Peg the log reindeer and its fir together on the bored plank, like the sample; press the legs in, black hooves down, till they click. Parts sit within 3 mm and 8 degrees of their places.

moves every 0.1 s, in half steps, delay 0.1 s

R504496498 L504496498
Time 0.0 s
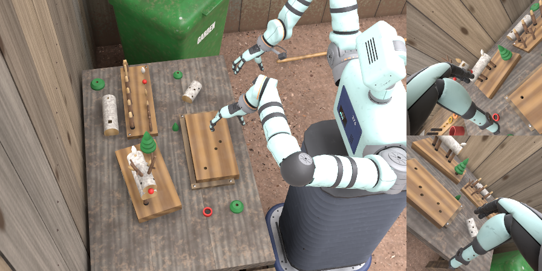C556 R548863572501600500401501485081t513490603i518589604m503590605e612762597 L526841494500600500599500514081t513510603i518411604m503411605e567793424

R496484495e504500500
R485466492e512498501
R480446490e524498504
R482430491e537500509
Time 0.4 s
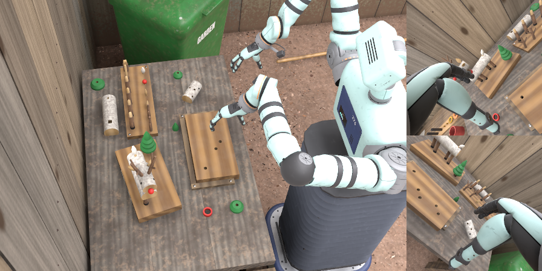C556 R545857571501600500401501485081t513490603i518589604m503590605e616762597 L526841494500600500599500514081t513510603i518411604m503411605e567793424

R492420493501500502500e551512522
R506412499e563530543
R517410503499500498500e564542549
R522414505e554540538
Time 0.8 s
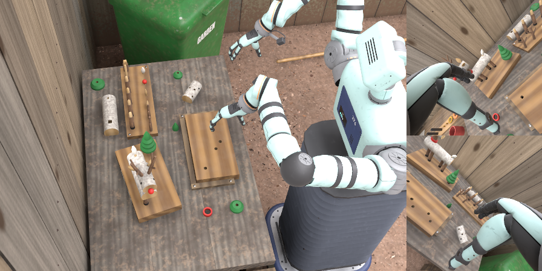C556 R544841571500600500401500486081t513490603i518589604m503590605e626765602 L526841494500600500599500514081t513510603i518411604m503411605e567793424

R522426505e540534527
R517442503e524526522
R512462501e511520517
R506482499 L501498497
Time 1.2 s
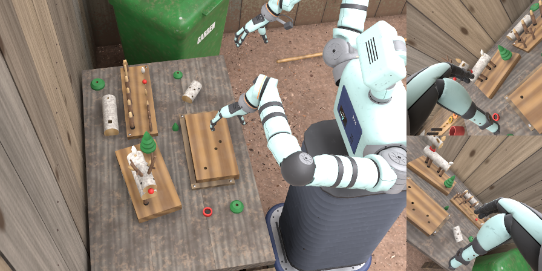C556 R548827572501600500401501485081t513490603i518589604m503590605e636772609 L526841494500600500599500514081t513510603i518411604m503411605e567793424

R504494498500500500500
hold
hold
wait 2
R504494498
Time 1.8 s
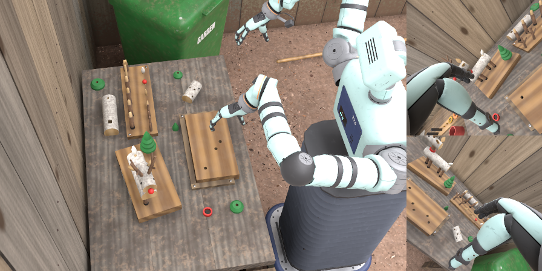C556 R548826572501600500401501485081t513490603i518589604m503590605e636773610 L526841494500600500599500514081t513510603i518411604m503411605e567793424

R505494497
hold
hold
hold
B500496503
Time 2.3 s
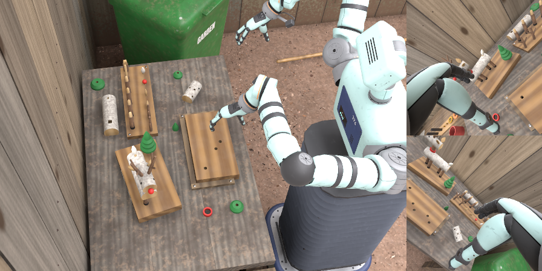C556 R549826572501600500401501485081t513490603i518589604m503590605e637773609 L526841494500600500599500514081t513510603i518411604m503411605e567793424

B499486510
B498474519
B498463527
B498453533
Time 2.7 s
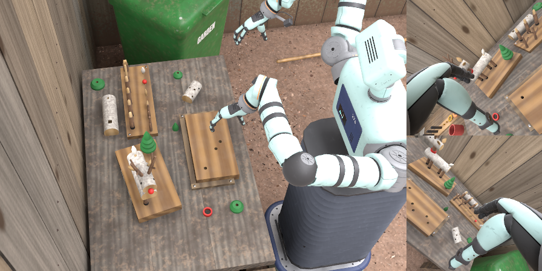C556 R546825573501600500402501482081t513490603i518589604m503590605e633773615 L525841494500600501598500517081t513510603i518411604m503411605e569793428

B498445539
B498441542
B498439544
B498439544
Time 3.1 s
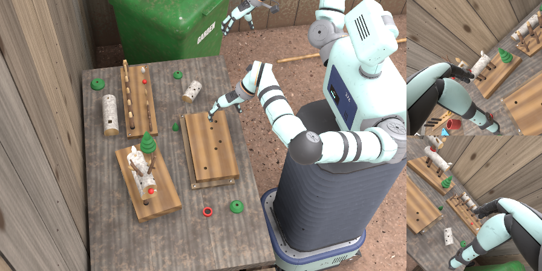C556 R533826588501600500405501470081t513490603i518589604m503590605e611773642 L523841508500600500595500530081t513510603i518411604m503411605e576794447

B498442542
B498448537
B498456531
B498466525
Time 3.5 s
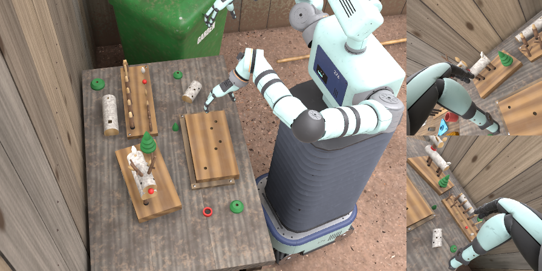C556 R520826598501600500409501459081t513490603i518589604m503590605e595773657 L519841516500600500591500540081t513510603i518411604m503411605e578794460

B498478517
B499490507
hold
hold
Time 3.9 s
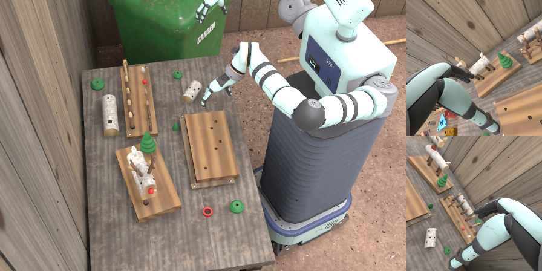C556 R514826602501600500411501454081t513490603i518589604m503590605e586773664 L517841520500600500589500545081t513510603i518411604m503411605e580793466

hold
hold
hold
hold
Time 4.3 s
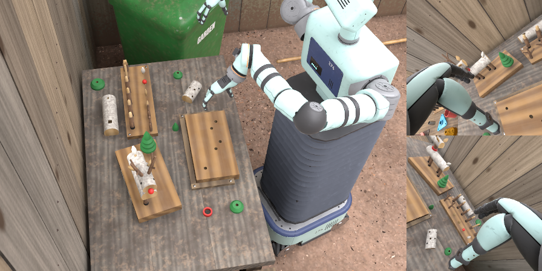C556 R515825600501600500411501454081t513490603i518589604m503590605e586773665 L518841519500600500589500545081t513510603i518411604m503411605e579793467

hold
hold
hold
R504504498e497506499 L504506498e499498503
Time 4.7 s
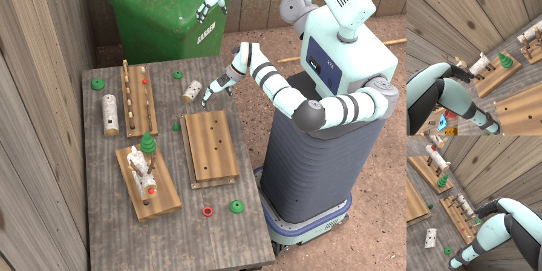C556 R515826601501600500411501454081t513490603i518589604m503590605e586773665 L518841520500600500589500545081t513510603i518411604m503411605e580793467

R500520500e499518494 L501520502e498500505
R500536500e500532491 L500536500e497512504
R499546498e500538491 L499548498e496520502
R501546497500500500500e500538491 L501546497502500499500e494522501
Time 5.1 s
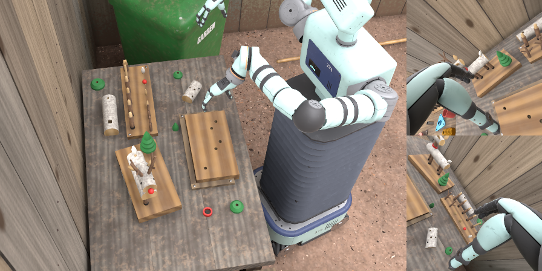C556 R514831601501600500411501454081t513490603i518589604m503590605e586777664 L518847520500600500589500545081t513510603i518411604m503411605e579794468

R504540498e503538492 L503538496e494522501
R505532497e503540492 L505532497500500500500e494524501
R504532500500500500500e500546496 L504532500e492524502
R503532501e496554502 L503532501e493524503
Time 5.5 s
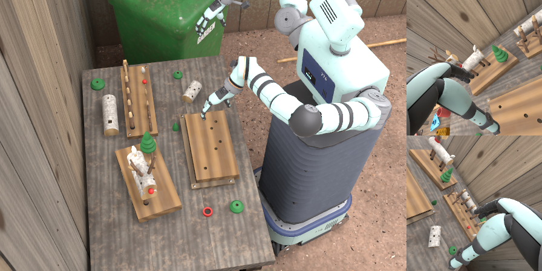C556 R514841601502600500411501454081t513490603i518589604m503590605e587785662 L517857519501600501589499545081t513510603i518411604m503411605e578799467

R504534500e495562507 L503532501e495520503
R504528500e496566511 L504528500e497516504
R505514502e501558506 L506512499e502506504
R507498501e502528504 L506496499498500501500e505496506
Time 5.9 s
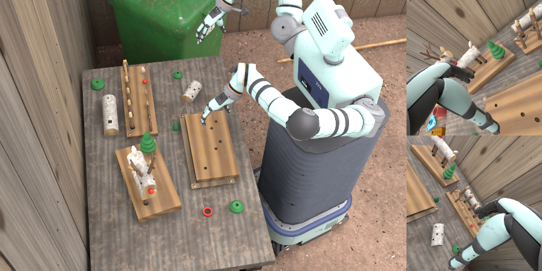C556 R514849601502600500411501454081t513490603i518589604m503590605e587802663 L517865520501600500589499545081t513510603i518411604m503411605e577804468

Re499504503
hold
R504500500500500500500
hold
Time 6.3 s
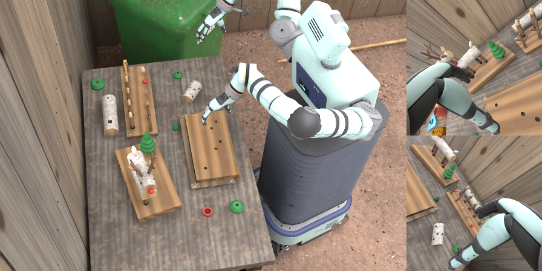C556 R515849601501600500411501454081t513490603i518589604m503590605e588802664 L518864520500600500589500545081t513510603i518411604m503411605e578803469

R491504491500498500500t500505501i500495501m500495500e476504505 L505500493500504500500
R473514477500496500500t500510501i500490501m500489500e442506508 L517496481501512502500
R454522465501492502500t500511501i500488501m500488500e412508502 L528490466501520502500
R437530453501488502500t500513500i500488500m500488500e386518498 L535488454500528500500
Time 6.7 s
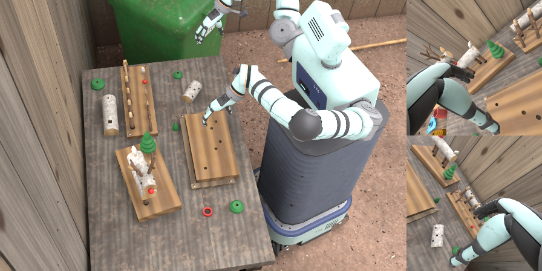C556 R512851599502600500412501453077t513494604i518583605m503585605e582803664 L519864518500600500591500542081t513510603i518411604m503411605e579803465

R429536445500486500500t500512500i500489500m500488500e368540497 L541488447502532499500
R424538444499486503500t500511500i500489500m500488500e360570495 L544486443500534500500
R424538444499486503500t500511500i500489500m500488500 L544486443499534498500
R422538444499486503500t500510499i500495499m500498499 L545486445499534498500
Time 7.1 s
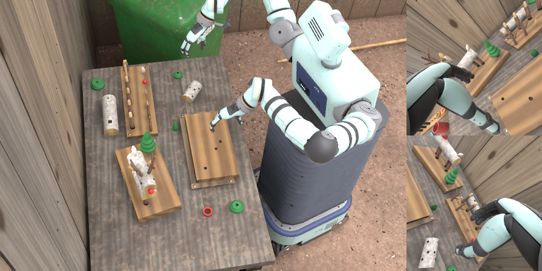C556 R496858588502600500417502445048t513509605i518569606m503569605e555812664 L527862507499600500598501519081t513510603i518411604m503411605e590807448

R422538444499486503500t500499500i500499500m500499500 L545486445500536500500
R424538444499486503500t500502500i500498500m500498500 L545486445500536500500
R425538441502486504500t501510498i500491499m500495499 L545486442501534497500
R425538441502486504500t500501500i500498500m500499500 L545486442501534497500
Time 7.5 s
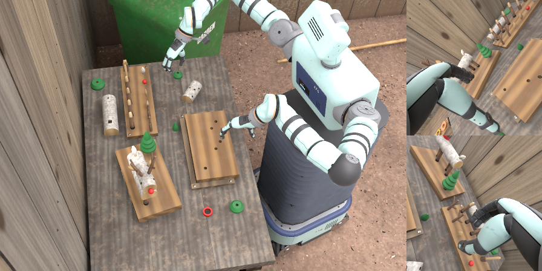C556 R478867576502600500423501436038t513514604i518564605m503565605e530837656 L536859495499600500600501492081t513510603i518411604m503411605e607813434

R423538442499486503500t500505500i500497500m500498500 L545486445500534500500
R422538444499486503500t499496501i500503501m500500501 L545486445500534500500
R422538444500486504500i500502500 L543486446501534497500
R422536444500486504500 L540486450501534497500
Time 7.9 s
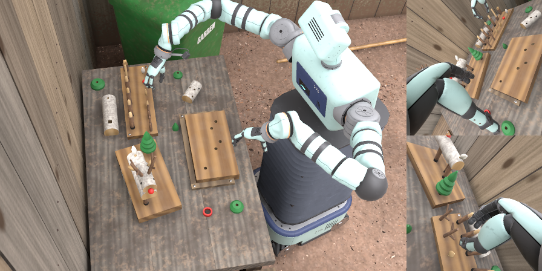C556 R461877564502600500431501428029t513519604i518559605m503562605e517851640 L546857483499600500594501467081t513510603i518411604m503411605e625818427

R424536444499486503500t500499500 L535488457500528500500
R426536447499486503500 L528490466500520500500
R439534456500488504500 L519492480499514498500
R462532472500492504500
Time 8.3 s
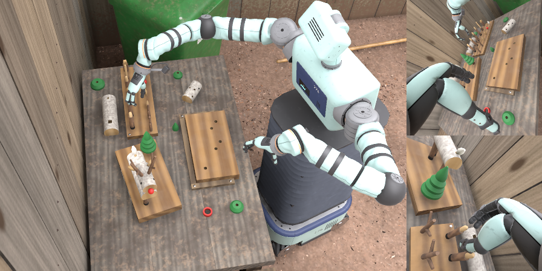C556 R444885551502600500439501421032t512517605i518561605m503562605e509857619 L553855473499600500585501448081t513510603i518411604m503411605e637821426

R480522487 L503498501
R492508497 L501498502500500500500
hold
R503496501
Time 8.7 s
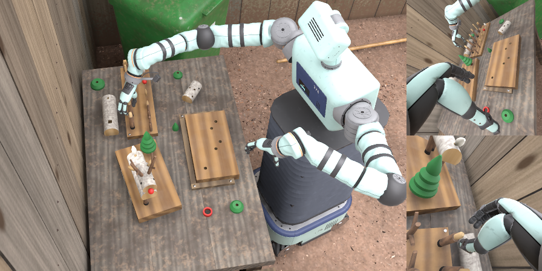C556 R438891547501600500442500419032t512517605i518561605m503562605e508859610 L554854472500600500584500445081t513510603i518411604m503411605e637821426

L503498501
hold
hold
R502496504 L504496503
hold
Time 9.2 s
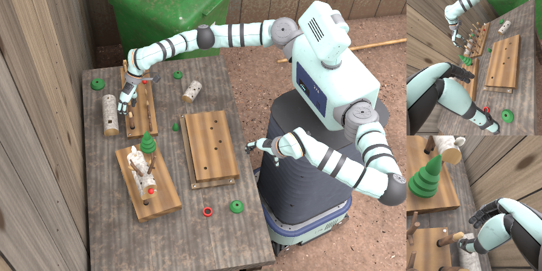C556 R438891547500600500442500419032t512517605i518561605m503562605e508859610 L554854472500600500584500445081t513510603i518411604m503411605e638821426

R501496502
hold
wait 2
Rt500497500i500504501m500501500
Rt500490501i501512502m500507501
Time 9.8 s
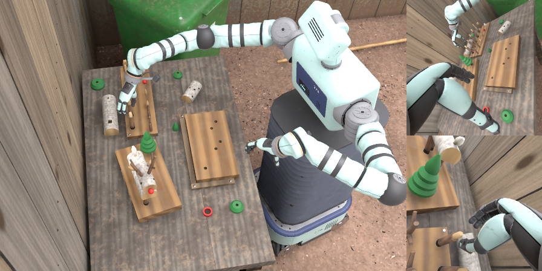C556 R438891547500600500442500419032t512517605i518561605m503562605e508859610 L554854472500600500584500445081t513510603i518411604m503411605e638821426

Rt500480501i502520501m501517501
Rt500477499i502520499m502524500
Rt501482498i501516497m502521499
hold
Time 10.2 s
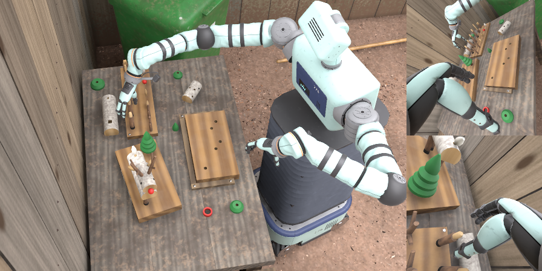C556 R438891547500600500442500419067t512499606i519581607m504577607e508859610 L554854472500600500584500445081t513510603i518411604m503411605e638821426

hold
hold
Rt499506501i500498501m500498500
Rt499512501i500492501m500492500
Rt500515501i500488501m500488500
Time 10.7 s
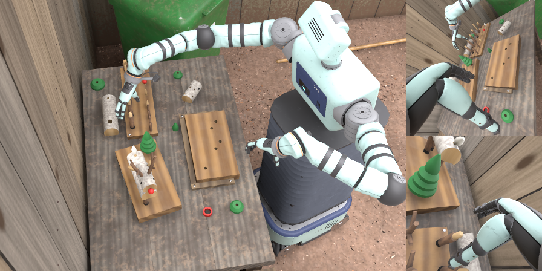C556 R438891547500600500442500419081t513491604i520589604m506590606e508859610 L554854472500600500584500445081t513510603i518411604m503411605e638821426

Rt500512500i500488500m500489500 L503496501
Rt500511500i500490500m500489500
Rt500513500i500489500m500488500
Rt500508500i500489500m500488500
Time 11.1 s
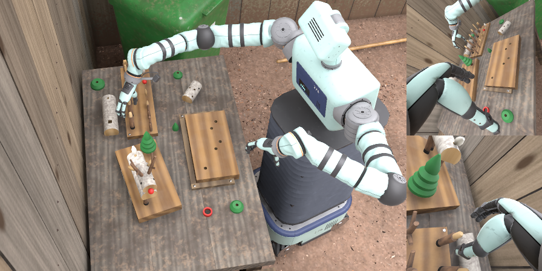C556 R438891547500600500442500419056t513507605i520574605m505576606e508859610 L554854472500600500584500445081t513510603i518411604m503411605e638821426

Rt500506500i500491500m500489500
Rm500494500
Rt500503499m500498499
R504498503t501512498i500494499m500495498
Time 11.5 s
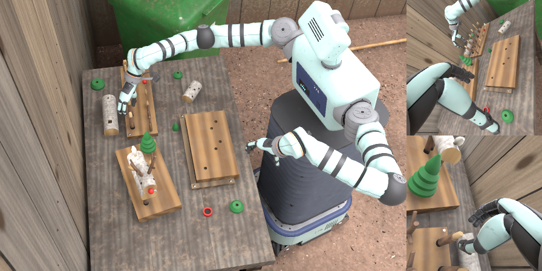C556 R438891547500600500442500419034t513516605i520563606m505563606e508859610 L554854472500600500584500445081t513510603i518411604m503411605e638821426

R504512503t500501500i500499500m500499500
R504526500t500498501
R504536500
R504538500t500497500
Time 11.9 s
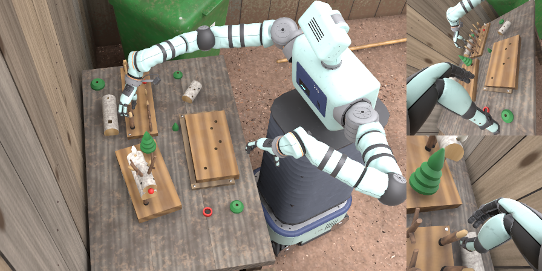C556 R438896547500600500442500419030t513518605i520561606m505561605e509862610 L554854472500600500584500445081t513510603i518411604m503411605e638821426

R503532501
R504526503
R505518502
R503512501
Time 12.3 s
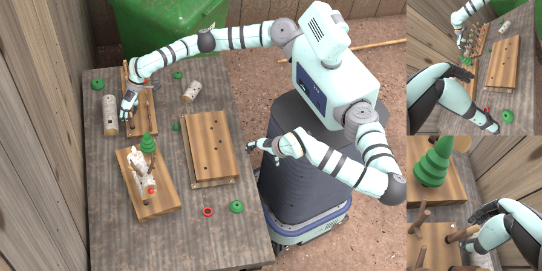C556 R438903547500600500442500419032t513517604i520561606m505561605e509865610 L554854472500600500584500445081t513510603i518411604m503411605e638821426

R503506501
hold
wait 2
Rt500505500i500494500m500495500
Rt500511500i500489500m500489500
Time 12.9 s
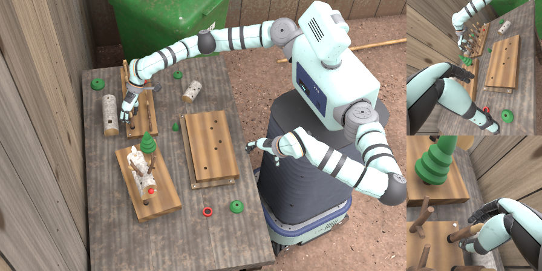C556 R438904547500600500442500419032t513517604i520561606m505561605e510865610 L554854472500600500584500445081t513510603i518411604m503411605e638821426

Rt500512500i500488500m500488500
Rt500507500i500493499m500494499
Rt500501500i500496499m500496499
Rt501508497i499495498m500496498
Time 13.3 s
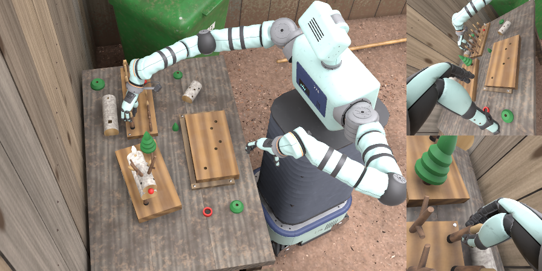C556 R438904547500600500442500419013t513526605i520551606m505551606e510865610 L554854472500600500584500445081t513510603i518411604m503411605e638821426

Rt502518493i499491497m499492496
Rt503526488i498487495m499488494
R503488501t503524489
R503472501500498500500t502524490i497486495
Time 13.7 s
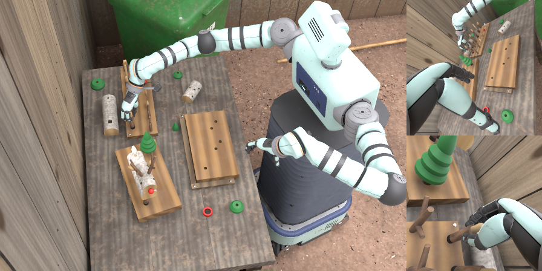C556 R438904547500600500442500419010t513528604i520550605m505550605e510865610 L554854472500600500584500445081t513510603i518411604m503411605e638821426

R508454494500496500500t502523490m499487494
R518438482500492500500m499488494
R530426470500486500500t503522491i497488495m500489495
R539418461502480499500t502520492i498489495
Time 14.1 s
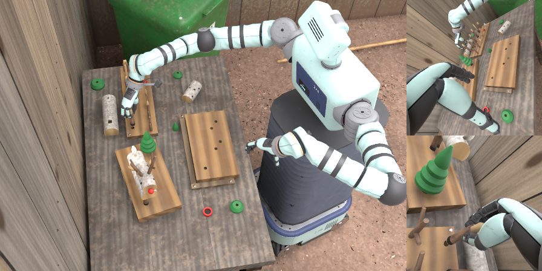C556 R440896545500600500444500417009t513528604i520549606m504550605e509862610 L554854472500600500584500445081t513510603i518411604m503411605e638821426

R550418456500478500500t502519493m501490496
R563426456500476500500t502518493i498489496m500490496
R579444462500474500500i498490496
R593468471499474498500t502517494m499491496
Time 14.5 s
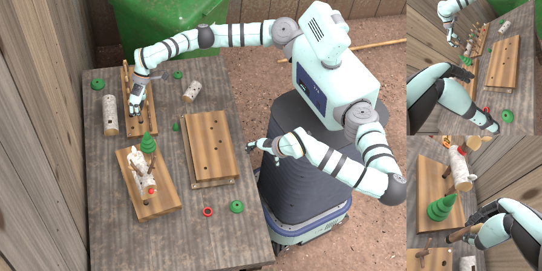C556 R450879536500600500459500409010t513528604i521549605m506550605e507855608 L554854472500600500584500445081t513510603i518411604m503411605e638821426

R603490479499474498500
R607506488499476498500i497491497
R607512491499476498500
R607514491499476498500
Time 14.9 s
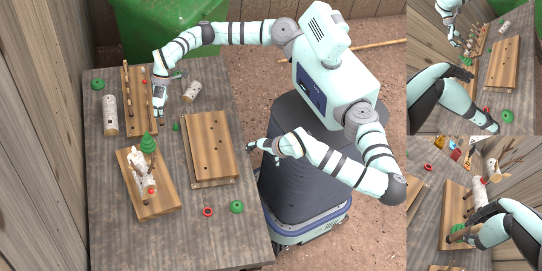C556 R474876530499600500479500402010t513527604i520549605m506550605e509858615 L554854472500600500584500445081t513510603i518411604m503411605e638821426

R608516490501478497500
R608516490501478497500
R608516490499478498500
R607518491499478498500
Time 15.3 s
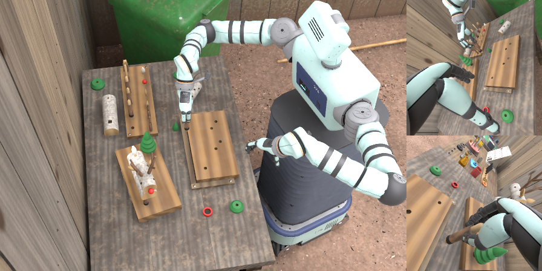C556 R495880528499600501493500400010t513527604i520550606m506550605e510860618 L554854472500600500584500445081t513510603i518411604m503411605e638821426

R599528485501476497500
R584546475501476497500
R558554474498482496500
R533550482499488498500
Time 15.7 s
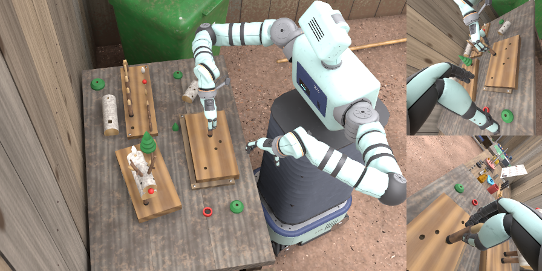C556 R517888524499600501512501401010t513527604i520550606m506550605e511868615 L554854472500600500584500445081t513510603i518411604m503411605e637821426

R516534492
R506514499
hold
hold
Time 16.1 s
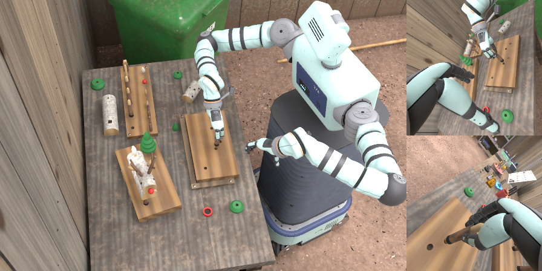C556 R520895522500600500516501401010t513527604i520550606m506550605e512871614 L554854472500600500584500445081t513510603i518411604m503411605e638821426

hold
R498500501496500500500
R498502501491500500500
R501502502
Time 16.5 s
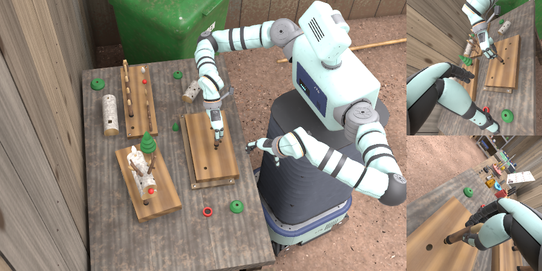C556 R519895521500600498516498401010t513527604i520550606m506550605e512872615 L554854472500600500584500445081t513510603i518411604m503411605e638821426

R501502502
R501502502498500501500
R501504502
R501508502
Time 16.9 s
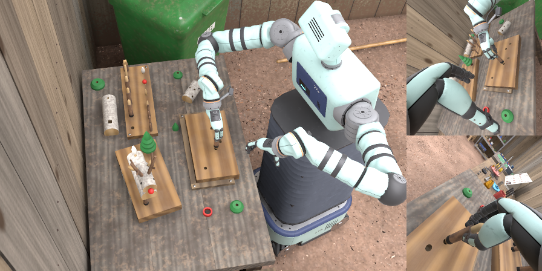C556 R519896521500600496516496401010t513527604i520550606m506550605e513874616 L554854472500600500584500445081t513510603i518411604m503411605e638821426

R503510501
R503512501
R501516502
R501516502
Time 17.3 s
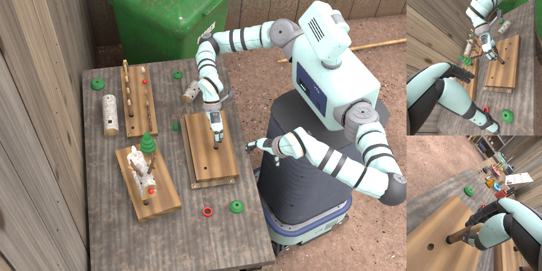C556 R519899521500600496516496401010t513527604i520550606m506550605e514875616 L554854472500600500584500445081t513510603i518411604m503411605e638821426

R503516501
R503514501
R501512502t503518493i498490496m499490495
hold
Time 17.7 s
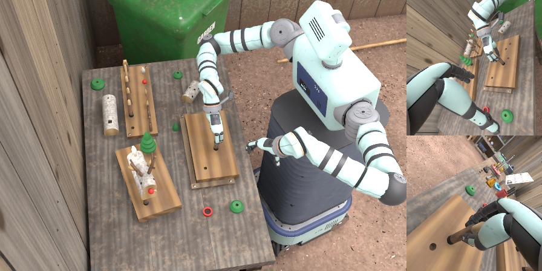C556 R520902521500600495516496401010t513527604i519549605m506550605e515877616 L554854472499600500584501445081t513510603i518411604m503411605e637821426

hold
Rt503522492i499489496m499490495
Rt504523490i498488495m499489494
Rt503522492i498489496m500490496
R501504502t503518494i498491497m500492497
R501502502t502515495i499492497m500493497
R501496502t502513496i499493497m500494497
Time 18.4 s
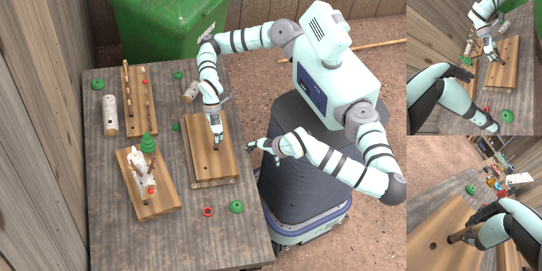C556 R519902521500600496516496401010t513527604i520549605m505550605e515877616 L554854472500600500584500445081t513510603i518411604m503411605e637821426

R501490502t502512497i499494498m500494498
R501488502t502511497m500495498
R501484502t501510497i499494498
hold
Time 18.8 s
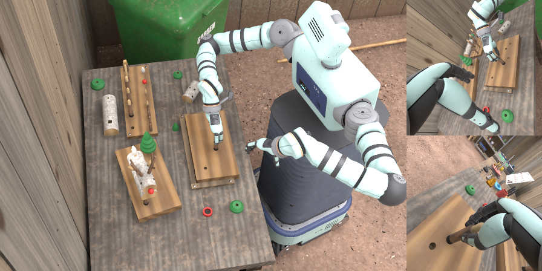C556 R519901521500600496516496401011t514527604i520550605m505550605e514877616 L554854472500600500584500445081t513510603i518411604m503411605e637821426

R504490503t500509497m500496498
hold
Ri499494498
Rt500507498i499496499m500497499
R503492501t500502500i500499500m500499500
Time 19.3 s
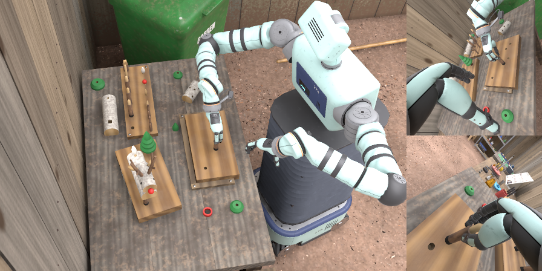C556 R519900521500600496516496401011t513527604i521550605m505550605e514876616 L554854472500600500584500445081t513510603i518411604m503411605e638821426

R503486501t500499500i500501500m500501500
R501470502t500499500i500501500m500501500
R501456502t500499500i500502500m500502500
R502450504t500497500i500504500m500504500
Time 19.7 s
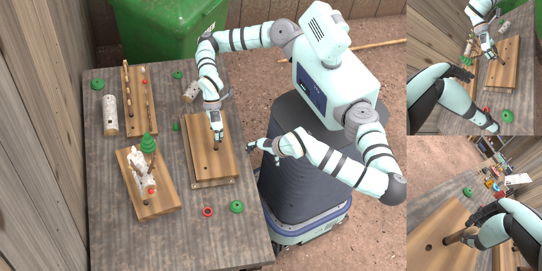C556 R519896521500600496516496401013t513525604i521551606m505551606e513874616 L554854472500600500584500445081t513510603i518411604m503411605e638821426

R494450505t500492500i500510500m500509500
R467464518500508500500i499510500m500509500
R436482533502518499500
R418494542502522499500e506496535
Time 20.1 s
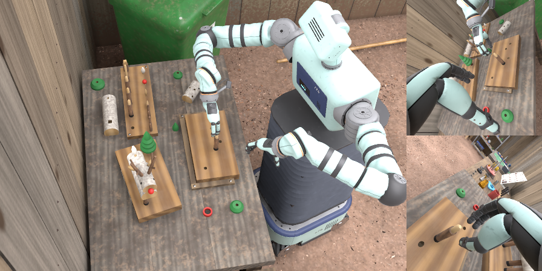C556 R514887524500600496512496401029t513519605i520560606m505560606e511867617 L554854472500600500584501445081t513510603i518411604m503411605e638821426

R411498545500524500500e508500534
R408500549500526500500e507496532
R407498547502526499500e505492524
R407498547503526501500e503494516
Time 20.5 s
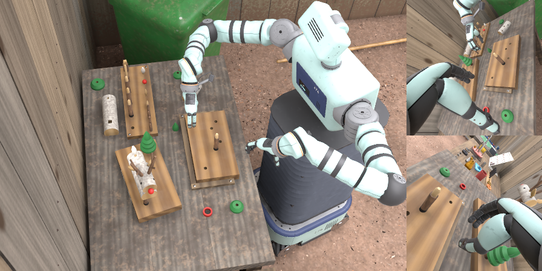C556 R494887534500600497493497400032t513517604i520562606m505562606e513865625 L554854472500600500584500445081t513510603i518411604m503411605e638821426

R409500546503526501500e503494512
R409500546501526502500
R407498547501526502500
R407498547503526501500
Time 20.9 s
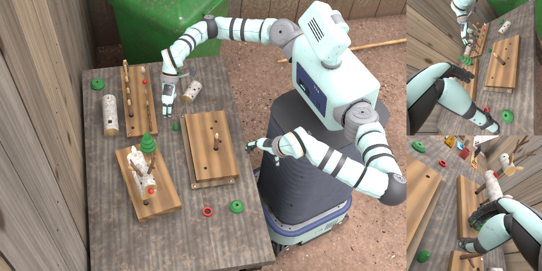C556 R473888544500600498474498404032t513517604i520562606m505562606e513864628 L554854472500600500584500445081t513510603i518411604m503411605e638821426

R408498544503526501500
R408500544501526502500
R408498544501524502500
R412498543503524501500
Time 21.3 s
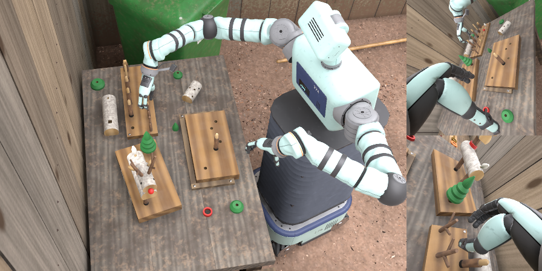C556 R452888554501600498456499410032t513517604i520562606m505562606e512862626 L554854472500600500584500445081t513510603i518411604m503411605e638821426

R419500539503524501500
R441508529501518502500
R466514517501510502500
R486510509
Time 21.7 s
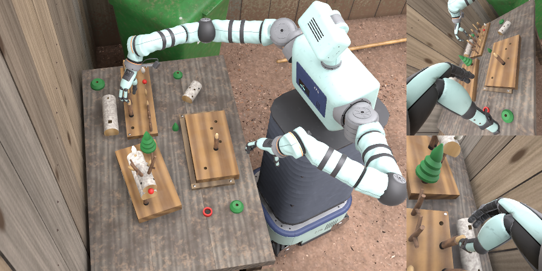C556 R436890562501600499442500418032t513517604i520562606m505562606e510859618 L554854472500600500584500445081t513510603i518411604m503411605e638821426

hold
hold
hold
hold
hold
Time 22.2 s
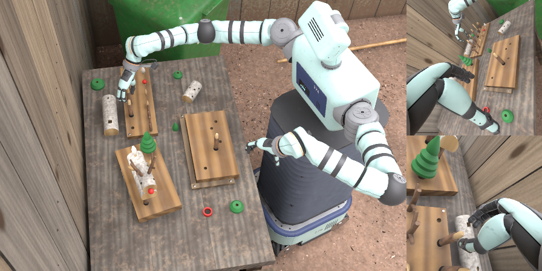C556 R435891562501600500442500418032t513517604i520562606m505562606e509860618 L554854472500600500584500445081t513510603i518411604m503411605e638821426

R502512499
R504528498
R504536500
R503536501501502502500
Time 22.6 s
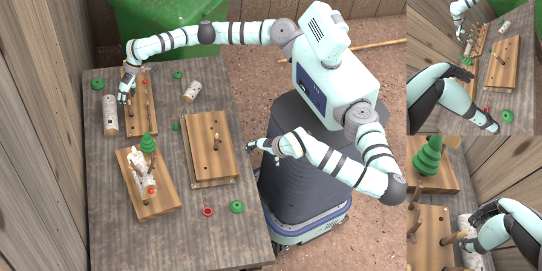C556 R436897562501600500442500418032t513517604i520562606m505562606e510862618 L554854472500600500584500445081t513510603i518411604m503411605e638821426

R503532501
R503526501
R503518501
R503512501
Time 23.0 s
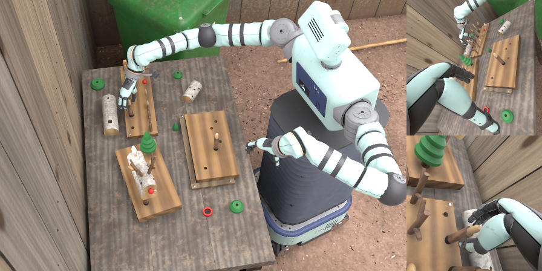C556 R435903562500600500441500419032t513517604i520562606m505562606e511865618 L554854472500600500584500445081t513510603i518411604m503411605e638821426

hold
hold
hold
Rt500506500i500493500m500493500
Rt500512500i500487500m500488500
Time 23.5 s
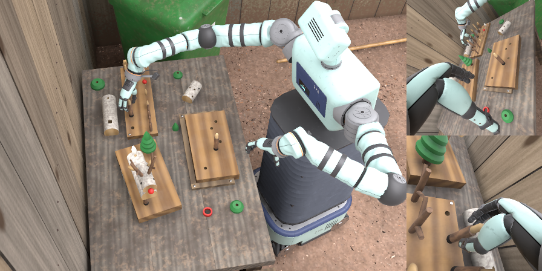C556 R435904562500600500442500419032t513517604i520562606m505562606e511866618 L554854472500600500584500445081t513510603i518411604m503411605e638821426

Rt500505499i500495499m500496499
Rt500512497i499494498m500494497
Rt499502500i500496500m500495500
Rt499498501m500496501
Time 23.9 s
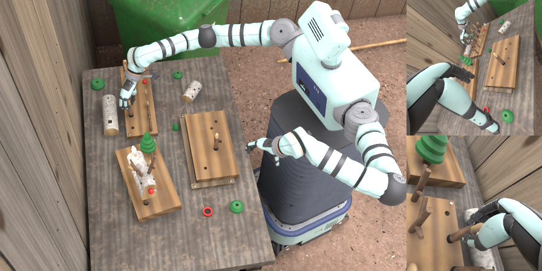C556 R435904562500600500441500419013t513527603i519553605m505553604e511866618 L554854472500600500584500445081t513510603i518411604m503411605e638821426

Rt500503499i500498499m500499499
Rt502516494i499496497m500496496
Rt503526489i498492496m499492495
Rt503522490m499491495
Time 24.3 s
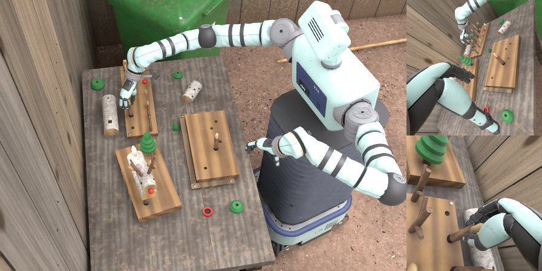C556 R435904562500600500441500419011t513528603i520551605m505552604e511866618 L554854472500600500584500445081t513510603i518411604m503411605e638821426

R504486500t502521491i498488496m499488495
R504470500
R503450501500494500500i499487495
R503434501500488500500
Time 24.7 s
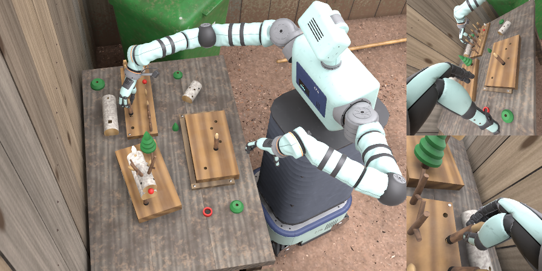C556 R436900562500600500442500419009t514530603i519552605m504551604e511865618 L554854472500600500584500445081t513510603i518411604m503411605e638821426

R504418500500480500500
R504404500500474500500
R512402497500468500500
R527414491500466500500
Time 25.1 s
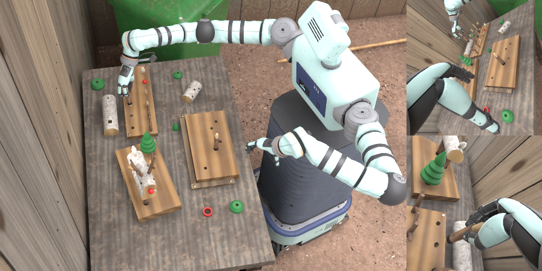C556 R436882562500600500456500410008t514530603i521550604m504551604e508856615 L554854472500600500584500445081t513510603i518411604m503411605e638821426

R549438483500466500500
R570468475500466500500
R584496472500466500500
R593514468499466498500
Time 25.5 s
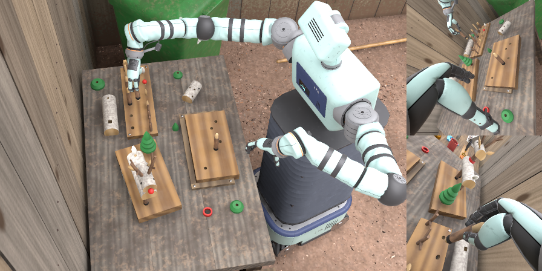C556 R447871557499600500481500402008t514530603i521550604m504551605e508852615 L554854472500600500584500445081t513510603i518411604m503411605e638821426

R599522466499468498500
R598526464499470498500
R598526464501470497500
R599526466501468497500
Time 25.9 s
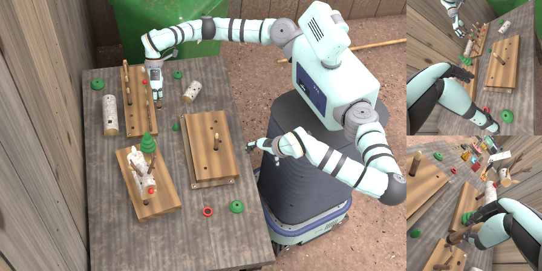C556 R471877549499600500508501400008t514530603i521550604m504551605e511860623 L554854472500600500584500445081t513510603i518411604m503411605e638821426

R599526466499468498500
R599526466499470498500
R599524466500470496500
R598524464500468496500
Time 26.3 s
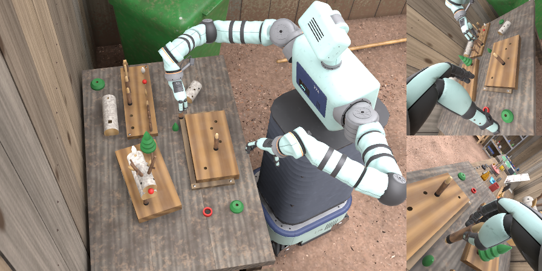C556 R489882542499600500528501404008t514530603i521550604m504551605e512864623 L554854472500600500584500445081t513510603i518411604m503411605e638821426

R598524464499468498500
R601526465499470498500
R597526466499472498500
R592524469499472498500
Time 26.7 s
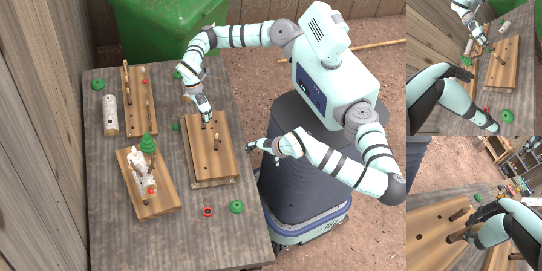C556 R510888534499600500550501413008t514530603i521550604m504551605e512869619 L554854472500600500584500445081t513510603i518411604m503411605e637821426

R576524474499476498500
R548526484499484498500
R525522492
R508510498500498500500
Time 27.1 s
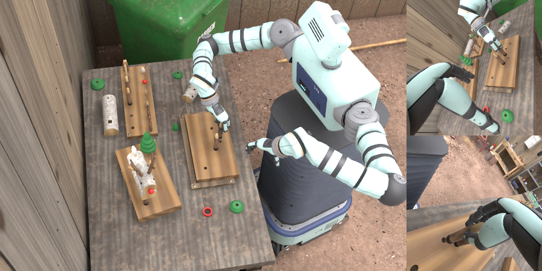C556 R523894529500600500563500422008t514530603i521550604m504551605e513874614 L554854472500600500584500445081t513510603i518411604m503411605e637821426

hold
hold
Rt501520492i497489496m501488494
R502498504497500499500
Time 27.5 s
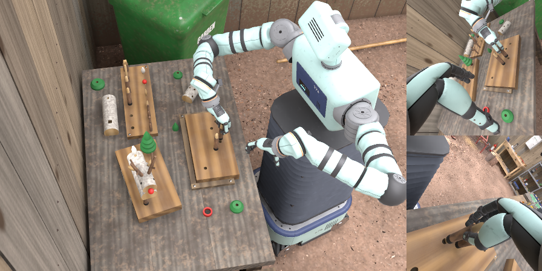C556 R524895529499600500563500422008t514530603i521550604m504551605e513875613 L554854472500600500584500445081t513510603i518411604m503411605e638821426

R502498508494500496500
R500498509492500497500
R500500509493500499500
R501502506495500498500
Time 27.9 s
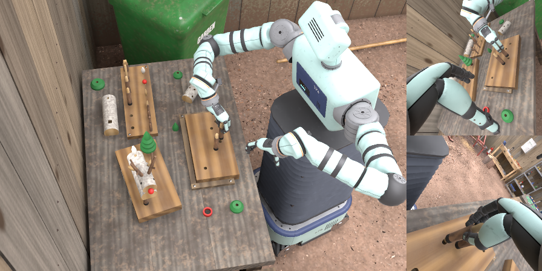C556 R524895530501600495563496422009t513529603i520550604m505552605e515878616 L554854472500600500584500445081t513510603i518411604m503411605e638821426

R502500504
R501502502
R501504502
R501506502
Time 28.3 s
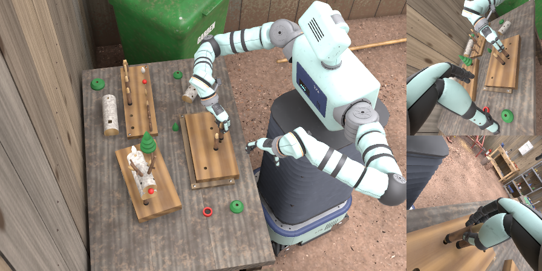C556 R523896530502600494563494422009t513529603i520550604m505552605e515879617 L554854472500600500584500445081t513510603i518411604m503411605e638821426

R503508501
R503512501
R501520502
R499526503
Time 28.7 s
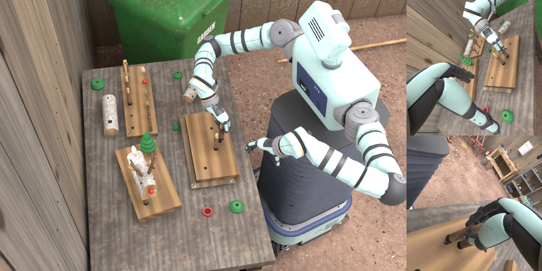C556 R524898530502600494563494422009t513529603i520549604m505552604e516880617 L554854472499600500584501445081t513510603i518411604m503411605e638821426

R498526501
R500520500t501521491i499494498m499486494
R503508501t503514493i499494498m499495499
R504500503t500491504i501505503m500505505
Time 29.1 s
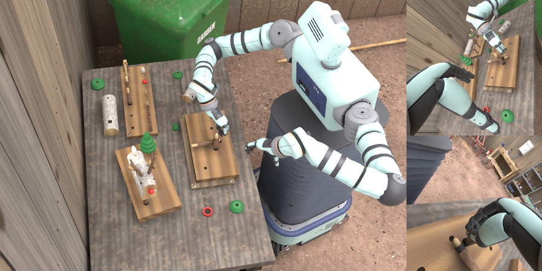C556 R523903530502600494563494422000t513539601i519545603m505543601e517883617 L554854472500600500584500445081t513510603i518411604m503411605e637821426

Rt500496502i501503501m500504503
Rt501506498i500498499m500499500
R501498502t500495502i501501501m500503501
hold
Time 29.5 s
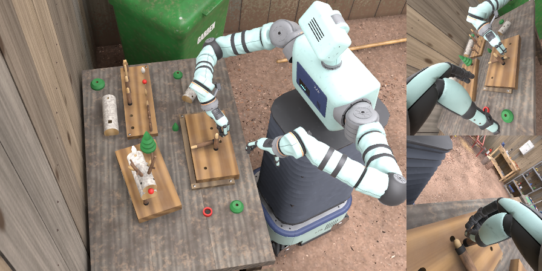C556 R523903530502600494563494422000t513537602i519547604m505545604e517883617 L554854472500600500584500445081t513510603i518411604m503411605e637821426

hold
R498480523505504493500t499493501i500504500m500505501
R492462544511510486500t500489500i500510500m500510500
R479450544515514480500t500486500i500514500m500514500
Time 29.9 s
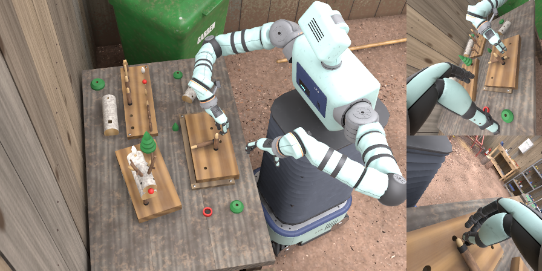C556 R523899535507600498560494420013t513527605i520552605m505552605e516879621 L554854472500600500584500445081t513510603i518411604m503411605e638821426

R464446531516516474500
R447450497517518472500
R434460465519518471500
R435484447520518473500
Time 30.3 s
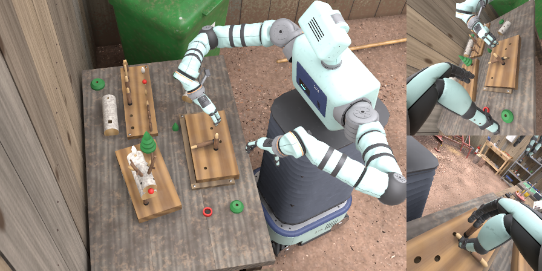C556 R512889535528596509548494412034t513516605i520563606m505563605e511868616 L554854472500600500584500445081t513510603i518411604m503411605e637821426

R446512444519518475500
R468548451517518476500
R487574464516516477500
R498572479510512484500
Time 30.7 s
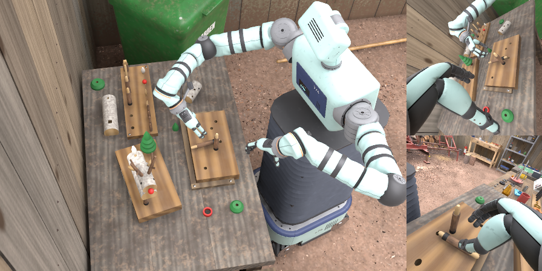C556 R504896525546587516536498407034t513516605i520563606m505563605e509866604 L554854472500600500584500445081t513510603i518411604m503411605e638821426

R502556490505506493500
R503530496504502498500
R503508501
hold
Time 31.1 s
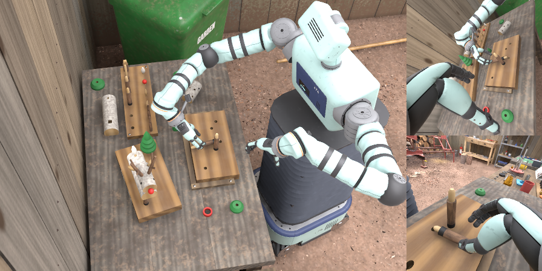C556 R504906523552583518532500405035t513516605i520563606m505563605e511872598 L554854472500600500584500445081t513510603i518411604m503411605e638821426

hold
R501514502
R501530502498502501500
R503532501
R503526501
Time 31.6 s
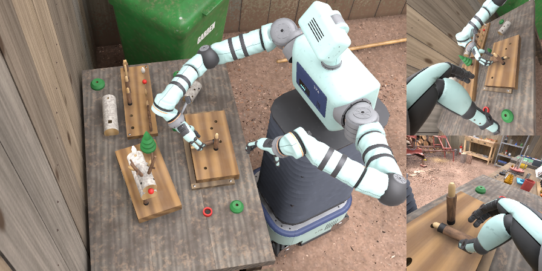C556 R504909523552584517532500405035t513516605i520563606m505563605e512874598 L554854472500600500584500445081t513510603i518411604m503411605e638821426

R501518502
R501512502
R501506502
hold
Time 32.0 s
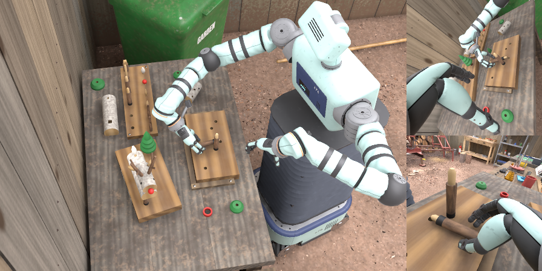C556 R504914523552584517532499405034t513516605i520563606m505563605e513876597 L554854472500600500584500445081t513510603i518411604m503411605e638821426

hold
hold
Rt500507500i500494500m500495501
Rt500512500i500488500m500489501
Ri500488500m500488500
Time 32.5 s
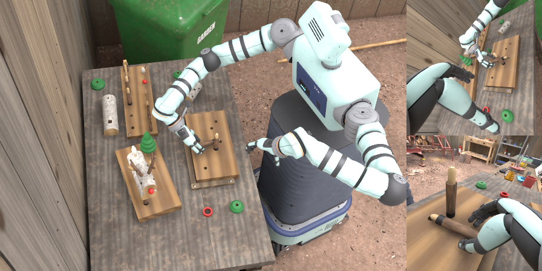C556 R504914523552584517532499405033t513517605i520562606m506563605e513876597 L554854472500600500584500445081t513510603i518411604m503411605e638821426

Rt500505500i500493500m499494500
Ri500498499m499498499
R502500504t500506498i499496499m499497499
R502500504t501513496i499493498m499494498
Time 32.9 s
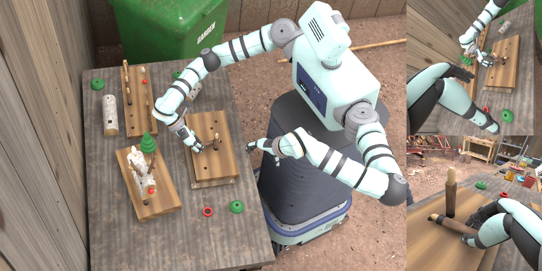C556 R504914523552584517532499405015t513526605i520552606m506555605e513876597 L554854472500600500584500445081t513510603i518411604m503411605e638821426

Rt502516494i498492497m500492497
R502490504499500503500i498491497
R503472505495498504500t501515495i498490497m500492497
R504460505491494509500t501512496i499492497m499493498
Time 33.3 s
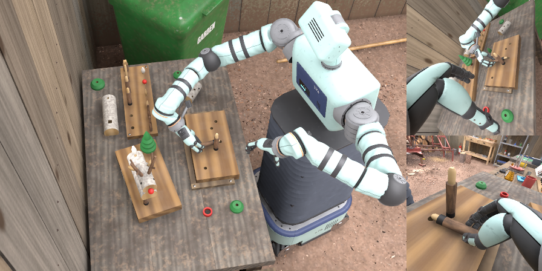C556 R504913523551585516532499405011t513528604i520551605m506553605e513876598 L554854472500600500584500445081t513510603i518411604m503411605e638821426

R509458505484490517500t501510497i499493498m499495498
R512460506478486524500i499494498
R510462506476484525500t500501500i500500501m500499500
R510464506477486522500t500501500i500499500m500499500
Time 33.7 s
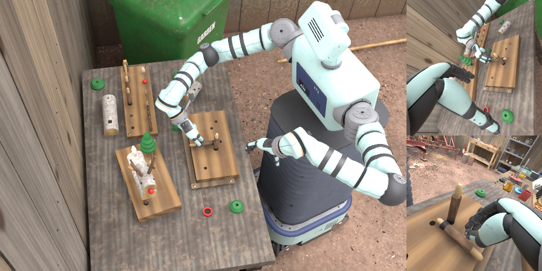C556 R505905524537593508541492409000t514536602i519545604m505548603e512875604 L554854472500600500584500445081t513510603i518411604m503411605e638821426

R510464506477486522500t499493502i501504501m500503502
R510464506476486525500t499493503m500502502
R510464506476484525500i501504501
R510462506476484523500
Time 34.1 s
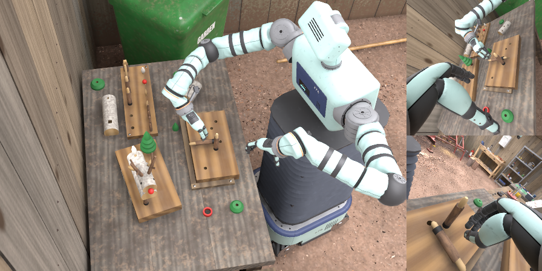C556 R506899524521598496551486415005t513532603i520548605m505550605e513875609 L554854472500600500584500445081t513510603i518411604m503411605e638821426

R510464506476486523500
R510466506478486524500
R509478505485490516500
hold
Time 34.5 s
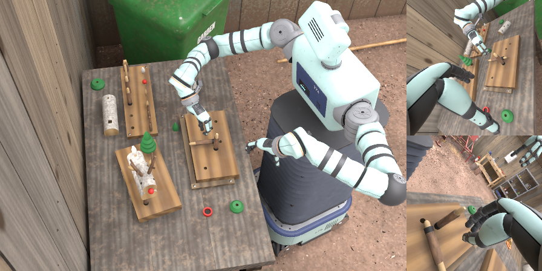C556 R508891525504598480563482424008t512529605i520550605m505550605e514876613 L554854472500600500584500445081t513510603i518411604m503411605e638821426

hold
Rm500499500
R499502503505508496500t501495500i500505500m500505500
R496508502510516493500t501489500i500511500m500511500
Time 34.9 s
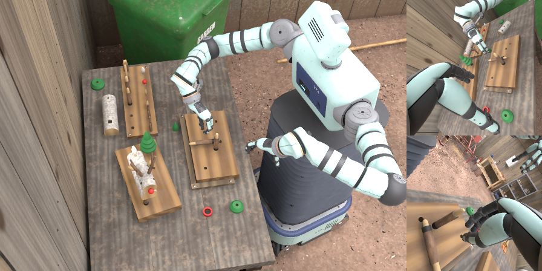C556 R508891525502597478565482426008t512529605i520550605m505550605e514877613 L554854472500600500584500445081t513510603i518411604m503411605e638821426

R492516502513520489500t500487500i500512500m500513500
R490520503515526486500i500509500
R490520503517528485500m500504500
R490520503519528484500
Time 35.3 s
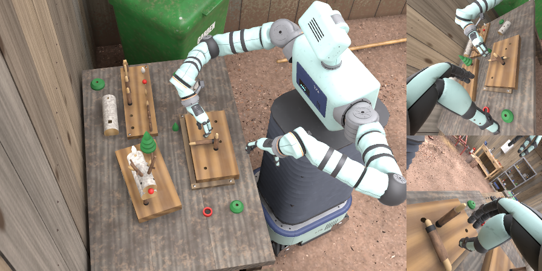C556 R506895525509599488548485414033t512517605i520562605m505563605e513876614 L554854472500600500584500445081t513510603i518411604m503411605e638821426

R490520503519528484500
R490520503517528485500
R490520503517528485500
R493520503516526488500
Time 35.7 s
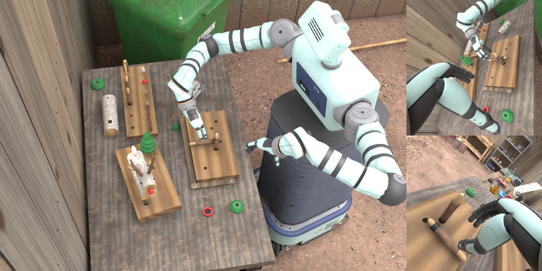C556 R504899526518598498530492405035t512515605i520563605m505563605e513875614 L554854472500600500584500445081t513510603i518411604m503411605e638821426

R495522503512518492500
R496522502506512495500
R499514503
hold
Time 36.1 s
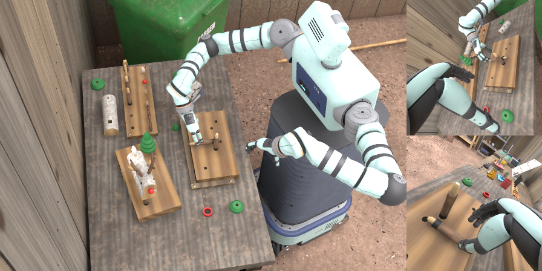C556 R503905526526597504515500401035t512515605i520563605m505563605e513875613 L554854472500600500584500445081t513510603i518411604m503411605e638821426

R503498501500500500500
hold
R501500502
R501512502
R502526499
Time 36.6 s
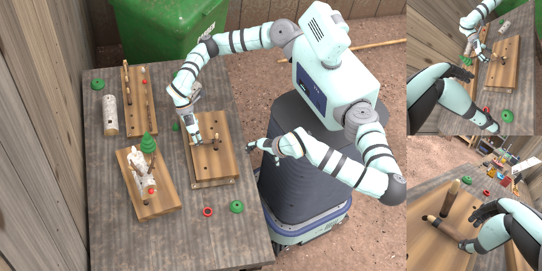C556 R502906526526596504515500401035t512515605i520563605m505563605e513875614 L554854472500600500584500445081t513510603i518411604m503411605e638821426

R502530499
R503528501
R501520502
R501512502
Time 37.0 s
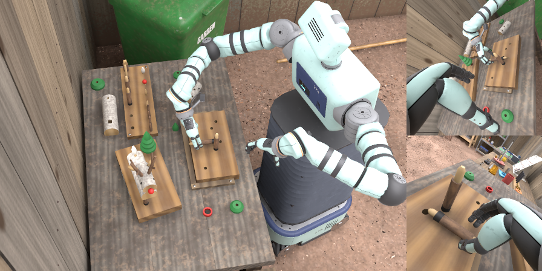C556 R503912526526596504515500401035t512515605i520563605m505563605e515879613 L554854472500600500584500445081t513510603i518411604m503411605e638821426

R503504501
hold
hold
Rt500506500i500497500m500497500
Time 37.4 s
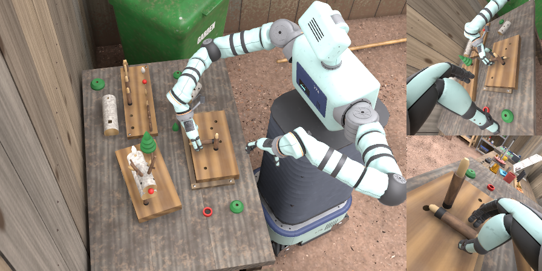C556 R503914526526596504515500401035t512515605i520563605m505563605e515880613 L554854472500600500584500445081t513510603i518411604m503411605e638821426

Rt500511500i500492500m500491500
Rt500508500i500488500m500488500
Rt500506500i500492500m500494500
Rt500505500i500494500m500495500
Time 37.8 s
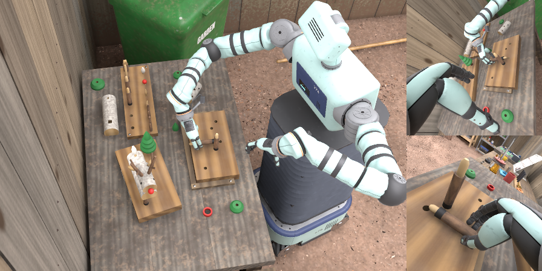C556 R503914526526596504515500401017t512524605i520553605m505553606e515880613 L554854472500600500584500445081t513510603i518411604m503411605e638821426

R501498502t501505499i499499500m500498499
Rt501511496i499496498m500495497
Rt502516494i499494497m500493496
Rt501514495
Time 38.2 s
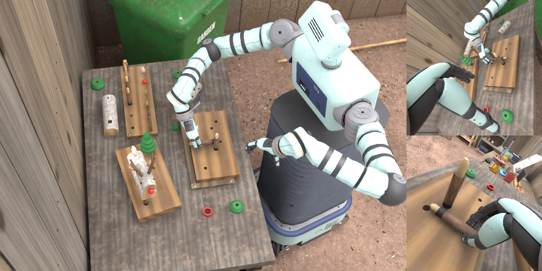C556 R503914526526596504515500401014t513526605i520552605m505552605e515880613 L554854472500600500584500445081t513510603i518411604m503411605e638821426

Rt501514495i499493498
Rt501514495
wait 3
R501494502
R504478503497498504500
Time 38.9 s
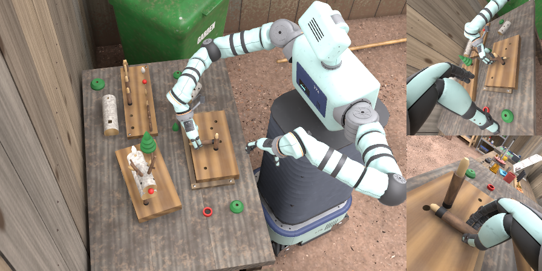C556 R502915526526596504515500401013t513527604i520552605m506552605e515880613 L554854472500600500584500445081t513510603i518411604m503411605e638821426

R505464502494494510500
R506462504488490517500
R509466505484486521500
R510468506479482526500
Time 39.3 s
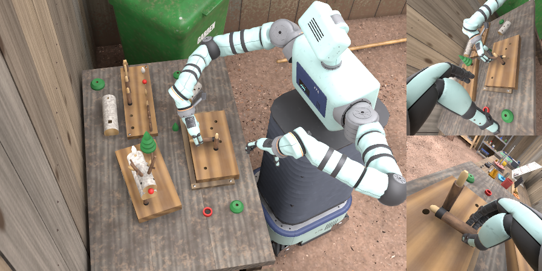C556 R503909526519598500519496402013t513527604i520552605m506552605e515878615 L554854472500600500584500445081t513510603i518411604m503411605e638821426

R510468506479482526500
R511468504479482526500
R511470504479482526500e513520514
R510470506477482527500
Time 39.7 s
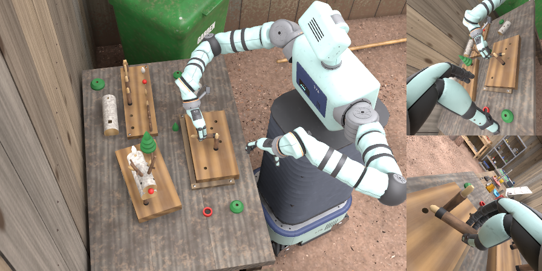C556 R504901526498599484536485408013t513527604i520552605m506552605e517881621 L554854472500600500584500445081t513510603i518411604m503411605e638821426

R510470506479482526500
R512470506479482526500
R511470504479482526500
R512472506479482526500
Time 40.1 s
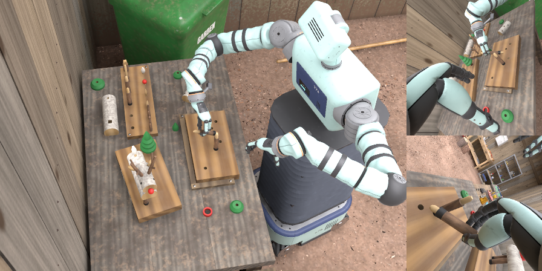C556 R506895527482592466551480417013t513527604i520552605m506552605e520884625 L554854472500600500584500445081t513510603i518411604m503411605e638821426

R514476506479482526500
R517480507477484527500
R519484507477484527500
R521488507479482526500
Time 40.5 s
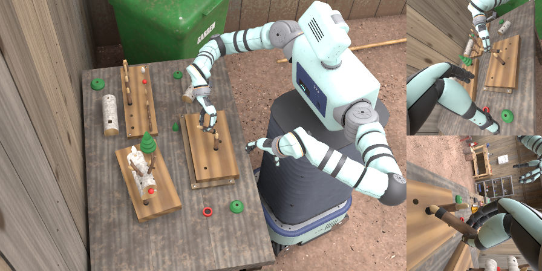C556 R508891527471582451564478426013t513527604i520552605m506552605e524888627 L554854472500600500584500445081t513510603i518411604m503411605e638821426

R524492508479482526500
R529496508479482526500
R531498509479482526500e540542505
R531500509479482526500
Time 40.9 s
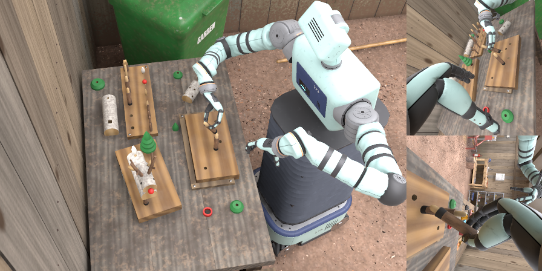C556 R513889528464566434577482439013t513527604i520552605m506552605e530895630 L554854472500600500584500445081t513510603i518411604m503411605e637821426

R529504510479484526500
R529506508478484528500
R529510508478482528500
R526514507479482526500
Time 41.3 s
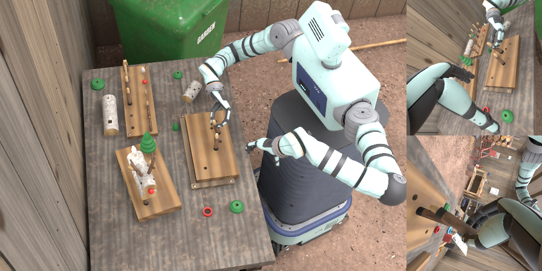C556 R520889530462544419588491454013t513527604i520552605m506552605e543906632 L554854472500600500584500445081t513510603i518411604m503411605e637821426

R521518507482484522500
R514524506486488518500
R508528503492492511500
R505518502
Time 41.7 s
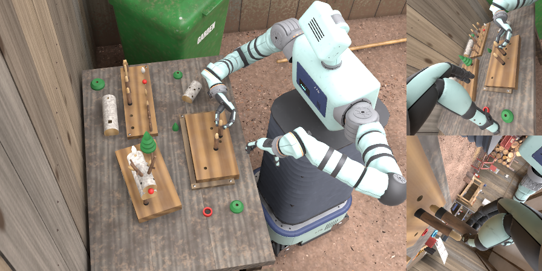C556 R523893531465529411593500464013t513527604i520552605m506552605e550910632 L554854472500600500584500445081t513510603i518411604m503411605e637821426

R503504501499500503500
hold
R503496501500500500500
hold
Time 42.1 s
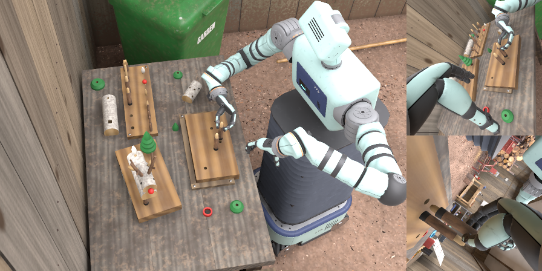C556 R524896531466526410594501465013t513527604i520552605m506552605e552911632 L554854472500600500584500445081t513510603i518411604m503411605e637821426

Re475474526
Re448440554
Re439422558
Re439416549
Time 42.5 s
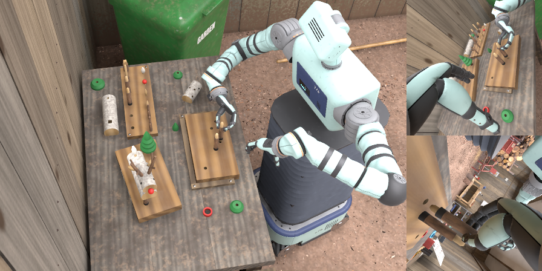C556 R524896530466526410594501465013t513527604i520552605m506552605e547905638 L554854472500600500584500445081t513510603i518411604m503411605e637821426

Re443414539
Re449416527
Re455420517
Re466440508
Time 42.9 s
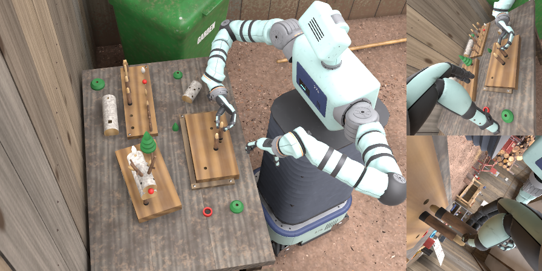C556 R524896531466526410594501465013t513527604i520552605m506552605e535887647 L554854472500600500584500445081t513510603i518411604m503411605e637821426

hold
hold
R501496502
hold
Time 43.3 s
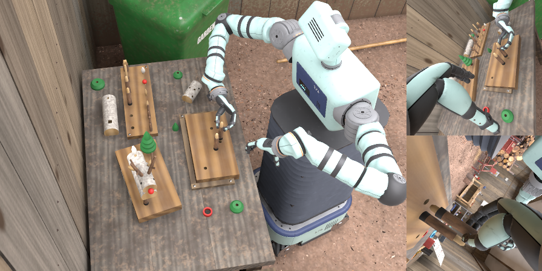C556 R524896531466526410594501465013t513527604i520552605m506552605e531879649 L554854472500600500584500445081t513510603i518411604m503411605e637821426

R503498501
R503502501504500498500
R501508502507500497500
R501508502
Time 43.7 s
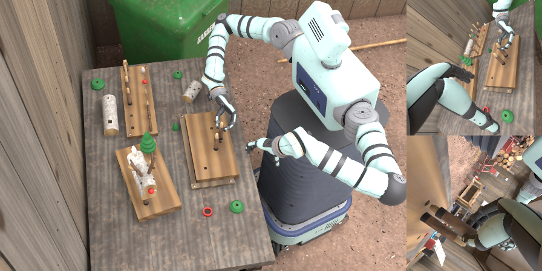C556 R524897531466528410594501465013t513527604i520552605m506552605e531878649 L554854472500600500584500445081t513510603i518411604m503411605e637821426

R503506501
R503506501
R502508499
R502512499
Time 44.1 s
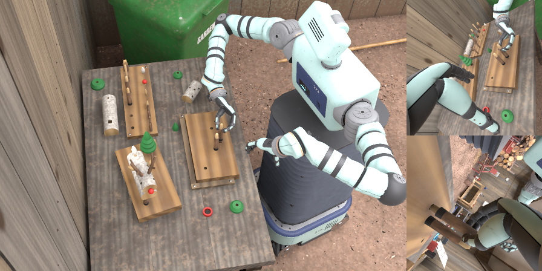C556 R524899531466530411594501465013t513527604i520552605m506552605e530879648 L554854472500600500584500445081t513510603i518411604m503411605e637821426

R501514502
R501512502
R503508501
hold
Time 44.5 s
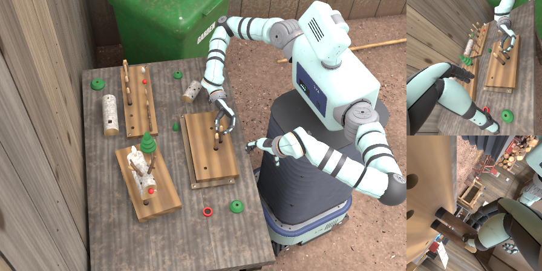C556 R524902531466530411594501465013t512527604i520552605m506552605e532881648 L554854472500600500584500445081t513510603i518411604m503411605e637821426

hold
hold
Rt501511496i499495498m499495498 Lt500498501i500502501m500502500
Rt500504499i500498499m500498499 Lt500493501i500507501m500508500
Rt500499500i500501500m500501500 Lt500489501i500511501m500512500
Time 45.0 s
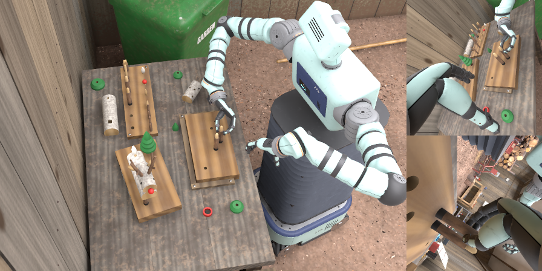C556 R524902531466530411594501465013t511526604i520552605m505552605e532882648 L554854472500600500584500445081t513509604i518412605m503412605e637821426

Lt500487500i500512500m500512500
Rt501499500i500502500m500502500 Lt500488500i500511500m500512500
Rt501498500i500503500m500502500 Lt500489500i500511500m500512500
Rt501495500i500506500m500505500 Lt500487500i500512500m500512500
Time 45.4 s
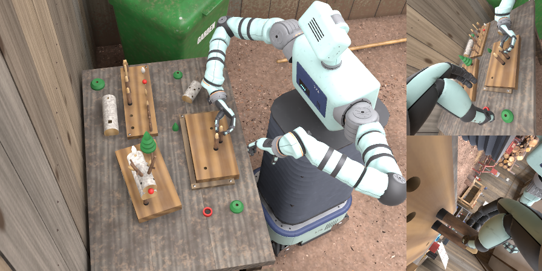C556 R524902531466530411594501465017t511525604i520554605m505554605e532882648 L554854472500600500584500445055t513494604i518427605m503427605e637821426

Rt501492500i500508500m500508500 Lt500494500i500510500m500505500
Rt501493500 Lt500496500i500505500m500505500
Lt500497500i500502500m500504500
Lt500494499i500505499m500503499
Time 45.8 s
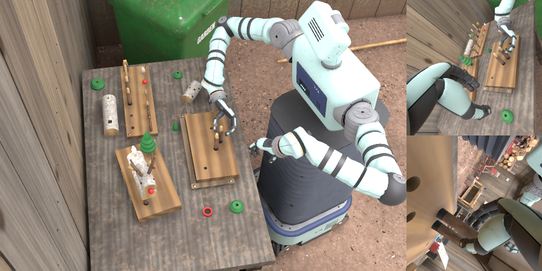C556 R524902531466530411594501465032t512517604i520562605m505562605e532882648 L554854472500600500584500445037t513486605i518438606m504436605e637821426

Ri500501500 Lt500499500i500501500m500502500
R502496504 Lt500496500i500503500m500502500
R509490518 Lt500501500i500498500m500500501
R514482533502500499500e510474531 L502498504
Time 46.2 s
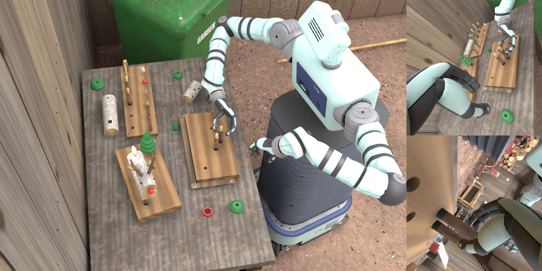C556 R524902531466530411594501465034t513516604i520563605m505563605e532882648 L554854472500600500584500445030t513482604i518440605m504439605e637821426

R508476540504506494500e510460535 L491508522500506500500t500501500m500499500
R500476542507512488500 L478520546500512500500
R489478541511516481500 L466534568500518500500
R481478538514520478500 L457542581500524500500
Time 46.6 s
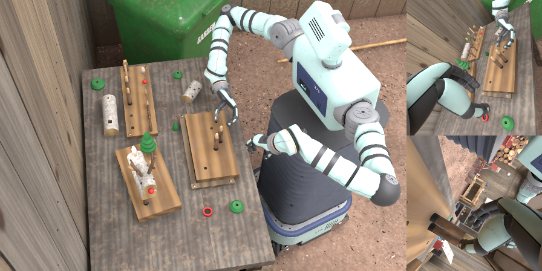C556 R525898540463536414591497459034t513516604i520563605m505563605e535873656 L551857479500600500580500440032t513483604i518439605m504438605e632822425

R477478535516524477500 L453544587500526500500
R479478535516524477500 L455544591501526502500
R480476536515524475500 L456544592501526502500
R481476538515524475500 L455544591501524502500
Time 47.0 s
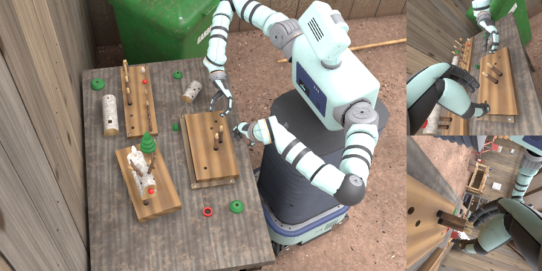C556 R519894549457553427581487443034t513516604i520563605m505563605e535858661 L540868498501600500567500426032t513483604i518438605m504438605e610827428

R480476536516524477500 L454544589501524502500
R479478535517522476500 L454546589501526502500e406534559
R477478535516522474500 L455546586499526503500
R477478535515524475500e516452506 L459542580499522503500
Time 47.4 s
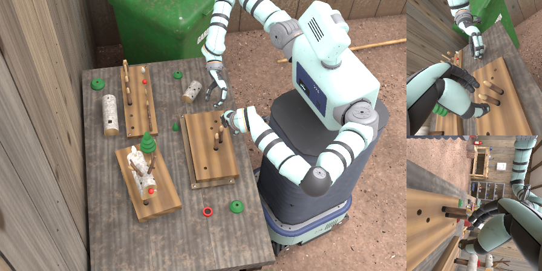C556 R514890558457572445564480426034t513516604i520563605m505563605e539839664 L528880520501600500549499413032t513483604i518438605m504438605e584836442

R480476536516524477500 L470538561501516502500
R480476536516524477500 L484534536501510502500
R479476535516524477500 L496520515501506502500
R479476535516524477500 L499504503
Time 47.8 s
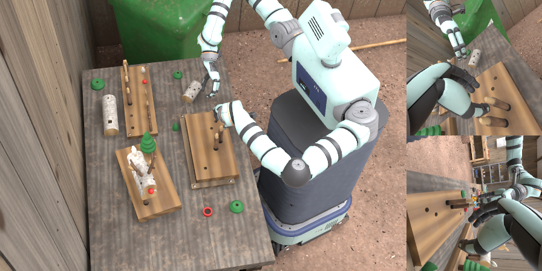C556 R509886566462583459547479414034t513516604i520563605m505563605e542830664 L524887530501600499541499409032t513483604i518438605m504438605e577841450

R477478535516522477500
R478480537516522474500
R478478537516524474500
R476478538516524477500
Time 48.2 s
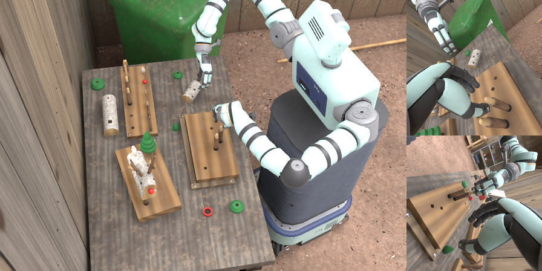C556 R504883574474593476527483405034t513516604i520563605m505563605e545821663 L523887530500600500541500409032t513483604i518438605m504438605e576842451

R478478537516524477500 L504496498
R477478535517524476500
R477480535517522476500
R479482535516522477500
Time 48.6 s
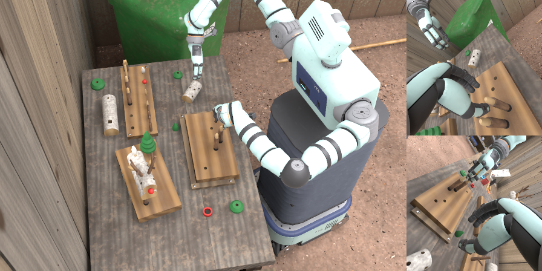C556 R498879583488599491508492401034t513516604i520563605m505563605e546819663 L523887530500600500541500409032t513483604i518438605m504438605e576842450

R484484528512518483500
R490488520508514489500
R497492512
R504494503502502499500
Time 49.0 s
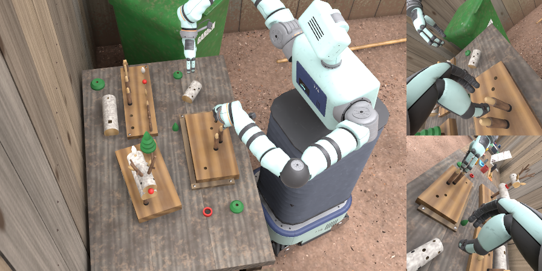C556 R495876588500600499495499400034t513516604i520563605m505563605e545822663 L523887530500600500541500409032t513483604i518438605m504438605e576842450

R504496500502500499500
hold
hold
hold
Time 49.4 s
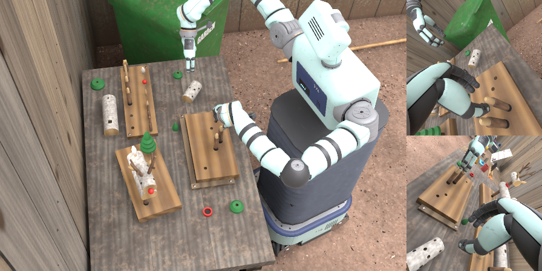C556 R495876588500600500494500400034t513516604i520563605m505563605e544822663 L523887530500600500541500409032t513483604i518438605m504438605e576842450

hold
R506496499 L504496498
R508496498 L505496496
R508496498
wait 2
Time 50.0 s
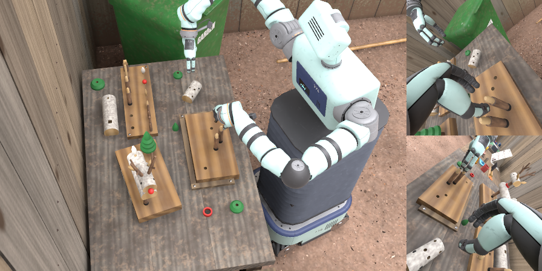C556 R495876588500600500494500400034t513516604i520563605m505563605e544822663 L523887529500600500541500409032t513483604i518438605m504438605e576842450

hold
Lt500503501i500496501m500499500
Lt500510501i501488502m500493501
Lt500520500i502480501m501483501
Lt500523498i502481499m502477500
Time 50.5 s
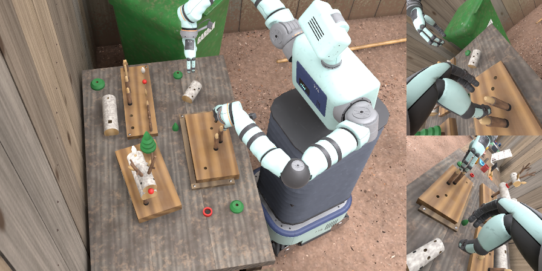C556 R495876588500600500494500400034t513516604i520563605m505563605e544822663 L523887529500600500541500409044t513489605i518430607m504434606e576842450

Lt500519498i501484497m502480499
hold
Lt500504499
hold
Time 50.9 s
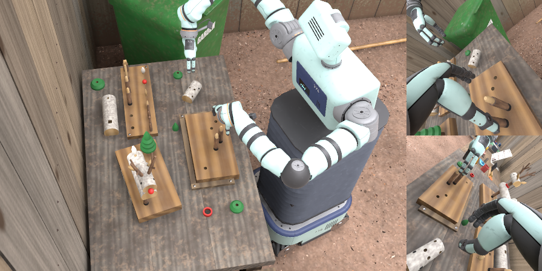C556 R495876588500600500494500400034t513516604i520563605m505563605e544822663 L523887529500600500541500409081t513510603i520411604m506412606e576842450

Lm500499500
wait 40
Lt500493501i500505501m500502500
Lt500487501i500510501m500508500
Lt500484501i500514501m500512500
Lt500487500i501512500m500511500
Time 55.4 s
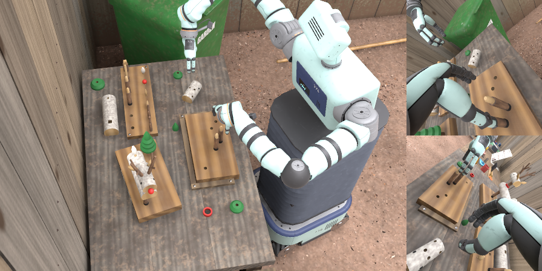C556 R495876588500600500494500400034t513516604i520563605m505563605e544822663 L523887529500600500541500409072t513501604i519419605m506415606e576842450

Lt500487500i501511500m500511500
Lt500488500i500511500m500512500
Lt500492500i500510500m500512500
Lt500495500i500505500m500510500
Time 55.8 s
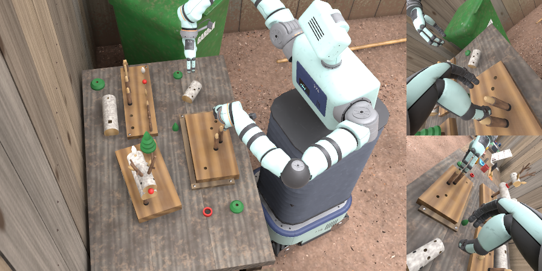C556 R495876588500600500494500400034t513516604i520563605m505563605e544822663 L523887529500600500541500409042t513486604i520433606m506430606e576842450

Li500504500
Lt500498500m500501500
L503498501t501490498i499506499m500504498
L503512501t500499500i500501500m500501500
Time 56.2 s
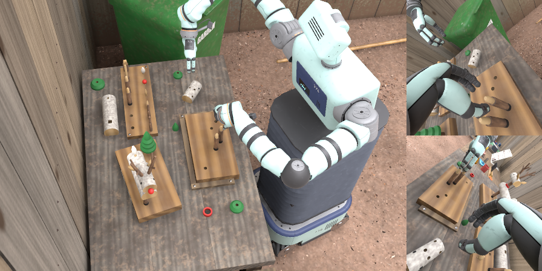C556 R495876588500600500494500400034t513516604i520563605m505563605e544822663 L523887529500600500541500409032t513483604i520438606m505437606e576842450

L503528501t500502500i500499500
L503536501
L503538501
L504534500
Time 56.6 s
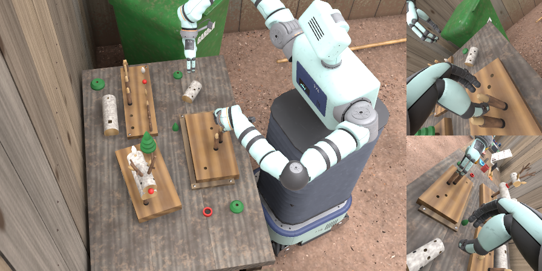C556 R495876588500600500494500400034t513516604i520563605m505563605e544822663 L523894530500600500541500409031t513482604i520439605m506438605e576846450

L503526501
L502518499
L502514499
hold
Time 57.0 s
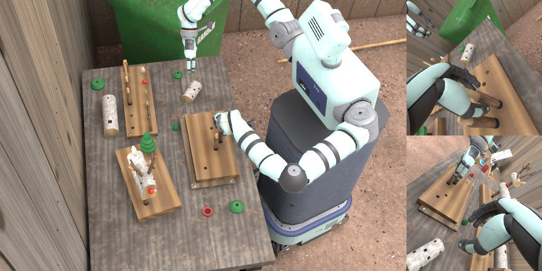C556 R495876588500600500494500400034t513516604i520563605m505563605e544822663 L523900530500600500541500409032t513483604i520438605m506438606e576851451

L504500498
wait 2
Lt500498500i500502500m500503500
Lt500493500i500508500m500508500
Lt500489500i500512500m500513500
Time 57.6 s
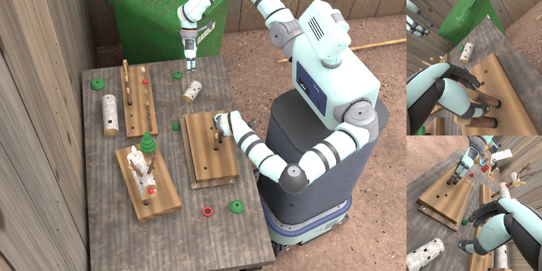C556 R495876588500600500494500400034t513516604i520563605m505563605e544822663 L523901530500600500541500409031t513483604i520439605m506439606e576851451

Lt500489501i500511500m500506500
Lt500497500i500506499m500506499
Lt500499499
Lt501489496i499506498m499508497
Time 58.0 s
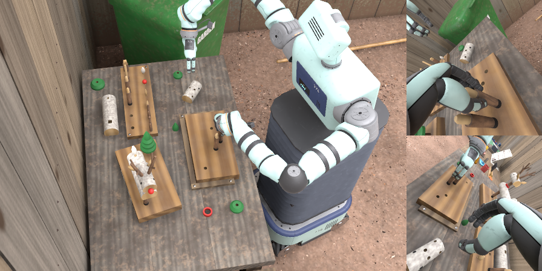C556 R495876588500600500494500400034t513516604i520563605m505563605e544822663 L523901530500600500541500409013t513475605i520450605m506449606e576851451

Lt502478492i498509497m499511495
Lt503474489i498511496m499512494
hold
Li498513495m499513494
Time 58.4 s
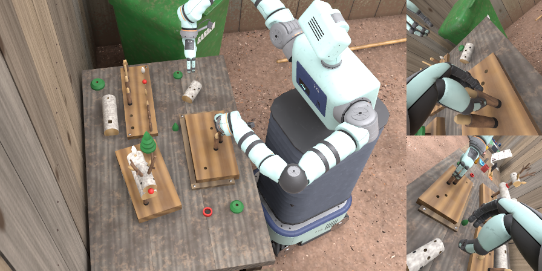C556 R495876588500600500494500400034t513516604i520563605m505563605e544822663 L523901530500600500541500409010t513473604i520451605m505450605e576851451

hold
Lt502478491i497512496
Lt502480492i497509496m501513494
L505504497504500503500t501482493i497509497m501512495
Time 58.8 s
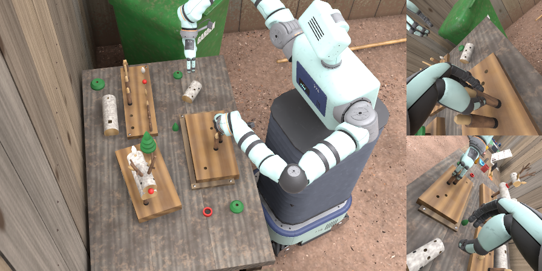C556 R495876588500600500494500400034t513516604i520563605m505563605e544822663 L523901530500600500541500409008t513471604i521452605m503450605e576851451

L506512495505500506500t501483493m501511495
L506512495t501484494i498508497m501510495
L503512496t500484494i498507497
L502512499t500485495m501510496
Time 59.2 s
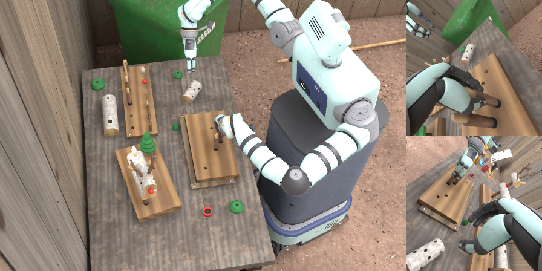C556 R496876588500600500494500400034t513516604i520563605m505563605e544822663 L524901529497600502541503409008t513472604i520452605m504450605e578853449

Lt500483494i498509497m500511496
Lt500481493m500512495
Li498509497
Lt500483494i498508497m500511496
L504506498t500485495i498507497m500509496
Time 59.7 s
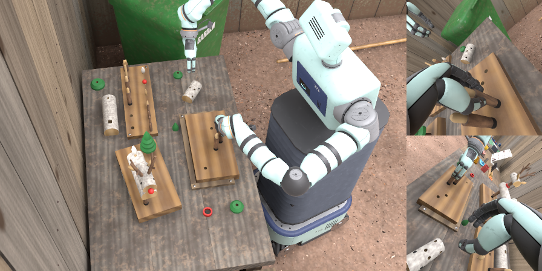C556 R495876588500600500494500400034t513516604i520563605m505563605e544822663 L524902529497600502541503409009t513472604i520452605m505450605e578853449

L504504498t500487496i498506498m500508497
L504498498t499489496i499505498
L504494498t499490497m500507497
L504490498502500499500i499505498
L504486498t499491497m500507497
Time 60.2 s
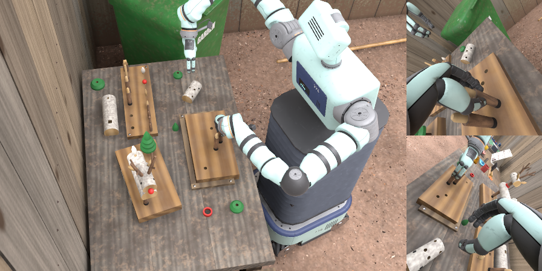C556 R495876588500600500494500400034t513516604i520563605m505563605e544822663 L524902529498600502541503409010t513472604i521451605m505449606e578853449

L504486498
Lt499491497
Li499504499
hold
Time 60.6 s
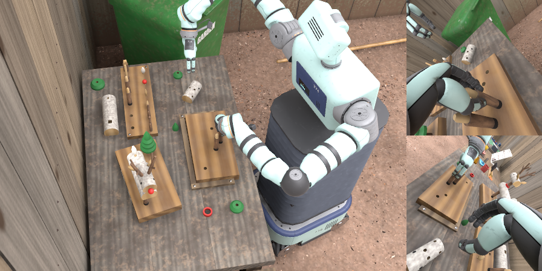C556 R495876588500600500494500400034t513516604i520563605m505563605e544822663 L524901529498600503541504409010t513473604i520451605m506449606e578852449

R502498499t500501500i500499500m500499500 Lt499493498i499503499m500506498
R483500497500506500500t500503500 L503490501t500497499i500501499m500502499
R457504494500512500500t500501500 L503486501t500501500i500500499m500499500
R433512490498518501500t500503500i500499500m500499500 L502472499t500501500i500499500
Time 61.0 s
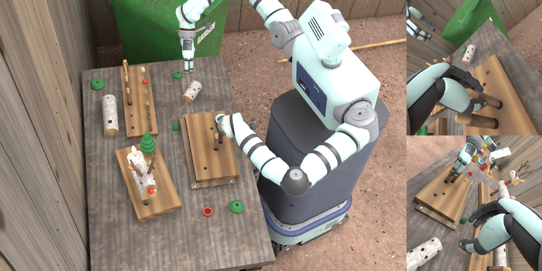C556 R490877587501600500490500400031t513518604i520562605m505562605e540831663 L524899529498600503541504409013t513474604i521450605m506448606e578851449

R414516484501524502500t500499500m500500501 L502458499t500501500i500498501m500498500
R406516481501526502500 L504448498t500502500i500497501m500498500
R405516479501526502500 L507446492500498500500t500507500i500492500m500492499
R405516479501526502500 L519446471500492500500t500508500i500490500m500491499
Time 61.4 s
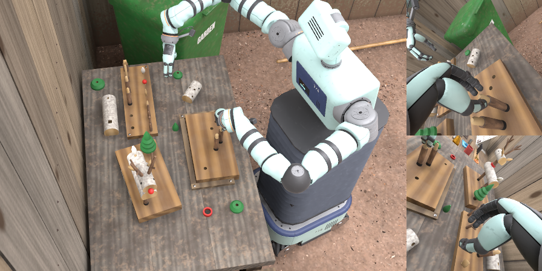C556 R473881584501600500475500403032t513517604i520561605m505562606e531843658 L524891529498600503541504409016t513476604i521448606m506446606e578847449

R405514482501526502500 L532450447499484498500
R405514482502526504500 L543450428499480498500m500497500
R406516481500528504500 L547448417499478498500
R409514482500526504500 L548448415499476498500i499499500
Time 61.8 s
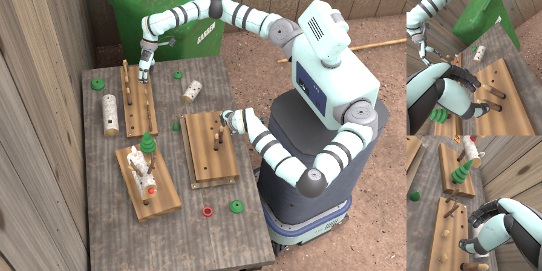C556 R451885580501600500457500410032t513517604i520561605m505562606e520852644 L531880517498600502552503415032t513483604i521439606m506438605e586838440

R414514484502524504500 L547448417499476498500
R437518488501518502500 L547448417499476498500
R463520493501512502500 L548450415498476496500
R486512498 L549448417498476496500
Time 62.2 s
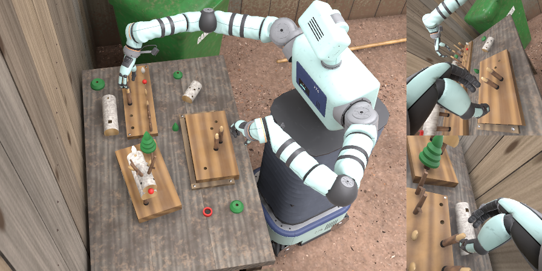C556 R435889577502600499443501417032t513517604i520561605m505562606e512855628 L540869498498600501567502426032t513483604i520438606m506438605e606830429

L549448417499476498500
L547450417499478498500
R503498501 L543454424499478498500
L532462438499482498500
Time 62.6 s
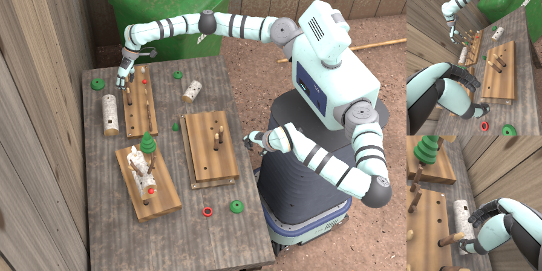C556 R434891577501600500442500418032t513517604i520561605m505562606e511855626 L551857478499600501580502441032t513483604i520438606m506438605e632823425

L523472456499488498500
L514484478499494498500
L505492493
L502496499
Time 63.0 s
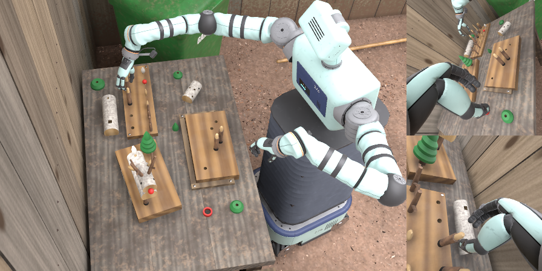C556 R433891577501600500442500418032t513517604i520561605m505562606e511855626 L554854472499600500584501445032t512483604i520438606m506438605e638822425

L503498501
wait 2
R503496501
R501496502
hold
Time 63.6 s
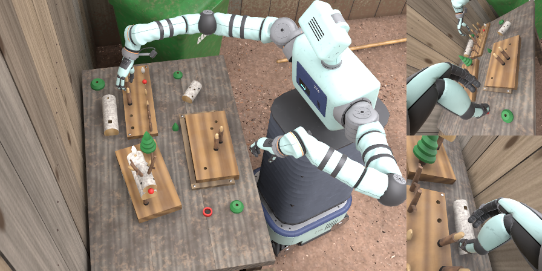C556 R433891577501600500442500418032t513517604i520561605m505562606e511855626 L554854472500600500584500445032t513483604i520438606m506438605e638821425

hold
R503512501
R503528501
R502536499499500503500
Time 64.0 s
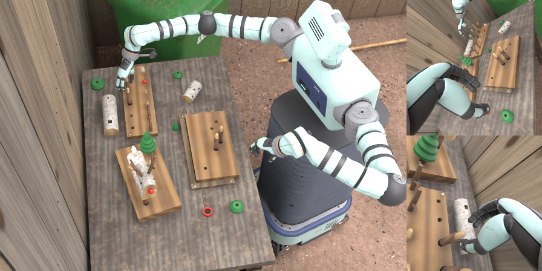C556 R433893577501600500442500418032t513517604i520561605m505562606e511856626 L554854472500600500584500445032t512483604i520438606m506438605e638821425

R501538502
R503534501
R503526501
R502518499
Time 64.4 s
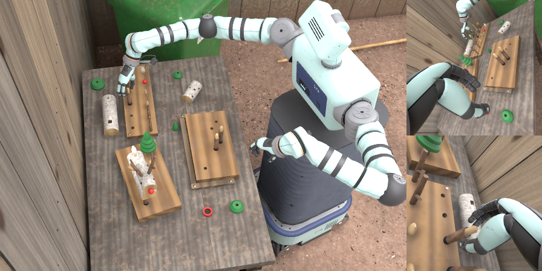C556 R433902577500600500442499418032t513517604i520561605m505562606e512860626 L554854472500600500584500445032t512483604i520438606m506438605e638821425

R502512499
hold
hold
hold
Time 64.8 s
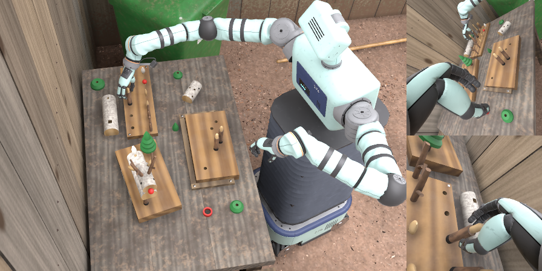C556 R433904577500600500442499418032t513517604i520561605m505562606e512862625 L554854472500600500584500445032t513483604i520438606m506438605e638821425

Rt500505500i500496500m500493499
Rt500510500i500490500m500488499
Rt500511500i500489500m500488499
Rt500509500i500491500m500495500
Rt500503500i500496500m500497500
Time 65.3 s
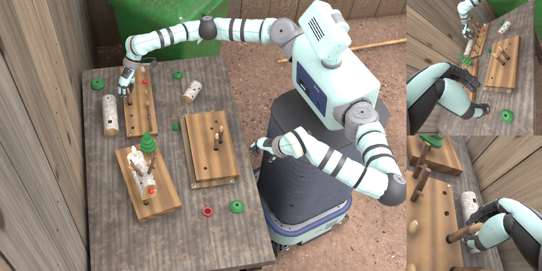C556 R433904577500600500442499418013t513526605i520552605m505551605e512862625 L554854472500600500584500445032t512483604i520438606m506438605e638821425

Rt500503499i499499500m500498499
Rt502513495i498495498m499493497
Rt503523490i498490495m499489494
R504488500t503524489i498488495m499489494
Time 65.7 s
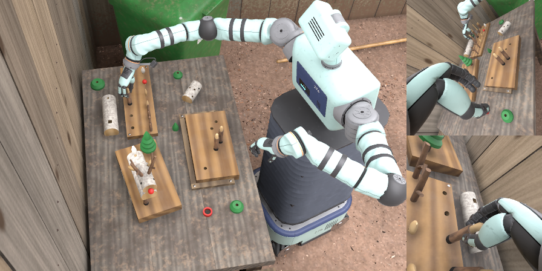C556 R433904577500600500442499418010t513528604i519551605m505550605e512862625 L554854472500600500584500445032t513483604i520438606m506438605e638821425

R504470500t502523490i498487495m500488494
R513454498500498500500
R530442492500492500500i498486495
R545434483500486500500m499487494
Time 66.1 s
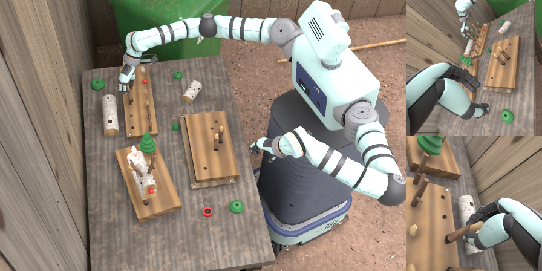C556 R434898576500600500443499418009t513529604i520551605m506550605e512860627 L554854472500600500584500445032t512483604i520438606m506438605e638821425

R560428478500480500500
R572432474500476500500
R581442470500476500500
R589458468499476498500
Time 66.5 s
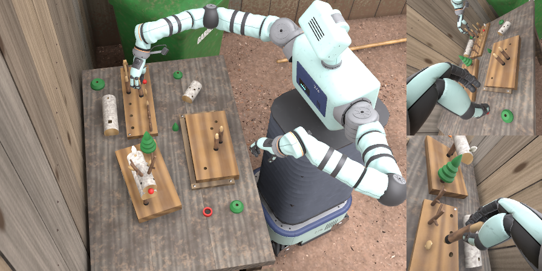C556 R448884571498600500457499410009t513528604i520551605m505549605e514855634 L554854472500600500584500445032t512483604i520438606m506438605e638821425

R594474465499474498500t502521491i498488495m499488494
R598488464499474498500
R600496463499476498500
R599496461499476498500t501520492m500490495
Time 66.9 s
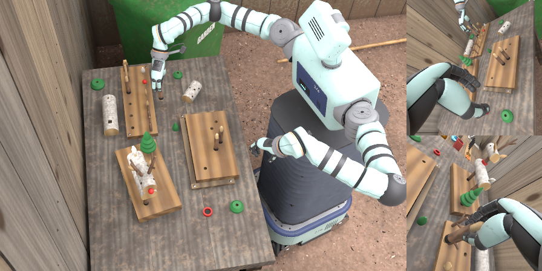C556 R468879563498600500474499403008t513529604i521551605m505548605e517852641 L554854472500600500584500445032t513483604i520438606m506438605e637821425

R599498461499476498500
R600500463499476498500
R598504464499476498500i497488496
R595512463499476498500
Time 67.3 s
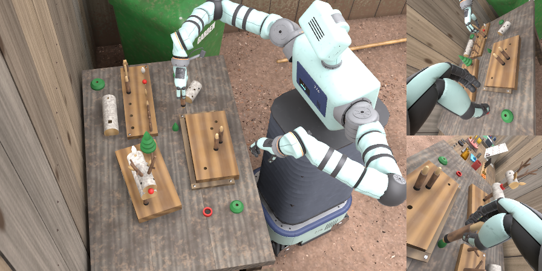C556 R489880555498600500491499400008t513529604i521551605m505548605e519852643 L554854472500600500584500445032t512483604i520438606m506438605e637822425

R594526464499476498500t501519492
R588540466499476498500
R579548471499478498500
R560546478499482498500t501518493m500491495
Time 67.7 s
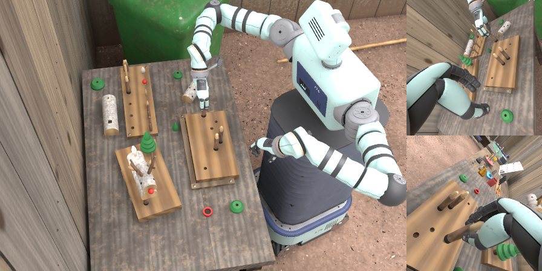C556 R509887547499600499509499400008t513529604i521551605m505548605e518856641 L554854472500600500584500445032t512483604i520438606m506438605e637822425

R536542487500488500500t501515495i497490496m500493496
R519528493t500512496i497491497m500494497
R508510498t500511496i498492497m500495497
hold
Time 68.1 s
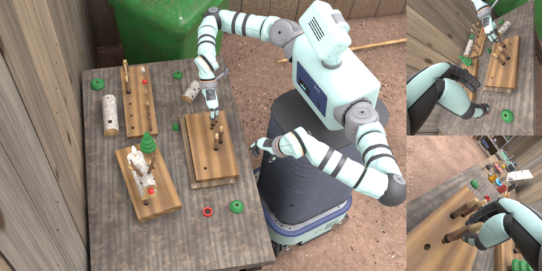C556 R516895544499600499516499401009t513528604i520551605m505548605e518863639 L554854472500600500584500445032t513483604i520438606m506438605e637822425

Rt501513496i498491497
R501498502t501515495m499493497
R501498502498500501500t501516495i497490497
R500500504495500503500i498490496
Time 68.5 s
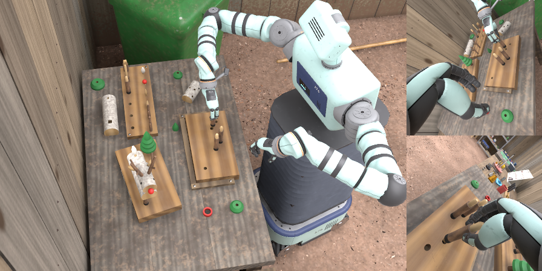C556 R516895544499600499516499401009t513528604i520551605m505548605e518863639 L554854472500600500584500445032t513483604i520438606m506438605e637821425

R500502504493500503500i498489496
R500502504495500503500
R500500504496500502500
hold
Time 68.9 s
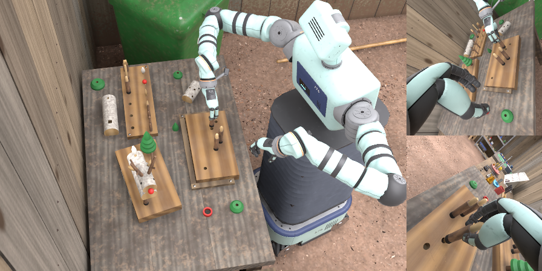C556 R515896545497600495516495401009t512528604i520551605m504548605e520864641 L554854472500600500584500445032t513483604i520438606m506438605e637822425

Rt501514495i498491497
hold
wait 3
R500500500
hold
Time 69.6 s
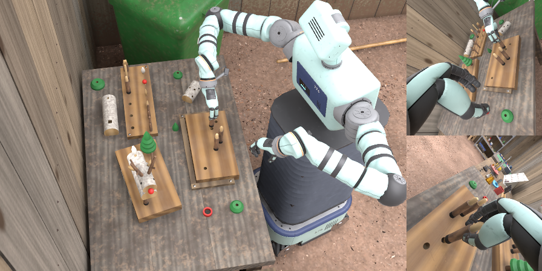C556 R515896545497600494516495401009t512528604i521551605m504548605e520864641 L554854472500600500584500445032t513483604i520438606m506438605e637822425

hold
hold
R504496503499500498500
R505494502498500496500
hold
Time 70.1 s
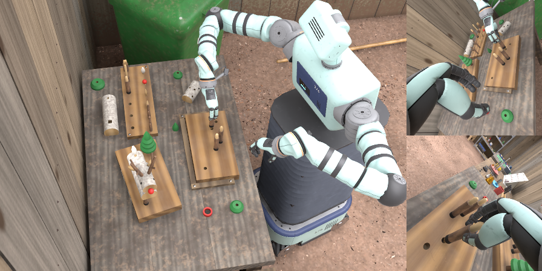C556 R515896545498600494516494401009t512528604i521551605m504548605e520865641 L554854472500600500584500445032t512483604i520438606m506438605e637822425

hold
hold
R503498501502500499500
hold
R500500500502500499500t502513495i498490496m501494497
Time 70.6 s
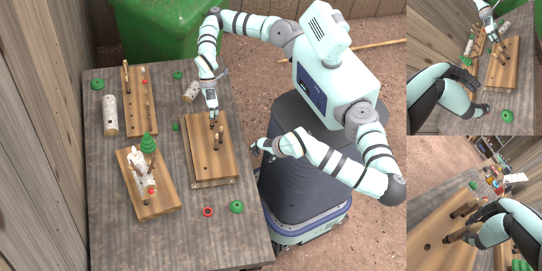C556 R515896545499600494516495401009t512528604i521551605m504548605e520865641 L554854472500600500584500445032t513483604i520438606m506438605e637822425

R500502500
R503506501
R503510501t501515495i497490496
R503514501t502517494i497489496
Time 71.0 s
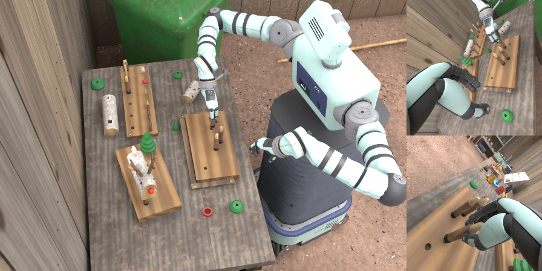C556 R515897545499600495516495401009t513527604i521550605m506548604e520865641 L554854472500600500584500445032t512483604i520438606m506438605e637821425

R501522502t502520493i497488496m499493497
R501528502t503523491i497487495m499492497
R501526502t504524490i497485494m499491496
R502520504
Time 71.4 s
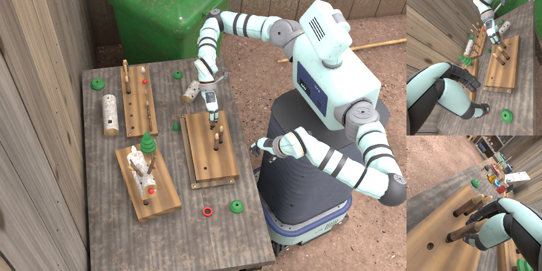C556 R515901545499600495516495401001t510533602i519550605m505542602e521868641 L554854472500600500584500445032t513483604i520438606m506438605e637822425

R502510504i499487495m500495497
Rt502511495i500495498m500496498
Rt500491504i501505502m501506503
hold
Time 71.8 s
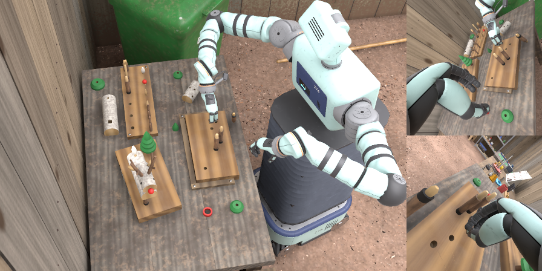C556 R515903545499600495516495401000t513538601i520545603m505543603e521868641 L554854472500600500584500445032t512483604i520438606m506438605e637822425

hold
R500498500
Ri500500501
hold
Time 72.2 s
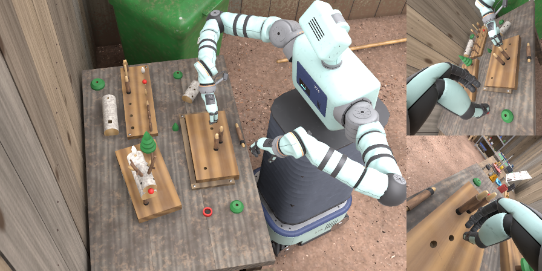C556 R515903545499600495516495401005t513531604i520549605m505548605e521869641 L554854472500600500584500445032t513483604i520438606m506438605e637822425

hold
hold
hold
R503496501
R503494501
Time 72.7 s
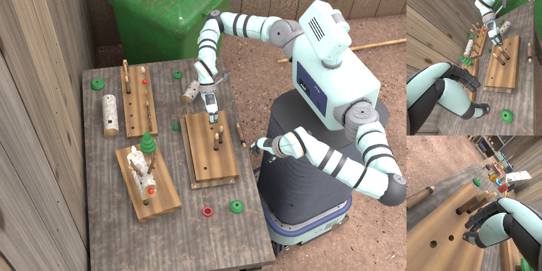C556 R515903545499600495516495401005t513530604i520548606m505548605e521869641 L554854472500600500584500445032t512483604i520438606m506438605e637822425

hold
hold
R503490501498492501500t500497500i500503499m500503500
R503482501497482504500t500492500i500508499m500508500
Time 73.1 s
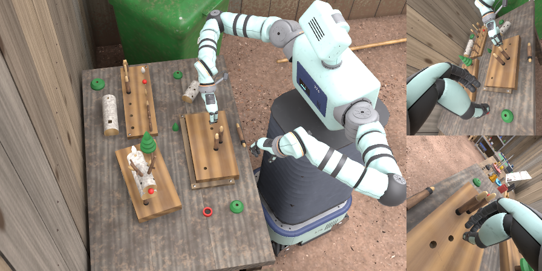C556 R515903545499600495516495401005t513530604i520548606m505548605e521868641 L554854472500600500584500445032t512483604i520438606m506438605e637822425

R504478503497472504500t500487500i500514500m500513500
R507478501495466504500t500488500m500512500
R511480499495466504500
R514486502495466504500
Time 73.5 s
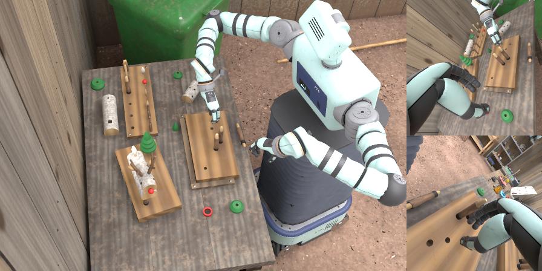C556 R516899545498600492535493406028t513520604i520560605m506560605e520867640 L554854472500600500584500445032t513483604i520438606m506438605e637822425

R517494503495464504500
R519500502495464504500
R523506502495464504500
R527510500495464504500
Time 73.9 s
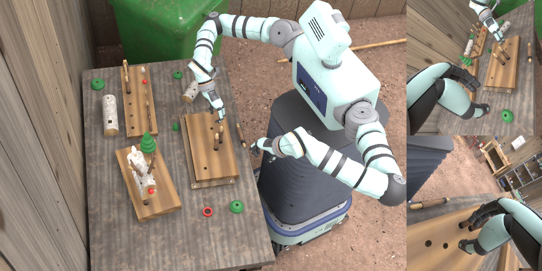C556 R519898545497599488559492419034t512516604i520562605m506563605e519868637 L554854472500600500584500445032t512483604i520438606m506438605e637822425

R530512501497464504500
R530512501497464504500
R528512502495464504500
R528514502495466504500
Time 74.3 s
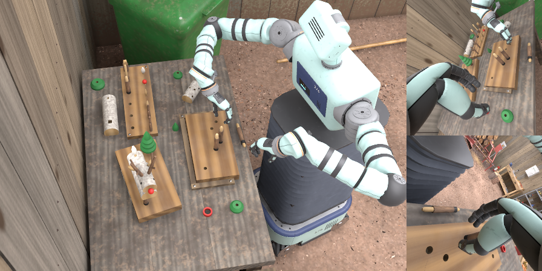C556 R525901545498599484579492439034t512516604i520562605m506563605e518871634 L554854472500600500584500445032t512483604i520438606m506438605e637821425

R527514500495466504500
R527512500495464504500
R528512502495464504500
R530512501497464504500
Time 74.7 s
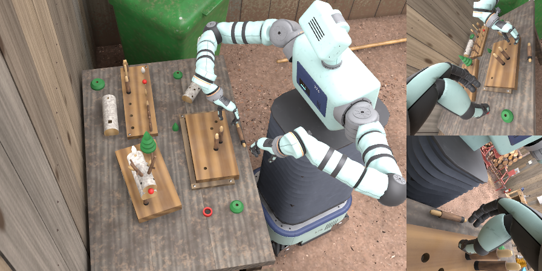C556 R531904545499598480593493463034t512516604i520562605m506563605e518874630 L554854472500600500584500445032t512483604i520438606m506438605e637821425

R528514502497466504500
R528514502495466504500
R528514502495464504500
R527512500495464504500
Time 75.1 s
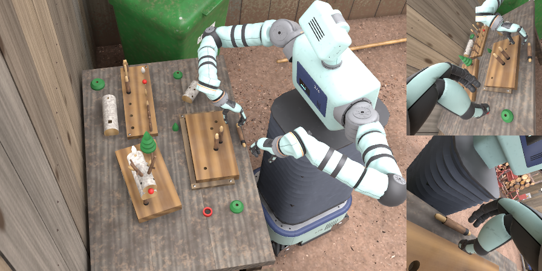C556 R537908545502597477599496489034t512516604i520562605m506563605e517877626 L554854472500600500584500445032t513483604i520438606m506438605e637822425

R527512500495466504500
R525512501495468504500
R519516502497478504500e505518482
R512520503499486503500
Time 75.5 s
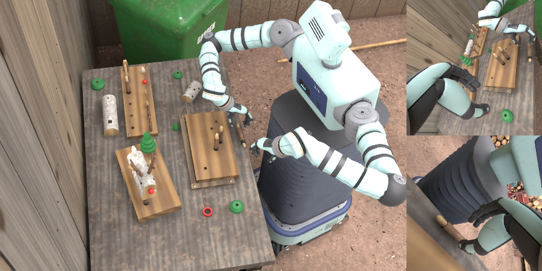C556 R542911545505597474599499516034t512516604i520562605m506563605e516879621 L554854472500600500584500445032t513483604i520438606m506438605e637821425

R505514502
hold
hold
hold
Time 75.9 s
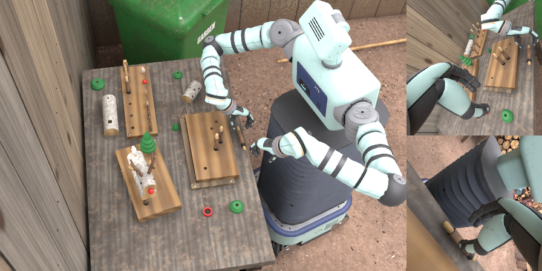C556 R544914545506597474598500522034t512516604i520562605m506563605e518881619 L554854472500600500584500445032t513483604i520438606m506438605e637821425

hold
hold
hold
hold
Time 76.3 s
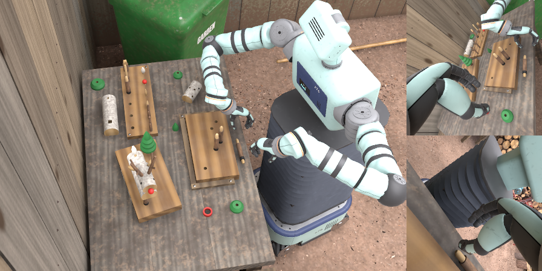C556 R544914545506597474598500522034t512516604i520562605m506563605e518881619 L554854472500600500584500445032t513483604i520438606m506438605e637821425

hold
R504492489505502506500t500494500i500506500m500506500
R507488474512504512500t500488500i500512500m500511500
R510488462519506517500t500488500i500512500m500511500
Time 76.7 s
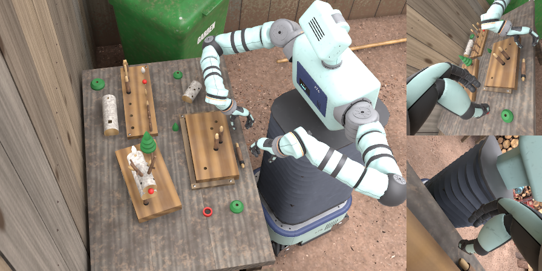C556 R544914544504597476598502521036t512515604i520564605m506564605e517881617 L554854472500600500584500445032t513483604i520438606m506438605e637821425

R511486455523508520500
R511488450524508522500
R513494449524508522500
R513500449524508522500m500501500
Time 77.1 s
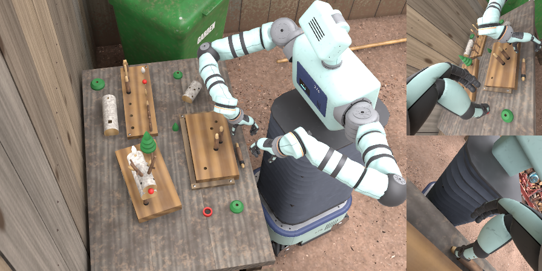C556 R545912534489599493598513517059t512504604i520575605m506575605e512873600 L554854472500600500584500445032t513483604i520438606m506438605e637821425

R512506452522508523500
R511512455522508523500
R511514459521506521500
R508518470514504515500
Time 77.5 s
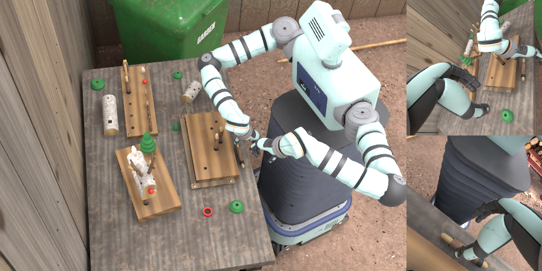C556 R547914524472595513595526515060t512503604i520575605m506575605e513866580 L554854472500600500584500445032t513483604i520438606m506438605e637821425

R505522482507504510500
hold
R501502502
hold
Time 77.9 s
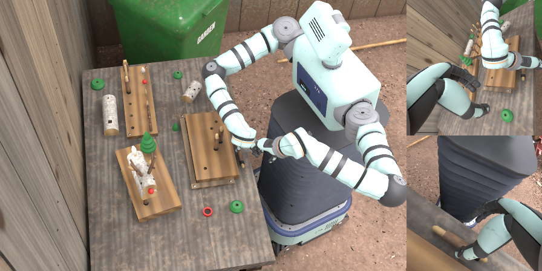C556 R548918519465591521593533515060t512503604i520575605m506576605e516865571 L554854472500600500584500445032t513483604i520438606m506438605e637821425

hold
R501508502
R502520504e507524501
R502522504500498500500e507528501
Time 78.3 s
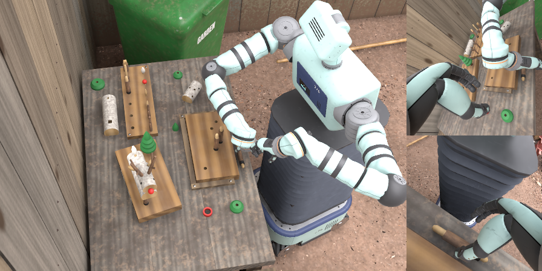C556 R548919519465591521593533514060t512503604i520575605m506576605e517866571 L554854472500600500584500445032t513483604i520438606m506438605e637821425

R501522502e509522500
R504522503
R508518503
R512510506
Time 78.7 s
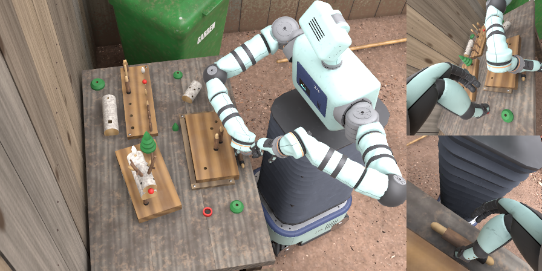C556 R548925519465591521593533515060t512503604i520575605m506576605e518871571 L554854472500600500584500445032t512483604i520438606m506438605e637821425

R513500505
R513498505
R513498505
R513498505
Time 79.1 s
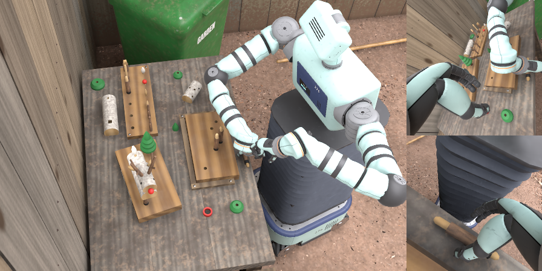C556 R551926520465591520593533515060t512503604i520575605m506576605e519872571 L554854472500600500584500445032t512483604i520438606m506438605e637821425

R512496503
R505488502
R497478504
R496468502
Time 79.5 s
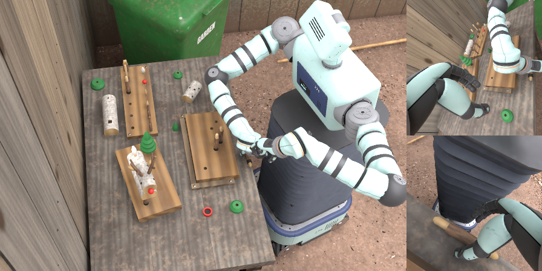C556 R553926520465591520593533515060t512503604i520575605m506576605e519872571 L554854472500600500584500445032t513483604i520438606m506438605e637821425

R498462501
R499462503
R502466504
R501478502
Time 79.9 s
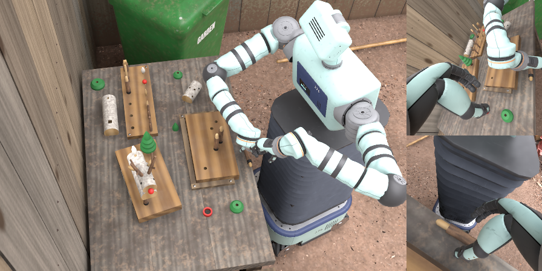C556 R552918520465591520593533515060t512503604i520575605m506576605e517866570 L554854472500600500584500445032t512483604i520438606m506438605e637821425

hold
hold
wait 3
R500498504
hold
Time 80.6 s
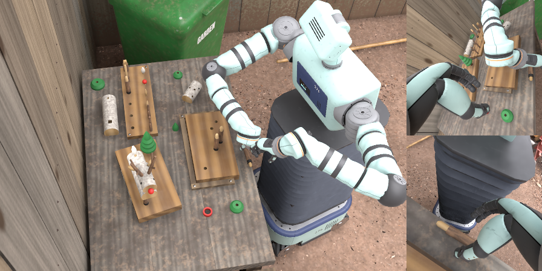C556 R552916520465591520593533515060t512503604i520575605m506576605e517864570 L554854472500600500584500445032t513483604i520438606m506438605e637821425

hold
hold
R501494502
R501488502
R501472502
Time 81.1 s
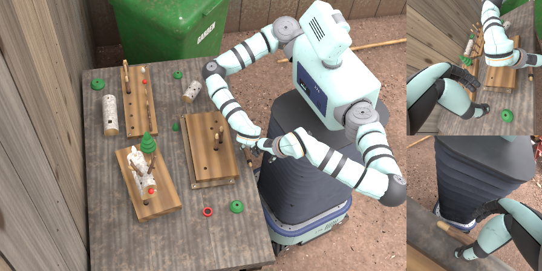C556 R552916520465591520593533515060t512503604i520575605m506576605e517864570 L554854472500600500584500445032t513483604i520438606m506438605e637821425

R502454504
R502446504
R498446505500502500500
R485456520497514499500e482480531
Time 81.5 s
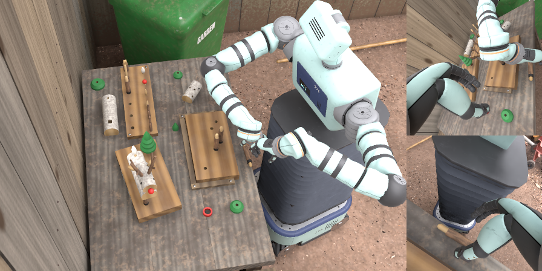C556 R552906520465591520593533515060t512503604i520575605m506576605e515855570 L554854472500600500584500445032t512483604i520438606m506438605e637821425

R469468537495526498500 L501500506
R461474548492532497500 L496514524498492501500
R459476553490536498500 L492532544494484501500
R457478554490536498500 L490550562491478500500
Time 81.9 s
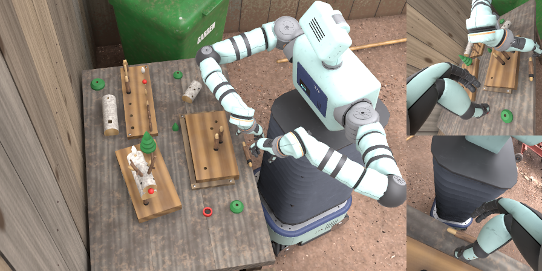C556 R547900526469593522595532498060t512503604i520575605m506576605e510854581 L554855474499600500585500447032t513483604i520438606m506438605e636822425

R457478554490536498500 L489562574490472503500
R458478551490536498500 L489566579490470503500
R458478551492536497500 L488568581490470503500
R457478554492536497500 L486568582490470503500
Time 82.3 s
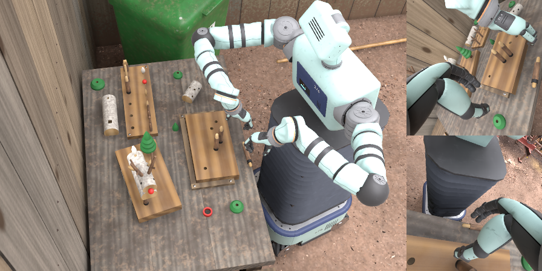C556 R537896538477595522591529470060t512503604i520575605m506576605e507852602 L552869488500600492594498465032t513483604i520438606m506438605e621822426

R457478554490536498500 L487568579490468503500
R458478551491536500500 L489568579490468503500
R458478551491536500500 L491570578490468503500
R461478552490536498500e529492579 L496576569490468503500
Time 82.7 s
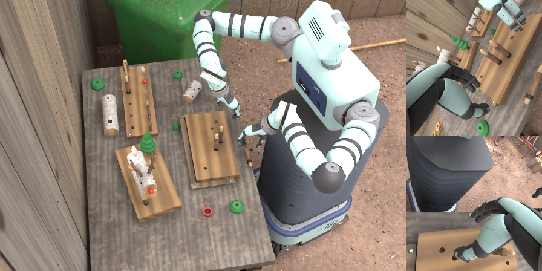C556 R528891549484597520579525444060t512503604i520575605m506576605e510849623 L548885505501599484599497488032t513483604i520438606m506438605e592824439

R461478552490538498500 L501582562490470503500
R460478550490536498500 L506584555491470504500
R460478550490536498500 L509580547493472503500
R460478550491536500500 L508564530495482503500
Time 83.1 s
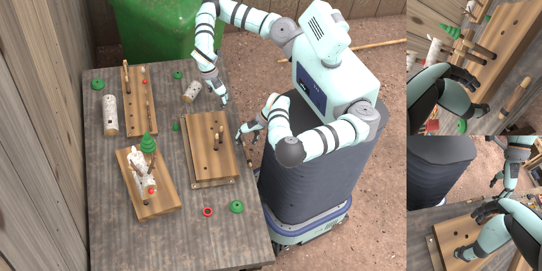C556 R518887561491598516560518422060t512503604i520575605m506576605e517845641 L548903519504597477599499511032t513483604i520438606m506438605e569829463

R461476548491536500500 L507546514498490501500
R461476548492536497500 L504522505500496500500
R459478549492536497500 L503504501
R460478550491536500500
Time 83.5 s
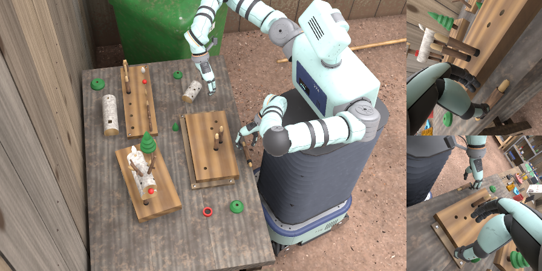C556 R509883572496599511536511407060t512503604i520575605m506576605e528838654 L548914523505597474598500521032t513483604i520438606m506438605e564835474

R461478552491536500500
R462478550490536498500
R465480546490534498500
R473482535494526501500 L504498498
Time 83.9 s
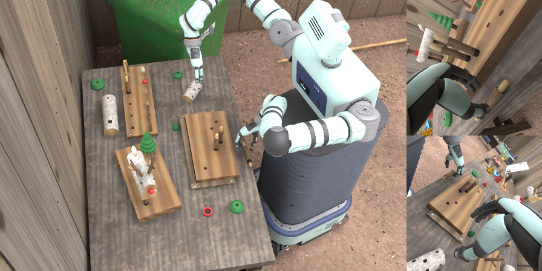C556 R499878584500600503506503400060t512503604i520575605m506576605e541825663 L548914523506597474598500521032t513483604i520438606m506438605e564835474

R483486524496518500500
R493492512
R500496504500502500500
hold
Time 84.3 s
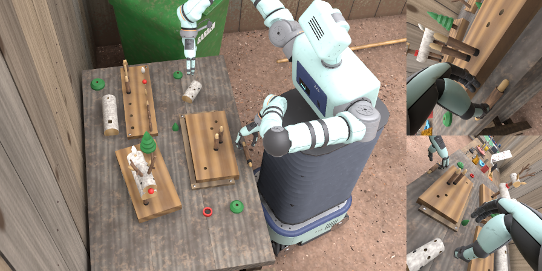C556 R495876589501600500495500400060t512503604i520575605m506576605e544822663 L549914523506597475598500521032t513483604i520438606m506438605e564835474

hold
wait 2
R504496498
R505496496
hold
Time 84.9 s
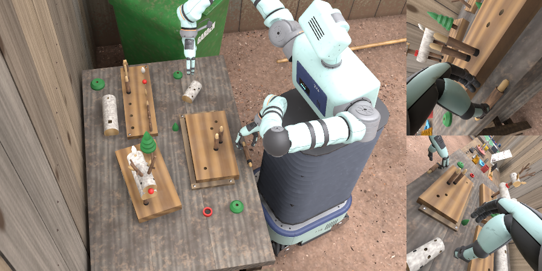C556 R495876589500600500495500400060t512503604i520575605m506576605e544822663 L549914523506597475598500521032t513483604i520438606m506438605e564835474

hold
hold
L502514499
L502528499
L502530499498500501500
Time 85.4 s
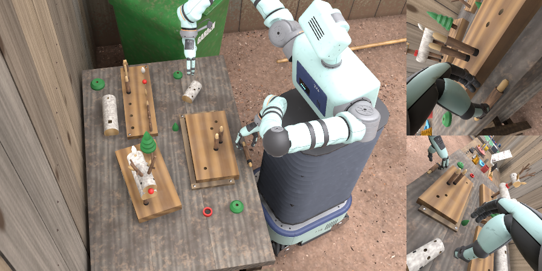C556 R495876588500600500495500400060t512503604i520575605m506576605e544822663 L548917523506597474598500521032t513483604i520438606m506438605e563838475

L503526501
L503520501
L502512499e500522496
L504504498
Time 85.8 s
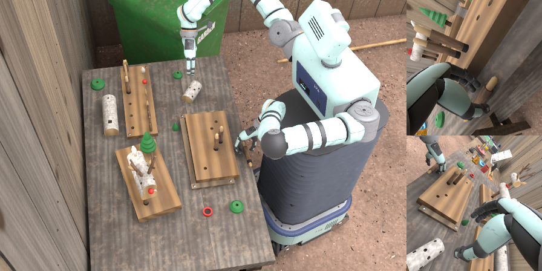C556 R495876588500600500495500400060t512503604i520575605m506576605e544822663 L548922523506596474598500521032t513483604i520438606m506438605e563841476

L504500498
hold
hold
Lt500498501i500504500m500503500
L500496500t500492501i500510500m500509500
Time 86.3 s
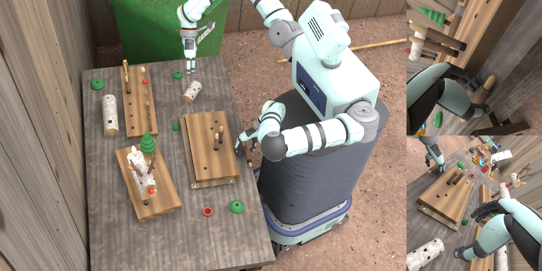C556 R495876588500600500495500400060t512503604i520575605m506576605e544822663 L548923523505596474598500521032t513483604i520438606m506438605e563843475

Lt500493500i500507500m500507500
Lt500493499i500504499m499504499
L502498499t500498500i500504500m500503500
Lt500496500i500504500m500504500
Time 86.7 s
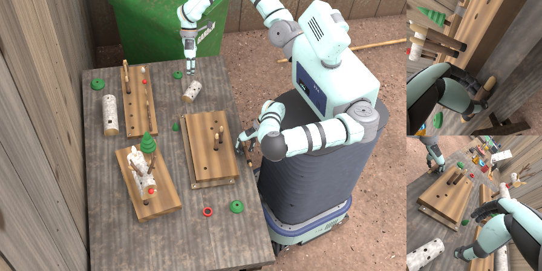C556 R495876588500600500495500400060t512503604i520575605m506576605e544822663 L548923523505596474598500521018t513476605i520446606m506445605e563843475

Lt500496500
Lt501495499i500502499m500501499
Lt501489497i499505498m499503498
Lt501485495i499507497m499505497
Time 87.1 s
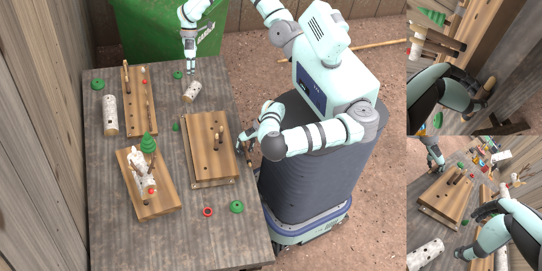C556 R495876588500600500495500400060t512503604i520575605m506576605e544822663 L548923523505596474598500521015t513475605i520448606m506448606e563843475

Lm499506497
hold
Lt502485495i499509498m500507498
hold
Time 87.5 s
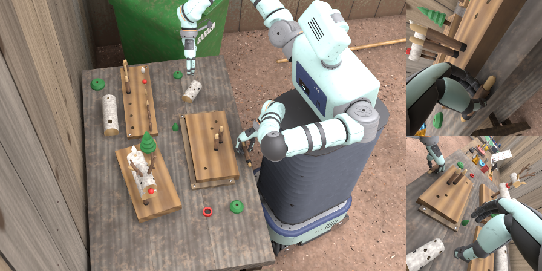C556 R495876588500600500495500400060t512503604i520575605m506576605e544822663 L548923523505596474598500521013t513473604i520448605m505448604e563843475

hold
L502490499
L502482499
L499474498504502500500
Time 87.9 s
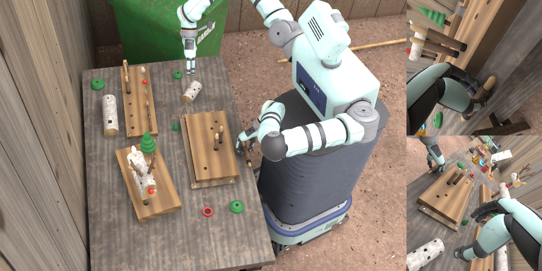C556 R495876588500600500495500400060t512503604i520575605m506576605e544822663 L548922523505596474598500521012t513473604i520449606m505449605e563843475

L499468498510504497500t501487495i498508497m500506497
L498458496518506496500t501487496i498507497m500505498
L497448495527510496500
L496444495532514493500t502485495i499507497m500506498
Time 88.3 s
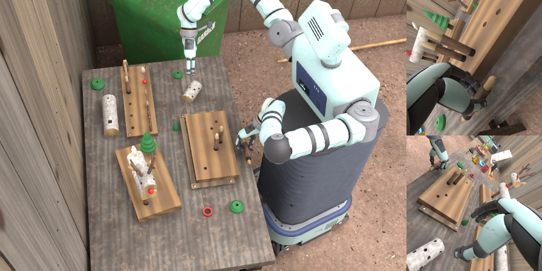C556 R495876588500600500495500400060t512503604i520575605m506576605e544822663 L547916523506598481598497518013t513474604i520449605m505449605e566839468

L496446500534514492500t502484495i499508498
L494450510532514493500
L493454519532514493500i499508497
L491460527534512492500
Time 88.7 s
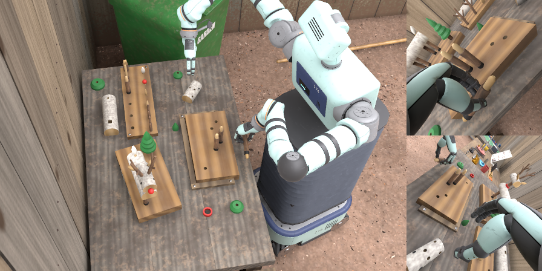C556 R495876588500600500495500400060t512503604i520575605m506576605e544822663 L546905524511599504599489505012t513474604i520449606m506449605e575838452

L488466535535512494500
L488468539535514494500
L489470541534514492500
L491472540534514492500
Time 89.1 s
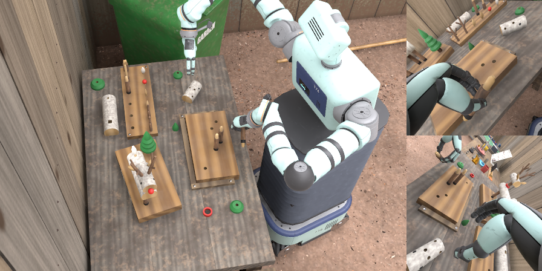C556 R495876588500600500495500400060t512503604i520575605m506576605e544822663 L543897533518594528598484492012t513474604i520449605m506449605e579842447

L488474539535512494500
L485476534535512494500
L483480528534514492500
L475486521534514492500
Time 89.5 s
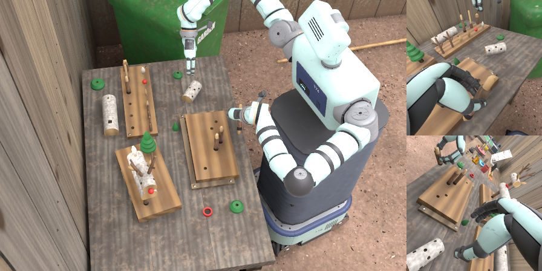C556 R495876588500600500495500400060t512503604i520575605m506576605e544822663 L540891542527583549596482478012t513474604i520449605m506449605e580849446

L469490515533512495500
L466496508533512495500
L462502500534514492500
L455506495534514492500
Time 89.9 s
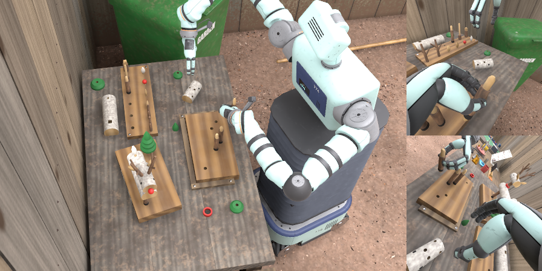C556 R495876588500600500495500400060t512503604i520575605m506576605e544822663 L532889546538565566591485462012t513474604i520449605m506449605e580863449

L449508491533514495500
L446508490533514495500
L448510489533512495500
L458516491532512493500
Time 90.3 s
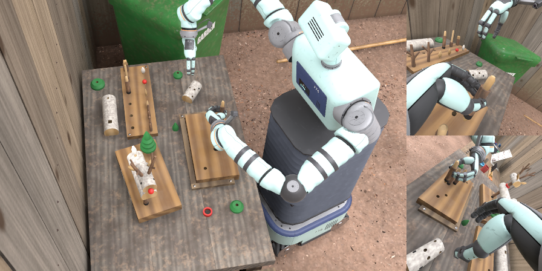C556 R495876588500600500495500400060t512503604i520575605m506576605e544822663 L522890545548547574586490450012t513474604i520449605m506449605e579874456

L468522493530512494500e487546571
L485532496521508497500e496542560
L500536500511504499500
L504520500504500500500
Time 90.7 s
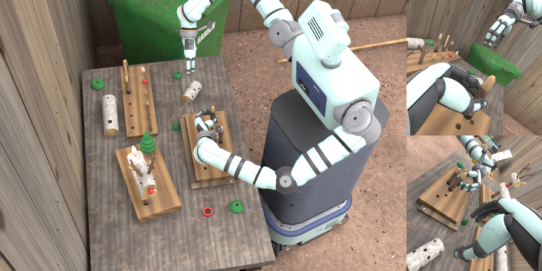C556 R495876588500600500495500400060t512503604i520575605m506576605e544822663 L515896544556527578581499442012t513474604i520449605m506449605e578886471

L504504498
hold
Lm499507497
hold
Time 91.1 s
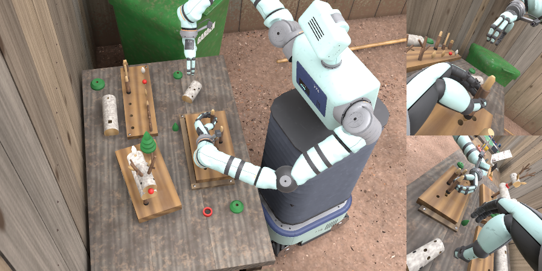C556 R495876588500600500495500400060t512503604i520575605m506576605e544822663 L515898544556526578581499442012t513474604i520449605m506449605e578887471

L502498499496500502500
L502500499490500503500
L502502499490500503500
L502500499493500503500
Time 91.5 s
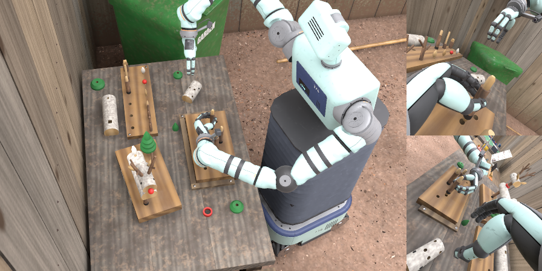C556 R495876588500600500495500400060t512503604i520575605m506576605e544822663 L515899544556531577581498442012t513474604i520449605m506449605e577885470

L502498499495500503500
hold
hold
L504496498502500499500
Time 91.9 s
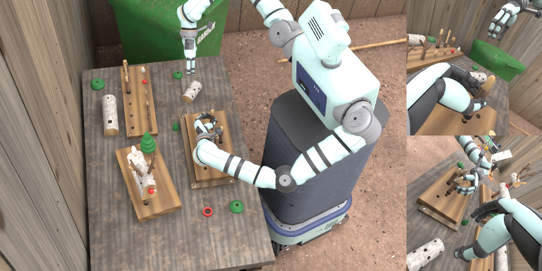C556 R495876588500600500495500400060t512503604i520575605m506576605e544822663 L514899544556533576581497442012t513474604i520449605m506449605e577885470

L504496498503500501500
L504500498
L504504500
L504506500
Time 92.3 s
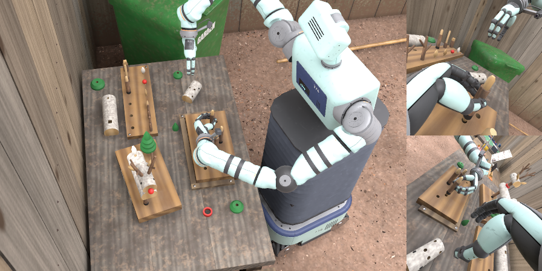C556 R495876588500600500495500400060t512503604i520575605m506576605e544822663 L514900543556533576581498442012t513474604i520449605m506449605e577885470

L502508499
L502512499
L504514498
L504510500
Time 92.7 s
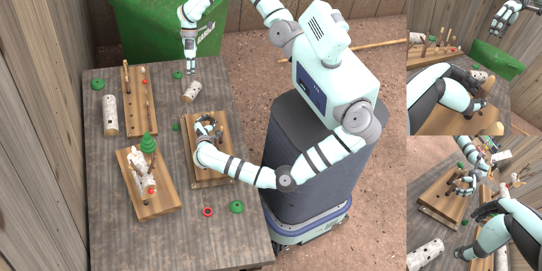C556 R495876588500600500495500400060t512503604i520575605m506576605e544822663 L514903543556533576581498442012t513474604i520449605m506449605e578886471

L503506501
hold
hold
L504500498
hold
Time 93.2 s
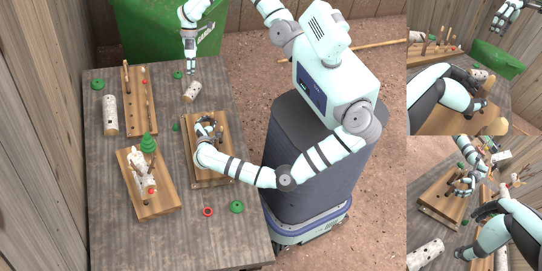C556 R495876588500600500495500400060t512503604i520575605m506576605e544822663 L514904544556533577581498442012t514474604i520449605m506449605e578887472

Rt500504500i500497500m500497500 Lt501488496i499506498m499505498
Rt500510500i500492500m500492500 Lt500496499i500502500m500502500
Rt500513500i500488500m500488500 Lt500501500i500499500m500499500
Rt500502500i500499500m500497500 Lt500501500i500499500m500499500
Rt500505500i500498500m500498500 Lt500502500i500498500m500498500
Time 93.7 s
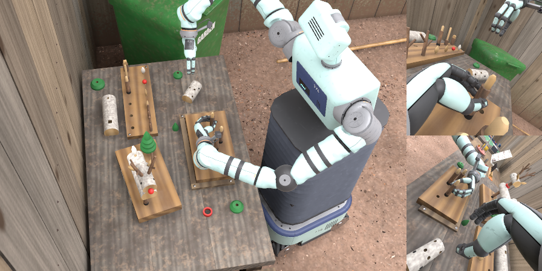C556 R495876588500600500495500400042t512512604i520566605m506567605e544822663 L514904543556533576581498442015t514475605i520447605m506448605e578887472

Rt500501500i500498500m500498500 Lt500502500i500498500m500497500
Rt500504500i500495500m500495500 Lt499506500i500495500m500494500
Rt500504500i500495500m500495500 Lt499507500i500493500m500492500
Ri500499500m500499500
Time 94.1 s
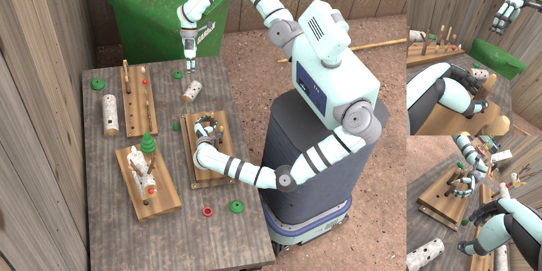C556 R495876588500600500495500400037t512514604i520564605m506564605e544822663 L514904543556533576581498442023t513479605i520444605m506443605e578887472

Rt501507499i500497499m500498499 Li500496500
Rt501500500i500499500m500499500
Rt500503500i500497500m500497500
R505498496t500498501i500500501m500500501 L501496497
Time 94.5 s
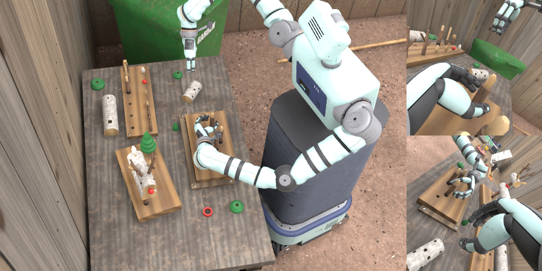C556 R495876588500600500495500400031t513519604i520562605m506562605e544822663 L514904543556533576581498442032t513483605i521439605m506438605e578887472

R514500478500498500500 L492488484
R524504457500494500500i500501500 L481478469
R532508438500492500500t500499500 L472466460495500504500
R537512424501490502500 L467456456486500509500
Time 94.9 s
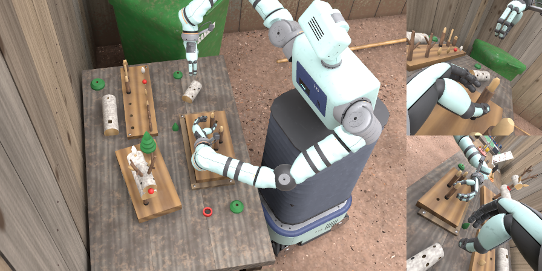C556 R498877584501600500497500400032t513517605i520562606m506562605e542825663 L512902540556533576581498442032t513483605i521439605m506438605e576885472

R540514416501488502500 L476446450478500515500e482454482
R542512413500488500500e439554456 L491440444474500519500e498460463
R545512414498488501500 L521440439470498521500e519468433
R545512414498488501500 L550444434470498521500e540470414
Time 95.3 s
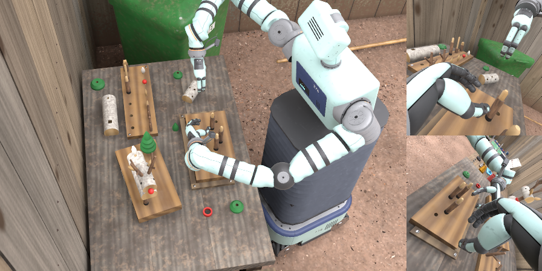C556 R505881566500600501505501400032t513517605i520562605m506562605e530837656 L506892529551549570582498442032t513483605i521439605m506438605e574876466

R543512419500490500500 L564446431470500521500e549468414
R539512428500490500500 L565448433470502521500e548462421
R525516450498492501500 L564448436470502521500e550458429
R513518472 L564448436472500520500
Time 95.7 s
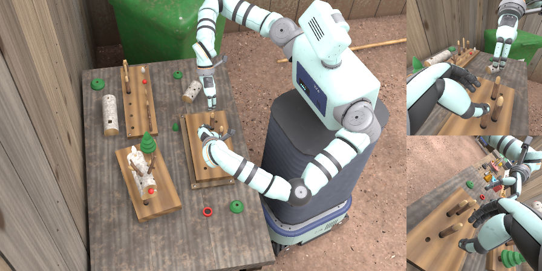C556 R515885547500600501514501401032t513517605i520562605m506562605e517847641 L519881512539574555583498444032t513483605i521439605m506438605e587866443

R508512489 L566448435471500518500
L566448435469500519500
L566448435469502519500
L566450435471502518500
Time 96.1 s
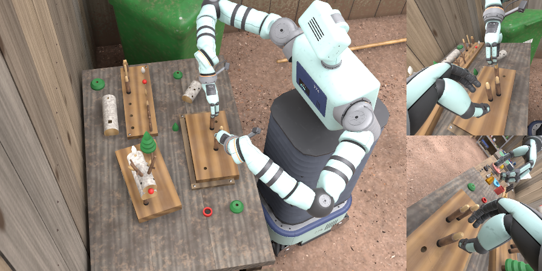C556 R516887544500600500515500401032t513517605i520562605m506562605e516848640 L531871499527588539584499445032t513483605i521439605m506438605e598858433

L564450436471500518500
L564452436472500520500
L563452436471502518500
L559456443473500518500
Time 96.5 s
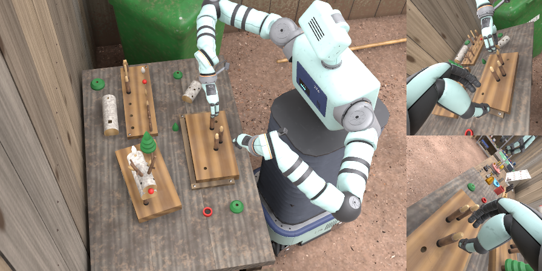C556 R516887544500600500515500401032t513517605i520562605m506562605e517848640 L544861484511598518584500446032t513483605i521439605m506438605e614847425

L547466455477500513500
L534476468484500508500
L516486483493500503500
hold
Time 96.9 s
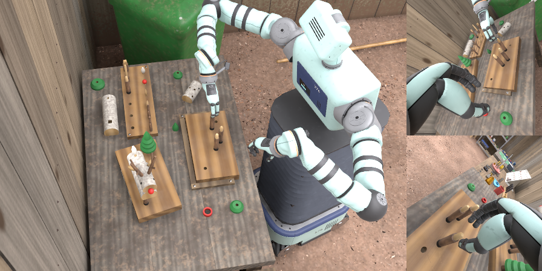C556 R516887544500600500515500401032t513517605i520562605m506562605e517848640 L554854473501600501584500446032t513483605i521439605m506438605e628839422

hold
hold
hold
hold
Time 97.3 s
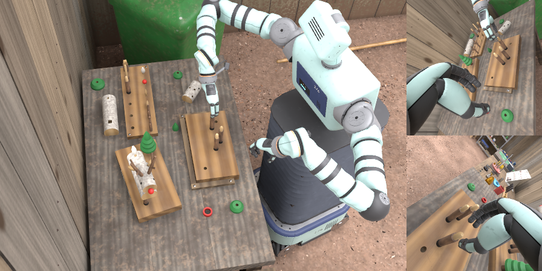C556 R516887544500600500515500401032t513517605i520562605m506562605e516848639 L554854472500600500584500446032t513483605i521439605m506438605e629839422

R501498502
L502498504
R501498502
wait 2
R504512503 L503496501
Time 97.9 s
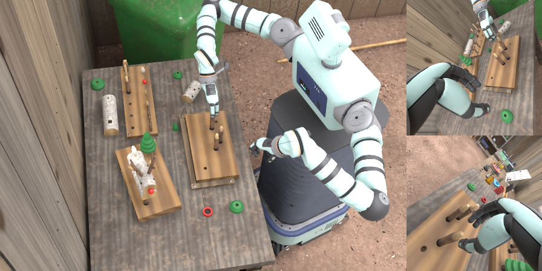C556 R515887544500600500515500401032t513517605i520562605m506562605e517848640 L554854472500600500584500446032t513483605i521439605m506438605e629839422

R503530501500498500500
R503538501
R503538501
R501534502
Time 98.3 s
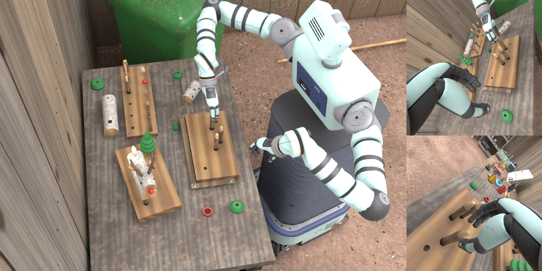C556 R516893544500600500516500401032t513517605i520562605m506562605e517852640 L554854472500600500584500446032t513483605i521439605m506438605e629839422

R503526501
R503518501
R503512501
hold
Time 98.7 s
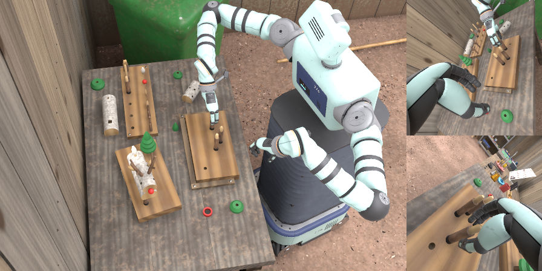C556 R516900545500600500516500401032t513517605i520562605m506562605e517855640 L554854472500600500584500446032t513483605i521439605m506438605e629839422

R501500502
hold
hold
Rt500504500i500497500m500497500
Rt500509500i500491500m500491500
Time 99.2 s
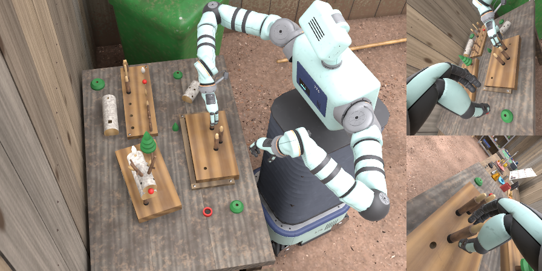C556 R516901545500600500516500401032t513517605i520562605m506562605e517856640 L554854472500600500584500446032t513483605i521439605m506438605e629839422

Rt500513500i500488500m500487500
Rt500504499i500498499m500498499
Rt501513496i499494498m499494497
Rt500501499i500497499m500498499
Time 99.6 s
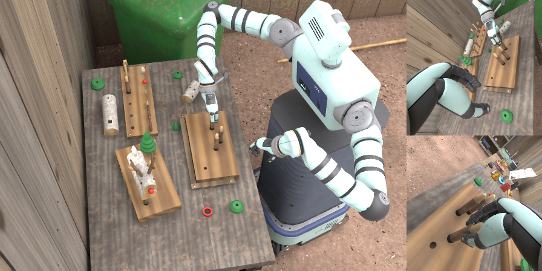C556 R516901545500600500516500401015t513526604i520554605m506553605e517856640 L554854472500600500584500446032t513483605i521439605m506438605e629839422

Rt501510498i500493499m500493499
Rt501518493i499489497m500489496
Rt503526489i498487496m499487495
hold
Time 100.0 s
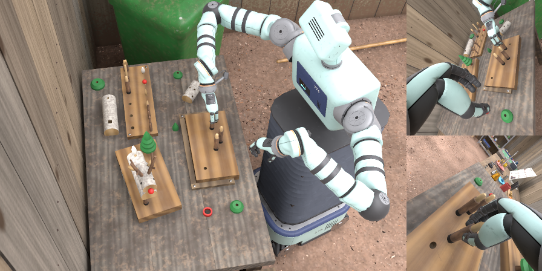C556 R516901545500600500516500401010t513528604i520551605m506551605e517856640 L554854472500600500584500446032t513483605i521439605m506438605e629839422

Rm499488494
Ri498488495
Rt502523490
Rt502521491i498489496m499489495
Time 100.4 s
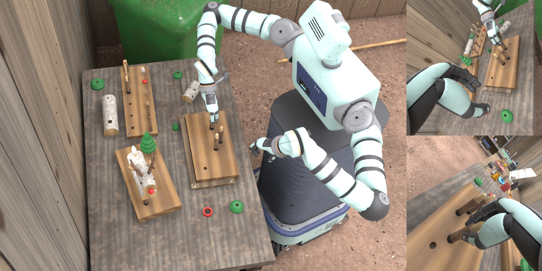C556 R516901545500600500516500401009t513529604i521551605m505551605e517856640 L554854472500600500584500446032t513483605i521439605m506438605e629839422

R502506504497500499500i497490496
R500512504495500498500t502520492
R500512504m500490495
R499514503499500498500
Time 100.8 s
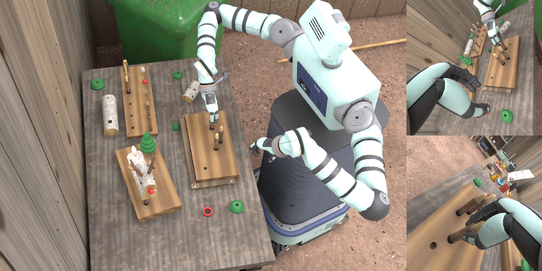C556 R516901545501600497516497401009t513529604i520551605m504550605e518857641 L554854472500600500584500446032t513483605i521439605m506438605e629839422

Rt502521491i499489496
R501510502t502523490i499488496m500489495
Rt503524489
hold
Rt502522491i497489496m500490496
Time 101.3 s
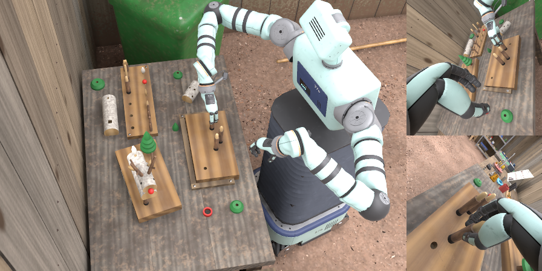C556 R515902545501600497516497401009t513529604i520551605m504550605e518857641 L554854472500600500584500446032t513483605i521439605m506438605e629839422

R501506502t501518494i497491497m500491497
R501504502t501515495i497492497m500493497
R501498502t501513496i498493498m501494498
R501494502t501512496i499494498
R501490502t501511497m500495498
R503486501t500510497i499494498m500495498
R503486501
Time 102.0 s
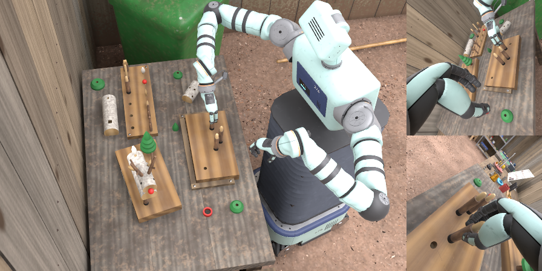C556 R515902545502600498516497401010t513528604i520551605m505551605e518857641 L554854472500600500584500446032t513483605i521439605m506438605e629839422

Rt500510497
Rt500509497i499494498m500495498
hold
Rt500507498i499496499m500497499
R503492501t500502500i499499500m500499500
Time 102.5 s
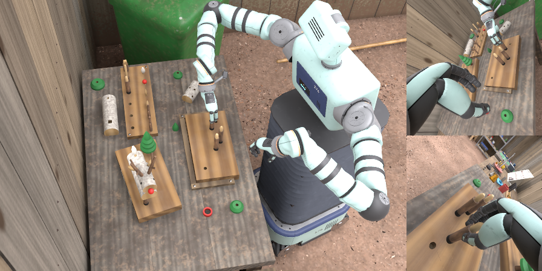C556 R515900545501600497516497401011t513528604i520551605m506551606e518856641 L554854472500600500584500446032t513483605i521439605m506438605e629839422

R503486501t500499500i500501500m500501500
R503470501t500499500i500501500
R503454501t500498500i500502500m500502500
R499446503t500498500i500503500m500502500
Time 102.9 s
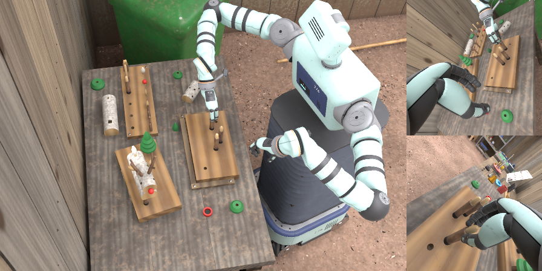C556 R515896545501600497516497401014t513526605i520553606m506552606e518854641 L554854472500600500584500446032t513483605i521439605m506438605e629839422

R492448506500502500500t500493500i500507500m500508500
R466458521502510499500t500492500i500508500m500508500
R436470538502518499500t500493500
R416478547500522500500
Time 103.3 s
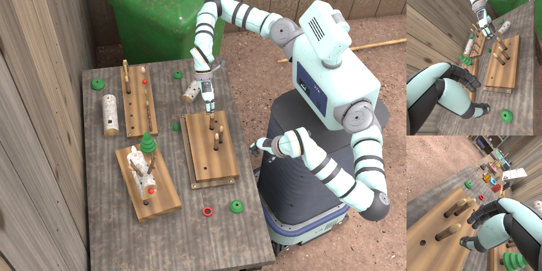C556 R508886549502600498509498400029t513519605i520561606m506561606e519847644 L554854472500600500584500446032t513483605i521439605m506438605e629839422

R410484552501524502500
R408490553501526502500
R405494552501526502500
R405496552503524501500
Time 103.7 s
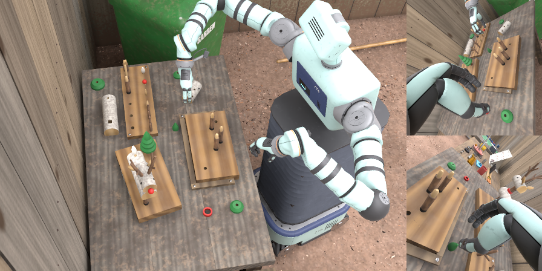C556 R490884559501600498492498400032t513517605i520562606m506561606e522844648 L554854472500600500584500446032t513483605i521439605m506438605e629839422

R408498553503524501500
R408498553503526501500
R405498552503526501500
R405498552501526502500
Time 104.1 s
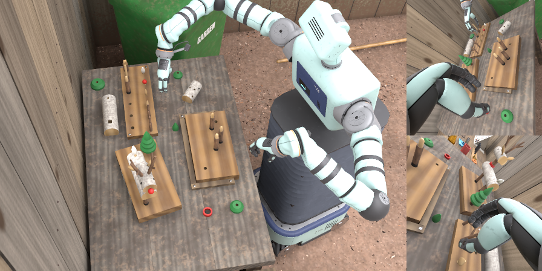C556 R468884571502600499474499404032t513517605i520562606m506561606e522845648 L554854472500600500584500446032t513483605i521439605m506438605e629839422

R407500552502526504500
R409502551504526503500
R409508551503526501500
R410514548503524501500
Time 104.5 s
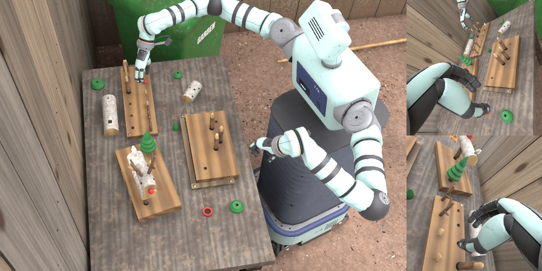C556 R448884582502600499456500410032t513517605i520562606m506561606e518847643 L554854472500600500584500446032t513483605i521439605m506438605e629839422

R417518545504522503500
R442522532502518504500
R468524517502512504500
R488514508
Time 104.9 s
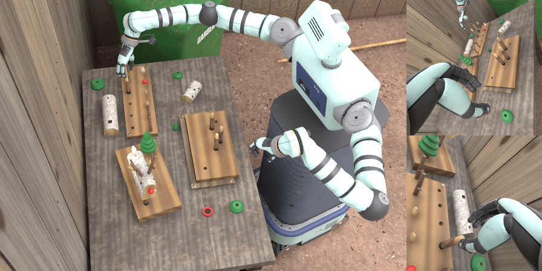C556 R432889591501600499443500418032t513517605i520562606m506561606e513850632 L554854472500600500584500446032t513483605i521439605m506438605e629839422

hold
R502498499
hold
hold
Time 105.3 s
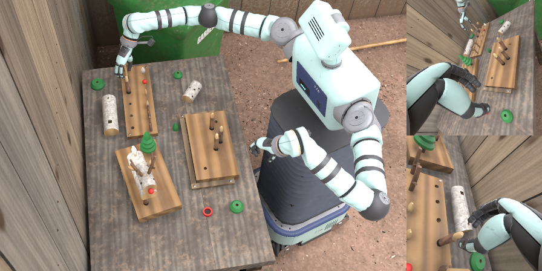C556 R430891592500600500442500419032t513517605i520562606m506561606e512851631 L554854472500600500584500446032t513483605i521439605m506438605e629839422

hold
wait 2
R504494498
hold
hold
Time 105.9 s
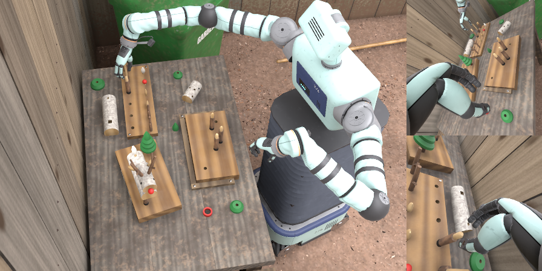C556 R430891592500600500442500419032t513517605i520562606m506561606e512851630 L554854472500600500584500446032t513483605i521439605m506438605e629839422

hold
R504514500
R504530500
R503538501
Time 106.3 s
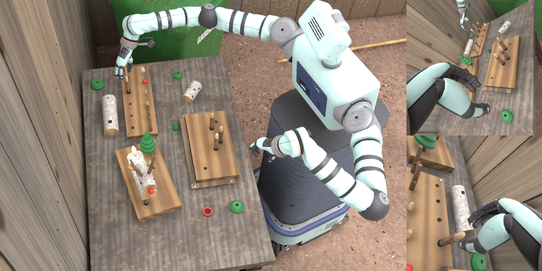C556 R431893591500600500442500419032t513517605i520562606m506561606e512851630 L554854472500600500584500446032t513483605i521439605m506438605e629839422

R504540503
R504534500
R504526500
R503518501
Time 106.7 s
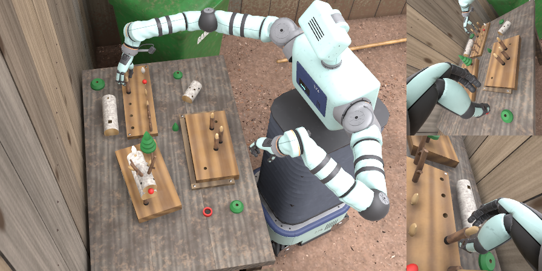C556 R431902591500600500442500419032t513517605i520562606m506561606e513856630 L554854472500600500584500446032t513483605i521439605m506438605e629839422

R503512501
R504504500
hold
hold
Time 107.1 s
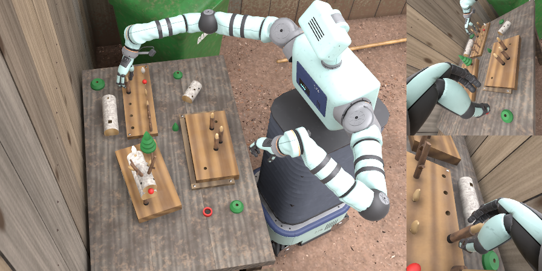C556 R431904592500600500442500419032t513517605i520562606m506561606e513858630 L554854472500600500584500446032t513483605i521439605m506438605e629839422

Rt500504500i500496500m500496500
Rt500510500i500490500m500490500
Rt500507500i500493500m500494500
Rt500507499i499496499m499496499
Rt500502499i500496499m500496499
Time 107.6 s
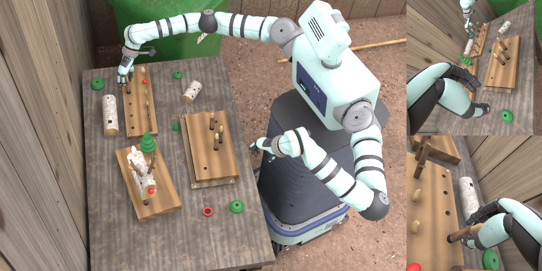C556 R431904592500600500442500419017t513525605i520554606m506554606e513858630 L554854472500600500584500446032t513483605i521439605m506438605e629839422

Rt500504500i500495500m500494500
Rm500495500
Rt500502499i500500499m500499499
Rt501507498i499499499m500498498
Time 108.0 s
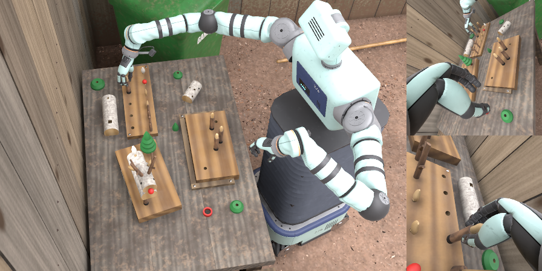C556 R431904592500600500442500419013t513525605i520551606m506551606e513858630 L554854472500600500584500446032t513483605i521439605m506438605e629839422

Rt501513495i499497498m499496497
R503494501i499495498m499495497
R504478500t501512496i499494498m499493497
R505458497500498500500i499493498
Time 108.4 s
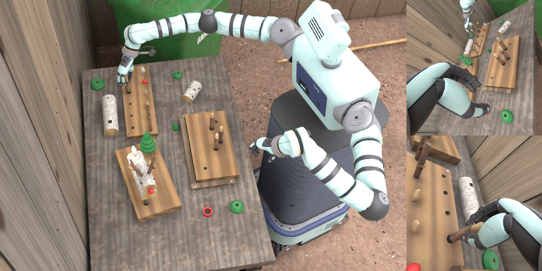C556 R431904592500600500442500419011t513528604i520552605m505551605e513857630 L554854472500600500584500446032t513483605i521439605m506438605e629839422

R516440488500488500500m500493498e496470502
R531434476500478500500t500509498i499495499m500495499
R554448469500470500500t500510497i499494498m500494498
R576466463500464500500t501511496
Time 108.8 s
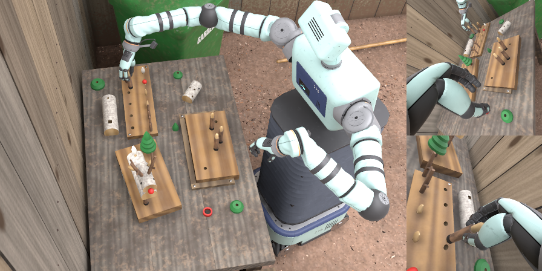C556 R435892588500600500452500412011t513528604i520551605m505551605e513852632 L554854472500600500584500446032t513483605i521439605m506438605e629839422

R590484461500462500500t501512496
R597496462499460498500
R600500463499460498500
R601500460499462498500
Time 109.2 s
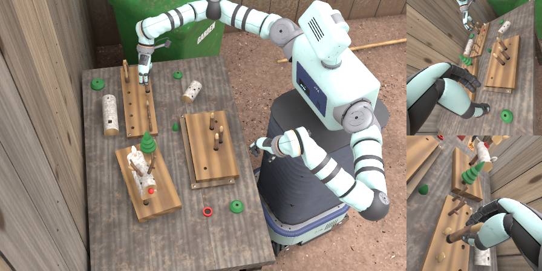C556 R457890579499600501482501402010t513528604i520551605m505551605e519851643 L554854472500600500584500446032t513483605i521439605m506438605e629839422

R601500460499462498500
R599502461499460498500
R601502460499460498500
R601500460499460498500e500498500
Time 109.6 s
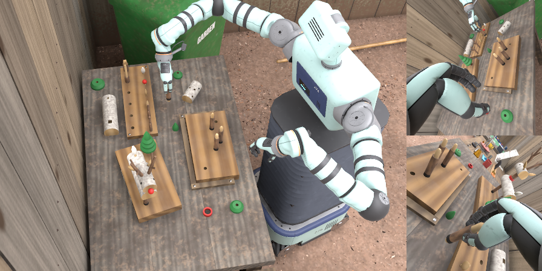C556 R476890571499600501508501400010t513528604i520551605m505551605e521850647 L554854472500600500584500446032t513483605i521439605m506438605e629839422

R599502461498462496500
R599502461499462498500
R601502460501460497500
R601500460501460497500
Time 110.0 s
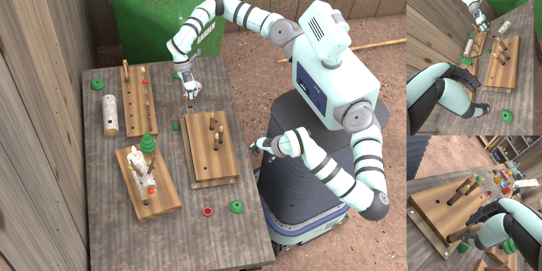C556 R497891562499600501536501407010t513528604i520551605m505551605e521850647 L554854472500600500584500446032t513483605i521439605m506438605e629839422

R597500462499462498500
R590502465499466498500
R567512474499474498500
R541518484499484498500
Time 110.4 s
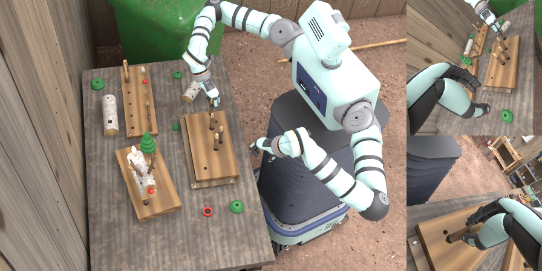C556 R518893554499600501561501421010t513528604i520551605m505551605e518855641 L554854472500600500584500446032t513483605i521439605m506438605e629839422

R519512493t500509497i499495498
R506504499t499507498i499496499m500496498
hold
hold
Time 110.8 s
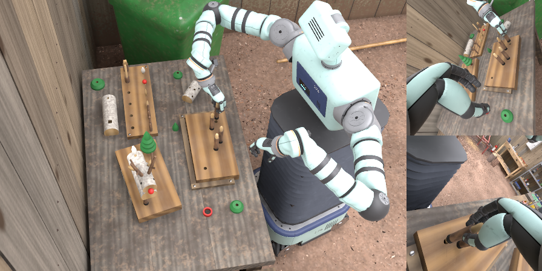C556 R520895553500600501563501422011t512527604i520551605m505551605e517856640 L554854472500600500584500446032t513483605i521439605m506438605e629839422

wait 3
R501498502
hold
hold
R501502502497500499500
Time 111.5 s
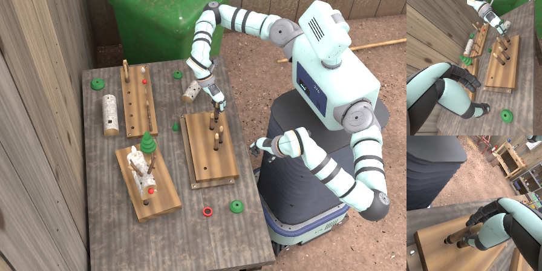C556 R520895553500600501563500422011t512527604i520551605m505551605e517856640 L554854472500600500584500446032t513483605i521439605m506438605e629839422

R499506503495500498500
R499506503
R501504502
R503506501
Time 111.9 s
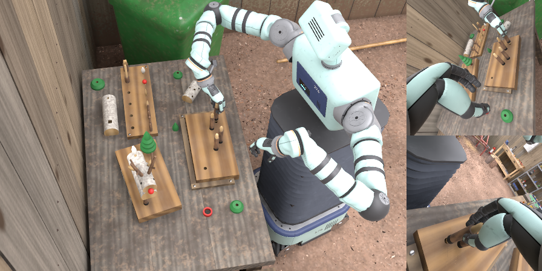C556 R520897553501600498563498422011t512527604i520551605m505551605e518858641 L554854472500600500584500446032t513483605i521439605m506438605e629839422

R502510499
R502512499
R503512501
R501508502
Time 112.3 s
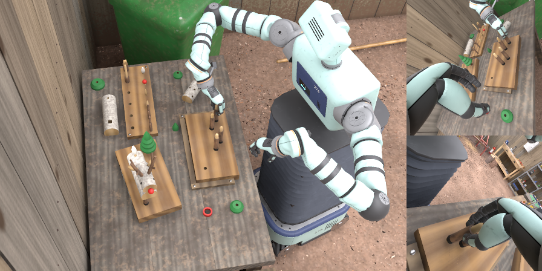C556 R520899553501600499563498422011t512527604i520551605m505551605e518859641 L554854472500600500584500446032t513483605i521439605m506438605e629839422

R501504502
hold
R503498501
hold
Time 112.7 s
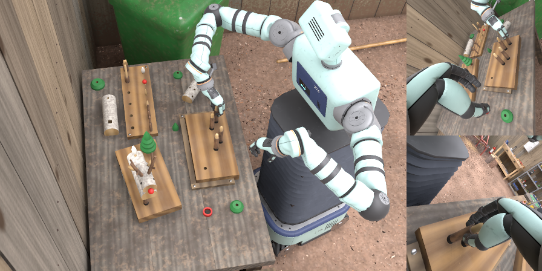C556 R520901553501600498563498422011t512527604i520551605m505551605e519860641 L554854472500600500584500446032t513483605i521439605m506438605e629839422

hold
Rt501510497m500495498
R501500502t502516494i499493497m500492496
R503506501t502517494i499492497m500491496
R503512501t502518493i499491497m500490496
R503514501t503521492i498490497m500489495
R501512502t503523490i498489496
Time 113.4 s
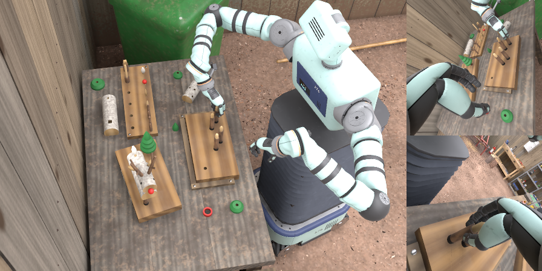C556 R520902553501600498563498422010t512528604i520550604m505550605e519861641 L554854472500600500584500446032t513483605i521439605m506438605e629839422

Rt503524490m499488494
hold
hold
R499506503t503519493i498491497m500490496
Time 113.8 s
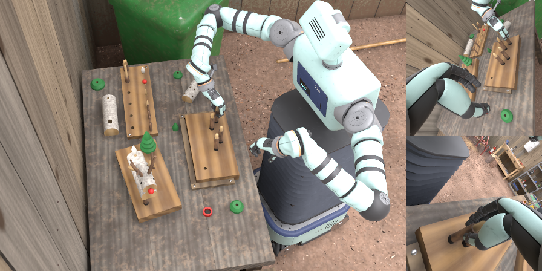C556 R520902553501600498563498422009t512529603i520550605m505550605e519861641 L554854472500600500584500446032t513483605i521439605m506438605e629839422

R501504502t502516495i498493498m500491497
R501498502t502514495i499494498m500493497
R501494502t502512496i499494498m500493497
R501490502t502511497m500494498
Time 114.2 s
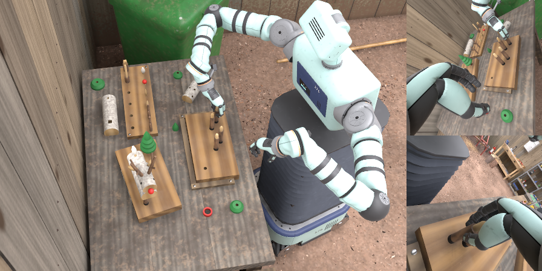C556 R520902553501600498563498422010t512528604i520551605m505551605e519861641 L554854472500600500584500446032t513483605i521439605m506438605e629839422

R503488501t501510497i499495498
R503490501t501510497m500495498
Rt501509497i499496499
hold
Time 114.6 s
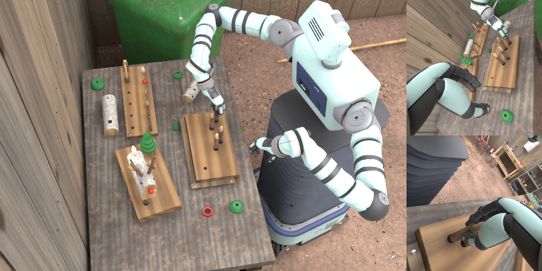C556 R520900553501600499563498422010t513528604i520551605m505550605e519860641 L554854472500600500584500446032t513483605i521439605m506438605e629839422

hold
R503504501m500496498
R501508502498500501500
R501506502t500508498
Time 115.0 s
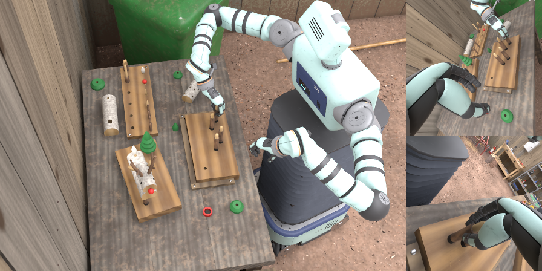C556 R520901553501600498563498422011t513528604i520551605m505551605e519860641 L554854472500600500584500446032t513483605i521439605m506438605e629839422

hold
R503498501
hold
Rt501507498i499497499m500497499
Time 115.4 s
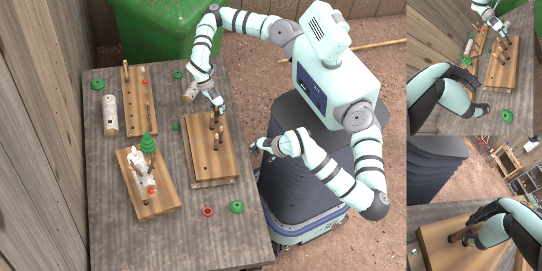C556 R520902553501600498563498422011t512527604i520551605m505551605e519861641 L554854472500600500584500446032t513483605i521439605m506438605e629839422

R503500501503500501500t500502500i500499500m500499500
Rt500499500i500501500m500501500
R503498501503498501500t500499500i500501500m500501500
R502492499t500498500i500502500m500502500
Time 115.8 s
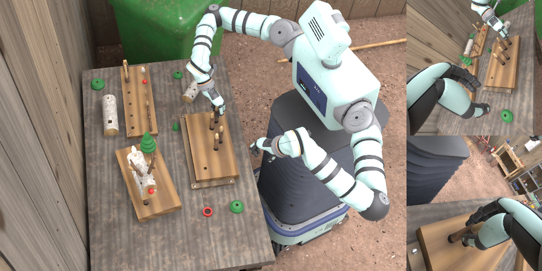C556 R520902553500600499563499422013t512526604i520551605m505551605e519860641 L554854472500600500584500446032t513483605i521439605m506438605e629839422

R502478499t500498500i500503500m500503500
R503468501t500497500i500503500m500503500
R503470501i500503500m500503500
R503478501
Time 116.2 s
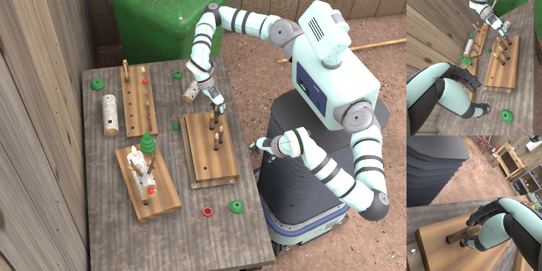C556 R520898553500600500564500423018t512524604i520554605m505554605e518858640 L554854472500600500584500446032t513483605i521439605m506438605e629839422

hold
Rm500501500
hold
hold
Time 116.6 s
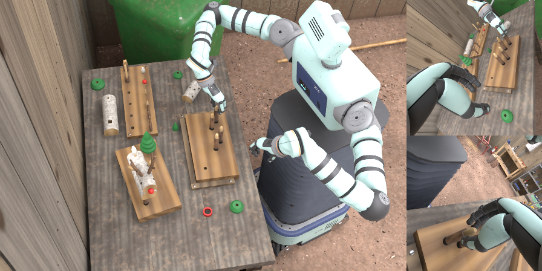C556 R520896553500600500564500423021t512522604i520556605m505556605e518857640 L554854472500600500584500446032t513483605i521439605m506438605e629839422

hold
Rt501505500i500495500m500495500
hold
Ri500495500m500495500
Rt500504500i500495500m500495500
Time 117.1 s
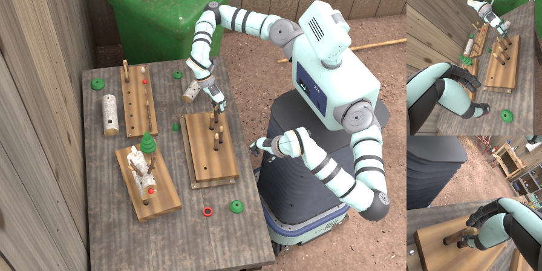C556 R520896553500600500564500423014t513526604i520552605m505552605e518857640 L554854472500600500584500446032t513483605i521439605m506438605e629839422

Rt500501500i500499500m500499500
Rt500505499i499497499m500498499
Rt501509497i499495498m500496498
Rt501509497
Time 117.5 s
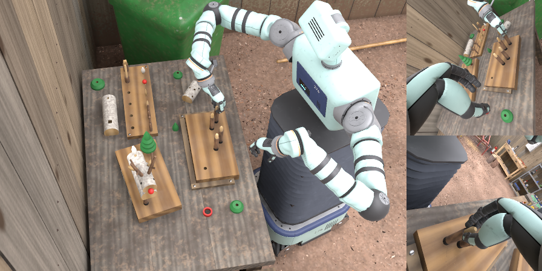C556 R520896553500600500564500423006t513530604i520548605m505549605e518857640 L554854472500600500584500446032t513483605i521439605m506438605e629839422

R501502502
R501512502t500506498m500496498
R503518501
R501522502
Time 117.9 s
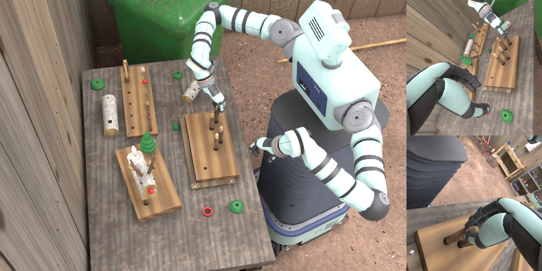C556 R520897553500600499563499423004t513531604i520547604m506549604e518857640 L554854472500600500584500446032t513483605i521439605m506438605e629839422

R499526503t500507498m500497500
R499528503
R497528504
R495530504
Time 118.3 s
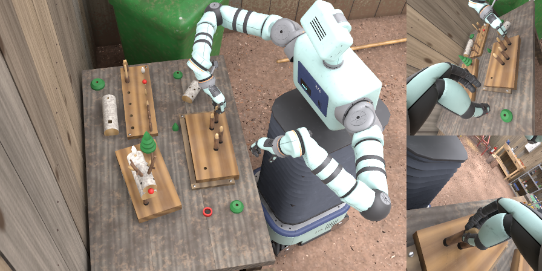C556 R521897553500600499564499423005t513527604i519543602m505545603e518858640 L555854472500600500584500446032t513483605i521439605m506438605e629839422

R495524504
R495514504
R495502504
R497494504
R499490503
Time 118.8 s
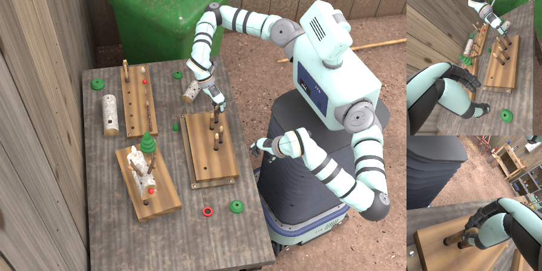C556 R520897553501600500564499423005t513529604i520545604m506547604e518858640 L554854472500600500584500446032t513483605i521439605m506438605e629839422

R503490501i499498500m499497499
Rt500506498i499496499m499496498
Rt500507498i499495498m499495497
Rt500506499i499496499m500496498
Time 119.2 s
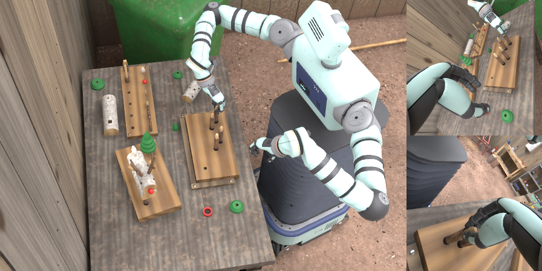C556 R520896553500600500564500423005t513530604i520547605m505548605e518857640 L554854472500600500584500446032t513483605i521439605m506438605e629839422

Rt500505499i500497499
Rm500497499
hold
R503494501t500504499i499498499m500498499
hold
Rt500503499i499499500
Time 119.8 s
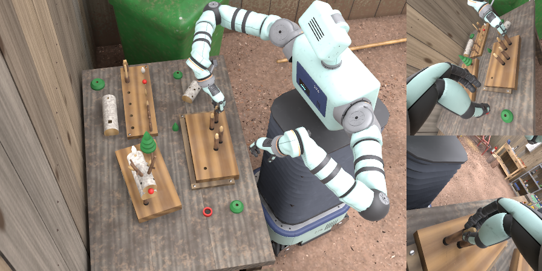C556 R520896553500600500564500423005t513529605i520546604m505548605e518857640 L554854472500600500584500446032t513483605i521439605m506438605e629839422

hold
Rt500503499m500499499
R502494499t500501500i500499500m500499500
R502488499t500499500i500500499m500501500
R501472502t500499500i500501499m500501500
R501456502t500498500i500502500m500502500
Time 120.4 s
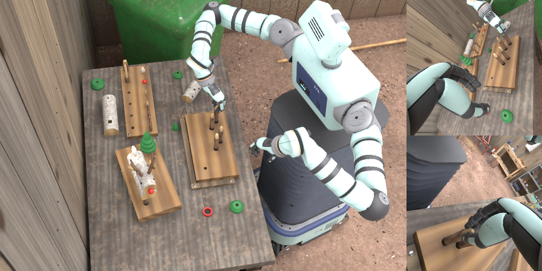C556 R520894553500600500564500423007t513527605i520546605m505548605e517856640 L554854472500600500584500446032t513483605i521439605m506438605e629839422

R501448502t500498500i500503500m500503500
R495450504501502502500t500493500i500509501m500508500
R469468519498508505500t500489500i500514501m500512501
R440486538496516511500
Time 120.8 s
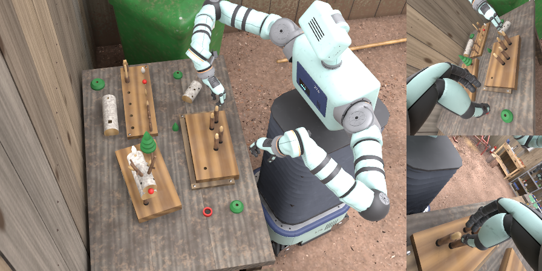C556 R518884554499600500562501422017t513523605i520552605m505554605e517851640 L554854472500600500584500446032t513483605i521439605m506438605e629839422

R422498551495520513500m500506500
R415502554496520515500i500503500m500503500
R413502553495522518500
R413502553495522518500
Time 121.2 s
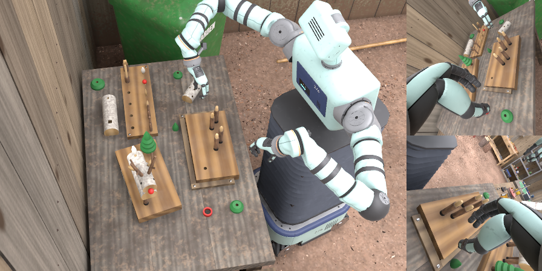C556 R500884564489599497550503414034t513516605i520562606m505562605e522847648 L554854472500600500584500446032t513483605i521439605m506438605e629839422

R413504553497522517500
R413504553497522517500
R413502553495522518500
R414504553495522518500
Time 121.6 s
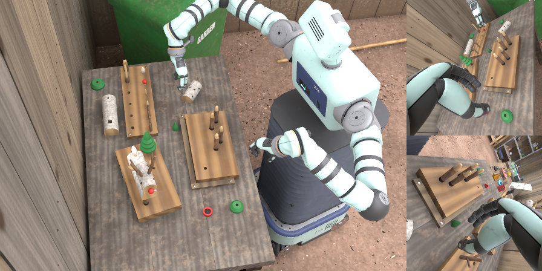C556 R480885576476597497534505406034t513516605i520562606m505563605e526846654 L554854472500600500584500446032t513483605i521439605m506438605e629839422

R413504553495522518500
R413502553495522518500
R413502551497524517500
R413504551497524517500e489514487
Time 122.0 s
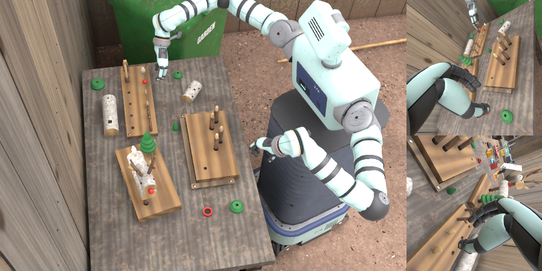C556 R460886588464593498518504402034t513516605i520562606m505563605e527848655 L554854472500600500584500446032t513483605i521439605m506438605e629839422

R412504552495522518500e486516485 Le495506503
R413502551495522518500
R417504549497522517500
R423504544496520515500
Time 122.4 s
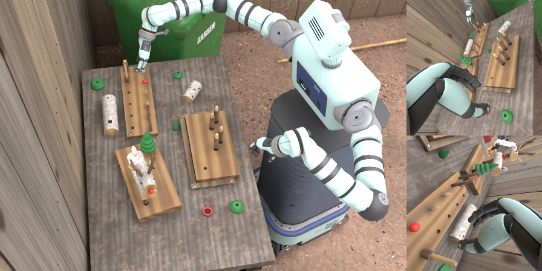C556 R440887600454589501501502400034t513516605i520562606m505563605e525851652 L554854473500600500584500446032t513483605i521439605m506438605e629839422

R444510531497514512500
R467516518500510509500
R487512506
R498502501
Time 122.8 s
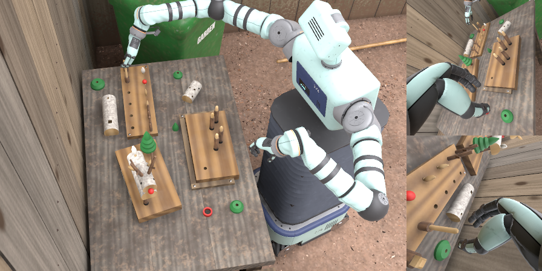C556 R429890606448585505491500400034t513516605i520562606m505563605e522856647 L554854472500600500584500446032t513483605i521439605m506438605e629839422

hold
R504496498
R504500498
R504518498
R504538498
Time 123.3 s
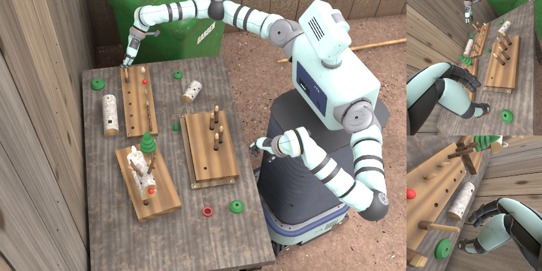C556 R429891606448585505491500400034t513516605i520562606m505563605e522856646 L554854472500600500584500446032t513483605i521439605m506438605e629839422

R503550501
R503554501498502501500
R504554498
R504552500
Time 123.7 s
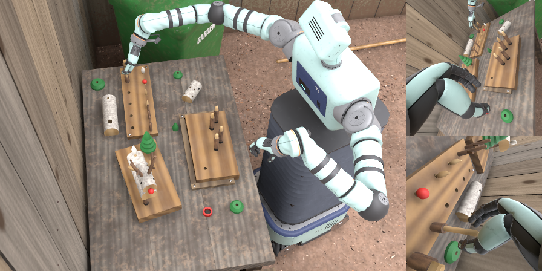C556 R429901606448585505490500400034t513516605i520562606m505563605e522862646 L554854472500600500584500446032t513483605i521439605m506438605e629839422

R503546501
R502540499
R504526498
R504514500
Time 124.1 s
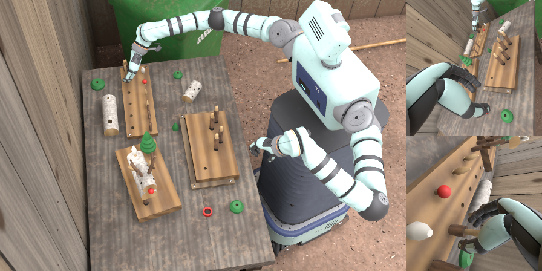C556 R429913606447585505490499400034t513516605i520562606m505563605e522868644 L554854472500600500584500446032t513483605i521439605m506438605e629839422

hold
R502498499
hold
hold
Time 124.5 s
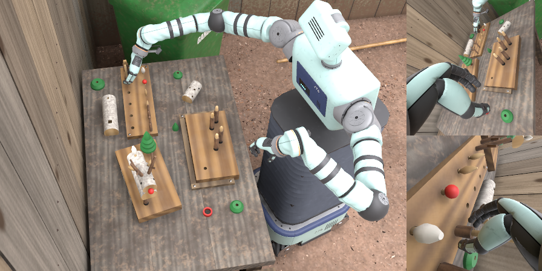C556 R429915606447585505490499400034t513516605i520562606m505563605e523869643 L554854472500600500584500446032t513483605i521439605m506438605e629839422

R504496500t500505500i500497500m500497500
Rt500507500i500491500m500491500
Ri500489500m500489500
Rt500506500i500494500m500494500
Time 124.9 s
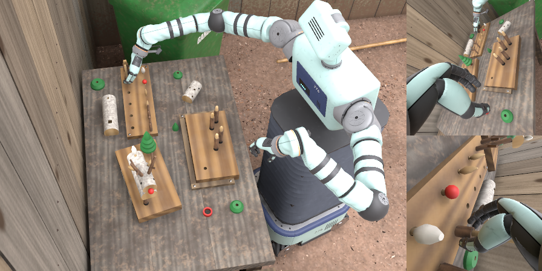C556 R429915606447585505490500400025t513520605i520557606m505557606e523869643 L554854472500600500584500446032t513483605i521439605m506438605e629839422

Rt500505500i500496500m500496500
Rt500505500
Rt500503499i500497499m500497499
Rt501509497i499494498m500494497
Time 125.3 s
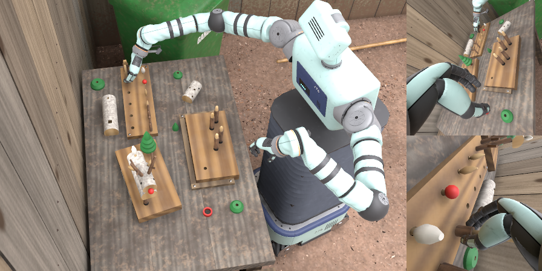C556 R429915606447585505490500400016t513524605i520552606m505553606e523869643 L554854472500600500584500446032t513483605i521439605m506438605e629839422

R502494499t501511496i499494498
R502478499t501510497
R506462495t501511496i499494498m499495498e498476510
R520456477501502502500t501513496i499493498m499494498
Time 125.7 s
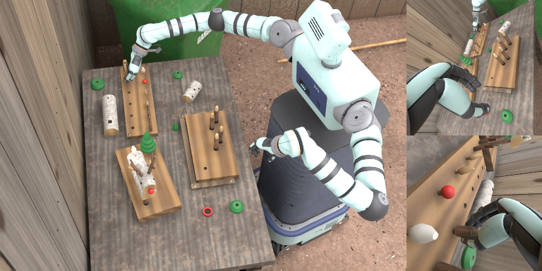C556 R429912606447585505490500400014t513525604i520551605m506552605e523868643 L554854472500600500584500446032t513483605i521439605m506438605e629839422

R536456456m499493497
R551458435500504500500t501515495i499492497m500492497
R561460424499506498500
R564460420497506499500i499492497
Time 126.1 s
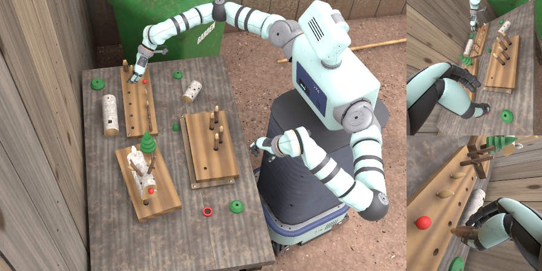C556 R437904595447585507487500401013t513525604i520551605m505551605e525861650 L554854473500600500584500446032t513483605i521439605m506438605e629839422

R563460419498504501500
R562460417500504500500
R563462419499506498500
R563462419499506498500
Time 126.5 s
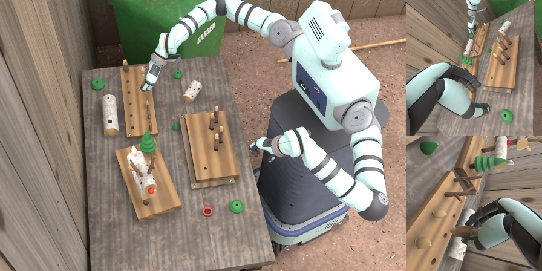C556 R451896577447584509483500401013t513526604i520550605m505551605e525854651 L554854472500600500584500446032t513483605i521439605m506438605e629839422

R563464419499506498500t501514496
R563470419497506499500
R565476418498506501500
R566484417500506500500t501513496i499493498m500494497
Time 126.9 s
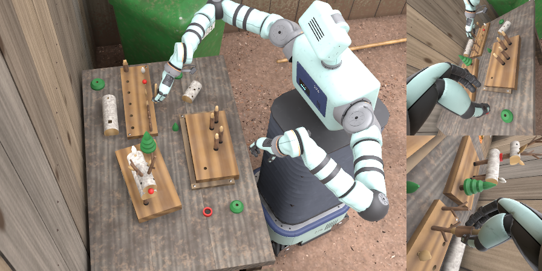C556 R466889557448584512478499403013t513525604i520550605m505551605e519855643 L554854472500600500584500446032t513483605i521439605m506438605e629839422

R566494415499506498500i499494498
R566502415499506498500t501512496
R564510416499504498500m499494498
R565516418498504501500
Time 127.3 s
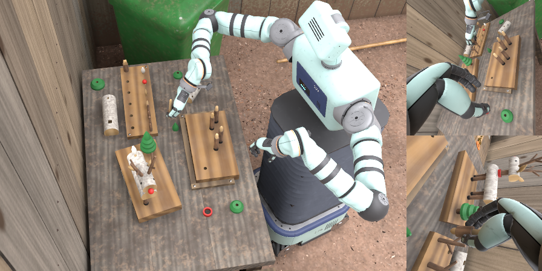C556 R480890538449585514473500404013t513525604i521550605m506551605e512860627 L554854472500600500584500446032t513483605i521439605m506438605e629839422

R565522418498506501500
R565524418500506500500t501514496i498493498m500493497
R565524418500506500500
R564524420500506500500
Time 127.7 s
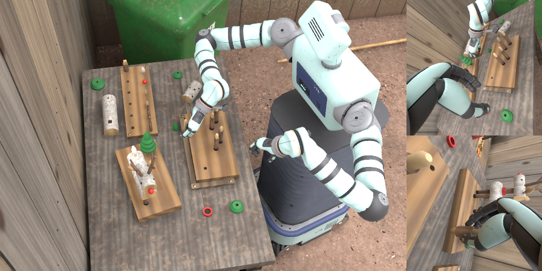C556 R494895519449585516469499405013t513525604i520550605m505551605e510868606 L554854472500600500584500446032t513483605i521439605m506438605e629839422

R564524420500506500500
R563522423499504498500t501512497i499494498
R555522429497504499500t501511497m500494498
R538526450
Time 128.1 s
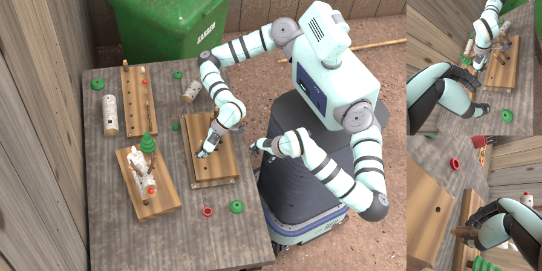C556 R505900504450585518465500406013t513525604i520550605m506551605e512872590 L554854472500600500584500446032t513483605i521439605m506438605e629839422

R524526475t501511497m499495498
R512516492500500500500t501510497i499495498
Rt501509498
hold
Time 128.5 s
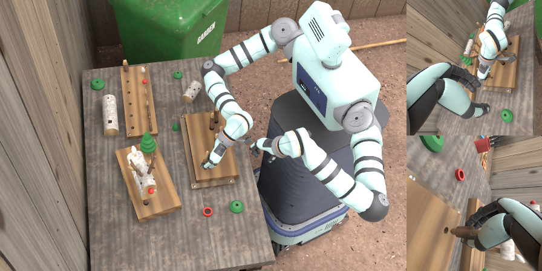C556 R510905498450585519464500407013t513525604i520550605m505551605e516876582 L554854472500600500584500446032t513483605i521439605m506438605e629839422

Rt501510498
Rt501511497
hold
R500498504t501510497
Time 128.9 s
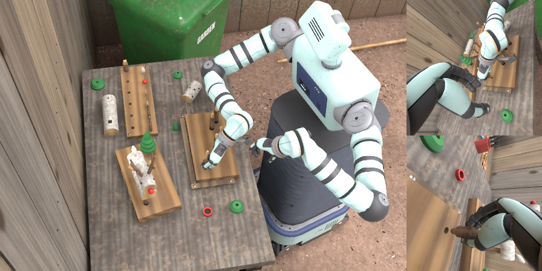C556 R510905498450585519464500407013t513525605i520550605m505551605e516876582 L554854472500600500584500446032t513483605i521439605m506438605e629839422

Rt501509497i499495499
hold
Rt501510497
hold
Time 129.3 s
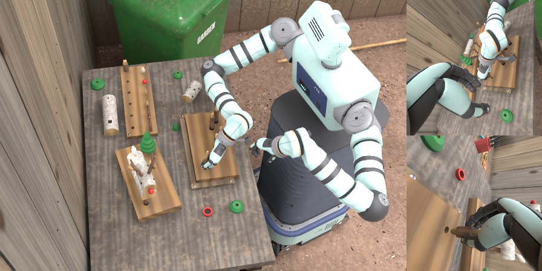C556 R510905498450585519464499407013t513525604i520550605m505551605e516876582 L554854472500600500584500446032t513483605i521439605m506438605e629839422

Rt501511497
R500496504496500497500
R501496506494500492500
R501498506492500488500t501510497
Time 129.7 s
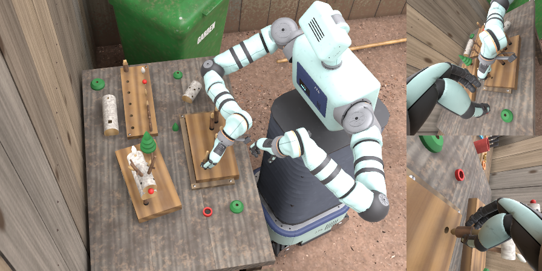C556 R509905498452586517464499407013t513525604i520550605m505551605e516876583 L554854472500600500584500446032t513483605i521439605m506438605e629839422

R501498506492500488500
R501500506
R502502504498500496500
R501504502
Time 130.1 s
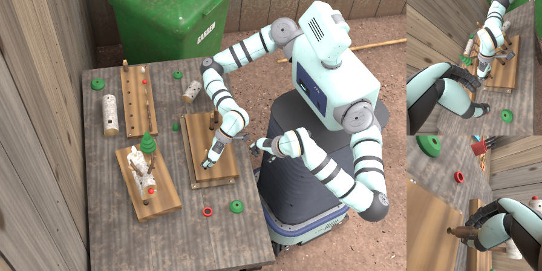C556 R510906499458590514464497407013t513525604i520550606m505551605e515877585 L554854472500600500584500446032t513483605i521439605m506438605e629839422

R501506502
R501506502
R501506502
R502510504
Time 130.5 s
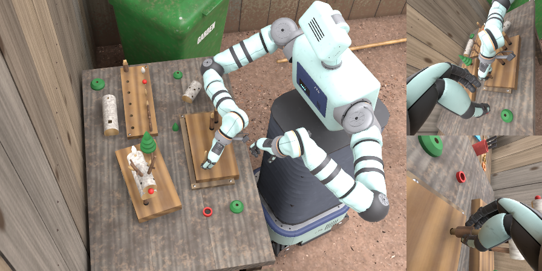C556 R510908499458590513464497407013t513525604i520550606m505551605e516878586 L554854472500600500584500446032t513483605i521439605m506438605e629839422

R502514504
R501512502
R501508502
R502504504i499494498
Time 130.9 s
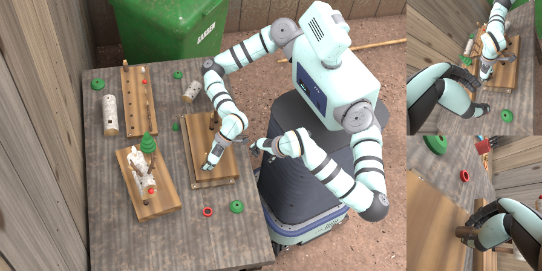C556 R510911499458590513464497407013t513525604i520550606m505551605e516879586 L554854472500600500584500446032t513483605i521439605m506438605e629839422

hold
hold
Rt500511497
hold
Rt500506499i499497499m500497499
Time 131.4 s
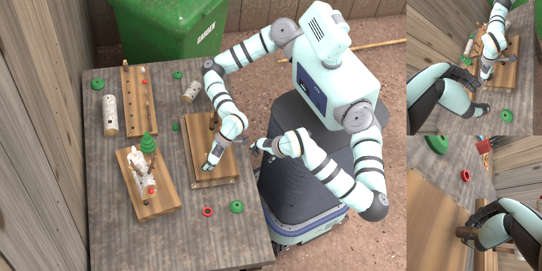C556 R510912499458590513464497407013t513525604i520550605m505551605e517879586 L554854472500600500584500446032t513483605i521439605m506438605e629839422

Rt501500500i500500501m500499500
Rt500499500i500501500m500501500
Rt500498500i500502500m500502500
Rt500498500i500502500m500502500
R501496502t500497500i500503500m500503500
R501494502t500492500i500510500m500510500
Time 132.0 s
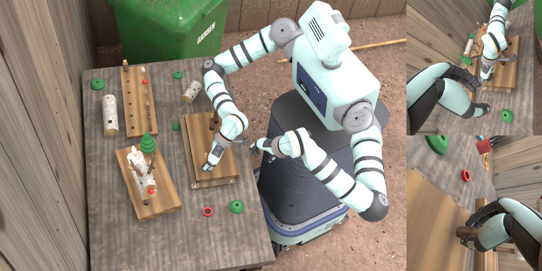C556 R510912499458590514464497407018t513522604i520553606m505553606e517880586 L554854472500600500584500446032t513483605i521439605m506438605e629839422

Rt500494500
R501484502
R501468502m501502500
R502458504
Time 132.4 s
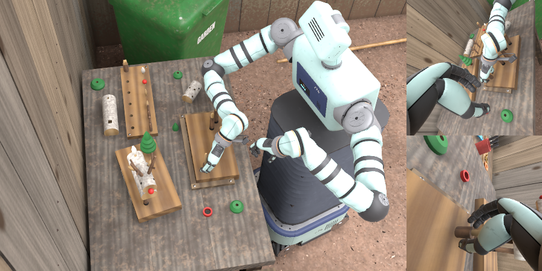C556 R510910499458590513464497407033t512516604i520562606m505562606e516879586 L554854472500600500584500446032t513483605i521439605m506438605e629839422

R502452504
R501450502e490472494
R501452502e490470494
R502452504
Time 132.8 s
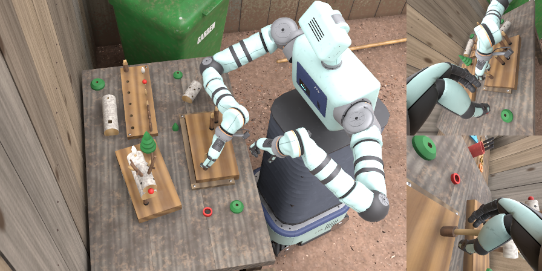C556 R510901499458590513464497407034t512516604i520562606m506562606e515874585 L554854472500600500584500446032t513483605i521439605m506438605e629839422

R502452504
R499448503
R499444503
R502446504
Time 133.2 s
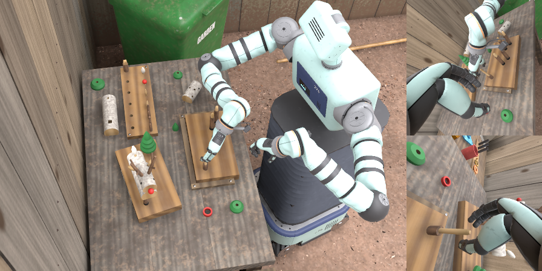C556 R510891499458590513464497407034t512516604i520562606m506562606e513868583 L554854472500600500584500446032t513483605i521439605m506438605e629839422

R502452504
R501466502
R501484502
hold
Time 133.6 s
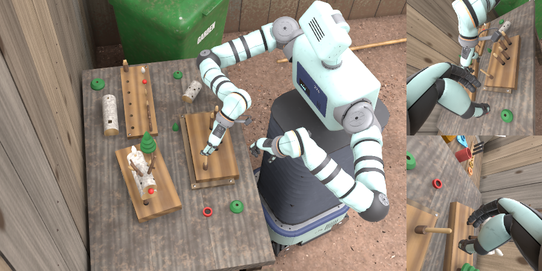C556 R510881499458590513464497407034t512516604i520562606m506562606e512863582 L554854472500600500584500446032t513483605i521439605m506438605e629839422

R502496504
hold
B501498504
B502494517
B504487534
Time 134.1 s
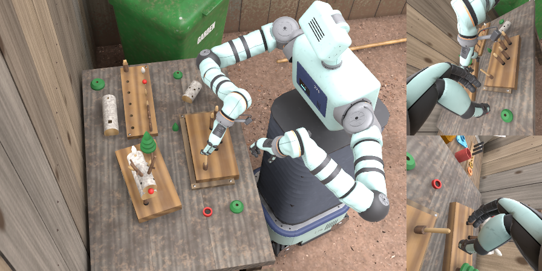C556 R510881499458590513464497407034t512516604i520562606m506562606e511862582 L554854472500600500584500446032t513483605i521439605m506438605e629839423

B506481549
B508478559
B509476563
B509477562
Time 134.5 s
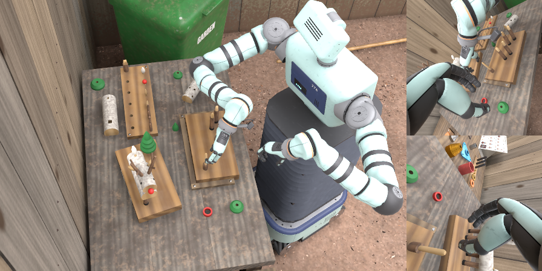C556 R513881489457590507478497403034t512516604i520562606m506562606e503862571 L561854468500600500591500458032t513483605i521439605m506438605e642839429

B507480554
B505485541
B503491525
hold
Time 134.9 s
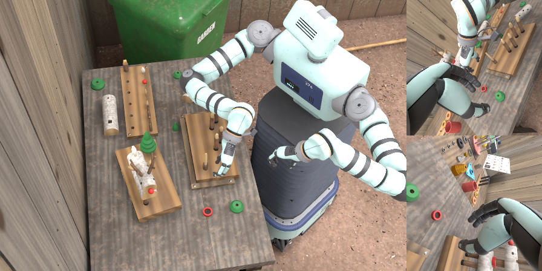C556 R520881477456590500495497400034t512516604i520562606m506562606e496862555 L570854465500600500597500474032t513483605i521439605m506438605e658839441

hold
hold
hold
hold
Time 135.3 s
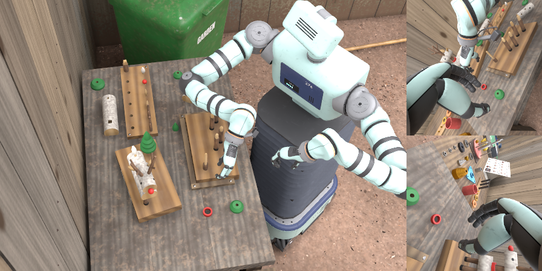C556 R521881476456590500495497400034t512516604i520562606m506562606e496862555 L571854464500600501597500475032t513483605i521439605m506438605e658839441

R480496523497508499500i500501499m500501499
R459494544496516497500t500494500i500507499m500507499
R444492563496522495500t500488500i500512500m500512500
R433492572493528495500t500484500i500516500m500516500
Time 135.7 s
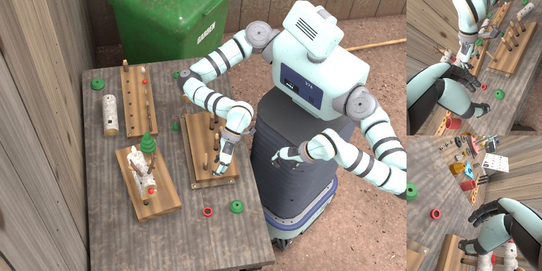C556 R514881482458591501487496401040t512513604i520566605m506566605e491862563 L571854464500600501597500475032t513483605i521439605m506438605e657839441

R427492578493532495500t500484500i500514500m500515500
R426494580494532496500i500510500
R427494578494532496500
R425492579495532494500
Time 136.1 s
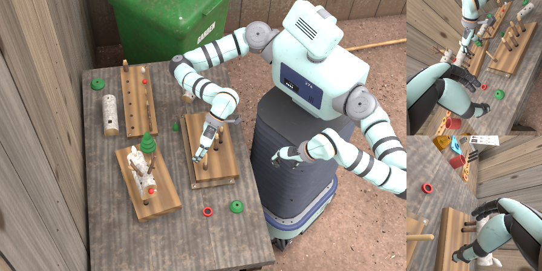C556 R501880497461592505468491406073t512497605i520582605m506582605e486861576 L571854464500600501597500475032t513483605i521439605m506438605e658839441

R425492579495530494500
R426492580494530496500e492494584
R427492580494532496500
R427494578494532496500
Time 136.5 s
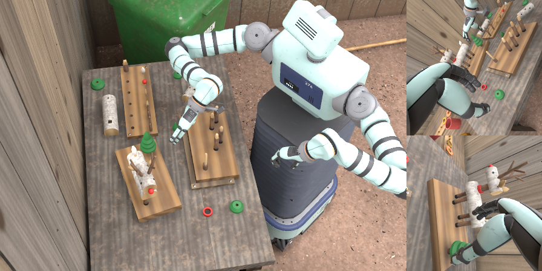C556 R482879516468594509444488418076t512495604i520584606m506583605e482858601 L571854464500600501597500475032t513483605i521439605m506438605e657839441

R427494578494532496500
R427496578493532495500
R427502578493530495500
R428508577494530496500
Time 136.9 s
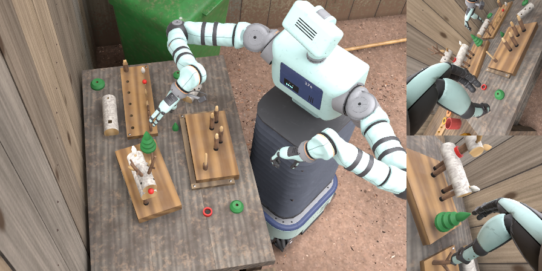C556 R468878531473596510428487432076t512495604i520584606m506583605e483854614 L571854464500600500597500475032t513483605i521439605m506438605e657839441

R428514577496532495500
R429518574494532496500
R429524574494532496500
R431530573493532495500
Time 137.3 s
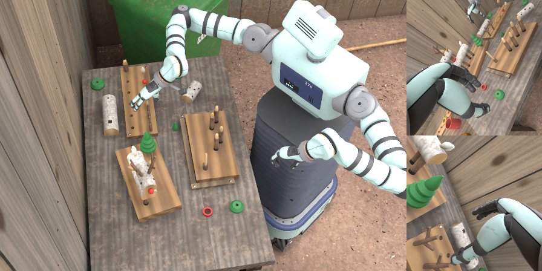C556 R450883549480597511412487455076t512495604i520584606m506583605e489848631 L571854465500600500597500475032t513483605i521439605m506438605e657839441

R433534572493530495500
R433536572494530496500
R433536572494532496500e509512514
R433536572494530496500e503518507
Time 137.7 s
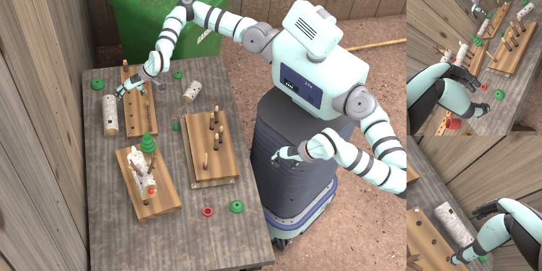C556 R434891565487599509403490477076t512495604i520584606m506583605e492848637 L571854465500600500597500475032t513483605i521439605m506438605e658839441

R436536573494530496500
R435538572494530496500
R432534571494530496500
R435538572494532496500
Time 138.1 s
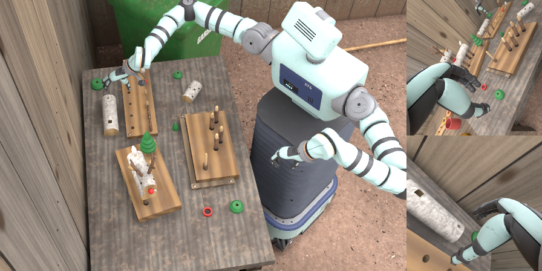C556 R421899579492599507400492498076t512495604i520584606m506583605e492850638 L571854464500600500597500475032t513483605i521439605m506438605e657840440

R435536572494532496500
R434536570494530496500
R437536566494528496500
R443534561494526496500
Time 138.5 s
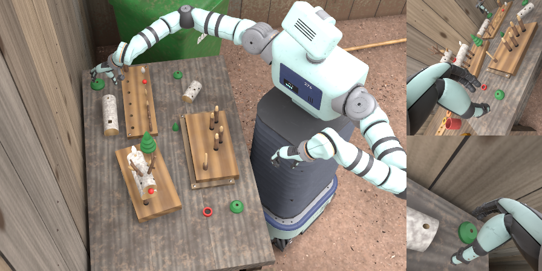C556 R406907595498600503402497522076t512495604i520584606m506583605e491857634 L571854465500600500597500475032t513483605i521439605m506438605e657840440

R461532543496520497500
R480530523500512500500
R493516508
hold
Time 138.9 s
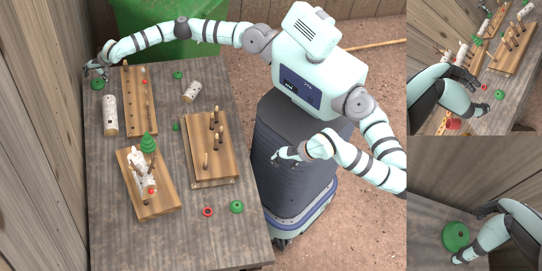C556 R396916606500600500407501537076t512495604i520584606m506583605e488864625 L570854465500600500597500475032t513483605i521439605m506438605e657840440

hold
R504496498500500500500
hold
R504500498
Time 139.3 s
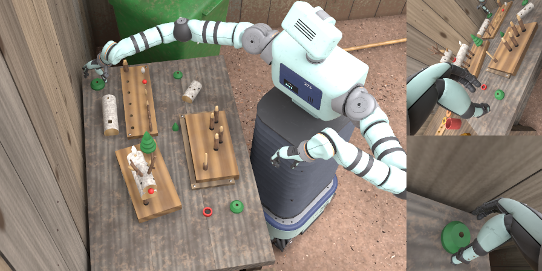C556 R396916606500600500407500537076t512495604i520584606m506583605e488864624 L571854465500600500597500475032t513483605i521439605m506438605e657840440

R504512498
R504524498
R505526497
R505524497
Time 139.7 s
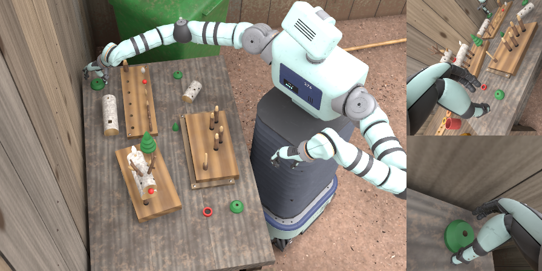C556 R396919606500600500407500537076t512495604i520584606m506583605e488866624 L571854465500600500597500475032t513483605i521439605m506438605e657840440

R504518498
R502510499
R503502501
hold
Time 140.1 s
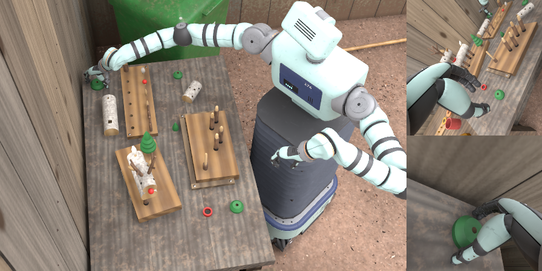C556 R396924605500600500407500537076t512495604i520584606m506583605e488868622 L571854465500600500597500475032t513483605i521439605m506438605e657840440

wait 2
Rt500506500i500495500m500493501
Rt500511500i500490500m500488501
Rt500511500i500489500m500487501
Rt500510500i500490500m500488500
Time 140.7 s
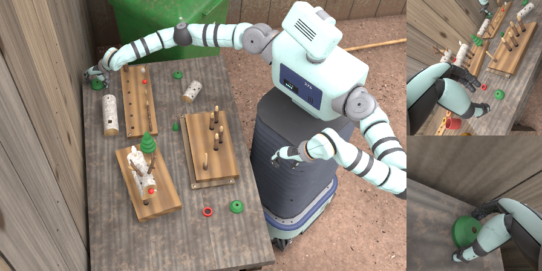C556 R396924605500600500407500537062t512502605i520577606m506578605e488868622 L571854465500600500597500475032t513483605i521439605m506438605e657840440

Rt500505500i500499500m499497500
Rt501511500i499497500m499496500
Rt501517499i499494500m499493499
hold
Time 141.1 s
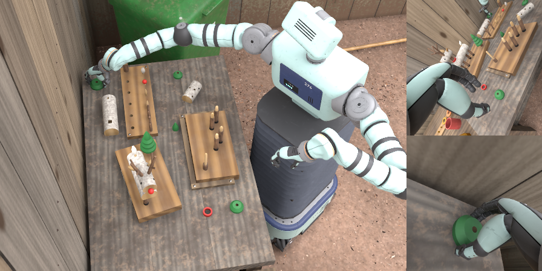C556 R396924605500600500407500537055t512507605i520573606m505574605e488868622 L571854465500600500597500475032t513483605i521439605m506438605e657840440

R507490497t501516499i500491500m500491499
R514472491500498500500t501516498m500491499
R527452478498492501500
R549442459498488501500
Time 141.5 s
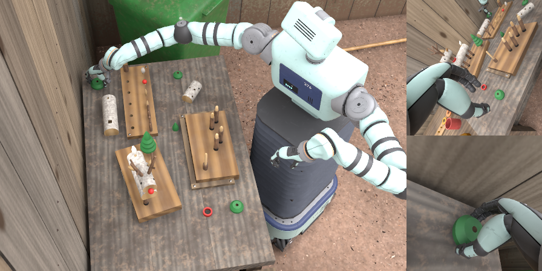C556 R398921603500600500406500535053t513508605i520573606m505574605e488867624 L570854465500600500597500475032t513483605i521439605m506438605e657840440

R564440444500484500500
R569440440499480498500
R568438438499480498500e507454523
R568440438501480497500
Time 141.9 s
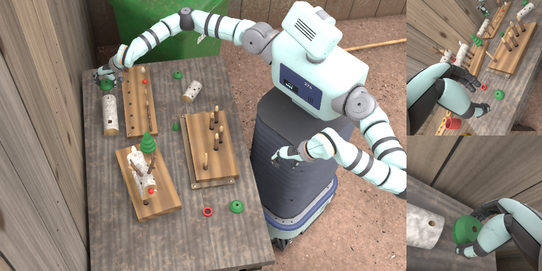C556 R413907590499600500402499521053t513508605i521573606m505574605e492856636 L571854465500600500597500475032t513483605i521439605m506438605e657839441

R570440437499480498500
R570440437499480498500
R568438438499480498500
R568438438499482498500
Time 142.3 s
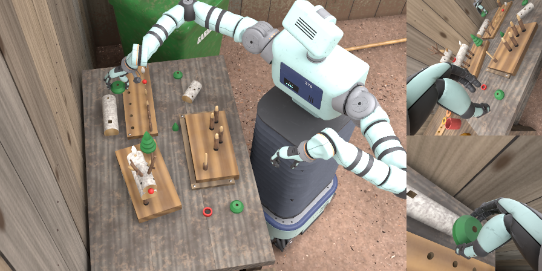C556 R427895576499600500400499506053t513508605i521573606m505574605e493848638 L571854465500600500597500475032t513483605i521439605m506438605e657839441

R568438438499482498500
R568438438499480498500
R569442436499480498500
R572448434500480500500
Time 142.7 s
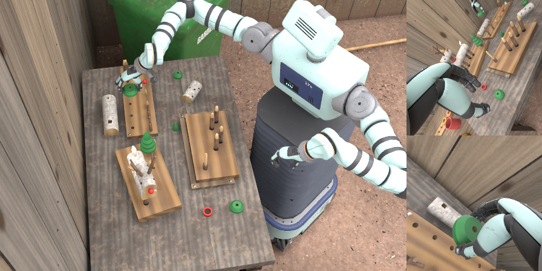C556 R440884564500600500400500494053t513508605i521573606m505574605e492844636 L571854465500600500597500475032t513483605i521439605m506438605e657839441

R574456433500480500500
R577466429499478498500
R579478429499478498500
R579488429499480498500
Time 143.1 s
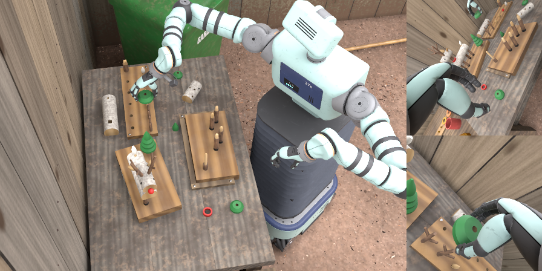C556 R456876549500600500402500479053t513508605i521573606m505574605e488845629 L571854465500600500597500475032t513483605i521439605m506438605e657839441

R578496427500480500500
R578506427500480500500
R579512429497480499500e484532426
R578512431497480499500e488532426
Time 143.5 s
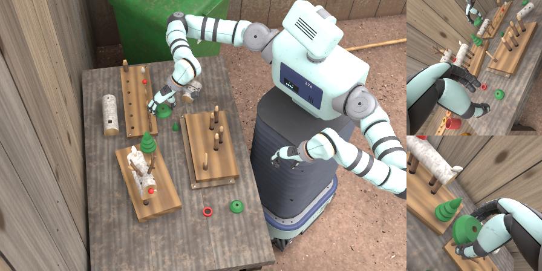C556 R473877533499600501407500464053t513508605i521573606m505574605e483848615 L571854464500600500597500475032t513483605i521439605m506438605e657839441

R578512431499480498500e492524419
R578512431500482500500t500516498i498492499m501491499e497522415
R577514429500482500500
R577514429499480498500
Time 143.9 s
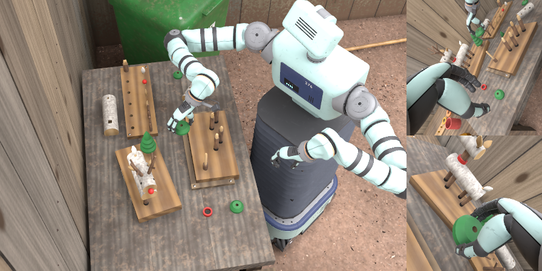C556 R490880517499600500413500451053t512507604i520572605m506573605e481854598 L571854464500600500597500475032t513483605i521439605m506438605e657839441

R576514432499480498500
R573512436499482498500e520524417
R560516449498486501500
R538522468498490501500
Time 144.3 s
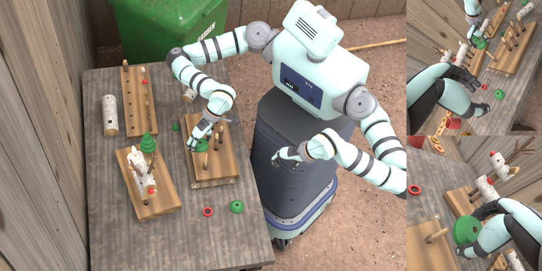C556 R506884502500600501420500439053t512507604i520572605m506573605e484857579 L571854464500600500597500475032t513483605i521439605m506438605e657839441

R520518486
R508508498
hold
hold
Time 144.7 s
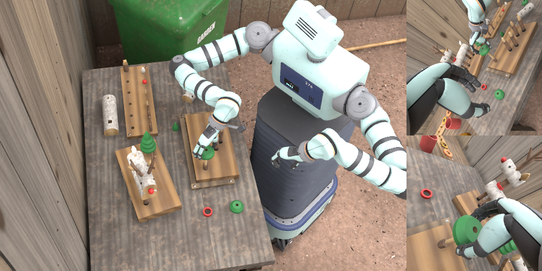C556 R510888498500600500422500437053t512507604i520572605m506573605e486861573 L571854464500600500597500475032t513483605i521439605m506438605e658839441

hold
R500502504
R502506508501500502500
R501506506
R502506504501500502500
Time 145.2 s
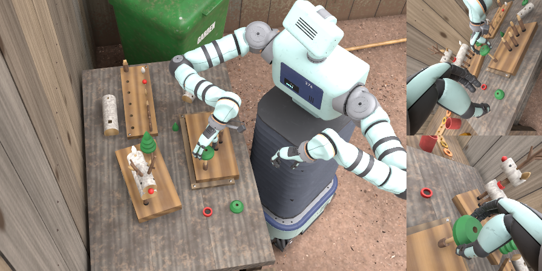C556 R510889499499600500422500437053t512507604i520572605m506573605e486861574 L571854464500600500597500475032t513483605i521439605m506438605e658839441

R502508504
R501510502
R501518502
R501528502
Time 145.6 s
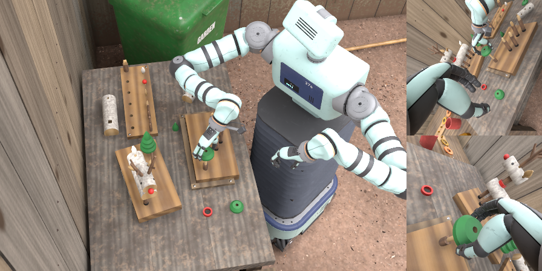C556 R510892499498600501422499437053t512507604i520572605m506573605e487864574 L571854464500600500597500475032t513483605i521439605m506438605e658839441

R501532502
R502532504
R502532504
R499532503e510534506
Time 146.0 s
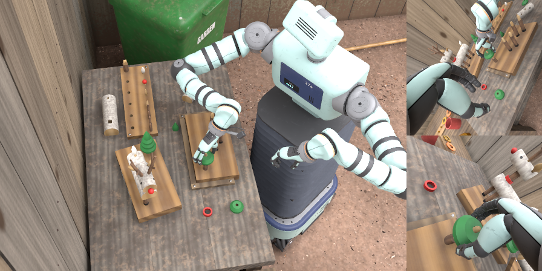C556 R510899499499600501422500437053t512507604i520572605m506573605e488868575 L571854464500600500597500475032t513483605i521439605m506438605e658839441

R501532502
R501530502
R501520502
R502510504
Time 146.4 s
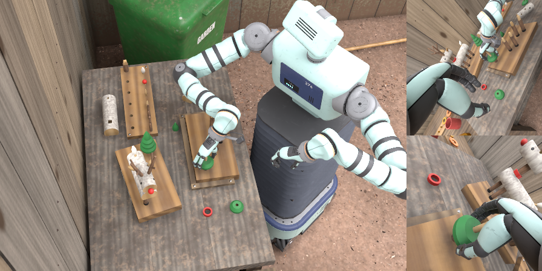C556 R510907499498600501422499437053t512507604i520572605m506573605e490875577 L571854464500600500597500475032t513483605i521439605m506438605e657839441

hold
hold
Rt501512499i500494500m500494499
Rt500504500i500498500m500498500
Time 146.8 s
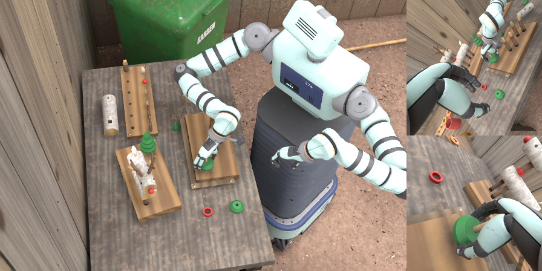C556 R510908499498600501422499437053t512507604i520572605m506573605e490875577 L571854464500600500597500475032t513483605i521439605m506438605e657839441

Rt500499500i500501500m500501500
Rt500499500i499502500m500501500
Rt500499500i499502500m500502500
R501496502t500498500i500503500m500502500
Rt500494500i500505500m500506500
R501490502t501490500i500509500m500509500
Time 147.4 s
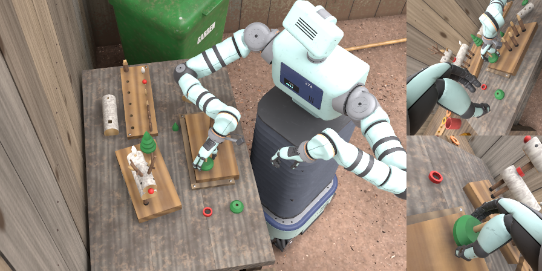C556 R510908499498600501422499437058t512505604i519575605m506576605e490875577 L571854464500600500597500475032t513483605i521439605m506438605e657839441

R501472502i500507500m500506500
R501456502
R501448502m499501500
R501444502
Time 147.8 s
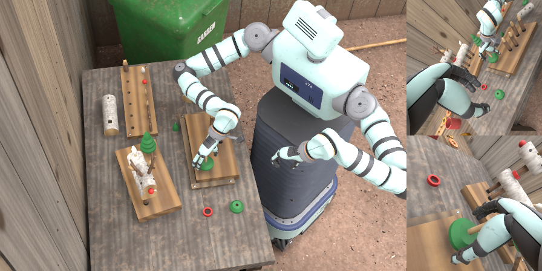C556 R510903499498600501422499437076t513495604i520584605m506583605e489872576 L571854464500600500597500475032t513483605i521439605m506438605e657839441

R501444502
R503444501500498500500
R516448483500492500500
R533456462500484500500
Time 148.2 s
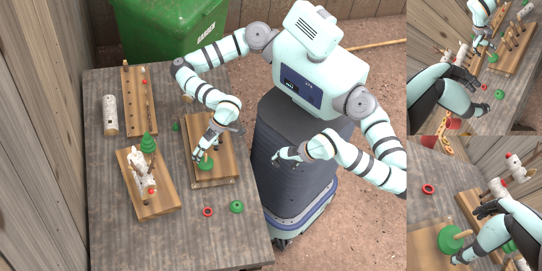C556 R510891499498600501423499437077t513495604i520584605m505584605e487864574 L571854464500600500597500475032t513483605i521439605m506438605e657839441

R549460441499474498500e526498439
R561462428499468498500e537506429
R565466424499466498500e542504426
R566466421499466498500e547502428
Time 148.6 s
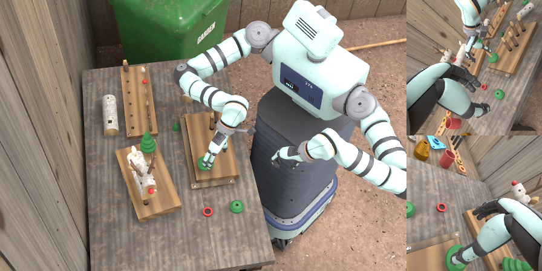C556 R520883487499600501435500424077t513495604i520584605m505584605e492861561 L571854464500600500597500475032t513483605i521439605m506438605e657839441

R564466425497466499500e550500434
R560468431497468499500e549498441
R547474446497476499500
R533480462497484499500
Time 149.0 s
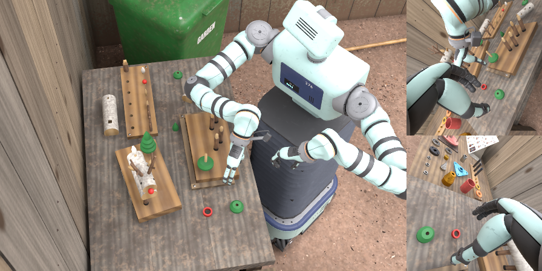C556 R533876470500600501456501410077t513495604i520584605m505584605e502860546 L571854464500600500597500475032t513483605i521439605m506438605e657839441

R515490481497490499500
hold
hold
R500496504
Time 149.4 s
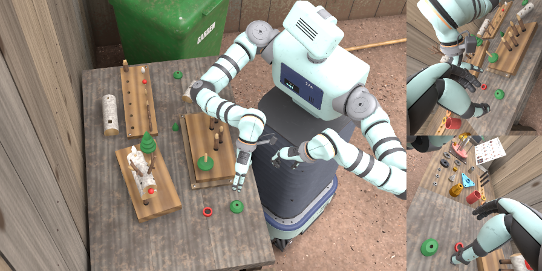C556 R538874464500600500464500407077t513495604i520584605m505584605e506859542 L571854464500600500597500475032t513483605i521439605m506438605e657839441

R502494504
R502484504e497478504 L502486504e504484503
R502468504498500501500e496448511 L503468505498500501500e509460509
R503454505e501430515 L503454507e510446511
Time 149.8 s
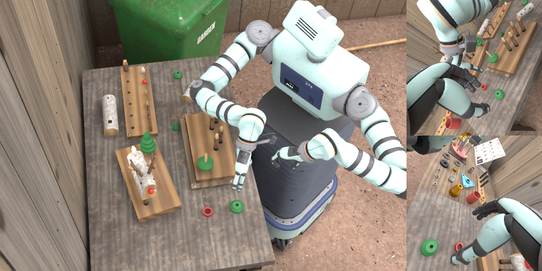C556 R538873464500600500464500407077t513495604i520584605m505584605e506857542 L571853464500600501597500475032t513483605i521439605m506438605e658838441

R502444508e503424516 L503446507e506442513
R501444506e506426513 L500444504e503444510
R499452503e508436512 L498450501e500450509
R497458499e510446511 L497458499e502456508
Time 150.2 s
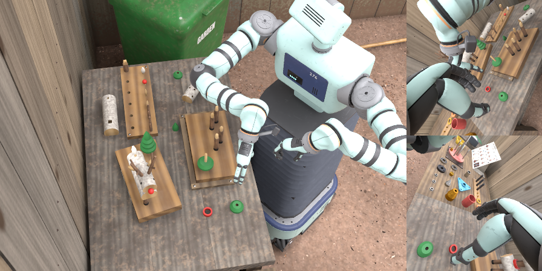C556 R538861465499600499464499407077t513495604i520584605m505584605e506840545 L572842465500600500597500475032t513483605i521439605m506438605e660824444

R498458501e509446509 L498460501e502456508
R499462503e507450510 L499462503e501458506
R499468503e507456510 L499466503500500500500e501462506
R499480503e506464508 L499478503e500470504
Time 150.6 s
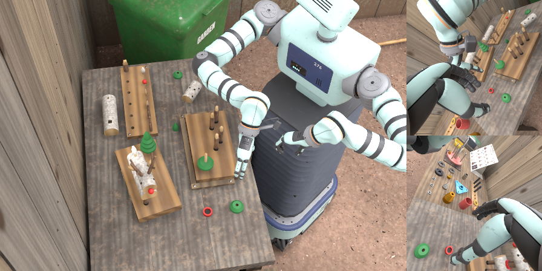C556 R538852464500600500464499407077t513495604i520584605m505584605e508825548 L571832464500600500597500475032t513483605i521439605m506438605e661812446

R499494503e504484503 L498494501e499488503
R497500504502500499500
hold
L499494503500500500500
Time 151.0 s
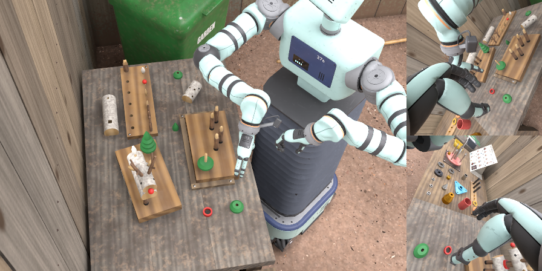C556 R538851464500600500464500407077t513495604i520584605m505584605e508823549 L571831464500600500597500475032t513483605i521439605m506438605e661810446

hold
R503504505498498501500t500505500i500495500m500496500 L507502501
R502526504498492501500m500495500 L521522488
R501552502500486500500t500502500i500499500m500499500 L533544473
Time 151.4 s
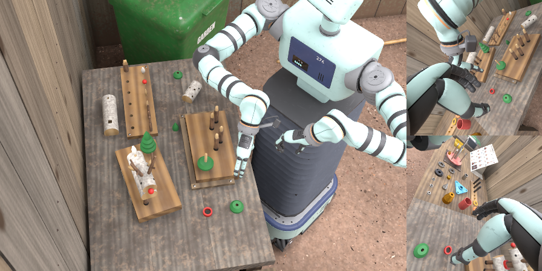C556 R538852464500600500464500407075t513496604i520583605m505583605e508823549 L571832464500600500597500475032t513483605i521439605m506438605e662811446

R501574502500482500500t500507501i500497501m500497500 L543564461
R501588502500478500500t500501500i500499500m500498500 L551574453
R500594504500476500500 L554576452
R500596504497476499500 L555576453
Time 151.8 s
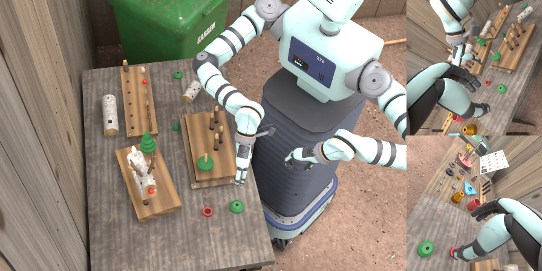C556 R538868464500600500477500403064t513502605i520578606m505579605e508834552 L580845455500600501597500475032t513483605i521439605m506438605e674815450

R499596503497476499500 L553578454
R500596504500476500500 L553578452
R499596503500476500500 L553574452
R501594502498478501500 L547566459
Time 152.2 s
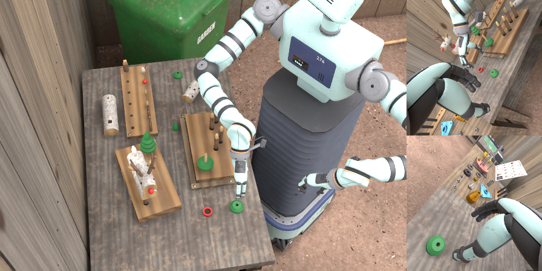C556 R538890464500600500495500400066t513500604i520579605m505578605e509848556 L592863444500600501597500475032t513483605i521439605m506438605e684818454

R501588502498478501500 L536550469
R499576503500482500500 L523530482
R500558504500488500500 L511512495
R500536504498494501500 L503500501
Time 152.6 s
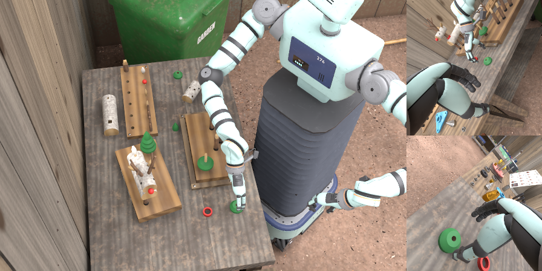C556 R538910464500600500512500401066t513500604i520579605m505578605e514857557 L600875436500600501597500475032t513483605i521439605m506438605e688821457

R499514503
hold
hold
hold
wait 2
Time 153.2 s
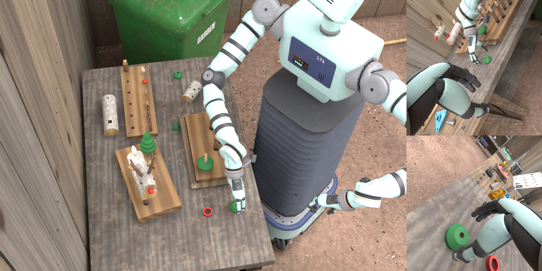C556 R538915464500600499514499401066t513500604i520579605m505578605e515859557 L601876436500600500597500475032t513483605i521439605m506438605e688821457

L497494504
hold
hold
R500514504
R500530504501500497500
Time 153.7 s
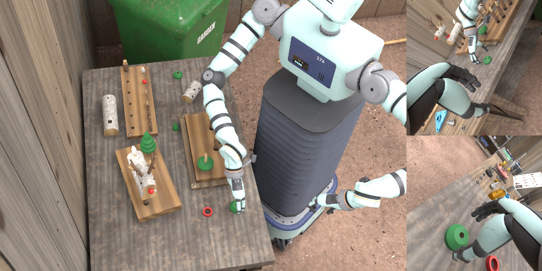C556 R538915464500600499514499401066t513500604i520579605m505578605e515859557 L600876436500600500597500475032t513483605i521439605m506438605e688821456

R499530503
R499526503
R499520503
R499512503
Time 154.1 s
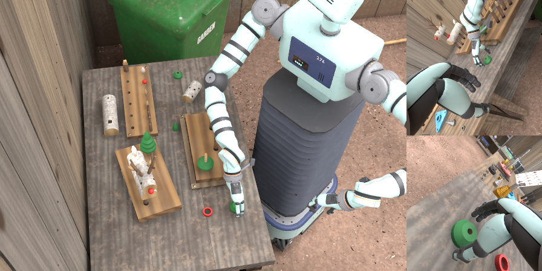C556 R538922464501600500514500401066t513500604i520579605m505578605e518862557 L600876436500600500597500475032t513483605i521439605m506438605e688821456

R500504504
hold
hold
Rm501500500
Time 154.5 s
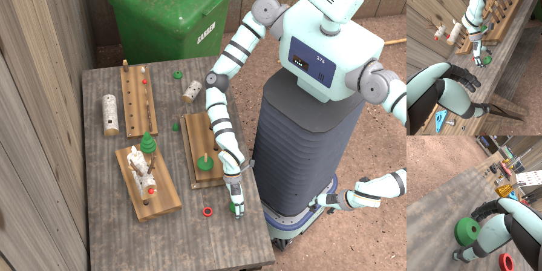C556 R537924464501600499514499401066t513500604i520579605m505579605e518863557 L600876436500600500597500475032t513483605i521439605m506438605e688821456

Rt500503500i500497500m501497500
Rt500509500i500492500m500491500
Rt500512500i500488500m500487500
Rt500512500i500488500m500488500
Rt500504500i500499500m500499500
Rt500510500i500497500m500498500
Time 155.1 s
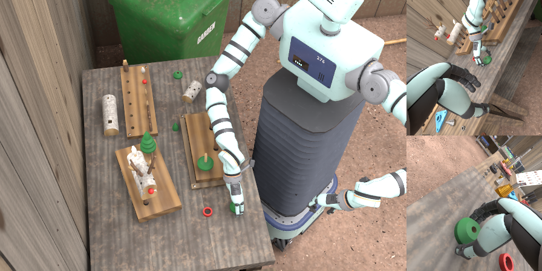C556 R537924464501600500514500401047t513508604i520568605m505568605e518863557 L600876436500600500597500475032t513483605i521439605m506438605e688821456

Rt501516498i500494499m500495499
Rt501517498i500493499m500493499
R501496502500498500500t501517498i499491499m500492499
R496476506500494500500t501517497i499490499
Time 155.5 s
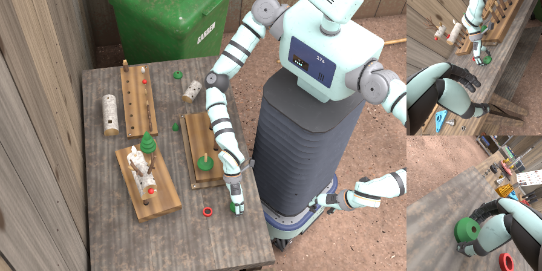C556 R537924464501600500515500401043t513512605i520567605m505567605e518862557 L600876436500600500597500475032t513483605i521439605m506438605e688821456

R491450513498490501500m500492498
R480428527498480501500m500492498
R469414542500468500500
R464406549501462497500
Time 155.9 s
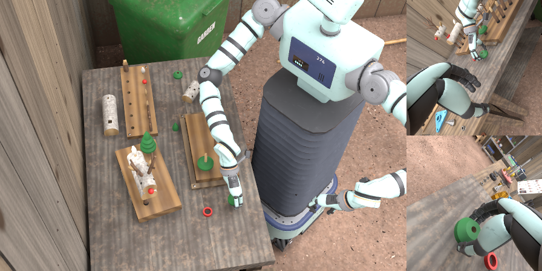C556 R534913468500600500526500403043t513511604i520567605m505567605e512859560 L600876436500600500597500475032t513483605i521439605m506438605e688821456

R462406550501462497500
R462408550500462500500
R461416552500460500500
R454432560501460497500
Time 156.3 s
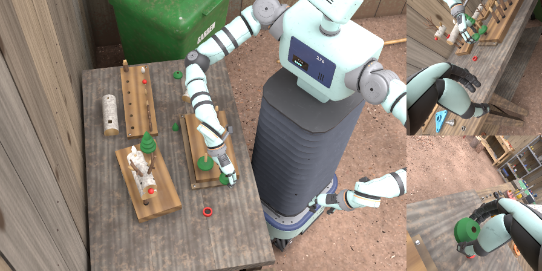C556 R526893478500600499552499415043t513511604i520567605m505567605e501849568 L600876436500600500597500475032t513483605i521439605m506438605e688821457

R447452570501462497500
R442472577502462499500
R441490575502464499500
R455508558502474499500
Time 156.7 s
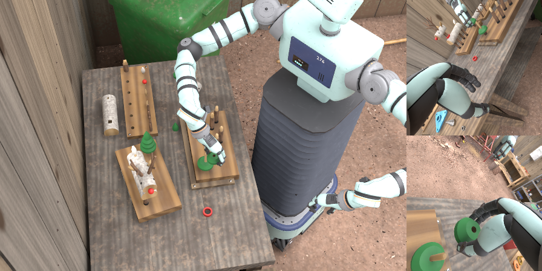C556 R514885493501600500574499433043t513511604i520567605m505567605e494844578 L600876436500600500597500475032t513483605i521439605m506438605e688821457

R474518537502484499500
R489512519
hold
R499498503
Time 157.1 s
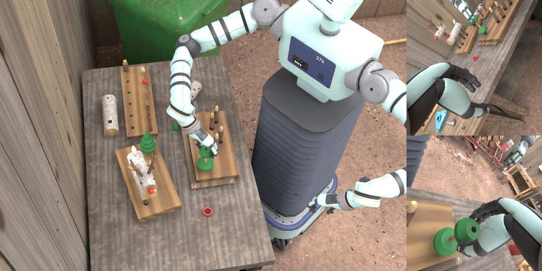C556 R509888500501600500581499441043t513511604i520567605m505567605e493845583 L600876436500600500597500475032t513483605i521439605m506438605e688821457

hold
hold
R501500502
R503504501499500503500t502517498
R503506501
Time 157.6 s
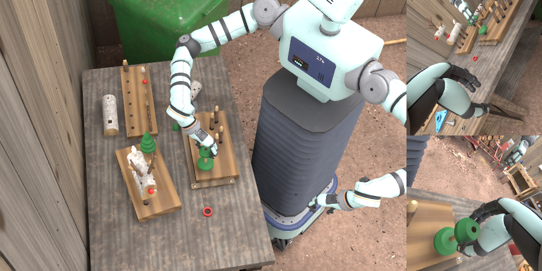C556 R509889500501600501581500441043t513511604i520567605m505567605e493845583 L600876436500600500597500475032t513483605i521439605m506438605e688821457

R501506502
R499508503
R499510503
R501518502
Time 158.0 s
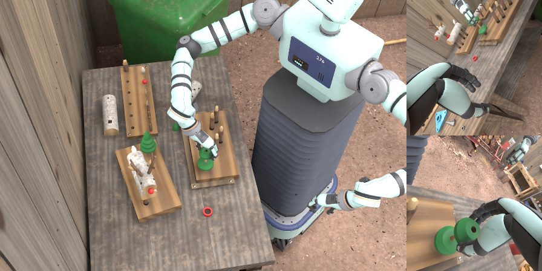C556 R509891499500600500581500441043t513511605i520567605m505567605e493846583 L600876436500600500597500475032t513483605i521439605m506438605e688821457

R502526504
R500528504
R499528503
R501530502
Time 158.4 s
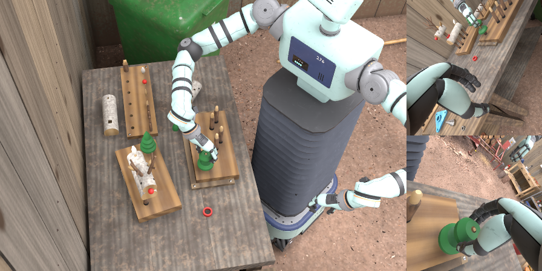C556 R509896499500600500581500441043t513511605i520567605m505567605e495849583 L600876436500600500597500475032t513483605i521439605m506438605e688821457

R501528502
R499518503
R502508504
R502502504
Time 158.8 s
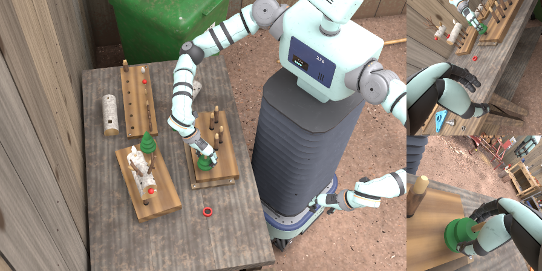C556 R509902499500600500581500441043t513511605i520567605m505567605e496852583 L600876436500600500597500475032t513483605i521439605m506438605e688821457

hold
hold
Rt501509499i499495499m500496499
Rt501500500i500499500m500499500
Rt500499500i500501500m500501500
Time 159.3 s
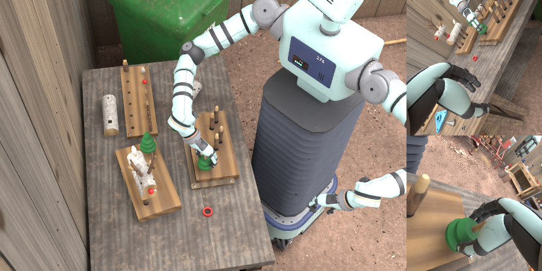C556 R509903499500600500581500441044t513511605i520567605m505567605e496853583 L600876436500600500597500475032t513483605i521439605m506438605e688821456

Rt500499500i500502500m500502500
Rt500499500i500503500m500503500
R499496503t500498500i500503500m500503500
Rt500492500i500508500m500508500
R501490502t500491500i500509500m500509500
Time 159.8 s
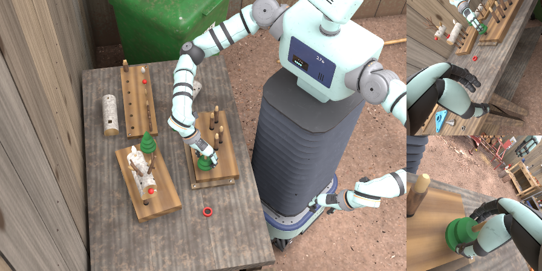C556 R509903499500600500581500441053t513507605i520572605m505572605e496853583 L600876436500600500597500475032t513483605i521439605m506438605e688821457

R501474502
R502456504e489472501
R500446504
R499446507
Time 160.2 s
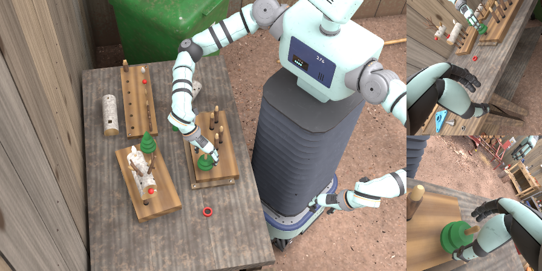C556 R509896499500600500581500441066t513500605i520579605m505578605e495850583 L600875436500600500597500475032t513483605i521439605m506438605e688821457

R495454522499496498500
R490466545499492498500t500501500
R482482573500488500500
R476492598500482500500
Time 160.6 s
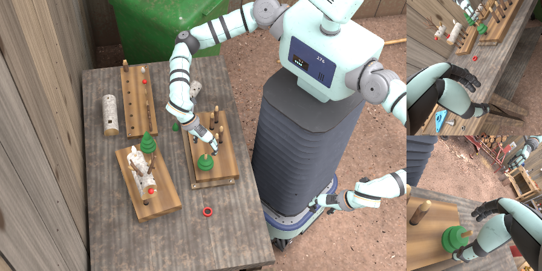C556 R508888506500600500583500444066t513500605i520579605m505579605e492844588 L600876436500600500597500475032t513483605i521439605m506438605e688821457

R474496608500480500500
R474498608502480499500
R475500610502480499500
R475500610502480499500 L501498502
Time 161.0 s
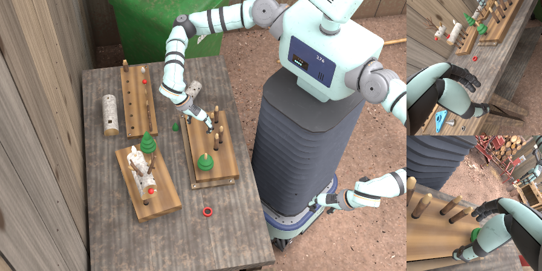C556 R502888529500600499590500457066t513500605i520579605m505579605e489842606 L600875436500600500597500475032t513483605i521439605m506438605e688821457

R474502608502482499500
R474506608502480499500
R474512608502480499500
R474516608500480500500
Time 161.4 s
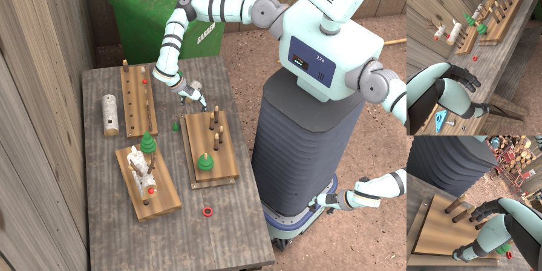C556 R497889552500600500596500470066t513500605i520579605m505579605e491837624 L600876436500600500597500475032t513483605i521439605m506438605e688821456

R475522605500480500500
R475528605502480499500
R476534603503480501500
R478538602503480501500
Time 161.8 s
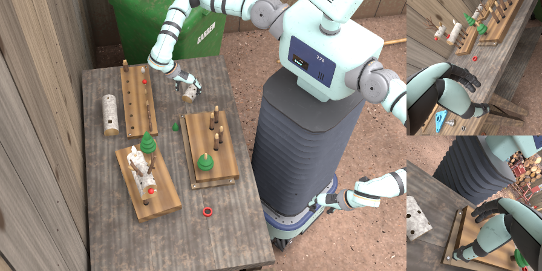C556 R491894575500600499599499485066t513500605i520579605m505579605e495832638 L600876436500600500597500475032t513483605i521439605m506438605e688821456

R477538600500480500500
R475538601500482500500
R477540600503482501500
R479540599503480501500
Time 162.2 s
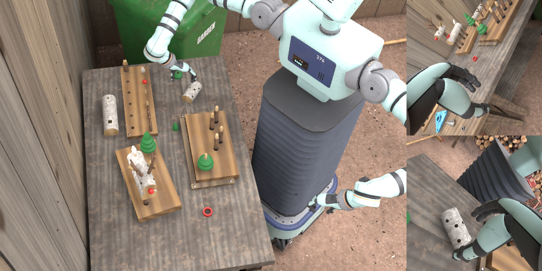C556 R486903597501600499600499499066t513500605i520579605m505579605e500829646 L600876436500600500597500475032t513483605i521439605m506438605e688821456

R478536597501480502500
R479534590501484502500
R487534564501488502500
R493532537501492502500
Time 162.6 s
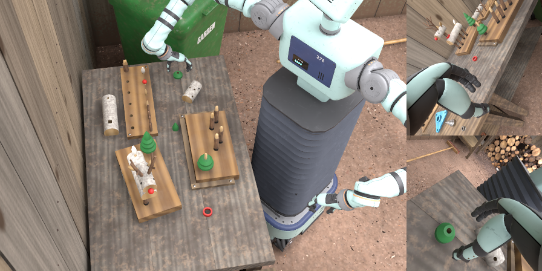C556 R481912616500600499599500512066t513500605i520579605m505579605e503829651 L600876436500600500597500475032t513483605i521439605m506438605e688821456

R497518517
hold
hold
hold
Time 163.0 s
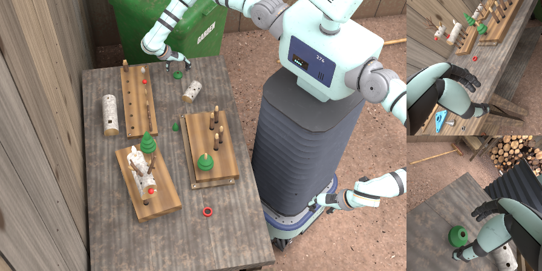C556 R480916620500600500599500515066t513500605i520579605m505579605e504832651 L600876436500600500597500475032t513483605i521439605m506438605e688821456

R503498501
hold
R503506501t500504500i500495500m500495501
R502522499e496516491
R502530499m500496500
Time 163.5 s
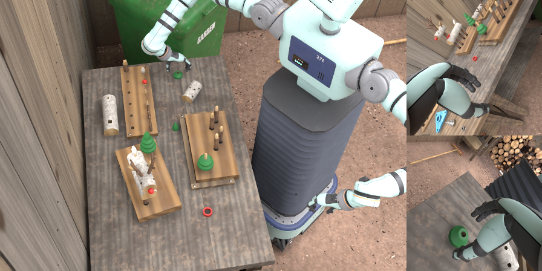C556 R480918620500600500599500514060t513503605i520575605m505575605e504834650 L600876436500600500597500475032t513483605i521439605m506438605e688821456

R503528501t500504500i500498500
R504522500500500500500t499501500
R503516501t500504500i500497500m500498500
R501508502t499500500i500501500m500500501
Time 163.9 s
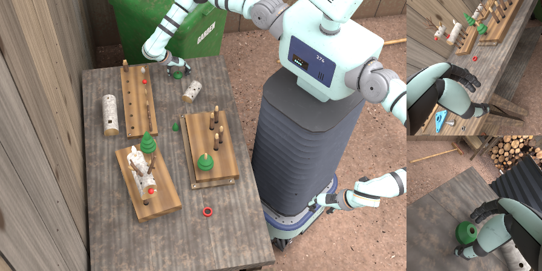C556 R481924619500600500599500514056t513505605i520573605m505574605e504837649 L600876436500600500597500475032t513483605i521439605m506438605e688821456

Ri500501500m500501500
Rt500499500
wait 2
Rt500504500i500494500m500494501
Rt500510500i500489500m500489501
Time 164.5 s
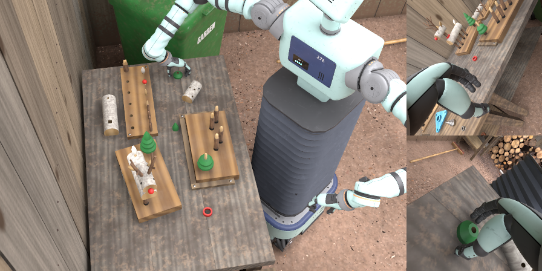C556 R481924619500600500599500514055t513506605i520574605m505574605e504838649 L600876436500600500597500475032t513483605i521439605m506438605e688821456

Rt500511500i500488500m500488500
R500502500t500510500i500495500m500488500
Rt500503500i500495500m500495500
Rt500501500i500498500m500500499
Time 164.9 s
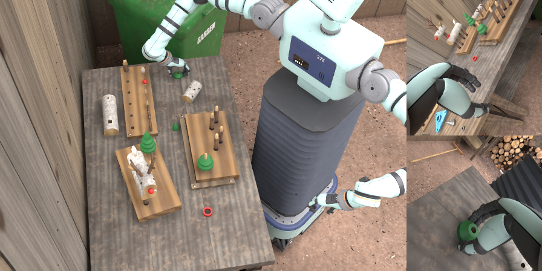C556 R480924619500600500599500514037t513514605i520563605m505563605e504838649 L600876436500600500597500475032t513483605i521439605m506438605e688821456

Rt500507498i499495499m500498499
Rt500514497i499493498m500495498
Rt500516497i499492499m500494499
Rt501516497i499490498m500492498
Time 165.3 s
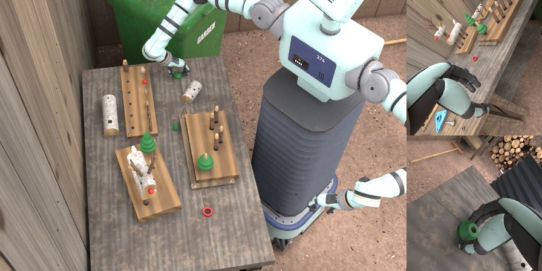C556 R481924619500600500599500514034t513515604i520562605m505562605e504838649 L600876436500600500597500475032t513483605i521439605m506438605e688821456

R504488498
R506468495500502500500i499490498
R512446483500508500500
R523434460500512500500t501511498i499493499m500495499
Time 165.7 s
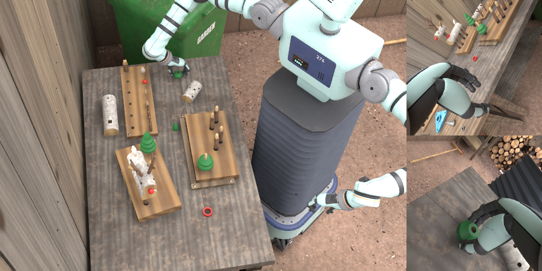C556 R481920618500600500599500513033t513516604i520561605m505561605e503833650 L600876436500600500597500475032t513483605i521439605m506438605e688821456

R528438438499516498500t501513498i499492499
R526454416499518498500t501515497m500494498
R525470404499518498500t501516497i499490498m500493498
R525476399499518498500
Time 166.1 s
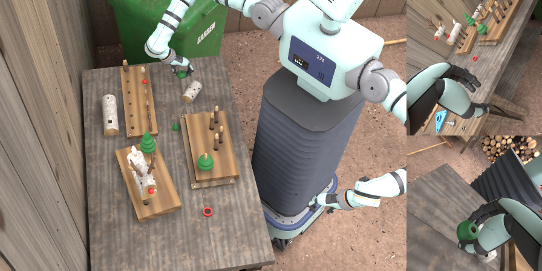C556 R486909606500600500600500503033t513515604i520561605m505561605e502829649 L600876436500600500597500475032t513483605i521439605m506438605e688821456

R523474400500518500500
R524474402498518501500
R525474401497518499500
R525474401497518499500
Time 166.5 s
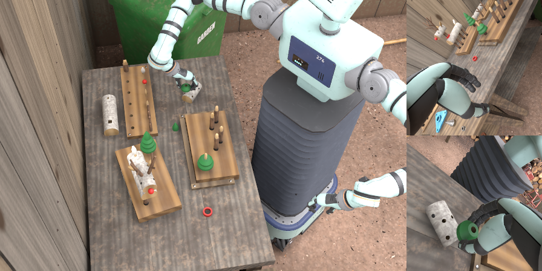C556 R491904581500600501599500487033t512515604i520561605m506561605e497835640 L600876436500600500597500475032t513483605i521439605m506438605e688821456

R524476402498518501500
R524476402500518500500
R524474402500518500500
R522474403498518501500
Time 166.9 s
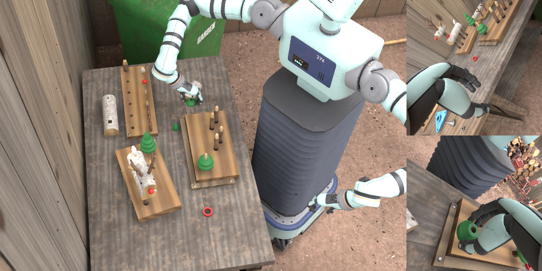C556 R496899561500600501597500476033t512515604i520561605m506561605e494839631 L600876436500600500597500475032t513483605i521439605m506438605e688821456

R524474402497518499500
R524474402497518499500
R525476404498518501500
R522476403498518501500
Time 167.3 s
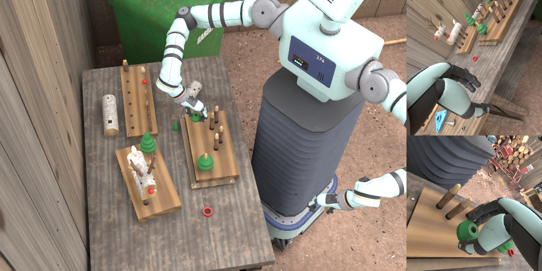C556 R501894539501600501593500463033t512515604i520561605m506561605e491843615 L600876436500600500597500475032t513483605i521439605m506438605e688821456

R522474403498518501500
R524474402498518501500
R523476405498518501500
R521476410498516501500
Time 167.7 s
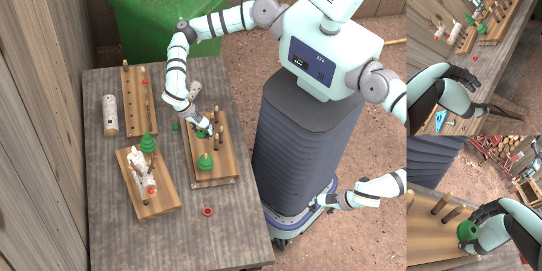C556 R506889517500600501587500451033t512515604i520561605m506561605e490844598 L600876436500600500597500475032t513483605i521439605m506438605e688821456

R516486428498514501500
R512504452498510501500t502517497
R505510478
R499506494t502514497i499492498m499494499
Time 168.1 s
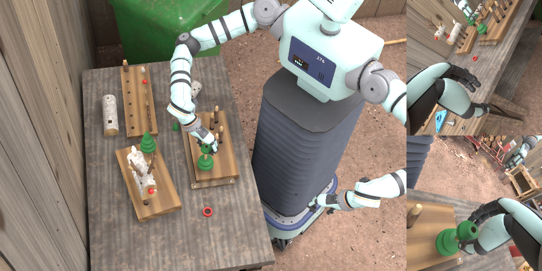C556 R510887500500600501582500442033t513515604i520561605m506561605e493844584 L600876436500600500597500475032t513483605i521439605m506438605e688821457

Rt502511498i499493498m499496499
hold
Ri499493499m500496499
R500500504498502501500
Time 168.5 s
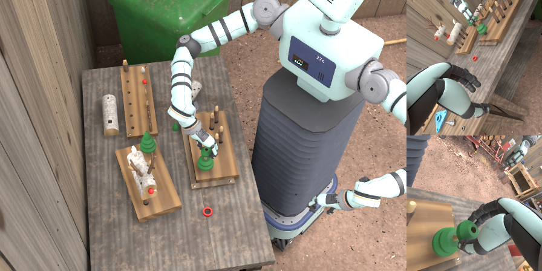C556 R510888499500600501581500442033t513515605i520561605m505561605e493845583 L600876436500600500597500475032t513483605i521439605m506438605e688821457

R498502505497502499500
R497504504
R497506504
R499506503
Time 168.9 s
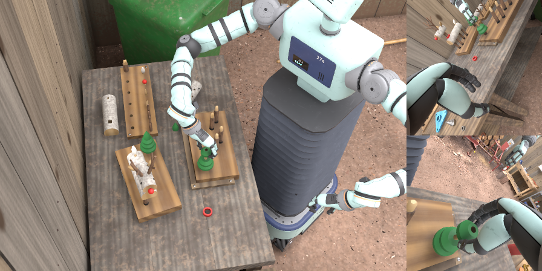C556 R509889499501600499581499441033t514515605i520561605m505561605e493846584 L600876436500600500597500475032t513483605i521439605m506438605e688821457

R501508502
R502512504
R502518504
R499522503
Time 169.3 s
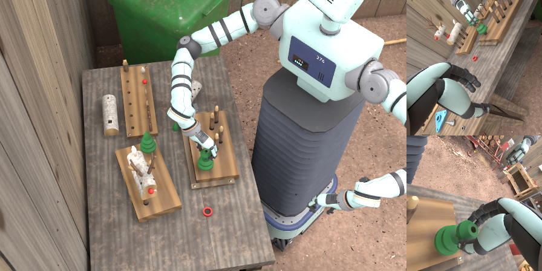C556 R509892499501600499581499441033t514515605i520561605m505561605e494847584 L600876436500600500597500475032t513483605i521439605m506438605e688821457

R499522503
R499520503
R502512504t500511498
R502504504
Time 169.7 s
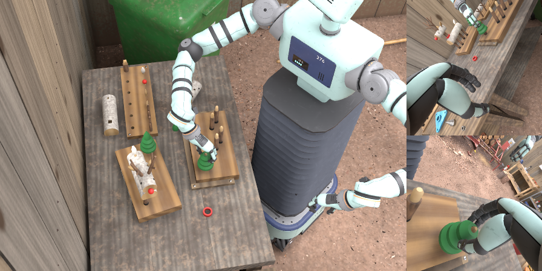C556 R509897499501600499581499441033t514515605i520561605m505561605e495850583 L600876436500600500597500475032t513483605i521439605m506438605e688821457

hold
hold
Rt500506499i499496499m500498499
Rt501500500i500500501m500499500
Rt500499500i500501500m500501500
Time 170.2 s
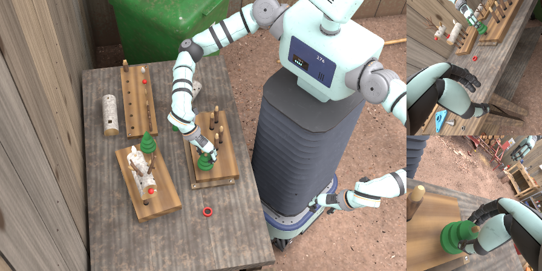C556 R509898499501600499581499441035t513514604i520562606m505561605e495850583 L600876436500600500597500475032t513483605i521439605m506438605e688821457

Rt500499500i500502500m500502500
Rt500498500i500502499m500503500
R501496502t500497500i500503500m500503500
R501494502t500492500i500509500m500509500
R501490502i500510500m500509500
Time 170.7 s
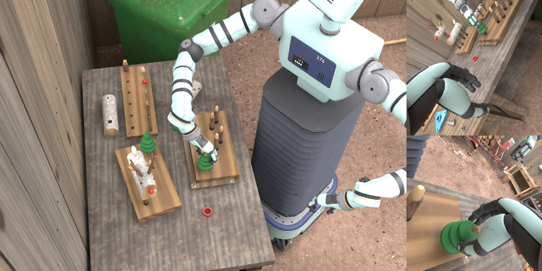C556 R509898499501600499581499441041t513511605i520565605m505565605e495850583 L600876436500600500597500475032t513483605i521439605m506438605e688821457

R499476503i500507500
R500460504
R496452511500502500500
R490452520500506500500m500501500
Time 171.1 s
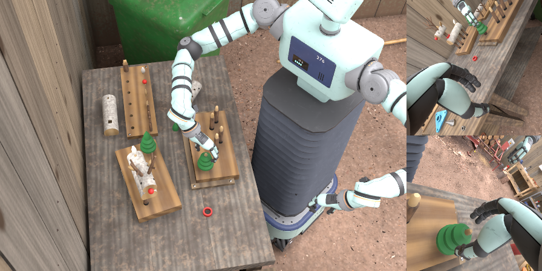C556 R509891500500600499580499441055t513505605i520573606m505573605e493847584 L600876436500600500597500475032t513483605i521439605m506438605e688821457

R476462547500516500500
R461472572500526500500
R454478584499532498500
R451484588499534498500e489472601
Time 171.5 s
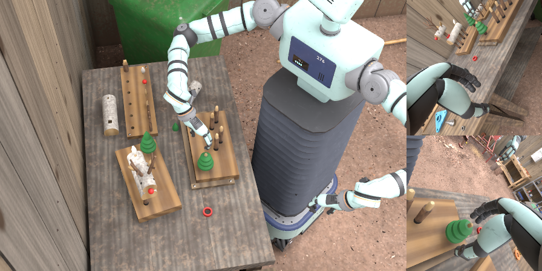C556 R503885511500600499571499430056t513505604i520573606m505573605e490843595 L600876436500600500597500475032t513483605i521439605m506438605e688821457

R452500585502534499500
R457518581502534499500
R458534574500534500500
R461550570500532500500
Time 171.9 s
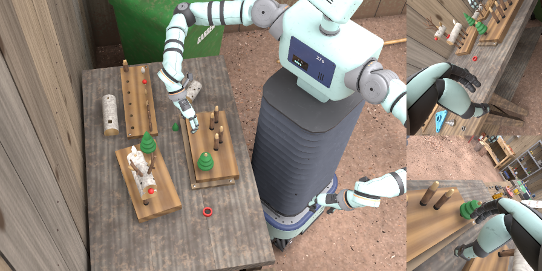C556 R492887529500600499550499413056t513505604i520573606m505573605e490838617 L600876436500600500597500475032t513483605i521439605m506438605e688821457

R464560568502532499500
R465566566502532499500
R467564560500532500500
R469558555501528502500
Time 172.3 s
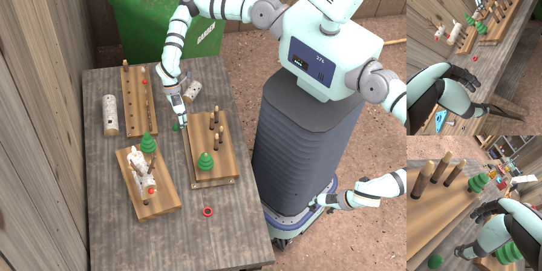C556 R484901543501600499527499404056t513505604i520573606m505573605e494839632 L600876436500600500597500475032t513483605i521439605m506438605e688821456

R479548539501520502500
R491538522500512500500
R498520510
hold
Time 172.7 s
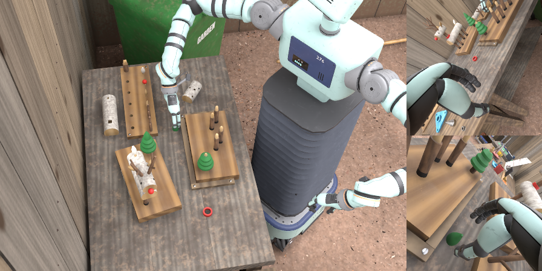C556 R480911550501600499514499401056t513505604i520573606m505573605e497842638 L600876436500600500597500475032t513483605i521439605m506438605e688821456

hold
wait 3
R502498499
hold
hold
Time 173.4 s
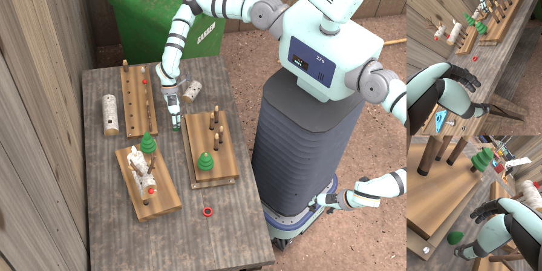C556 R480911550500600499514499401056t513505604i520573606m505573605e497842638 L600876436500600500597500475032t513483605i521439605m506438605e688821456

R503496501
hold
R501500502t500503500i500498500m500497500
R501512502t500505500i500496500m500495500
R500528500t500505500
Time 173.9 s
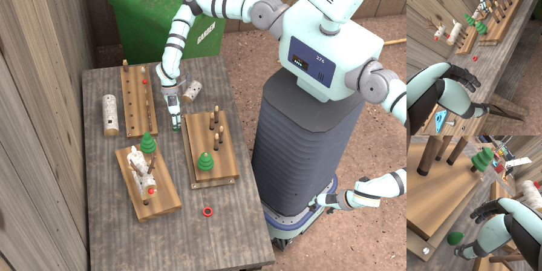C556 R480912550500600499514499401054t513506604i520573606m505572605e497842638 L600876436500600500597500475032t513483605i521439605m506438605e688821456

R500536500501500502500t500505500i500496500m500496500
R500538500t500501500i500499500m500499500
R500532500t500506500i499497500m500497500
R501526502t500501500i500499500m500499500
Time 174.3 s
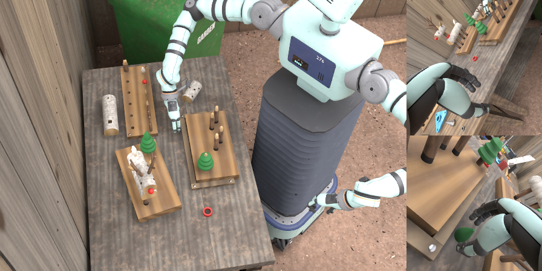C556 R480920550500600500514500401045t513511604i520569606m505568605e498847636 L600876436500600500597500475032t513483605i521439605m506438605e688821456

R501518502t500507499i500496499m500496499
R501512502t499499500i500499500m501500500
hold
hold
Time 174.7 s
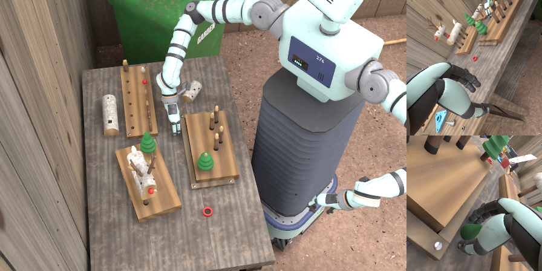C556 R480924550500600500514500401039t513515604i520566605m505566605e499851635 L600876436500600500597500475032t513483605i521439605m506438605e688821456

Rt500502500i500497500m500498500
Rt500509500i500492500m500492500
Rt500512500i500488500m500488500
Rt500506500i500494500m500494500
Rt501506499i500496499m499497499
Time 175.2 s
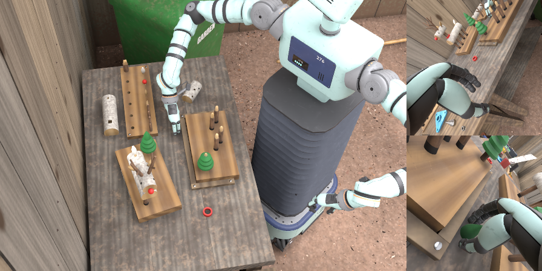C556 R480924550500600500514500401028t513519605i520560606m506560605e499851635 L600876436500600500597500475032t513483605i521439605m506438605e688821456

Rt501513497i499494498m499495498
R503496501500498500500t501516495i499492497m499493497
R505478496500496500500i499492498m500493498
R509454487500492500500m500493498
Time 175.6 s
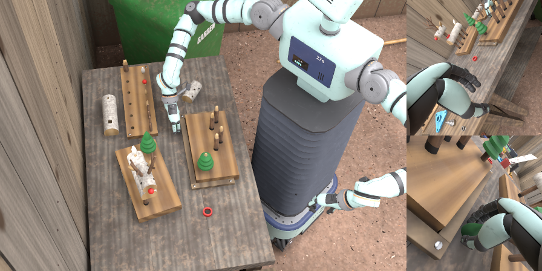C556 R480924550500600500515500401020t513524604i520556605m505556604e499851635 L600876436500600500597500475032t513483605i521439605m506438605e688821456

R519436471500484500500t501511497i499494499m500494498
R528424453500474500500t501508498i499495499m500495499
R534418446500470500500
R535418443500468500500
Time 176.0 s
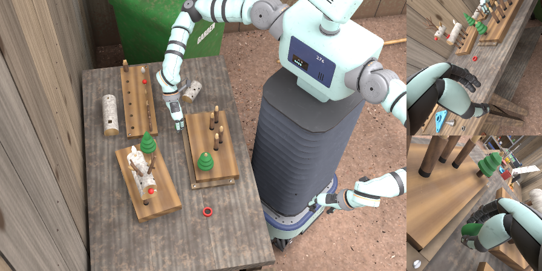C556 R484911543499600500527500404020t513524604i520556605m505557605e496846631 L600876436500600500597500475032t513483605i521439605m506438605e688821456

R535418443499468498500t501510498
R537420440499468498500t500509498m500495498
R539428434500468500500
R545442427500466500500
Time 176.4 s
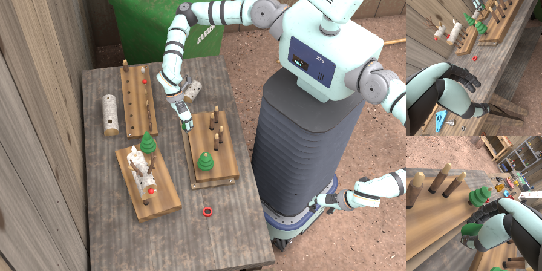C556 R491894530500600500549500413020t513524604i520556605m505556605e491842620 L600876436500600500597500475032t513483605i521439605m506438605e688821456

R549460418499466498500
R552476415499466498500t501510497
R550488416500468500500t501512497i500494499m500494498
R548496424498472501500t501514496i499493498
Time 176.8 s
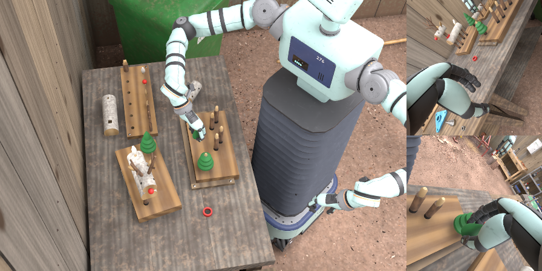C556 R502885513500600500570500429020t512524604i520556605m505556605e489842600 L600876436500600500597500475032t513483605i521439605m506438605e688821456

R534508446498482501500m500493497
R519518471498490501500t501515495i499492498m500492497
R508512489
Rt501513497i499494499m499493498
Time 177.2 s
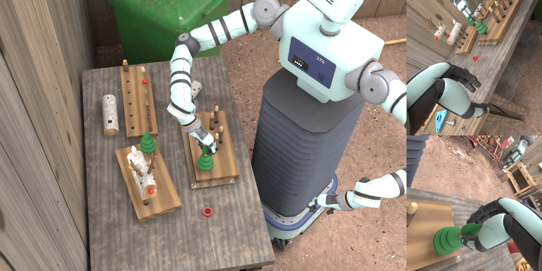C556 R509888499500600500581500441019t512524604i520555605m506556605e493845583 L600876436500600500597500475032t513483605i521439605m506438605e688821457

R500498504t501510498i499495499m499494499
hold
R501498502500500500500t501511497m500494498
hold
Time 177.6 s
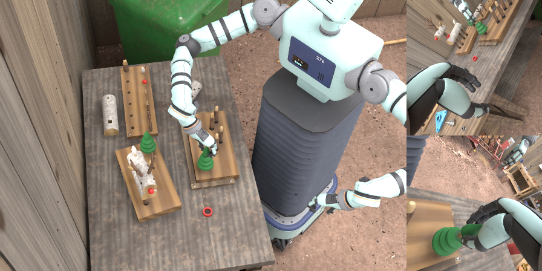C556 R509888499500600500580500441020t512523604i520555605m505556605e493845583 L600876436500600500597500475032t513483605i521439605m506438605e688821457

R500498504
R497502508
R496506506497500499500
R497506504
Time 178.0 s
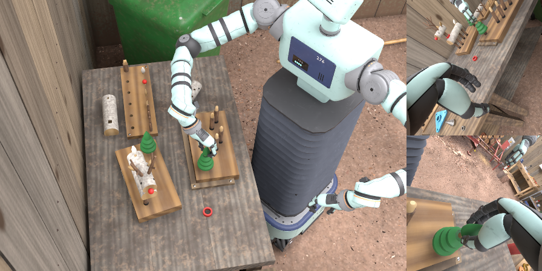C556 R509889500500600500581500441020t512523604i520555605m505556605e493845584 L600876436500600500597500475032t513483605i521439605m506438605e688821457

R499506503500500500500
R502508504
R502508504
R501506502
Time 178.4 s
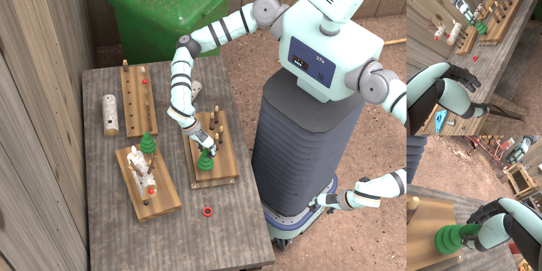C556 R509891500500600499581500441020t512523604i520555605m505556605e493847584 L600876436500600500597500475032t513483605i521439605m506438605e688821457

R501504502
R502504504
R500504504
R499500503
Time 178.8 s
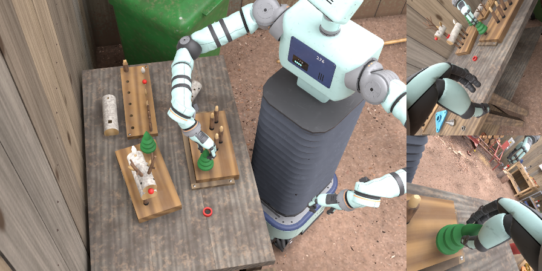C556 R509893500500600499581500441020t512523604i520555605m505556605e494847584 L600876436500600500597500475032t513483605i521439605m506438605e688821457

hold
Rt501513496i499494498m500493497
Rt501511497i499495499m500494498
Rt500506499i500498500m500497499
Rt500501500i500501500m500500501
Rt500499500i500501500m500501500
Rt500499500i500502500m500502500
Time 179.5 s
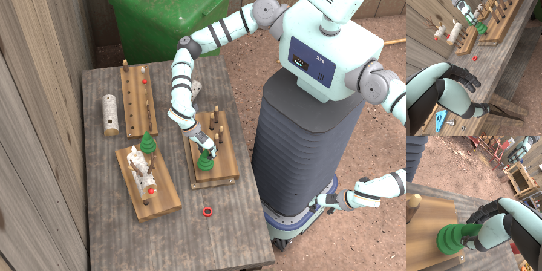C556 R509893500500600499581500441022t512522605i520556606m506557606e494847584 L600876436500600500597500475032t513483605i521439605m506438605e688821456

Rt500498500i500502500m500502500
Rt500497500i500503500m500503500
R501494502t500492500i500508500m500508500
Rt500487500i500513500m500513500
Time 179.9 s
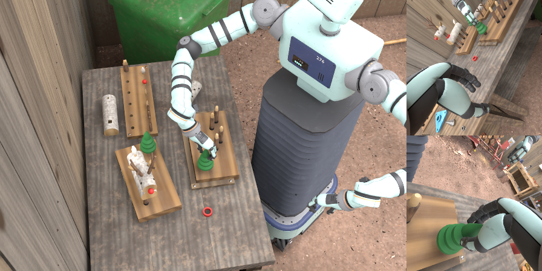C556 R509893500500600499581500441027t512520605i520559606m506560605e494848584 L600876436500600500597500475032t513483605i521439605m506438605e688821457

R502484504t501483500i500516500m500516500
R500464504t501482500i500517500m500518500
R499450503t500486500i500513500
R497444504
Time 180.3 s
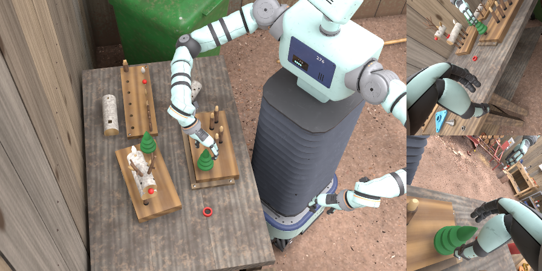C556 R509888500500600499581500441065t513501605i520578606m506579606e493846584 L600876436500600500597500475032t513483605i521439605m506438605e688821457

R486452511500510500500
R467468525500522500500
R451478537499532498500
R444482540499536498500
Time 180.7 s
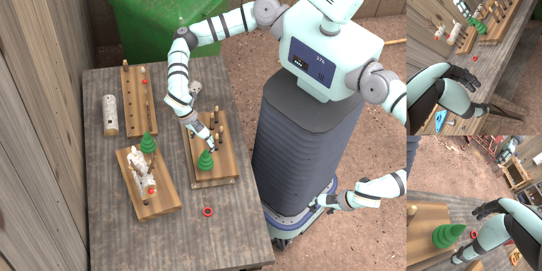C556 R502879504500600499571500429075t512495605i520583606m506583606e489839591 L600876436500600500597500475032t513483605i521439605m506438605e688821457

R442482541500536500500e489476554
R444482540500538500500
R444482540500538500500
R443484539500538500500
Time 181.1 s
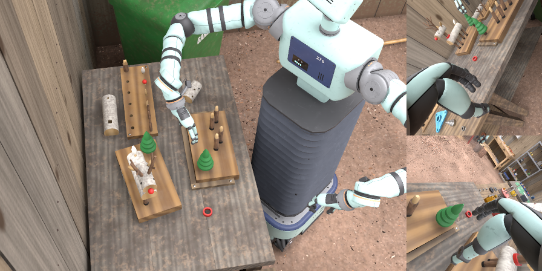C556 R491876511500600499551499414075t512495605i520583606m506583606e488836601 L600876436500600500597500475032t513483605i521439605m506438605e688821457

R443482539500538500500
R444482540500536500500
R444482540500536500500
R443482539500538500500
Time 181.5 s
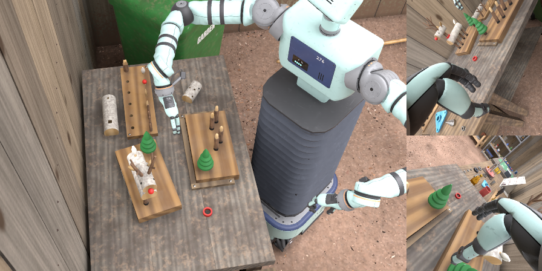C556 R478873520500600499524499403075t512495605i520583606m506583606e488831612 L600876436500600500597500475032t513483605i521439605m506438605e688821456

R441482539500538500500
R442482541500538500500
R446490540501538502500
R447500537501536502500
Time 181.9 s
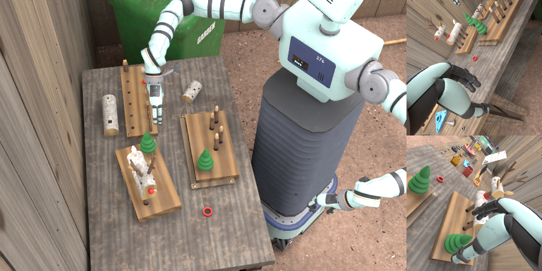C556 R464869529500600499492499400075t512495605i520583606m506583606e489825622 L600876436500600500597500475032t513483605i521439605m506438605e688821456

R449514536500536500500
R450528535500538500500
R452536534501538502500
R454538533501538502500
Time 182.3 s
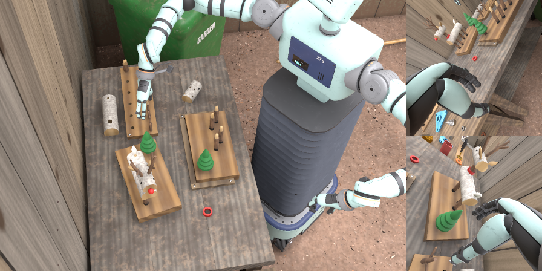C556 R454874536500600500467500406075t512495605i520583606m506583606e490825625 L600876436500600500597500475032t513483605i521439605m506438605e688821456

R454538533500538500500
R454536533500536500500
R452536534500536500500
R452536534501538502500
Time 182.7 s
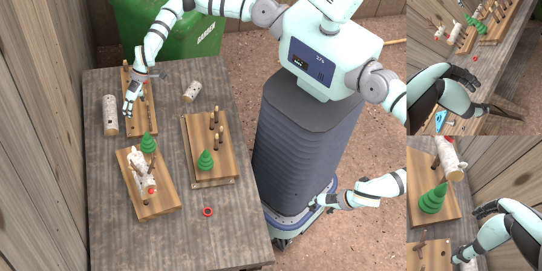C556 R443883543500600500442500419075t512495605i520583606m506583606e490827627 L600876436500600500597500475032t513483605i521439605m506438605e688821456

R454536533501538502500
R454536533500538500500
R454538533500538500500
R452538534501538502500
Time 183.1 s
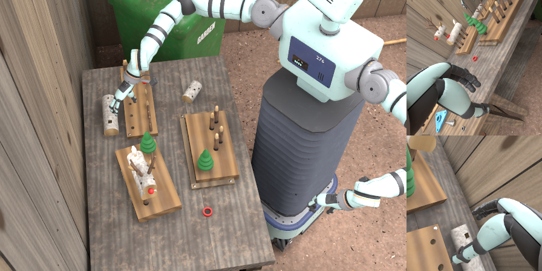C556 R432892550501600500421500439075t512495605i520583606m506583606e490831625 L600876436500600500597500475032t513483605i521439605m506438605e688821456

R452536534501538502500
R453536532501538502500
R455536531501536502500
R455534531501536502500
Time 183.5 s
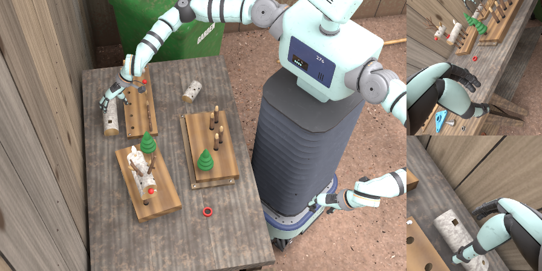C556 R422901557501600500407500464075t512495605i520583606m506583606e490836621 L600876436500600500597500475032t513483605i521439605m506438605e688821456

R464534526500530500500
R477532518500520500500
R489522510501510502500
R495508504
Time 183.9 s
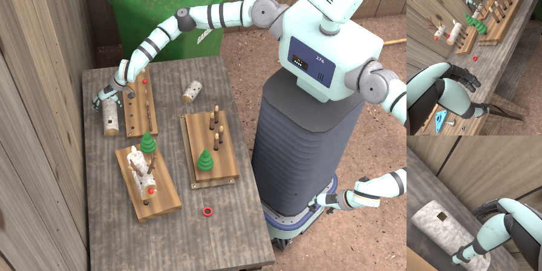C556 R414908562501600500402501483075t512495605i520583606m506583606e490841615 L600876436500600500597500475032t513483605i521439605m506438605e688821456

R501500502
hold
hold
R503518501
R503542501500502500500
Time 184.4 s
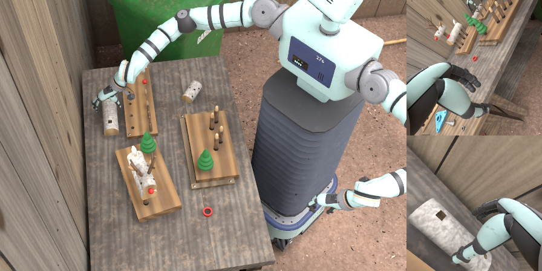C556 R414910562500600500401500483075t512495605i520583606m506583606e490842614 L600876436500600500597500475032t513483605i521439605m506438605e688821456

R504546503
R504540503e505518478
R503528501
R503514501
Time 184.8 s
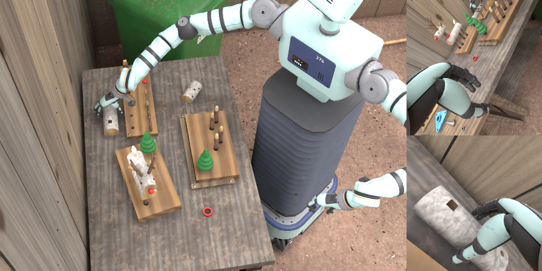C556 R414920562500600500401500484075t512495605i520583606m506583606e491847610 L600876436500600500597500475032t513483605i521439605m506438605e688821456

hold
R501498502
hold
hold
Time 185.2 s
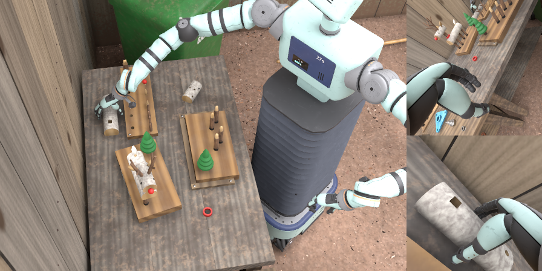C556 R414921562500600500401500484075t512495605i520583606m506583606e492848608 L600876436500600500597500475032t513483605i521439605m506438605e688821457

Rt500502500i500499500m500498500
Rt500507500i500493500m500492500
Rt500511500i500490500m500489500
Rt500510500i500490500m500489500
Rt500509499i500491499m500489499
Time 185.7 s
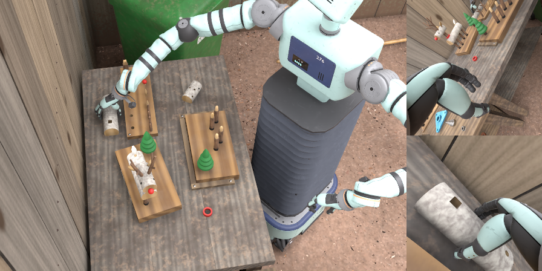C556 R414921562500600500401500484056t512505605i520574606m506573606e492848608 L600876436500600500597500475032t513483605i521439605m506438605e688821456

Rt500498500i500500499m500500499
Rt501511500i500498500m500495499
Rt502526497i499492500m499490498
R503492501t502535493i499485499m499484497
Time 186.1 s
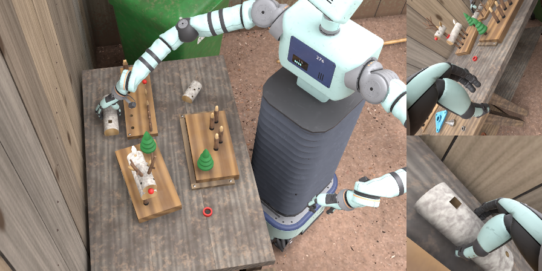C556 R414921562500600500401500484053t513507605i520572605m506572605e492848608 L600876436500600500597500475032t513483605i521439605m506438605e688821457

R506476499500496500500t502532494
R511458499500488500500t502533492i499481498m500480496
R517450498500478500500
R525450497500468500500
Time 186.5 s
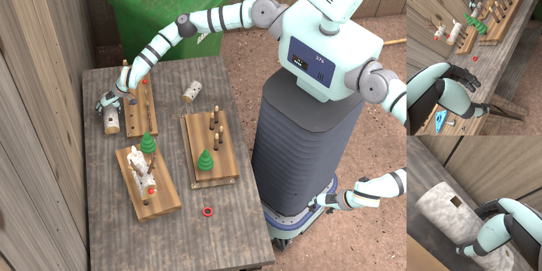C556 R415916562500600500403500477051t513508605i520572605m506572605e491846612 L600876436500600500597500475032t513483605i521439605m506438605e688821457

R529448495500464500500t502534492
R530448494500462500500
R530448494500462500500
R529448495499462498500
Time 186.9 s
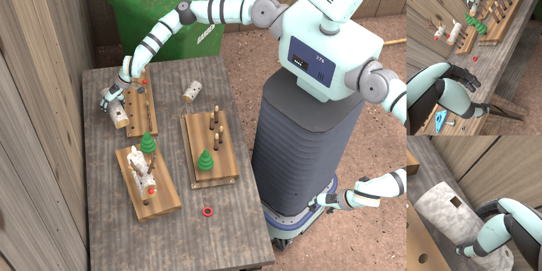C556 R422905561499600501414500449051t513507605i520571606m506571605e491837623 L600876436500600500597500475032t513483605i521439605m506438605e688821456

R528448493499460498500
R530448492500460500500
R530448494500462500500
R530450494499462498500
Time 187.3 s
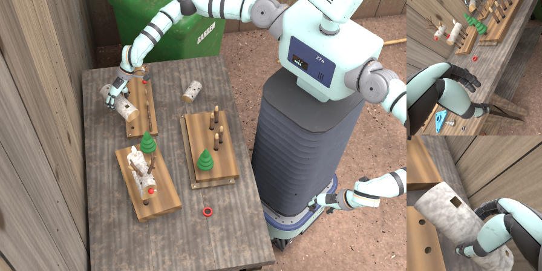C556 R427896559499600501430500429051t513507605i520571606m506571605e491833627 L600876436500600500597500475032t513483605i521439605m506438605e688821456

R532454493499462498500
R532456493499462498500
R536462492500460500500
R540468492498460501500
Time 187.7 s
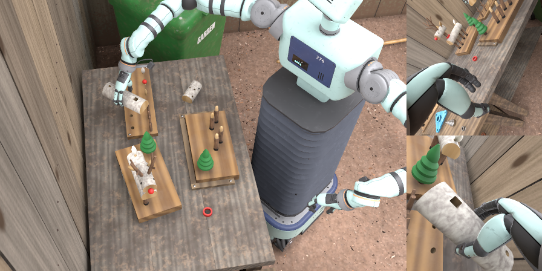C556 R435886557500600501456500410051t513507605i520571606m506571605e492829632 L600876436500600500597500475032t513483605i521439605m506438605e688821456

R545474492499462498500
R547480491499462498500
R549486487500462500500
R552492488500462500500
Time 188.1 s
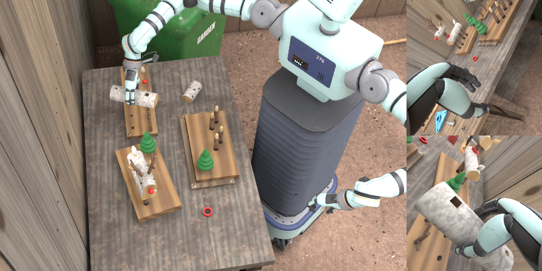C556 R443883555500600500480500402051t513507605i520571606m506571605e493828633 L600876436500600500597500475032t513483605i521439605m506438605e688821456

R554494487499462498500e499502498
R554496487499460498500e497500493
R555496489500460500500e497504493
R555496489500462500500
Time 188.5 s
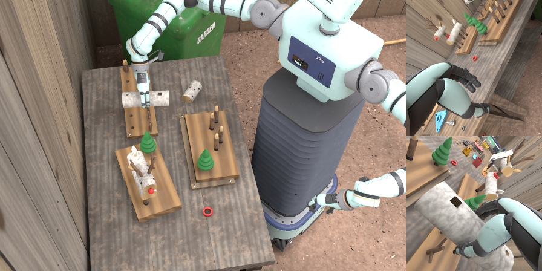C556 R455883553499600500510500400051t513507605i520571606m506571605e493828633 L600876436500600500597500475032t513483605i521439605m506438605e688821456

R555496489499462498500
R554494487499462498500
R554496487500462500500
R554496487500462500500
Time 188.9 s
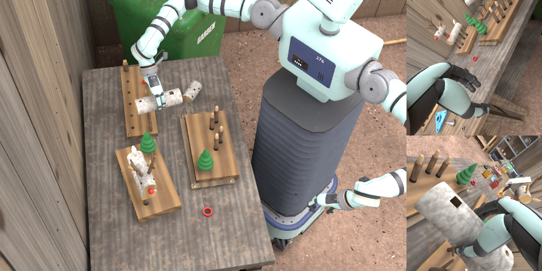C556 R466883550499600500538500408051t513507605i520571606m506571605e493830632 L600876436500600500597500475032t513483605i521439605m506438605e688821456

R555496489502462499500
R555496489501462497500
R554496487499462498500
R555496489500462500500
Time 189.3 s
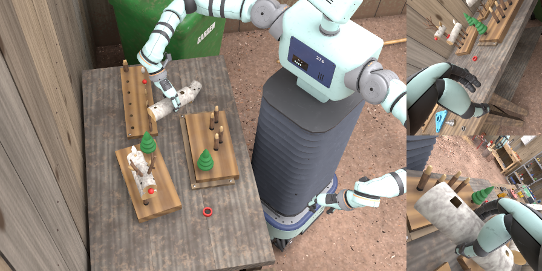C556 R480883546500600500566500425051t513507605i520571606m506571605e492833628 L600876436500600500597500475032t513483605i521439605m506438605e688821456

R553496490500464500500
R555496489500462500500
R555496489500462500500
R552496488500462500500
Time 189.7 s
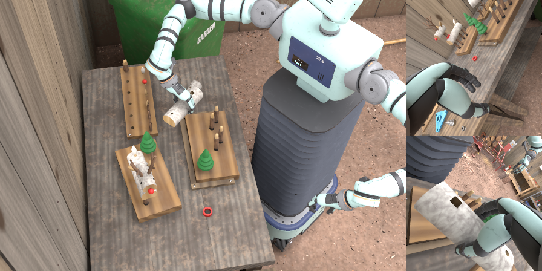C556 R490883544499600500583501444051t513507605i520571606m506571605e491834625 L600876436500600500597500475032t513483605i521439605m506438605e688821456

R552494488499462498500
R555494489499464498500
R555496489502464499500
R553496490502462499500
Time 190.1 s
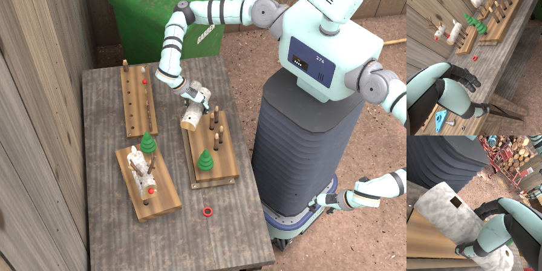C556 R501883541500600500595500470051t513507605i520571606m506571605e489837618 L600876436500600500597500475032t513483605i521439605m506438605e688821456

R553496490500462500500
R553496490500462500500
R553496490500464500500
R548498490500466500500
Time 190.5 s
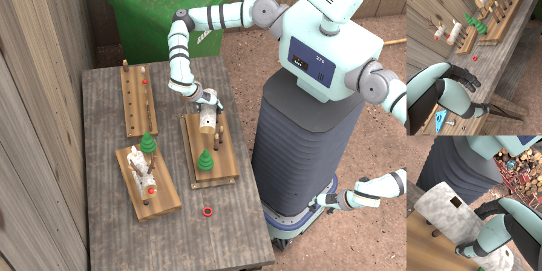C556 R514883538499600500600501502051t513507605i520571606m506571605e488839607 L600876436500600500597500475032t513483605i521439605m506438605e688821456

R534508492499476498500
R521516497499486498500
R510510502500494500500
R504502503
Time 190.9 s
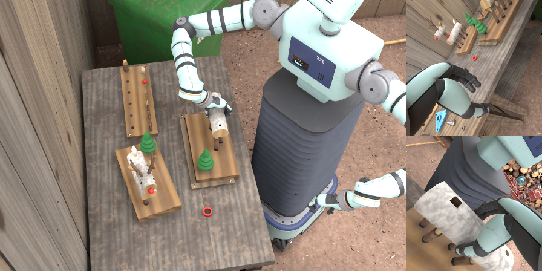C556 R519885537500600500599500515051t513507605i520571606m506571605e489841602 L600876436500600500597500475032t513483605i521439605m506438605e688821456

hold
hold
R500500504499498498500
R501506506
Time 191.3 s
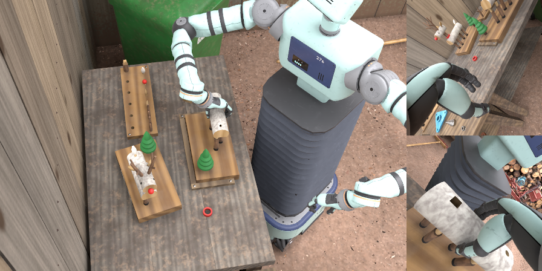C556 R520886537500600500599500515051t513507605i520571606m506571605e489842602 L600876436500600500597500475032t513483605i521439605m506438605e688821457

R501506506
R500504504
R499506503498500501500
R501510502
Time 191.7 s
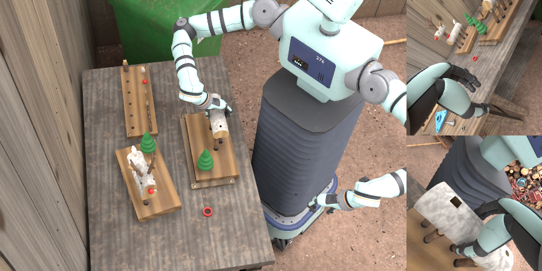C556 R519888538500600500599500516051t513507605i520571606m506571605e490843603 L600876436500600500597500475032t513483605i521439605m506438605e688821456

R502518504
R501526502
R501520502
R501508502
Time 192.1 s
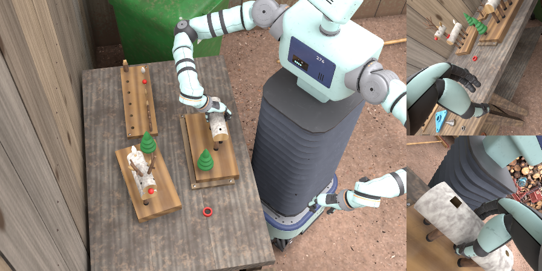C556 R519893538500600500599500516051t513507605i520571606m506571605e490846603 L600876436500600500597500475032t513483605i521439605m506438605e688821456

hold
R502498504
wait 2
Rt500518498i499492500m499491499
Rt500499500i500499500m500499500
Ri500501500m500501500
R501500502t500499500i500502500m500502500
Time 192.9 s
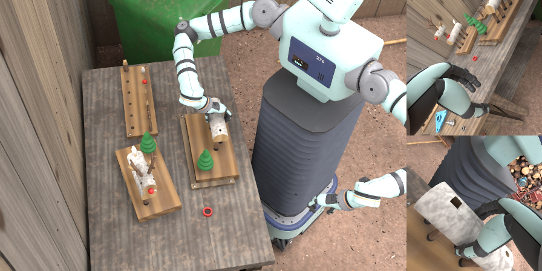C556 R520894538500600499599500516054t512505605i520572606m506572606e491847603 L600876436500600500597500475032t513483605i521439605m506438605e688821456

Rt500499500i500502500m500502500
R501496502t500499500i500503500m500503500
R501494502t500492500i500508500m500508500
R501490502t500490500i500511500m500510500
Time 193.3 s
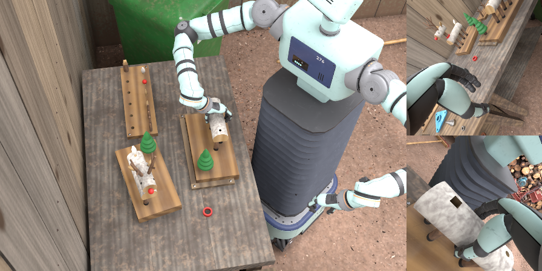C556 R520894538500600499599500516059t512503605i520575606m506575606e491847603 L600876436500600500597500475032t513483605i521439605m506438605e688821456

R501476502t500492500i500507500
R499458503t500497500
R497448504500502500500
R493446503500506500500
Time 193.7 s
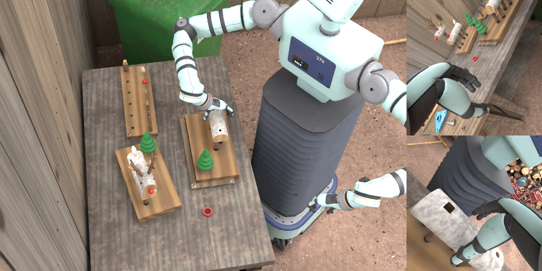C556 R519888538500600499599500516077t512494605i520583606m506584606e490844603 L600876436500600500597500475032t513483605i521439605m506438605e688821456

R482448504500518500500t500501500
R472452507499530498500
R464460508499534498500
R457470507502536499500
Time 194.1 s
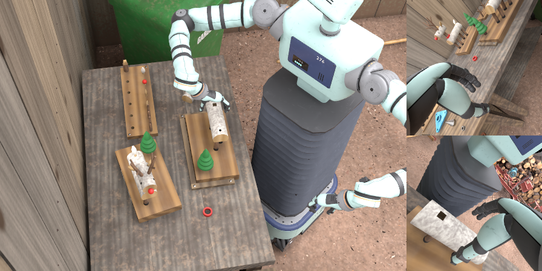C556 R515877538501600499600499500076t512495605i520583606m506584606e488837607 L600876436500600500597500475032t513483605i521439605m506438605e688821456

R451484508502536499500
R449496509500536500500
R447506510498536501500
R447512510500536500500
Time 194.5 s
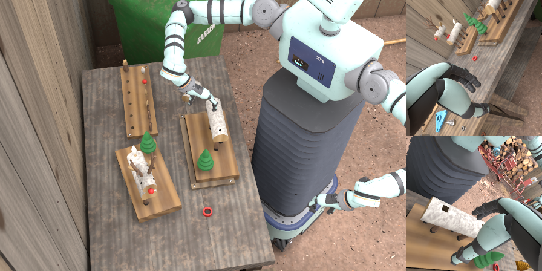C556 R504875540501600500596499472076t512495605i520583606m506584606e488833614 L600876436500600500597500475032t513483605i521439605m506438605e688821456

R444516509501538502500
R444516509501538502500
R443514510500536500500
R444514509498536501500
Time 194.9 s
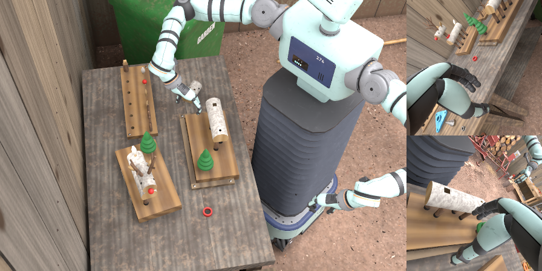C556 R490879542501600500582499443076t512495605i520583606m506584606e490833622 L600876436500600500597500475032t513483605i521439605m506438605e688821456

R444514509499536503500
R444516509501536502500
R444514509500536500500
R446514508500536500500
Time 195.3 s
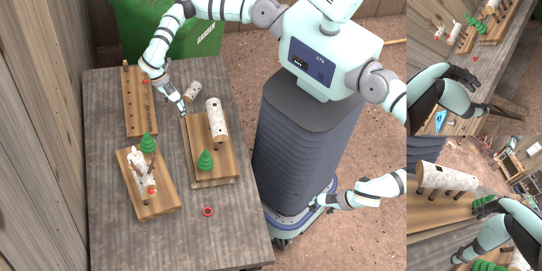C556 R479883543501600500566499425076t512495605i520583606m506584606e490834624 L600876436500600500597500475032t513483605i521439605m506438605e688821456

R446514508499536503500
R444514509499536503500
R444514509500536500500
R446514508500536500500
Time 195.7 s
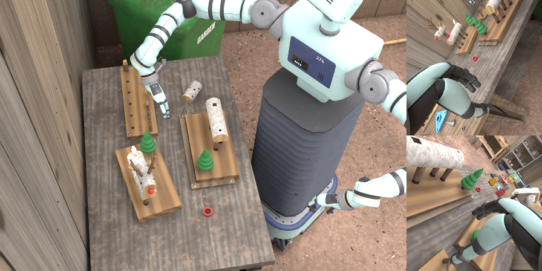C556 R466886545500600500543499410076t512495605i520583606m506584606e491835626 L600876436500600500597500475032t513483605i521439605m506438605e688821456

R446514508501538502500
R447516506501538502500
R447516501499536503500
R448516498499536503500
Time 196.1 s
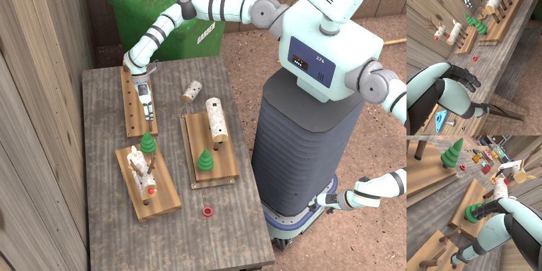C556 R454891546501600500516500401076t512495605i520583606m506584606e491836626 L600876436500600500597500475032t513483605i521439605m506438605e688821456

R447518497500536500500
R450520493500536500500
R451520490501536502500
R455518489501532502500
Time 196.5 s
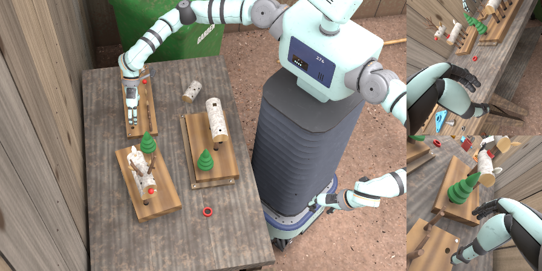C556 R440896544501600500485500401076t512495605i520583606m506584606e490839620 L600876436500600500597500475032t513483605i521439605m506438605e688821456

R466512490499526503500e492502470
R477508493499518503500
R489502496501510502500
hold
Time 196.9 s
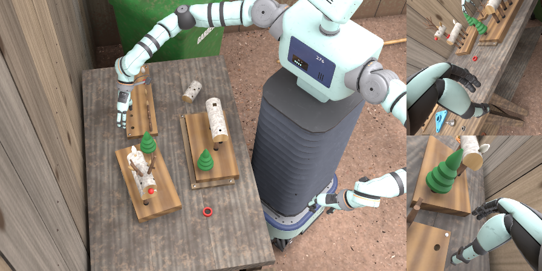C556 R434899543500600500471500404076t512495605i520583606m506584606e490840616 L600876436500600500597500475032t513483605i521439605m506438605e688821456

hold
hold
B498499496
B493497483
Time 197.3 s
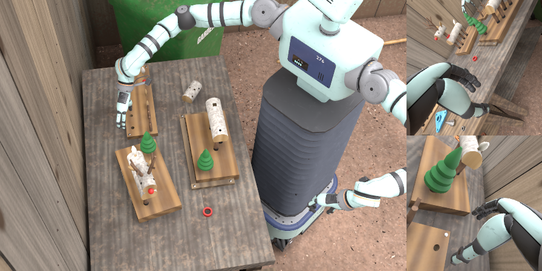C556 R434899543500600500471500404076t512495605i520583606m506584606e490840616 L600876436500600500597500475032t513483605i521439605m506438605e688821456

B487494466
B480491451
B476489441
B474489437
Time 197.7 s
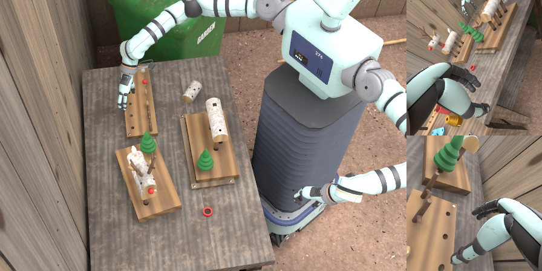C556 R435899570500600501460501408076t512495605i520583606m506584606e497839633 L587876445500600501593500464032t513483605i521439605m506438605e680820456

B475490439
B478491446
R501496493500500500500 B483492459
B490495475
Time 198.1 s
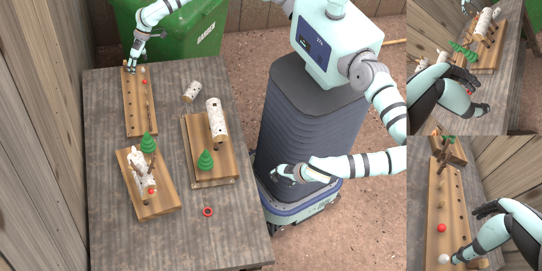C556 R443899613500600500444500417076t512495605i520583606m506584606e515840663 L571875463500600500585500448032t513483605i521439605m506438605e662821456

hold
hold
hold
hold
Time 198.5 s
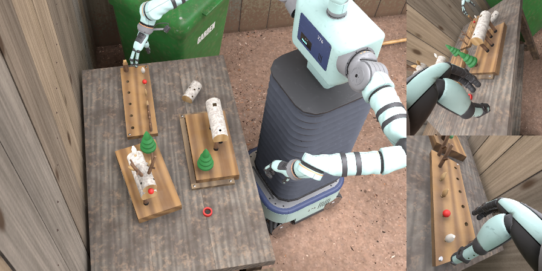C556 R444899618500600500442500419076t512495605i520583606m506584606e520840670 L568876465500600500584500446032t513483605i521439605m506438605e657821457

hold
hold
R504498503
hold
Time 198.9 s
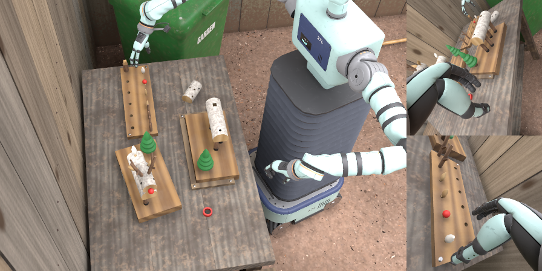C556 R444899618500600500442500418076t512495605i520583606m506584606e520840670 L568875465500600500584500446032t513483605i521439605m506438605e658821457

hold
hold
R503514501t500504500i500497500m500496500
R503530501t500509500i500491500m500491500
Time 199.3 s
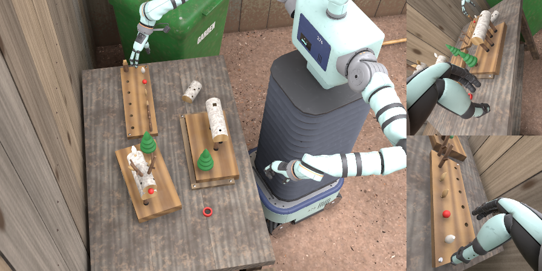C556 R444899618500600500442500418076t512495605i520583606m506584606e520840670 L568876465500600500584500446032t513483605i521439605m506438605e658821457

R502532499t500511500i500490500m500489500
R502528499t500510500i500491500m500489500
R503514501t500510500i500491500m500488500
R502502499t500510500i500490500m500489500
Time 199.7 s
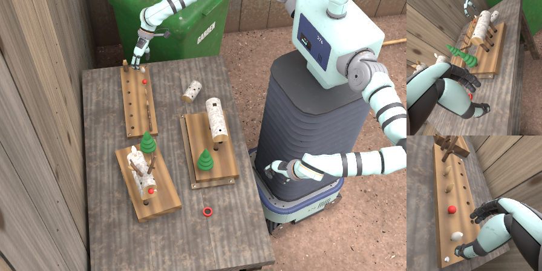C556 R444906618500600500442500418052t512507605i520572606m506571606e520844668 L568876465500600500584500446032t513483605i521439605m506438605e658821457

Rt500509500i500491500m500494500
R503496501t500503499i500495499m500496499
Rt500499500m500499500
R503500501t501504499i499496499m500496499
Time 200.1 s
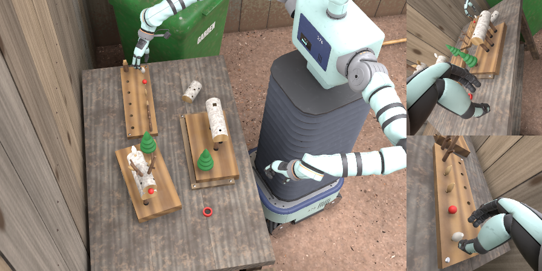C556 R444907618500600500442500418035t513515604i520562605m506562605e520844668 L568876465500600500584500446032t513483605i521439605m506438605e658821457

R503514501t500501500i500499500m500499500
R501528502t500507499i500497500m500497499
R501532502t499500500i500502500m500501500
R504528503t500499500
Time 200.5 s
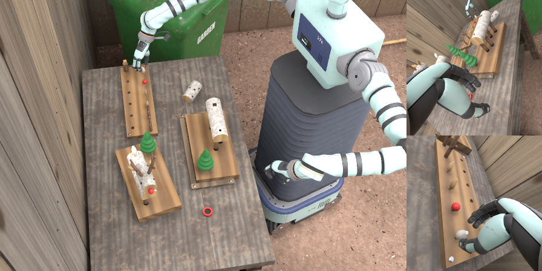C556 R444911618500600500442500418029t513519604i520560605m506560605e520846666 L568876465500600500584500446032t513483605i521439605m506438605e658821457

R504520503
R503512501
R501504502
hold
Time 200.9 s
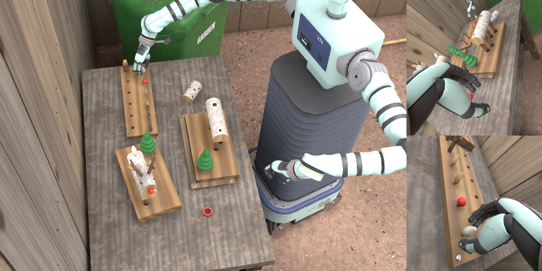C556 R444916618500600500442500419032t513517604i520562605m506561605e520849664 L568876465500600500584500446032t513483605i521439605m506438605e658821457

R502496499
hold
Rt500502500i500498500m500498500
Rt500508500i500493500m500492500
Rt500511500i500489500m500489500
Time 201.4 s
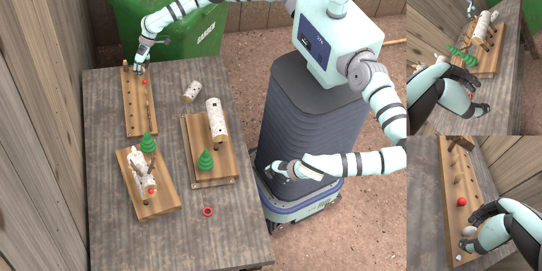C556 R444916618500600500442500418028t513519604i520560605m506559605e520850664 L568876465500600500584500446032t513483605i521439605m506438605e658821457

Rt500501500i500498500m499500500
Rt500505499i500498499m499498499
Rt500502500i500497500m500497500
Ri500497500m500496500
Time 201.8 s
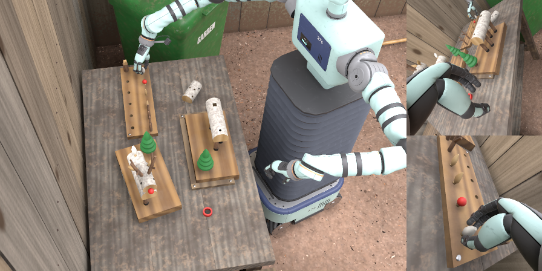C556 R444916618500600500442500418018t513525604i520555605m505555605e520850664 L568876465500600500584500446032t513483605i521439605m506438605e658821457

Rt500502501i500497501m500497501
Rt500501500i500501500m500499500
Rt501507498i500498499m500497499
Rt501512496i499496498m500495497
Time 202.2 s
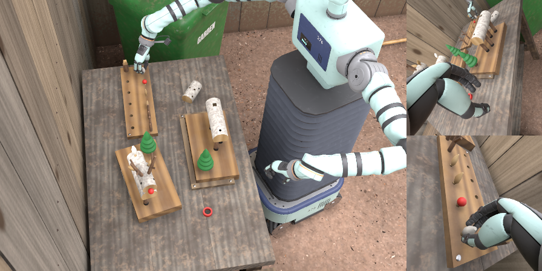C556 R444916618500600500442500418013t513526605i520553605m505551605e520850664 L568876465500600500584500446032t513483605i521439605m506438605e658821457

Ri499495498
R503494501t501511496i499494498m500494497
R503478501t500509497i499495499m500495498
R504460498501502502500t500507498i500496499m500496499
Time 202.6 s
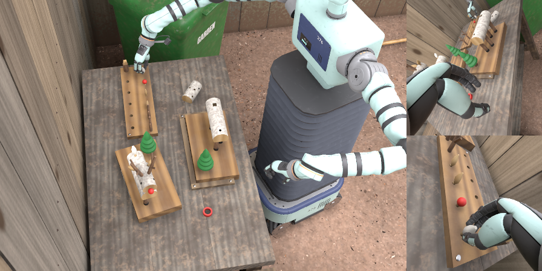C556 R444914618500600500442500418010t513529604i520552605m506551604e520849665 L568876465500600500584500446032t513483605i521439605m506438605e658821457

R513444489504504503500
R526436476506506504500
R543440455508510503500t500509497m499495498
R555450434511510504500t500511497i499495499m499494498
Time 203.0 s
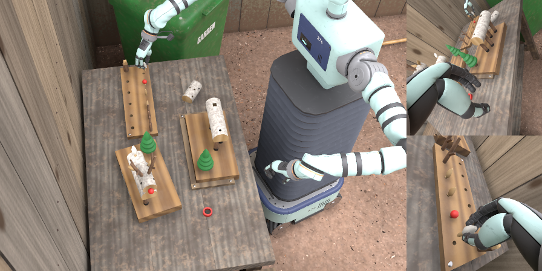C556 R448903614498600504439502421010t513528604i520551605m506551605e520842670 L568876465500600500584500446032t513483605i521439605m506438605e658821457

R562462421513510505500
R565472418513512505500m500494497
R564476416511512504500t501512496i499494498m500493497
R564476416511512504500
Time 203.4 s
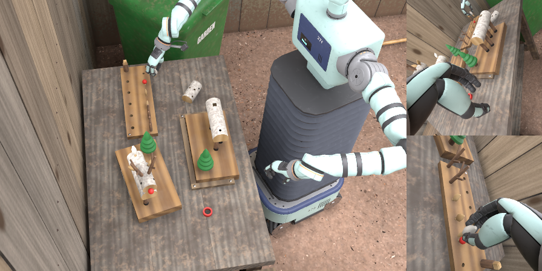C556 R462896595494599515432507427010t513529604i520551605m505550605e517835668 L568876465500600500584500446032t513483605i521439605m506438605e658821457

R565476418512512506500
R564476416512512506500e475498430
R564478416511512504500
R564476416511512504500
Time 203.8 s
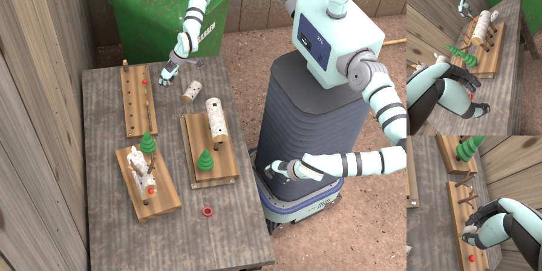C556 R474891578492597523426510433009t513529604i521551605m505550605e513835658 L568876465500600500584500446032t513483605i521439605m506438605e658821457

R565476418513510505500
R565476418513510505500
R565478418512512506500
R563476419512512506500
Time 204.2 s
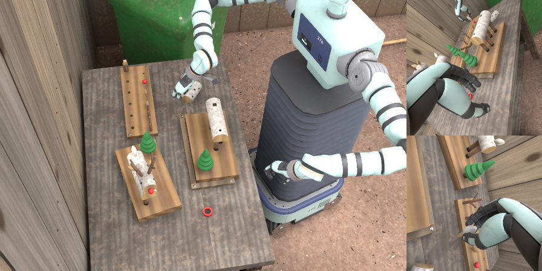C556 R488887560491594533420513441009t513529604i521551605m505550605e510834637 L568876465500600500584500446032t513483605i521439605m506438605e658821457

R563476419512512506500
R563476419512510506500
R563476419512510506500
R563478419512512506500
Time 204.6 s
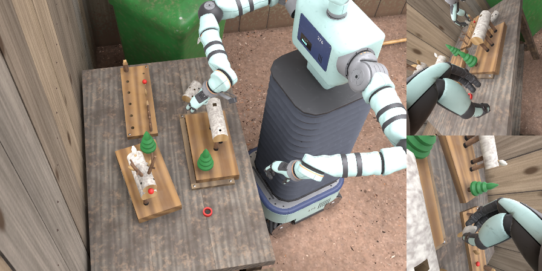C556 R502882541490590543415514449009t513529604i521551605m505550605e513831612 L568876465500600500584500446032t513483605i521439605m506438605e658821457

R563478419512512506500
R564476420512510506500
R562476421510510506500
R557480430509508505500
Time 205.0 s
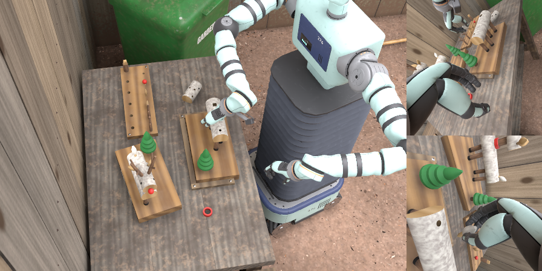C556 R516878523491585552410515459009t513529604i521551605m505550605e526825586 L568876465500600500584500446032t513483605i521439605m506438605e658821457

R543494455506506504500e575492435
R524506482504504503500e547494464
R509504496
Rt501509497i498495499m500494498
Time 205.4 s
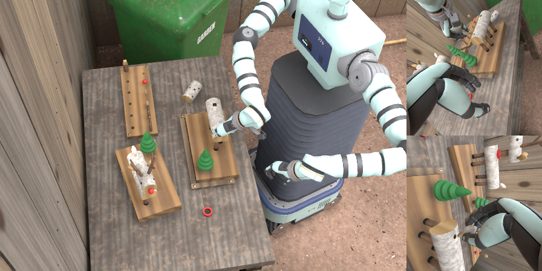C556 R523877514491582557408515464009t513529604i521551605m505550605e542823572 L568876465500600500584500446032t513483605i521439605m506438605e658821457

Rt501507498i499496499m500495498
Ri499496499
Rm500496498
hold
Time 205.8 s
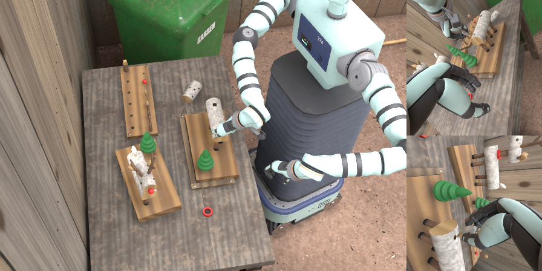C556 R523877514491582557408515464010t513528604i520551605m505550605e542823572 L568876465500600500584500446032t513483605i521439605m506438605e658821457

R503498505
R502498508i499497499
hold
Rt500507498
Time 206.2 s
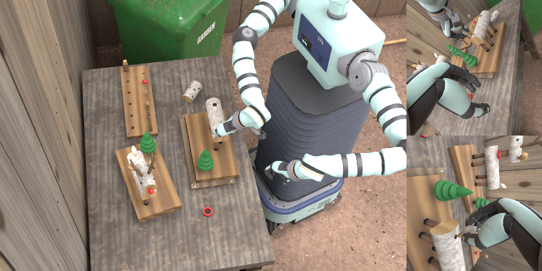C556 R523878514491582557408515463010t513528604i520551605m505550605e542823572 L568876465500600500584500446032t513483605i521439605m506438605e658821457

R502496504
hold
R502496504498500501500
R499496507494500501500
R500498509492500502500e486490511
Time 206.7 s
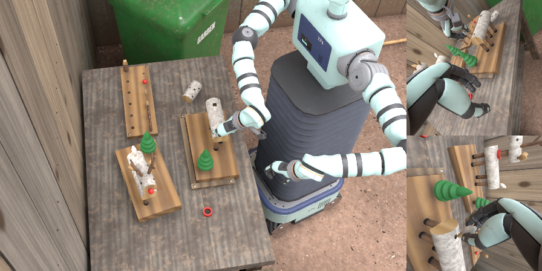C556 R524877514491582556408515463010t513528604i520551605m505550605e542823572 L568876465500600500584500446032t513483605i521439605m506438605e658821457

R502500508e495492503
R499500507
R501502506
R502504508
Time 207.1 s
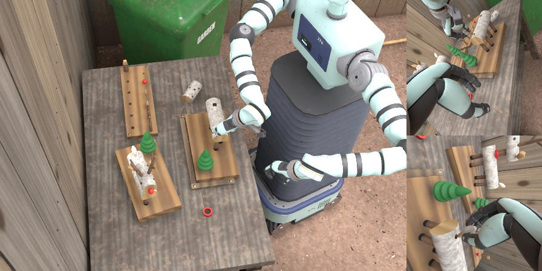C556 R523878515490584553408513463010t513528604i520551605m505550605e539822574 L568876465500600500584500446032t513483605i521439605m506438605e658821457

R501506511
R500508513
R499512516
R498512514
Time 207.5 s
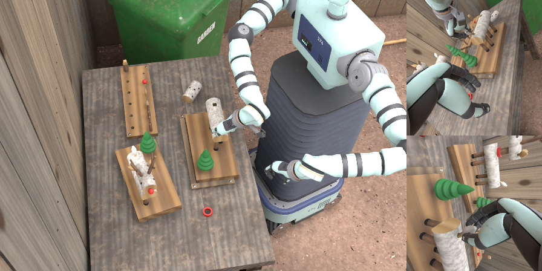C556 R523880516490584553408513463010t513528604i520551605m505550605e538823575 L568876465500600500584500446032t513483605i521439605m506438605e658821457

R500508509
R501504506
R503500505
hold
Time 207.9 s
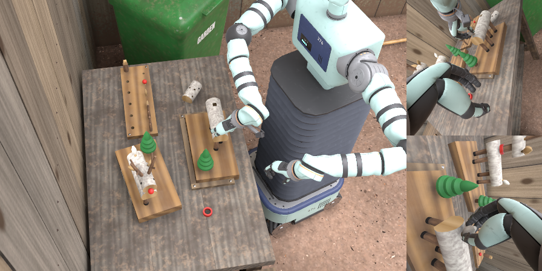C556 R523883518490584553408513463010t513528604i520551605m505550605e536824576 L568876465500600500584500446032t513483605i521439605m506438605e658821457

hold
hold
hold
R502496504t500506498m500497499
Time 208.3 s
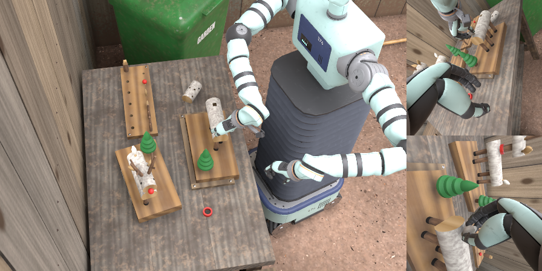C556 R523883518490584553408513463010t513528604i520551605m505550605e536824576 L568876465500600500584500446032t513483605i521439605m506438605e658821457

Rt500502500i500499500m500499500
Rt500499500i500501500m500501500
Rt500499500i500502500m500501500
Rt500498500i500502500m500502500
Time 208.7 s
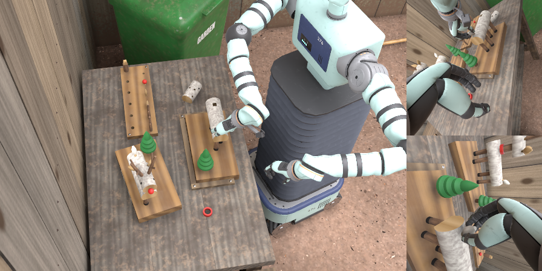C556 R523883518490584553408513463012t513527605i520552605m505551605e536824576 L568876465500600500584500446032t513483605i521439605m506438605e658821457

Rt500498500i500503500m500503500
R501496502t500495500i500505500m500506500
R500492500t500490500i500510500m500511500
R503478492i500508500m500509500
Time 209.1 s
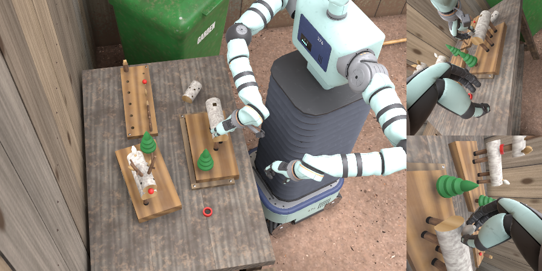C556 R523883518490584553408513463018t513524605i520555605m505554605e536824576 L568876465500600500584500446032t513483605i521439605m506438605e658821457

R502464486
R485462505496500500500
R464466535493502499500
R444472563490504498500
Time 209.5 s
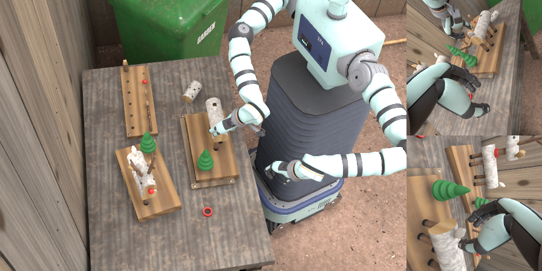C556 R522877516490585552408512463035t513516604i520563605m505563605e536821576 L568876465500600500584500446032t513483605i521439605m506438605e658821457

R434476579488506499500
R429478583488506499500
R429478583491506500500
R433478581491506500500
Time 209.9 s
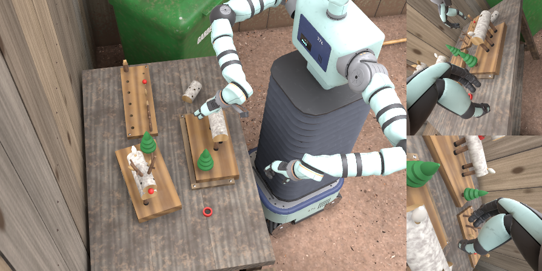C556 R508872531492589545407510465035t513516604i520563605m505563605e521815593 L568876465500600500584500446032t513483605i521439605m506438605e658821457

R433478581488506499500
R429478583488506499500e465506597
R429480583491506500500
R429486583491506500500
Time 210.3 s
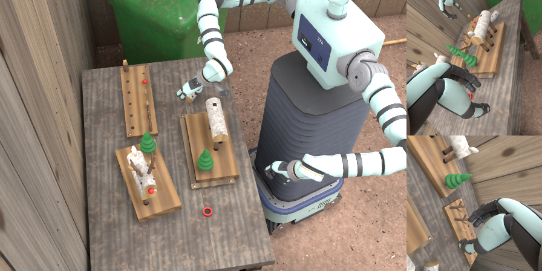C556 R492868548495592538406507468035t513516604i520563605m505563605e511814614 L568876465500600500584500446032t513483605i521439605m506438605e658821457

R429492583488506499500
R431500582488506499500
R431508582488506499500
R431518582489504501500
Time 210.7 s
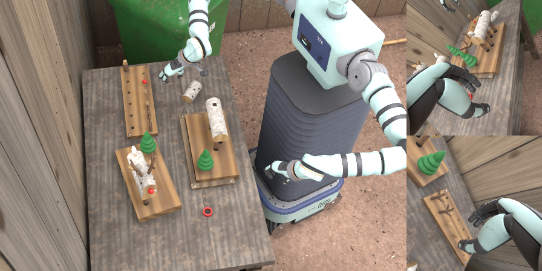C556 R477867566497595530404506472035t513516604i520563605m505563605e508816634 L568876465500600500584500446032t513483605i521439605m506438605e658821457

R433526581489504501500
R435532578487506502500
R436538575487506502500
R436542575488506499500
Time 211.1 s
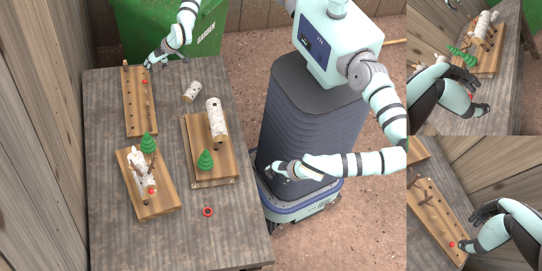C556 R461873583498598521403504475035t513516604i520563605m505563605e510821650 L568876465500600500584500446032t513483605i521439605m506438605e658821457

R436542575488506499500
R436542575489504501500
R436542575489504501500
R436542575487506502500
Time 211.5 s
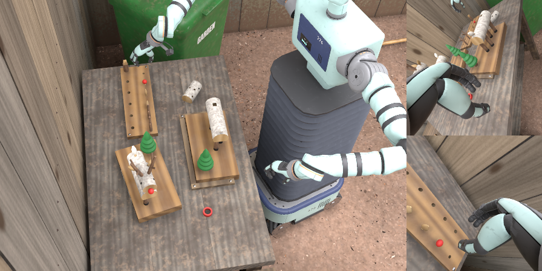C556 R447883599500599513402502479035t513516604i520563605m505563605e513826659 L568876465500600500584500446032t513483605i521439605m506438605e658821457

R438542574487506502500
R439540572489506501500
R445538565489504501500
R463536547492502502500
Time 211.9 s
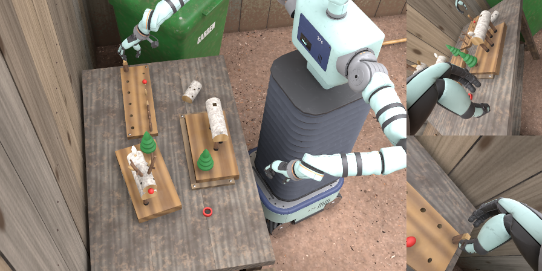C556 R433892615500600504402501483035t513516604i520563605m505563605e514832661 L568876465500600500584500446032t513483605i521439605m506438605e658821457

R479532526496502502500
R492516511498502501500
R501502502
hold
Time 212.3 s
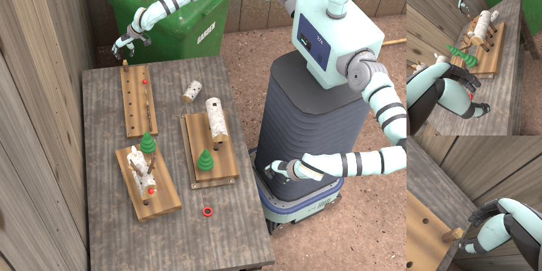C556 R426899622500600500401500484035t513516604i520563605m505563605e514837658 L568876465500600500584500446032t513483605i521439605m506438605e658821457

hold
hold
hold
R501498497
hold
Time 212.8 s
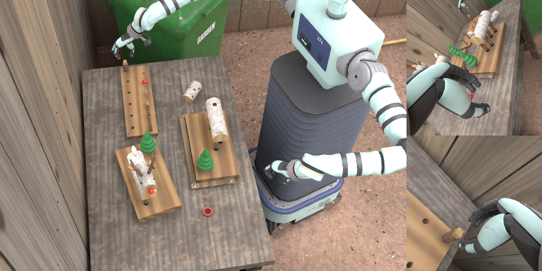C556 R426899622500600500401500484035t513516604i520563605m505563605e514837658 L568876465500600500584500446032t513483605i521439605m506438605e658821457

R502496499
hold
hold
R502520499
R501542497
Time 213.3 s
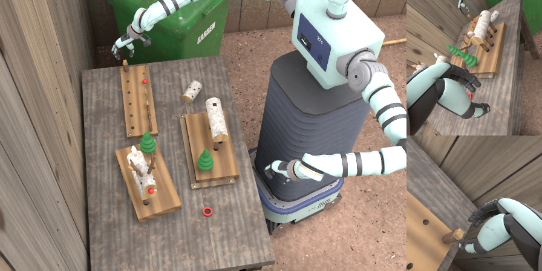C556 R426899622500600500401500484035t513516604i520563605m505563605e514837658 L568876465500600500584500446032t513483605i521439605m506438605e658821457

R499546498
R500542500
R503530501
R503514501
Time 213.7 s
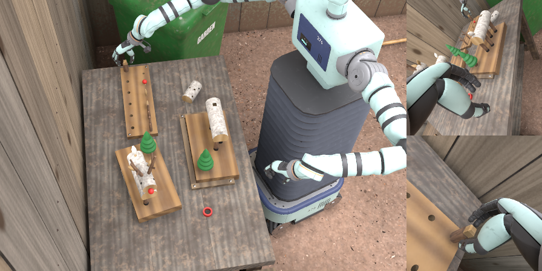C556 R426909621500600500401500484035t513516604i520563605m505563605e514843653 L568876465500600500584500446032t513483605i521439605m506438605e658821457

hold
R503498501
hold
hold
Rt500503500i500497500m500497500
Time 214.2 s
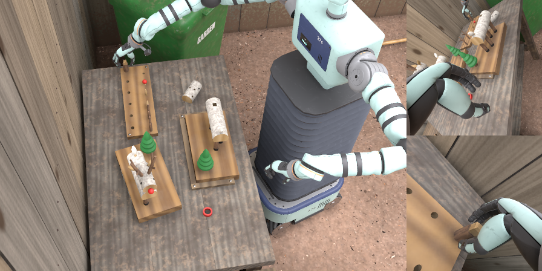C556 R426912621500600500401500484035t513516604i520563605m505563605e514844651 L568876465500600500584500446032t513483605i521439605m506438605e658821457

Rt500509500i500492500m500492500
Rt500505500i500495500m500496500
Rt500506499m500498499
Rt500501500i500498500m500498500
Rt500504500i500495500m500496500
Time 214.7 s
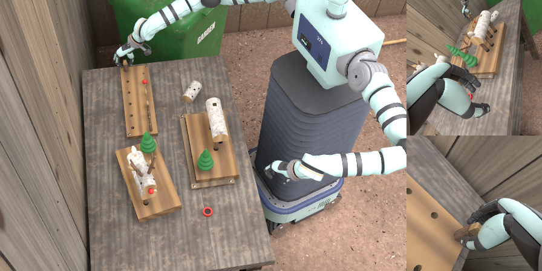C556 R426912621500600500401500484023t513523604i520558605m505558605e514844651 L568876465500600500584500446032t513483605i521439605m506438605e658821457

Ri500495500
Rt500504500i500496500m500495500
Rt500504499i500498499m500499499
Rt501509497i499496498m500497498
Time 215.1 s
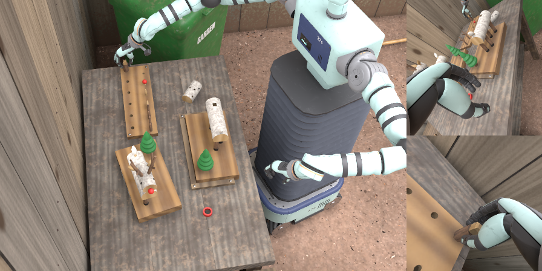C556 R426912621500600500401500484017t513524605i520554606m505554605e514844651 L568876465500600500584500446032t513483605i521439605m506438605e658821457

R503494501t501514496i499494498m500495498
R503478501t501513496
R508460498t501513496i499493498m500493498e496472520
R529456482t501513496i499492498m499492497
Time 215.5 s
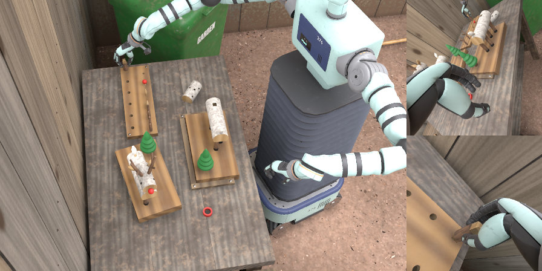C556 R426909621500600500401500484015t513526604i520553605m506555605e514843652 L568876465500600500584500446032t513483605i521439605m506438605e658821457

R553460463t501514496
R573462449t501514495
R582462440
R585464437
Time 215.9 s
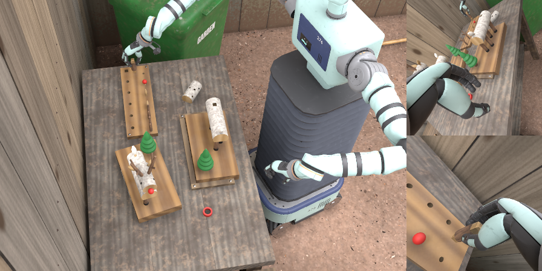C556 R438901612499600501401499484014t513526604i521552605m505554605e515836662 L568876465500600500584500446032t513483605i521439605m506438605e658821457

R586464434
R586462434
R586462434
R587464436e492488484
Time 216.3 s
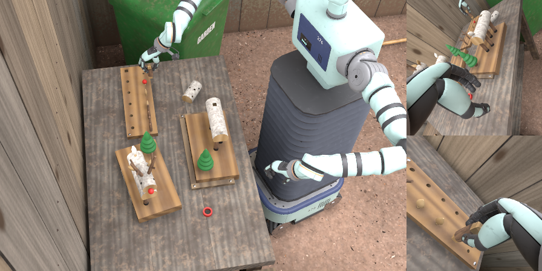C556 R456893598499600500401499484014t513527604i521552605m505554605e516832665 L568876465500600500584500446032t513483605i521439605m506438605e658821457

R587464436e488486475
R586462434
R586464434
R584462435
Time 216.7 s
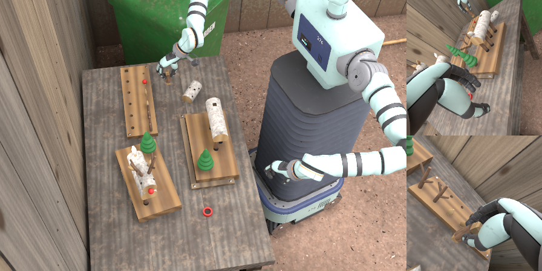C556 R475886583499600500401499484014t513527604i521552605m505554605e513829661 L568876465500600500584500446032t513483605i521439605m506438605e658821457

R585462437
R585464437
R587464436
R585464437
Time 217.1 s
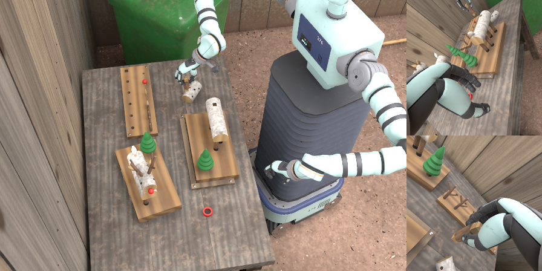C556 R493878569499600500401499484014t513527604i521552605m505554605e510827649 L568876465500600500584500446032t513483605i521439605m506438605e658821457

R585464437
R582464440499502498500
R576468446
R558486459
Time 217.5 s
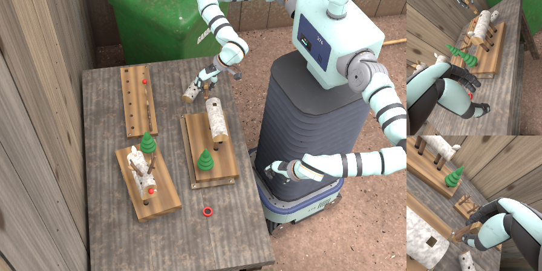C556 R511871555500600500401500485014t513527604i521552605m505554605e508821631 L568876465500600500584500446032t513483605i521439605m506438605e658821457

R535504476
R516506492
hold
hold
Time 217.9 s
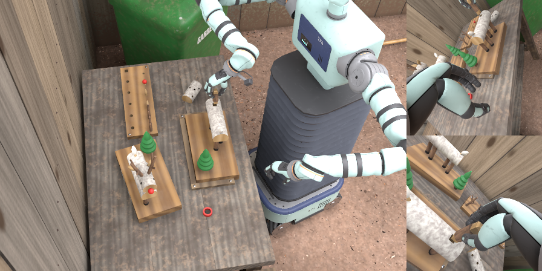C556 R518871550500600500401500485014t513527604i521552605m505554605e510819621 L568876465500600500584500446032t513483605i521439605m506438605e658821457

hold
hold
hold
hold
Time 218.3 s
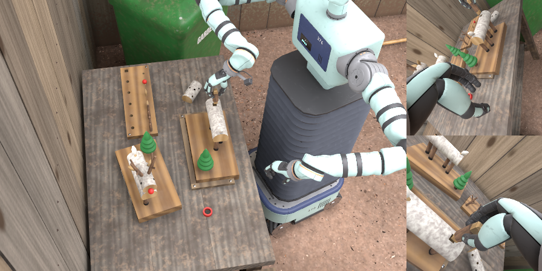C556 R518871550500600500401500485014t513527604i521552605m505554605e510819621 L568876465500600500584500446032t513483605i521439605m506438605e658821457

R500498504
hold
hold
hold
R502498504500498504500
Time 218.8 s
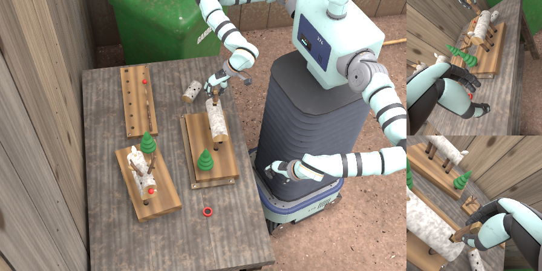C556 R518871550500600500401500485014t513527604i521552605m505554605e509819621 L568876465500600500584500446032t513483605i521439605m506438605e658821457

R502500504499494507500
R502500504498494505500t500513496m501492497
R500500504500496504500
R500500504
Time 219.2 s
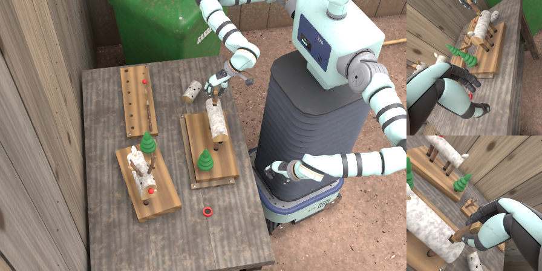C556 R518872550496600500402496482014t513526604i521552605m505554605e509819621 L568876465500600500584500446032t513483605i521439605m506438605e658821457

R502504504
R502506504
R501506502
R501506502
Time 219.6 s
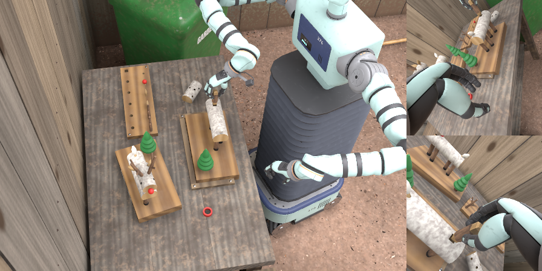C556 R518873550496600500402496481014t512526604i521551605m506554605e509820621 L568876465500600500584500446032t513483605i521439605m506438605e658821457

R502508504
R502514504
R502518504
R501514502
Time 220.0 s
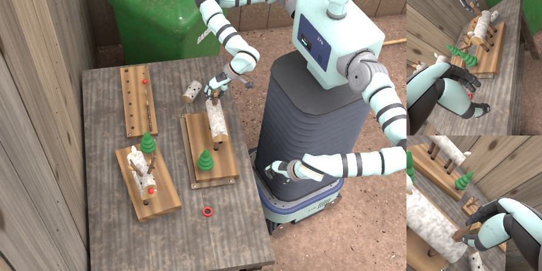C556 R518877550496600500402496481014t512526604i521551605m506554605e510822621 L568876465500600500584500446032t513483605i521439605m506438605e658821457

R501508502
hold
Rt502514496i498493498m499492497
hold
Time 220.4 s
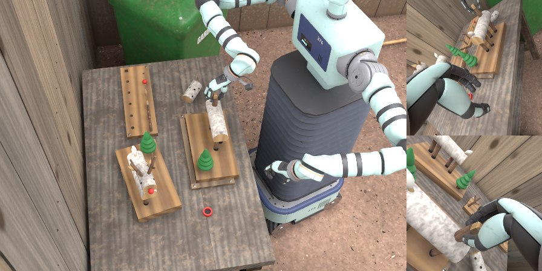C556 R518878550496600500402496481014t512526604i521551605m506554605e510824621 L568876465500600500584500446032t513483605i521439605m506438605e658821457

hold
Rt501507498i499497499m500496499 L478512500500492500500t500505500i499495500m500495500
Rt499500500i501500500m501500500 L453528498500482500500t500509500i499491500m500491500
Rt500499500i500501500m501501500 L433542495500476500500
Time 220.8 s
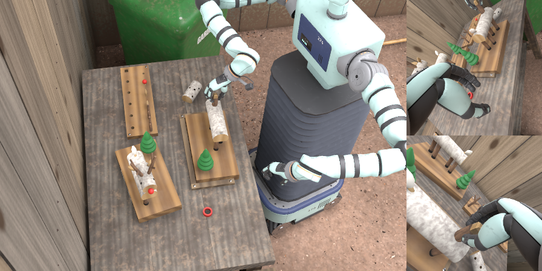C556 R518878550495600500402495481015t513526604i520552605m505554605e510824621 L565878464500600501586500449037t513485605i520436605m506436605e656823456

Rt500498500i500501500m500502500 L419550493498470501500i500495500
Rt500498500i500502500m500502500 L412554493498466501500
R502496504t500498500i500503500m500503500 L411554494498466501500
Rt500492500i500510500m500508500 L411554494498466501500
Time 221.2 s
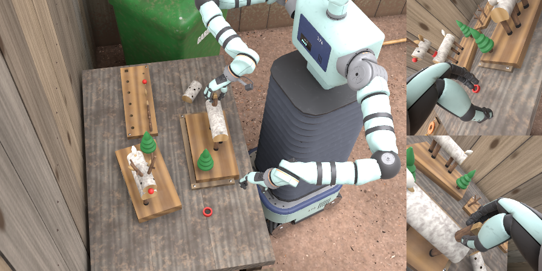C556 R518879550496600500402496481020t513523604i521554605m506557605e510824621 L547890462501600501595499470050t513492605i520430605m506430605e643835455

R502490504m500506500 L411554494498466501500
R502474504 L412554492496466502500
R502458504 L412556492497468504500
R501450506498496501500 L415554494499468503500
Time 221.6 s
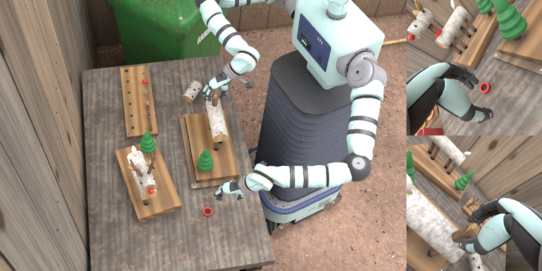C556 R518875551495600500402495481034t512516604i521563605m506563605e510822621 L527903460501600501600499494050t513492605i520430605m506429605e625846459

R497452512498490501500m499500500 L422550495498470501500
R492466529498480501500t500499500 L444542498496478502500
R489478541496472502500 L467534500496486502500
R488484548495466504500 L487518502
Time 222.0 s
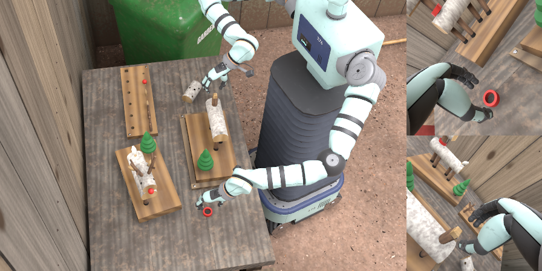C556 R516866555495600497406494468035t512515604i521563605m505563605e508818632 L512915458501600501599499514050t513492605i520430605m506429605e606854469

R487484551494464505500
R486484549495464504500 L501498502
R485484547495464504500
R485484547495464504500
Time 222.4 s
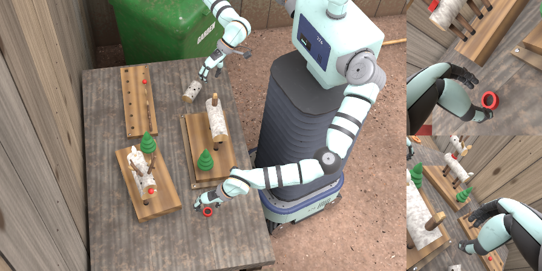C556 R513864565493599492416490446036t512515604i521563605m505563605e510821649 L511915459500600500599500514050t513492605i520430605m506429605e606854470

R483484548495464504500
R483484548495464504500
R485486547495462503500
R487486546495462503500
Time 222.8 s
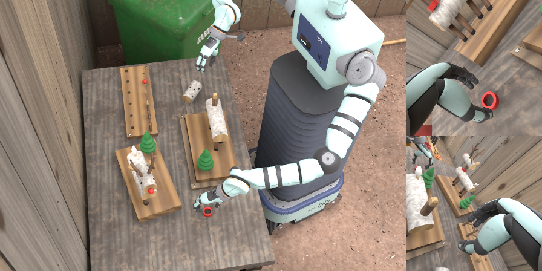C556 R509861575492599487435485426036t512515604i521563605m505563605e517820670 L511915459500600500599500514050t513492605i520430605m506429605e605855470

R487484546495464504500 L503496501
R487484546495464504500
R486484545495464504500
R484482545495462504500
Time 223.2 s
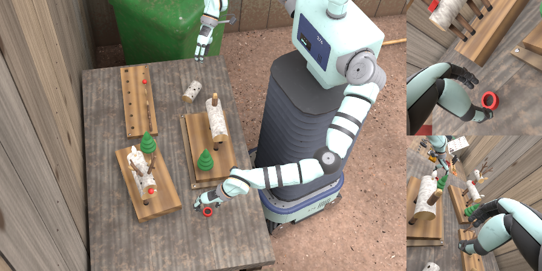C556 R506858585494598481458481411036t512515604i521563605m505563605e528813685 L511915459500600500599500514050t513492605i520430605m506429605e605854470

R484484545495462504500
R483484544495464504500
R486484540495468504500
R492488533496474502500
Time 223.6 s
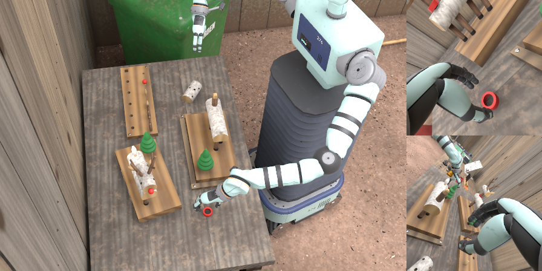C556 R501855595497597476483476404036t512515604i521563605m505563605e536807692 L511915459500600500599500514050t513492605i520430605m506429605e605854470

R495490522498480501500
R499492512498488501500
R504496503
hold
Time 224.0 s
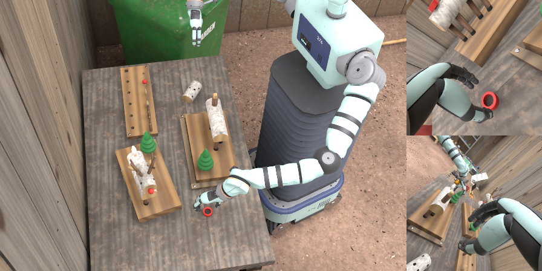C556 R500853599499597474495474404036t512515604i521563605m505563605e538807694 L511915459500600500599500514050t513492605i520430605m506429605e605854470

hold
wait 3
R504498498 L504498498
hold
hold
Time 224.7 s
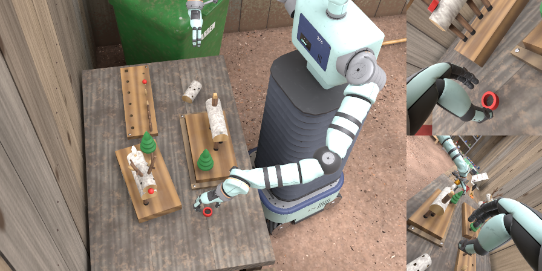C556 R500854599499597474495474403036t512515604i521563605m505563605e538807693 L511915458500600500599500514050t513492605i520430605m506429605e605855470

hold
L503512501
L501526502
L501530502
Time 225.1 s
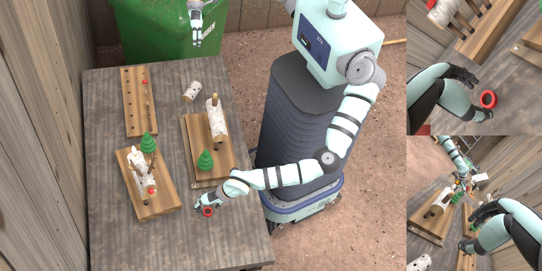C556 R500854598499597474495474403036t512515604i521563605m505563605e538807693 L511918458500600500599500514050t513492605i520430605m506429605e605855470

L503526501
L503518501
L502512499
hold
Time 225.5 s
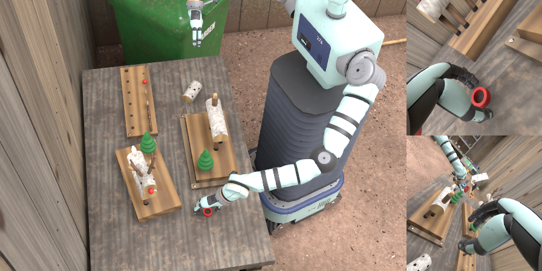C556 R500854598499597474495474403036t512515604i521563605m505563605e538807693 L511923459500600500599500514050t513492605i520430605m506429605e604858473

L503500501
hold
L503498501
Lt500496500i500502500m500503500
Lt500490500i500508500m500508500
Lt500487500i500512500m500512500
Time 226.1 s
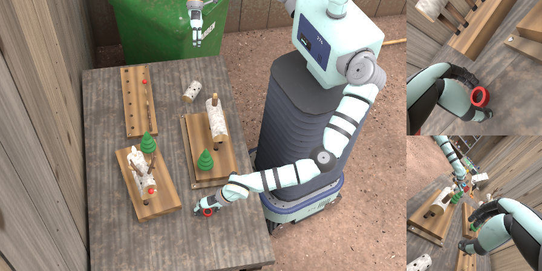C556 R500854598499597474495474403036t512515604i521563605m505563605e538807693 L511924459500600500599500514047t513490605i520430605m505430605e603858473

Li500512500m500512500
Lt500494499i500503499m500503499
Lt501488497i500504499m500504498
L503494501t501483495i499505498m500506497
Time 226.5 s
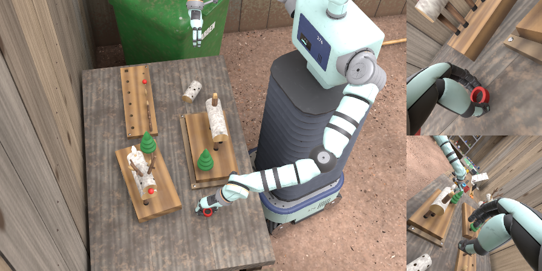C556 R500854598499597474495474403036t512515604i521563605m505563605e538807693 L511924459500600500599500514029t513481604i520440605m506439605e603858473

L502474508t501485496
L504452518i499507499m499509498
L506432539t500489498i499506499m499508498
L506418559t500487497i499507499m500509498
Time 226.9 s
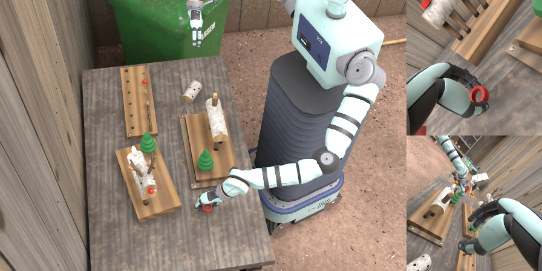C556 R500854598499597474495474403036t512515604i521563605m505563605e538807693 L511917462500600500599500514027t513479604i520440605m505439605e605856471

L507412570t500486497
L508412572t501485496
L505410571
L505410571e489460490
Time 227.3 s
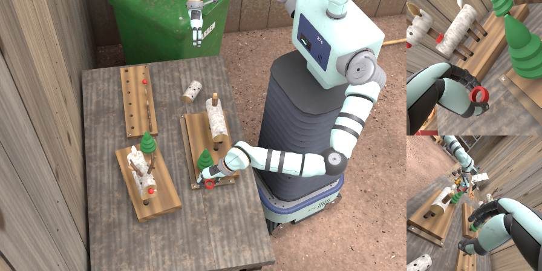C556 R500854598499597474495474403036t512515604i521563605m505563605e538807693 L513899476500600499599500515027t513480604i520441605m506440605e609851466

L505410571
L508410572502498499500
L508414576
L506420581
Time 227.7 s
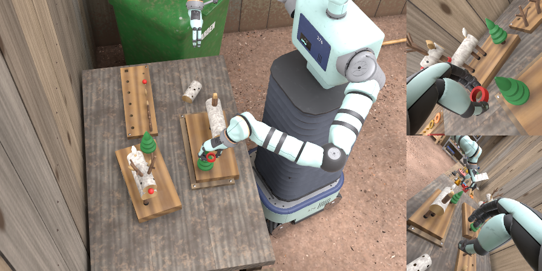C556 R500854598499597474495474403036t512515604i521563605m505563605e538807693 L514880492500600500599500516027t513480604i520441605m506440605e605842465

L508432590
L509444596
L509460602
L509472607
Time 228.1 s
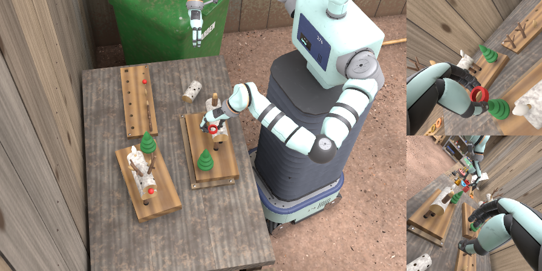C556 R500854598499597474495474403036t512515604i521563605m505563605e538807693 L515867512500600500599500516027t513480604i520441605m506440605e597835468

L508484609
L509490611
L509494607
L509498598
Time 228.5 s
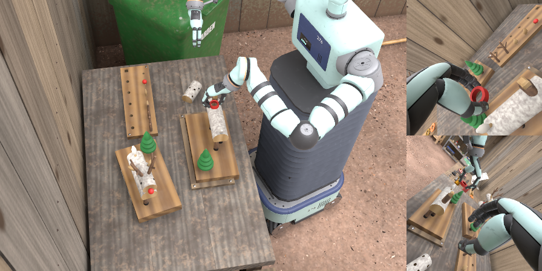C556 R500854599499597474495474403036t512515604i521563605m505563605e538807693 L516864539500600500599500516027t513480604i520441605m506440605e581830481

L510510571
L507518541
L503512516t500488497i500505499m499507498
L504502503t500491498i500504499m499506498
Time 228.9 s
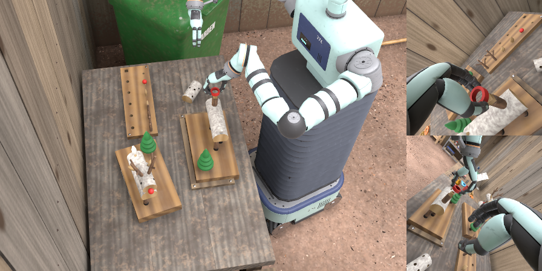C556 R500854599499597474495474404036t512515604i521563605m505563605e538807693 L517867550500600500599500515027t513480604i520441605m506440605e576831487

hold
hold
L504504503496500502500t500490498
L504508505495500504500
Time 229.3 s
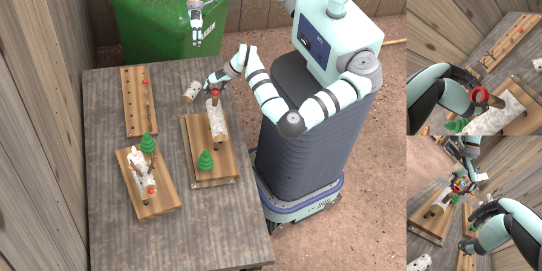C556 R500854598499597474495474403036t512515604i521563605m505563605e538807693 L517867550500600500599500515027t513480604i520441605m505440605e575831488

L504508505497500504500
L504508500
L504508498
L504510498
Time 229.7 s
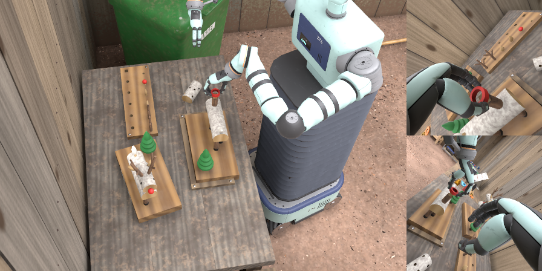C556 R500854599499597474495474404036t512515604i521563605m505563605e538807693 L518870551498600498599502516027t513480604i520441605m505440605e575832489

L502520499
L502532499
L504536498
L504536498
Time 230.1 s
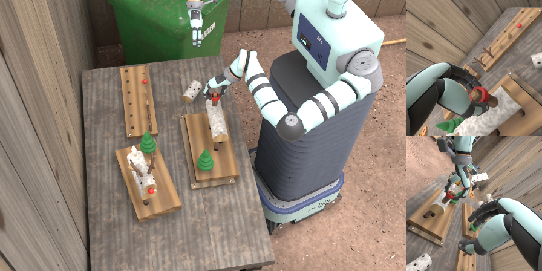C556 R500854599499597474495474404036t512515604i521563605m505563605e538807693 L517876551498600498599502516027t513480604i520441605m505440605e576836489

L504538498
L503534501
L503522501
L502508499
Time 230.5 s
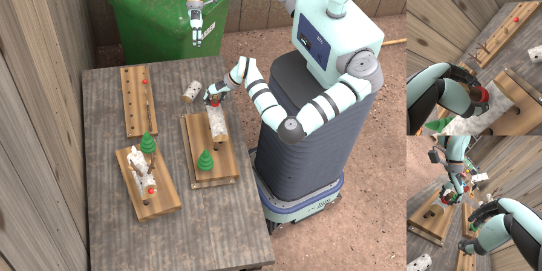C556 R500854599499597474495474403036t512515604i521563605m505563605e538807693 L517884551498600498599502516027t513480604i520441605m505440605e577841489

L504502498
hold
hold
R515496522 L502496499t500492499i500503500m500504499
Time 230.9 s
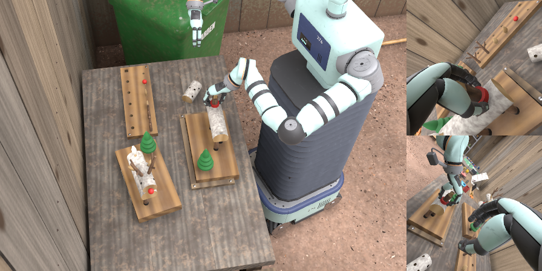C556 R500854599499597474495474403036t512515604i521563605m505563605e538807693 L517885551498600498599502515027t513480604i520441605m505440605e577842489

R523496542 Lt500497500i500501500m500501500
R524496544 L504496500t500501500i500499500m500499500
R522496536501500502500 Li500498500m500499500
R517498532 Lt500502500i500498500m500498500
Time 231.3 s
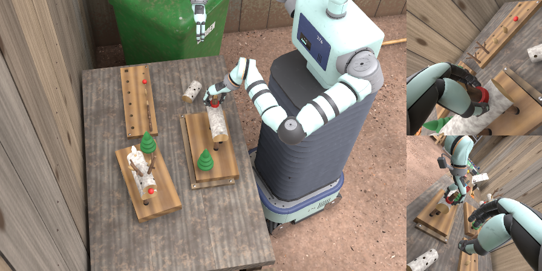C556 R504853607498597474495474404036t512515604i521563605m505563605e545801696 L518885551498600498599502515030t512482605i520440605m505439605e577842489

R517498532 Lt500502500i500497500m500498500
R516498532 L502498499t500506500i500494500m500494500
R522498545 Lt500511500i500489500m500489500
R533496564 Lt500515500i500485500m500485500
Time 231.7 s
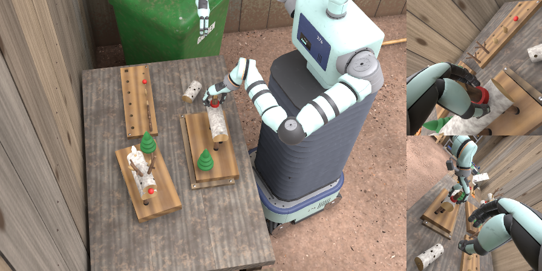C556 R508854616498597474495474403036t512515604i521563605m505563605e555794699 L517885551498600498599502515042t512487605i520433605m505432605e577842490

R536496565 L504494500t500513500
R531498550 L504492500
R519498531 L502482499
R508498512 L501466497
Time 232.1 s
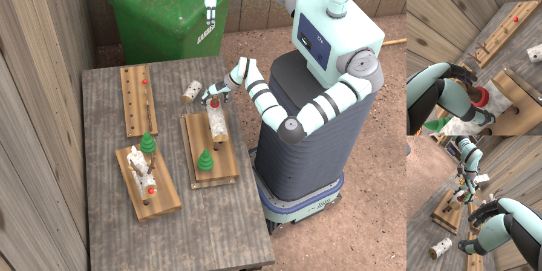C556 R514853626498596474495474404036t512515604i521563605m505563605e566796704 L518884551498600498599502515065t512499605i520422605m505421605e577842489

L501452497
L502446499
L502446504
L502452508500502500500
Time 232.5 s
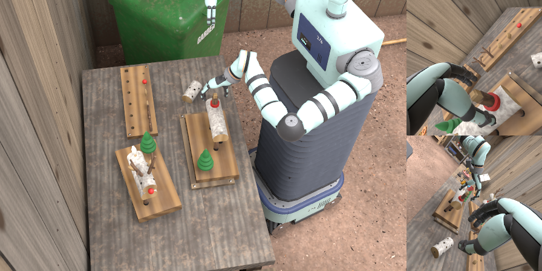C556 R514854627498597474495474403036t512515604i521563605m505563605e567797705 L517874551498600498599502515066t512500605i520422605m505421605e576837489

L492480524500510500500
L478524546500520500500
L468556562502526499500
L465566570502530499500
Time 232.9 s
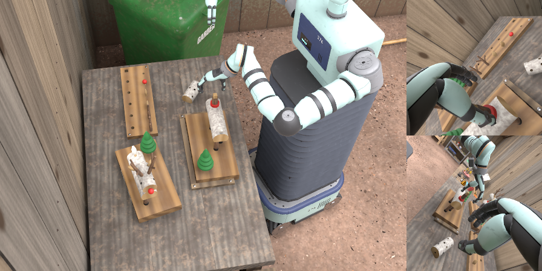C556 R514854627498597475495474403036t512515604i521563605m505563605e567797705 L513876561499600498600501503066t512500605i520422605m505421605e572838496

L466570572500532500500
L467570574500532500500
L467568574503530501500
L466568572503530501500
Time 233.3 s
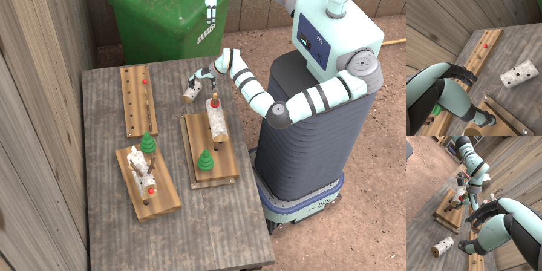C556 R514854627498597475495474403036t512515604i521563605m505563605e567797705 L504892577500600498598500479066t512500605i520422605m505421605e569846510

L466568572503530501500
L468566571503530501500e488498586
L474558557503524501500e486482578
L483546533502516504500e493488559
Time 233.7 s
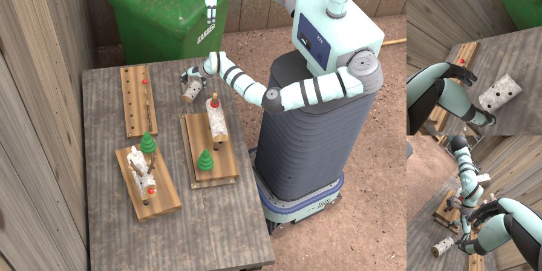C556 R514854627498597475495474403036t512515604i521563605m505563605e567796705 L497906592501600499591499459066t512500605i520422605m505421605e567846528

L492530515e499498538
L500510504501502502500
hold
hold
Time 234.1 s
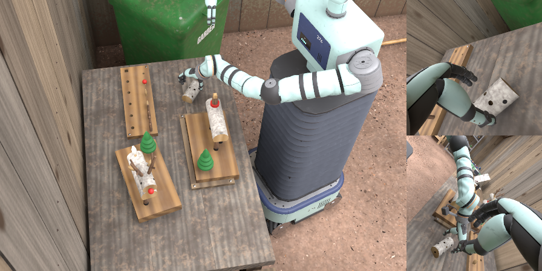C556 R514854627498597475495474403036t512515604i521563605m505563605e567796705 L496911594500600500590500456066t512500605i520422605m505421605e566846532

hold
L503518501
L503538501500502500500
L503540501
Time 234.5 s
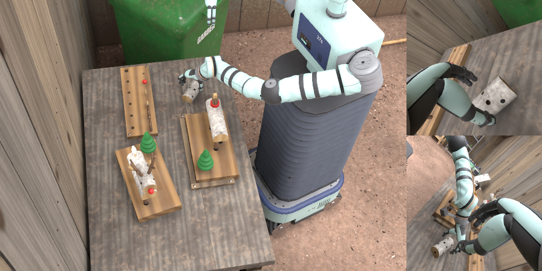C556 R514854627498597474495474403036t512515604i521563605m505563605e567796705 L496914594500600500590500456066t512500605i520422605m505421605e567847533

L503534501
L504524500
L504514500
hold
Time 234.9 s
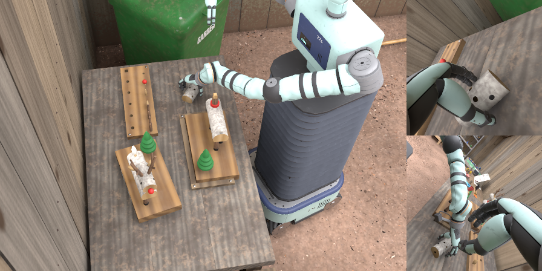C556 R514854627498597474495474403036t512515604i521563605m505563605e567796705 L496921594500600500590500456066t512500605i520422605m505421605e569851538

L504498498
hold
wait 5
L505496497
hold
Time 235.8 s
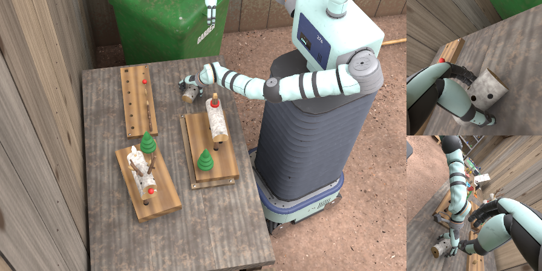C556 R514854627498597474495474403036t512515604i521563605m505563605e567796705 L496922594500600500590500456066t512500605i520422605m505421605e570852539

hold
hold
Lt500495500i500506500m500505500
Lt500490500i500511500m500511500
Lt500489500i500512500m500512500
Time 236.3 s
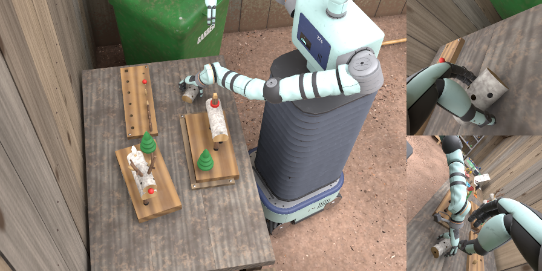C556 R514854627498597474495474403036t512515604i521563605m505563605e567796705 L496922594500600500590500456061t512498605i520425605m505424605e569852539

Lt500490500i500511500m501512500
Lt500491500i499500500m501505500
Lt500498500i499502500m500501500
Lt501487498i499506499m499505498
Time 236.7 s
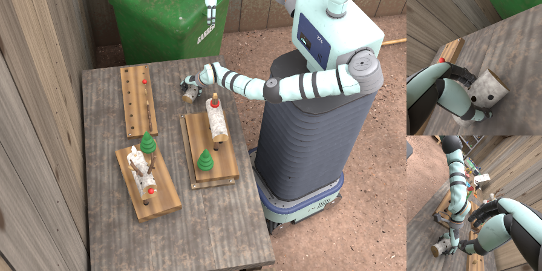C556 R514854627498597474495474403036t512515604i521563605m505563605e567796705 L496922594500600500590500456045t512490605i520433606m506433606e569852539

Lt502477496i499513498m499511497
L504484498t502474494i499514497m500513496
L505462496500498500500t502472493i499516497m500515496
L509440487502492499500
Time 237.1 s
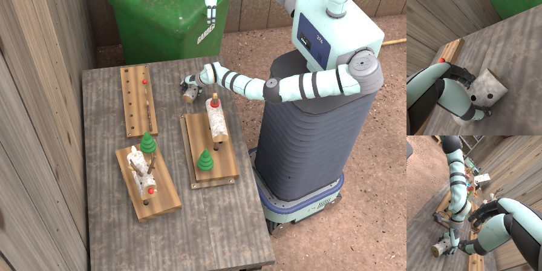C556 R514854627498597474495474403036t512515604i521563605m505563605e567796705 L496921594500600500590500455042t513489605i520434605m505434605e569852538

L516422477502486499500e478448437
L520410468500482500500e476428436
L520406464500480500500e484430443
Re499508503 L520404464500478500500e491438449
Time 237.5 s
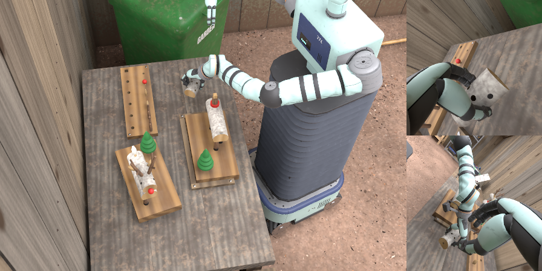C556 R514854627498597474495474403036t512515604i521563605m505563605e567797705 L498906590500600500593500464041t513489605i520435605m505435605e565841525

L521402465499478498500e494440456
L521402465499478498500e497438461
L521402465499478498500e501434466
L522404463499478498500e505440469
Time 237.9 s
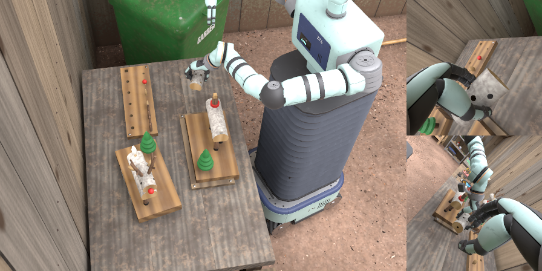C556 R514854627498597474495474403036t512515604i521563605m505563605e567798705 L502885582500600500598500480041t513489605i520435605m505435605e564828514

L524406457500478500500e509448464
L529422446500478500500
L539444430499476498500
L544464421499476498500
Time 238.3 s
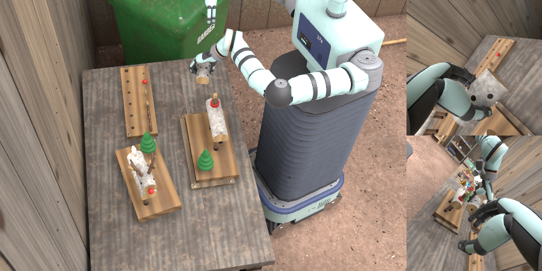C556 R514854627498597474495474403036t512515604i521563605m505563605e567797705 L507867573499600500600501496041t513489605i520435605m505435605e566816505

L544482416499478498500
L538500431499484498500
L526514457499490498500
L514516478499494498500
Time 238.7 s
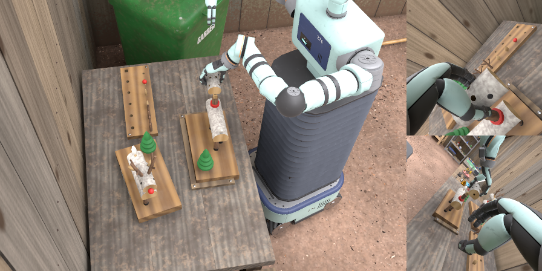C556 R514854627498597474495474403036t512515604i521563605m505563605e567797705 L516863556500600500599500512041t513489605i520435605m505435605e573810492

hold
L504500498
hold
hold
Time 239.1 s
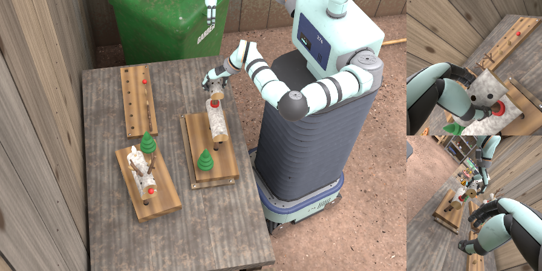C556 R514854627498597474495474403036t512515604i521563605m505563605e567797705 L517865554500600500599500514041t513489605i520435605m505435605e574811490

hold
L500502500
L498508501503498501500
L498508501
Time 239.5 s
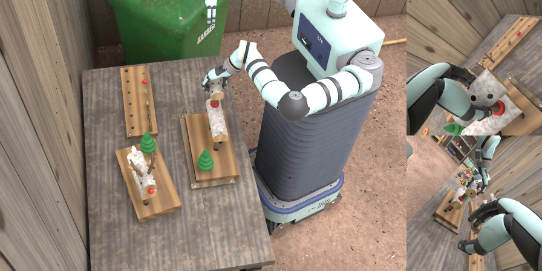C556 R514854627498597475495474403036t512515604i521563605m505563605e567797705 L517866553500600500599500514041t513489605i520435605m505435605e573811490

L502506499
L504506498
L504508498t501472493
L504514498
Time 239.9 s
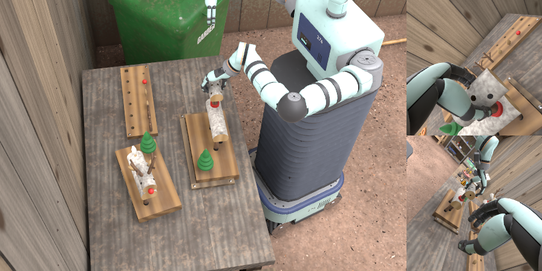C556 R514854627498597474495474403036t512515604i521563605m505563605e567797705 L516868554500600501599500515041t513489605i520435605m505435605e573813490

L504516500
L503512501
L502508499
hold
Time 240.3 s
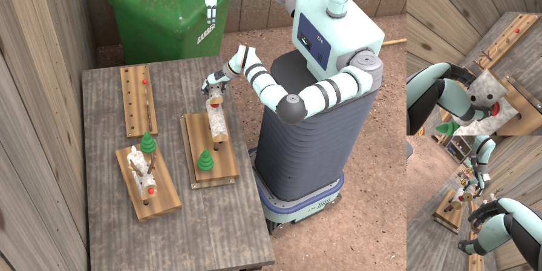C556 R514854627498597474495474403036t512515604i521563605m505563605e567797705 L517872554500600501599500515041t512489604i520435605m505435605e573816490

hold
R483512493503506501500t500501500i499499500 Lt501479496i499511498m499511497
R461528483506512504500 Lt500493500i500504500m500504500
R444542476510516506500 Lt500501500i500499500m500499500
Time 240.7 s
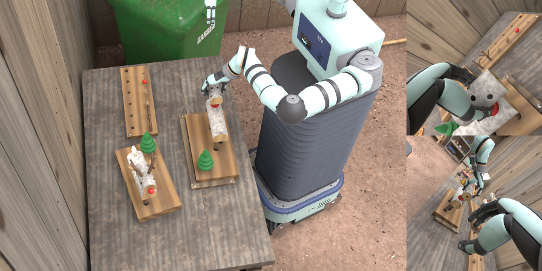C556 R512855627498597475494475403036t512515604i520563605m505563605e565797705 L517872554500600501599500515042t512489604i520435605m505435605e573816490

R432552470511518508500 Lt500501500
R427556469511520510500 Lt500501500i500498500m500498500
R425556469514522511500 Lt500502500i500498500m500498500
R427556469514522511500 L504494500t500505500i500494500m500494500
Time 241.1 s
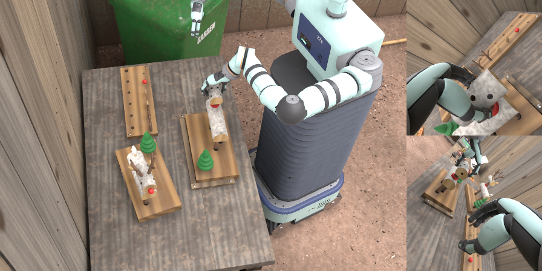C556 R497867621491598484482482403034t512516604i520562605m505563605e550798699 L516873554500600501599500515046t512491605i520433605m505433605e573816490

R427556469511522510500 L504490500t501509500i500489500m500489500
R424556468511522510500 L503474501
R424558468512522512500 L503458501
R424556468512522512500e430520429 L509452491499504503500
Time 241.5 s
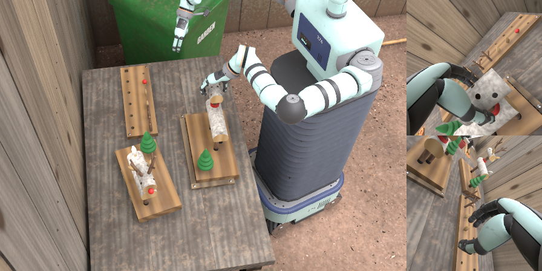C556 R478882614482598497466491406034t512516604i520562605m505563605e530805686 L516869554500600501599500515064t513499605i520423605m505423605e573813490

R423556469512520512500 L519456475500510504500
R423554469514520511500 L537468449501520506500t500499500
R424554468511522510500 L552478424503528510500t500499500
R427554469511522510500 L559482411503532512500
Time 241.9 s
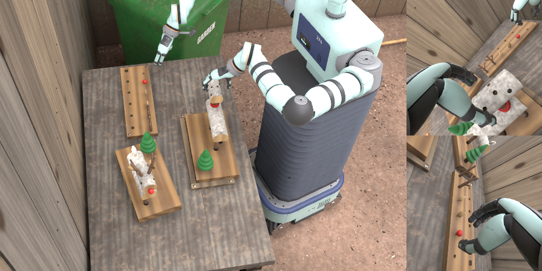C556 R463894609477597508454496411034t512516604i520562605m505563605e520810674 L520862548497600501600503507066t513501605i520422605m505422605e579811482

R433550472511520510500 L560484409503534512500
R453542481509514509500 L559484411503534512500
R475534490505508506500 L559484411501534511500
R489518496 L560484413501536511500
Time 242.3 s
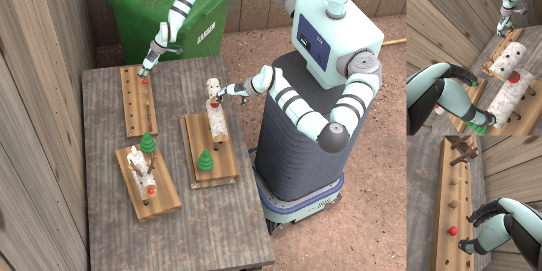C556 R449905604474595519443500418034t512516604i520562605m505563605e513822661 L532858529488599505598513483066t513500605i520422605m505422605e604814462

L560486413503536512500
L558486412503532512500
L551486417503530510500
L539488434502524508500
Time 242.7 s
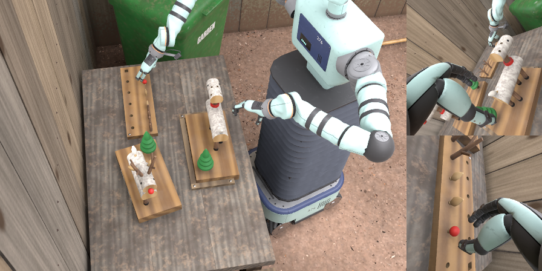C556 R447908603473594520442500419034t512516604i520562605m505563605e513825659 L545855510481598511588521458066t513500605i520422605m505422605e634811455

L527490454501516506500
L514494478502508504500
hold
R503498501
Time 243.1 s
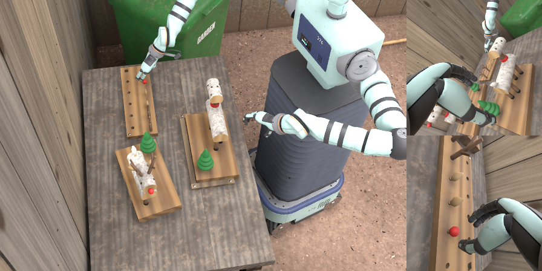C556 R447908603472594520442500419034t512516604i520562605m505563605e512825659 L551854500478596515581527447066t513500605i520422605m505422605e646809456

hold
hold
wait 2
L501498502
hold
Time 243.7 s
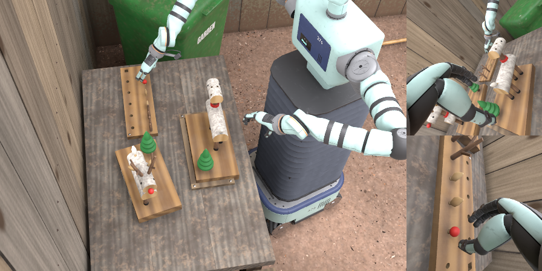C556 R447908603472594520442500419034t512516604i520562605m505563605e513825659 L551854500478596515581526448066t513500605i520422605m505422605e646809456

hold
hold
R503512501
R500528500
R500530500
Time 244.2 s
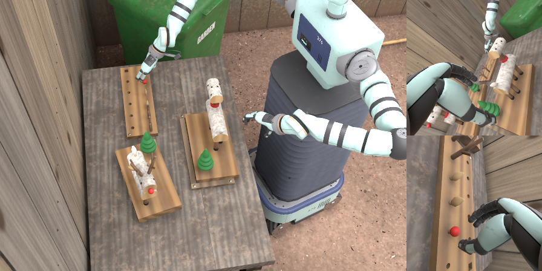C556 R447909603472594520442500419034t512516604i520562605m505563605e512826659 L550854500478596515581526448066t513500605i520422605m505422605e646809456

R502526499
R502518499
R503512501
hold
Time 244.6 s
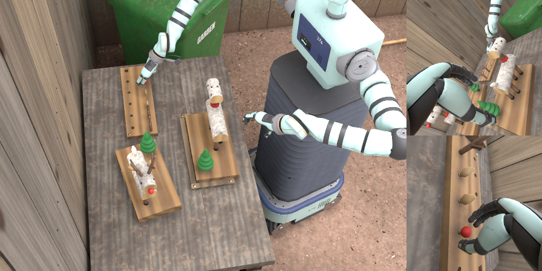C556 R447916603473594520442500419034t512516604i520562605m505563605e512831657 L550854500478596515581526448066t513500605i520422605m505422605e646809456

hold
hold
Rt500502500i500497500m500497500
Rt500508500i500492500m500491500
Rt500511500i500489500m500488500
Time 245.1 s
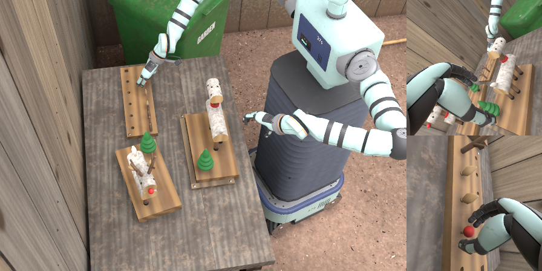C556 R447917603472594520442500419032t513517604i520561605m505562605e512832657 L550854500478596515581526448066t513500605i520422605m505422605e646809456

Rt500503500i500499500m500499500
Rt501507499i500496499m500497499
Rt500502500i500497500m500497500
Rt500503500
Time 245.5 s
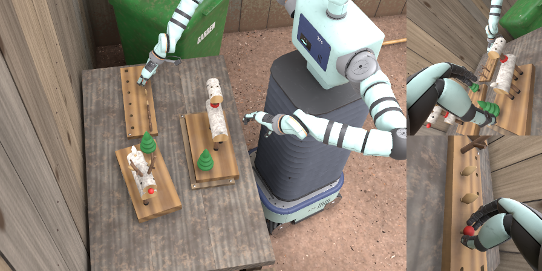C556 R447917603472594520442500419017t513525604i520554605m505555605e512832657 L550854500478596515581526448066t513500605i520422605m505422605e646809456

Rt500499500i500501500m501500500
Rt501505498i500499499m500499499
Rt501511497i500497499m500497498
R503494501t501512496i499495498m500495497
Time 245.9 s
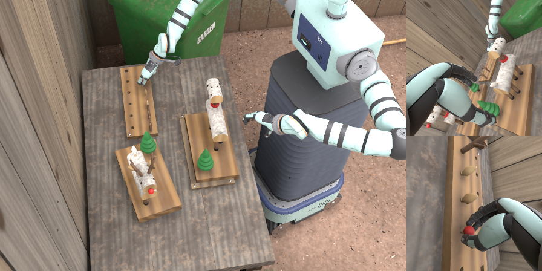C556 R447917603472594520442500419014t513527604i520553605m505553605e512832657 L550854500478596515581526448066t513500605i520422605m505422605e646809456

R503478501i499494498
R504462500497500499500t501511497i499493498m500494498
R518458496490506494500
R531462491485512487500
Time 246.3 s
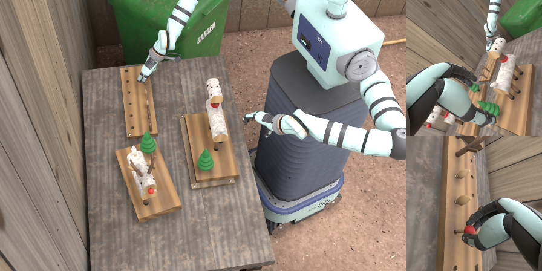C556 R448911602475595518440499420012t513527604i520552605m506553605e513827660 L550854500478596515581526448066t513500605i520422605m505422605e646809456

R540464487478514482500i499494498
R547466486474516479500e510472524
R549468487474518479500
R550468485473520477500
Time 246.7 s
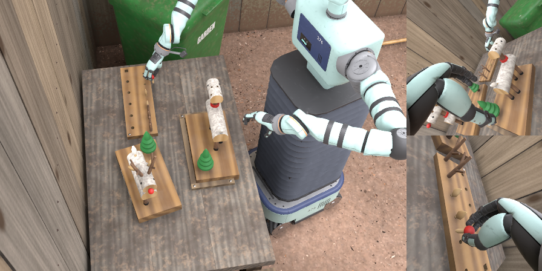C556 R458904599490599502430495429012t513527604i520552605m506552605e515822666 L550854500478596515581526448066t513500605i520422605m505422605e646809456

R550468485473518477500
R548468485474518479500
R551470486474518479500
R551468486473518477500
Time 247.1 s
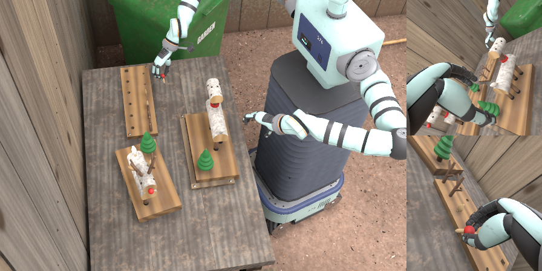C556 R468898595503599486421494439012t513527604i520552605m506552605e517820671 L550854500478596515581526448066t513500605i520422605m505422605e646809456

R549468487473518477500
R550470485474518479500
R550470485474518479500
R551470486473518477500
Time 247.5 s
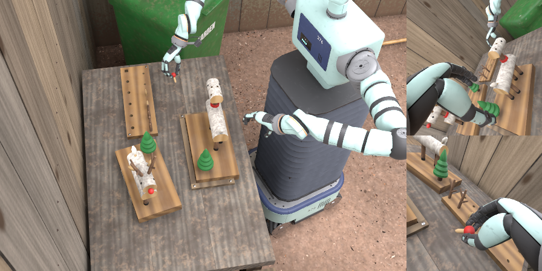C556 R480891591517591463411497454012t513527604i520552605m506552605e522819678 L550854500478596515581526448066t513500605i520422605m505422605e646809456

R551470486473518477500
R550470485474518479500
R550470485474518479500
R553470485474518479500
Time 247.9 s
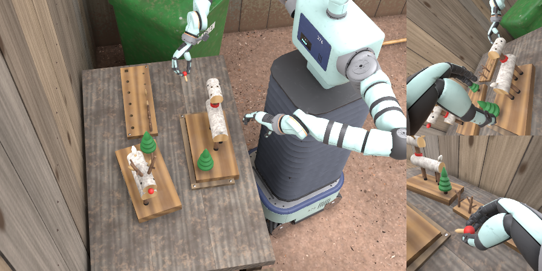C556 R490885587523580445406503465012t513527604i520552605m506552605e525820683 L550854500478596515581526448066t513500605i520422605m505422605e646809456

R551472486473518480500
R551472486472518478500
R552472484473518477500
R552472484474518479500
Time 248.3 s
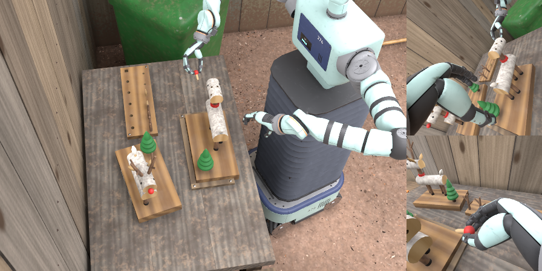C556 R501878583526563427404513477012t513527604i520552605m506552605e530824688 L550854500478596515581526448066t513500605i520422605m505422605e646809456

R550472485474518479500
R546474485475516481500
R537482480482512486500
R525488474489506492500
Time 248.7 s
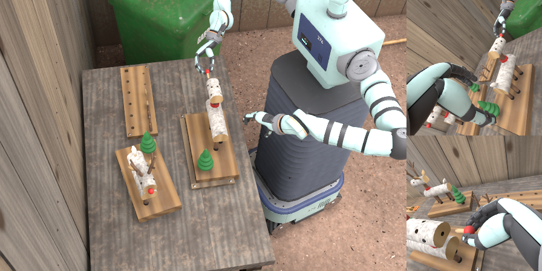C556 R511872579524545414404524486012t513527604i520552605m506552605e534832691 L550854500478596515581526448066t513500605i520422605m505422605e646809456

R514494482494502496500
hold
hold
R503498501500500500500
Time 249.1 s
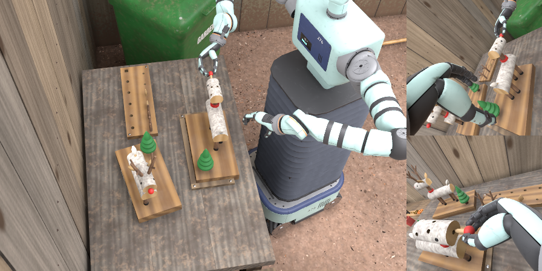C556 R513872576523542412404526487012t513527604i520552605m506552605e534837690 L550854500478596515581526448066t513500605i520422605m505422605e646809456

hold
hold
R503498496502498499500
R504500494502496499500
R504502494
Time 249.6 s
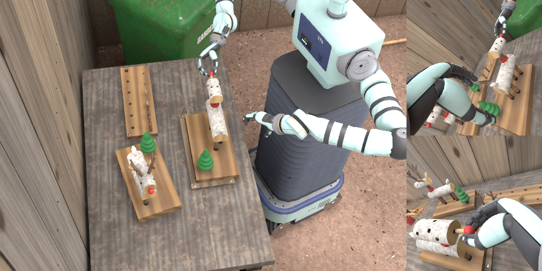C556 R514872575524542413405527486012t513527604i520552605m506552605e533837690 L550854500478596515581526448066t513500605i520422605m505422605e646809456

R503498492
R505498491
R504498489
R506498484
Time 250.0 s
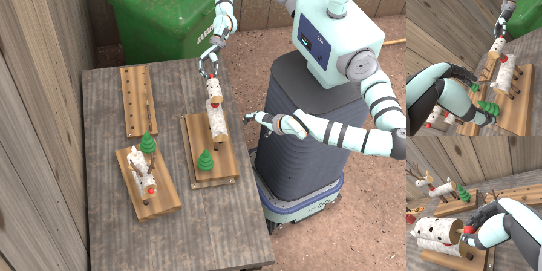C556 R514872573525542413405527486012t513527604i520552605m506552605e532839688 L550854500478596515581526448066t513500605i520422605m505422605e646809456

R506500480
R504498485
R503498492
hold
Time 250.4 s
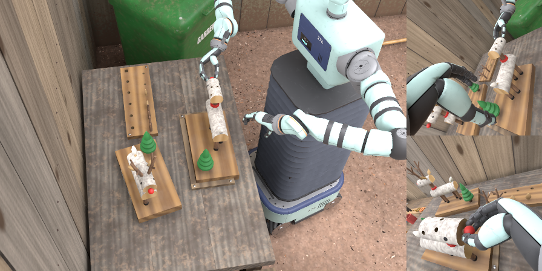C556 R515873570525542413405527486012t513527604i520552605m506552605e530842685 L550854500478596515581526448066t513500605i520422605m505422605e646809456

hold
Ri499495499
hold
Rt501509497i499496499m499496498
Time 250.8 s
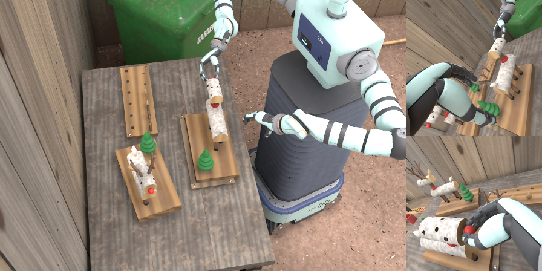C556 R515873570525542413405527486012t513527604i520552605m506552605e530842684 L550854500478596515581526448066t513500605i520422605m505422605e646809456

Rt500503499i500499499m500499499
Rt500499500i500500499m500501500
Rt500499500i500501500
Rt500498500i500502500m500502500
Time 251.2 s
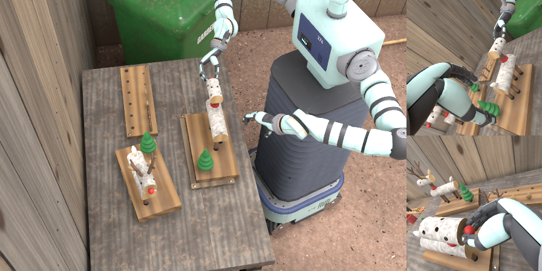C556 R515873569525542413405527486015t513526604i520553605m505553605e530842684 L550854500478596515581526448066t513500605i520422605m505422605e646809456

Rt500498500i500503500m500503500
Rt500494500i500506500m500506500
Rt500492500i500508500m500508500
hold
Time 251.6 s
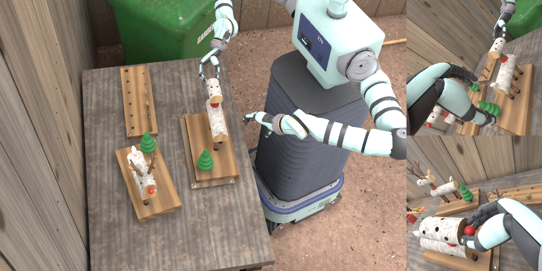C556 R515873569525542413405527486023t513522604i520557605m506558605e530842684 L550854500478596515581526448066t513500605i520422605m505422605e646809456

hold
Rt500498500
hold
R500496504
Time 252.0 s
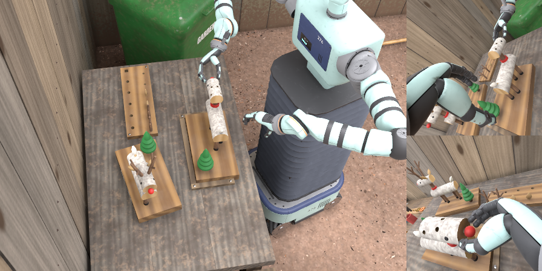C556 R515873569525542413405527486033t513517604i520562605m506563605e530842684 L550854500478596515581526448066t513500605i520422605m505422605e646809456

R498494523
R491492542504498503500
R475488554514496506500
R461486557525496510500
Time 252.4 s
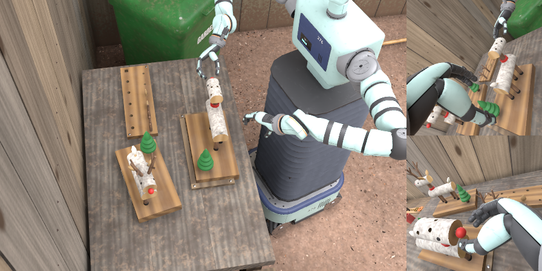C556 R512872577525547415404525486034t513517604i520562605m506563605e533833690 L550854500478596515581526448066t513500605i520422605m505422605e646809456

R447492548530496512500
R440502531533496513500
R435518509535496512500
R431532491535494512500
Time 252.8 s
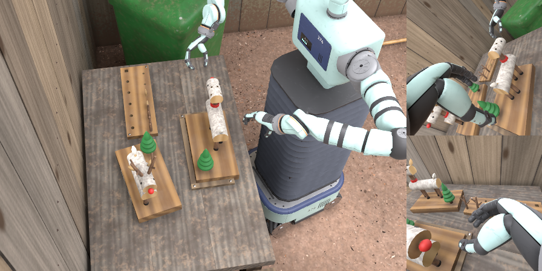C556 R498874585522568430403520488034t513517604i520562605m506563605e530822688 L550854500478596515581526448066t513500605i520422605m505422605e646809456

R431540482536494514500
R430540480536496514500e453524436
R432540479534496515500e456520432
R432542479534496515500
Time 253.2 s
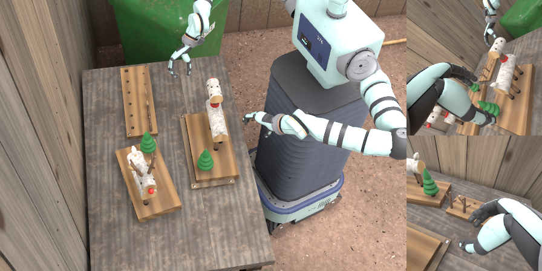C556 R484882582519584448402514488034t513517604i520562605m506563605e522826679 L550854500478596515581526448066t513500605i520422605m505422605e646809456

R430542480536496514500
R432542479536496514500
R431544478535496517500
R431544478535496517500
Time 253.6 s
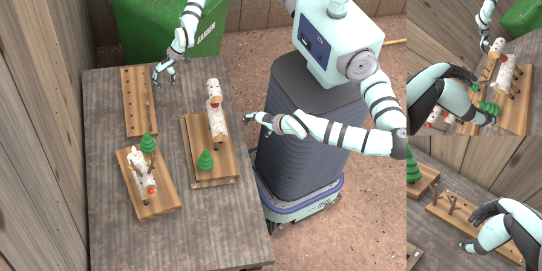C556 R467894577510597476401507486034t513517604i520562605m506563605e513832659 L550854500478596515581526448066t513500605i520422605m505422605e646809456

R434542479534496515500
R439540480531496514500
R456538488521496512500
R475534494512498507500
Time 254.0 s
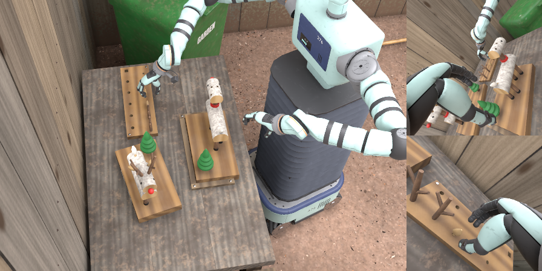C556 R454902574503600497401503484034t513517604i520562605m506563605e511836644 L550854500478596515581526448066t513500605i520422605m505422605e646809456

R490520498
hold
hold
hold
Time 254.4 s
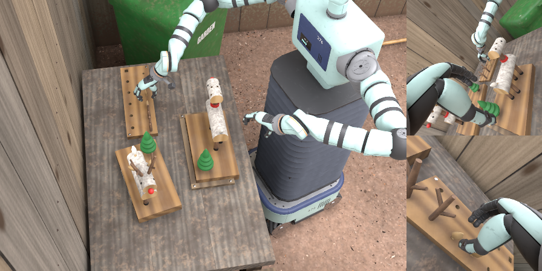C556 R452906574501600500401501484034t513517604i520562605m506563605e511839639 L550854500478596515581526448066t513500605i520422605m505422605e646809456

R501516502499500503500t500502500i500498500m500498500
R501532502t500504500i500496500m500496500
R501534502m500496500
R501530502499500503500t500501500i500501500m500500501
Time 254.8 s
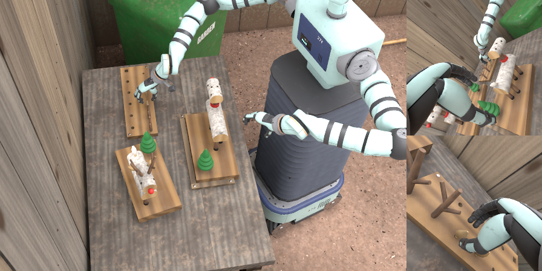C556 R451912573500600500401500484027t513519604i520559605m505560605e512842638 L550854500478596515581526448066t513500605i520422605m505422605e646809456

R501522502t500505500i499499500m500498500
R501512502t500499500i500501500m499500500
Rt500504499i500497500m500497499
Rt500499500i500499500m500499500
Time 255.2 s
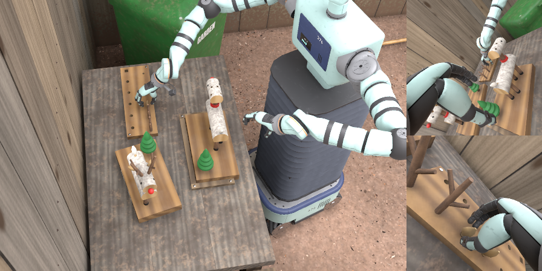C556 R451916574499600500401499484026t513521604i520559605m505559605e512845637 L550854500478596515581526448066t513500605i520422605m505422605e646809456

Rt500502500i500500501
Rt500506499i500498500m500497499
Rt501512497i499495499m500494498
Rt500498501i500499500m500500501
Rm500502501
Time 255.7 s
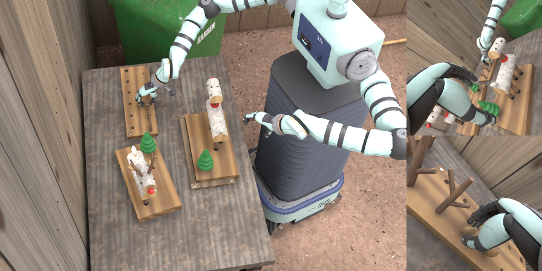C556 R451916574499600500401499484016t513527603i520557605m505555604e512845637 L550854500478596515581526448066t513500605i520422605m505422605e646809456

Rt499492502
hold
Rm500501500
hold
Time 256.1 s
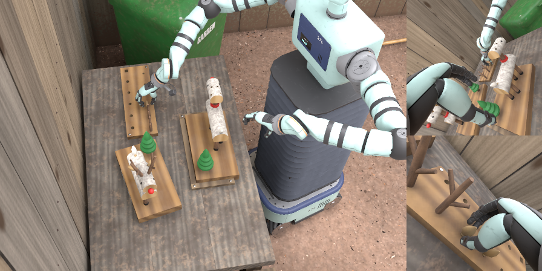C556 R451916574499600500401499484023t513522605i520557605m505557605e512845637 L550854500478596515581526448066t513500605i520422605m505422605e646809456

hold
hold
hold
hold
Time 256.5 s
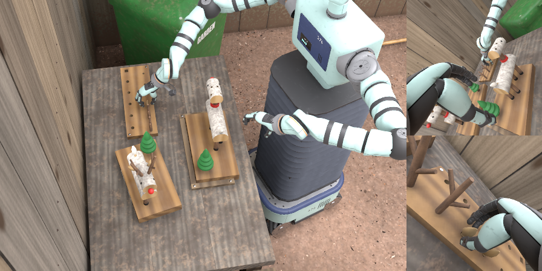C556 R451916574499600500401499484024t513521605i520557605m505558605e512845637 L550854500478596515581526448066t513500605i520422605m505422605e646809456

hold
hold
hold
hold
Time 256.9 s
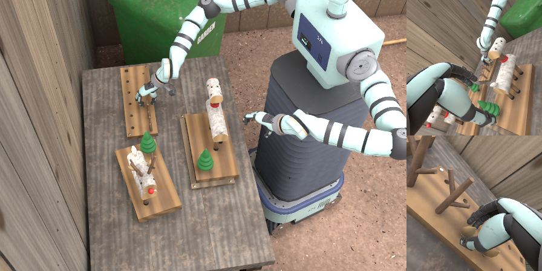C556 R451916574499600500401499484024t513521605i520557605m505558605e512845637 L550854500478596515581526448066t513500605i520422605m505422605e646809456

hold
hold
hold
hold
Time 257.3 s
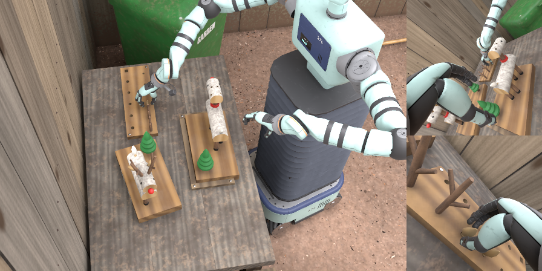C556 R451916574499600500401499484024t513521605i520557605m505558605e512845637 L550854500478596515581526448066t513500605i520422605m505422605e646809456

hold
hold
hold
hold
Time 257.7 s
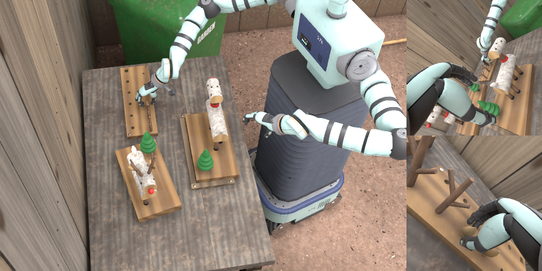C556 R451916574499600500401499484024t513521605i520557605m505558605e512845637 L550854500478596515581526448066t513500605i520422605m505422605e646809456

hold
hold
hold
hold
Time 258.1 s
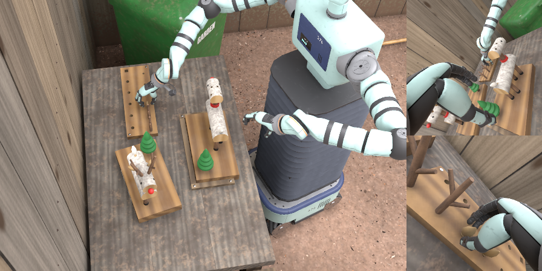C556 R451916574499600500401499484024t513521605i520557605m505558605e512845637 L550854500478596515581526448066t513500605i520422605m505422605e646809456

hold
Rt500502500i500499500m500499500
Rt500506500i500495500m500494500
Rm500490500
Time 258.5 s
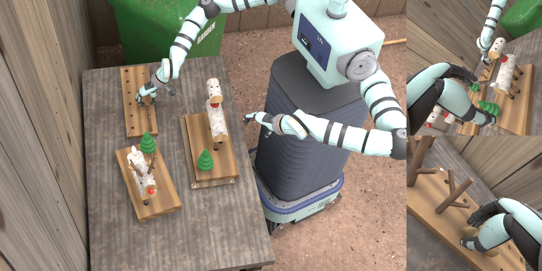C556 R451916574499600500401499484024t513521605i520557605m505558605e512845637 L550854500478596515581526448066t513500605i520422605m505422605e646809456

Rt500505500i500495500m500495500
Rt500505500i500495500m500495500
Rt500501500i500498500m500499500
Rt500505499i500497499m500497499
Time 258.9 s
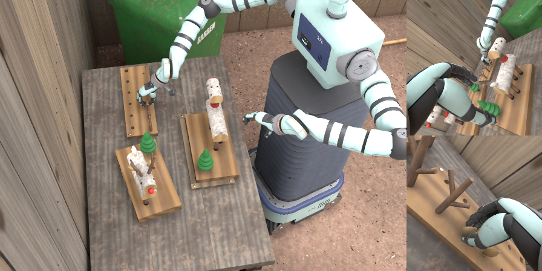C556 R451916574499600500401499484011t513528605i520551606m505550605e512845637 L550854500478596515581526448066t513500605i520422605m505422605e646809456

Rt500502500i500497500m500499500
Rt500504499i500498499m500498499
Rt500505498i499497499m500497499
R501496502t501506498
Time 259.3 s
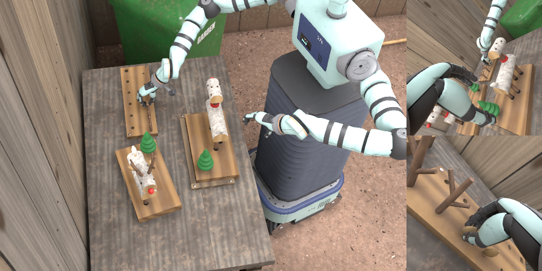C556 R451916574499600500401499484007t513529605i520549605m505549605e512845637 L550854500478596515581526448066t513500605i520422605m505422605e646809456

R501484502m500497499
R504466503e492478506
R512450503i500497499
R528438502t500505499
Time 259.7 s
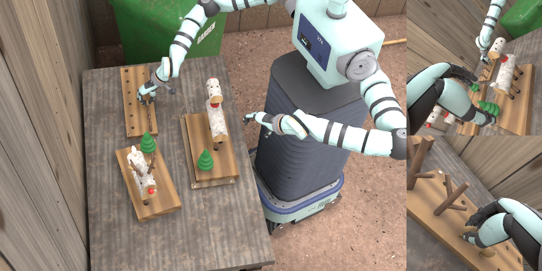C556 R451913574499600500401499484006t513530604i520549605m506548605e512842638 L550854500478596515581526448066t513500605i520422605m505422605e646809456

R545426501
R557420499501500497500
R564418494500500491500
R566420484501500484500
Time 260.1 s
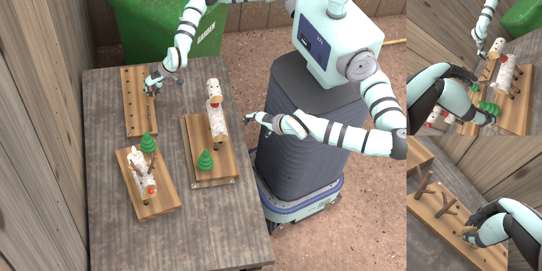C556 R460898573499600500401499484006t513530604i520549605m506548605e510834645 L550854500478596515581526448066t513500605i520422605m505422605e646809456

R564428471503500474500e492452484
R560436462502498468500
R557442457502498463500
R556444455502498463500
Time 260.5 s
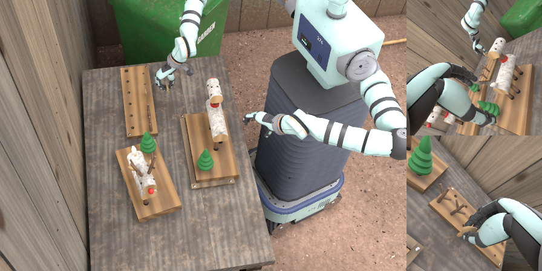C556 R476881566519598501403519483006t513530604i520549605m506548605e509823641 L550854500478596515581526448066t513500605i520422605m505422605e646809456

R557448457502498463500
R556448460501498462500
R555448458501498462500
R555450458502498463500
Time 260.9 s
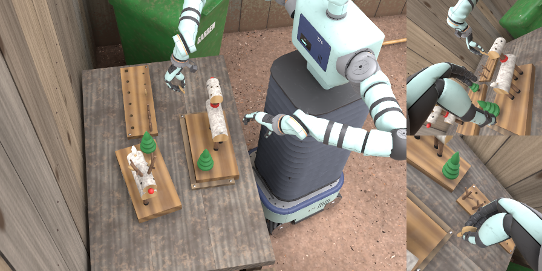C556 R487871558542591503411542483006t513530604i520549605m506548605e508818634 L550854500478596515581526448066t513500605i520422605m505422605e646809456

R553452459503498465500
R552454461501498466500
R546470471500500473500
R539490484499500485500
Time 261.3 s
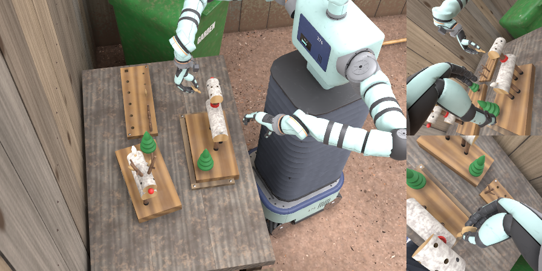C556 R499861548565576505426564482006t513530604i520549605m506548605e509813623 L550854500478596515581526448066t513500605i520422605m505422605e646809456

R527500496501500493500
hold
R502498504499500498500
hold
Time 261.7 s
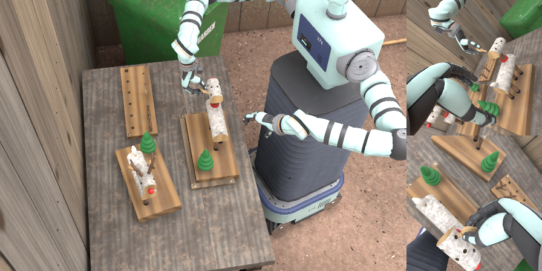C556 R505860546570571505431570483006t513530604i520549605m506548605e510813621 L551854500478596515581526448066t513500605i520422605m505422605e646809456

hold
R500498504498496501500
R501500506493492499500
hold
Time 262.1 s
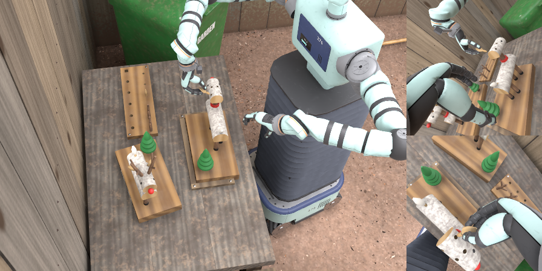C556 R505860546570571506431570481006t513530604i520549605m506548605e510813621 L550854500478596515581526448066t513500605i520422605m505422605e646809456

R502500504
R504500503
R508502503
R508504503
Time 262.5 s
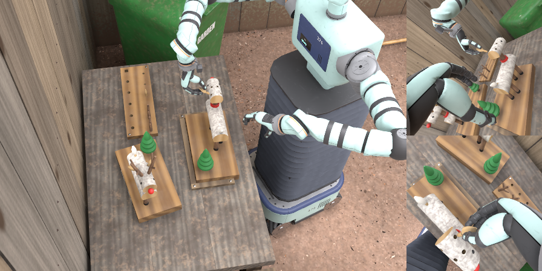C556 R505861546571570506432570478006t513530604i520549605m506548605e510814622 L550854500478596515581526448066t513500605i520422605m505422605e646809456

R509504505
R511508504504500498500
R512512503509504496500t501506498
R512510501508504494500
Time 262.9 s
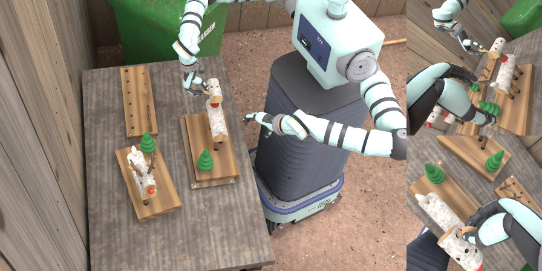C556 R507863546571570506432571479006t513530604i520549605m506548605e509815622 L551854500478596515581526448066t513500605i520422605m505422605e646809456

R507506501504502494500
R504502503500500496500
hold
hold
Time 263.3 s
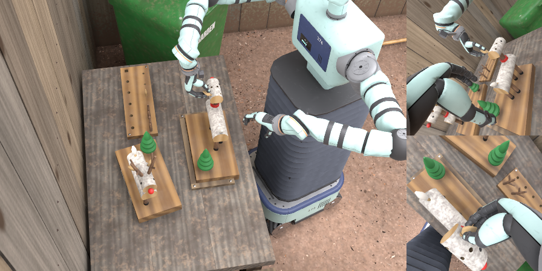C556 R509865546574566508435574483006t513530604i520549605m506548605e510816620 L550854500478596515581526448066t513500605i520422605m505422605e646809456

hold
hold
Rt501503499i500498500m500498499
Rt500501500i500499500m500499500
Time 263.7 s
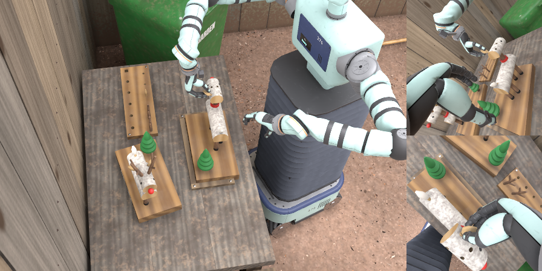C556 R509864546574567508435574483006t513530604i520549605m506548605e510816620 L551854500478596515581526448066t513500605i520422605m505422605e646809456

Rt500499500i500501500m500501500
Rt500499500i500502500m500502500
Rt500498500i500503500m500503500
Rt500497500i500503500m500503500
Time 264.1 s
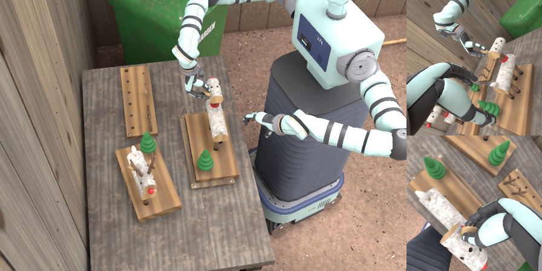C556 R509865546574567508435574483008t513529605i520550605m506549605e510816620 L550854500478596515581526448066t513500605i520422605m505422605e646809456

Rt500493500i500507500m500507500
Rm500507500
hold
hold
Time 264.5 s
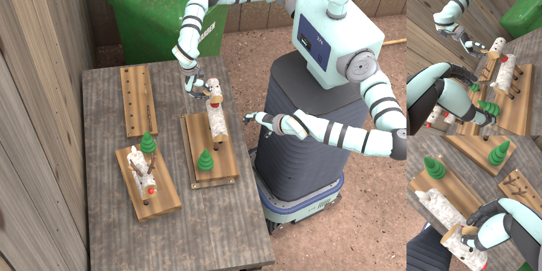C556 R509865546574567508435574483020t513523605i520556605m506555605e510816620 L550854500478596515581526448066t513500605i520422605m505422605e646809456

Rt500499500
hold
R496494502
R483482502
R471470501501500502500
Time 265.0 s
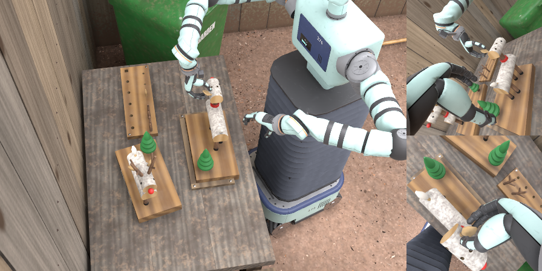C556 R508864546574566508435574483024t513521604i521558605m506558605e510816620 L551854500478596515581526448066t513500605i520422605m505422605e646809456

R469462504502500508500
R467472514502498514500
R454506533502498523500
R444540549502498528500
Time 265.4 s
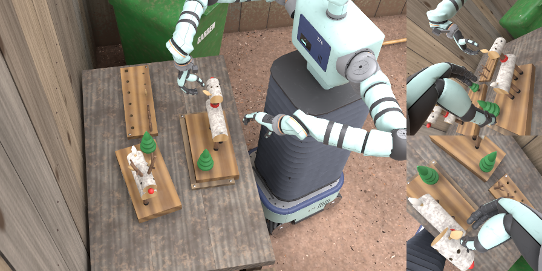C556 R501858547570570509431571483024t513521604i521558605m506558605e510812619 L550854500478596515581526448066t513500605i520422605m505422605e646809456

R438554556503498530500
R437556557504500531500
R438554555504500531500
R440554551504498531500
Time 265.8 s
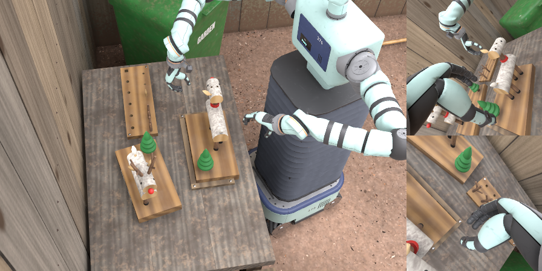C556 R485871560551585512416552484024t513521604i521558605m506558605e508818630 L550854500478596515581526448066t513500605i520422605m505422605e646809456

R441554553506498530500
R439556554506498530500
R439556554503498530500
R439556554503498530500
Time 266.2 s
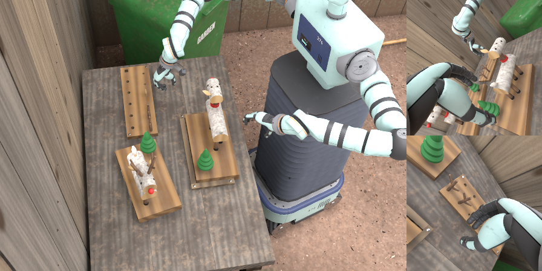C556 R472883569533593516408535485024t513521604i521558605m506558605e508823635 L551854500478596515581526448066t513500605i520422605m505422605e646809456

R439556554504498531500
R439556554504498531500
R442554550503498530500
R450550544502498528500
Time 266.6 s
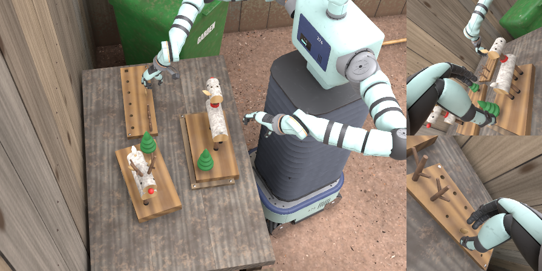C556 R458896581511598519402514484024t513521604i521558605m506558605e509830642 L550854500478596515581526448066t513500605i520422605m505422605e646809456

R466542530501500520500
R484532517501500511500
R495516507
hold
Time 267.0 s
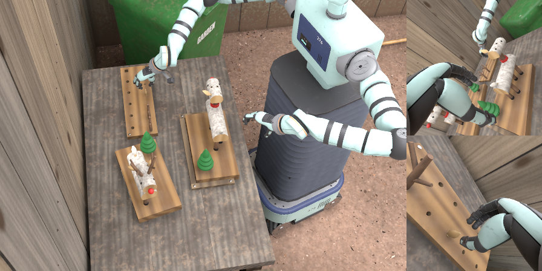C556 R449906588497598521401500483024t513521604i521558605m506558605e511837643 L550854500478596515581526448066t513500605i520422605m505422605e646809456

R503498501
hold
hold
R503514501
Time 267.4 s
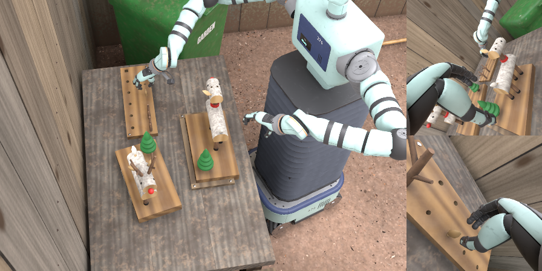C556 R449906588496598521401500483024t513521604i521558605m506558605e511837643 L550854500478596515581526448066t513500605i520422605m505422605e646809456

R503530501
R503534501
R501528502498502501500
R503520501
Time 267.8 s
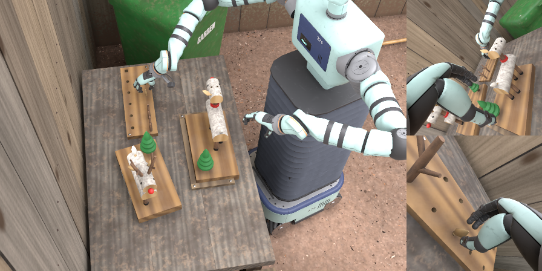C556 R449912588497598521401500483024t513521604i521558605m506558605e511840642 L550854500478596515581526448066t513500605i520422605m505422605e646809456

R503512501
R501506502
hold
R503496501
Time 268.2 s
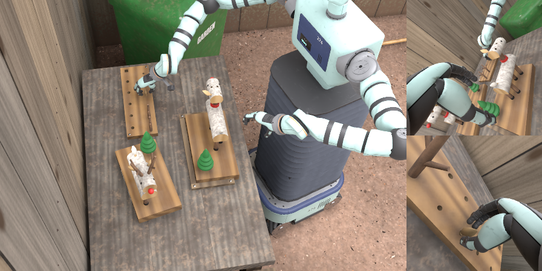C556 R449916588497598520401500484024t513521604i521558605m506558605e512842641 L550854500478596515581526448066t513500605i520422605m505422605e646809456

hold
Rt500503500i499497500m500497500
Rt500505500i499495500m500495500
Rt500505500i500495500m500495500
Rt500505500i500495500m500495500
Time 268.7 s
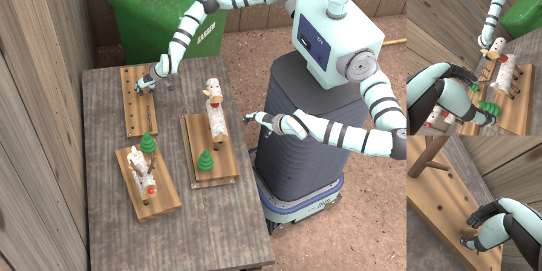C556 R449916588497598520401500484019t513524605i520555605m506555605e512842641 L550854500478596515581526448066t513500605i520422605m505422605e646809456

Rt500504500i500495500m500495500
Rt500504500i500495500m500495500
Rt500503499i500498499m499498499
Rt500506498i500497499m499497499
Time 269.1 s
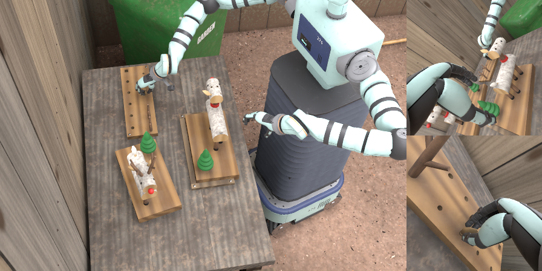C556 R449916588497598520401500484008t513529605i520549606m506549605e512842641 L550854500478596515581526448066t513500605i520422605m505422605e646809456

hold
Re507520501
Rt500504499i499497499e516546506
R503498501e522558505
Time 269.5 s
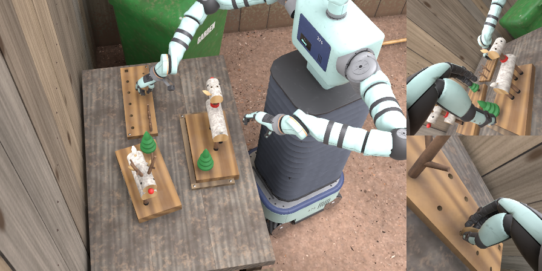C556 R449916588497598520401500484006t513530604i520549605m505549605e512844641 L550854500478596515581526448066t513500605i520422605m505422605e646809456

Re524558499
Re526556494
R501498502501500502500e528556489
Re530554483
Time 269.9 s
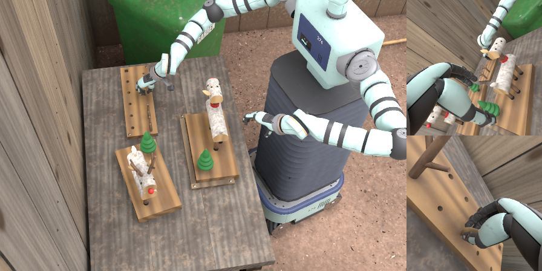C556 R449916588497598520401500484006t513530604i520548605m505548605e517856642 L550854500478596515581526448066t513500605i520422605m505422605e646809456

Re532550478
Re532548474
R504486503e522532481
R504468503e508510494
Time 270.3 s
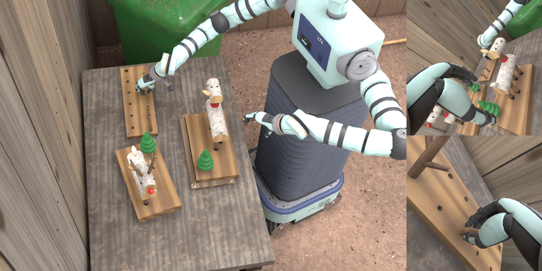C556 R449916588497598520401500484006t513530604i520548605m505548605e524868638 L550854500478596515581526448066t513500605i520422605m505422605e646809456

R512448497500500504500
R531438490498500510500
R547426482496500515500
R558416477495502518500
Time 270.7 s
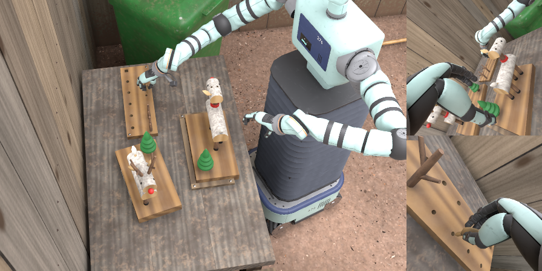C556 R452906587493598520401496484006t513530604i520548605m505548605e526870639 L550854500478596515581526448066t513500605i520422605m505422605e646809456

R563414474495502518500
R563412474495500518500
R565412473494500520500e514514482
R565412473494502520500e511512472
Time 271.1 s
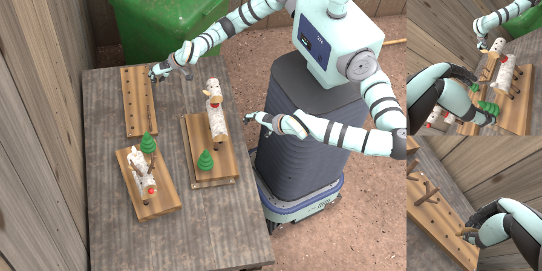C556 R464888581479597516403482485006t513530604i520548605m505548605e531875639 L551854500478596515581526448066t513500605i520422605m505422605e646809456

R565412473496502520500e513512458
R565412473496502520500e513512449
R568416471496502520500e516510446
R574424469494500520500e527512436
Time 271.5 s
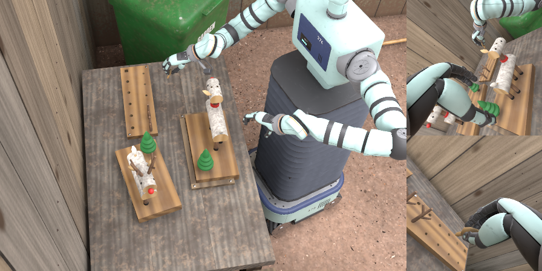C556 R477869575465593512407466487006t513530604i520548605m505548605e534878631 L550854500478596515581526448066t513500605i520422605m505422605e646809456

R583434464495500522500e533514435
R592448460495502522500e534512441
R598466459493502523500
R601484456493500523500
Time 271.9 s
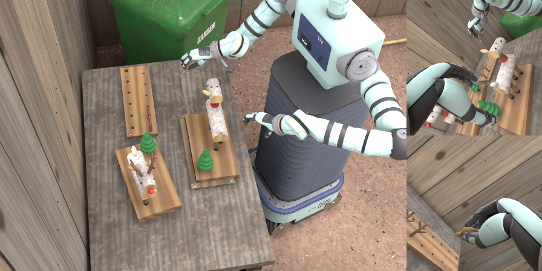C556 R497854566448585509414449490006t513530604i520548605m505548605e543882616 L551854500478596515581526448066t513500605i520422605m505422605e646809456

R601498456494500520500
R602510458496500520500
R602516458496500520500e544514472
R597516457495500518500e535508472
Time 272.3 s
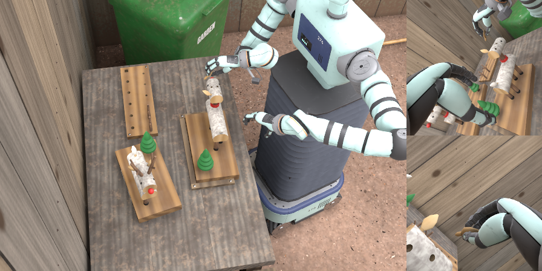C556 R518854557435576506424436493006t513530604i520548605m505548605e553886609 L551854500478596515581526448066t513500605i520422605m505422605e646809456

R574518464496500515500e522502481
R541522474496500511500e509500491
R517518485498500505500
hold
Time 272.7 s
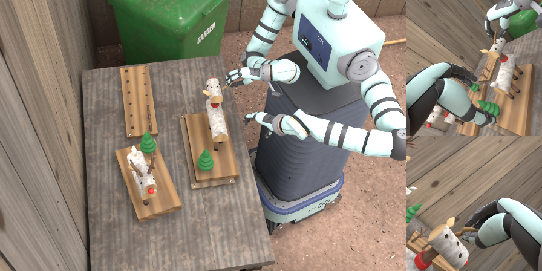C556 R531858550428569505430428495006t513530604i520548605m505548605e556886607 L551854500478596515581526448066t513500605i520422605m505422605e646809456

hold
hold
R502500504499496503500
R502502504498494505500
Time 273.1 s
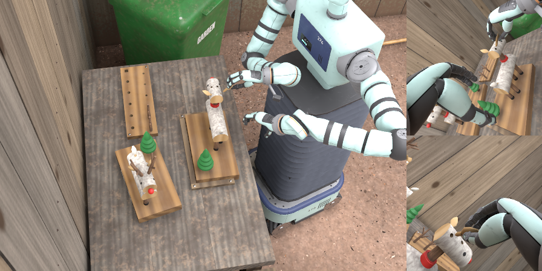C556 R531859549428569504431428495006t513530604i520548605m505548605e556886607 L551854500478596515581526448066t513500605i520422605m505422605e646809456

R502502504498494505500
R500500504500496504500e499502512
R497500504499498503500
R496502502
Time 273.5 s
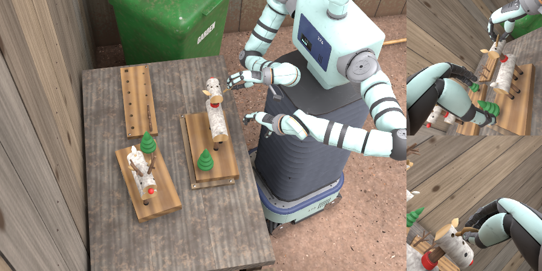C556 R531860549425566501434425493006t513530604i520548605m505548605e555887610 L550854500478596515581526448066t513500605i520422605m505422605e646809456

R496504502
R496504502
R494504501
R494504501
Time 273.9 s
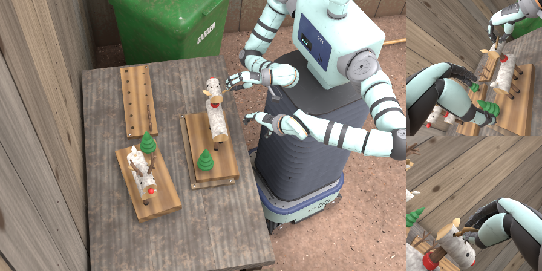C556 R530861549425566501434425493006t513530604i520548605m505548605e554887611 L551854500478596515581526448066t513500605i520422605m505422605e646809456

R491508500502498504500
R491512500504496509500
R494510501503498510500
R496504502499500507500
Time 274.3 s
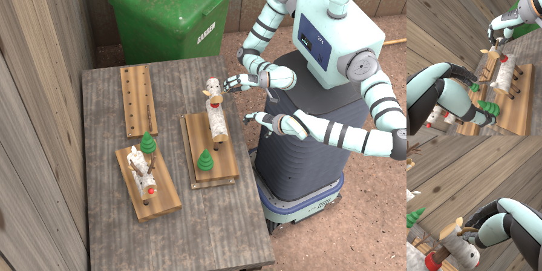C556 R528864549423563501437423490006t513530604i520548605m505548605e552886613 L551854500478596515581526448066t513500605i520422605m505422605e646809456

hold
R501498502
hold
hold
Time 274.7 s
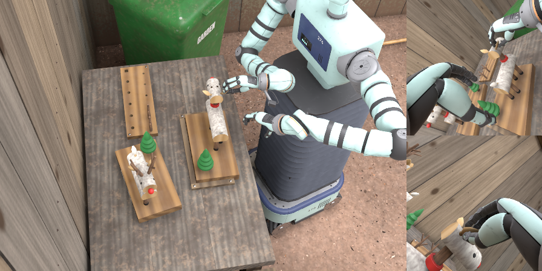C556 R527864548421561501439421491006t513530604i520548605m505548605e551886614 L551854500478596515581526448066t513500605i520422605m505422605e646809456

hold
hold
R500498504
hold
hold
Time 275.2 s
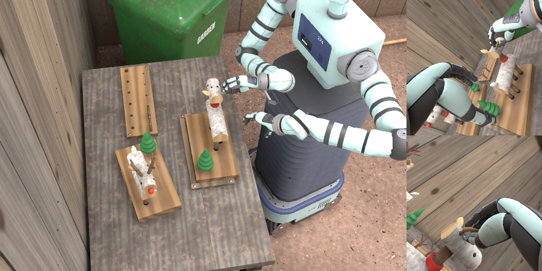C556 R527864549421561501439421491006t513530604i520548605m505548605e550886614 L551854500478596515581526448066t513500605i520422605m505422605e646809456

hold
Rt500502500i500499500
Rt500501500i500499500m500499500
Rt500499500i500501500m500501500
Rt500498500i500502500m500502500
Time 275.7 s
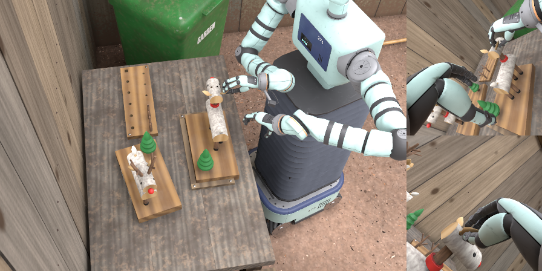C556 R527864549421561501439421491006t513529604i520548605m505548605e550886614 L551854500478596515581526448066t513500605i520422605m505422605e646809456

Rt500498500i500503500m500503500
Rt500497500i500503500m500503500
Rt500494500i500507500m500507500
Rt500494500
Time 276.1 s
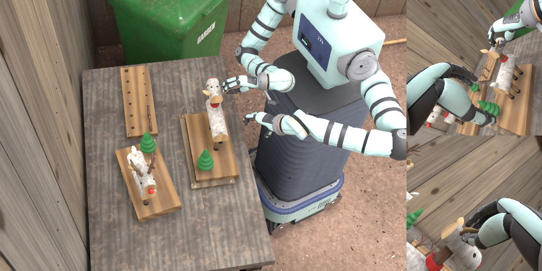C556 R527864549421561501439421491013t513527604i520552605m505552605e550886614 L550854500478596515581526448066t513500605i520422605m505422605e646809456

Ri500505500
hold
hold
hold
R509490505
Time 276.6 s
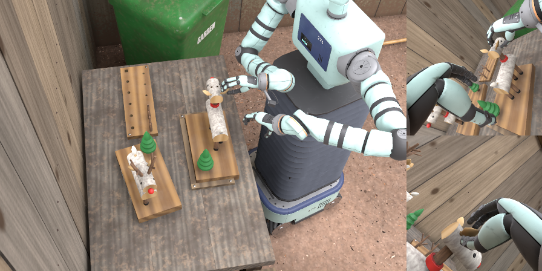C556 R527864549421561501439421491023t512522604i520557605m505557605e550886614 L551854500478596515581526448066t513500605i520422605m505422605e646809456

R524478508
R529462510501500497500
R520444510501500493500
R487444515500498487500
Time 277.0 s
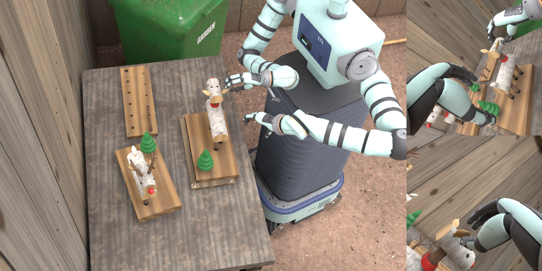C556 R531860550421562501438422490023t512522604i520558605m505557605e553886612 L550854500478596515581526448066t513500605i520422605m505422605e646809456

R442458526499498480500
R410472535500500478500
R399478540500500478500
R398482538500498478500
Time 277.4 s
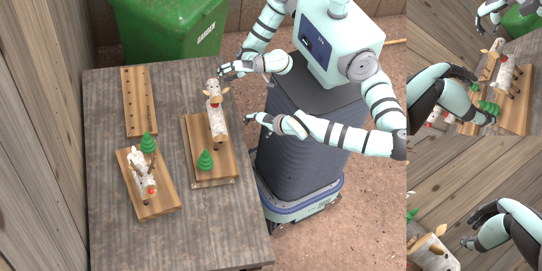C556 R521851554431572500428431489023t512521604i520558605m505557605e550884610 L551854500478596515581526448066t513500605i520422605m505422605e646809456

R399488529499498476500e450476520
R398496518499498476500e447470519
R394506507501498475500e450466515
R396518492501498475500e452464512
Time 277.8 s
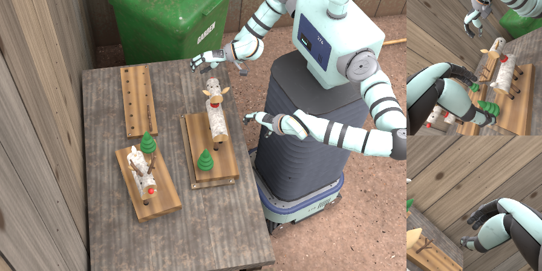C556 R499850560446584500417446488023t512521604i520558605m505557605e540879614 L551854500478596515581526448066t513500605i520422605m505422605e646809456

R402530481499498476500e454460507
R407538469499498476500e462460496
R411542463499498476500
R416546459499498476500
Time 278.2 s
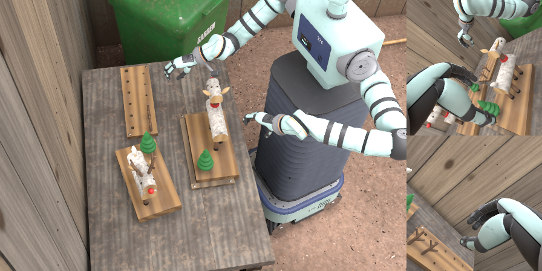C556 R478857555463593500408464486023t512521604i520558605m505557605e531871614 L550854500478596515581526448066t513500605i520422605m505422605e646809456

R418550460498498477500
R430562465498498477500
R447578477499498476500
R465588488499498476500
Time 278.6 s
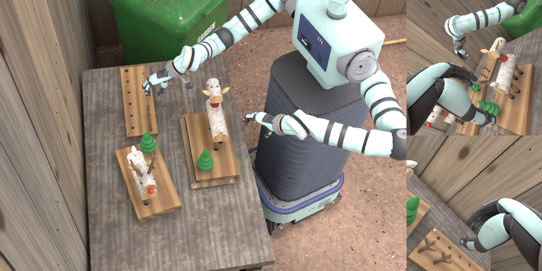C556 R461869546482598500403482485023t512521604i520558605m505557605e525860609 L550854500478596515581526448066t513500605i520422605m505422605e646809456

R483594497498498479500
R495582503498498483500
R500562504499500489500
R502538504500500496500
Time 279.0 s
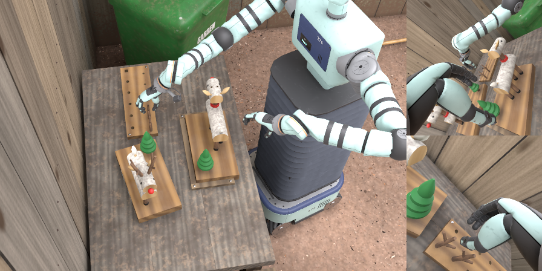C556 R456888543498600500401498484023t512521604i520558605m505557605e525858607 L550854500478596515581526448066t513500605i520422605m505422605e646809456

hold
R502500504
hold
hold
R502520504
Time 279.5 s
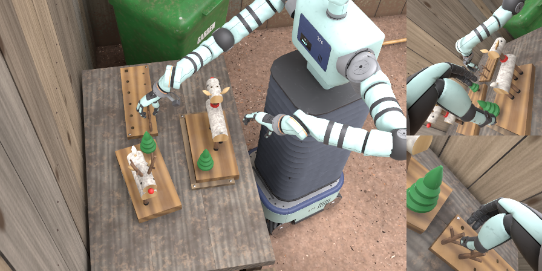C556 R457894544500600500401500483023t512521604i520558605m505557605e525859607 L551854500478596515581526448066t513500605i520422605m505422605e646809456

R500544504
R500556504
R500556504
R502550504500502500500
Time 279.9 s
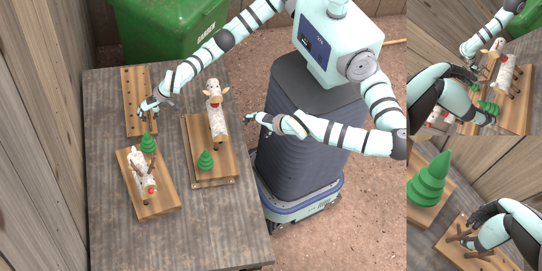C556 R456902544500600500401500484023t512521604i520558605m505557605e526860606 L551854500478596515581526448066t513500605i520422605m505422605e646809456

R502542504
R502528504
R502514504
R502504504498500501500
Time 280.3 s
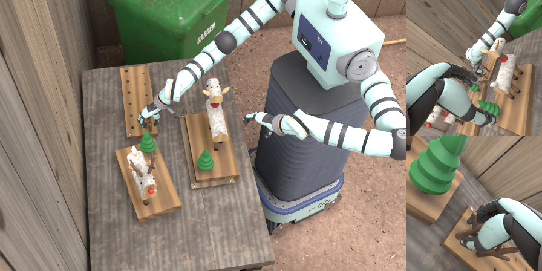C556 R456912544500600500401500484023t512521604i520558605m505557605e528861604 L551854500478596515581526448066t513500605i520422605m505422605e646809456

hold
hold
hold
Rt500505500i500496500m500495500
hold
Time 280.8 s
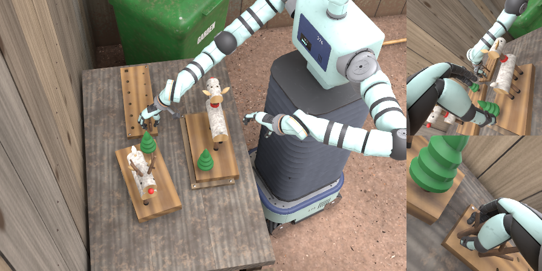C556 R456913544500600500401500484023t512522604i520558605m505557605e528861605 L551854500478596515581526448066t513500605i520422605m505422605e646809456

Rt500505500i500496500m500495500
Rt500504500i500495500m500495500
Rt500504500m500495500
Rt500504500i500495500
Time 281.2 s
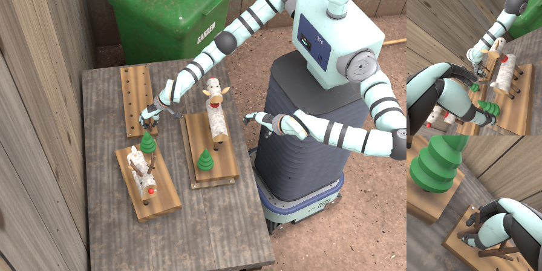C556 R456913544500600500401500484011t513527604i520552605m505551606e528861605 L551854500478596515581526448066t513500605i520422605m505422605e646809456

Rt500502499i500499499m500499499
Rt501505498i499497499m500497498
R502488504m500497499
R504470503t500504499e492492506
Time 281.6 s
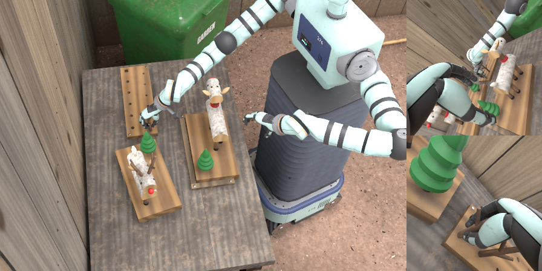C556 R456912544500600500401500484005t513531604i520549605m505547605e528861605 L550854500478596515581526448066t513500605i520422605m505422605e646809456

R513454505499500498500
R527444509500500496500
R544436512500500491500m500499499
R561428515499500489500
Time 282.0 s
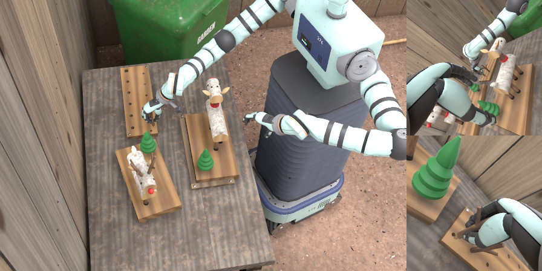C556 R460903545502600500401502484005t513530604i519549605m505547605e527862608 L550854500478596515581526448066t513500605i520422605m505422605e646809456

R569424518498500487500e508520516
R569422518500500487500e503510510
R569422518500500487500e502502499
R569422518499500485500e496494500
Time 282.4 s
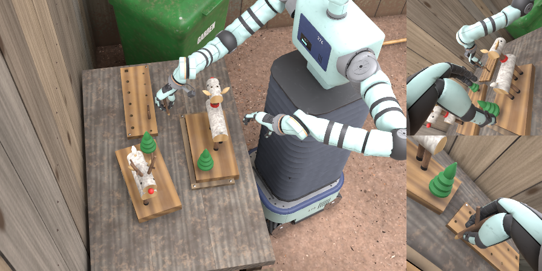C556 R477885548512599498402511484005t513531604i519549605m505547605e529868612 L551854500478596515581526448066t513500605i520422605m505422605e646809456

R570422517501500484500e496490491
R570422517501500484500e497490484
R568422516500500487500e472466507
R564420513499500489500e424414554
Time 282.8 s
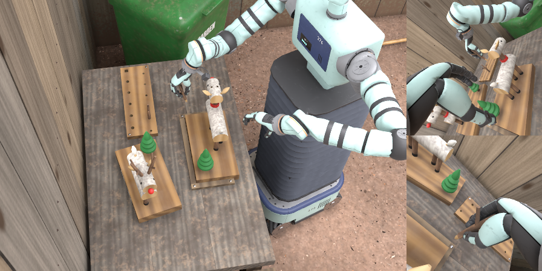C556 R490870551521598497403520484005t513531604i519549605m505547605e529867611 L551854500478596515581526448066t513500605i520422605m505422605e646809456

R563424516500500487500e407372578
R564430522501500484500e426360567
R556442520499502485500e454382547
R545470511499502489500e478428528
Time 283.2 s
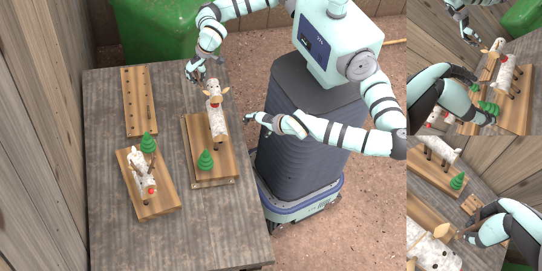C556 R504855554527596498405527484005t513531604i519549605m505547605e513844625 L550854500478596515581526448066t513500605i520422605m505422605e646809456

R529490506500500491500e492466515
R513496505
R504496503
hold
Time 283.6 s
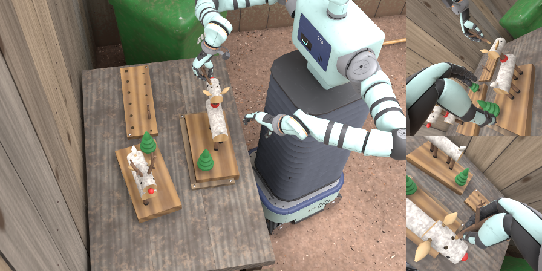C556 R509853555532595498406531484005t513531604i519549605m505547605e510833629 L551854500478596515581526448066t513500605i520422605m505422605e646809456

hold
R503498505493496503500e502512508
R503500507486492507500e503522521
R503500507486490507500
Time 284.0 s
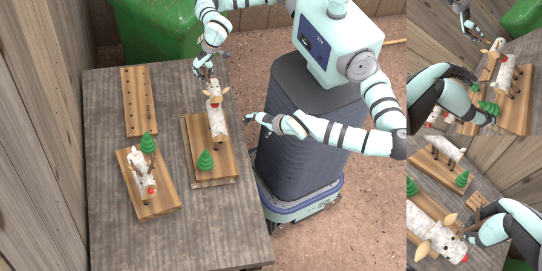C556 R509853555531595495406529481005t513531604i519549605m505547605e510834630 L550854500478596515581526448066t513500605i520422605m505422605e646809456

R503500505487490506500
R504502503t499503499
R504502503499498503500
R504504503
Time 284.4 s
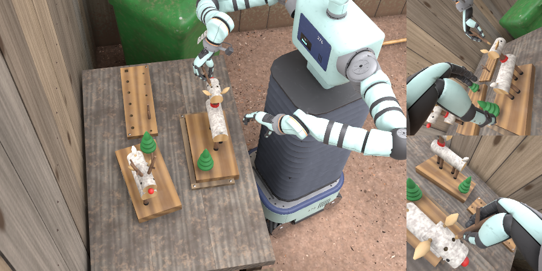C556 R510854556527596490406524474005t513531604i519549605m505547605e511840633 L550854500478596515581526448066t513500605i520422605m505422605e646809456

R504506503t499502500i500499500
R505506502
R505508502499500498500
R504512503498500496500
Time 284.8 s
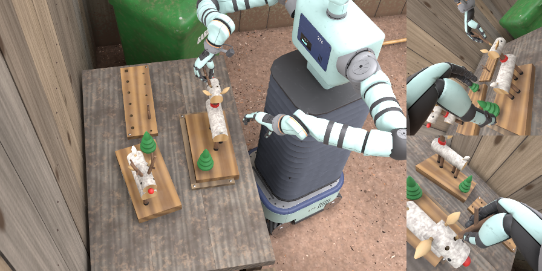C556 R510856556527596490406524474005t512530604i520549605m505547605e511841633 L550854500478596515581526448066t513500605i520422605m505422605e646809456

R504514503497500493500
R504512503498500492500
R501506502499500494500
Rt501503499i500498499m500499500
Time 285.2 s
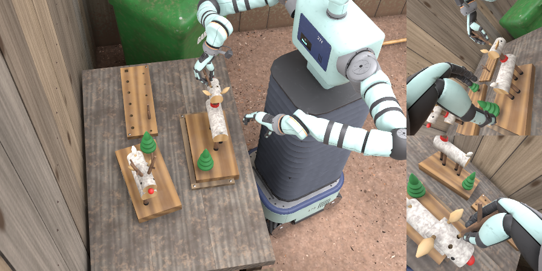C556 R511859556532594489408528474005t511530604i520549605m505547604e512844634 L550854500478596515581526448066t513500605i520422605m505422605e646809456

R502500504499500498500
Rt502504499
R501498502i500498500
R501496502m500499500
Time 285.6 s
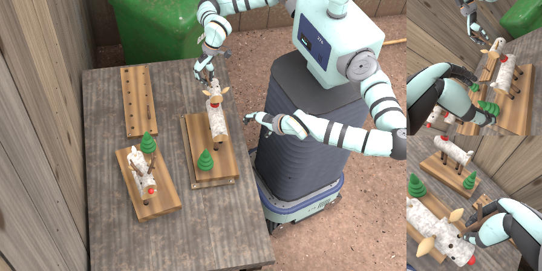C556 R511859556533594488408529474005t512531604i520549605m505546604e512845634 L551854500478596515581526448066t513500605i520422605m505422605e646809456

R497486504i499497499
R495478503t501504499e497490495
R496482502i499496499
hold
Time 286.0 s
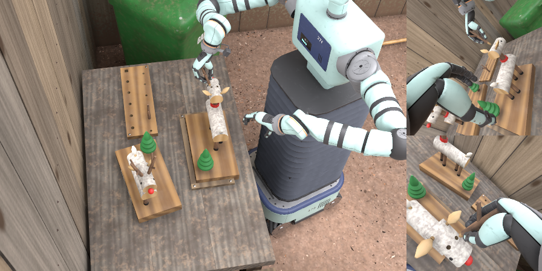C556 R510857556533594488408529474004t512531604i520549605m505546605e512843634 L550854500478596515581526448066t513500605i520422605m505422605e646809456

hold
hold
R503498505495500498500
R503500507492500497500
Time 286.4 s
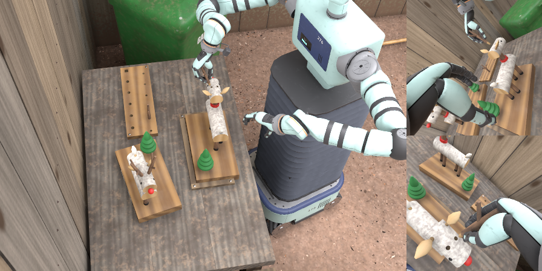C556 R510856556533594488408529473004t512531604i520549606m505546605e512843634 L550854500478596515581526448066t513500605i520422605m505422605e646809456

R503498505492500497500
R504500505494498496500
hold
R504502503
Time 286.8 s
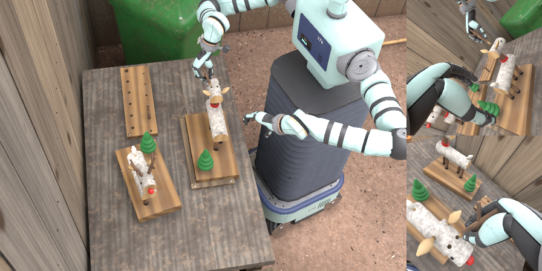C556 R510857556536592483409530471004t512531604i520549606m505546605e513846636 L550854500478596515581526448066t513500605i520422605m505422605e646809456

R503504501
R503504501
R505506502
R506508504499500498500
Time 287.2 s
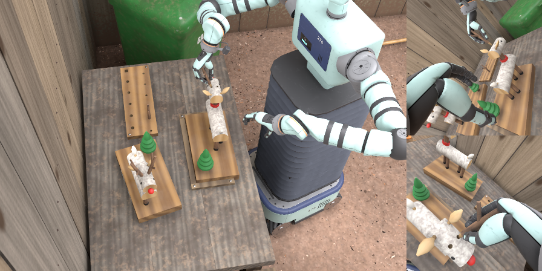C556 R510858556536592484409530471004t512531604i520549606m505546605e513847636 L550854500478596515581526448066t513500605i520422605m505422605e646809456

R505512502497500495500
R504514503497502493500
R502510504498502492500
R501504502499500494500e505516496
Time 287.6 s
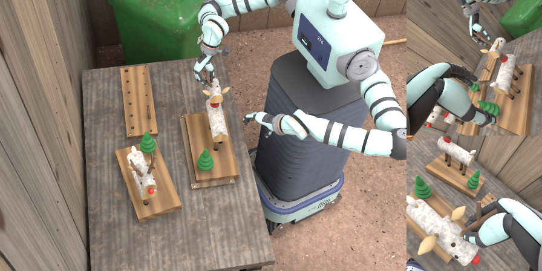C556 R511861556539590482410533471004t512531604i520549606m505546605e515850636 L550854500478596515581526448066t513500605i520422605m505422605e646809456

R501502502t502504499
Rt502503499i499497499
R502496504500500500500
hold
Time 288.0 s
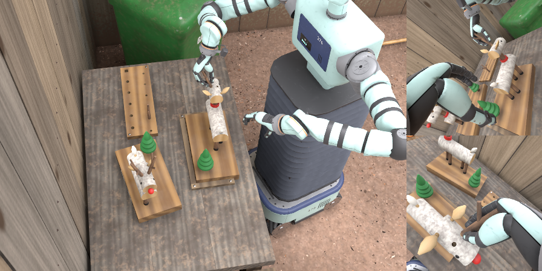C556 R511862556541589482411535471005t513530604i520549605m505546605e515852636 L550854500478596515581526448066t513500605i520422605m505422605e646809456

hold
hold
R503498501499494503500
R503498501498488505500
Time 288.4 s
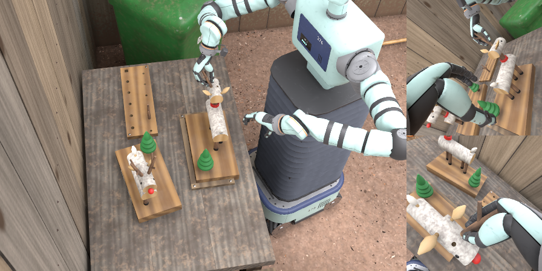C556 R511862556541589482411535471005t513530604i520549606m505546605e515852636 L550854500478596515581526448066t513500605i520422605m505422605e646809456

hold
hold
hold
R501498502497496499500
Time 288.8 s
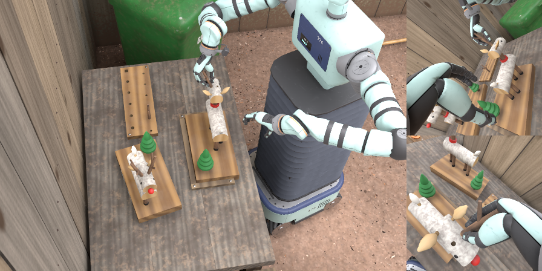C556 R511862556540590483412533466005t513530604i520549605m505546605e516853636 L551854500478596515581526448066t513500605i520422605m505422605e646809456

R501498502496492500500
hold
R502498504498498501500
hold
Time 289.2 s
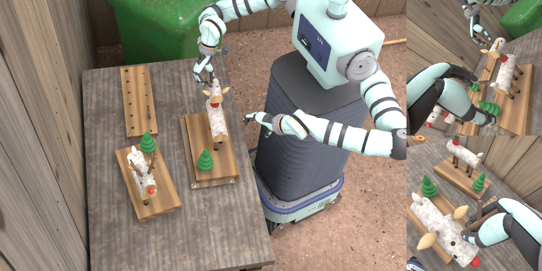C556 R511862556541590483413532462005t513530604i520549605m505546604e516855636 L550854500478596515581526448066t513500605i520422605m505422605e646809456

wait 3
Rt500502499i500499499
Rt501500500i500499500
Rt500499500i500501500m500501500
Rt500498500i500502500m500502500
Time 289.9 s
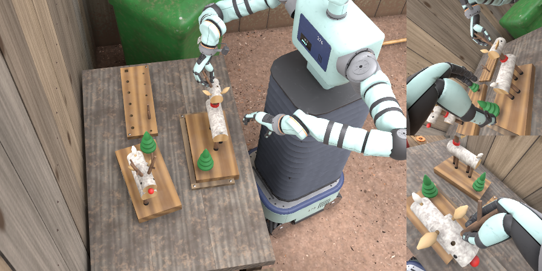C556 R511862556541590483413532462006t513529604i520550606m505546604e516855636 L550854500478596515581526448066t513500605i520422605m505422605e646809456

Rt500498500i500503500m500503500
Rt500497500i500503500m500504500
Rt500494500i500506500m500509500
Rm500508501
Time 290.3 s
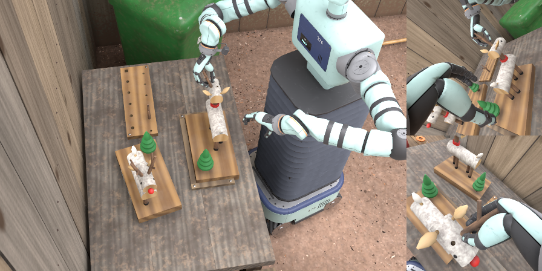C556 R511862556541590483413532462012t513527604i520553605m505549604e516855636 L550854500478596515581526448066t513500605i520422605m505422605e646809456

Rm500506501
Rt500498500
hold
hold
R496488502
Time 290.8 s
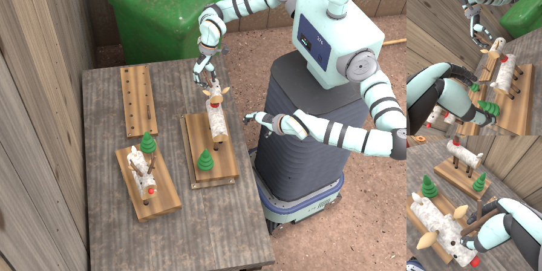C556 R511862556541590483413532462022t513522604i520557605m505556605e516855636 L550854500478596515581526448066t513500605i520422605m505422605e646809456

R490470503
R485456505
R481452507e487466495
R480450505e488468493
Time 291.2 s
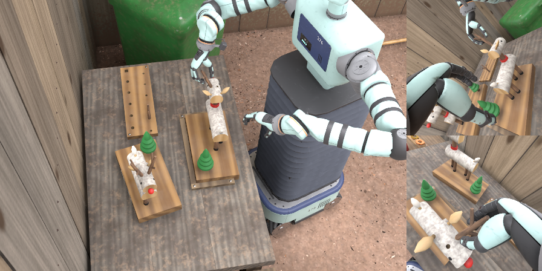C556 R509856557541590483413532462022t513522604i520557605m505556605e514850636 L550854500478596515581526448066t513500605i520422605m505422605e646809456

R480452505e488464494
R478450506e488462494
R476446505e489460492
R462468505e495480489
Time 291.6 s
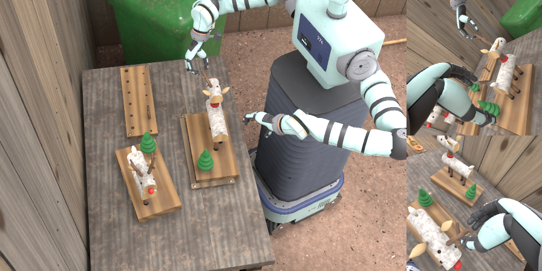C556 R503844557541590483413532462022t513522604i520557605m505556605e511840635 L550854500478596515581526448066t513500605i520422605m505422605e646809456

R444508505501500502500e504516485
R433544504508502507500e511538477
R432566502515506517500
R436574500520506524500
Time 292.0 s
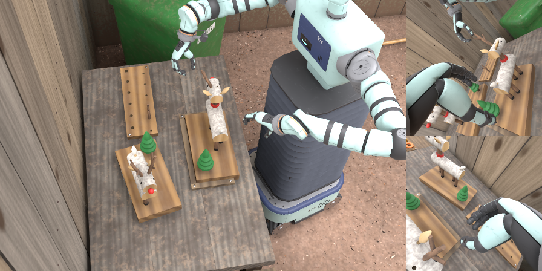C556 R491849558538592486412531464022t513522604i520557605m505556605e512843632 L550854500478596515581526448066t513500605i520422605m505422605e646809456

R438576501523506524500
R438576501523508524500
R436578500524508526500
R434578501524508526500
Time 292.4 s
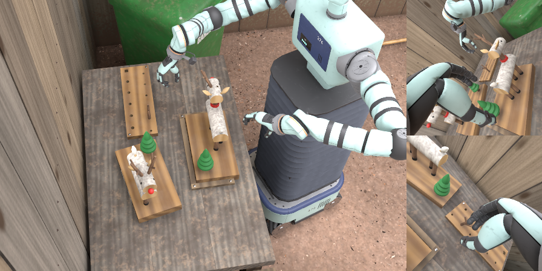C556 R476866558522598501406521473022t513522604i520557605m505557605e515850626 L551854500478596515581526448066t513500605i520422605m505422605e646809456

R434578501524508526500
R436576502522506527500
R440574500521506525500
R452562501517504521500
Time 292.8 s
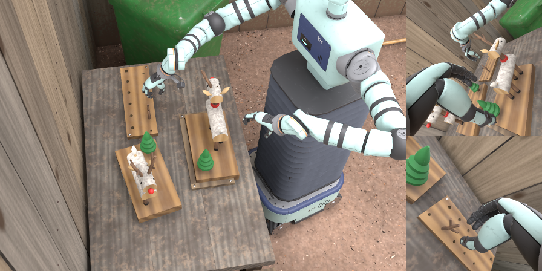C556 R460884558505598518402508481022t513522604i520557605m505557605e517852620 L550854500478596515581526448066t513500605i520422605m505422605e646809456

R470548503511502514500
R487532502504502509500
R496512502
hold
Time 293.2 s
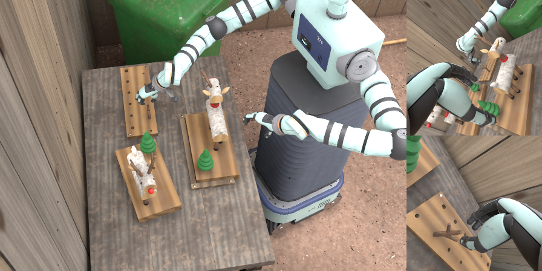C556 R454893558497597525401501484022t513522604i520557605m505557605e518852615 L550854500478596515581526448066t513500605i520422605m505422605e646809456

hold
R502522504501498502500
R502546504
R501556502
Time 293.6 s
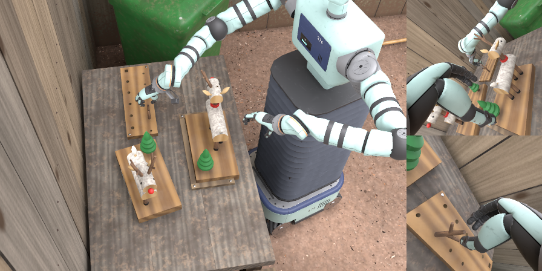C556 R454899558496597526401500483022t513522604i520557605m505557605e519854615 L551854500478596515581526448066t513500605i520422605m505422605e646809456

R499558503
R500552504
R502542504
R502528504
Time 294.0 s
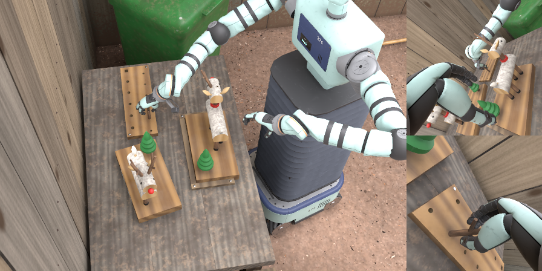C556 R454910558496597526401500483022t513522604i520557605m505557605e521856613 L550854500478596515581526448066t513500605i520422605m505422605e646809456

R504514503
hold
R502498504
hold
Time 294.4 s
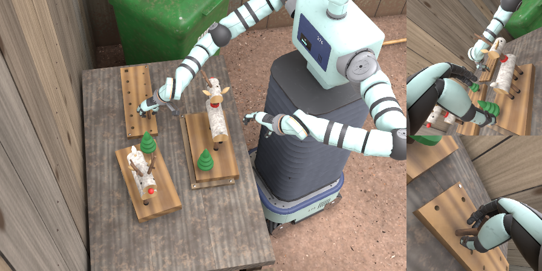C556 R454913558496597525401500483022t513522604i520557605m505557605e522857611 L550854500478596515581526448066t513500605i520422605m505422605e646809456

hold
Rt500503500i500497500m500497500
Rt500505500i500495500m500495500
Ri500495500m500495500
Rt500504500i500494500m500495500
Rt500504500i500494500m500495500
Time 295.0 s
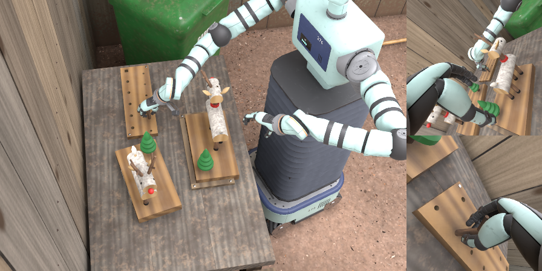C556 R454913558496597525401500483014t513526604i520552605m505552605e522857611 L550854500478596515581526448066t513500605i520422605m505422605e646809456

Rt500504500
Rt500504500
Rt500503499i499498499m500498499
R501494502t500504499i499497499m500497499
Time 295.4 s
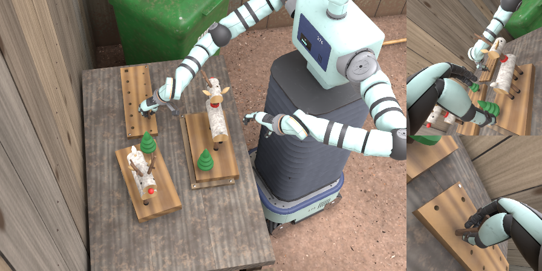C556 R454913558496597525401500483006t513529605i520548606m505548606e522857611 L550854500478596515581526448066t513500605i520422605m505422605e646809456

R502478504t500505499i499496499m500496499
R504458503t500505499
R504436503499500503500i500497499
R502418504498500505500e483480519
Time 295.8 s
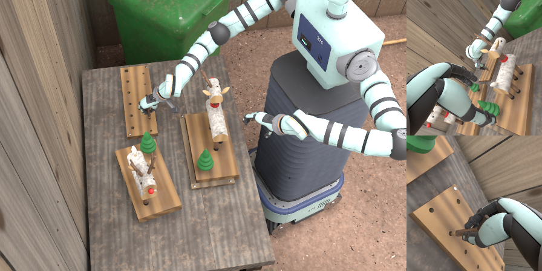C556 R454905558495597525401499483005t513529605i520546605m505547606e521856614 L550854500478596515581526448066t513500605i520422605m505422605e646809456

R504402503498500505500t500503499i500498500m500498499e480472519
R504390503496500506500i500499500
R510388506496502506500t500502499m500499499
R519390511498502505500i500500499
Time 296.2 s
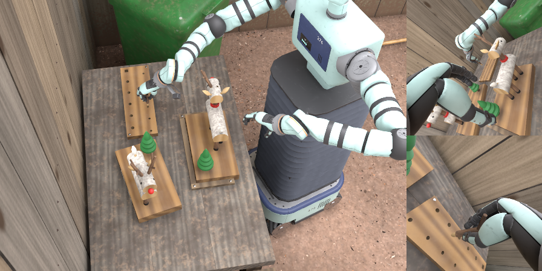C556 R454885558491597523402494483005t513529605i520546606m505547606e517852618 L550854500478596515581526448066t513500605i520422605m505422605e646809456

R533394517496500506500t500502499
R544400523496500506500t500504499i500499500m500498499e493494519
R557408530498502505500t500505499i499498500m500497499e499502516
R568416534498502505500t501506499
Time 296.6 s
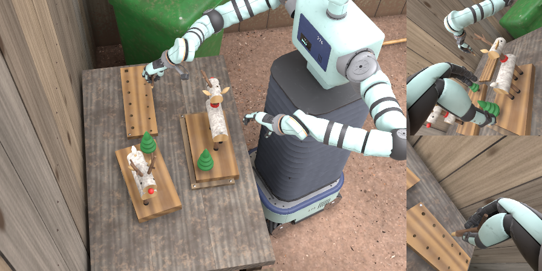C556 R462863562486597520402489484005t513529604i520547605m505547605e515850622 L550854500478596515581526448066t513500605i520422605m505422605e646809456

R565428533498502505500i499497499
R560438531498502505500e508516489
R562436523498500505500t500503499i500498499e467438543
R570436522498498505500m500498499e441350589
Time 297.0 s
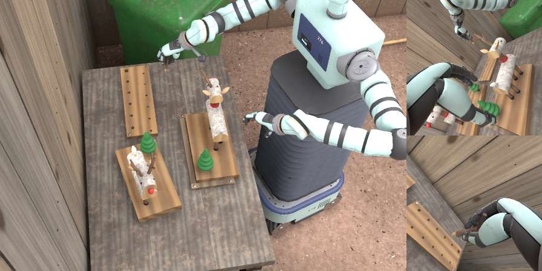C556 R477846568480596517403482484004t513530605i520546605m505547605e514848627 L551854500478596515581526448066t513500605i520422605m505422605e646809456

R581444525498502505500t500502499i500499500e456314584
R596458514497504504500e484316545
R607474495496502502500t500503499e504336505
R608492479496502502500t500504499e518360469 Le497502499
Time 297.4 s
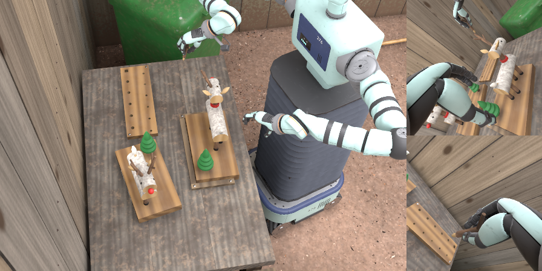C556 R494837571474595516404477484005t513529604i520546606m505547605e508818638 L550854500478596515581526448066t513500605i520422605m505422605e646809456

R605508465496502502500e530376434
R602516458496502502500e540390414
R594526459497502504500e549410403
R576544468495502504500e560418404
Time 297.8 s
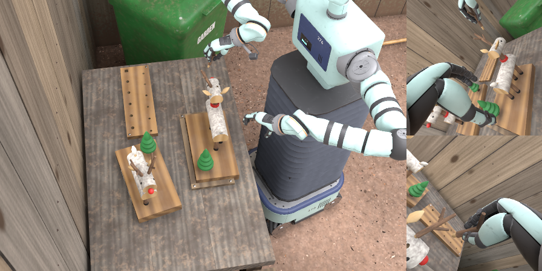C556 R518841561470594514405472486005t513529604i520546606m505547605e518785620 L550854500478596515581526448066t513500605i520422605m505422605e646809456

R552556479495502504500e573422412
R522552491e556452437
R502540499e530482466
R495520503e511496486
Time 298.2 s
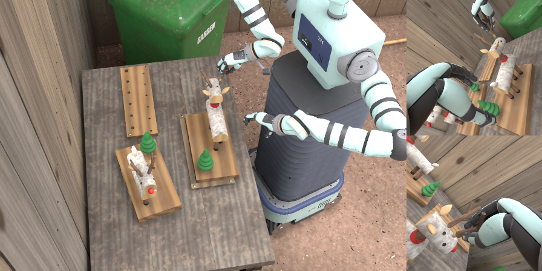C556 R525852558467594513406469487005t513529604i520546606m505547605e529774607 L551854500478596515581526448066t513500605i520422605m505422605e646809456

R497504504
hold
hold
hold
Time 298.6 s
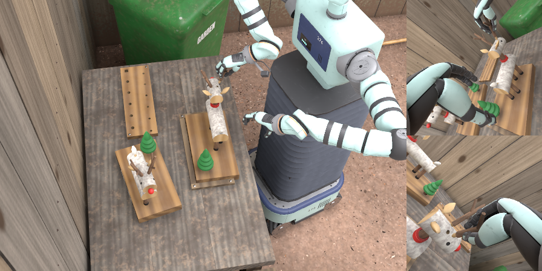C556 R524854558468594513406470487005t513529604i520546606m505547605e530773605 L550854500478596515581526448066t513500605i520422605m505422605e646809456

R503498501492500502500e541462484
R504502500484500503500e609418458
R513506498484498503500e683406427
R504498503487500504500e724432421
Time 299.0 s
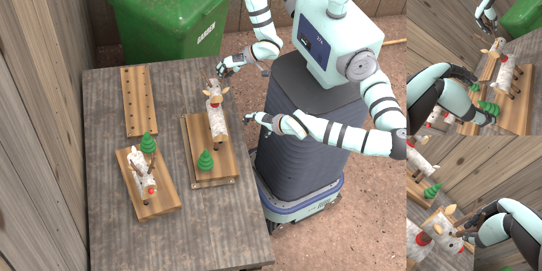C556 R525855557467594505406467489005t513529604i520546606m505547605e541764601 L550854500478597515581526448066t513500605i520422605m505422605e646809456

R494486505490502503500e654470455
Re554494487
hold
hold
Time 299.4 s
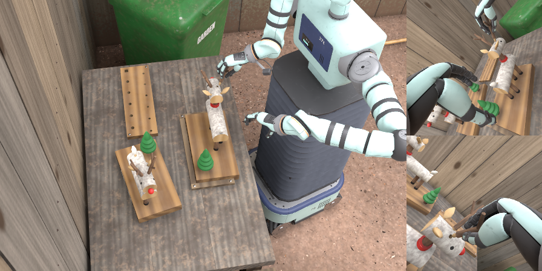C556 R524854557465594501407465491005t513529604i520546606m505547605e573755590 L551854499478596515581527448066t513500605i520422605m505422605e646809456

hold
hold
hold
hold
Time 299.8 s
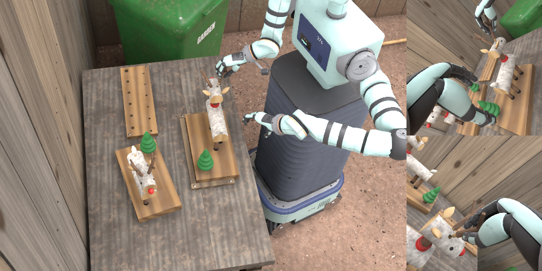C556 R524854557465594501407465492005t513529604i520546606m505547605e573755590 L550854500478596515581526448066t513500605i520422605m505422605e646809456

R502494504e493500503
R500492504e486498509
Re490498507
hold
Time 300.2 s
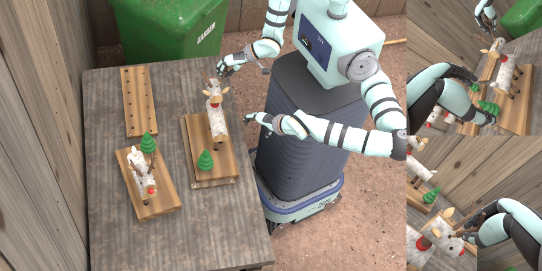C556 R524853557465594501407465492005t513529604i520546606m505547605e572755591 L550854500478596515581526448066t513500605i520422605m505422605e646809456

hold
R504496503
hold
hold
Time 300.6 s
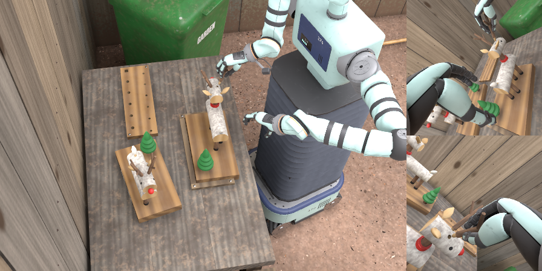C556 R524853557465594501407465491005t513529604i520546606m505547605e572754592 L551854500478596515581526448066t513500605i520422605m505422605e646809456

R497500504
R497502504498502501500e510506489
R499502503e512504488
hold
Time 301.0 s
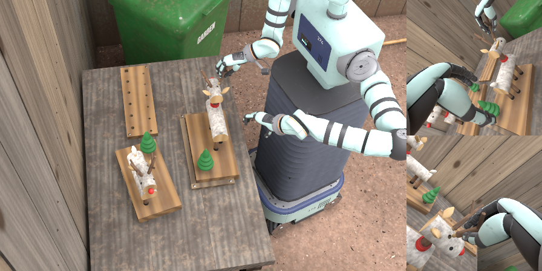C556 R524854558465594500407465492005t513529604i520546606m505547605e572755591 L550854500478596515581526448066t513500605i520422605m505422605e646809456

hold
hold
hold
R502494504
R504490505e487496511
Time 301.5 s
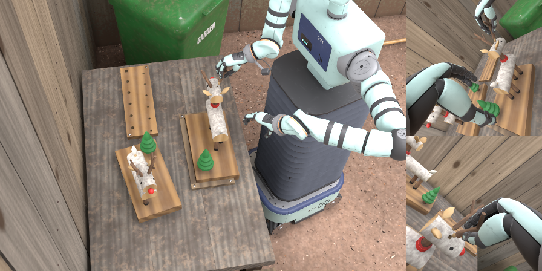C556 R524854558465594500407465493005t513529604i520546606m505547605e573755590 L551854500478596515581526448066t513500605i520422605m505422605e646809456

hold
hold
hold
hold
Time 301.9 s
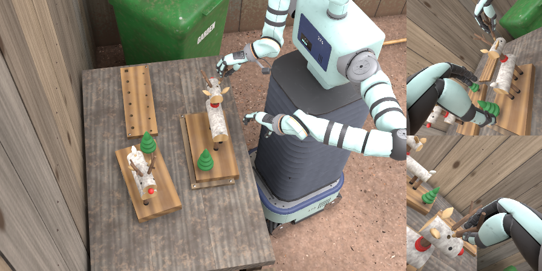C556 R524853558465594500407465492005t513529604i520546606m505547605e571754592 L551854500478596515581526448066t513500605i520422605m505422605e646809456

R498502501
R496508502502498499500
R496508502e498506492
Re507504492
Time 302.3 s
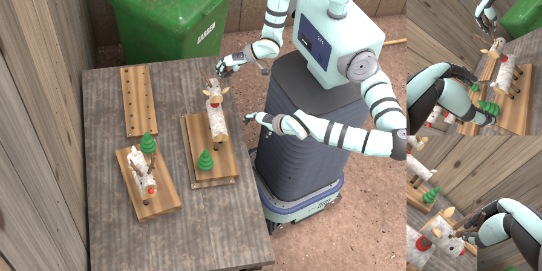C556 R524854558465594501407466491005t513529604i520546606m505547605e571755591 L551854500478596515581526448066t513500605i520422605m505422605e646809456

hold
hold
hold
R500498504
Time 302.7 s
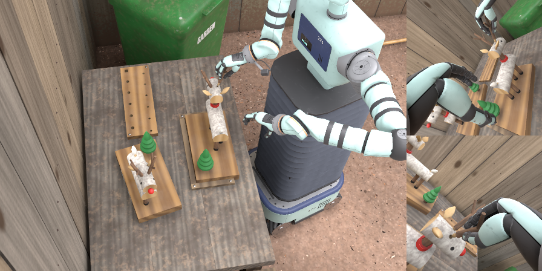C556 R524854557465594501407465491005t513529604i520546606m505547605e572755590 L551854500478596515581526448066t513500605i520422605m505422605e646809456

Rt501503499
hold
R501496502
R504484503501500497500t501504499i499498499e484492517
R504474505504500494500t501505499e466484536
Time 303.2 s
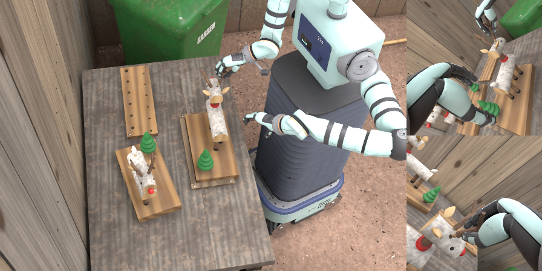C556 R523855557465594501407466491005t514529604i520546606m505547605e572755590 L550854500478596515581526448066t513500605i520422605m505422605e646809456

R503470505505500491500e465484542
R502472504503500492500t500506498i500497499e474486537
R502482504t500504499i500498499e485494520
Re495500504
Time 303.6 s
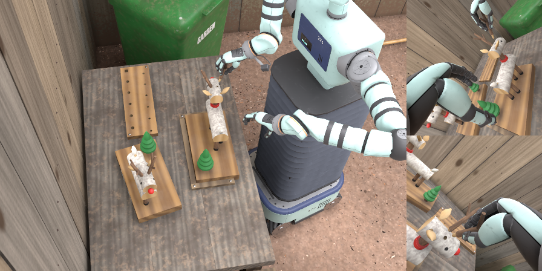C556 R524849558471596503405471491004t514530604i520546606m505547605e565752599 L550854500478596515581526448066t513500605i520422605m505422605e646809456

hold
hold
R502514504500500504500e491514482
R502528504500500509500e483526468
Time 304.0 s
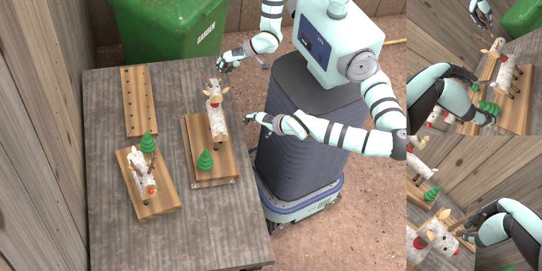C556 R524848558471596504405471490005t514530604i520546605m505547605e565752599 L551854500478596515581526448066t513500605i520422605m505422605e646809456

R499526503e478526473
R498518501499500503500e476518487
R498510501e477514493
R499506503e479512497
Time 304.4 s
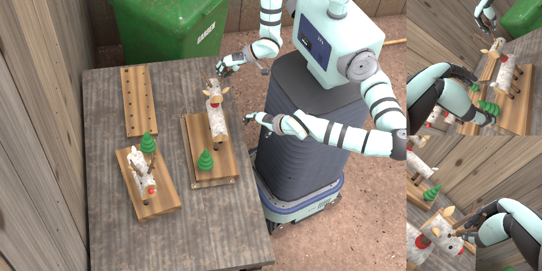C556 R524855557467594504406467490005t514530604i520546605m505547605e560757595 L550854500478596515581526448066t513500605i520422605m505422605e646809456

R499506503e485510496
R498508501e497510490
R498508501e539502475
R499504503499500503500e571498463
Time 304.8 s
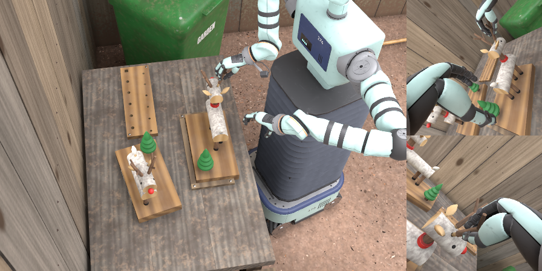C556 R523856557466594504406467491005t514530604i520546605m505547605e558758594 L551854500478596515581526448066t513500605i520422605m505422605e646809456

Re554500474
hold
hold
hold
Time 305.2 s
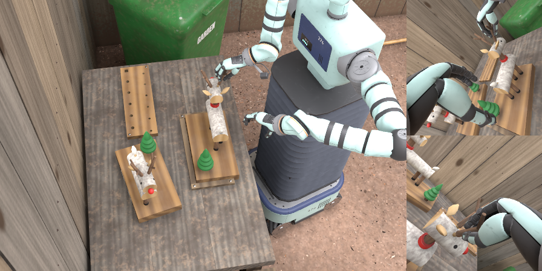C556 R523857557465594503407466491005t514530604i520546605m505547605e568757589 L551854500478596515581527448066t513500605i520422605m505422605e646809456

hold
hold
hold
hold
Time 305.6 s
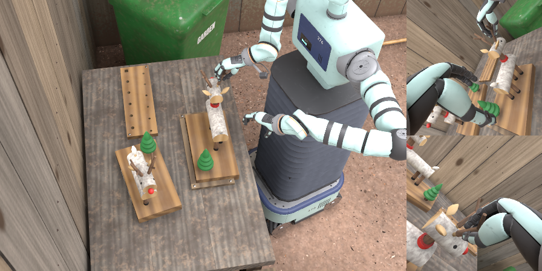C556 R523857557466594503406466491005t514530604i520546605m505547605e568757589 L550854500478596515581526448066t513500605i520422605m505422605e646809456

hold
R502486504501500497500e482494518
R503474505502500495500e468486535
R505470506504500494500e469484537
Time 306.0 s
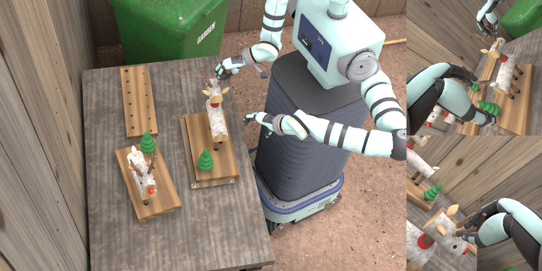C556 R523856557466594504406467491005t514530604i520546605m505547605e567757590 L551854500478596515581526448066t513500605i520422605m505422605e646809456

R505472506505500496500e477488531
R504482505503500496500t499504499
hold
hold
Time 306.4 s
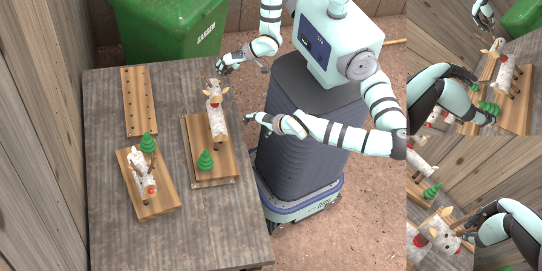C556 R524851558470595506405470490005t514530604i520546605m505547605e562754597 L550854500478596515581526448066t513500605i520422605m505422605e646809456

R501498502
hold
R500496504 L500504504
Rt500505498e502506508 L500512504e498530496
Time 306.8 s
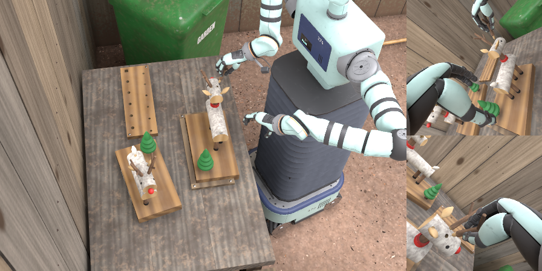C556 R524851558470595506405471490005t513530604i520546605m505547605e562754597 L551854500478596515581526448066t513500605i520422605m505422605e646809456

R501496502e503512516 L501520502e497548495
R501496502m500497499e502516523 L501528502e497552495
Re501516526 L499530503e497550495
Re500520527 L499530503e497550495
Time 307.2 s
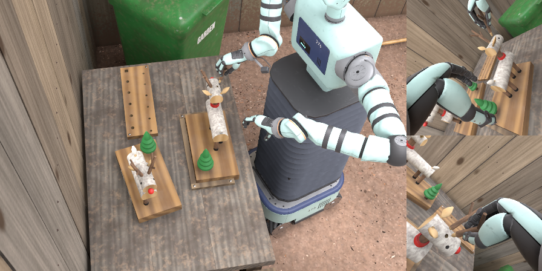C556 R524851558470595506405471490004t513530604i520546605m505547605e563756601 L550859500478596515581526448066t513500605i520422605m505422605e646817455

Re501520524 L502528504e497548495
R502496504t500505499e501520520 L502524504e498544496
R502498504e498516514 L502516504e498534496
Re496512506 L504510503e498526496
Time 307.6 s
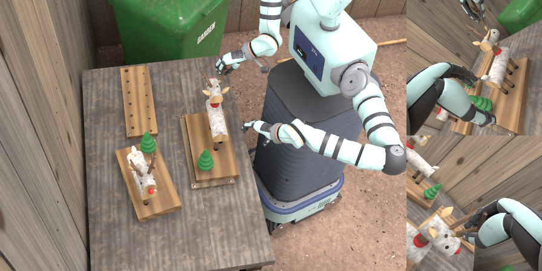C556 R524851558470595506405471490004t513530604i520546605m505547606e563760607 L550867500478596515581526448066t513500605i520422605m505422605e645829453

L504502503e497520499
Le496510500
R501498502
hold
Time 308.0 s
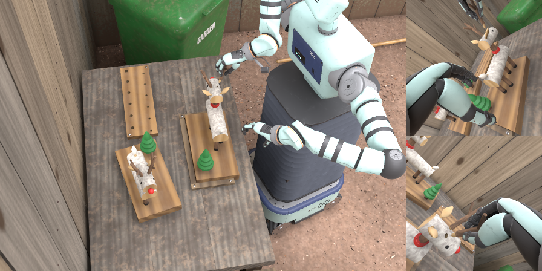C556 R524851558470595506405471490004t513530604i520546605m505547606e563761608 L551868500478596515581526448066t513500605i520422605m505422605e646831453

hold
R502504504497504504500
R502508504495506507500e498504479
R502508504495506507500e490506480
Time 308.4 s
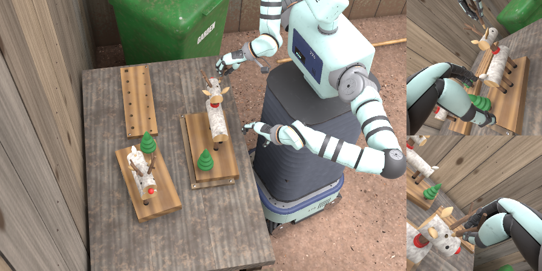C556 R524851558469595506405469491004t513530604i520546605m505547606e564761607 L551868500478596515581526448066t513500605i520422605m505422605e646831453

R502506504496504506500e490508485
R499510503
R498512501e480512490 L500496504
R498508501e474512493
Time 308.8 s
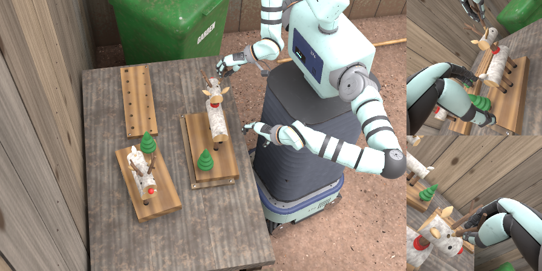C556 R524854558465594504406465495004t513530604i520546605m505547606e562763604 L551868500478596515581526448066t513500605i520422605m505422605e646831453

R499506503e476510496
R497508504e478510495
R498510501e479512493
R498512501497500504500e489512486
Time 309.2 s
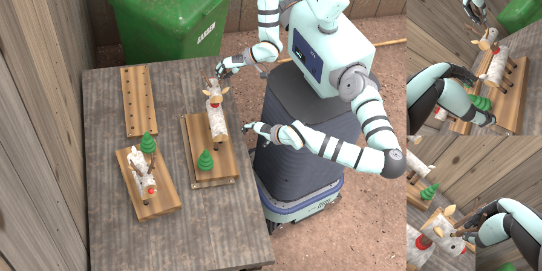C556 R523856557465594504406465495004t513530604i520546605m505547606e557765603 L550868500478596515581526448066t513500605i520422605m505422605e646831453

R499514503496500506500e505510478
R502510504496500506500e533502471
R504506503496500506500e552498470
Re537500480
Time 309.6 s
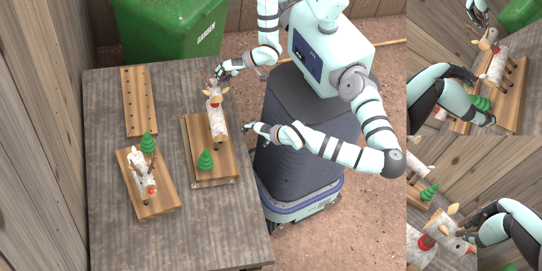C556 R523859557461592502408461496004t513530604i520546605m505547606e562766597 L550868500478596515581526448066t513500605i520422605m505422605e646831453

R500498504499500503500
R497498504
hold
hold
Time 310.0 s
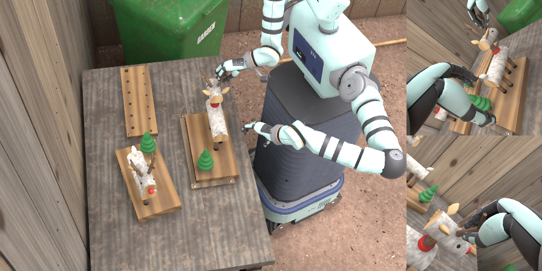C556 R523859557460591502409460496004t513530604i520546605m505547606e564766596 L551868500478596515581526448066t513500605i520422605m505422605e645831453

hold
Rt501503499i500499500m500498499
Rt500501500i500499500m500499500
Rt500499500i500501500m500501500
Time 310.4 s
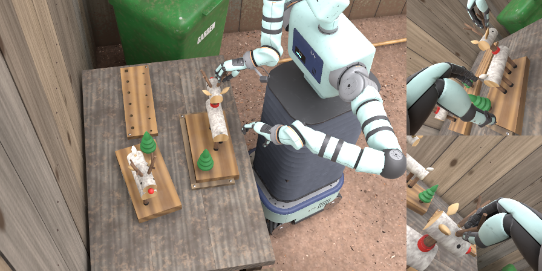C556 R523859557460591502409460496004t513530604i520546605m505547606e564766596 L551868500478596515581526448066t513500605i520422605m505422605e646831453

Rt500498500i500502500m500502500
Rt500498500i500503500m500503500
Rt500497500i500503500m500503500
Rt500493500i500509500m500508500
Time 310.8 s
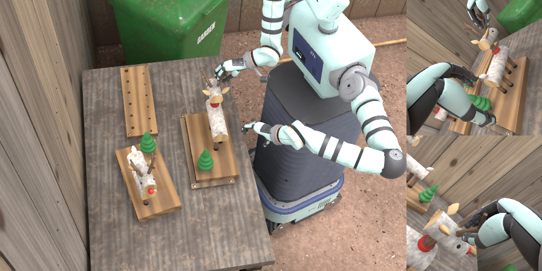C556 R523860557460591502409460496008t513528604i521548605m505549606e564766596 L550868500478596515581526448066t513500605i520422605m505422605e646831453

Rt500494500
hold
hold
Ri499501500
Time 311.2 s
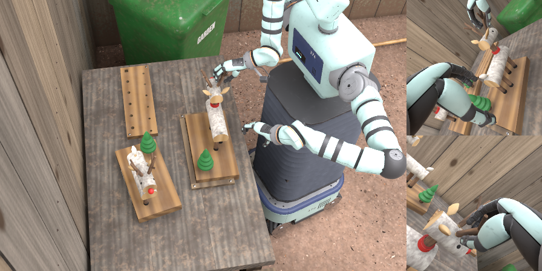C556 R523860557460591502409460496022t513522604i521556605m505557606e564766596 L550868500478596515581526448066t513500605i520422605m505422605e646831453

hold
R505488506e494496510
R513468509e488488530
R519454511e486482545
R522450514e485482547
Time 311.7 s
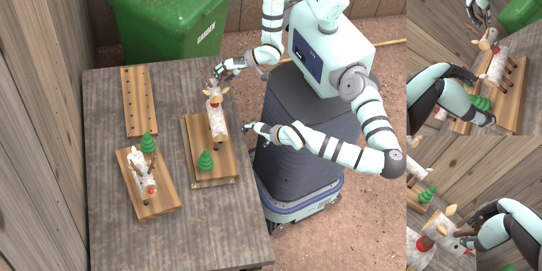C556 R524855558460591502409460496023t513521604i520557605m505557606e563763602 L550868500478596515581526448066t513500605i520422605m505422605e646831453

R522450514e485484547
R520448513e486488549
R514438511501492497500e466492568
R505420511501480497500e432504597
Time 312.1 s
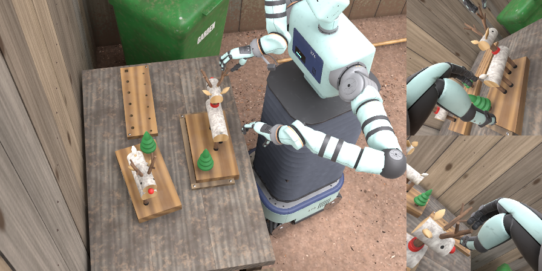C556 R528846560460591501409460496023t513521604i520557605m505557606e561761611 L551868500478596515581526448066t513500605i520422605m505422605e646831453

R484420528501470497500e399528627
R458436556501464497500e390558653
R440452573503462496500e400588670
R434462583503464496500e429612674
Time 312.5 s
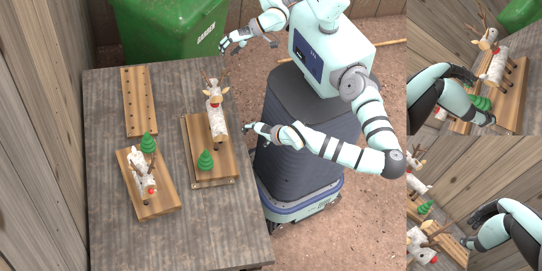C556 R525830565463593494411462476023t513521604i520557605m505557606e542766639 L551868500478596515581527448066t513500605i520422605m505422605e645831453

R436472589501464497500
R445482589502464499500
R460494588504462498500
R475508590504462498500
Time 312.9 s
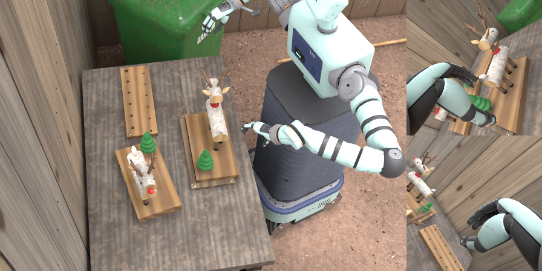C556 R511824584468594485420465452023t513521604i520557605m505557606e534791676 L550868500478596515581526448066t513500605i520422605m505422605e646831453

R486526591504462498500
R500542591503462496500
R510552589503462496500
R515560586505462497500e588594549
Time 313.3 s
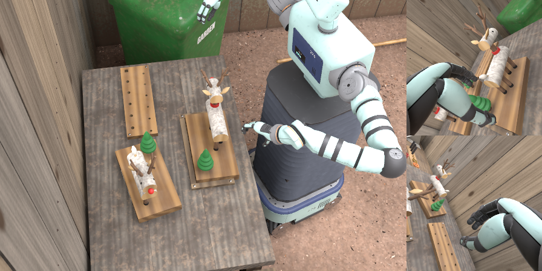C556 R509832606477595478439468428023t513521604i520557605m505557606e556819702 L550868500478596515581526448066t513500605i520422605m505422605e646831453

R518568578505462497500e577590531
R517576567503462496500e565578515
R514582556505462496500
R510588544505462497500e535526503
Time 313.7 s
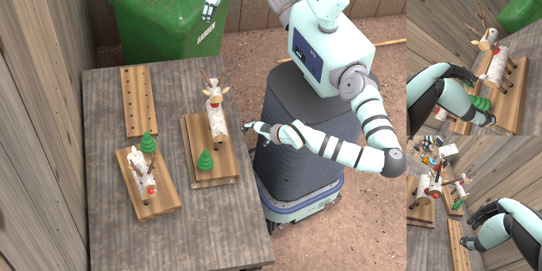C556 R512848622486595474461470413023t513521604i520557605m505557606e572836707 L550868500478596515581526448066t513500605i520422605m505422605e645831453

R507594532505462497500e517494503
R505596520505462497500e495468503
R503586510504468498500e475462499
R500564504504478498500e470468497
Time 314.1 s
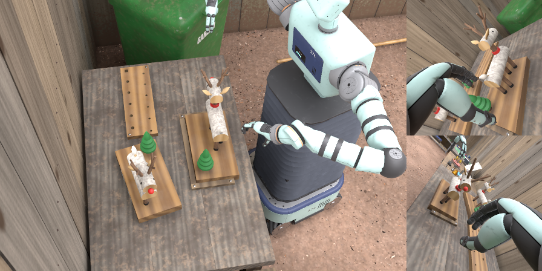C556 R514867627495596473484473405023t513521604i520557605m505557606e573834707 L550868500478596515581526448066t513500605i520422605m505422605e646831453

R501536502502486499500e473476495
R503514501
hold
R503496501503500501500
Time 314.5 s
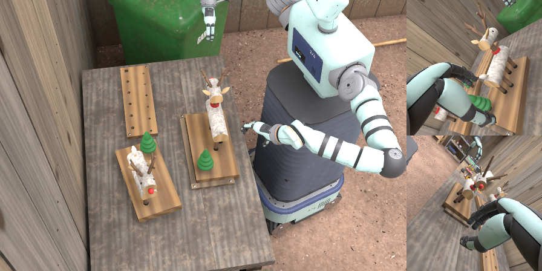C556 R513877628499596473495473404023t513521604i520557605m505557606e569830707 L550868500478596515581526448066t513500605i520422605m505422605e646831453

hold
hold
hold
hold
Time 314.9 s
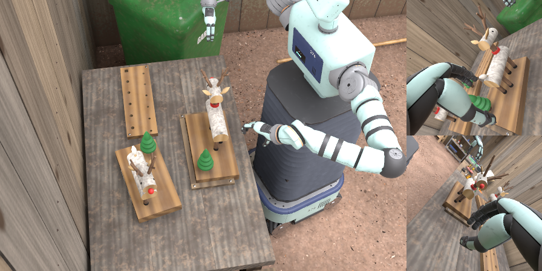C556 R513877628499597475495475403023t513521604i520557605m505557606e569829707 L550868500478596515581526448066t513500605i520422605m505422605e646831453

R504496498
hold
R502496499
hold
hold
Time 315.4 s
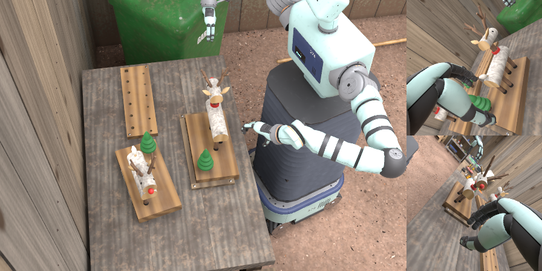C556 R514876628498597475495475403023t513521604i520557605m505557606e568829707 L550868500478596515581526448066t513500605i520422605m505422605e646831453

L503502474
L503508445
L504512420498500501500
L505516404
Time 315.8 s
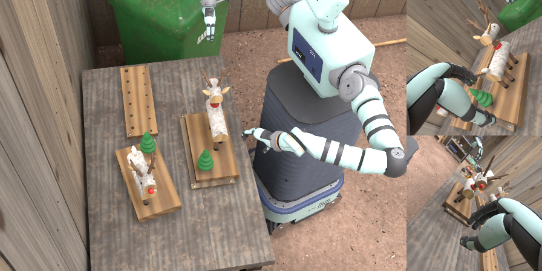C556 R514876628498597474495474403023t513521604i520557605m505557606e568829707 L550869492478596515581526447066t513500605i520422605m505422605e648831454

L504516398
L504516398
L503516401
L502516408
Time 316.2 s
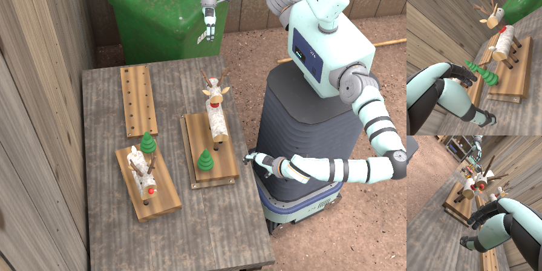C556 R514876627498597475495474403023t513521604i520557605m505557606e568829707 L551873470478596515581527447066t513500605i520422605m505422605e650834454

L503512428
L503506452
L502502477
L502498495
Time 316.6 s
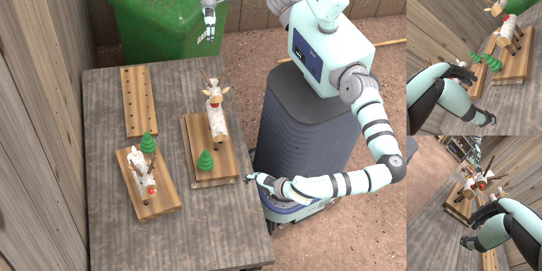C556 R514876627498597475495475403023t513521604i520557605m505557606e568829707 L551876455478596515581527447066t513500605i520422605m505422605e648839454

hold
hold
hold
hold
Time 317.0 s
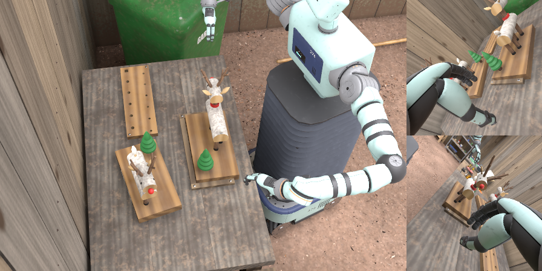C556 R514876627498597475495475403023t513521604i520557605m505557606e568829707 L551876455478597514581526447066t513500605i520422605m505422605e648839453

hold
hold
hold
hold
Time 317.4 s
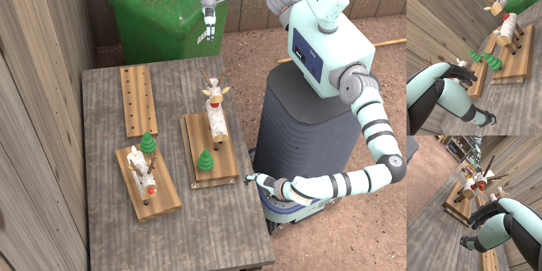C556 R514876627498597475495475403023t513521604i520557605m505557606e568829707 L551876455478597514581526447066t513500605i520422605m505422605e648839453

hold
hold
hold
hold
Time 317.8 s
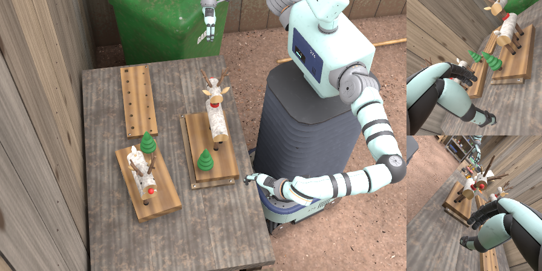C556 R514876627498597475495475403023t513521604i520557605m505557606e568829707 L551876455478597514581526447066t513500605i520422605m505422605e648839453

done
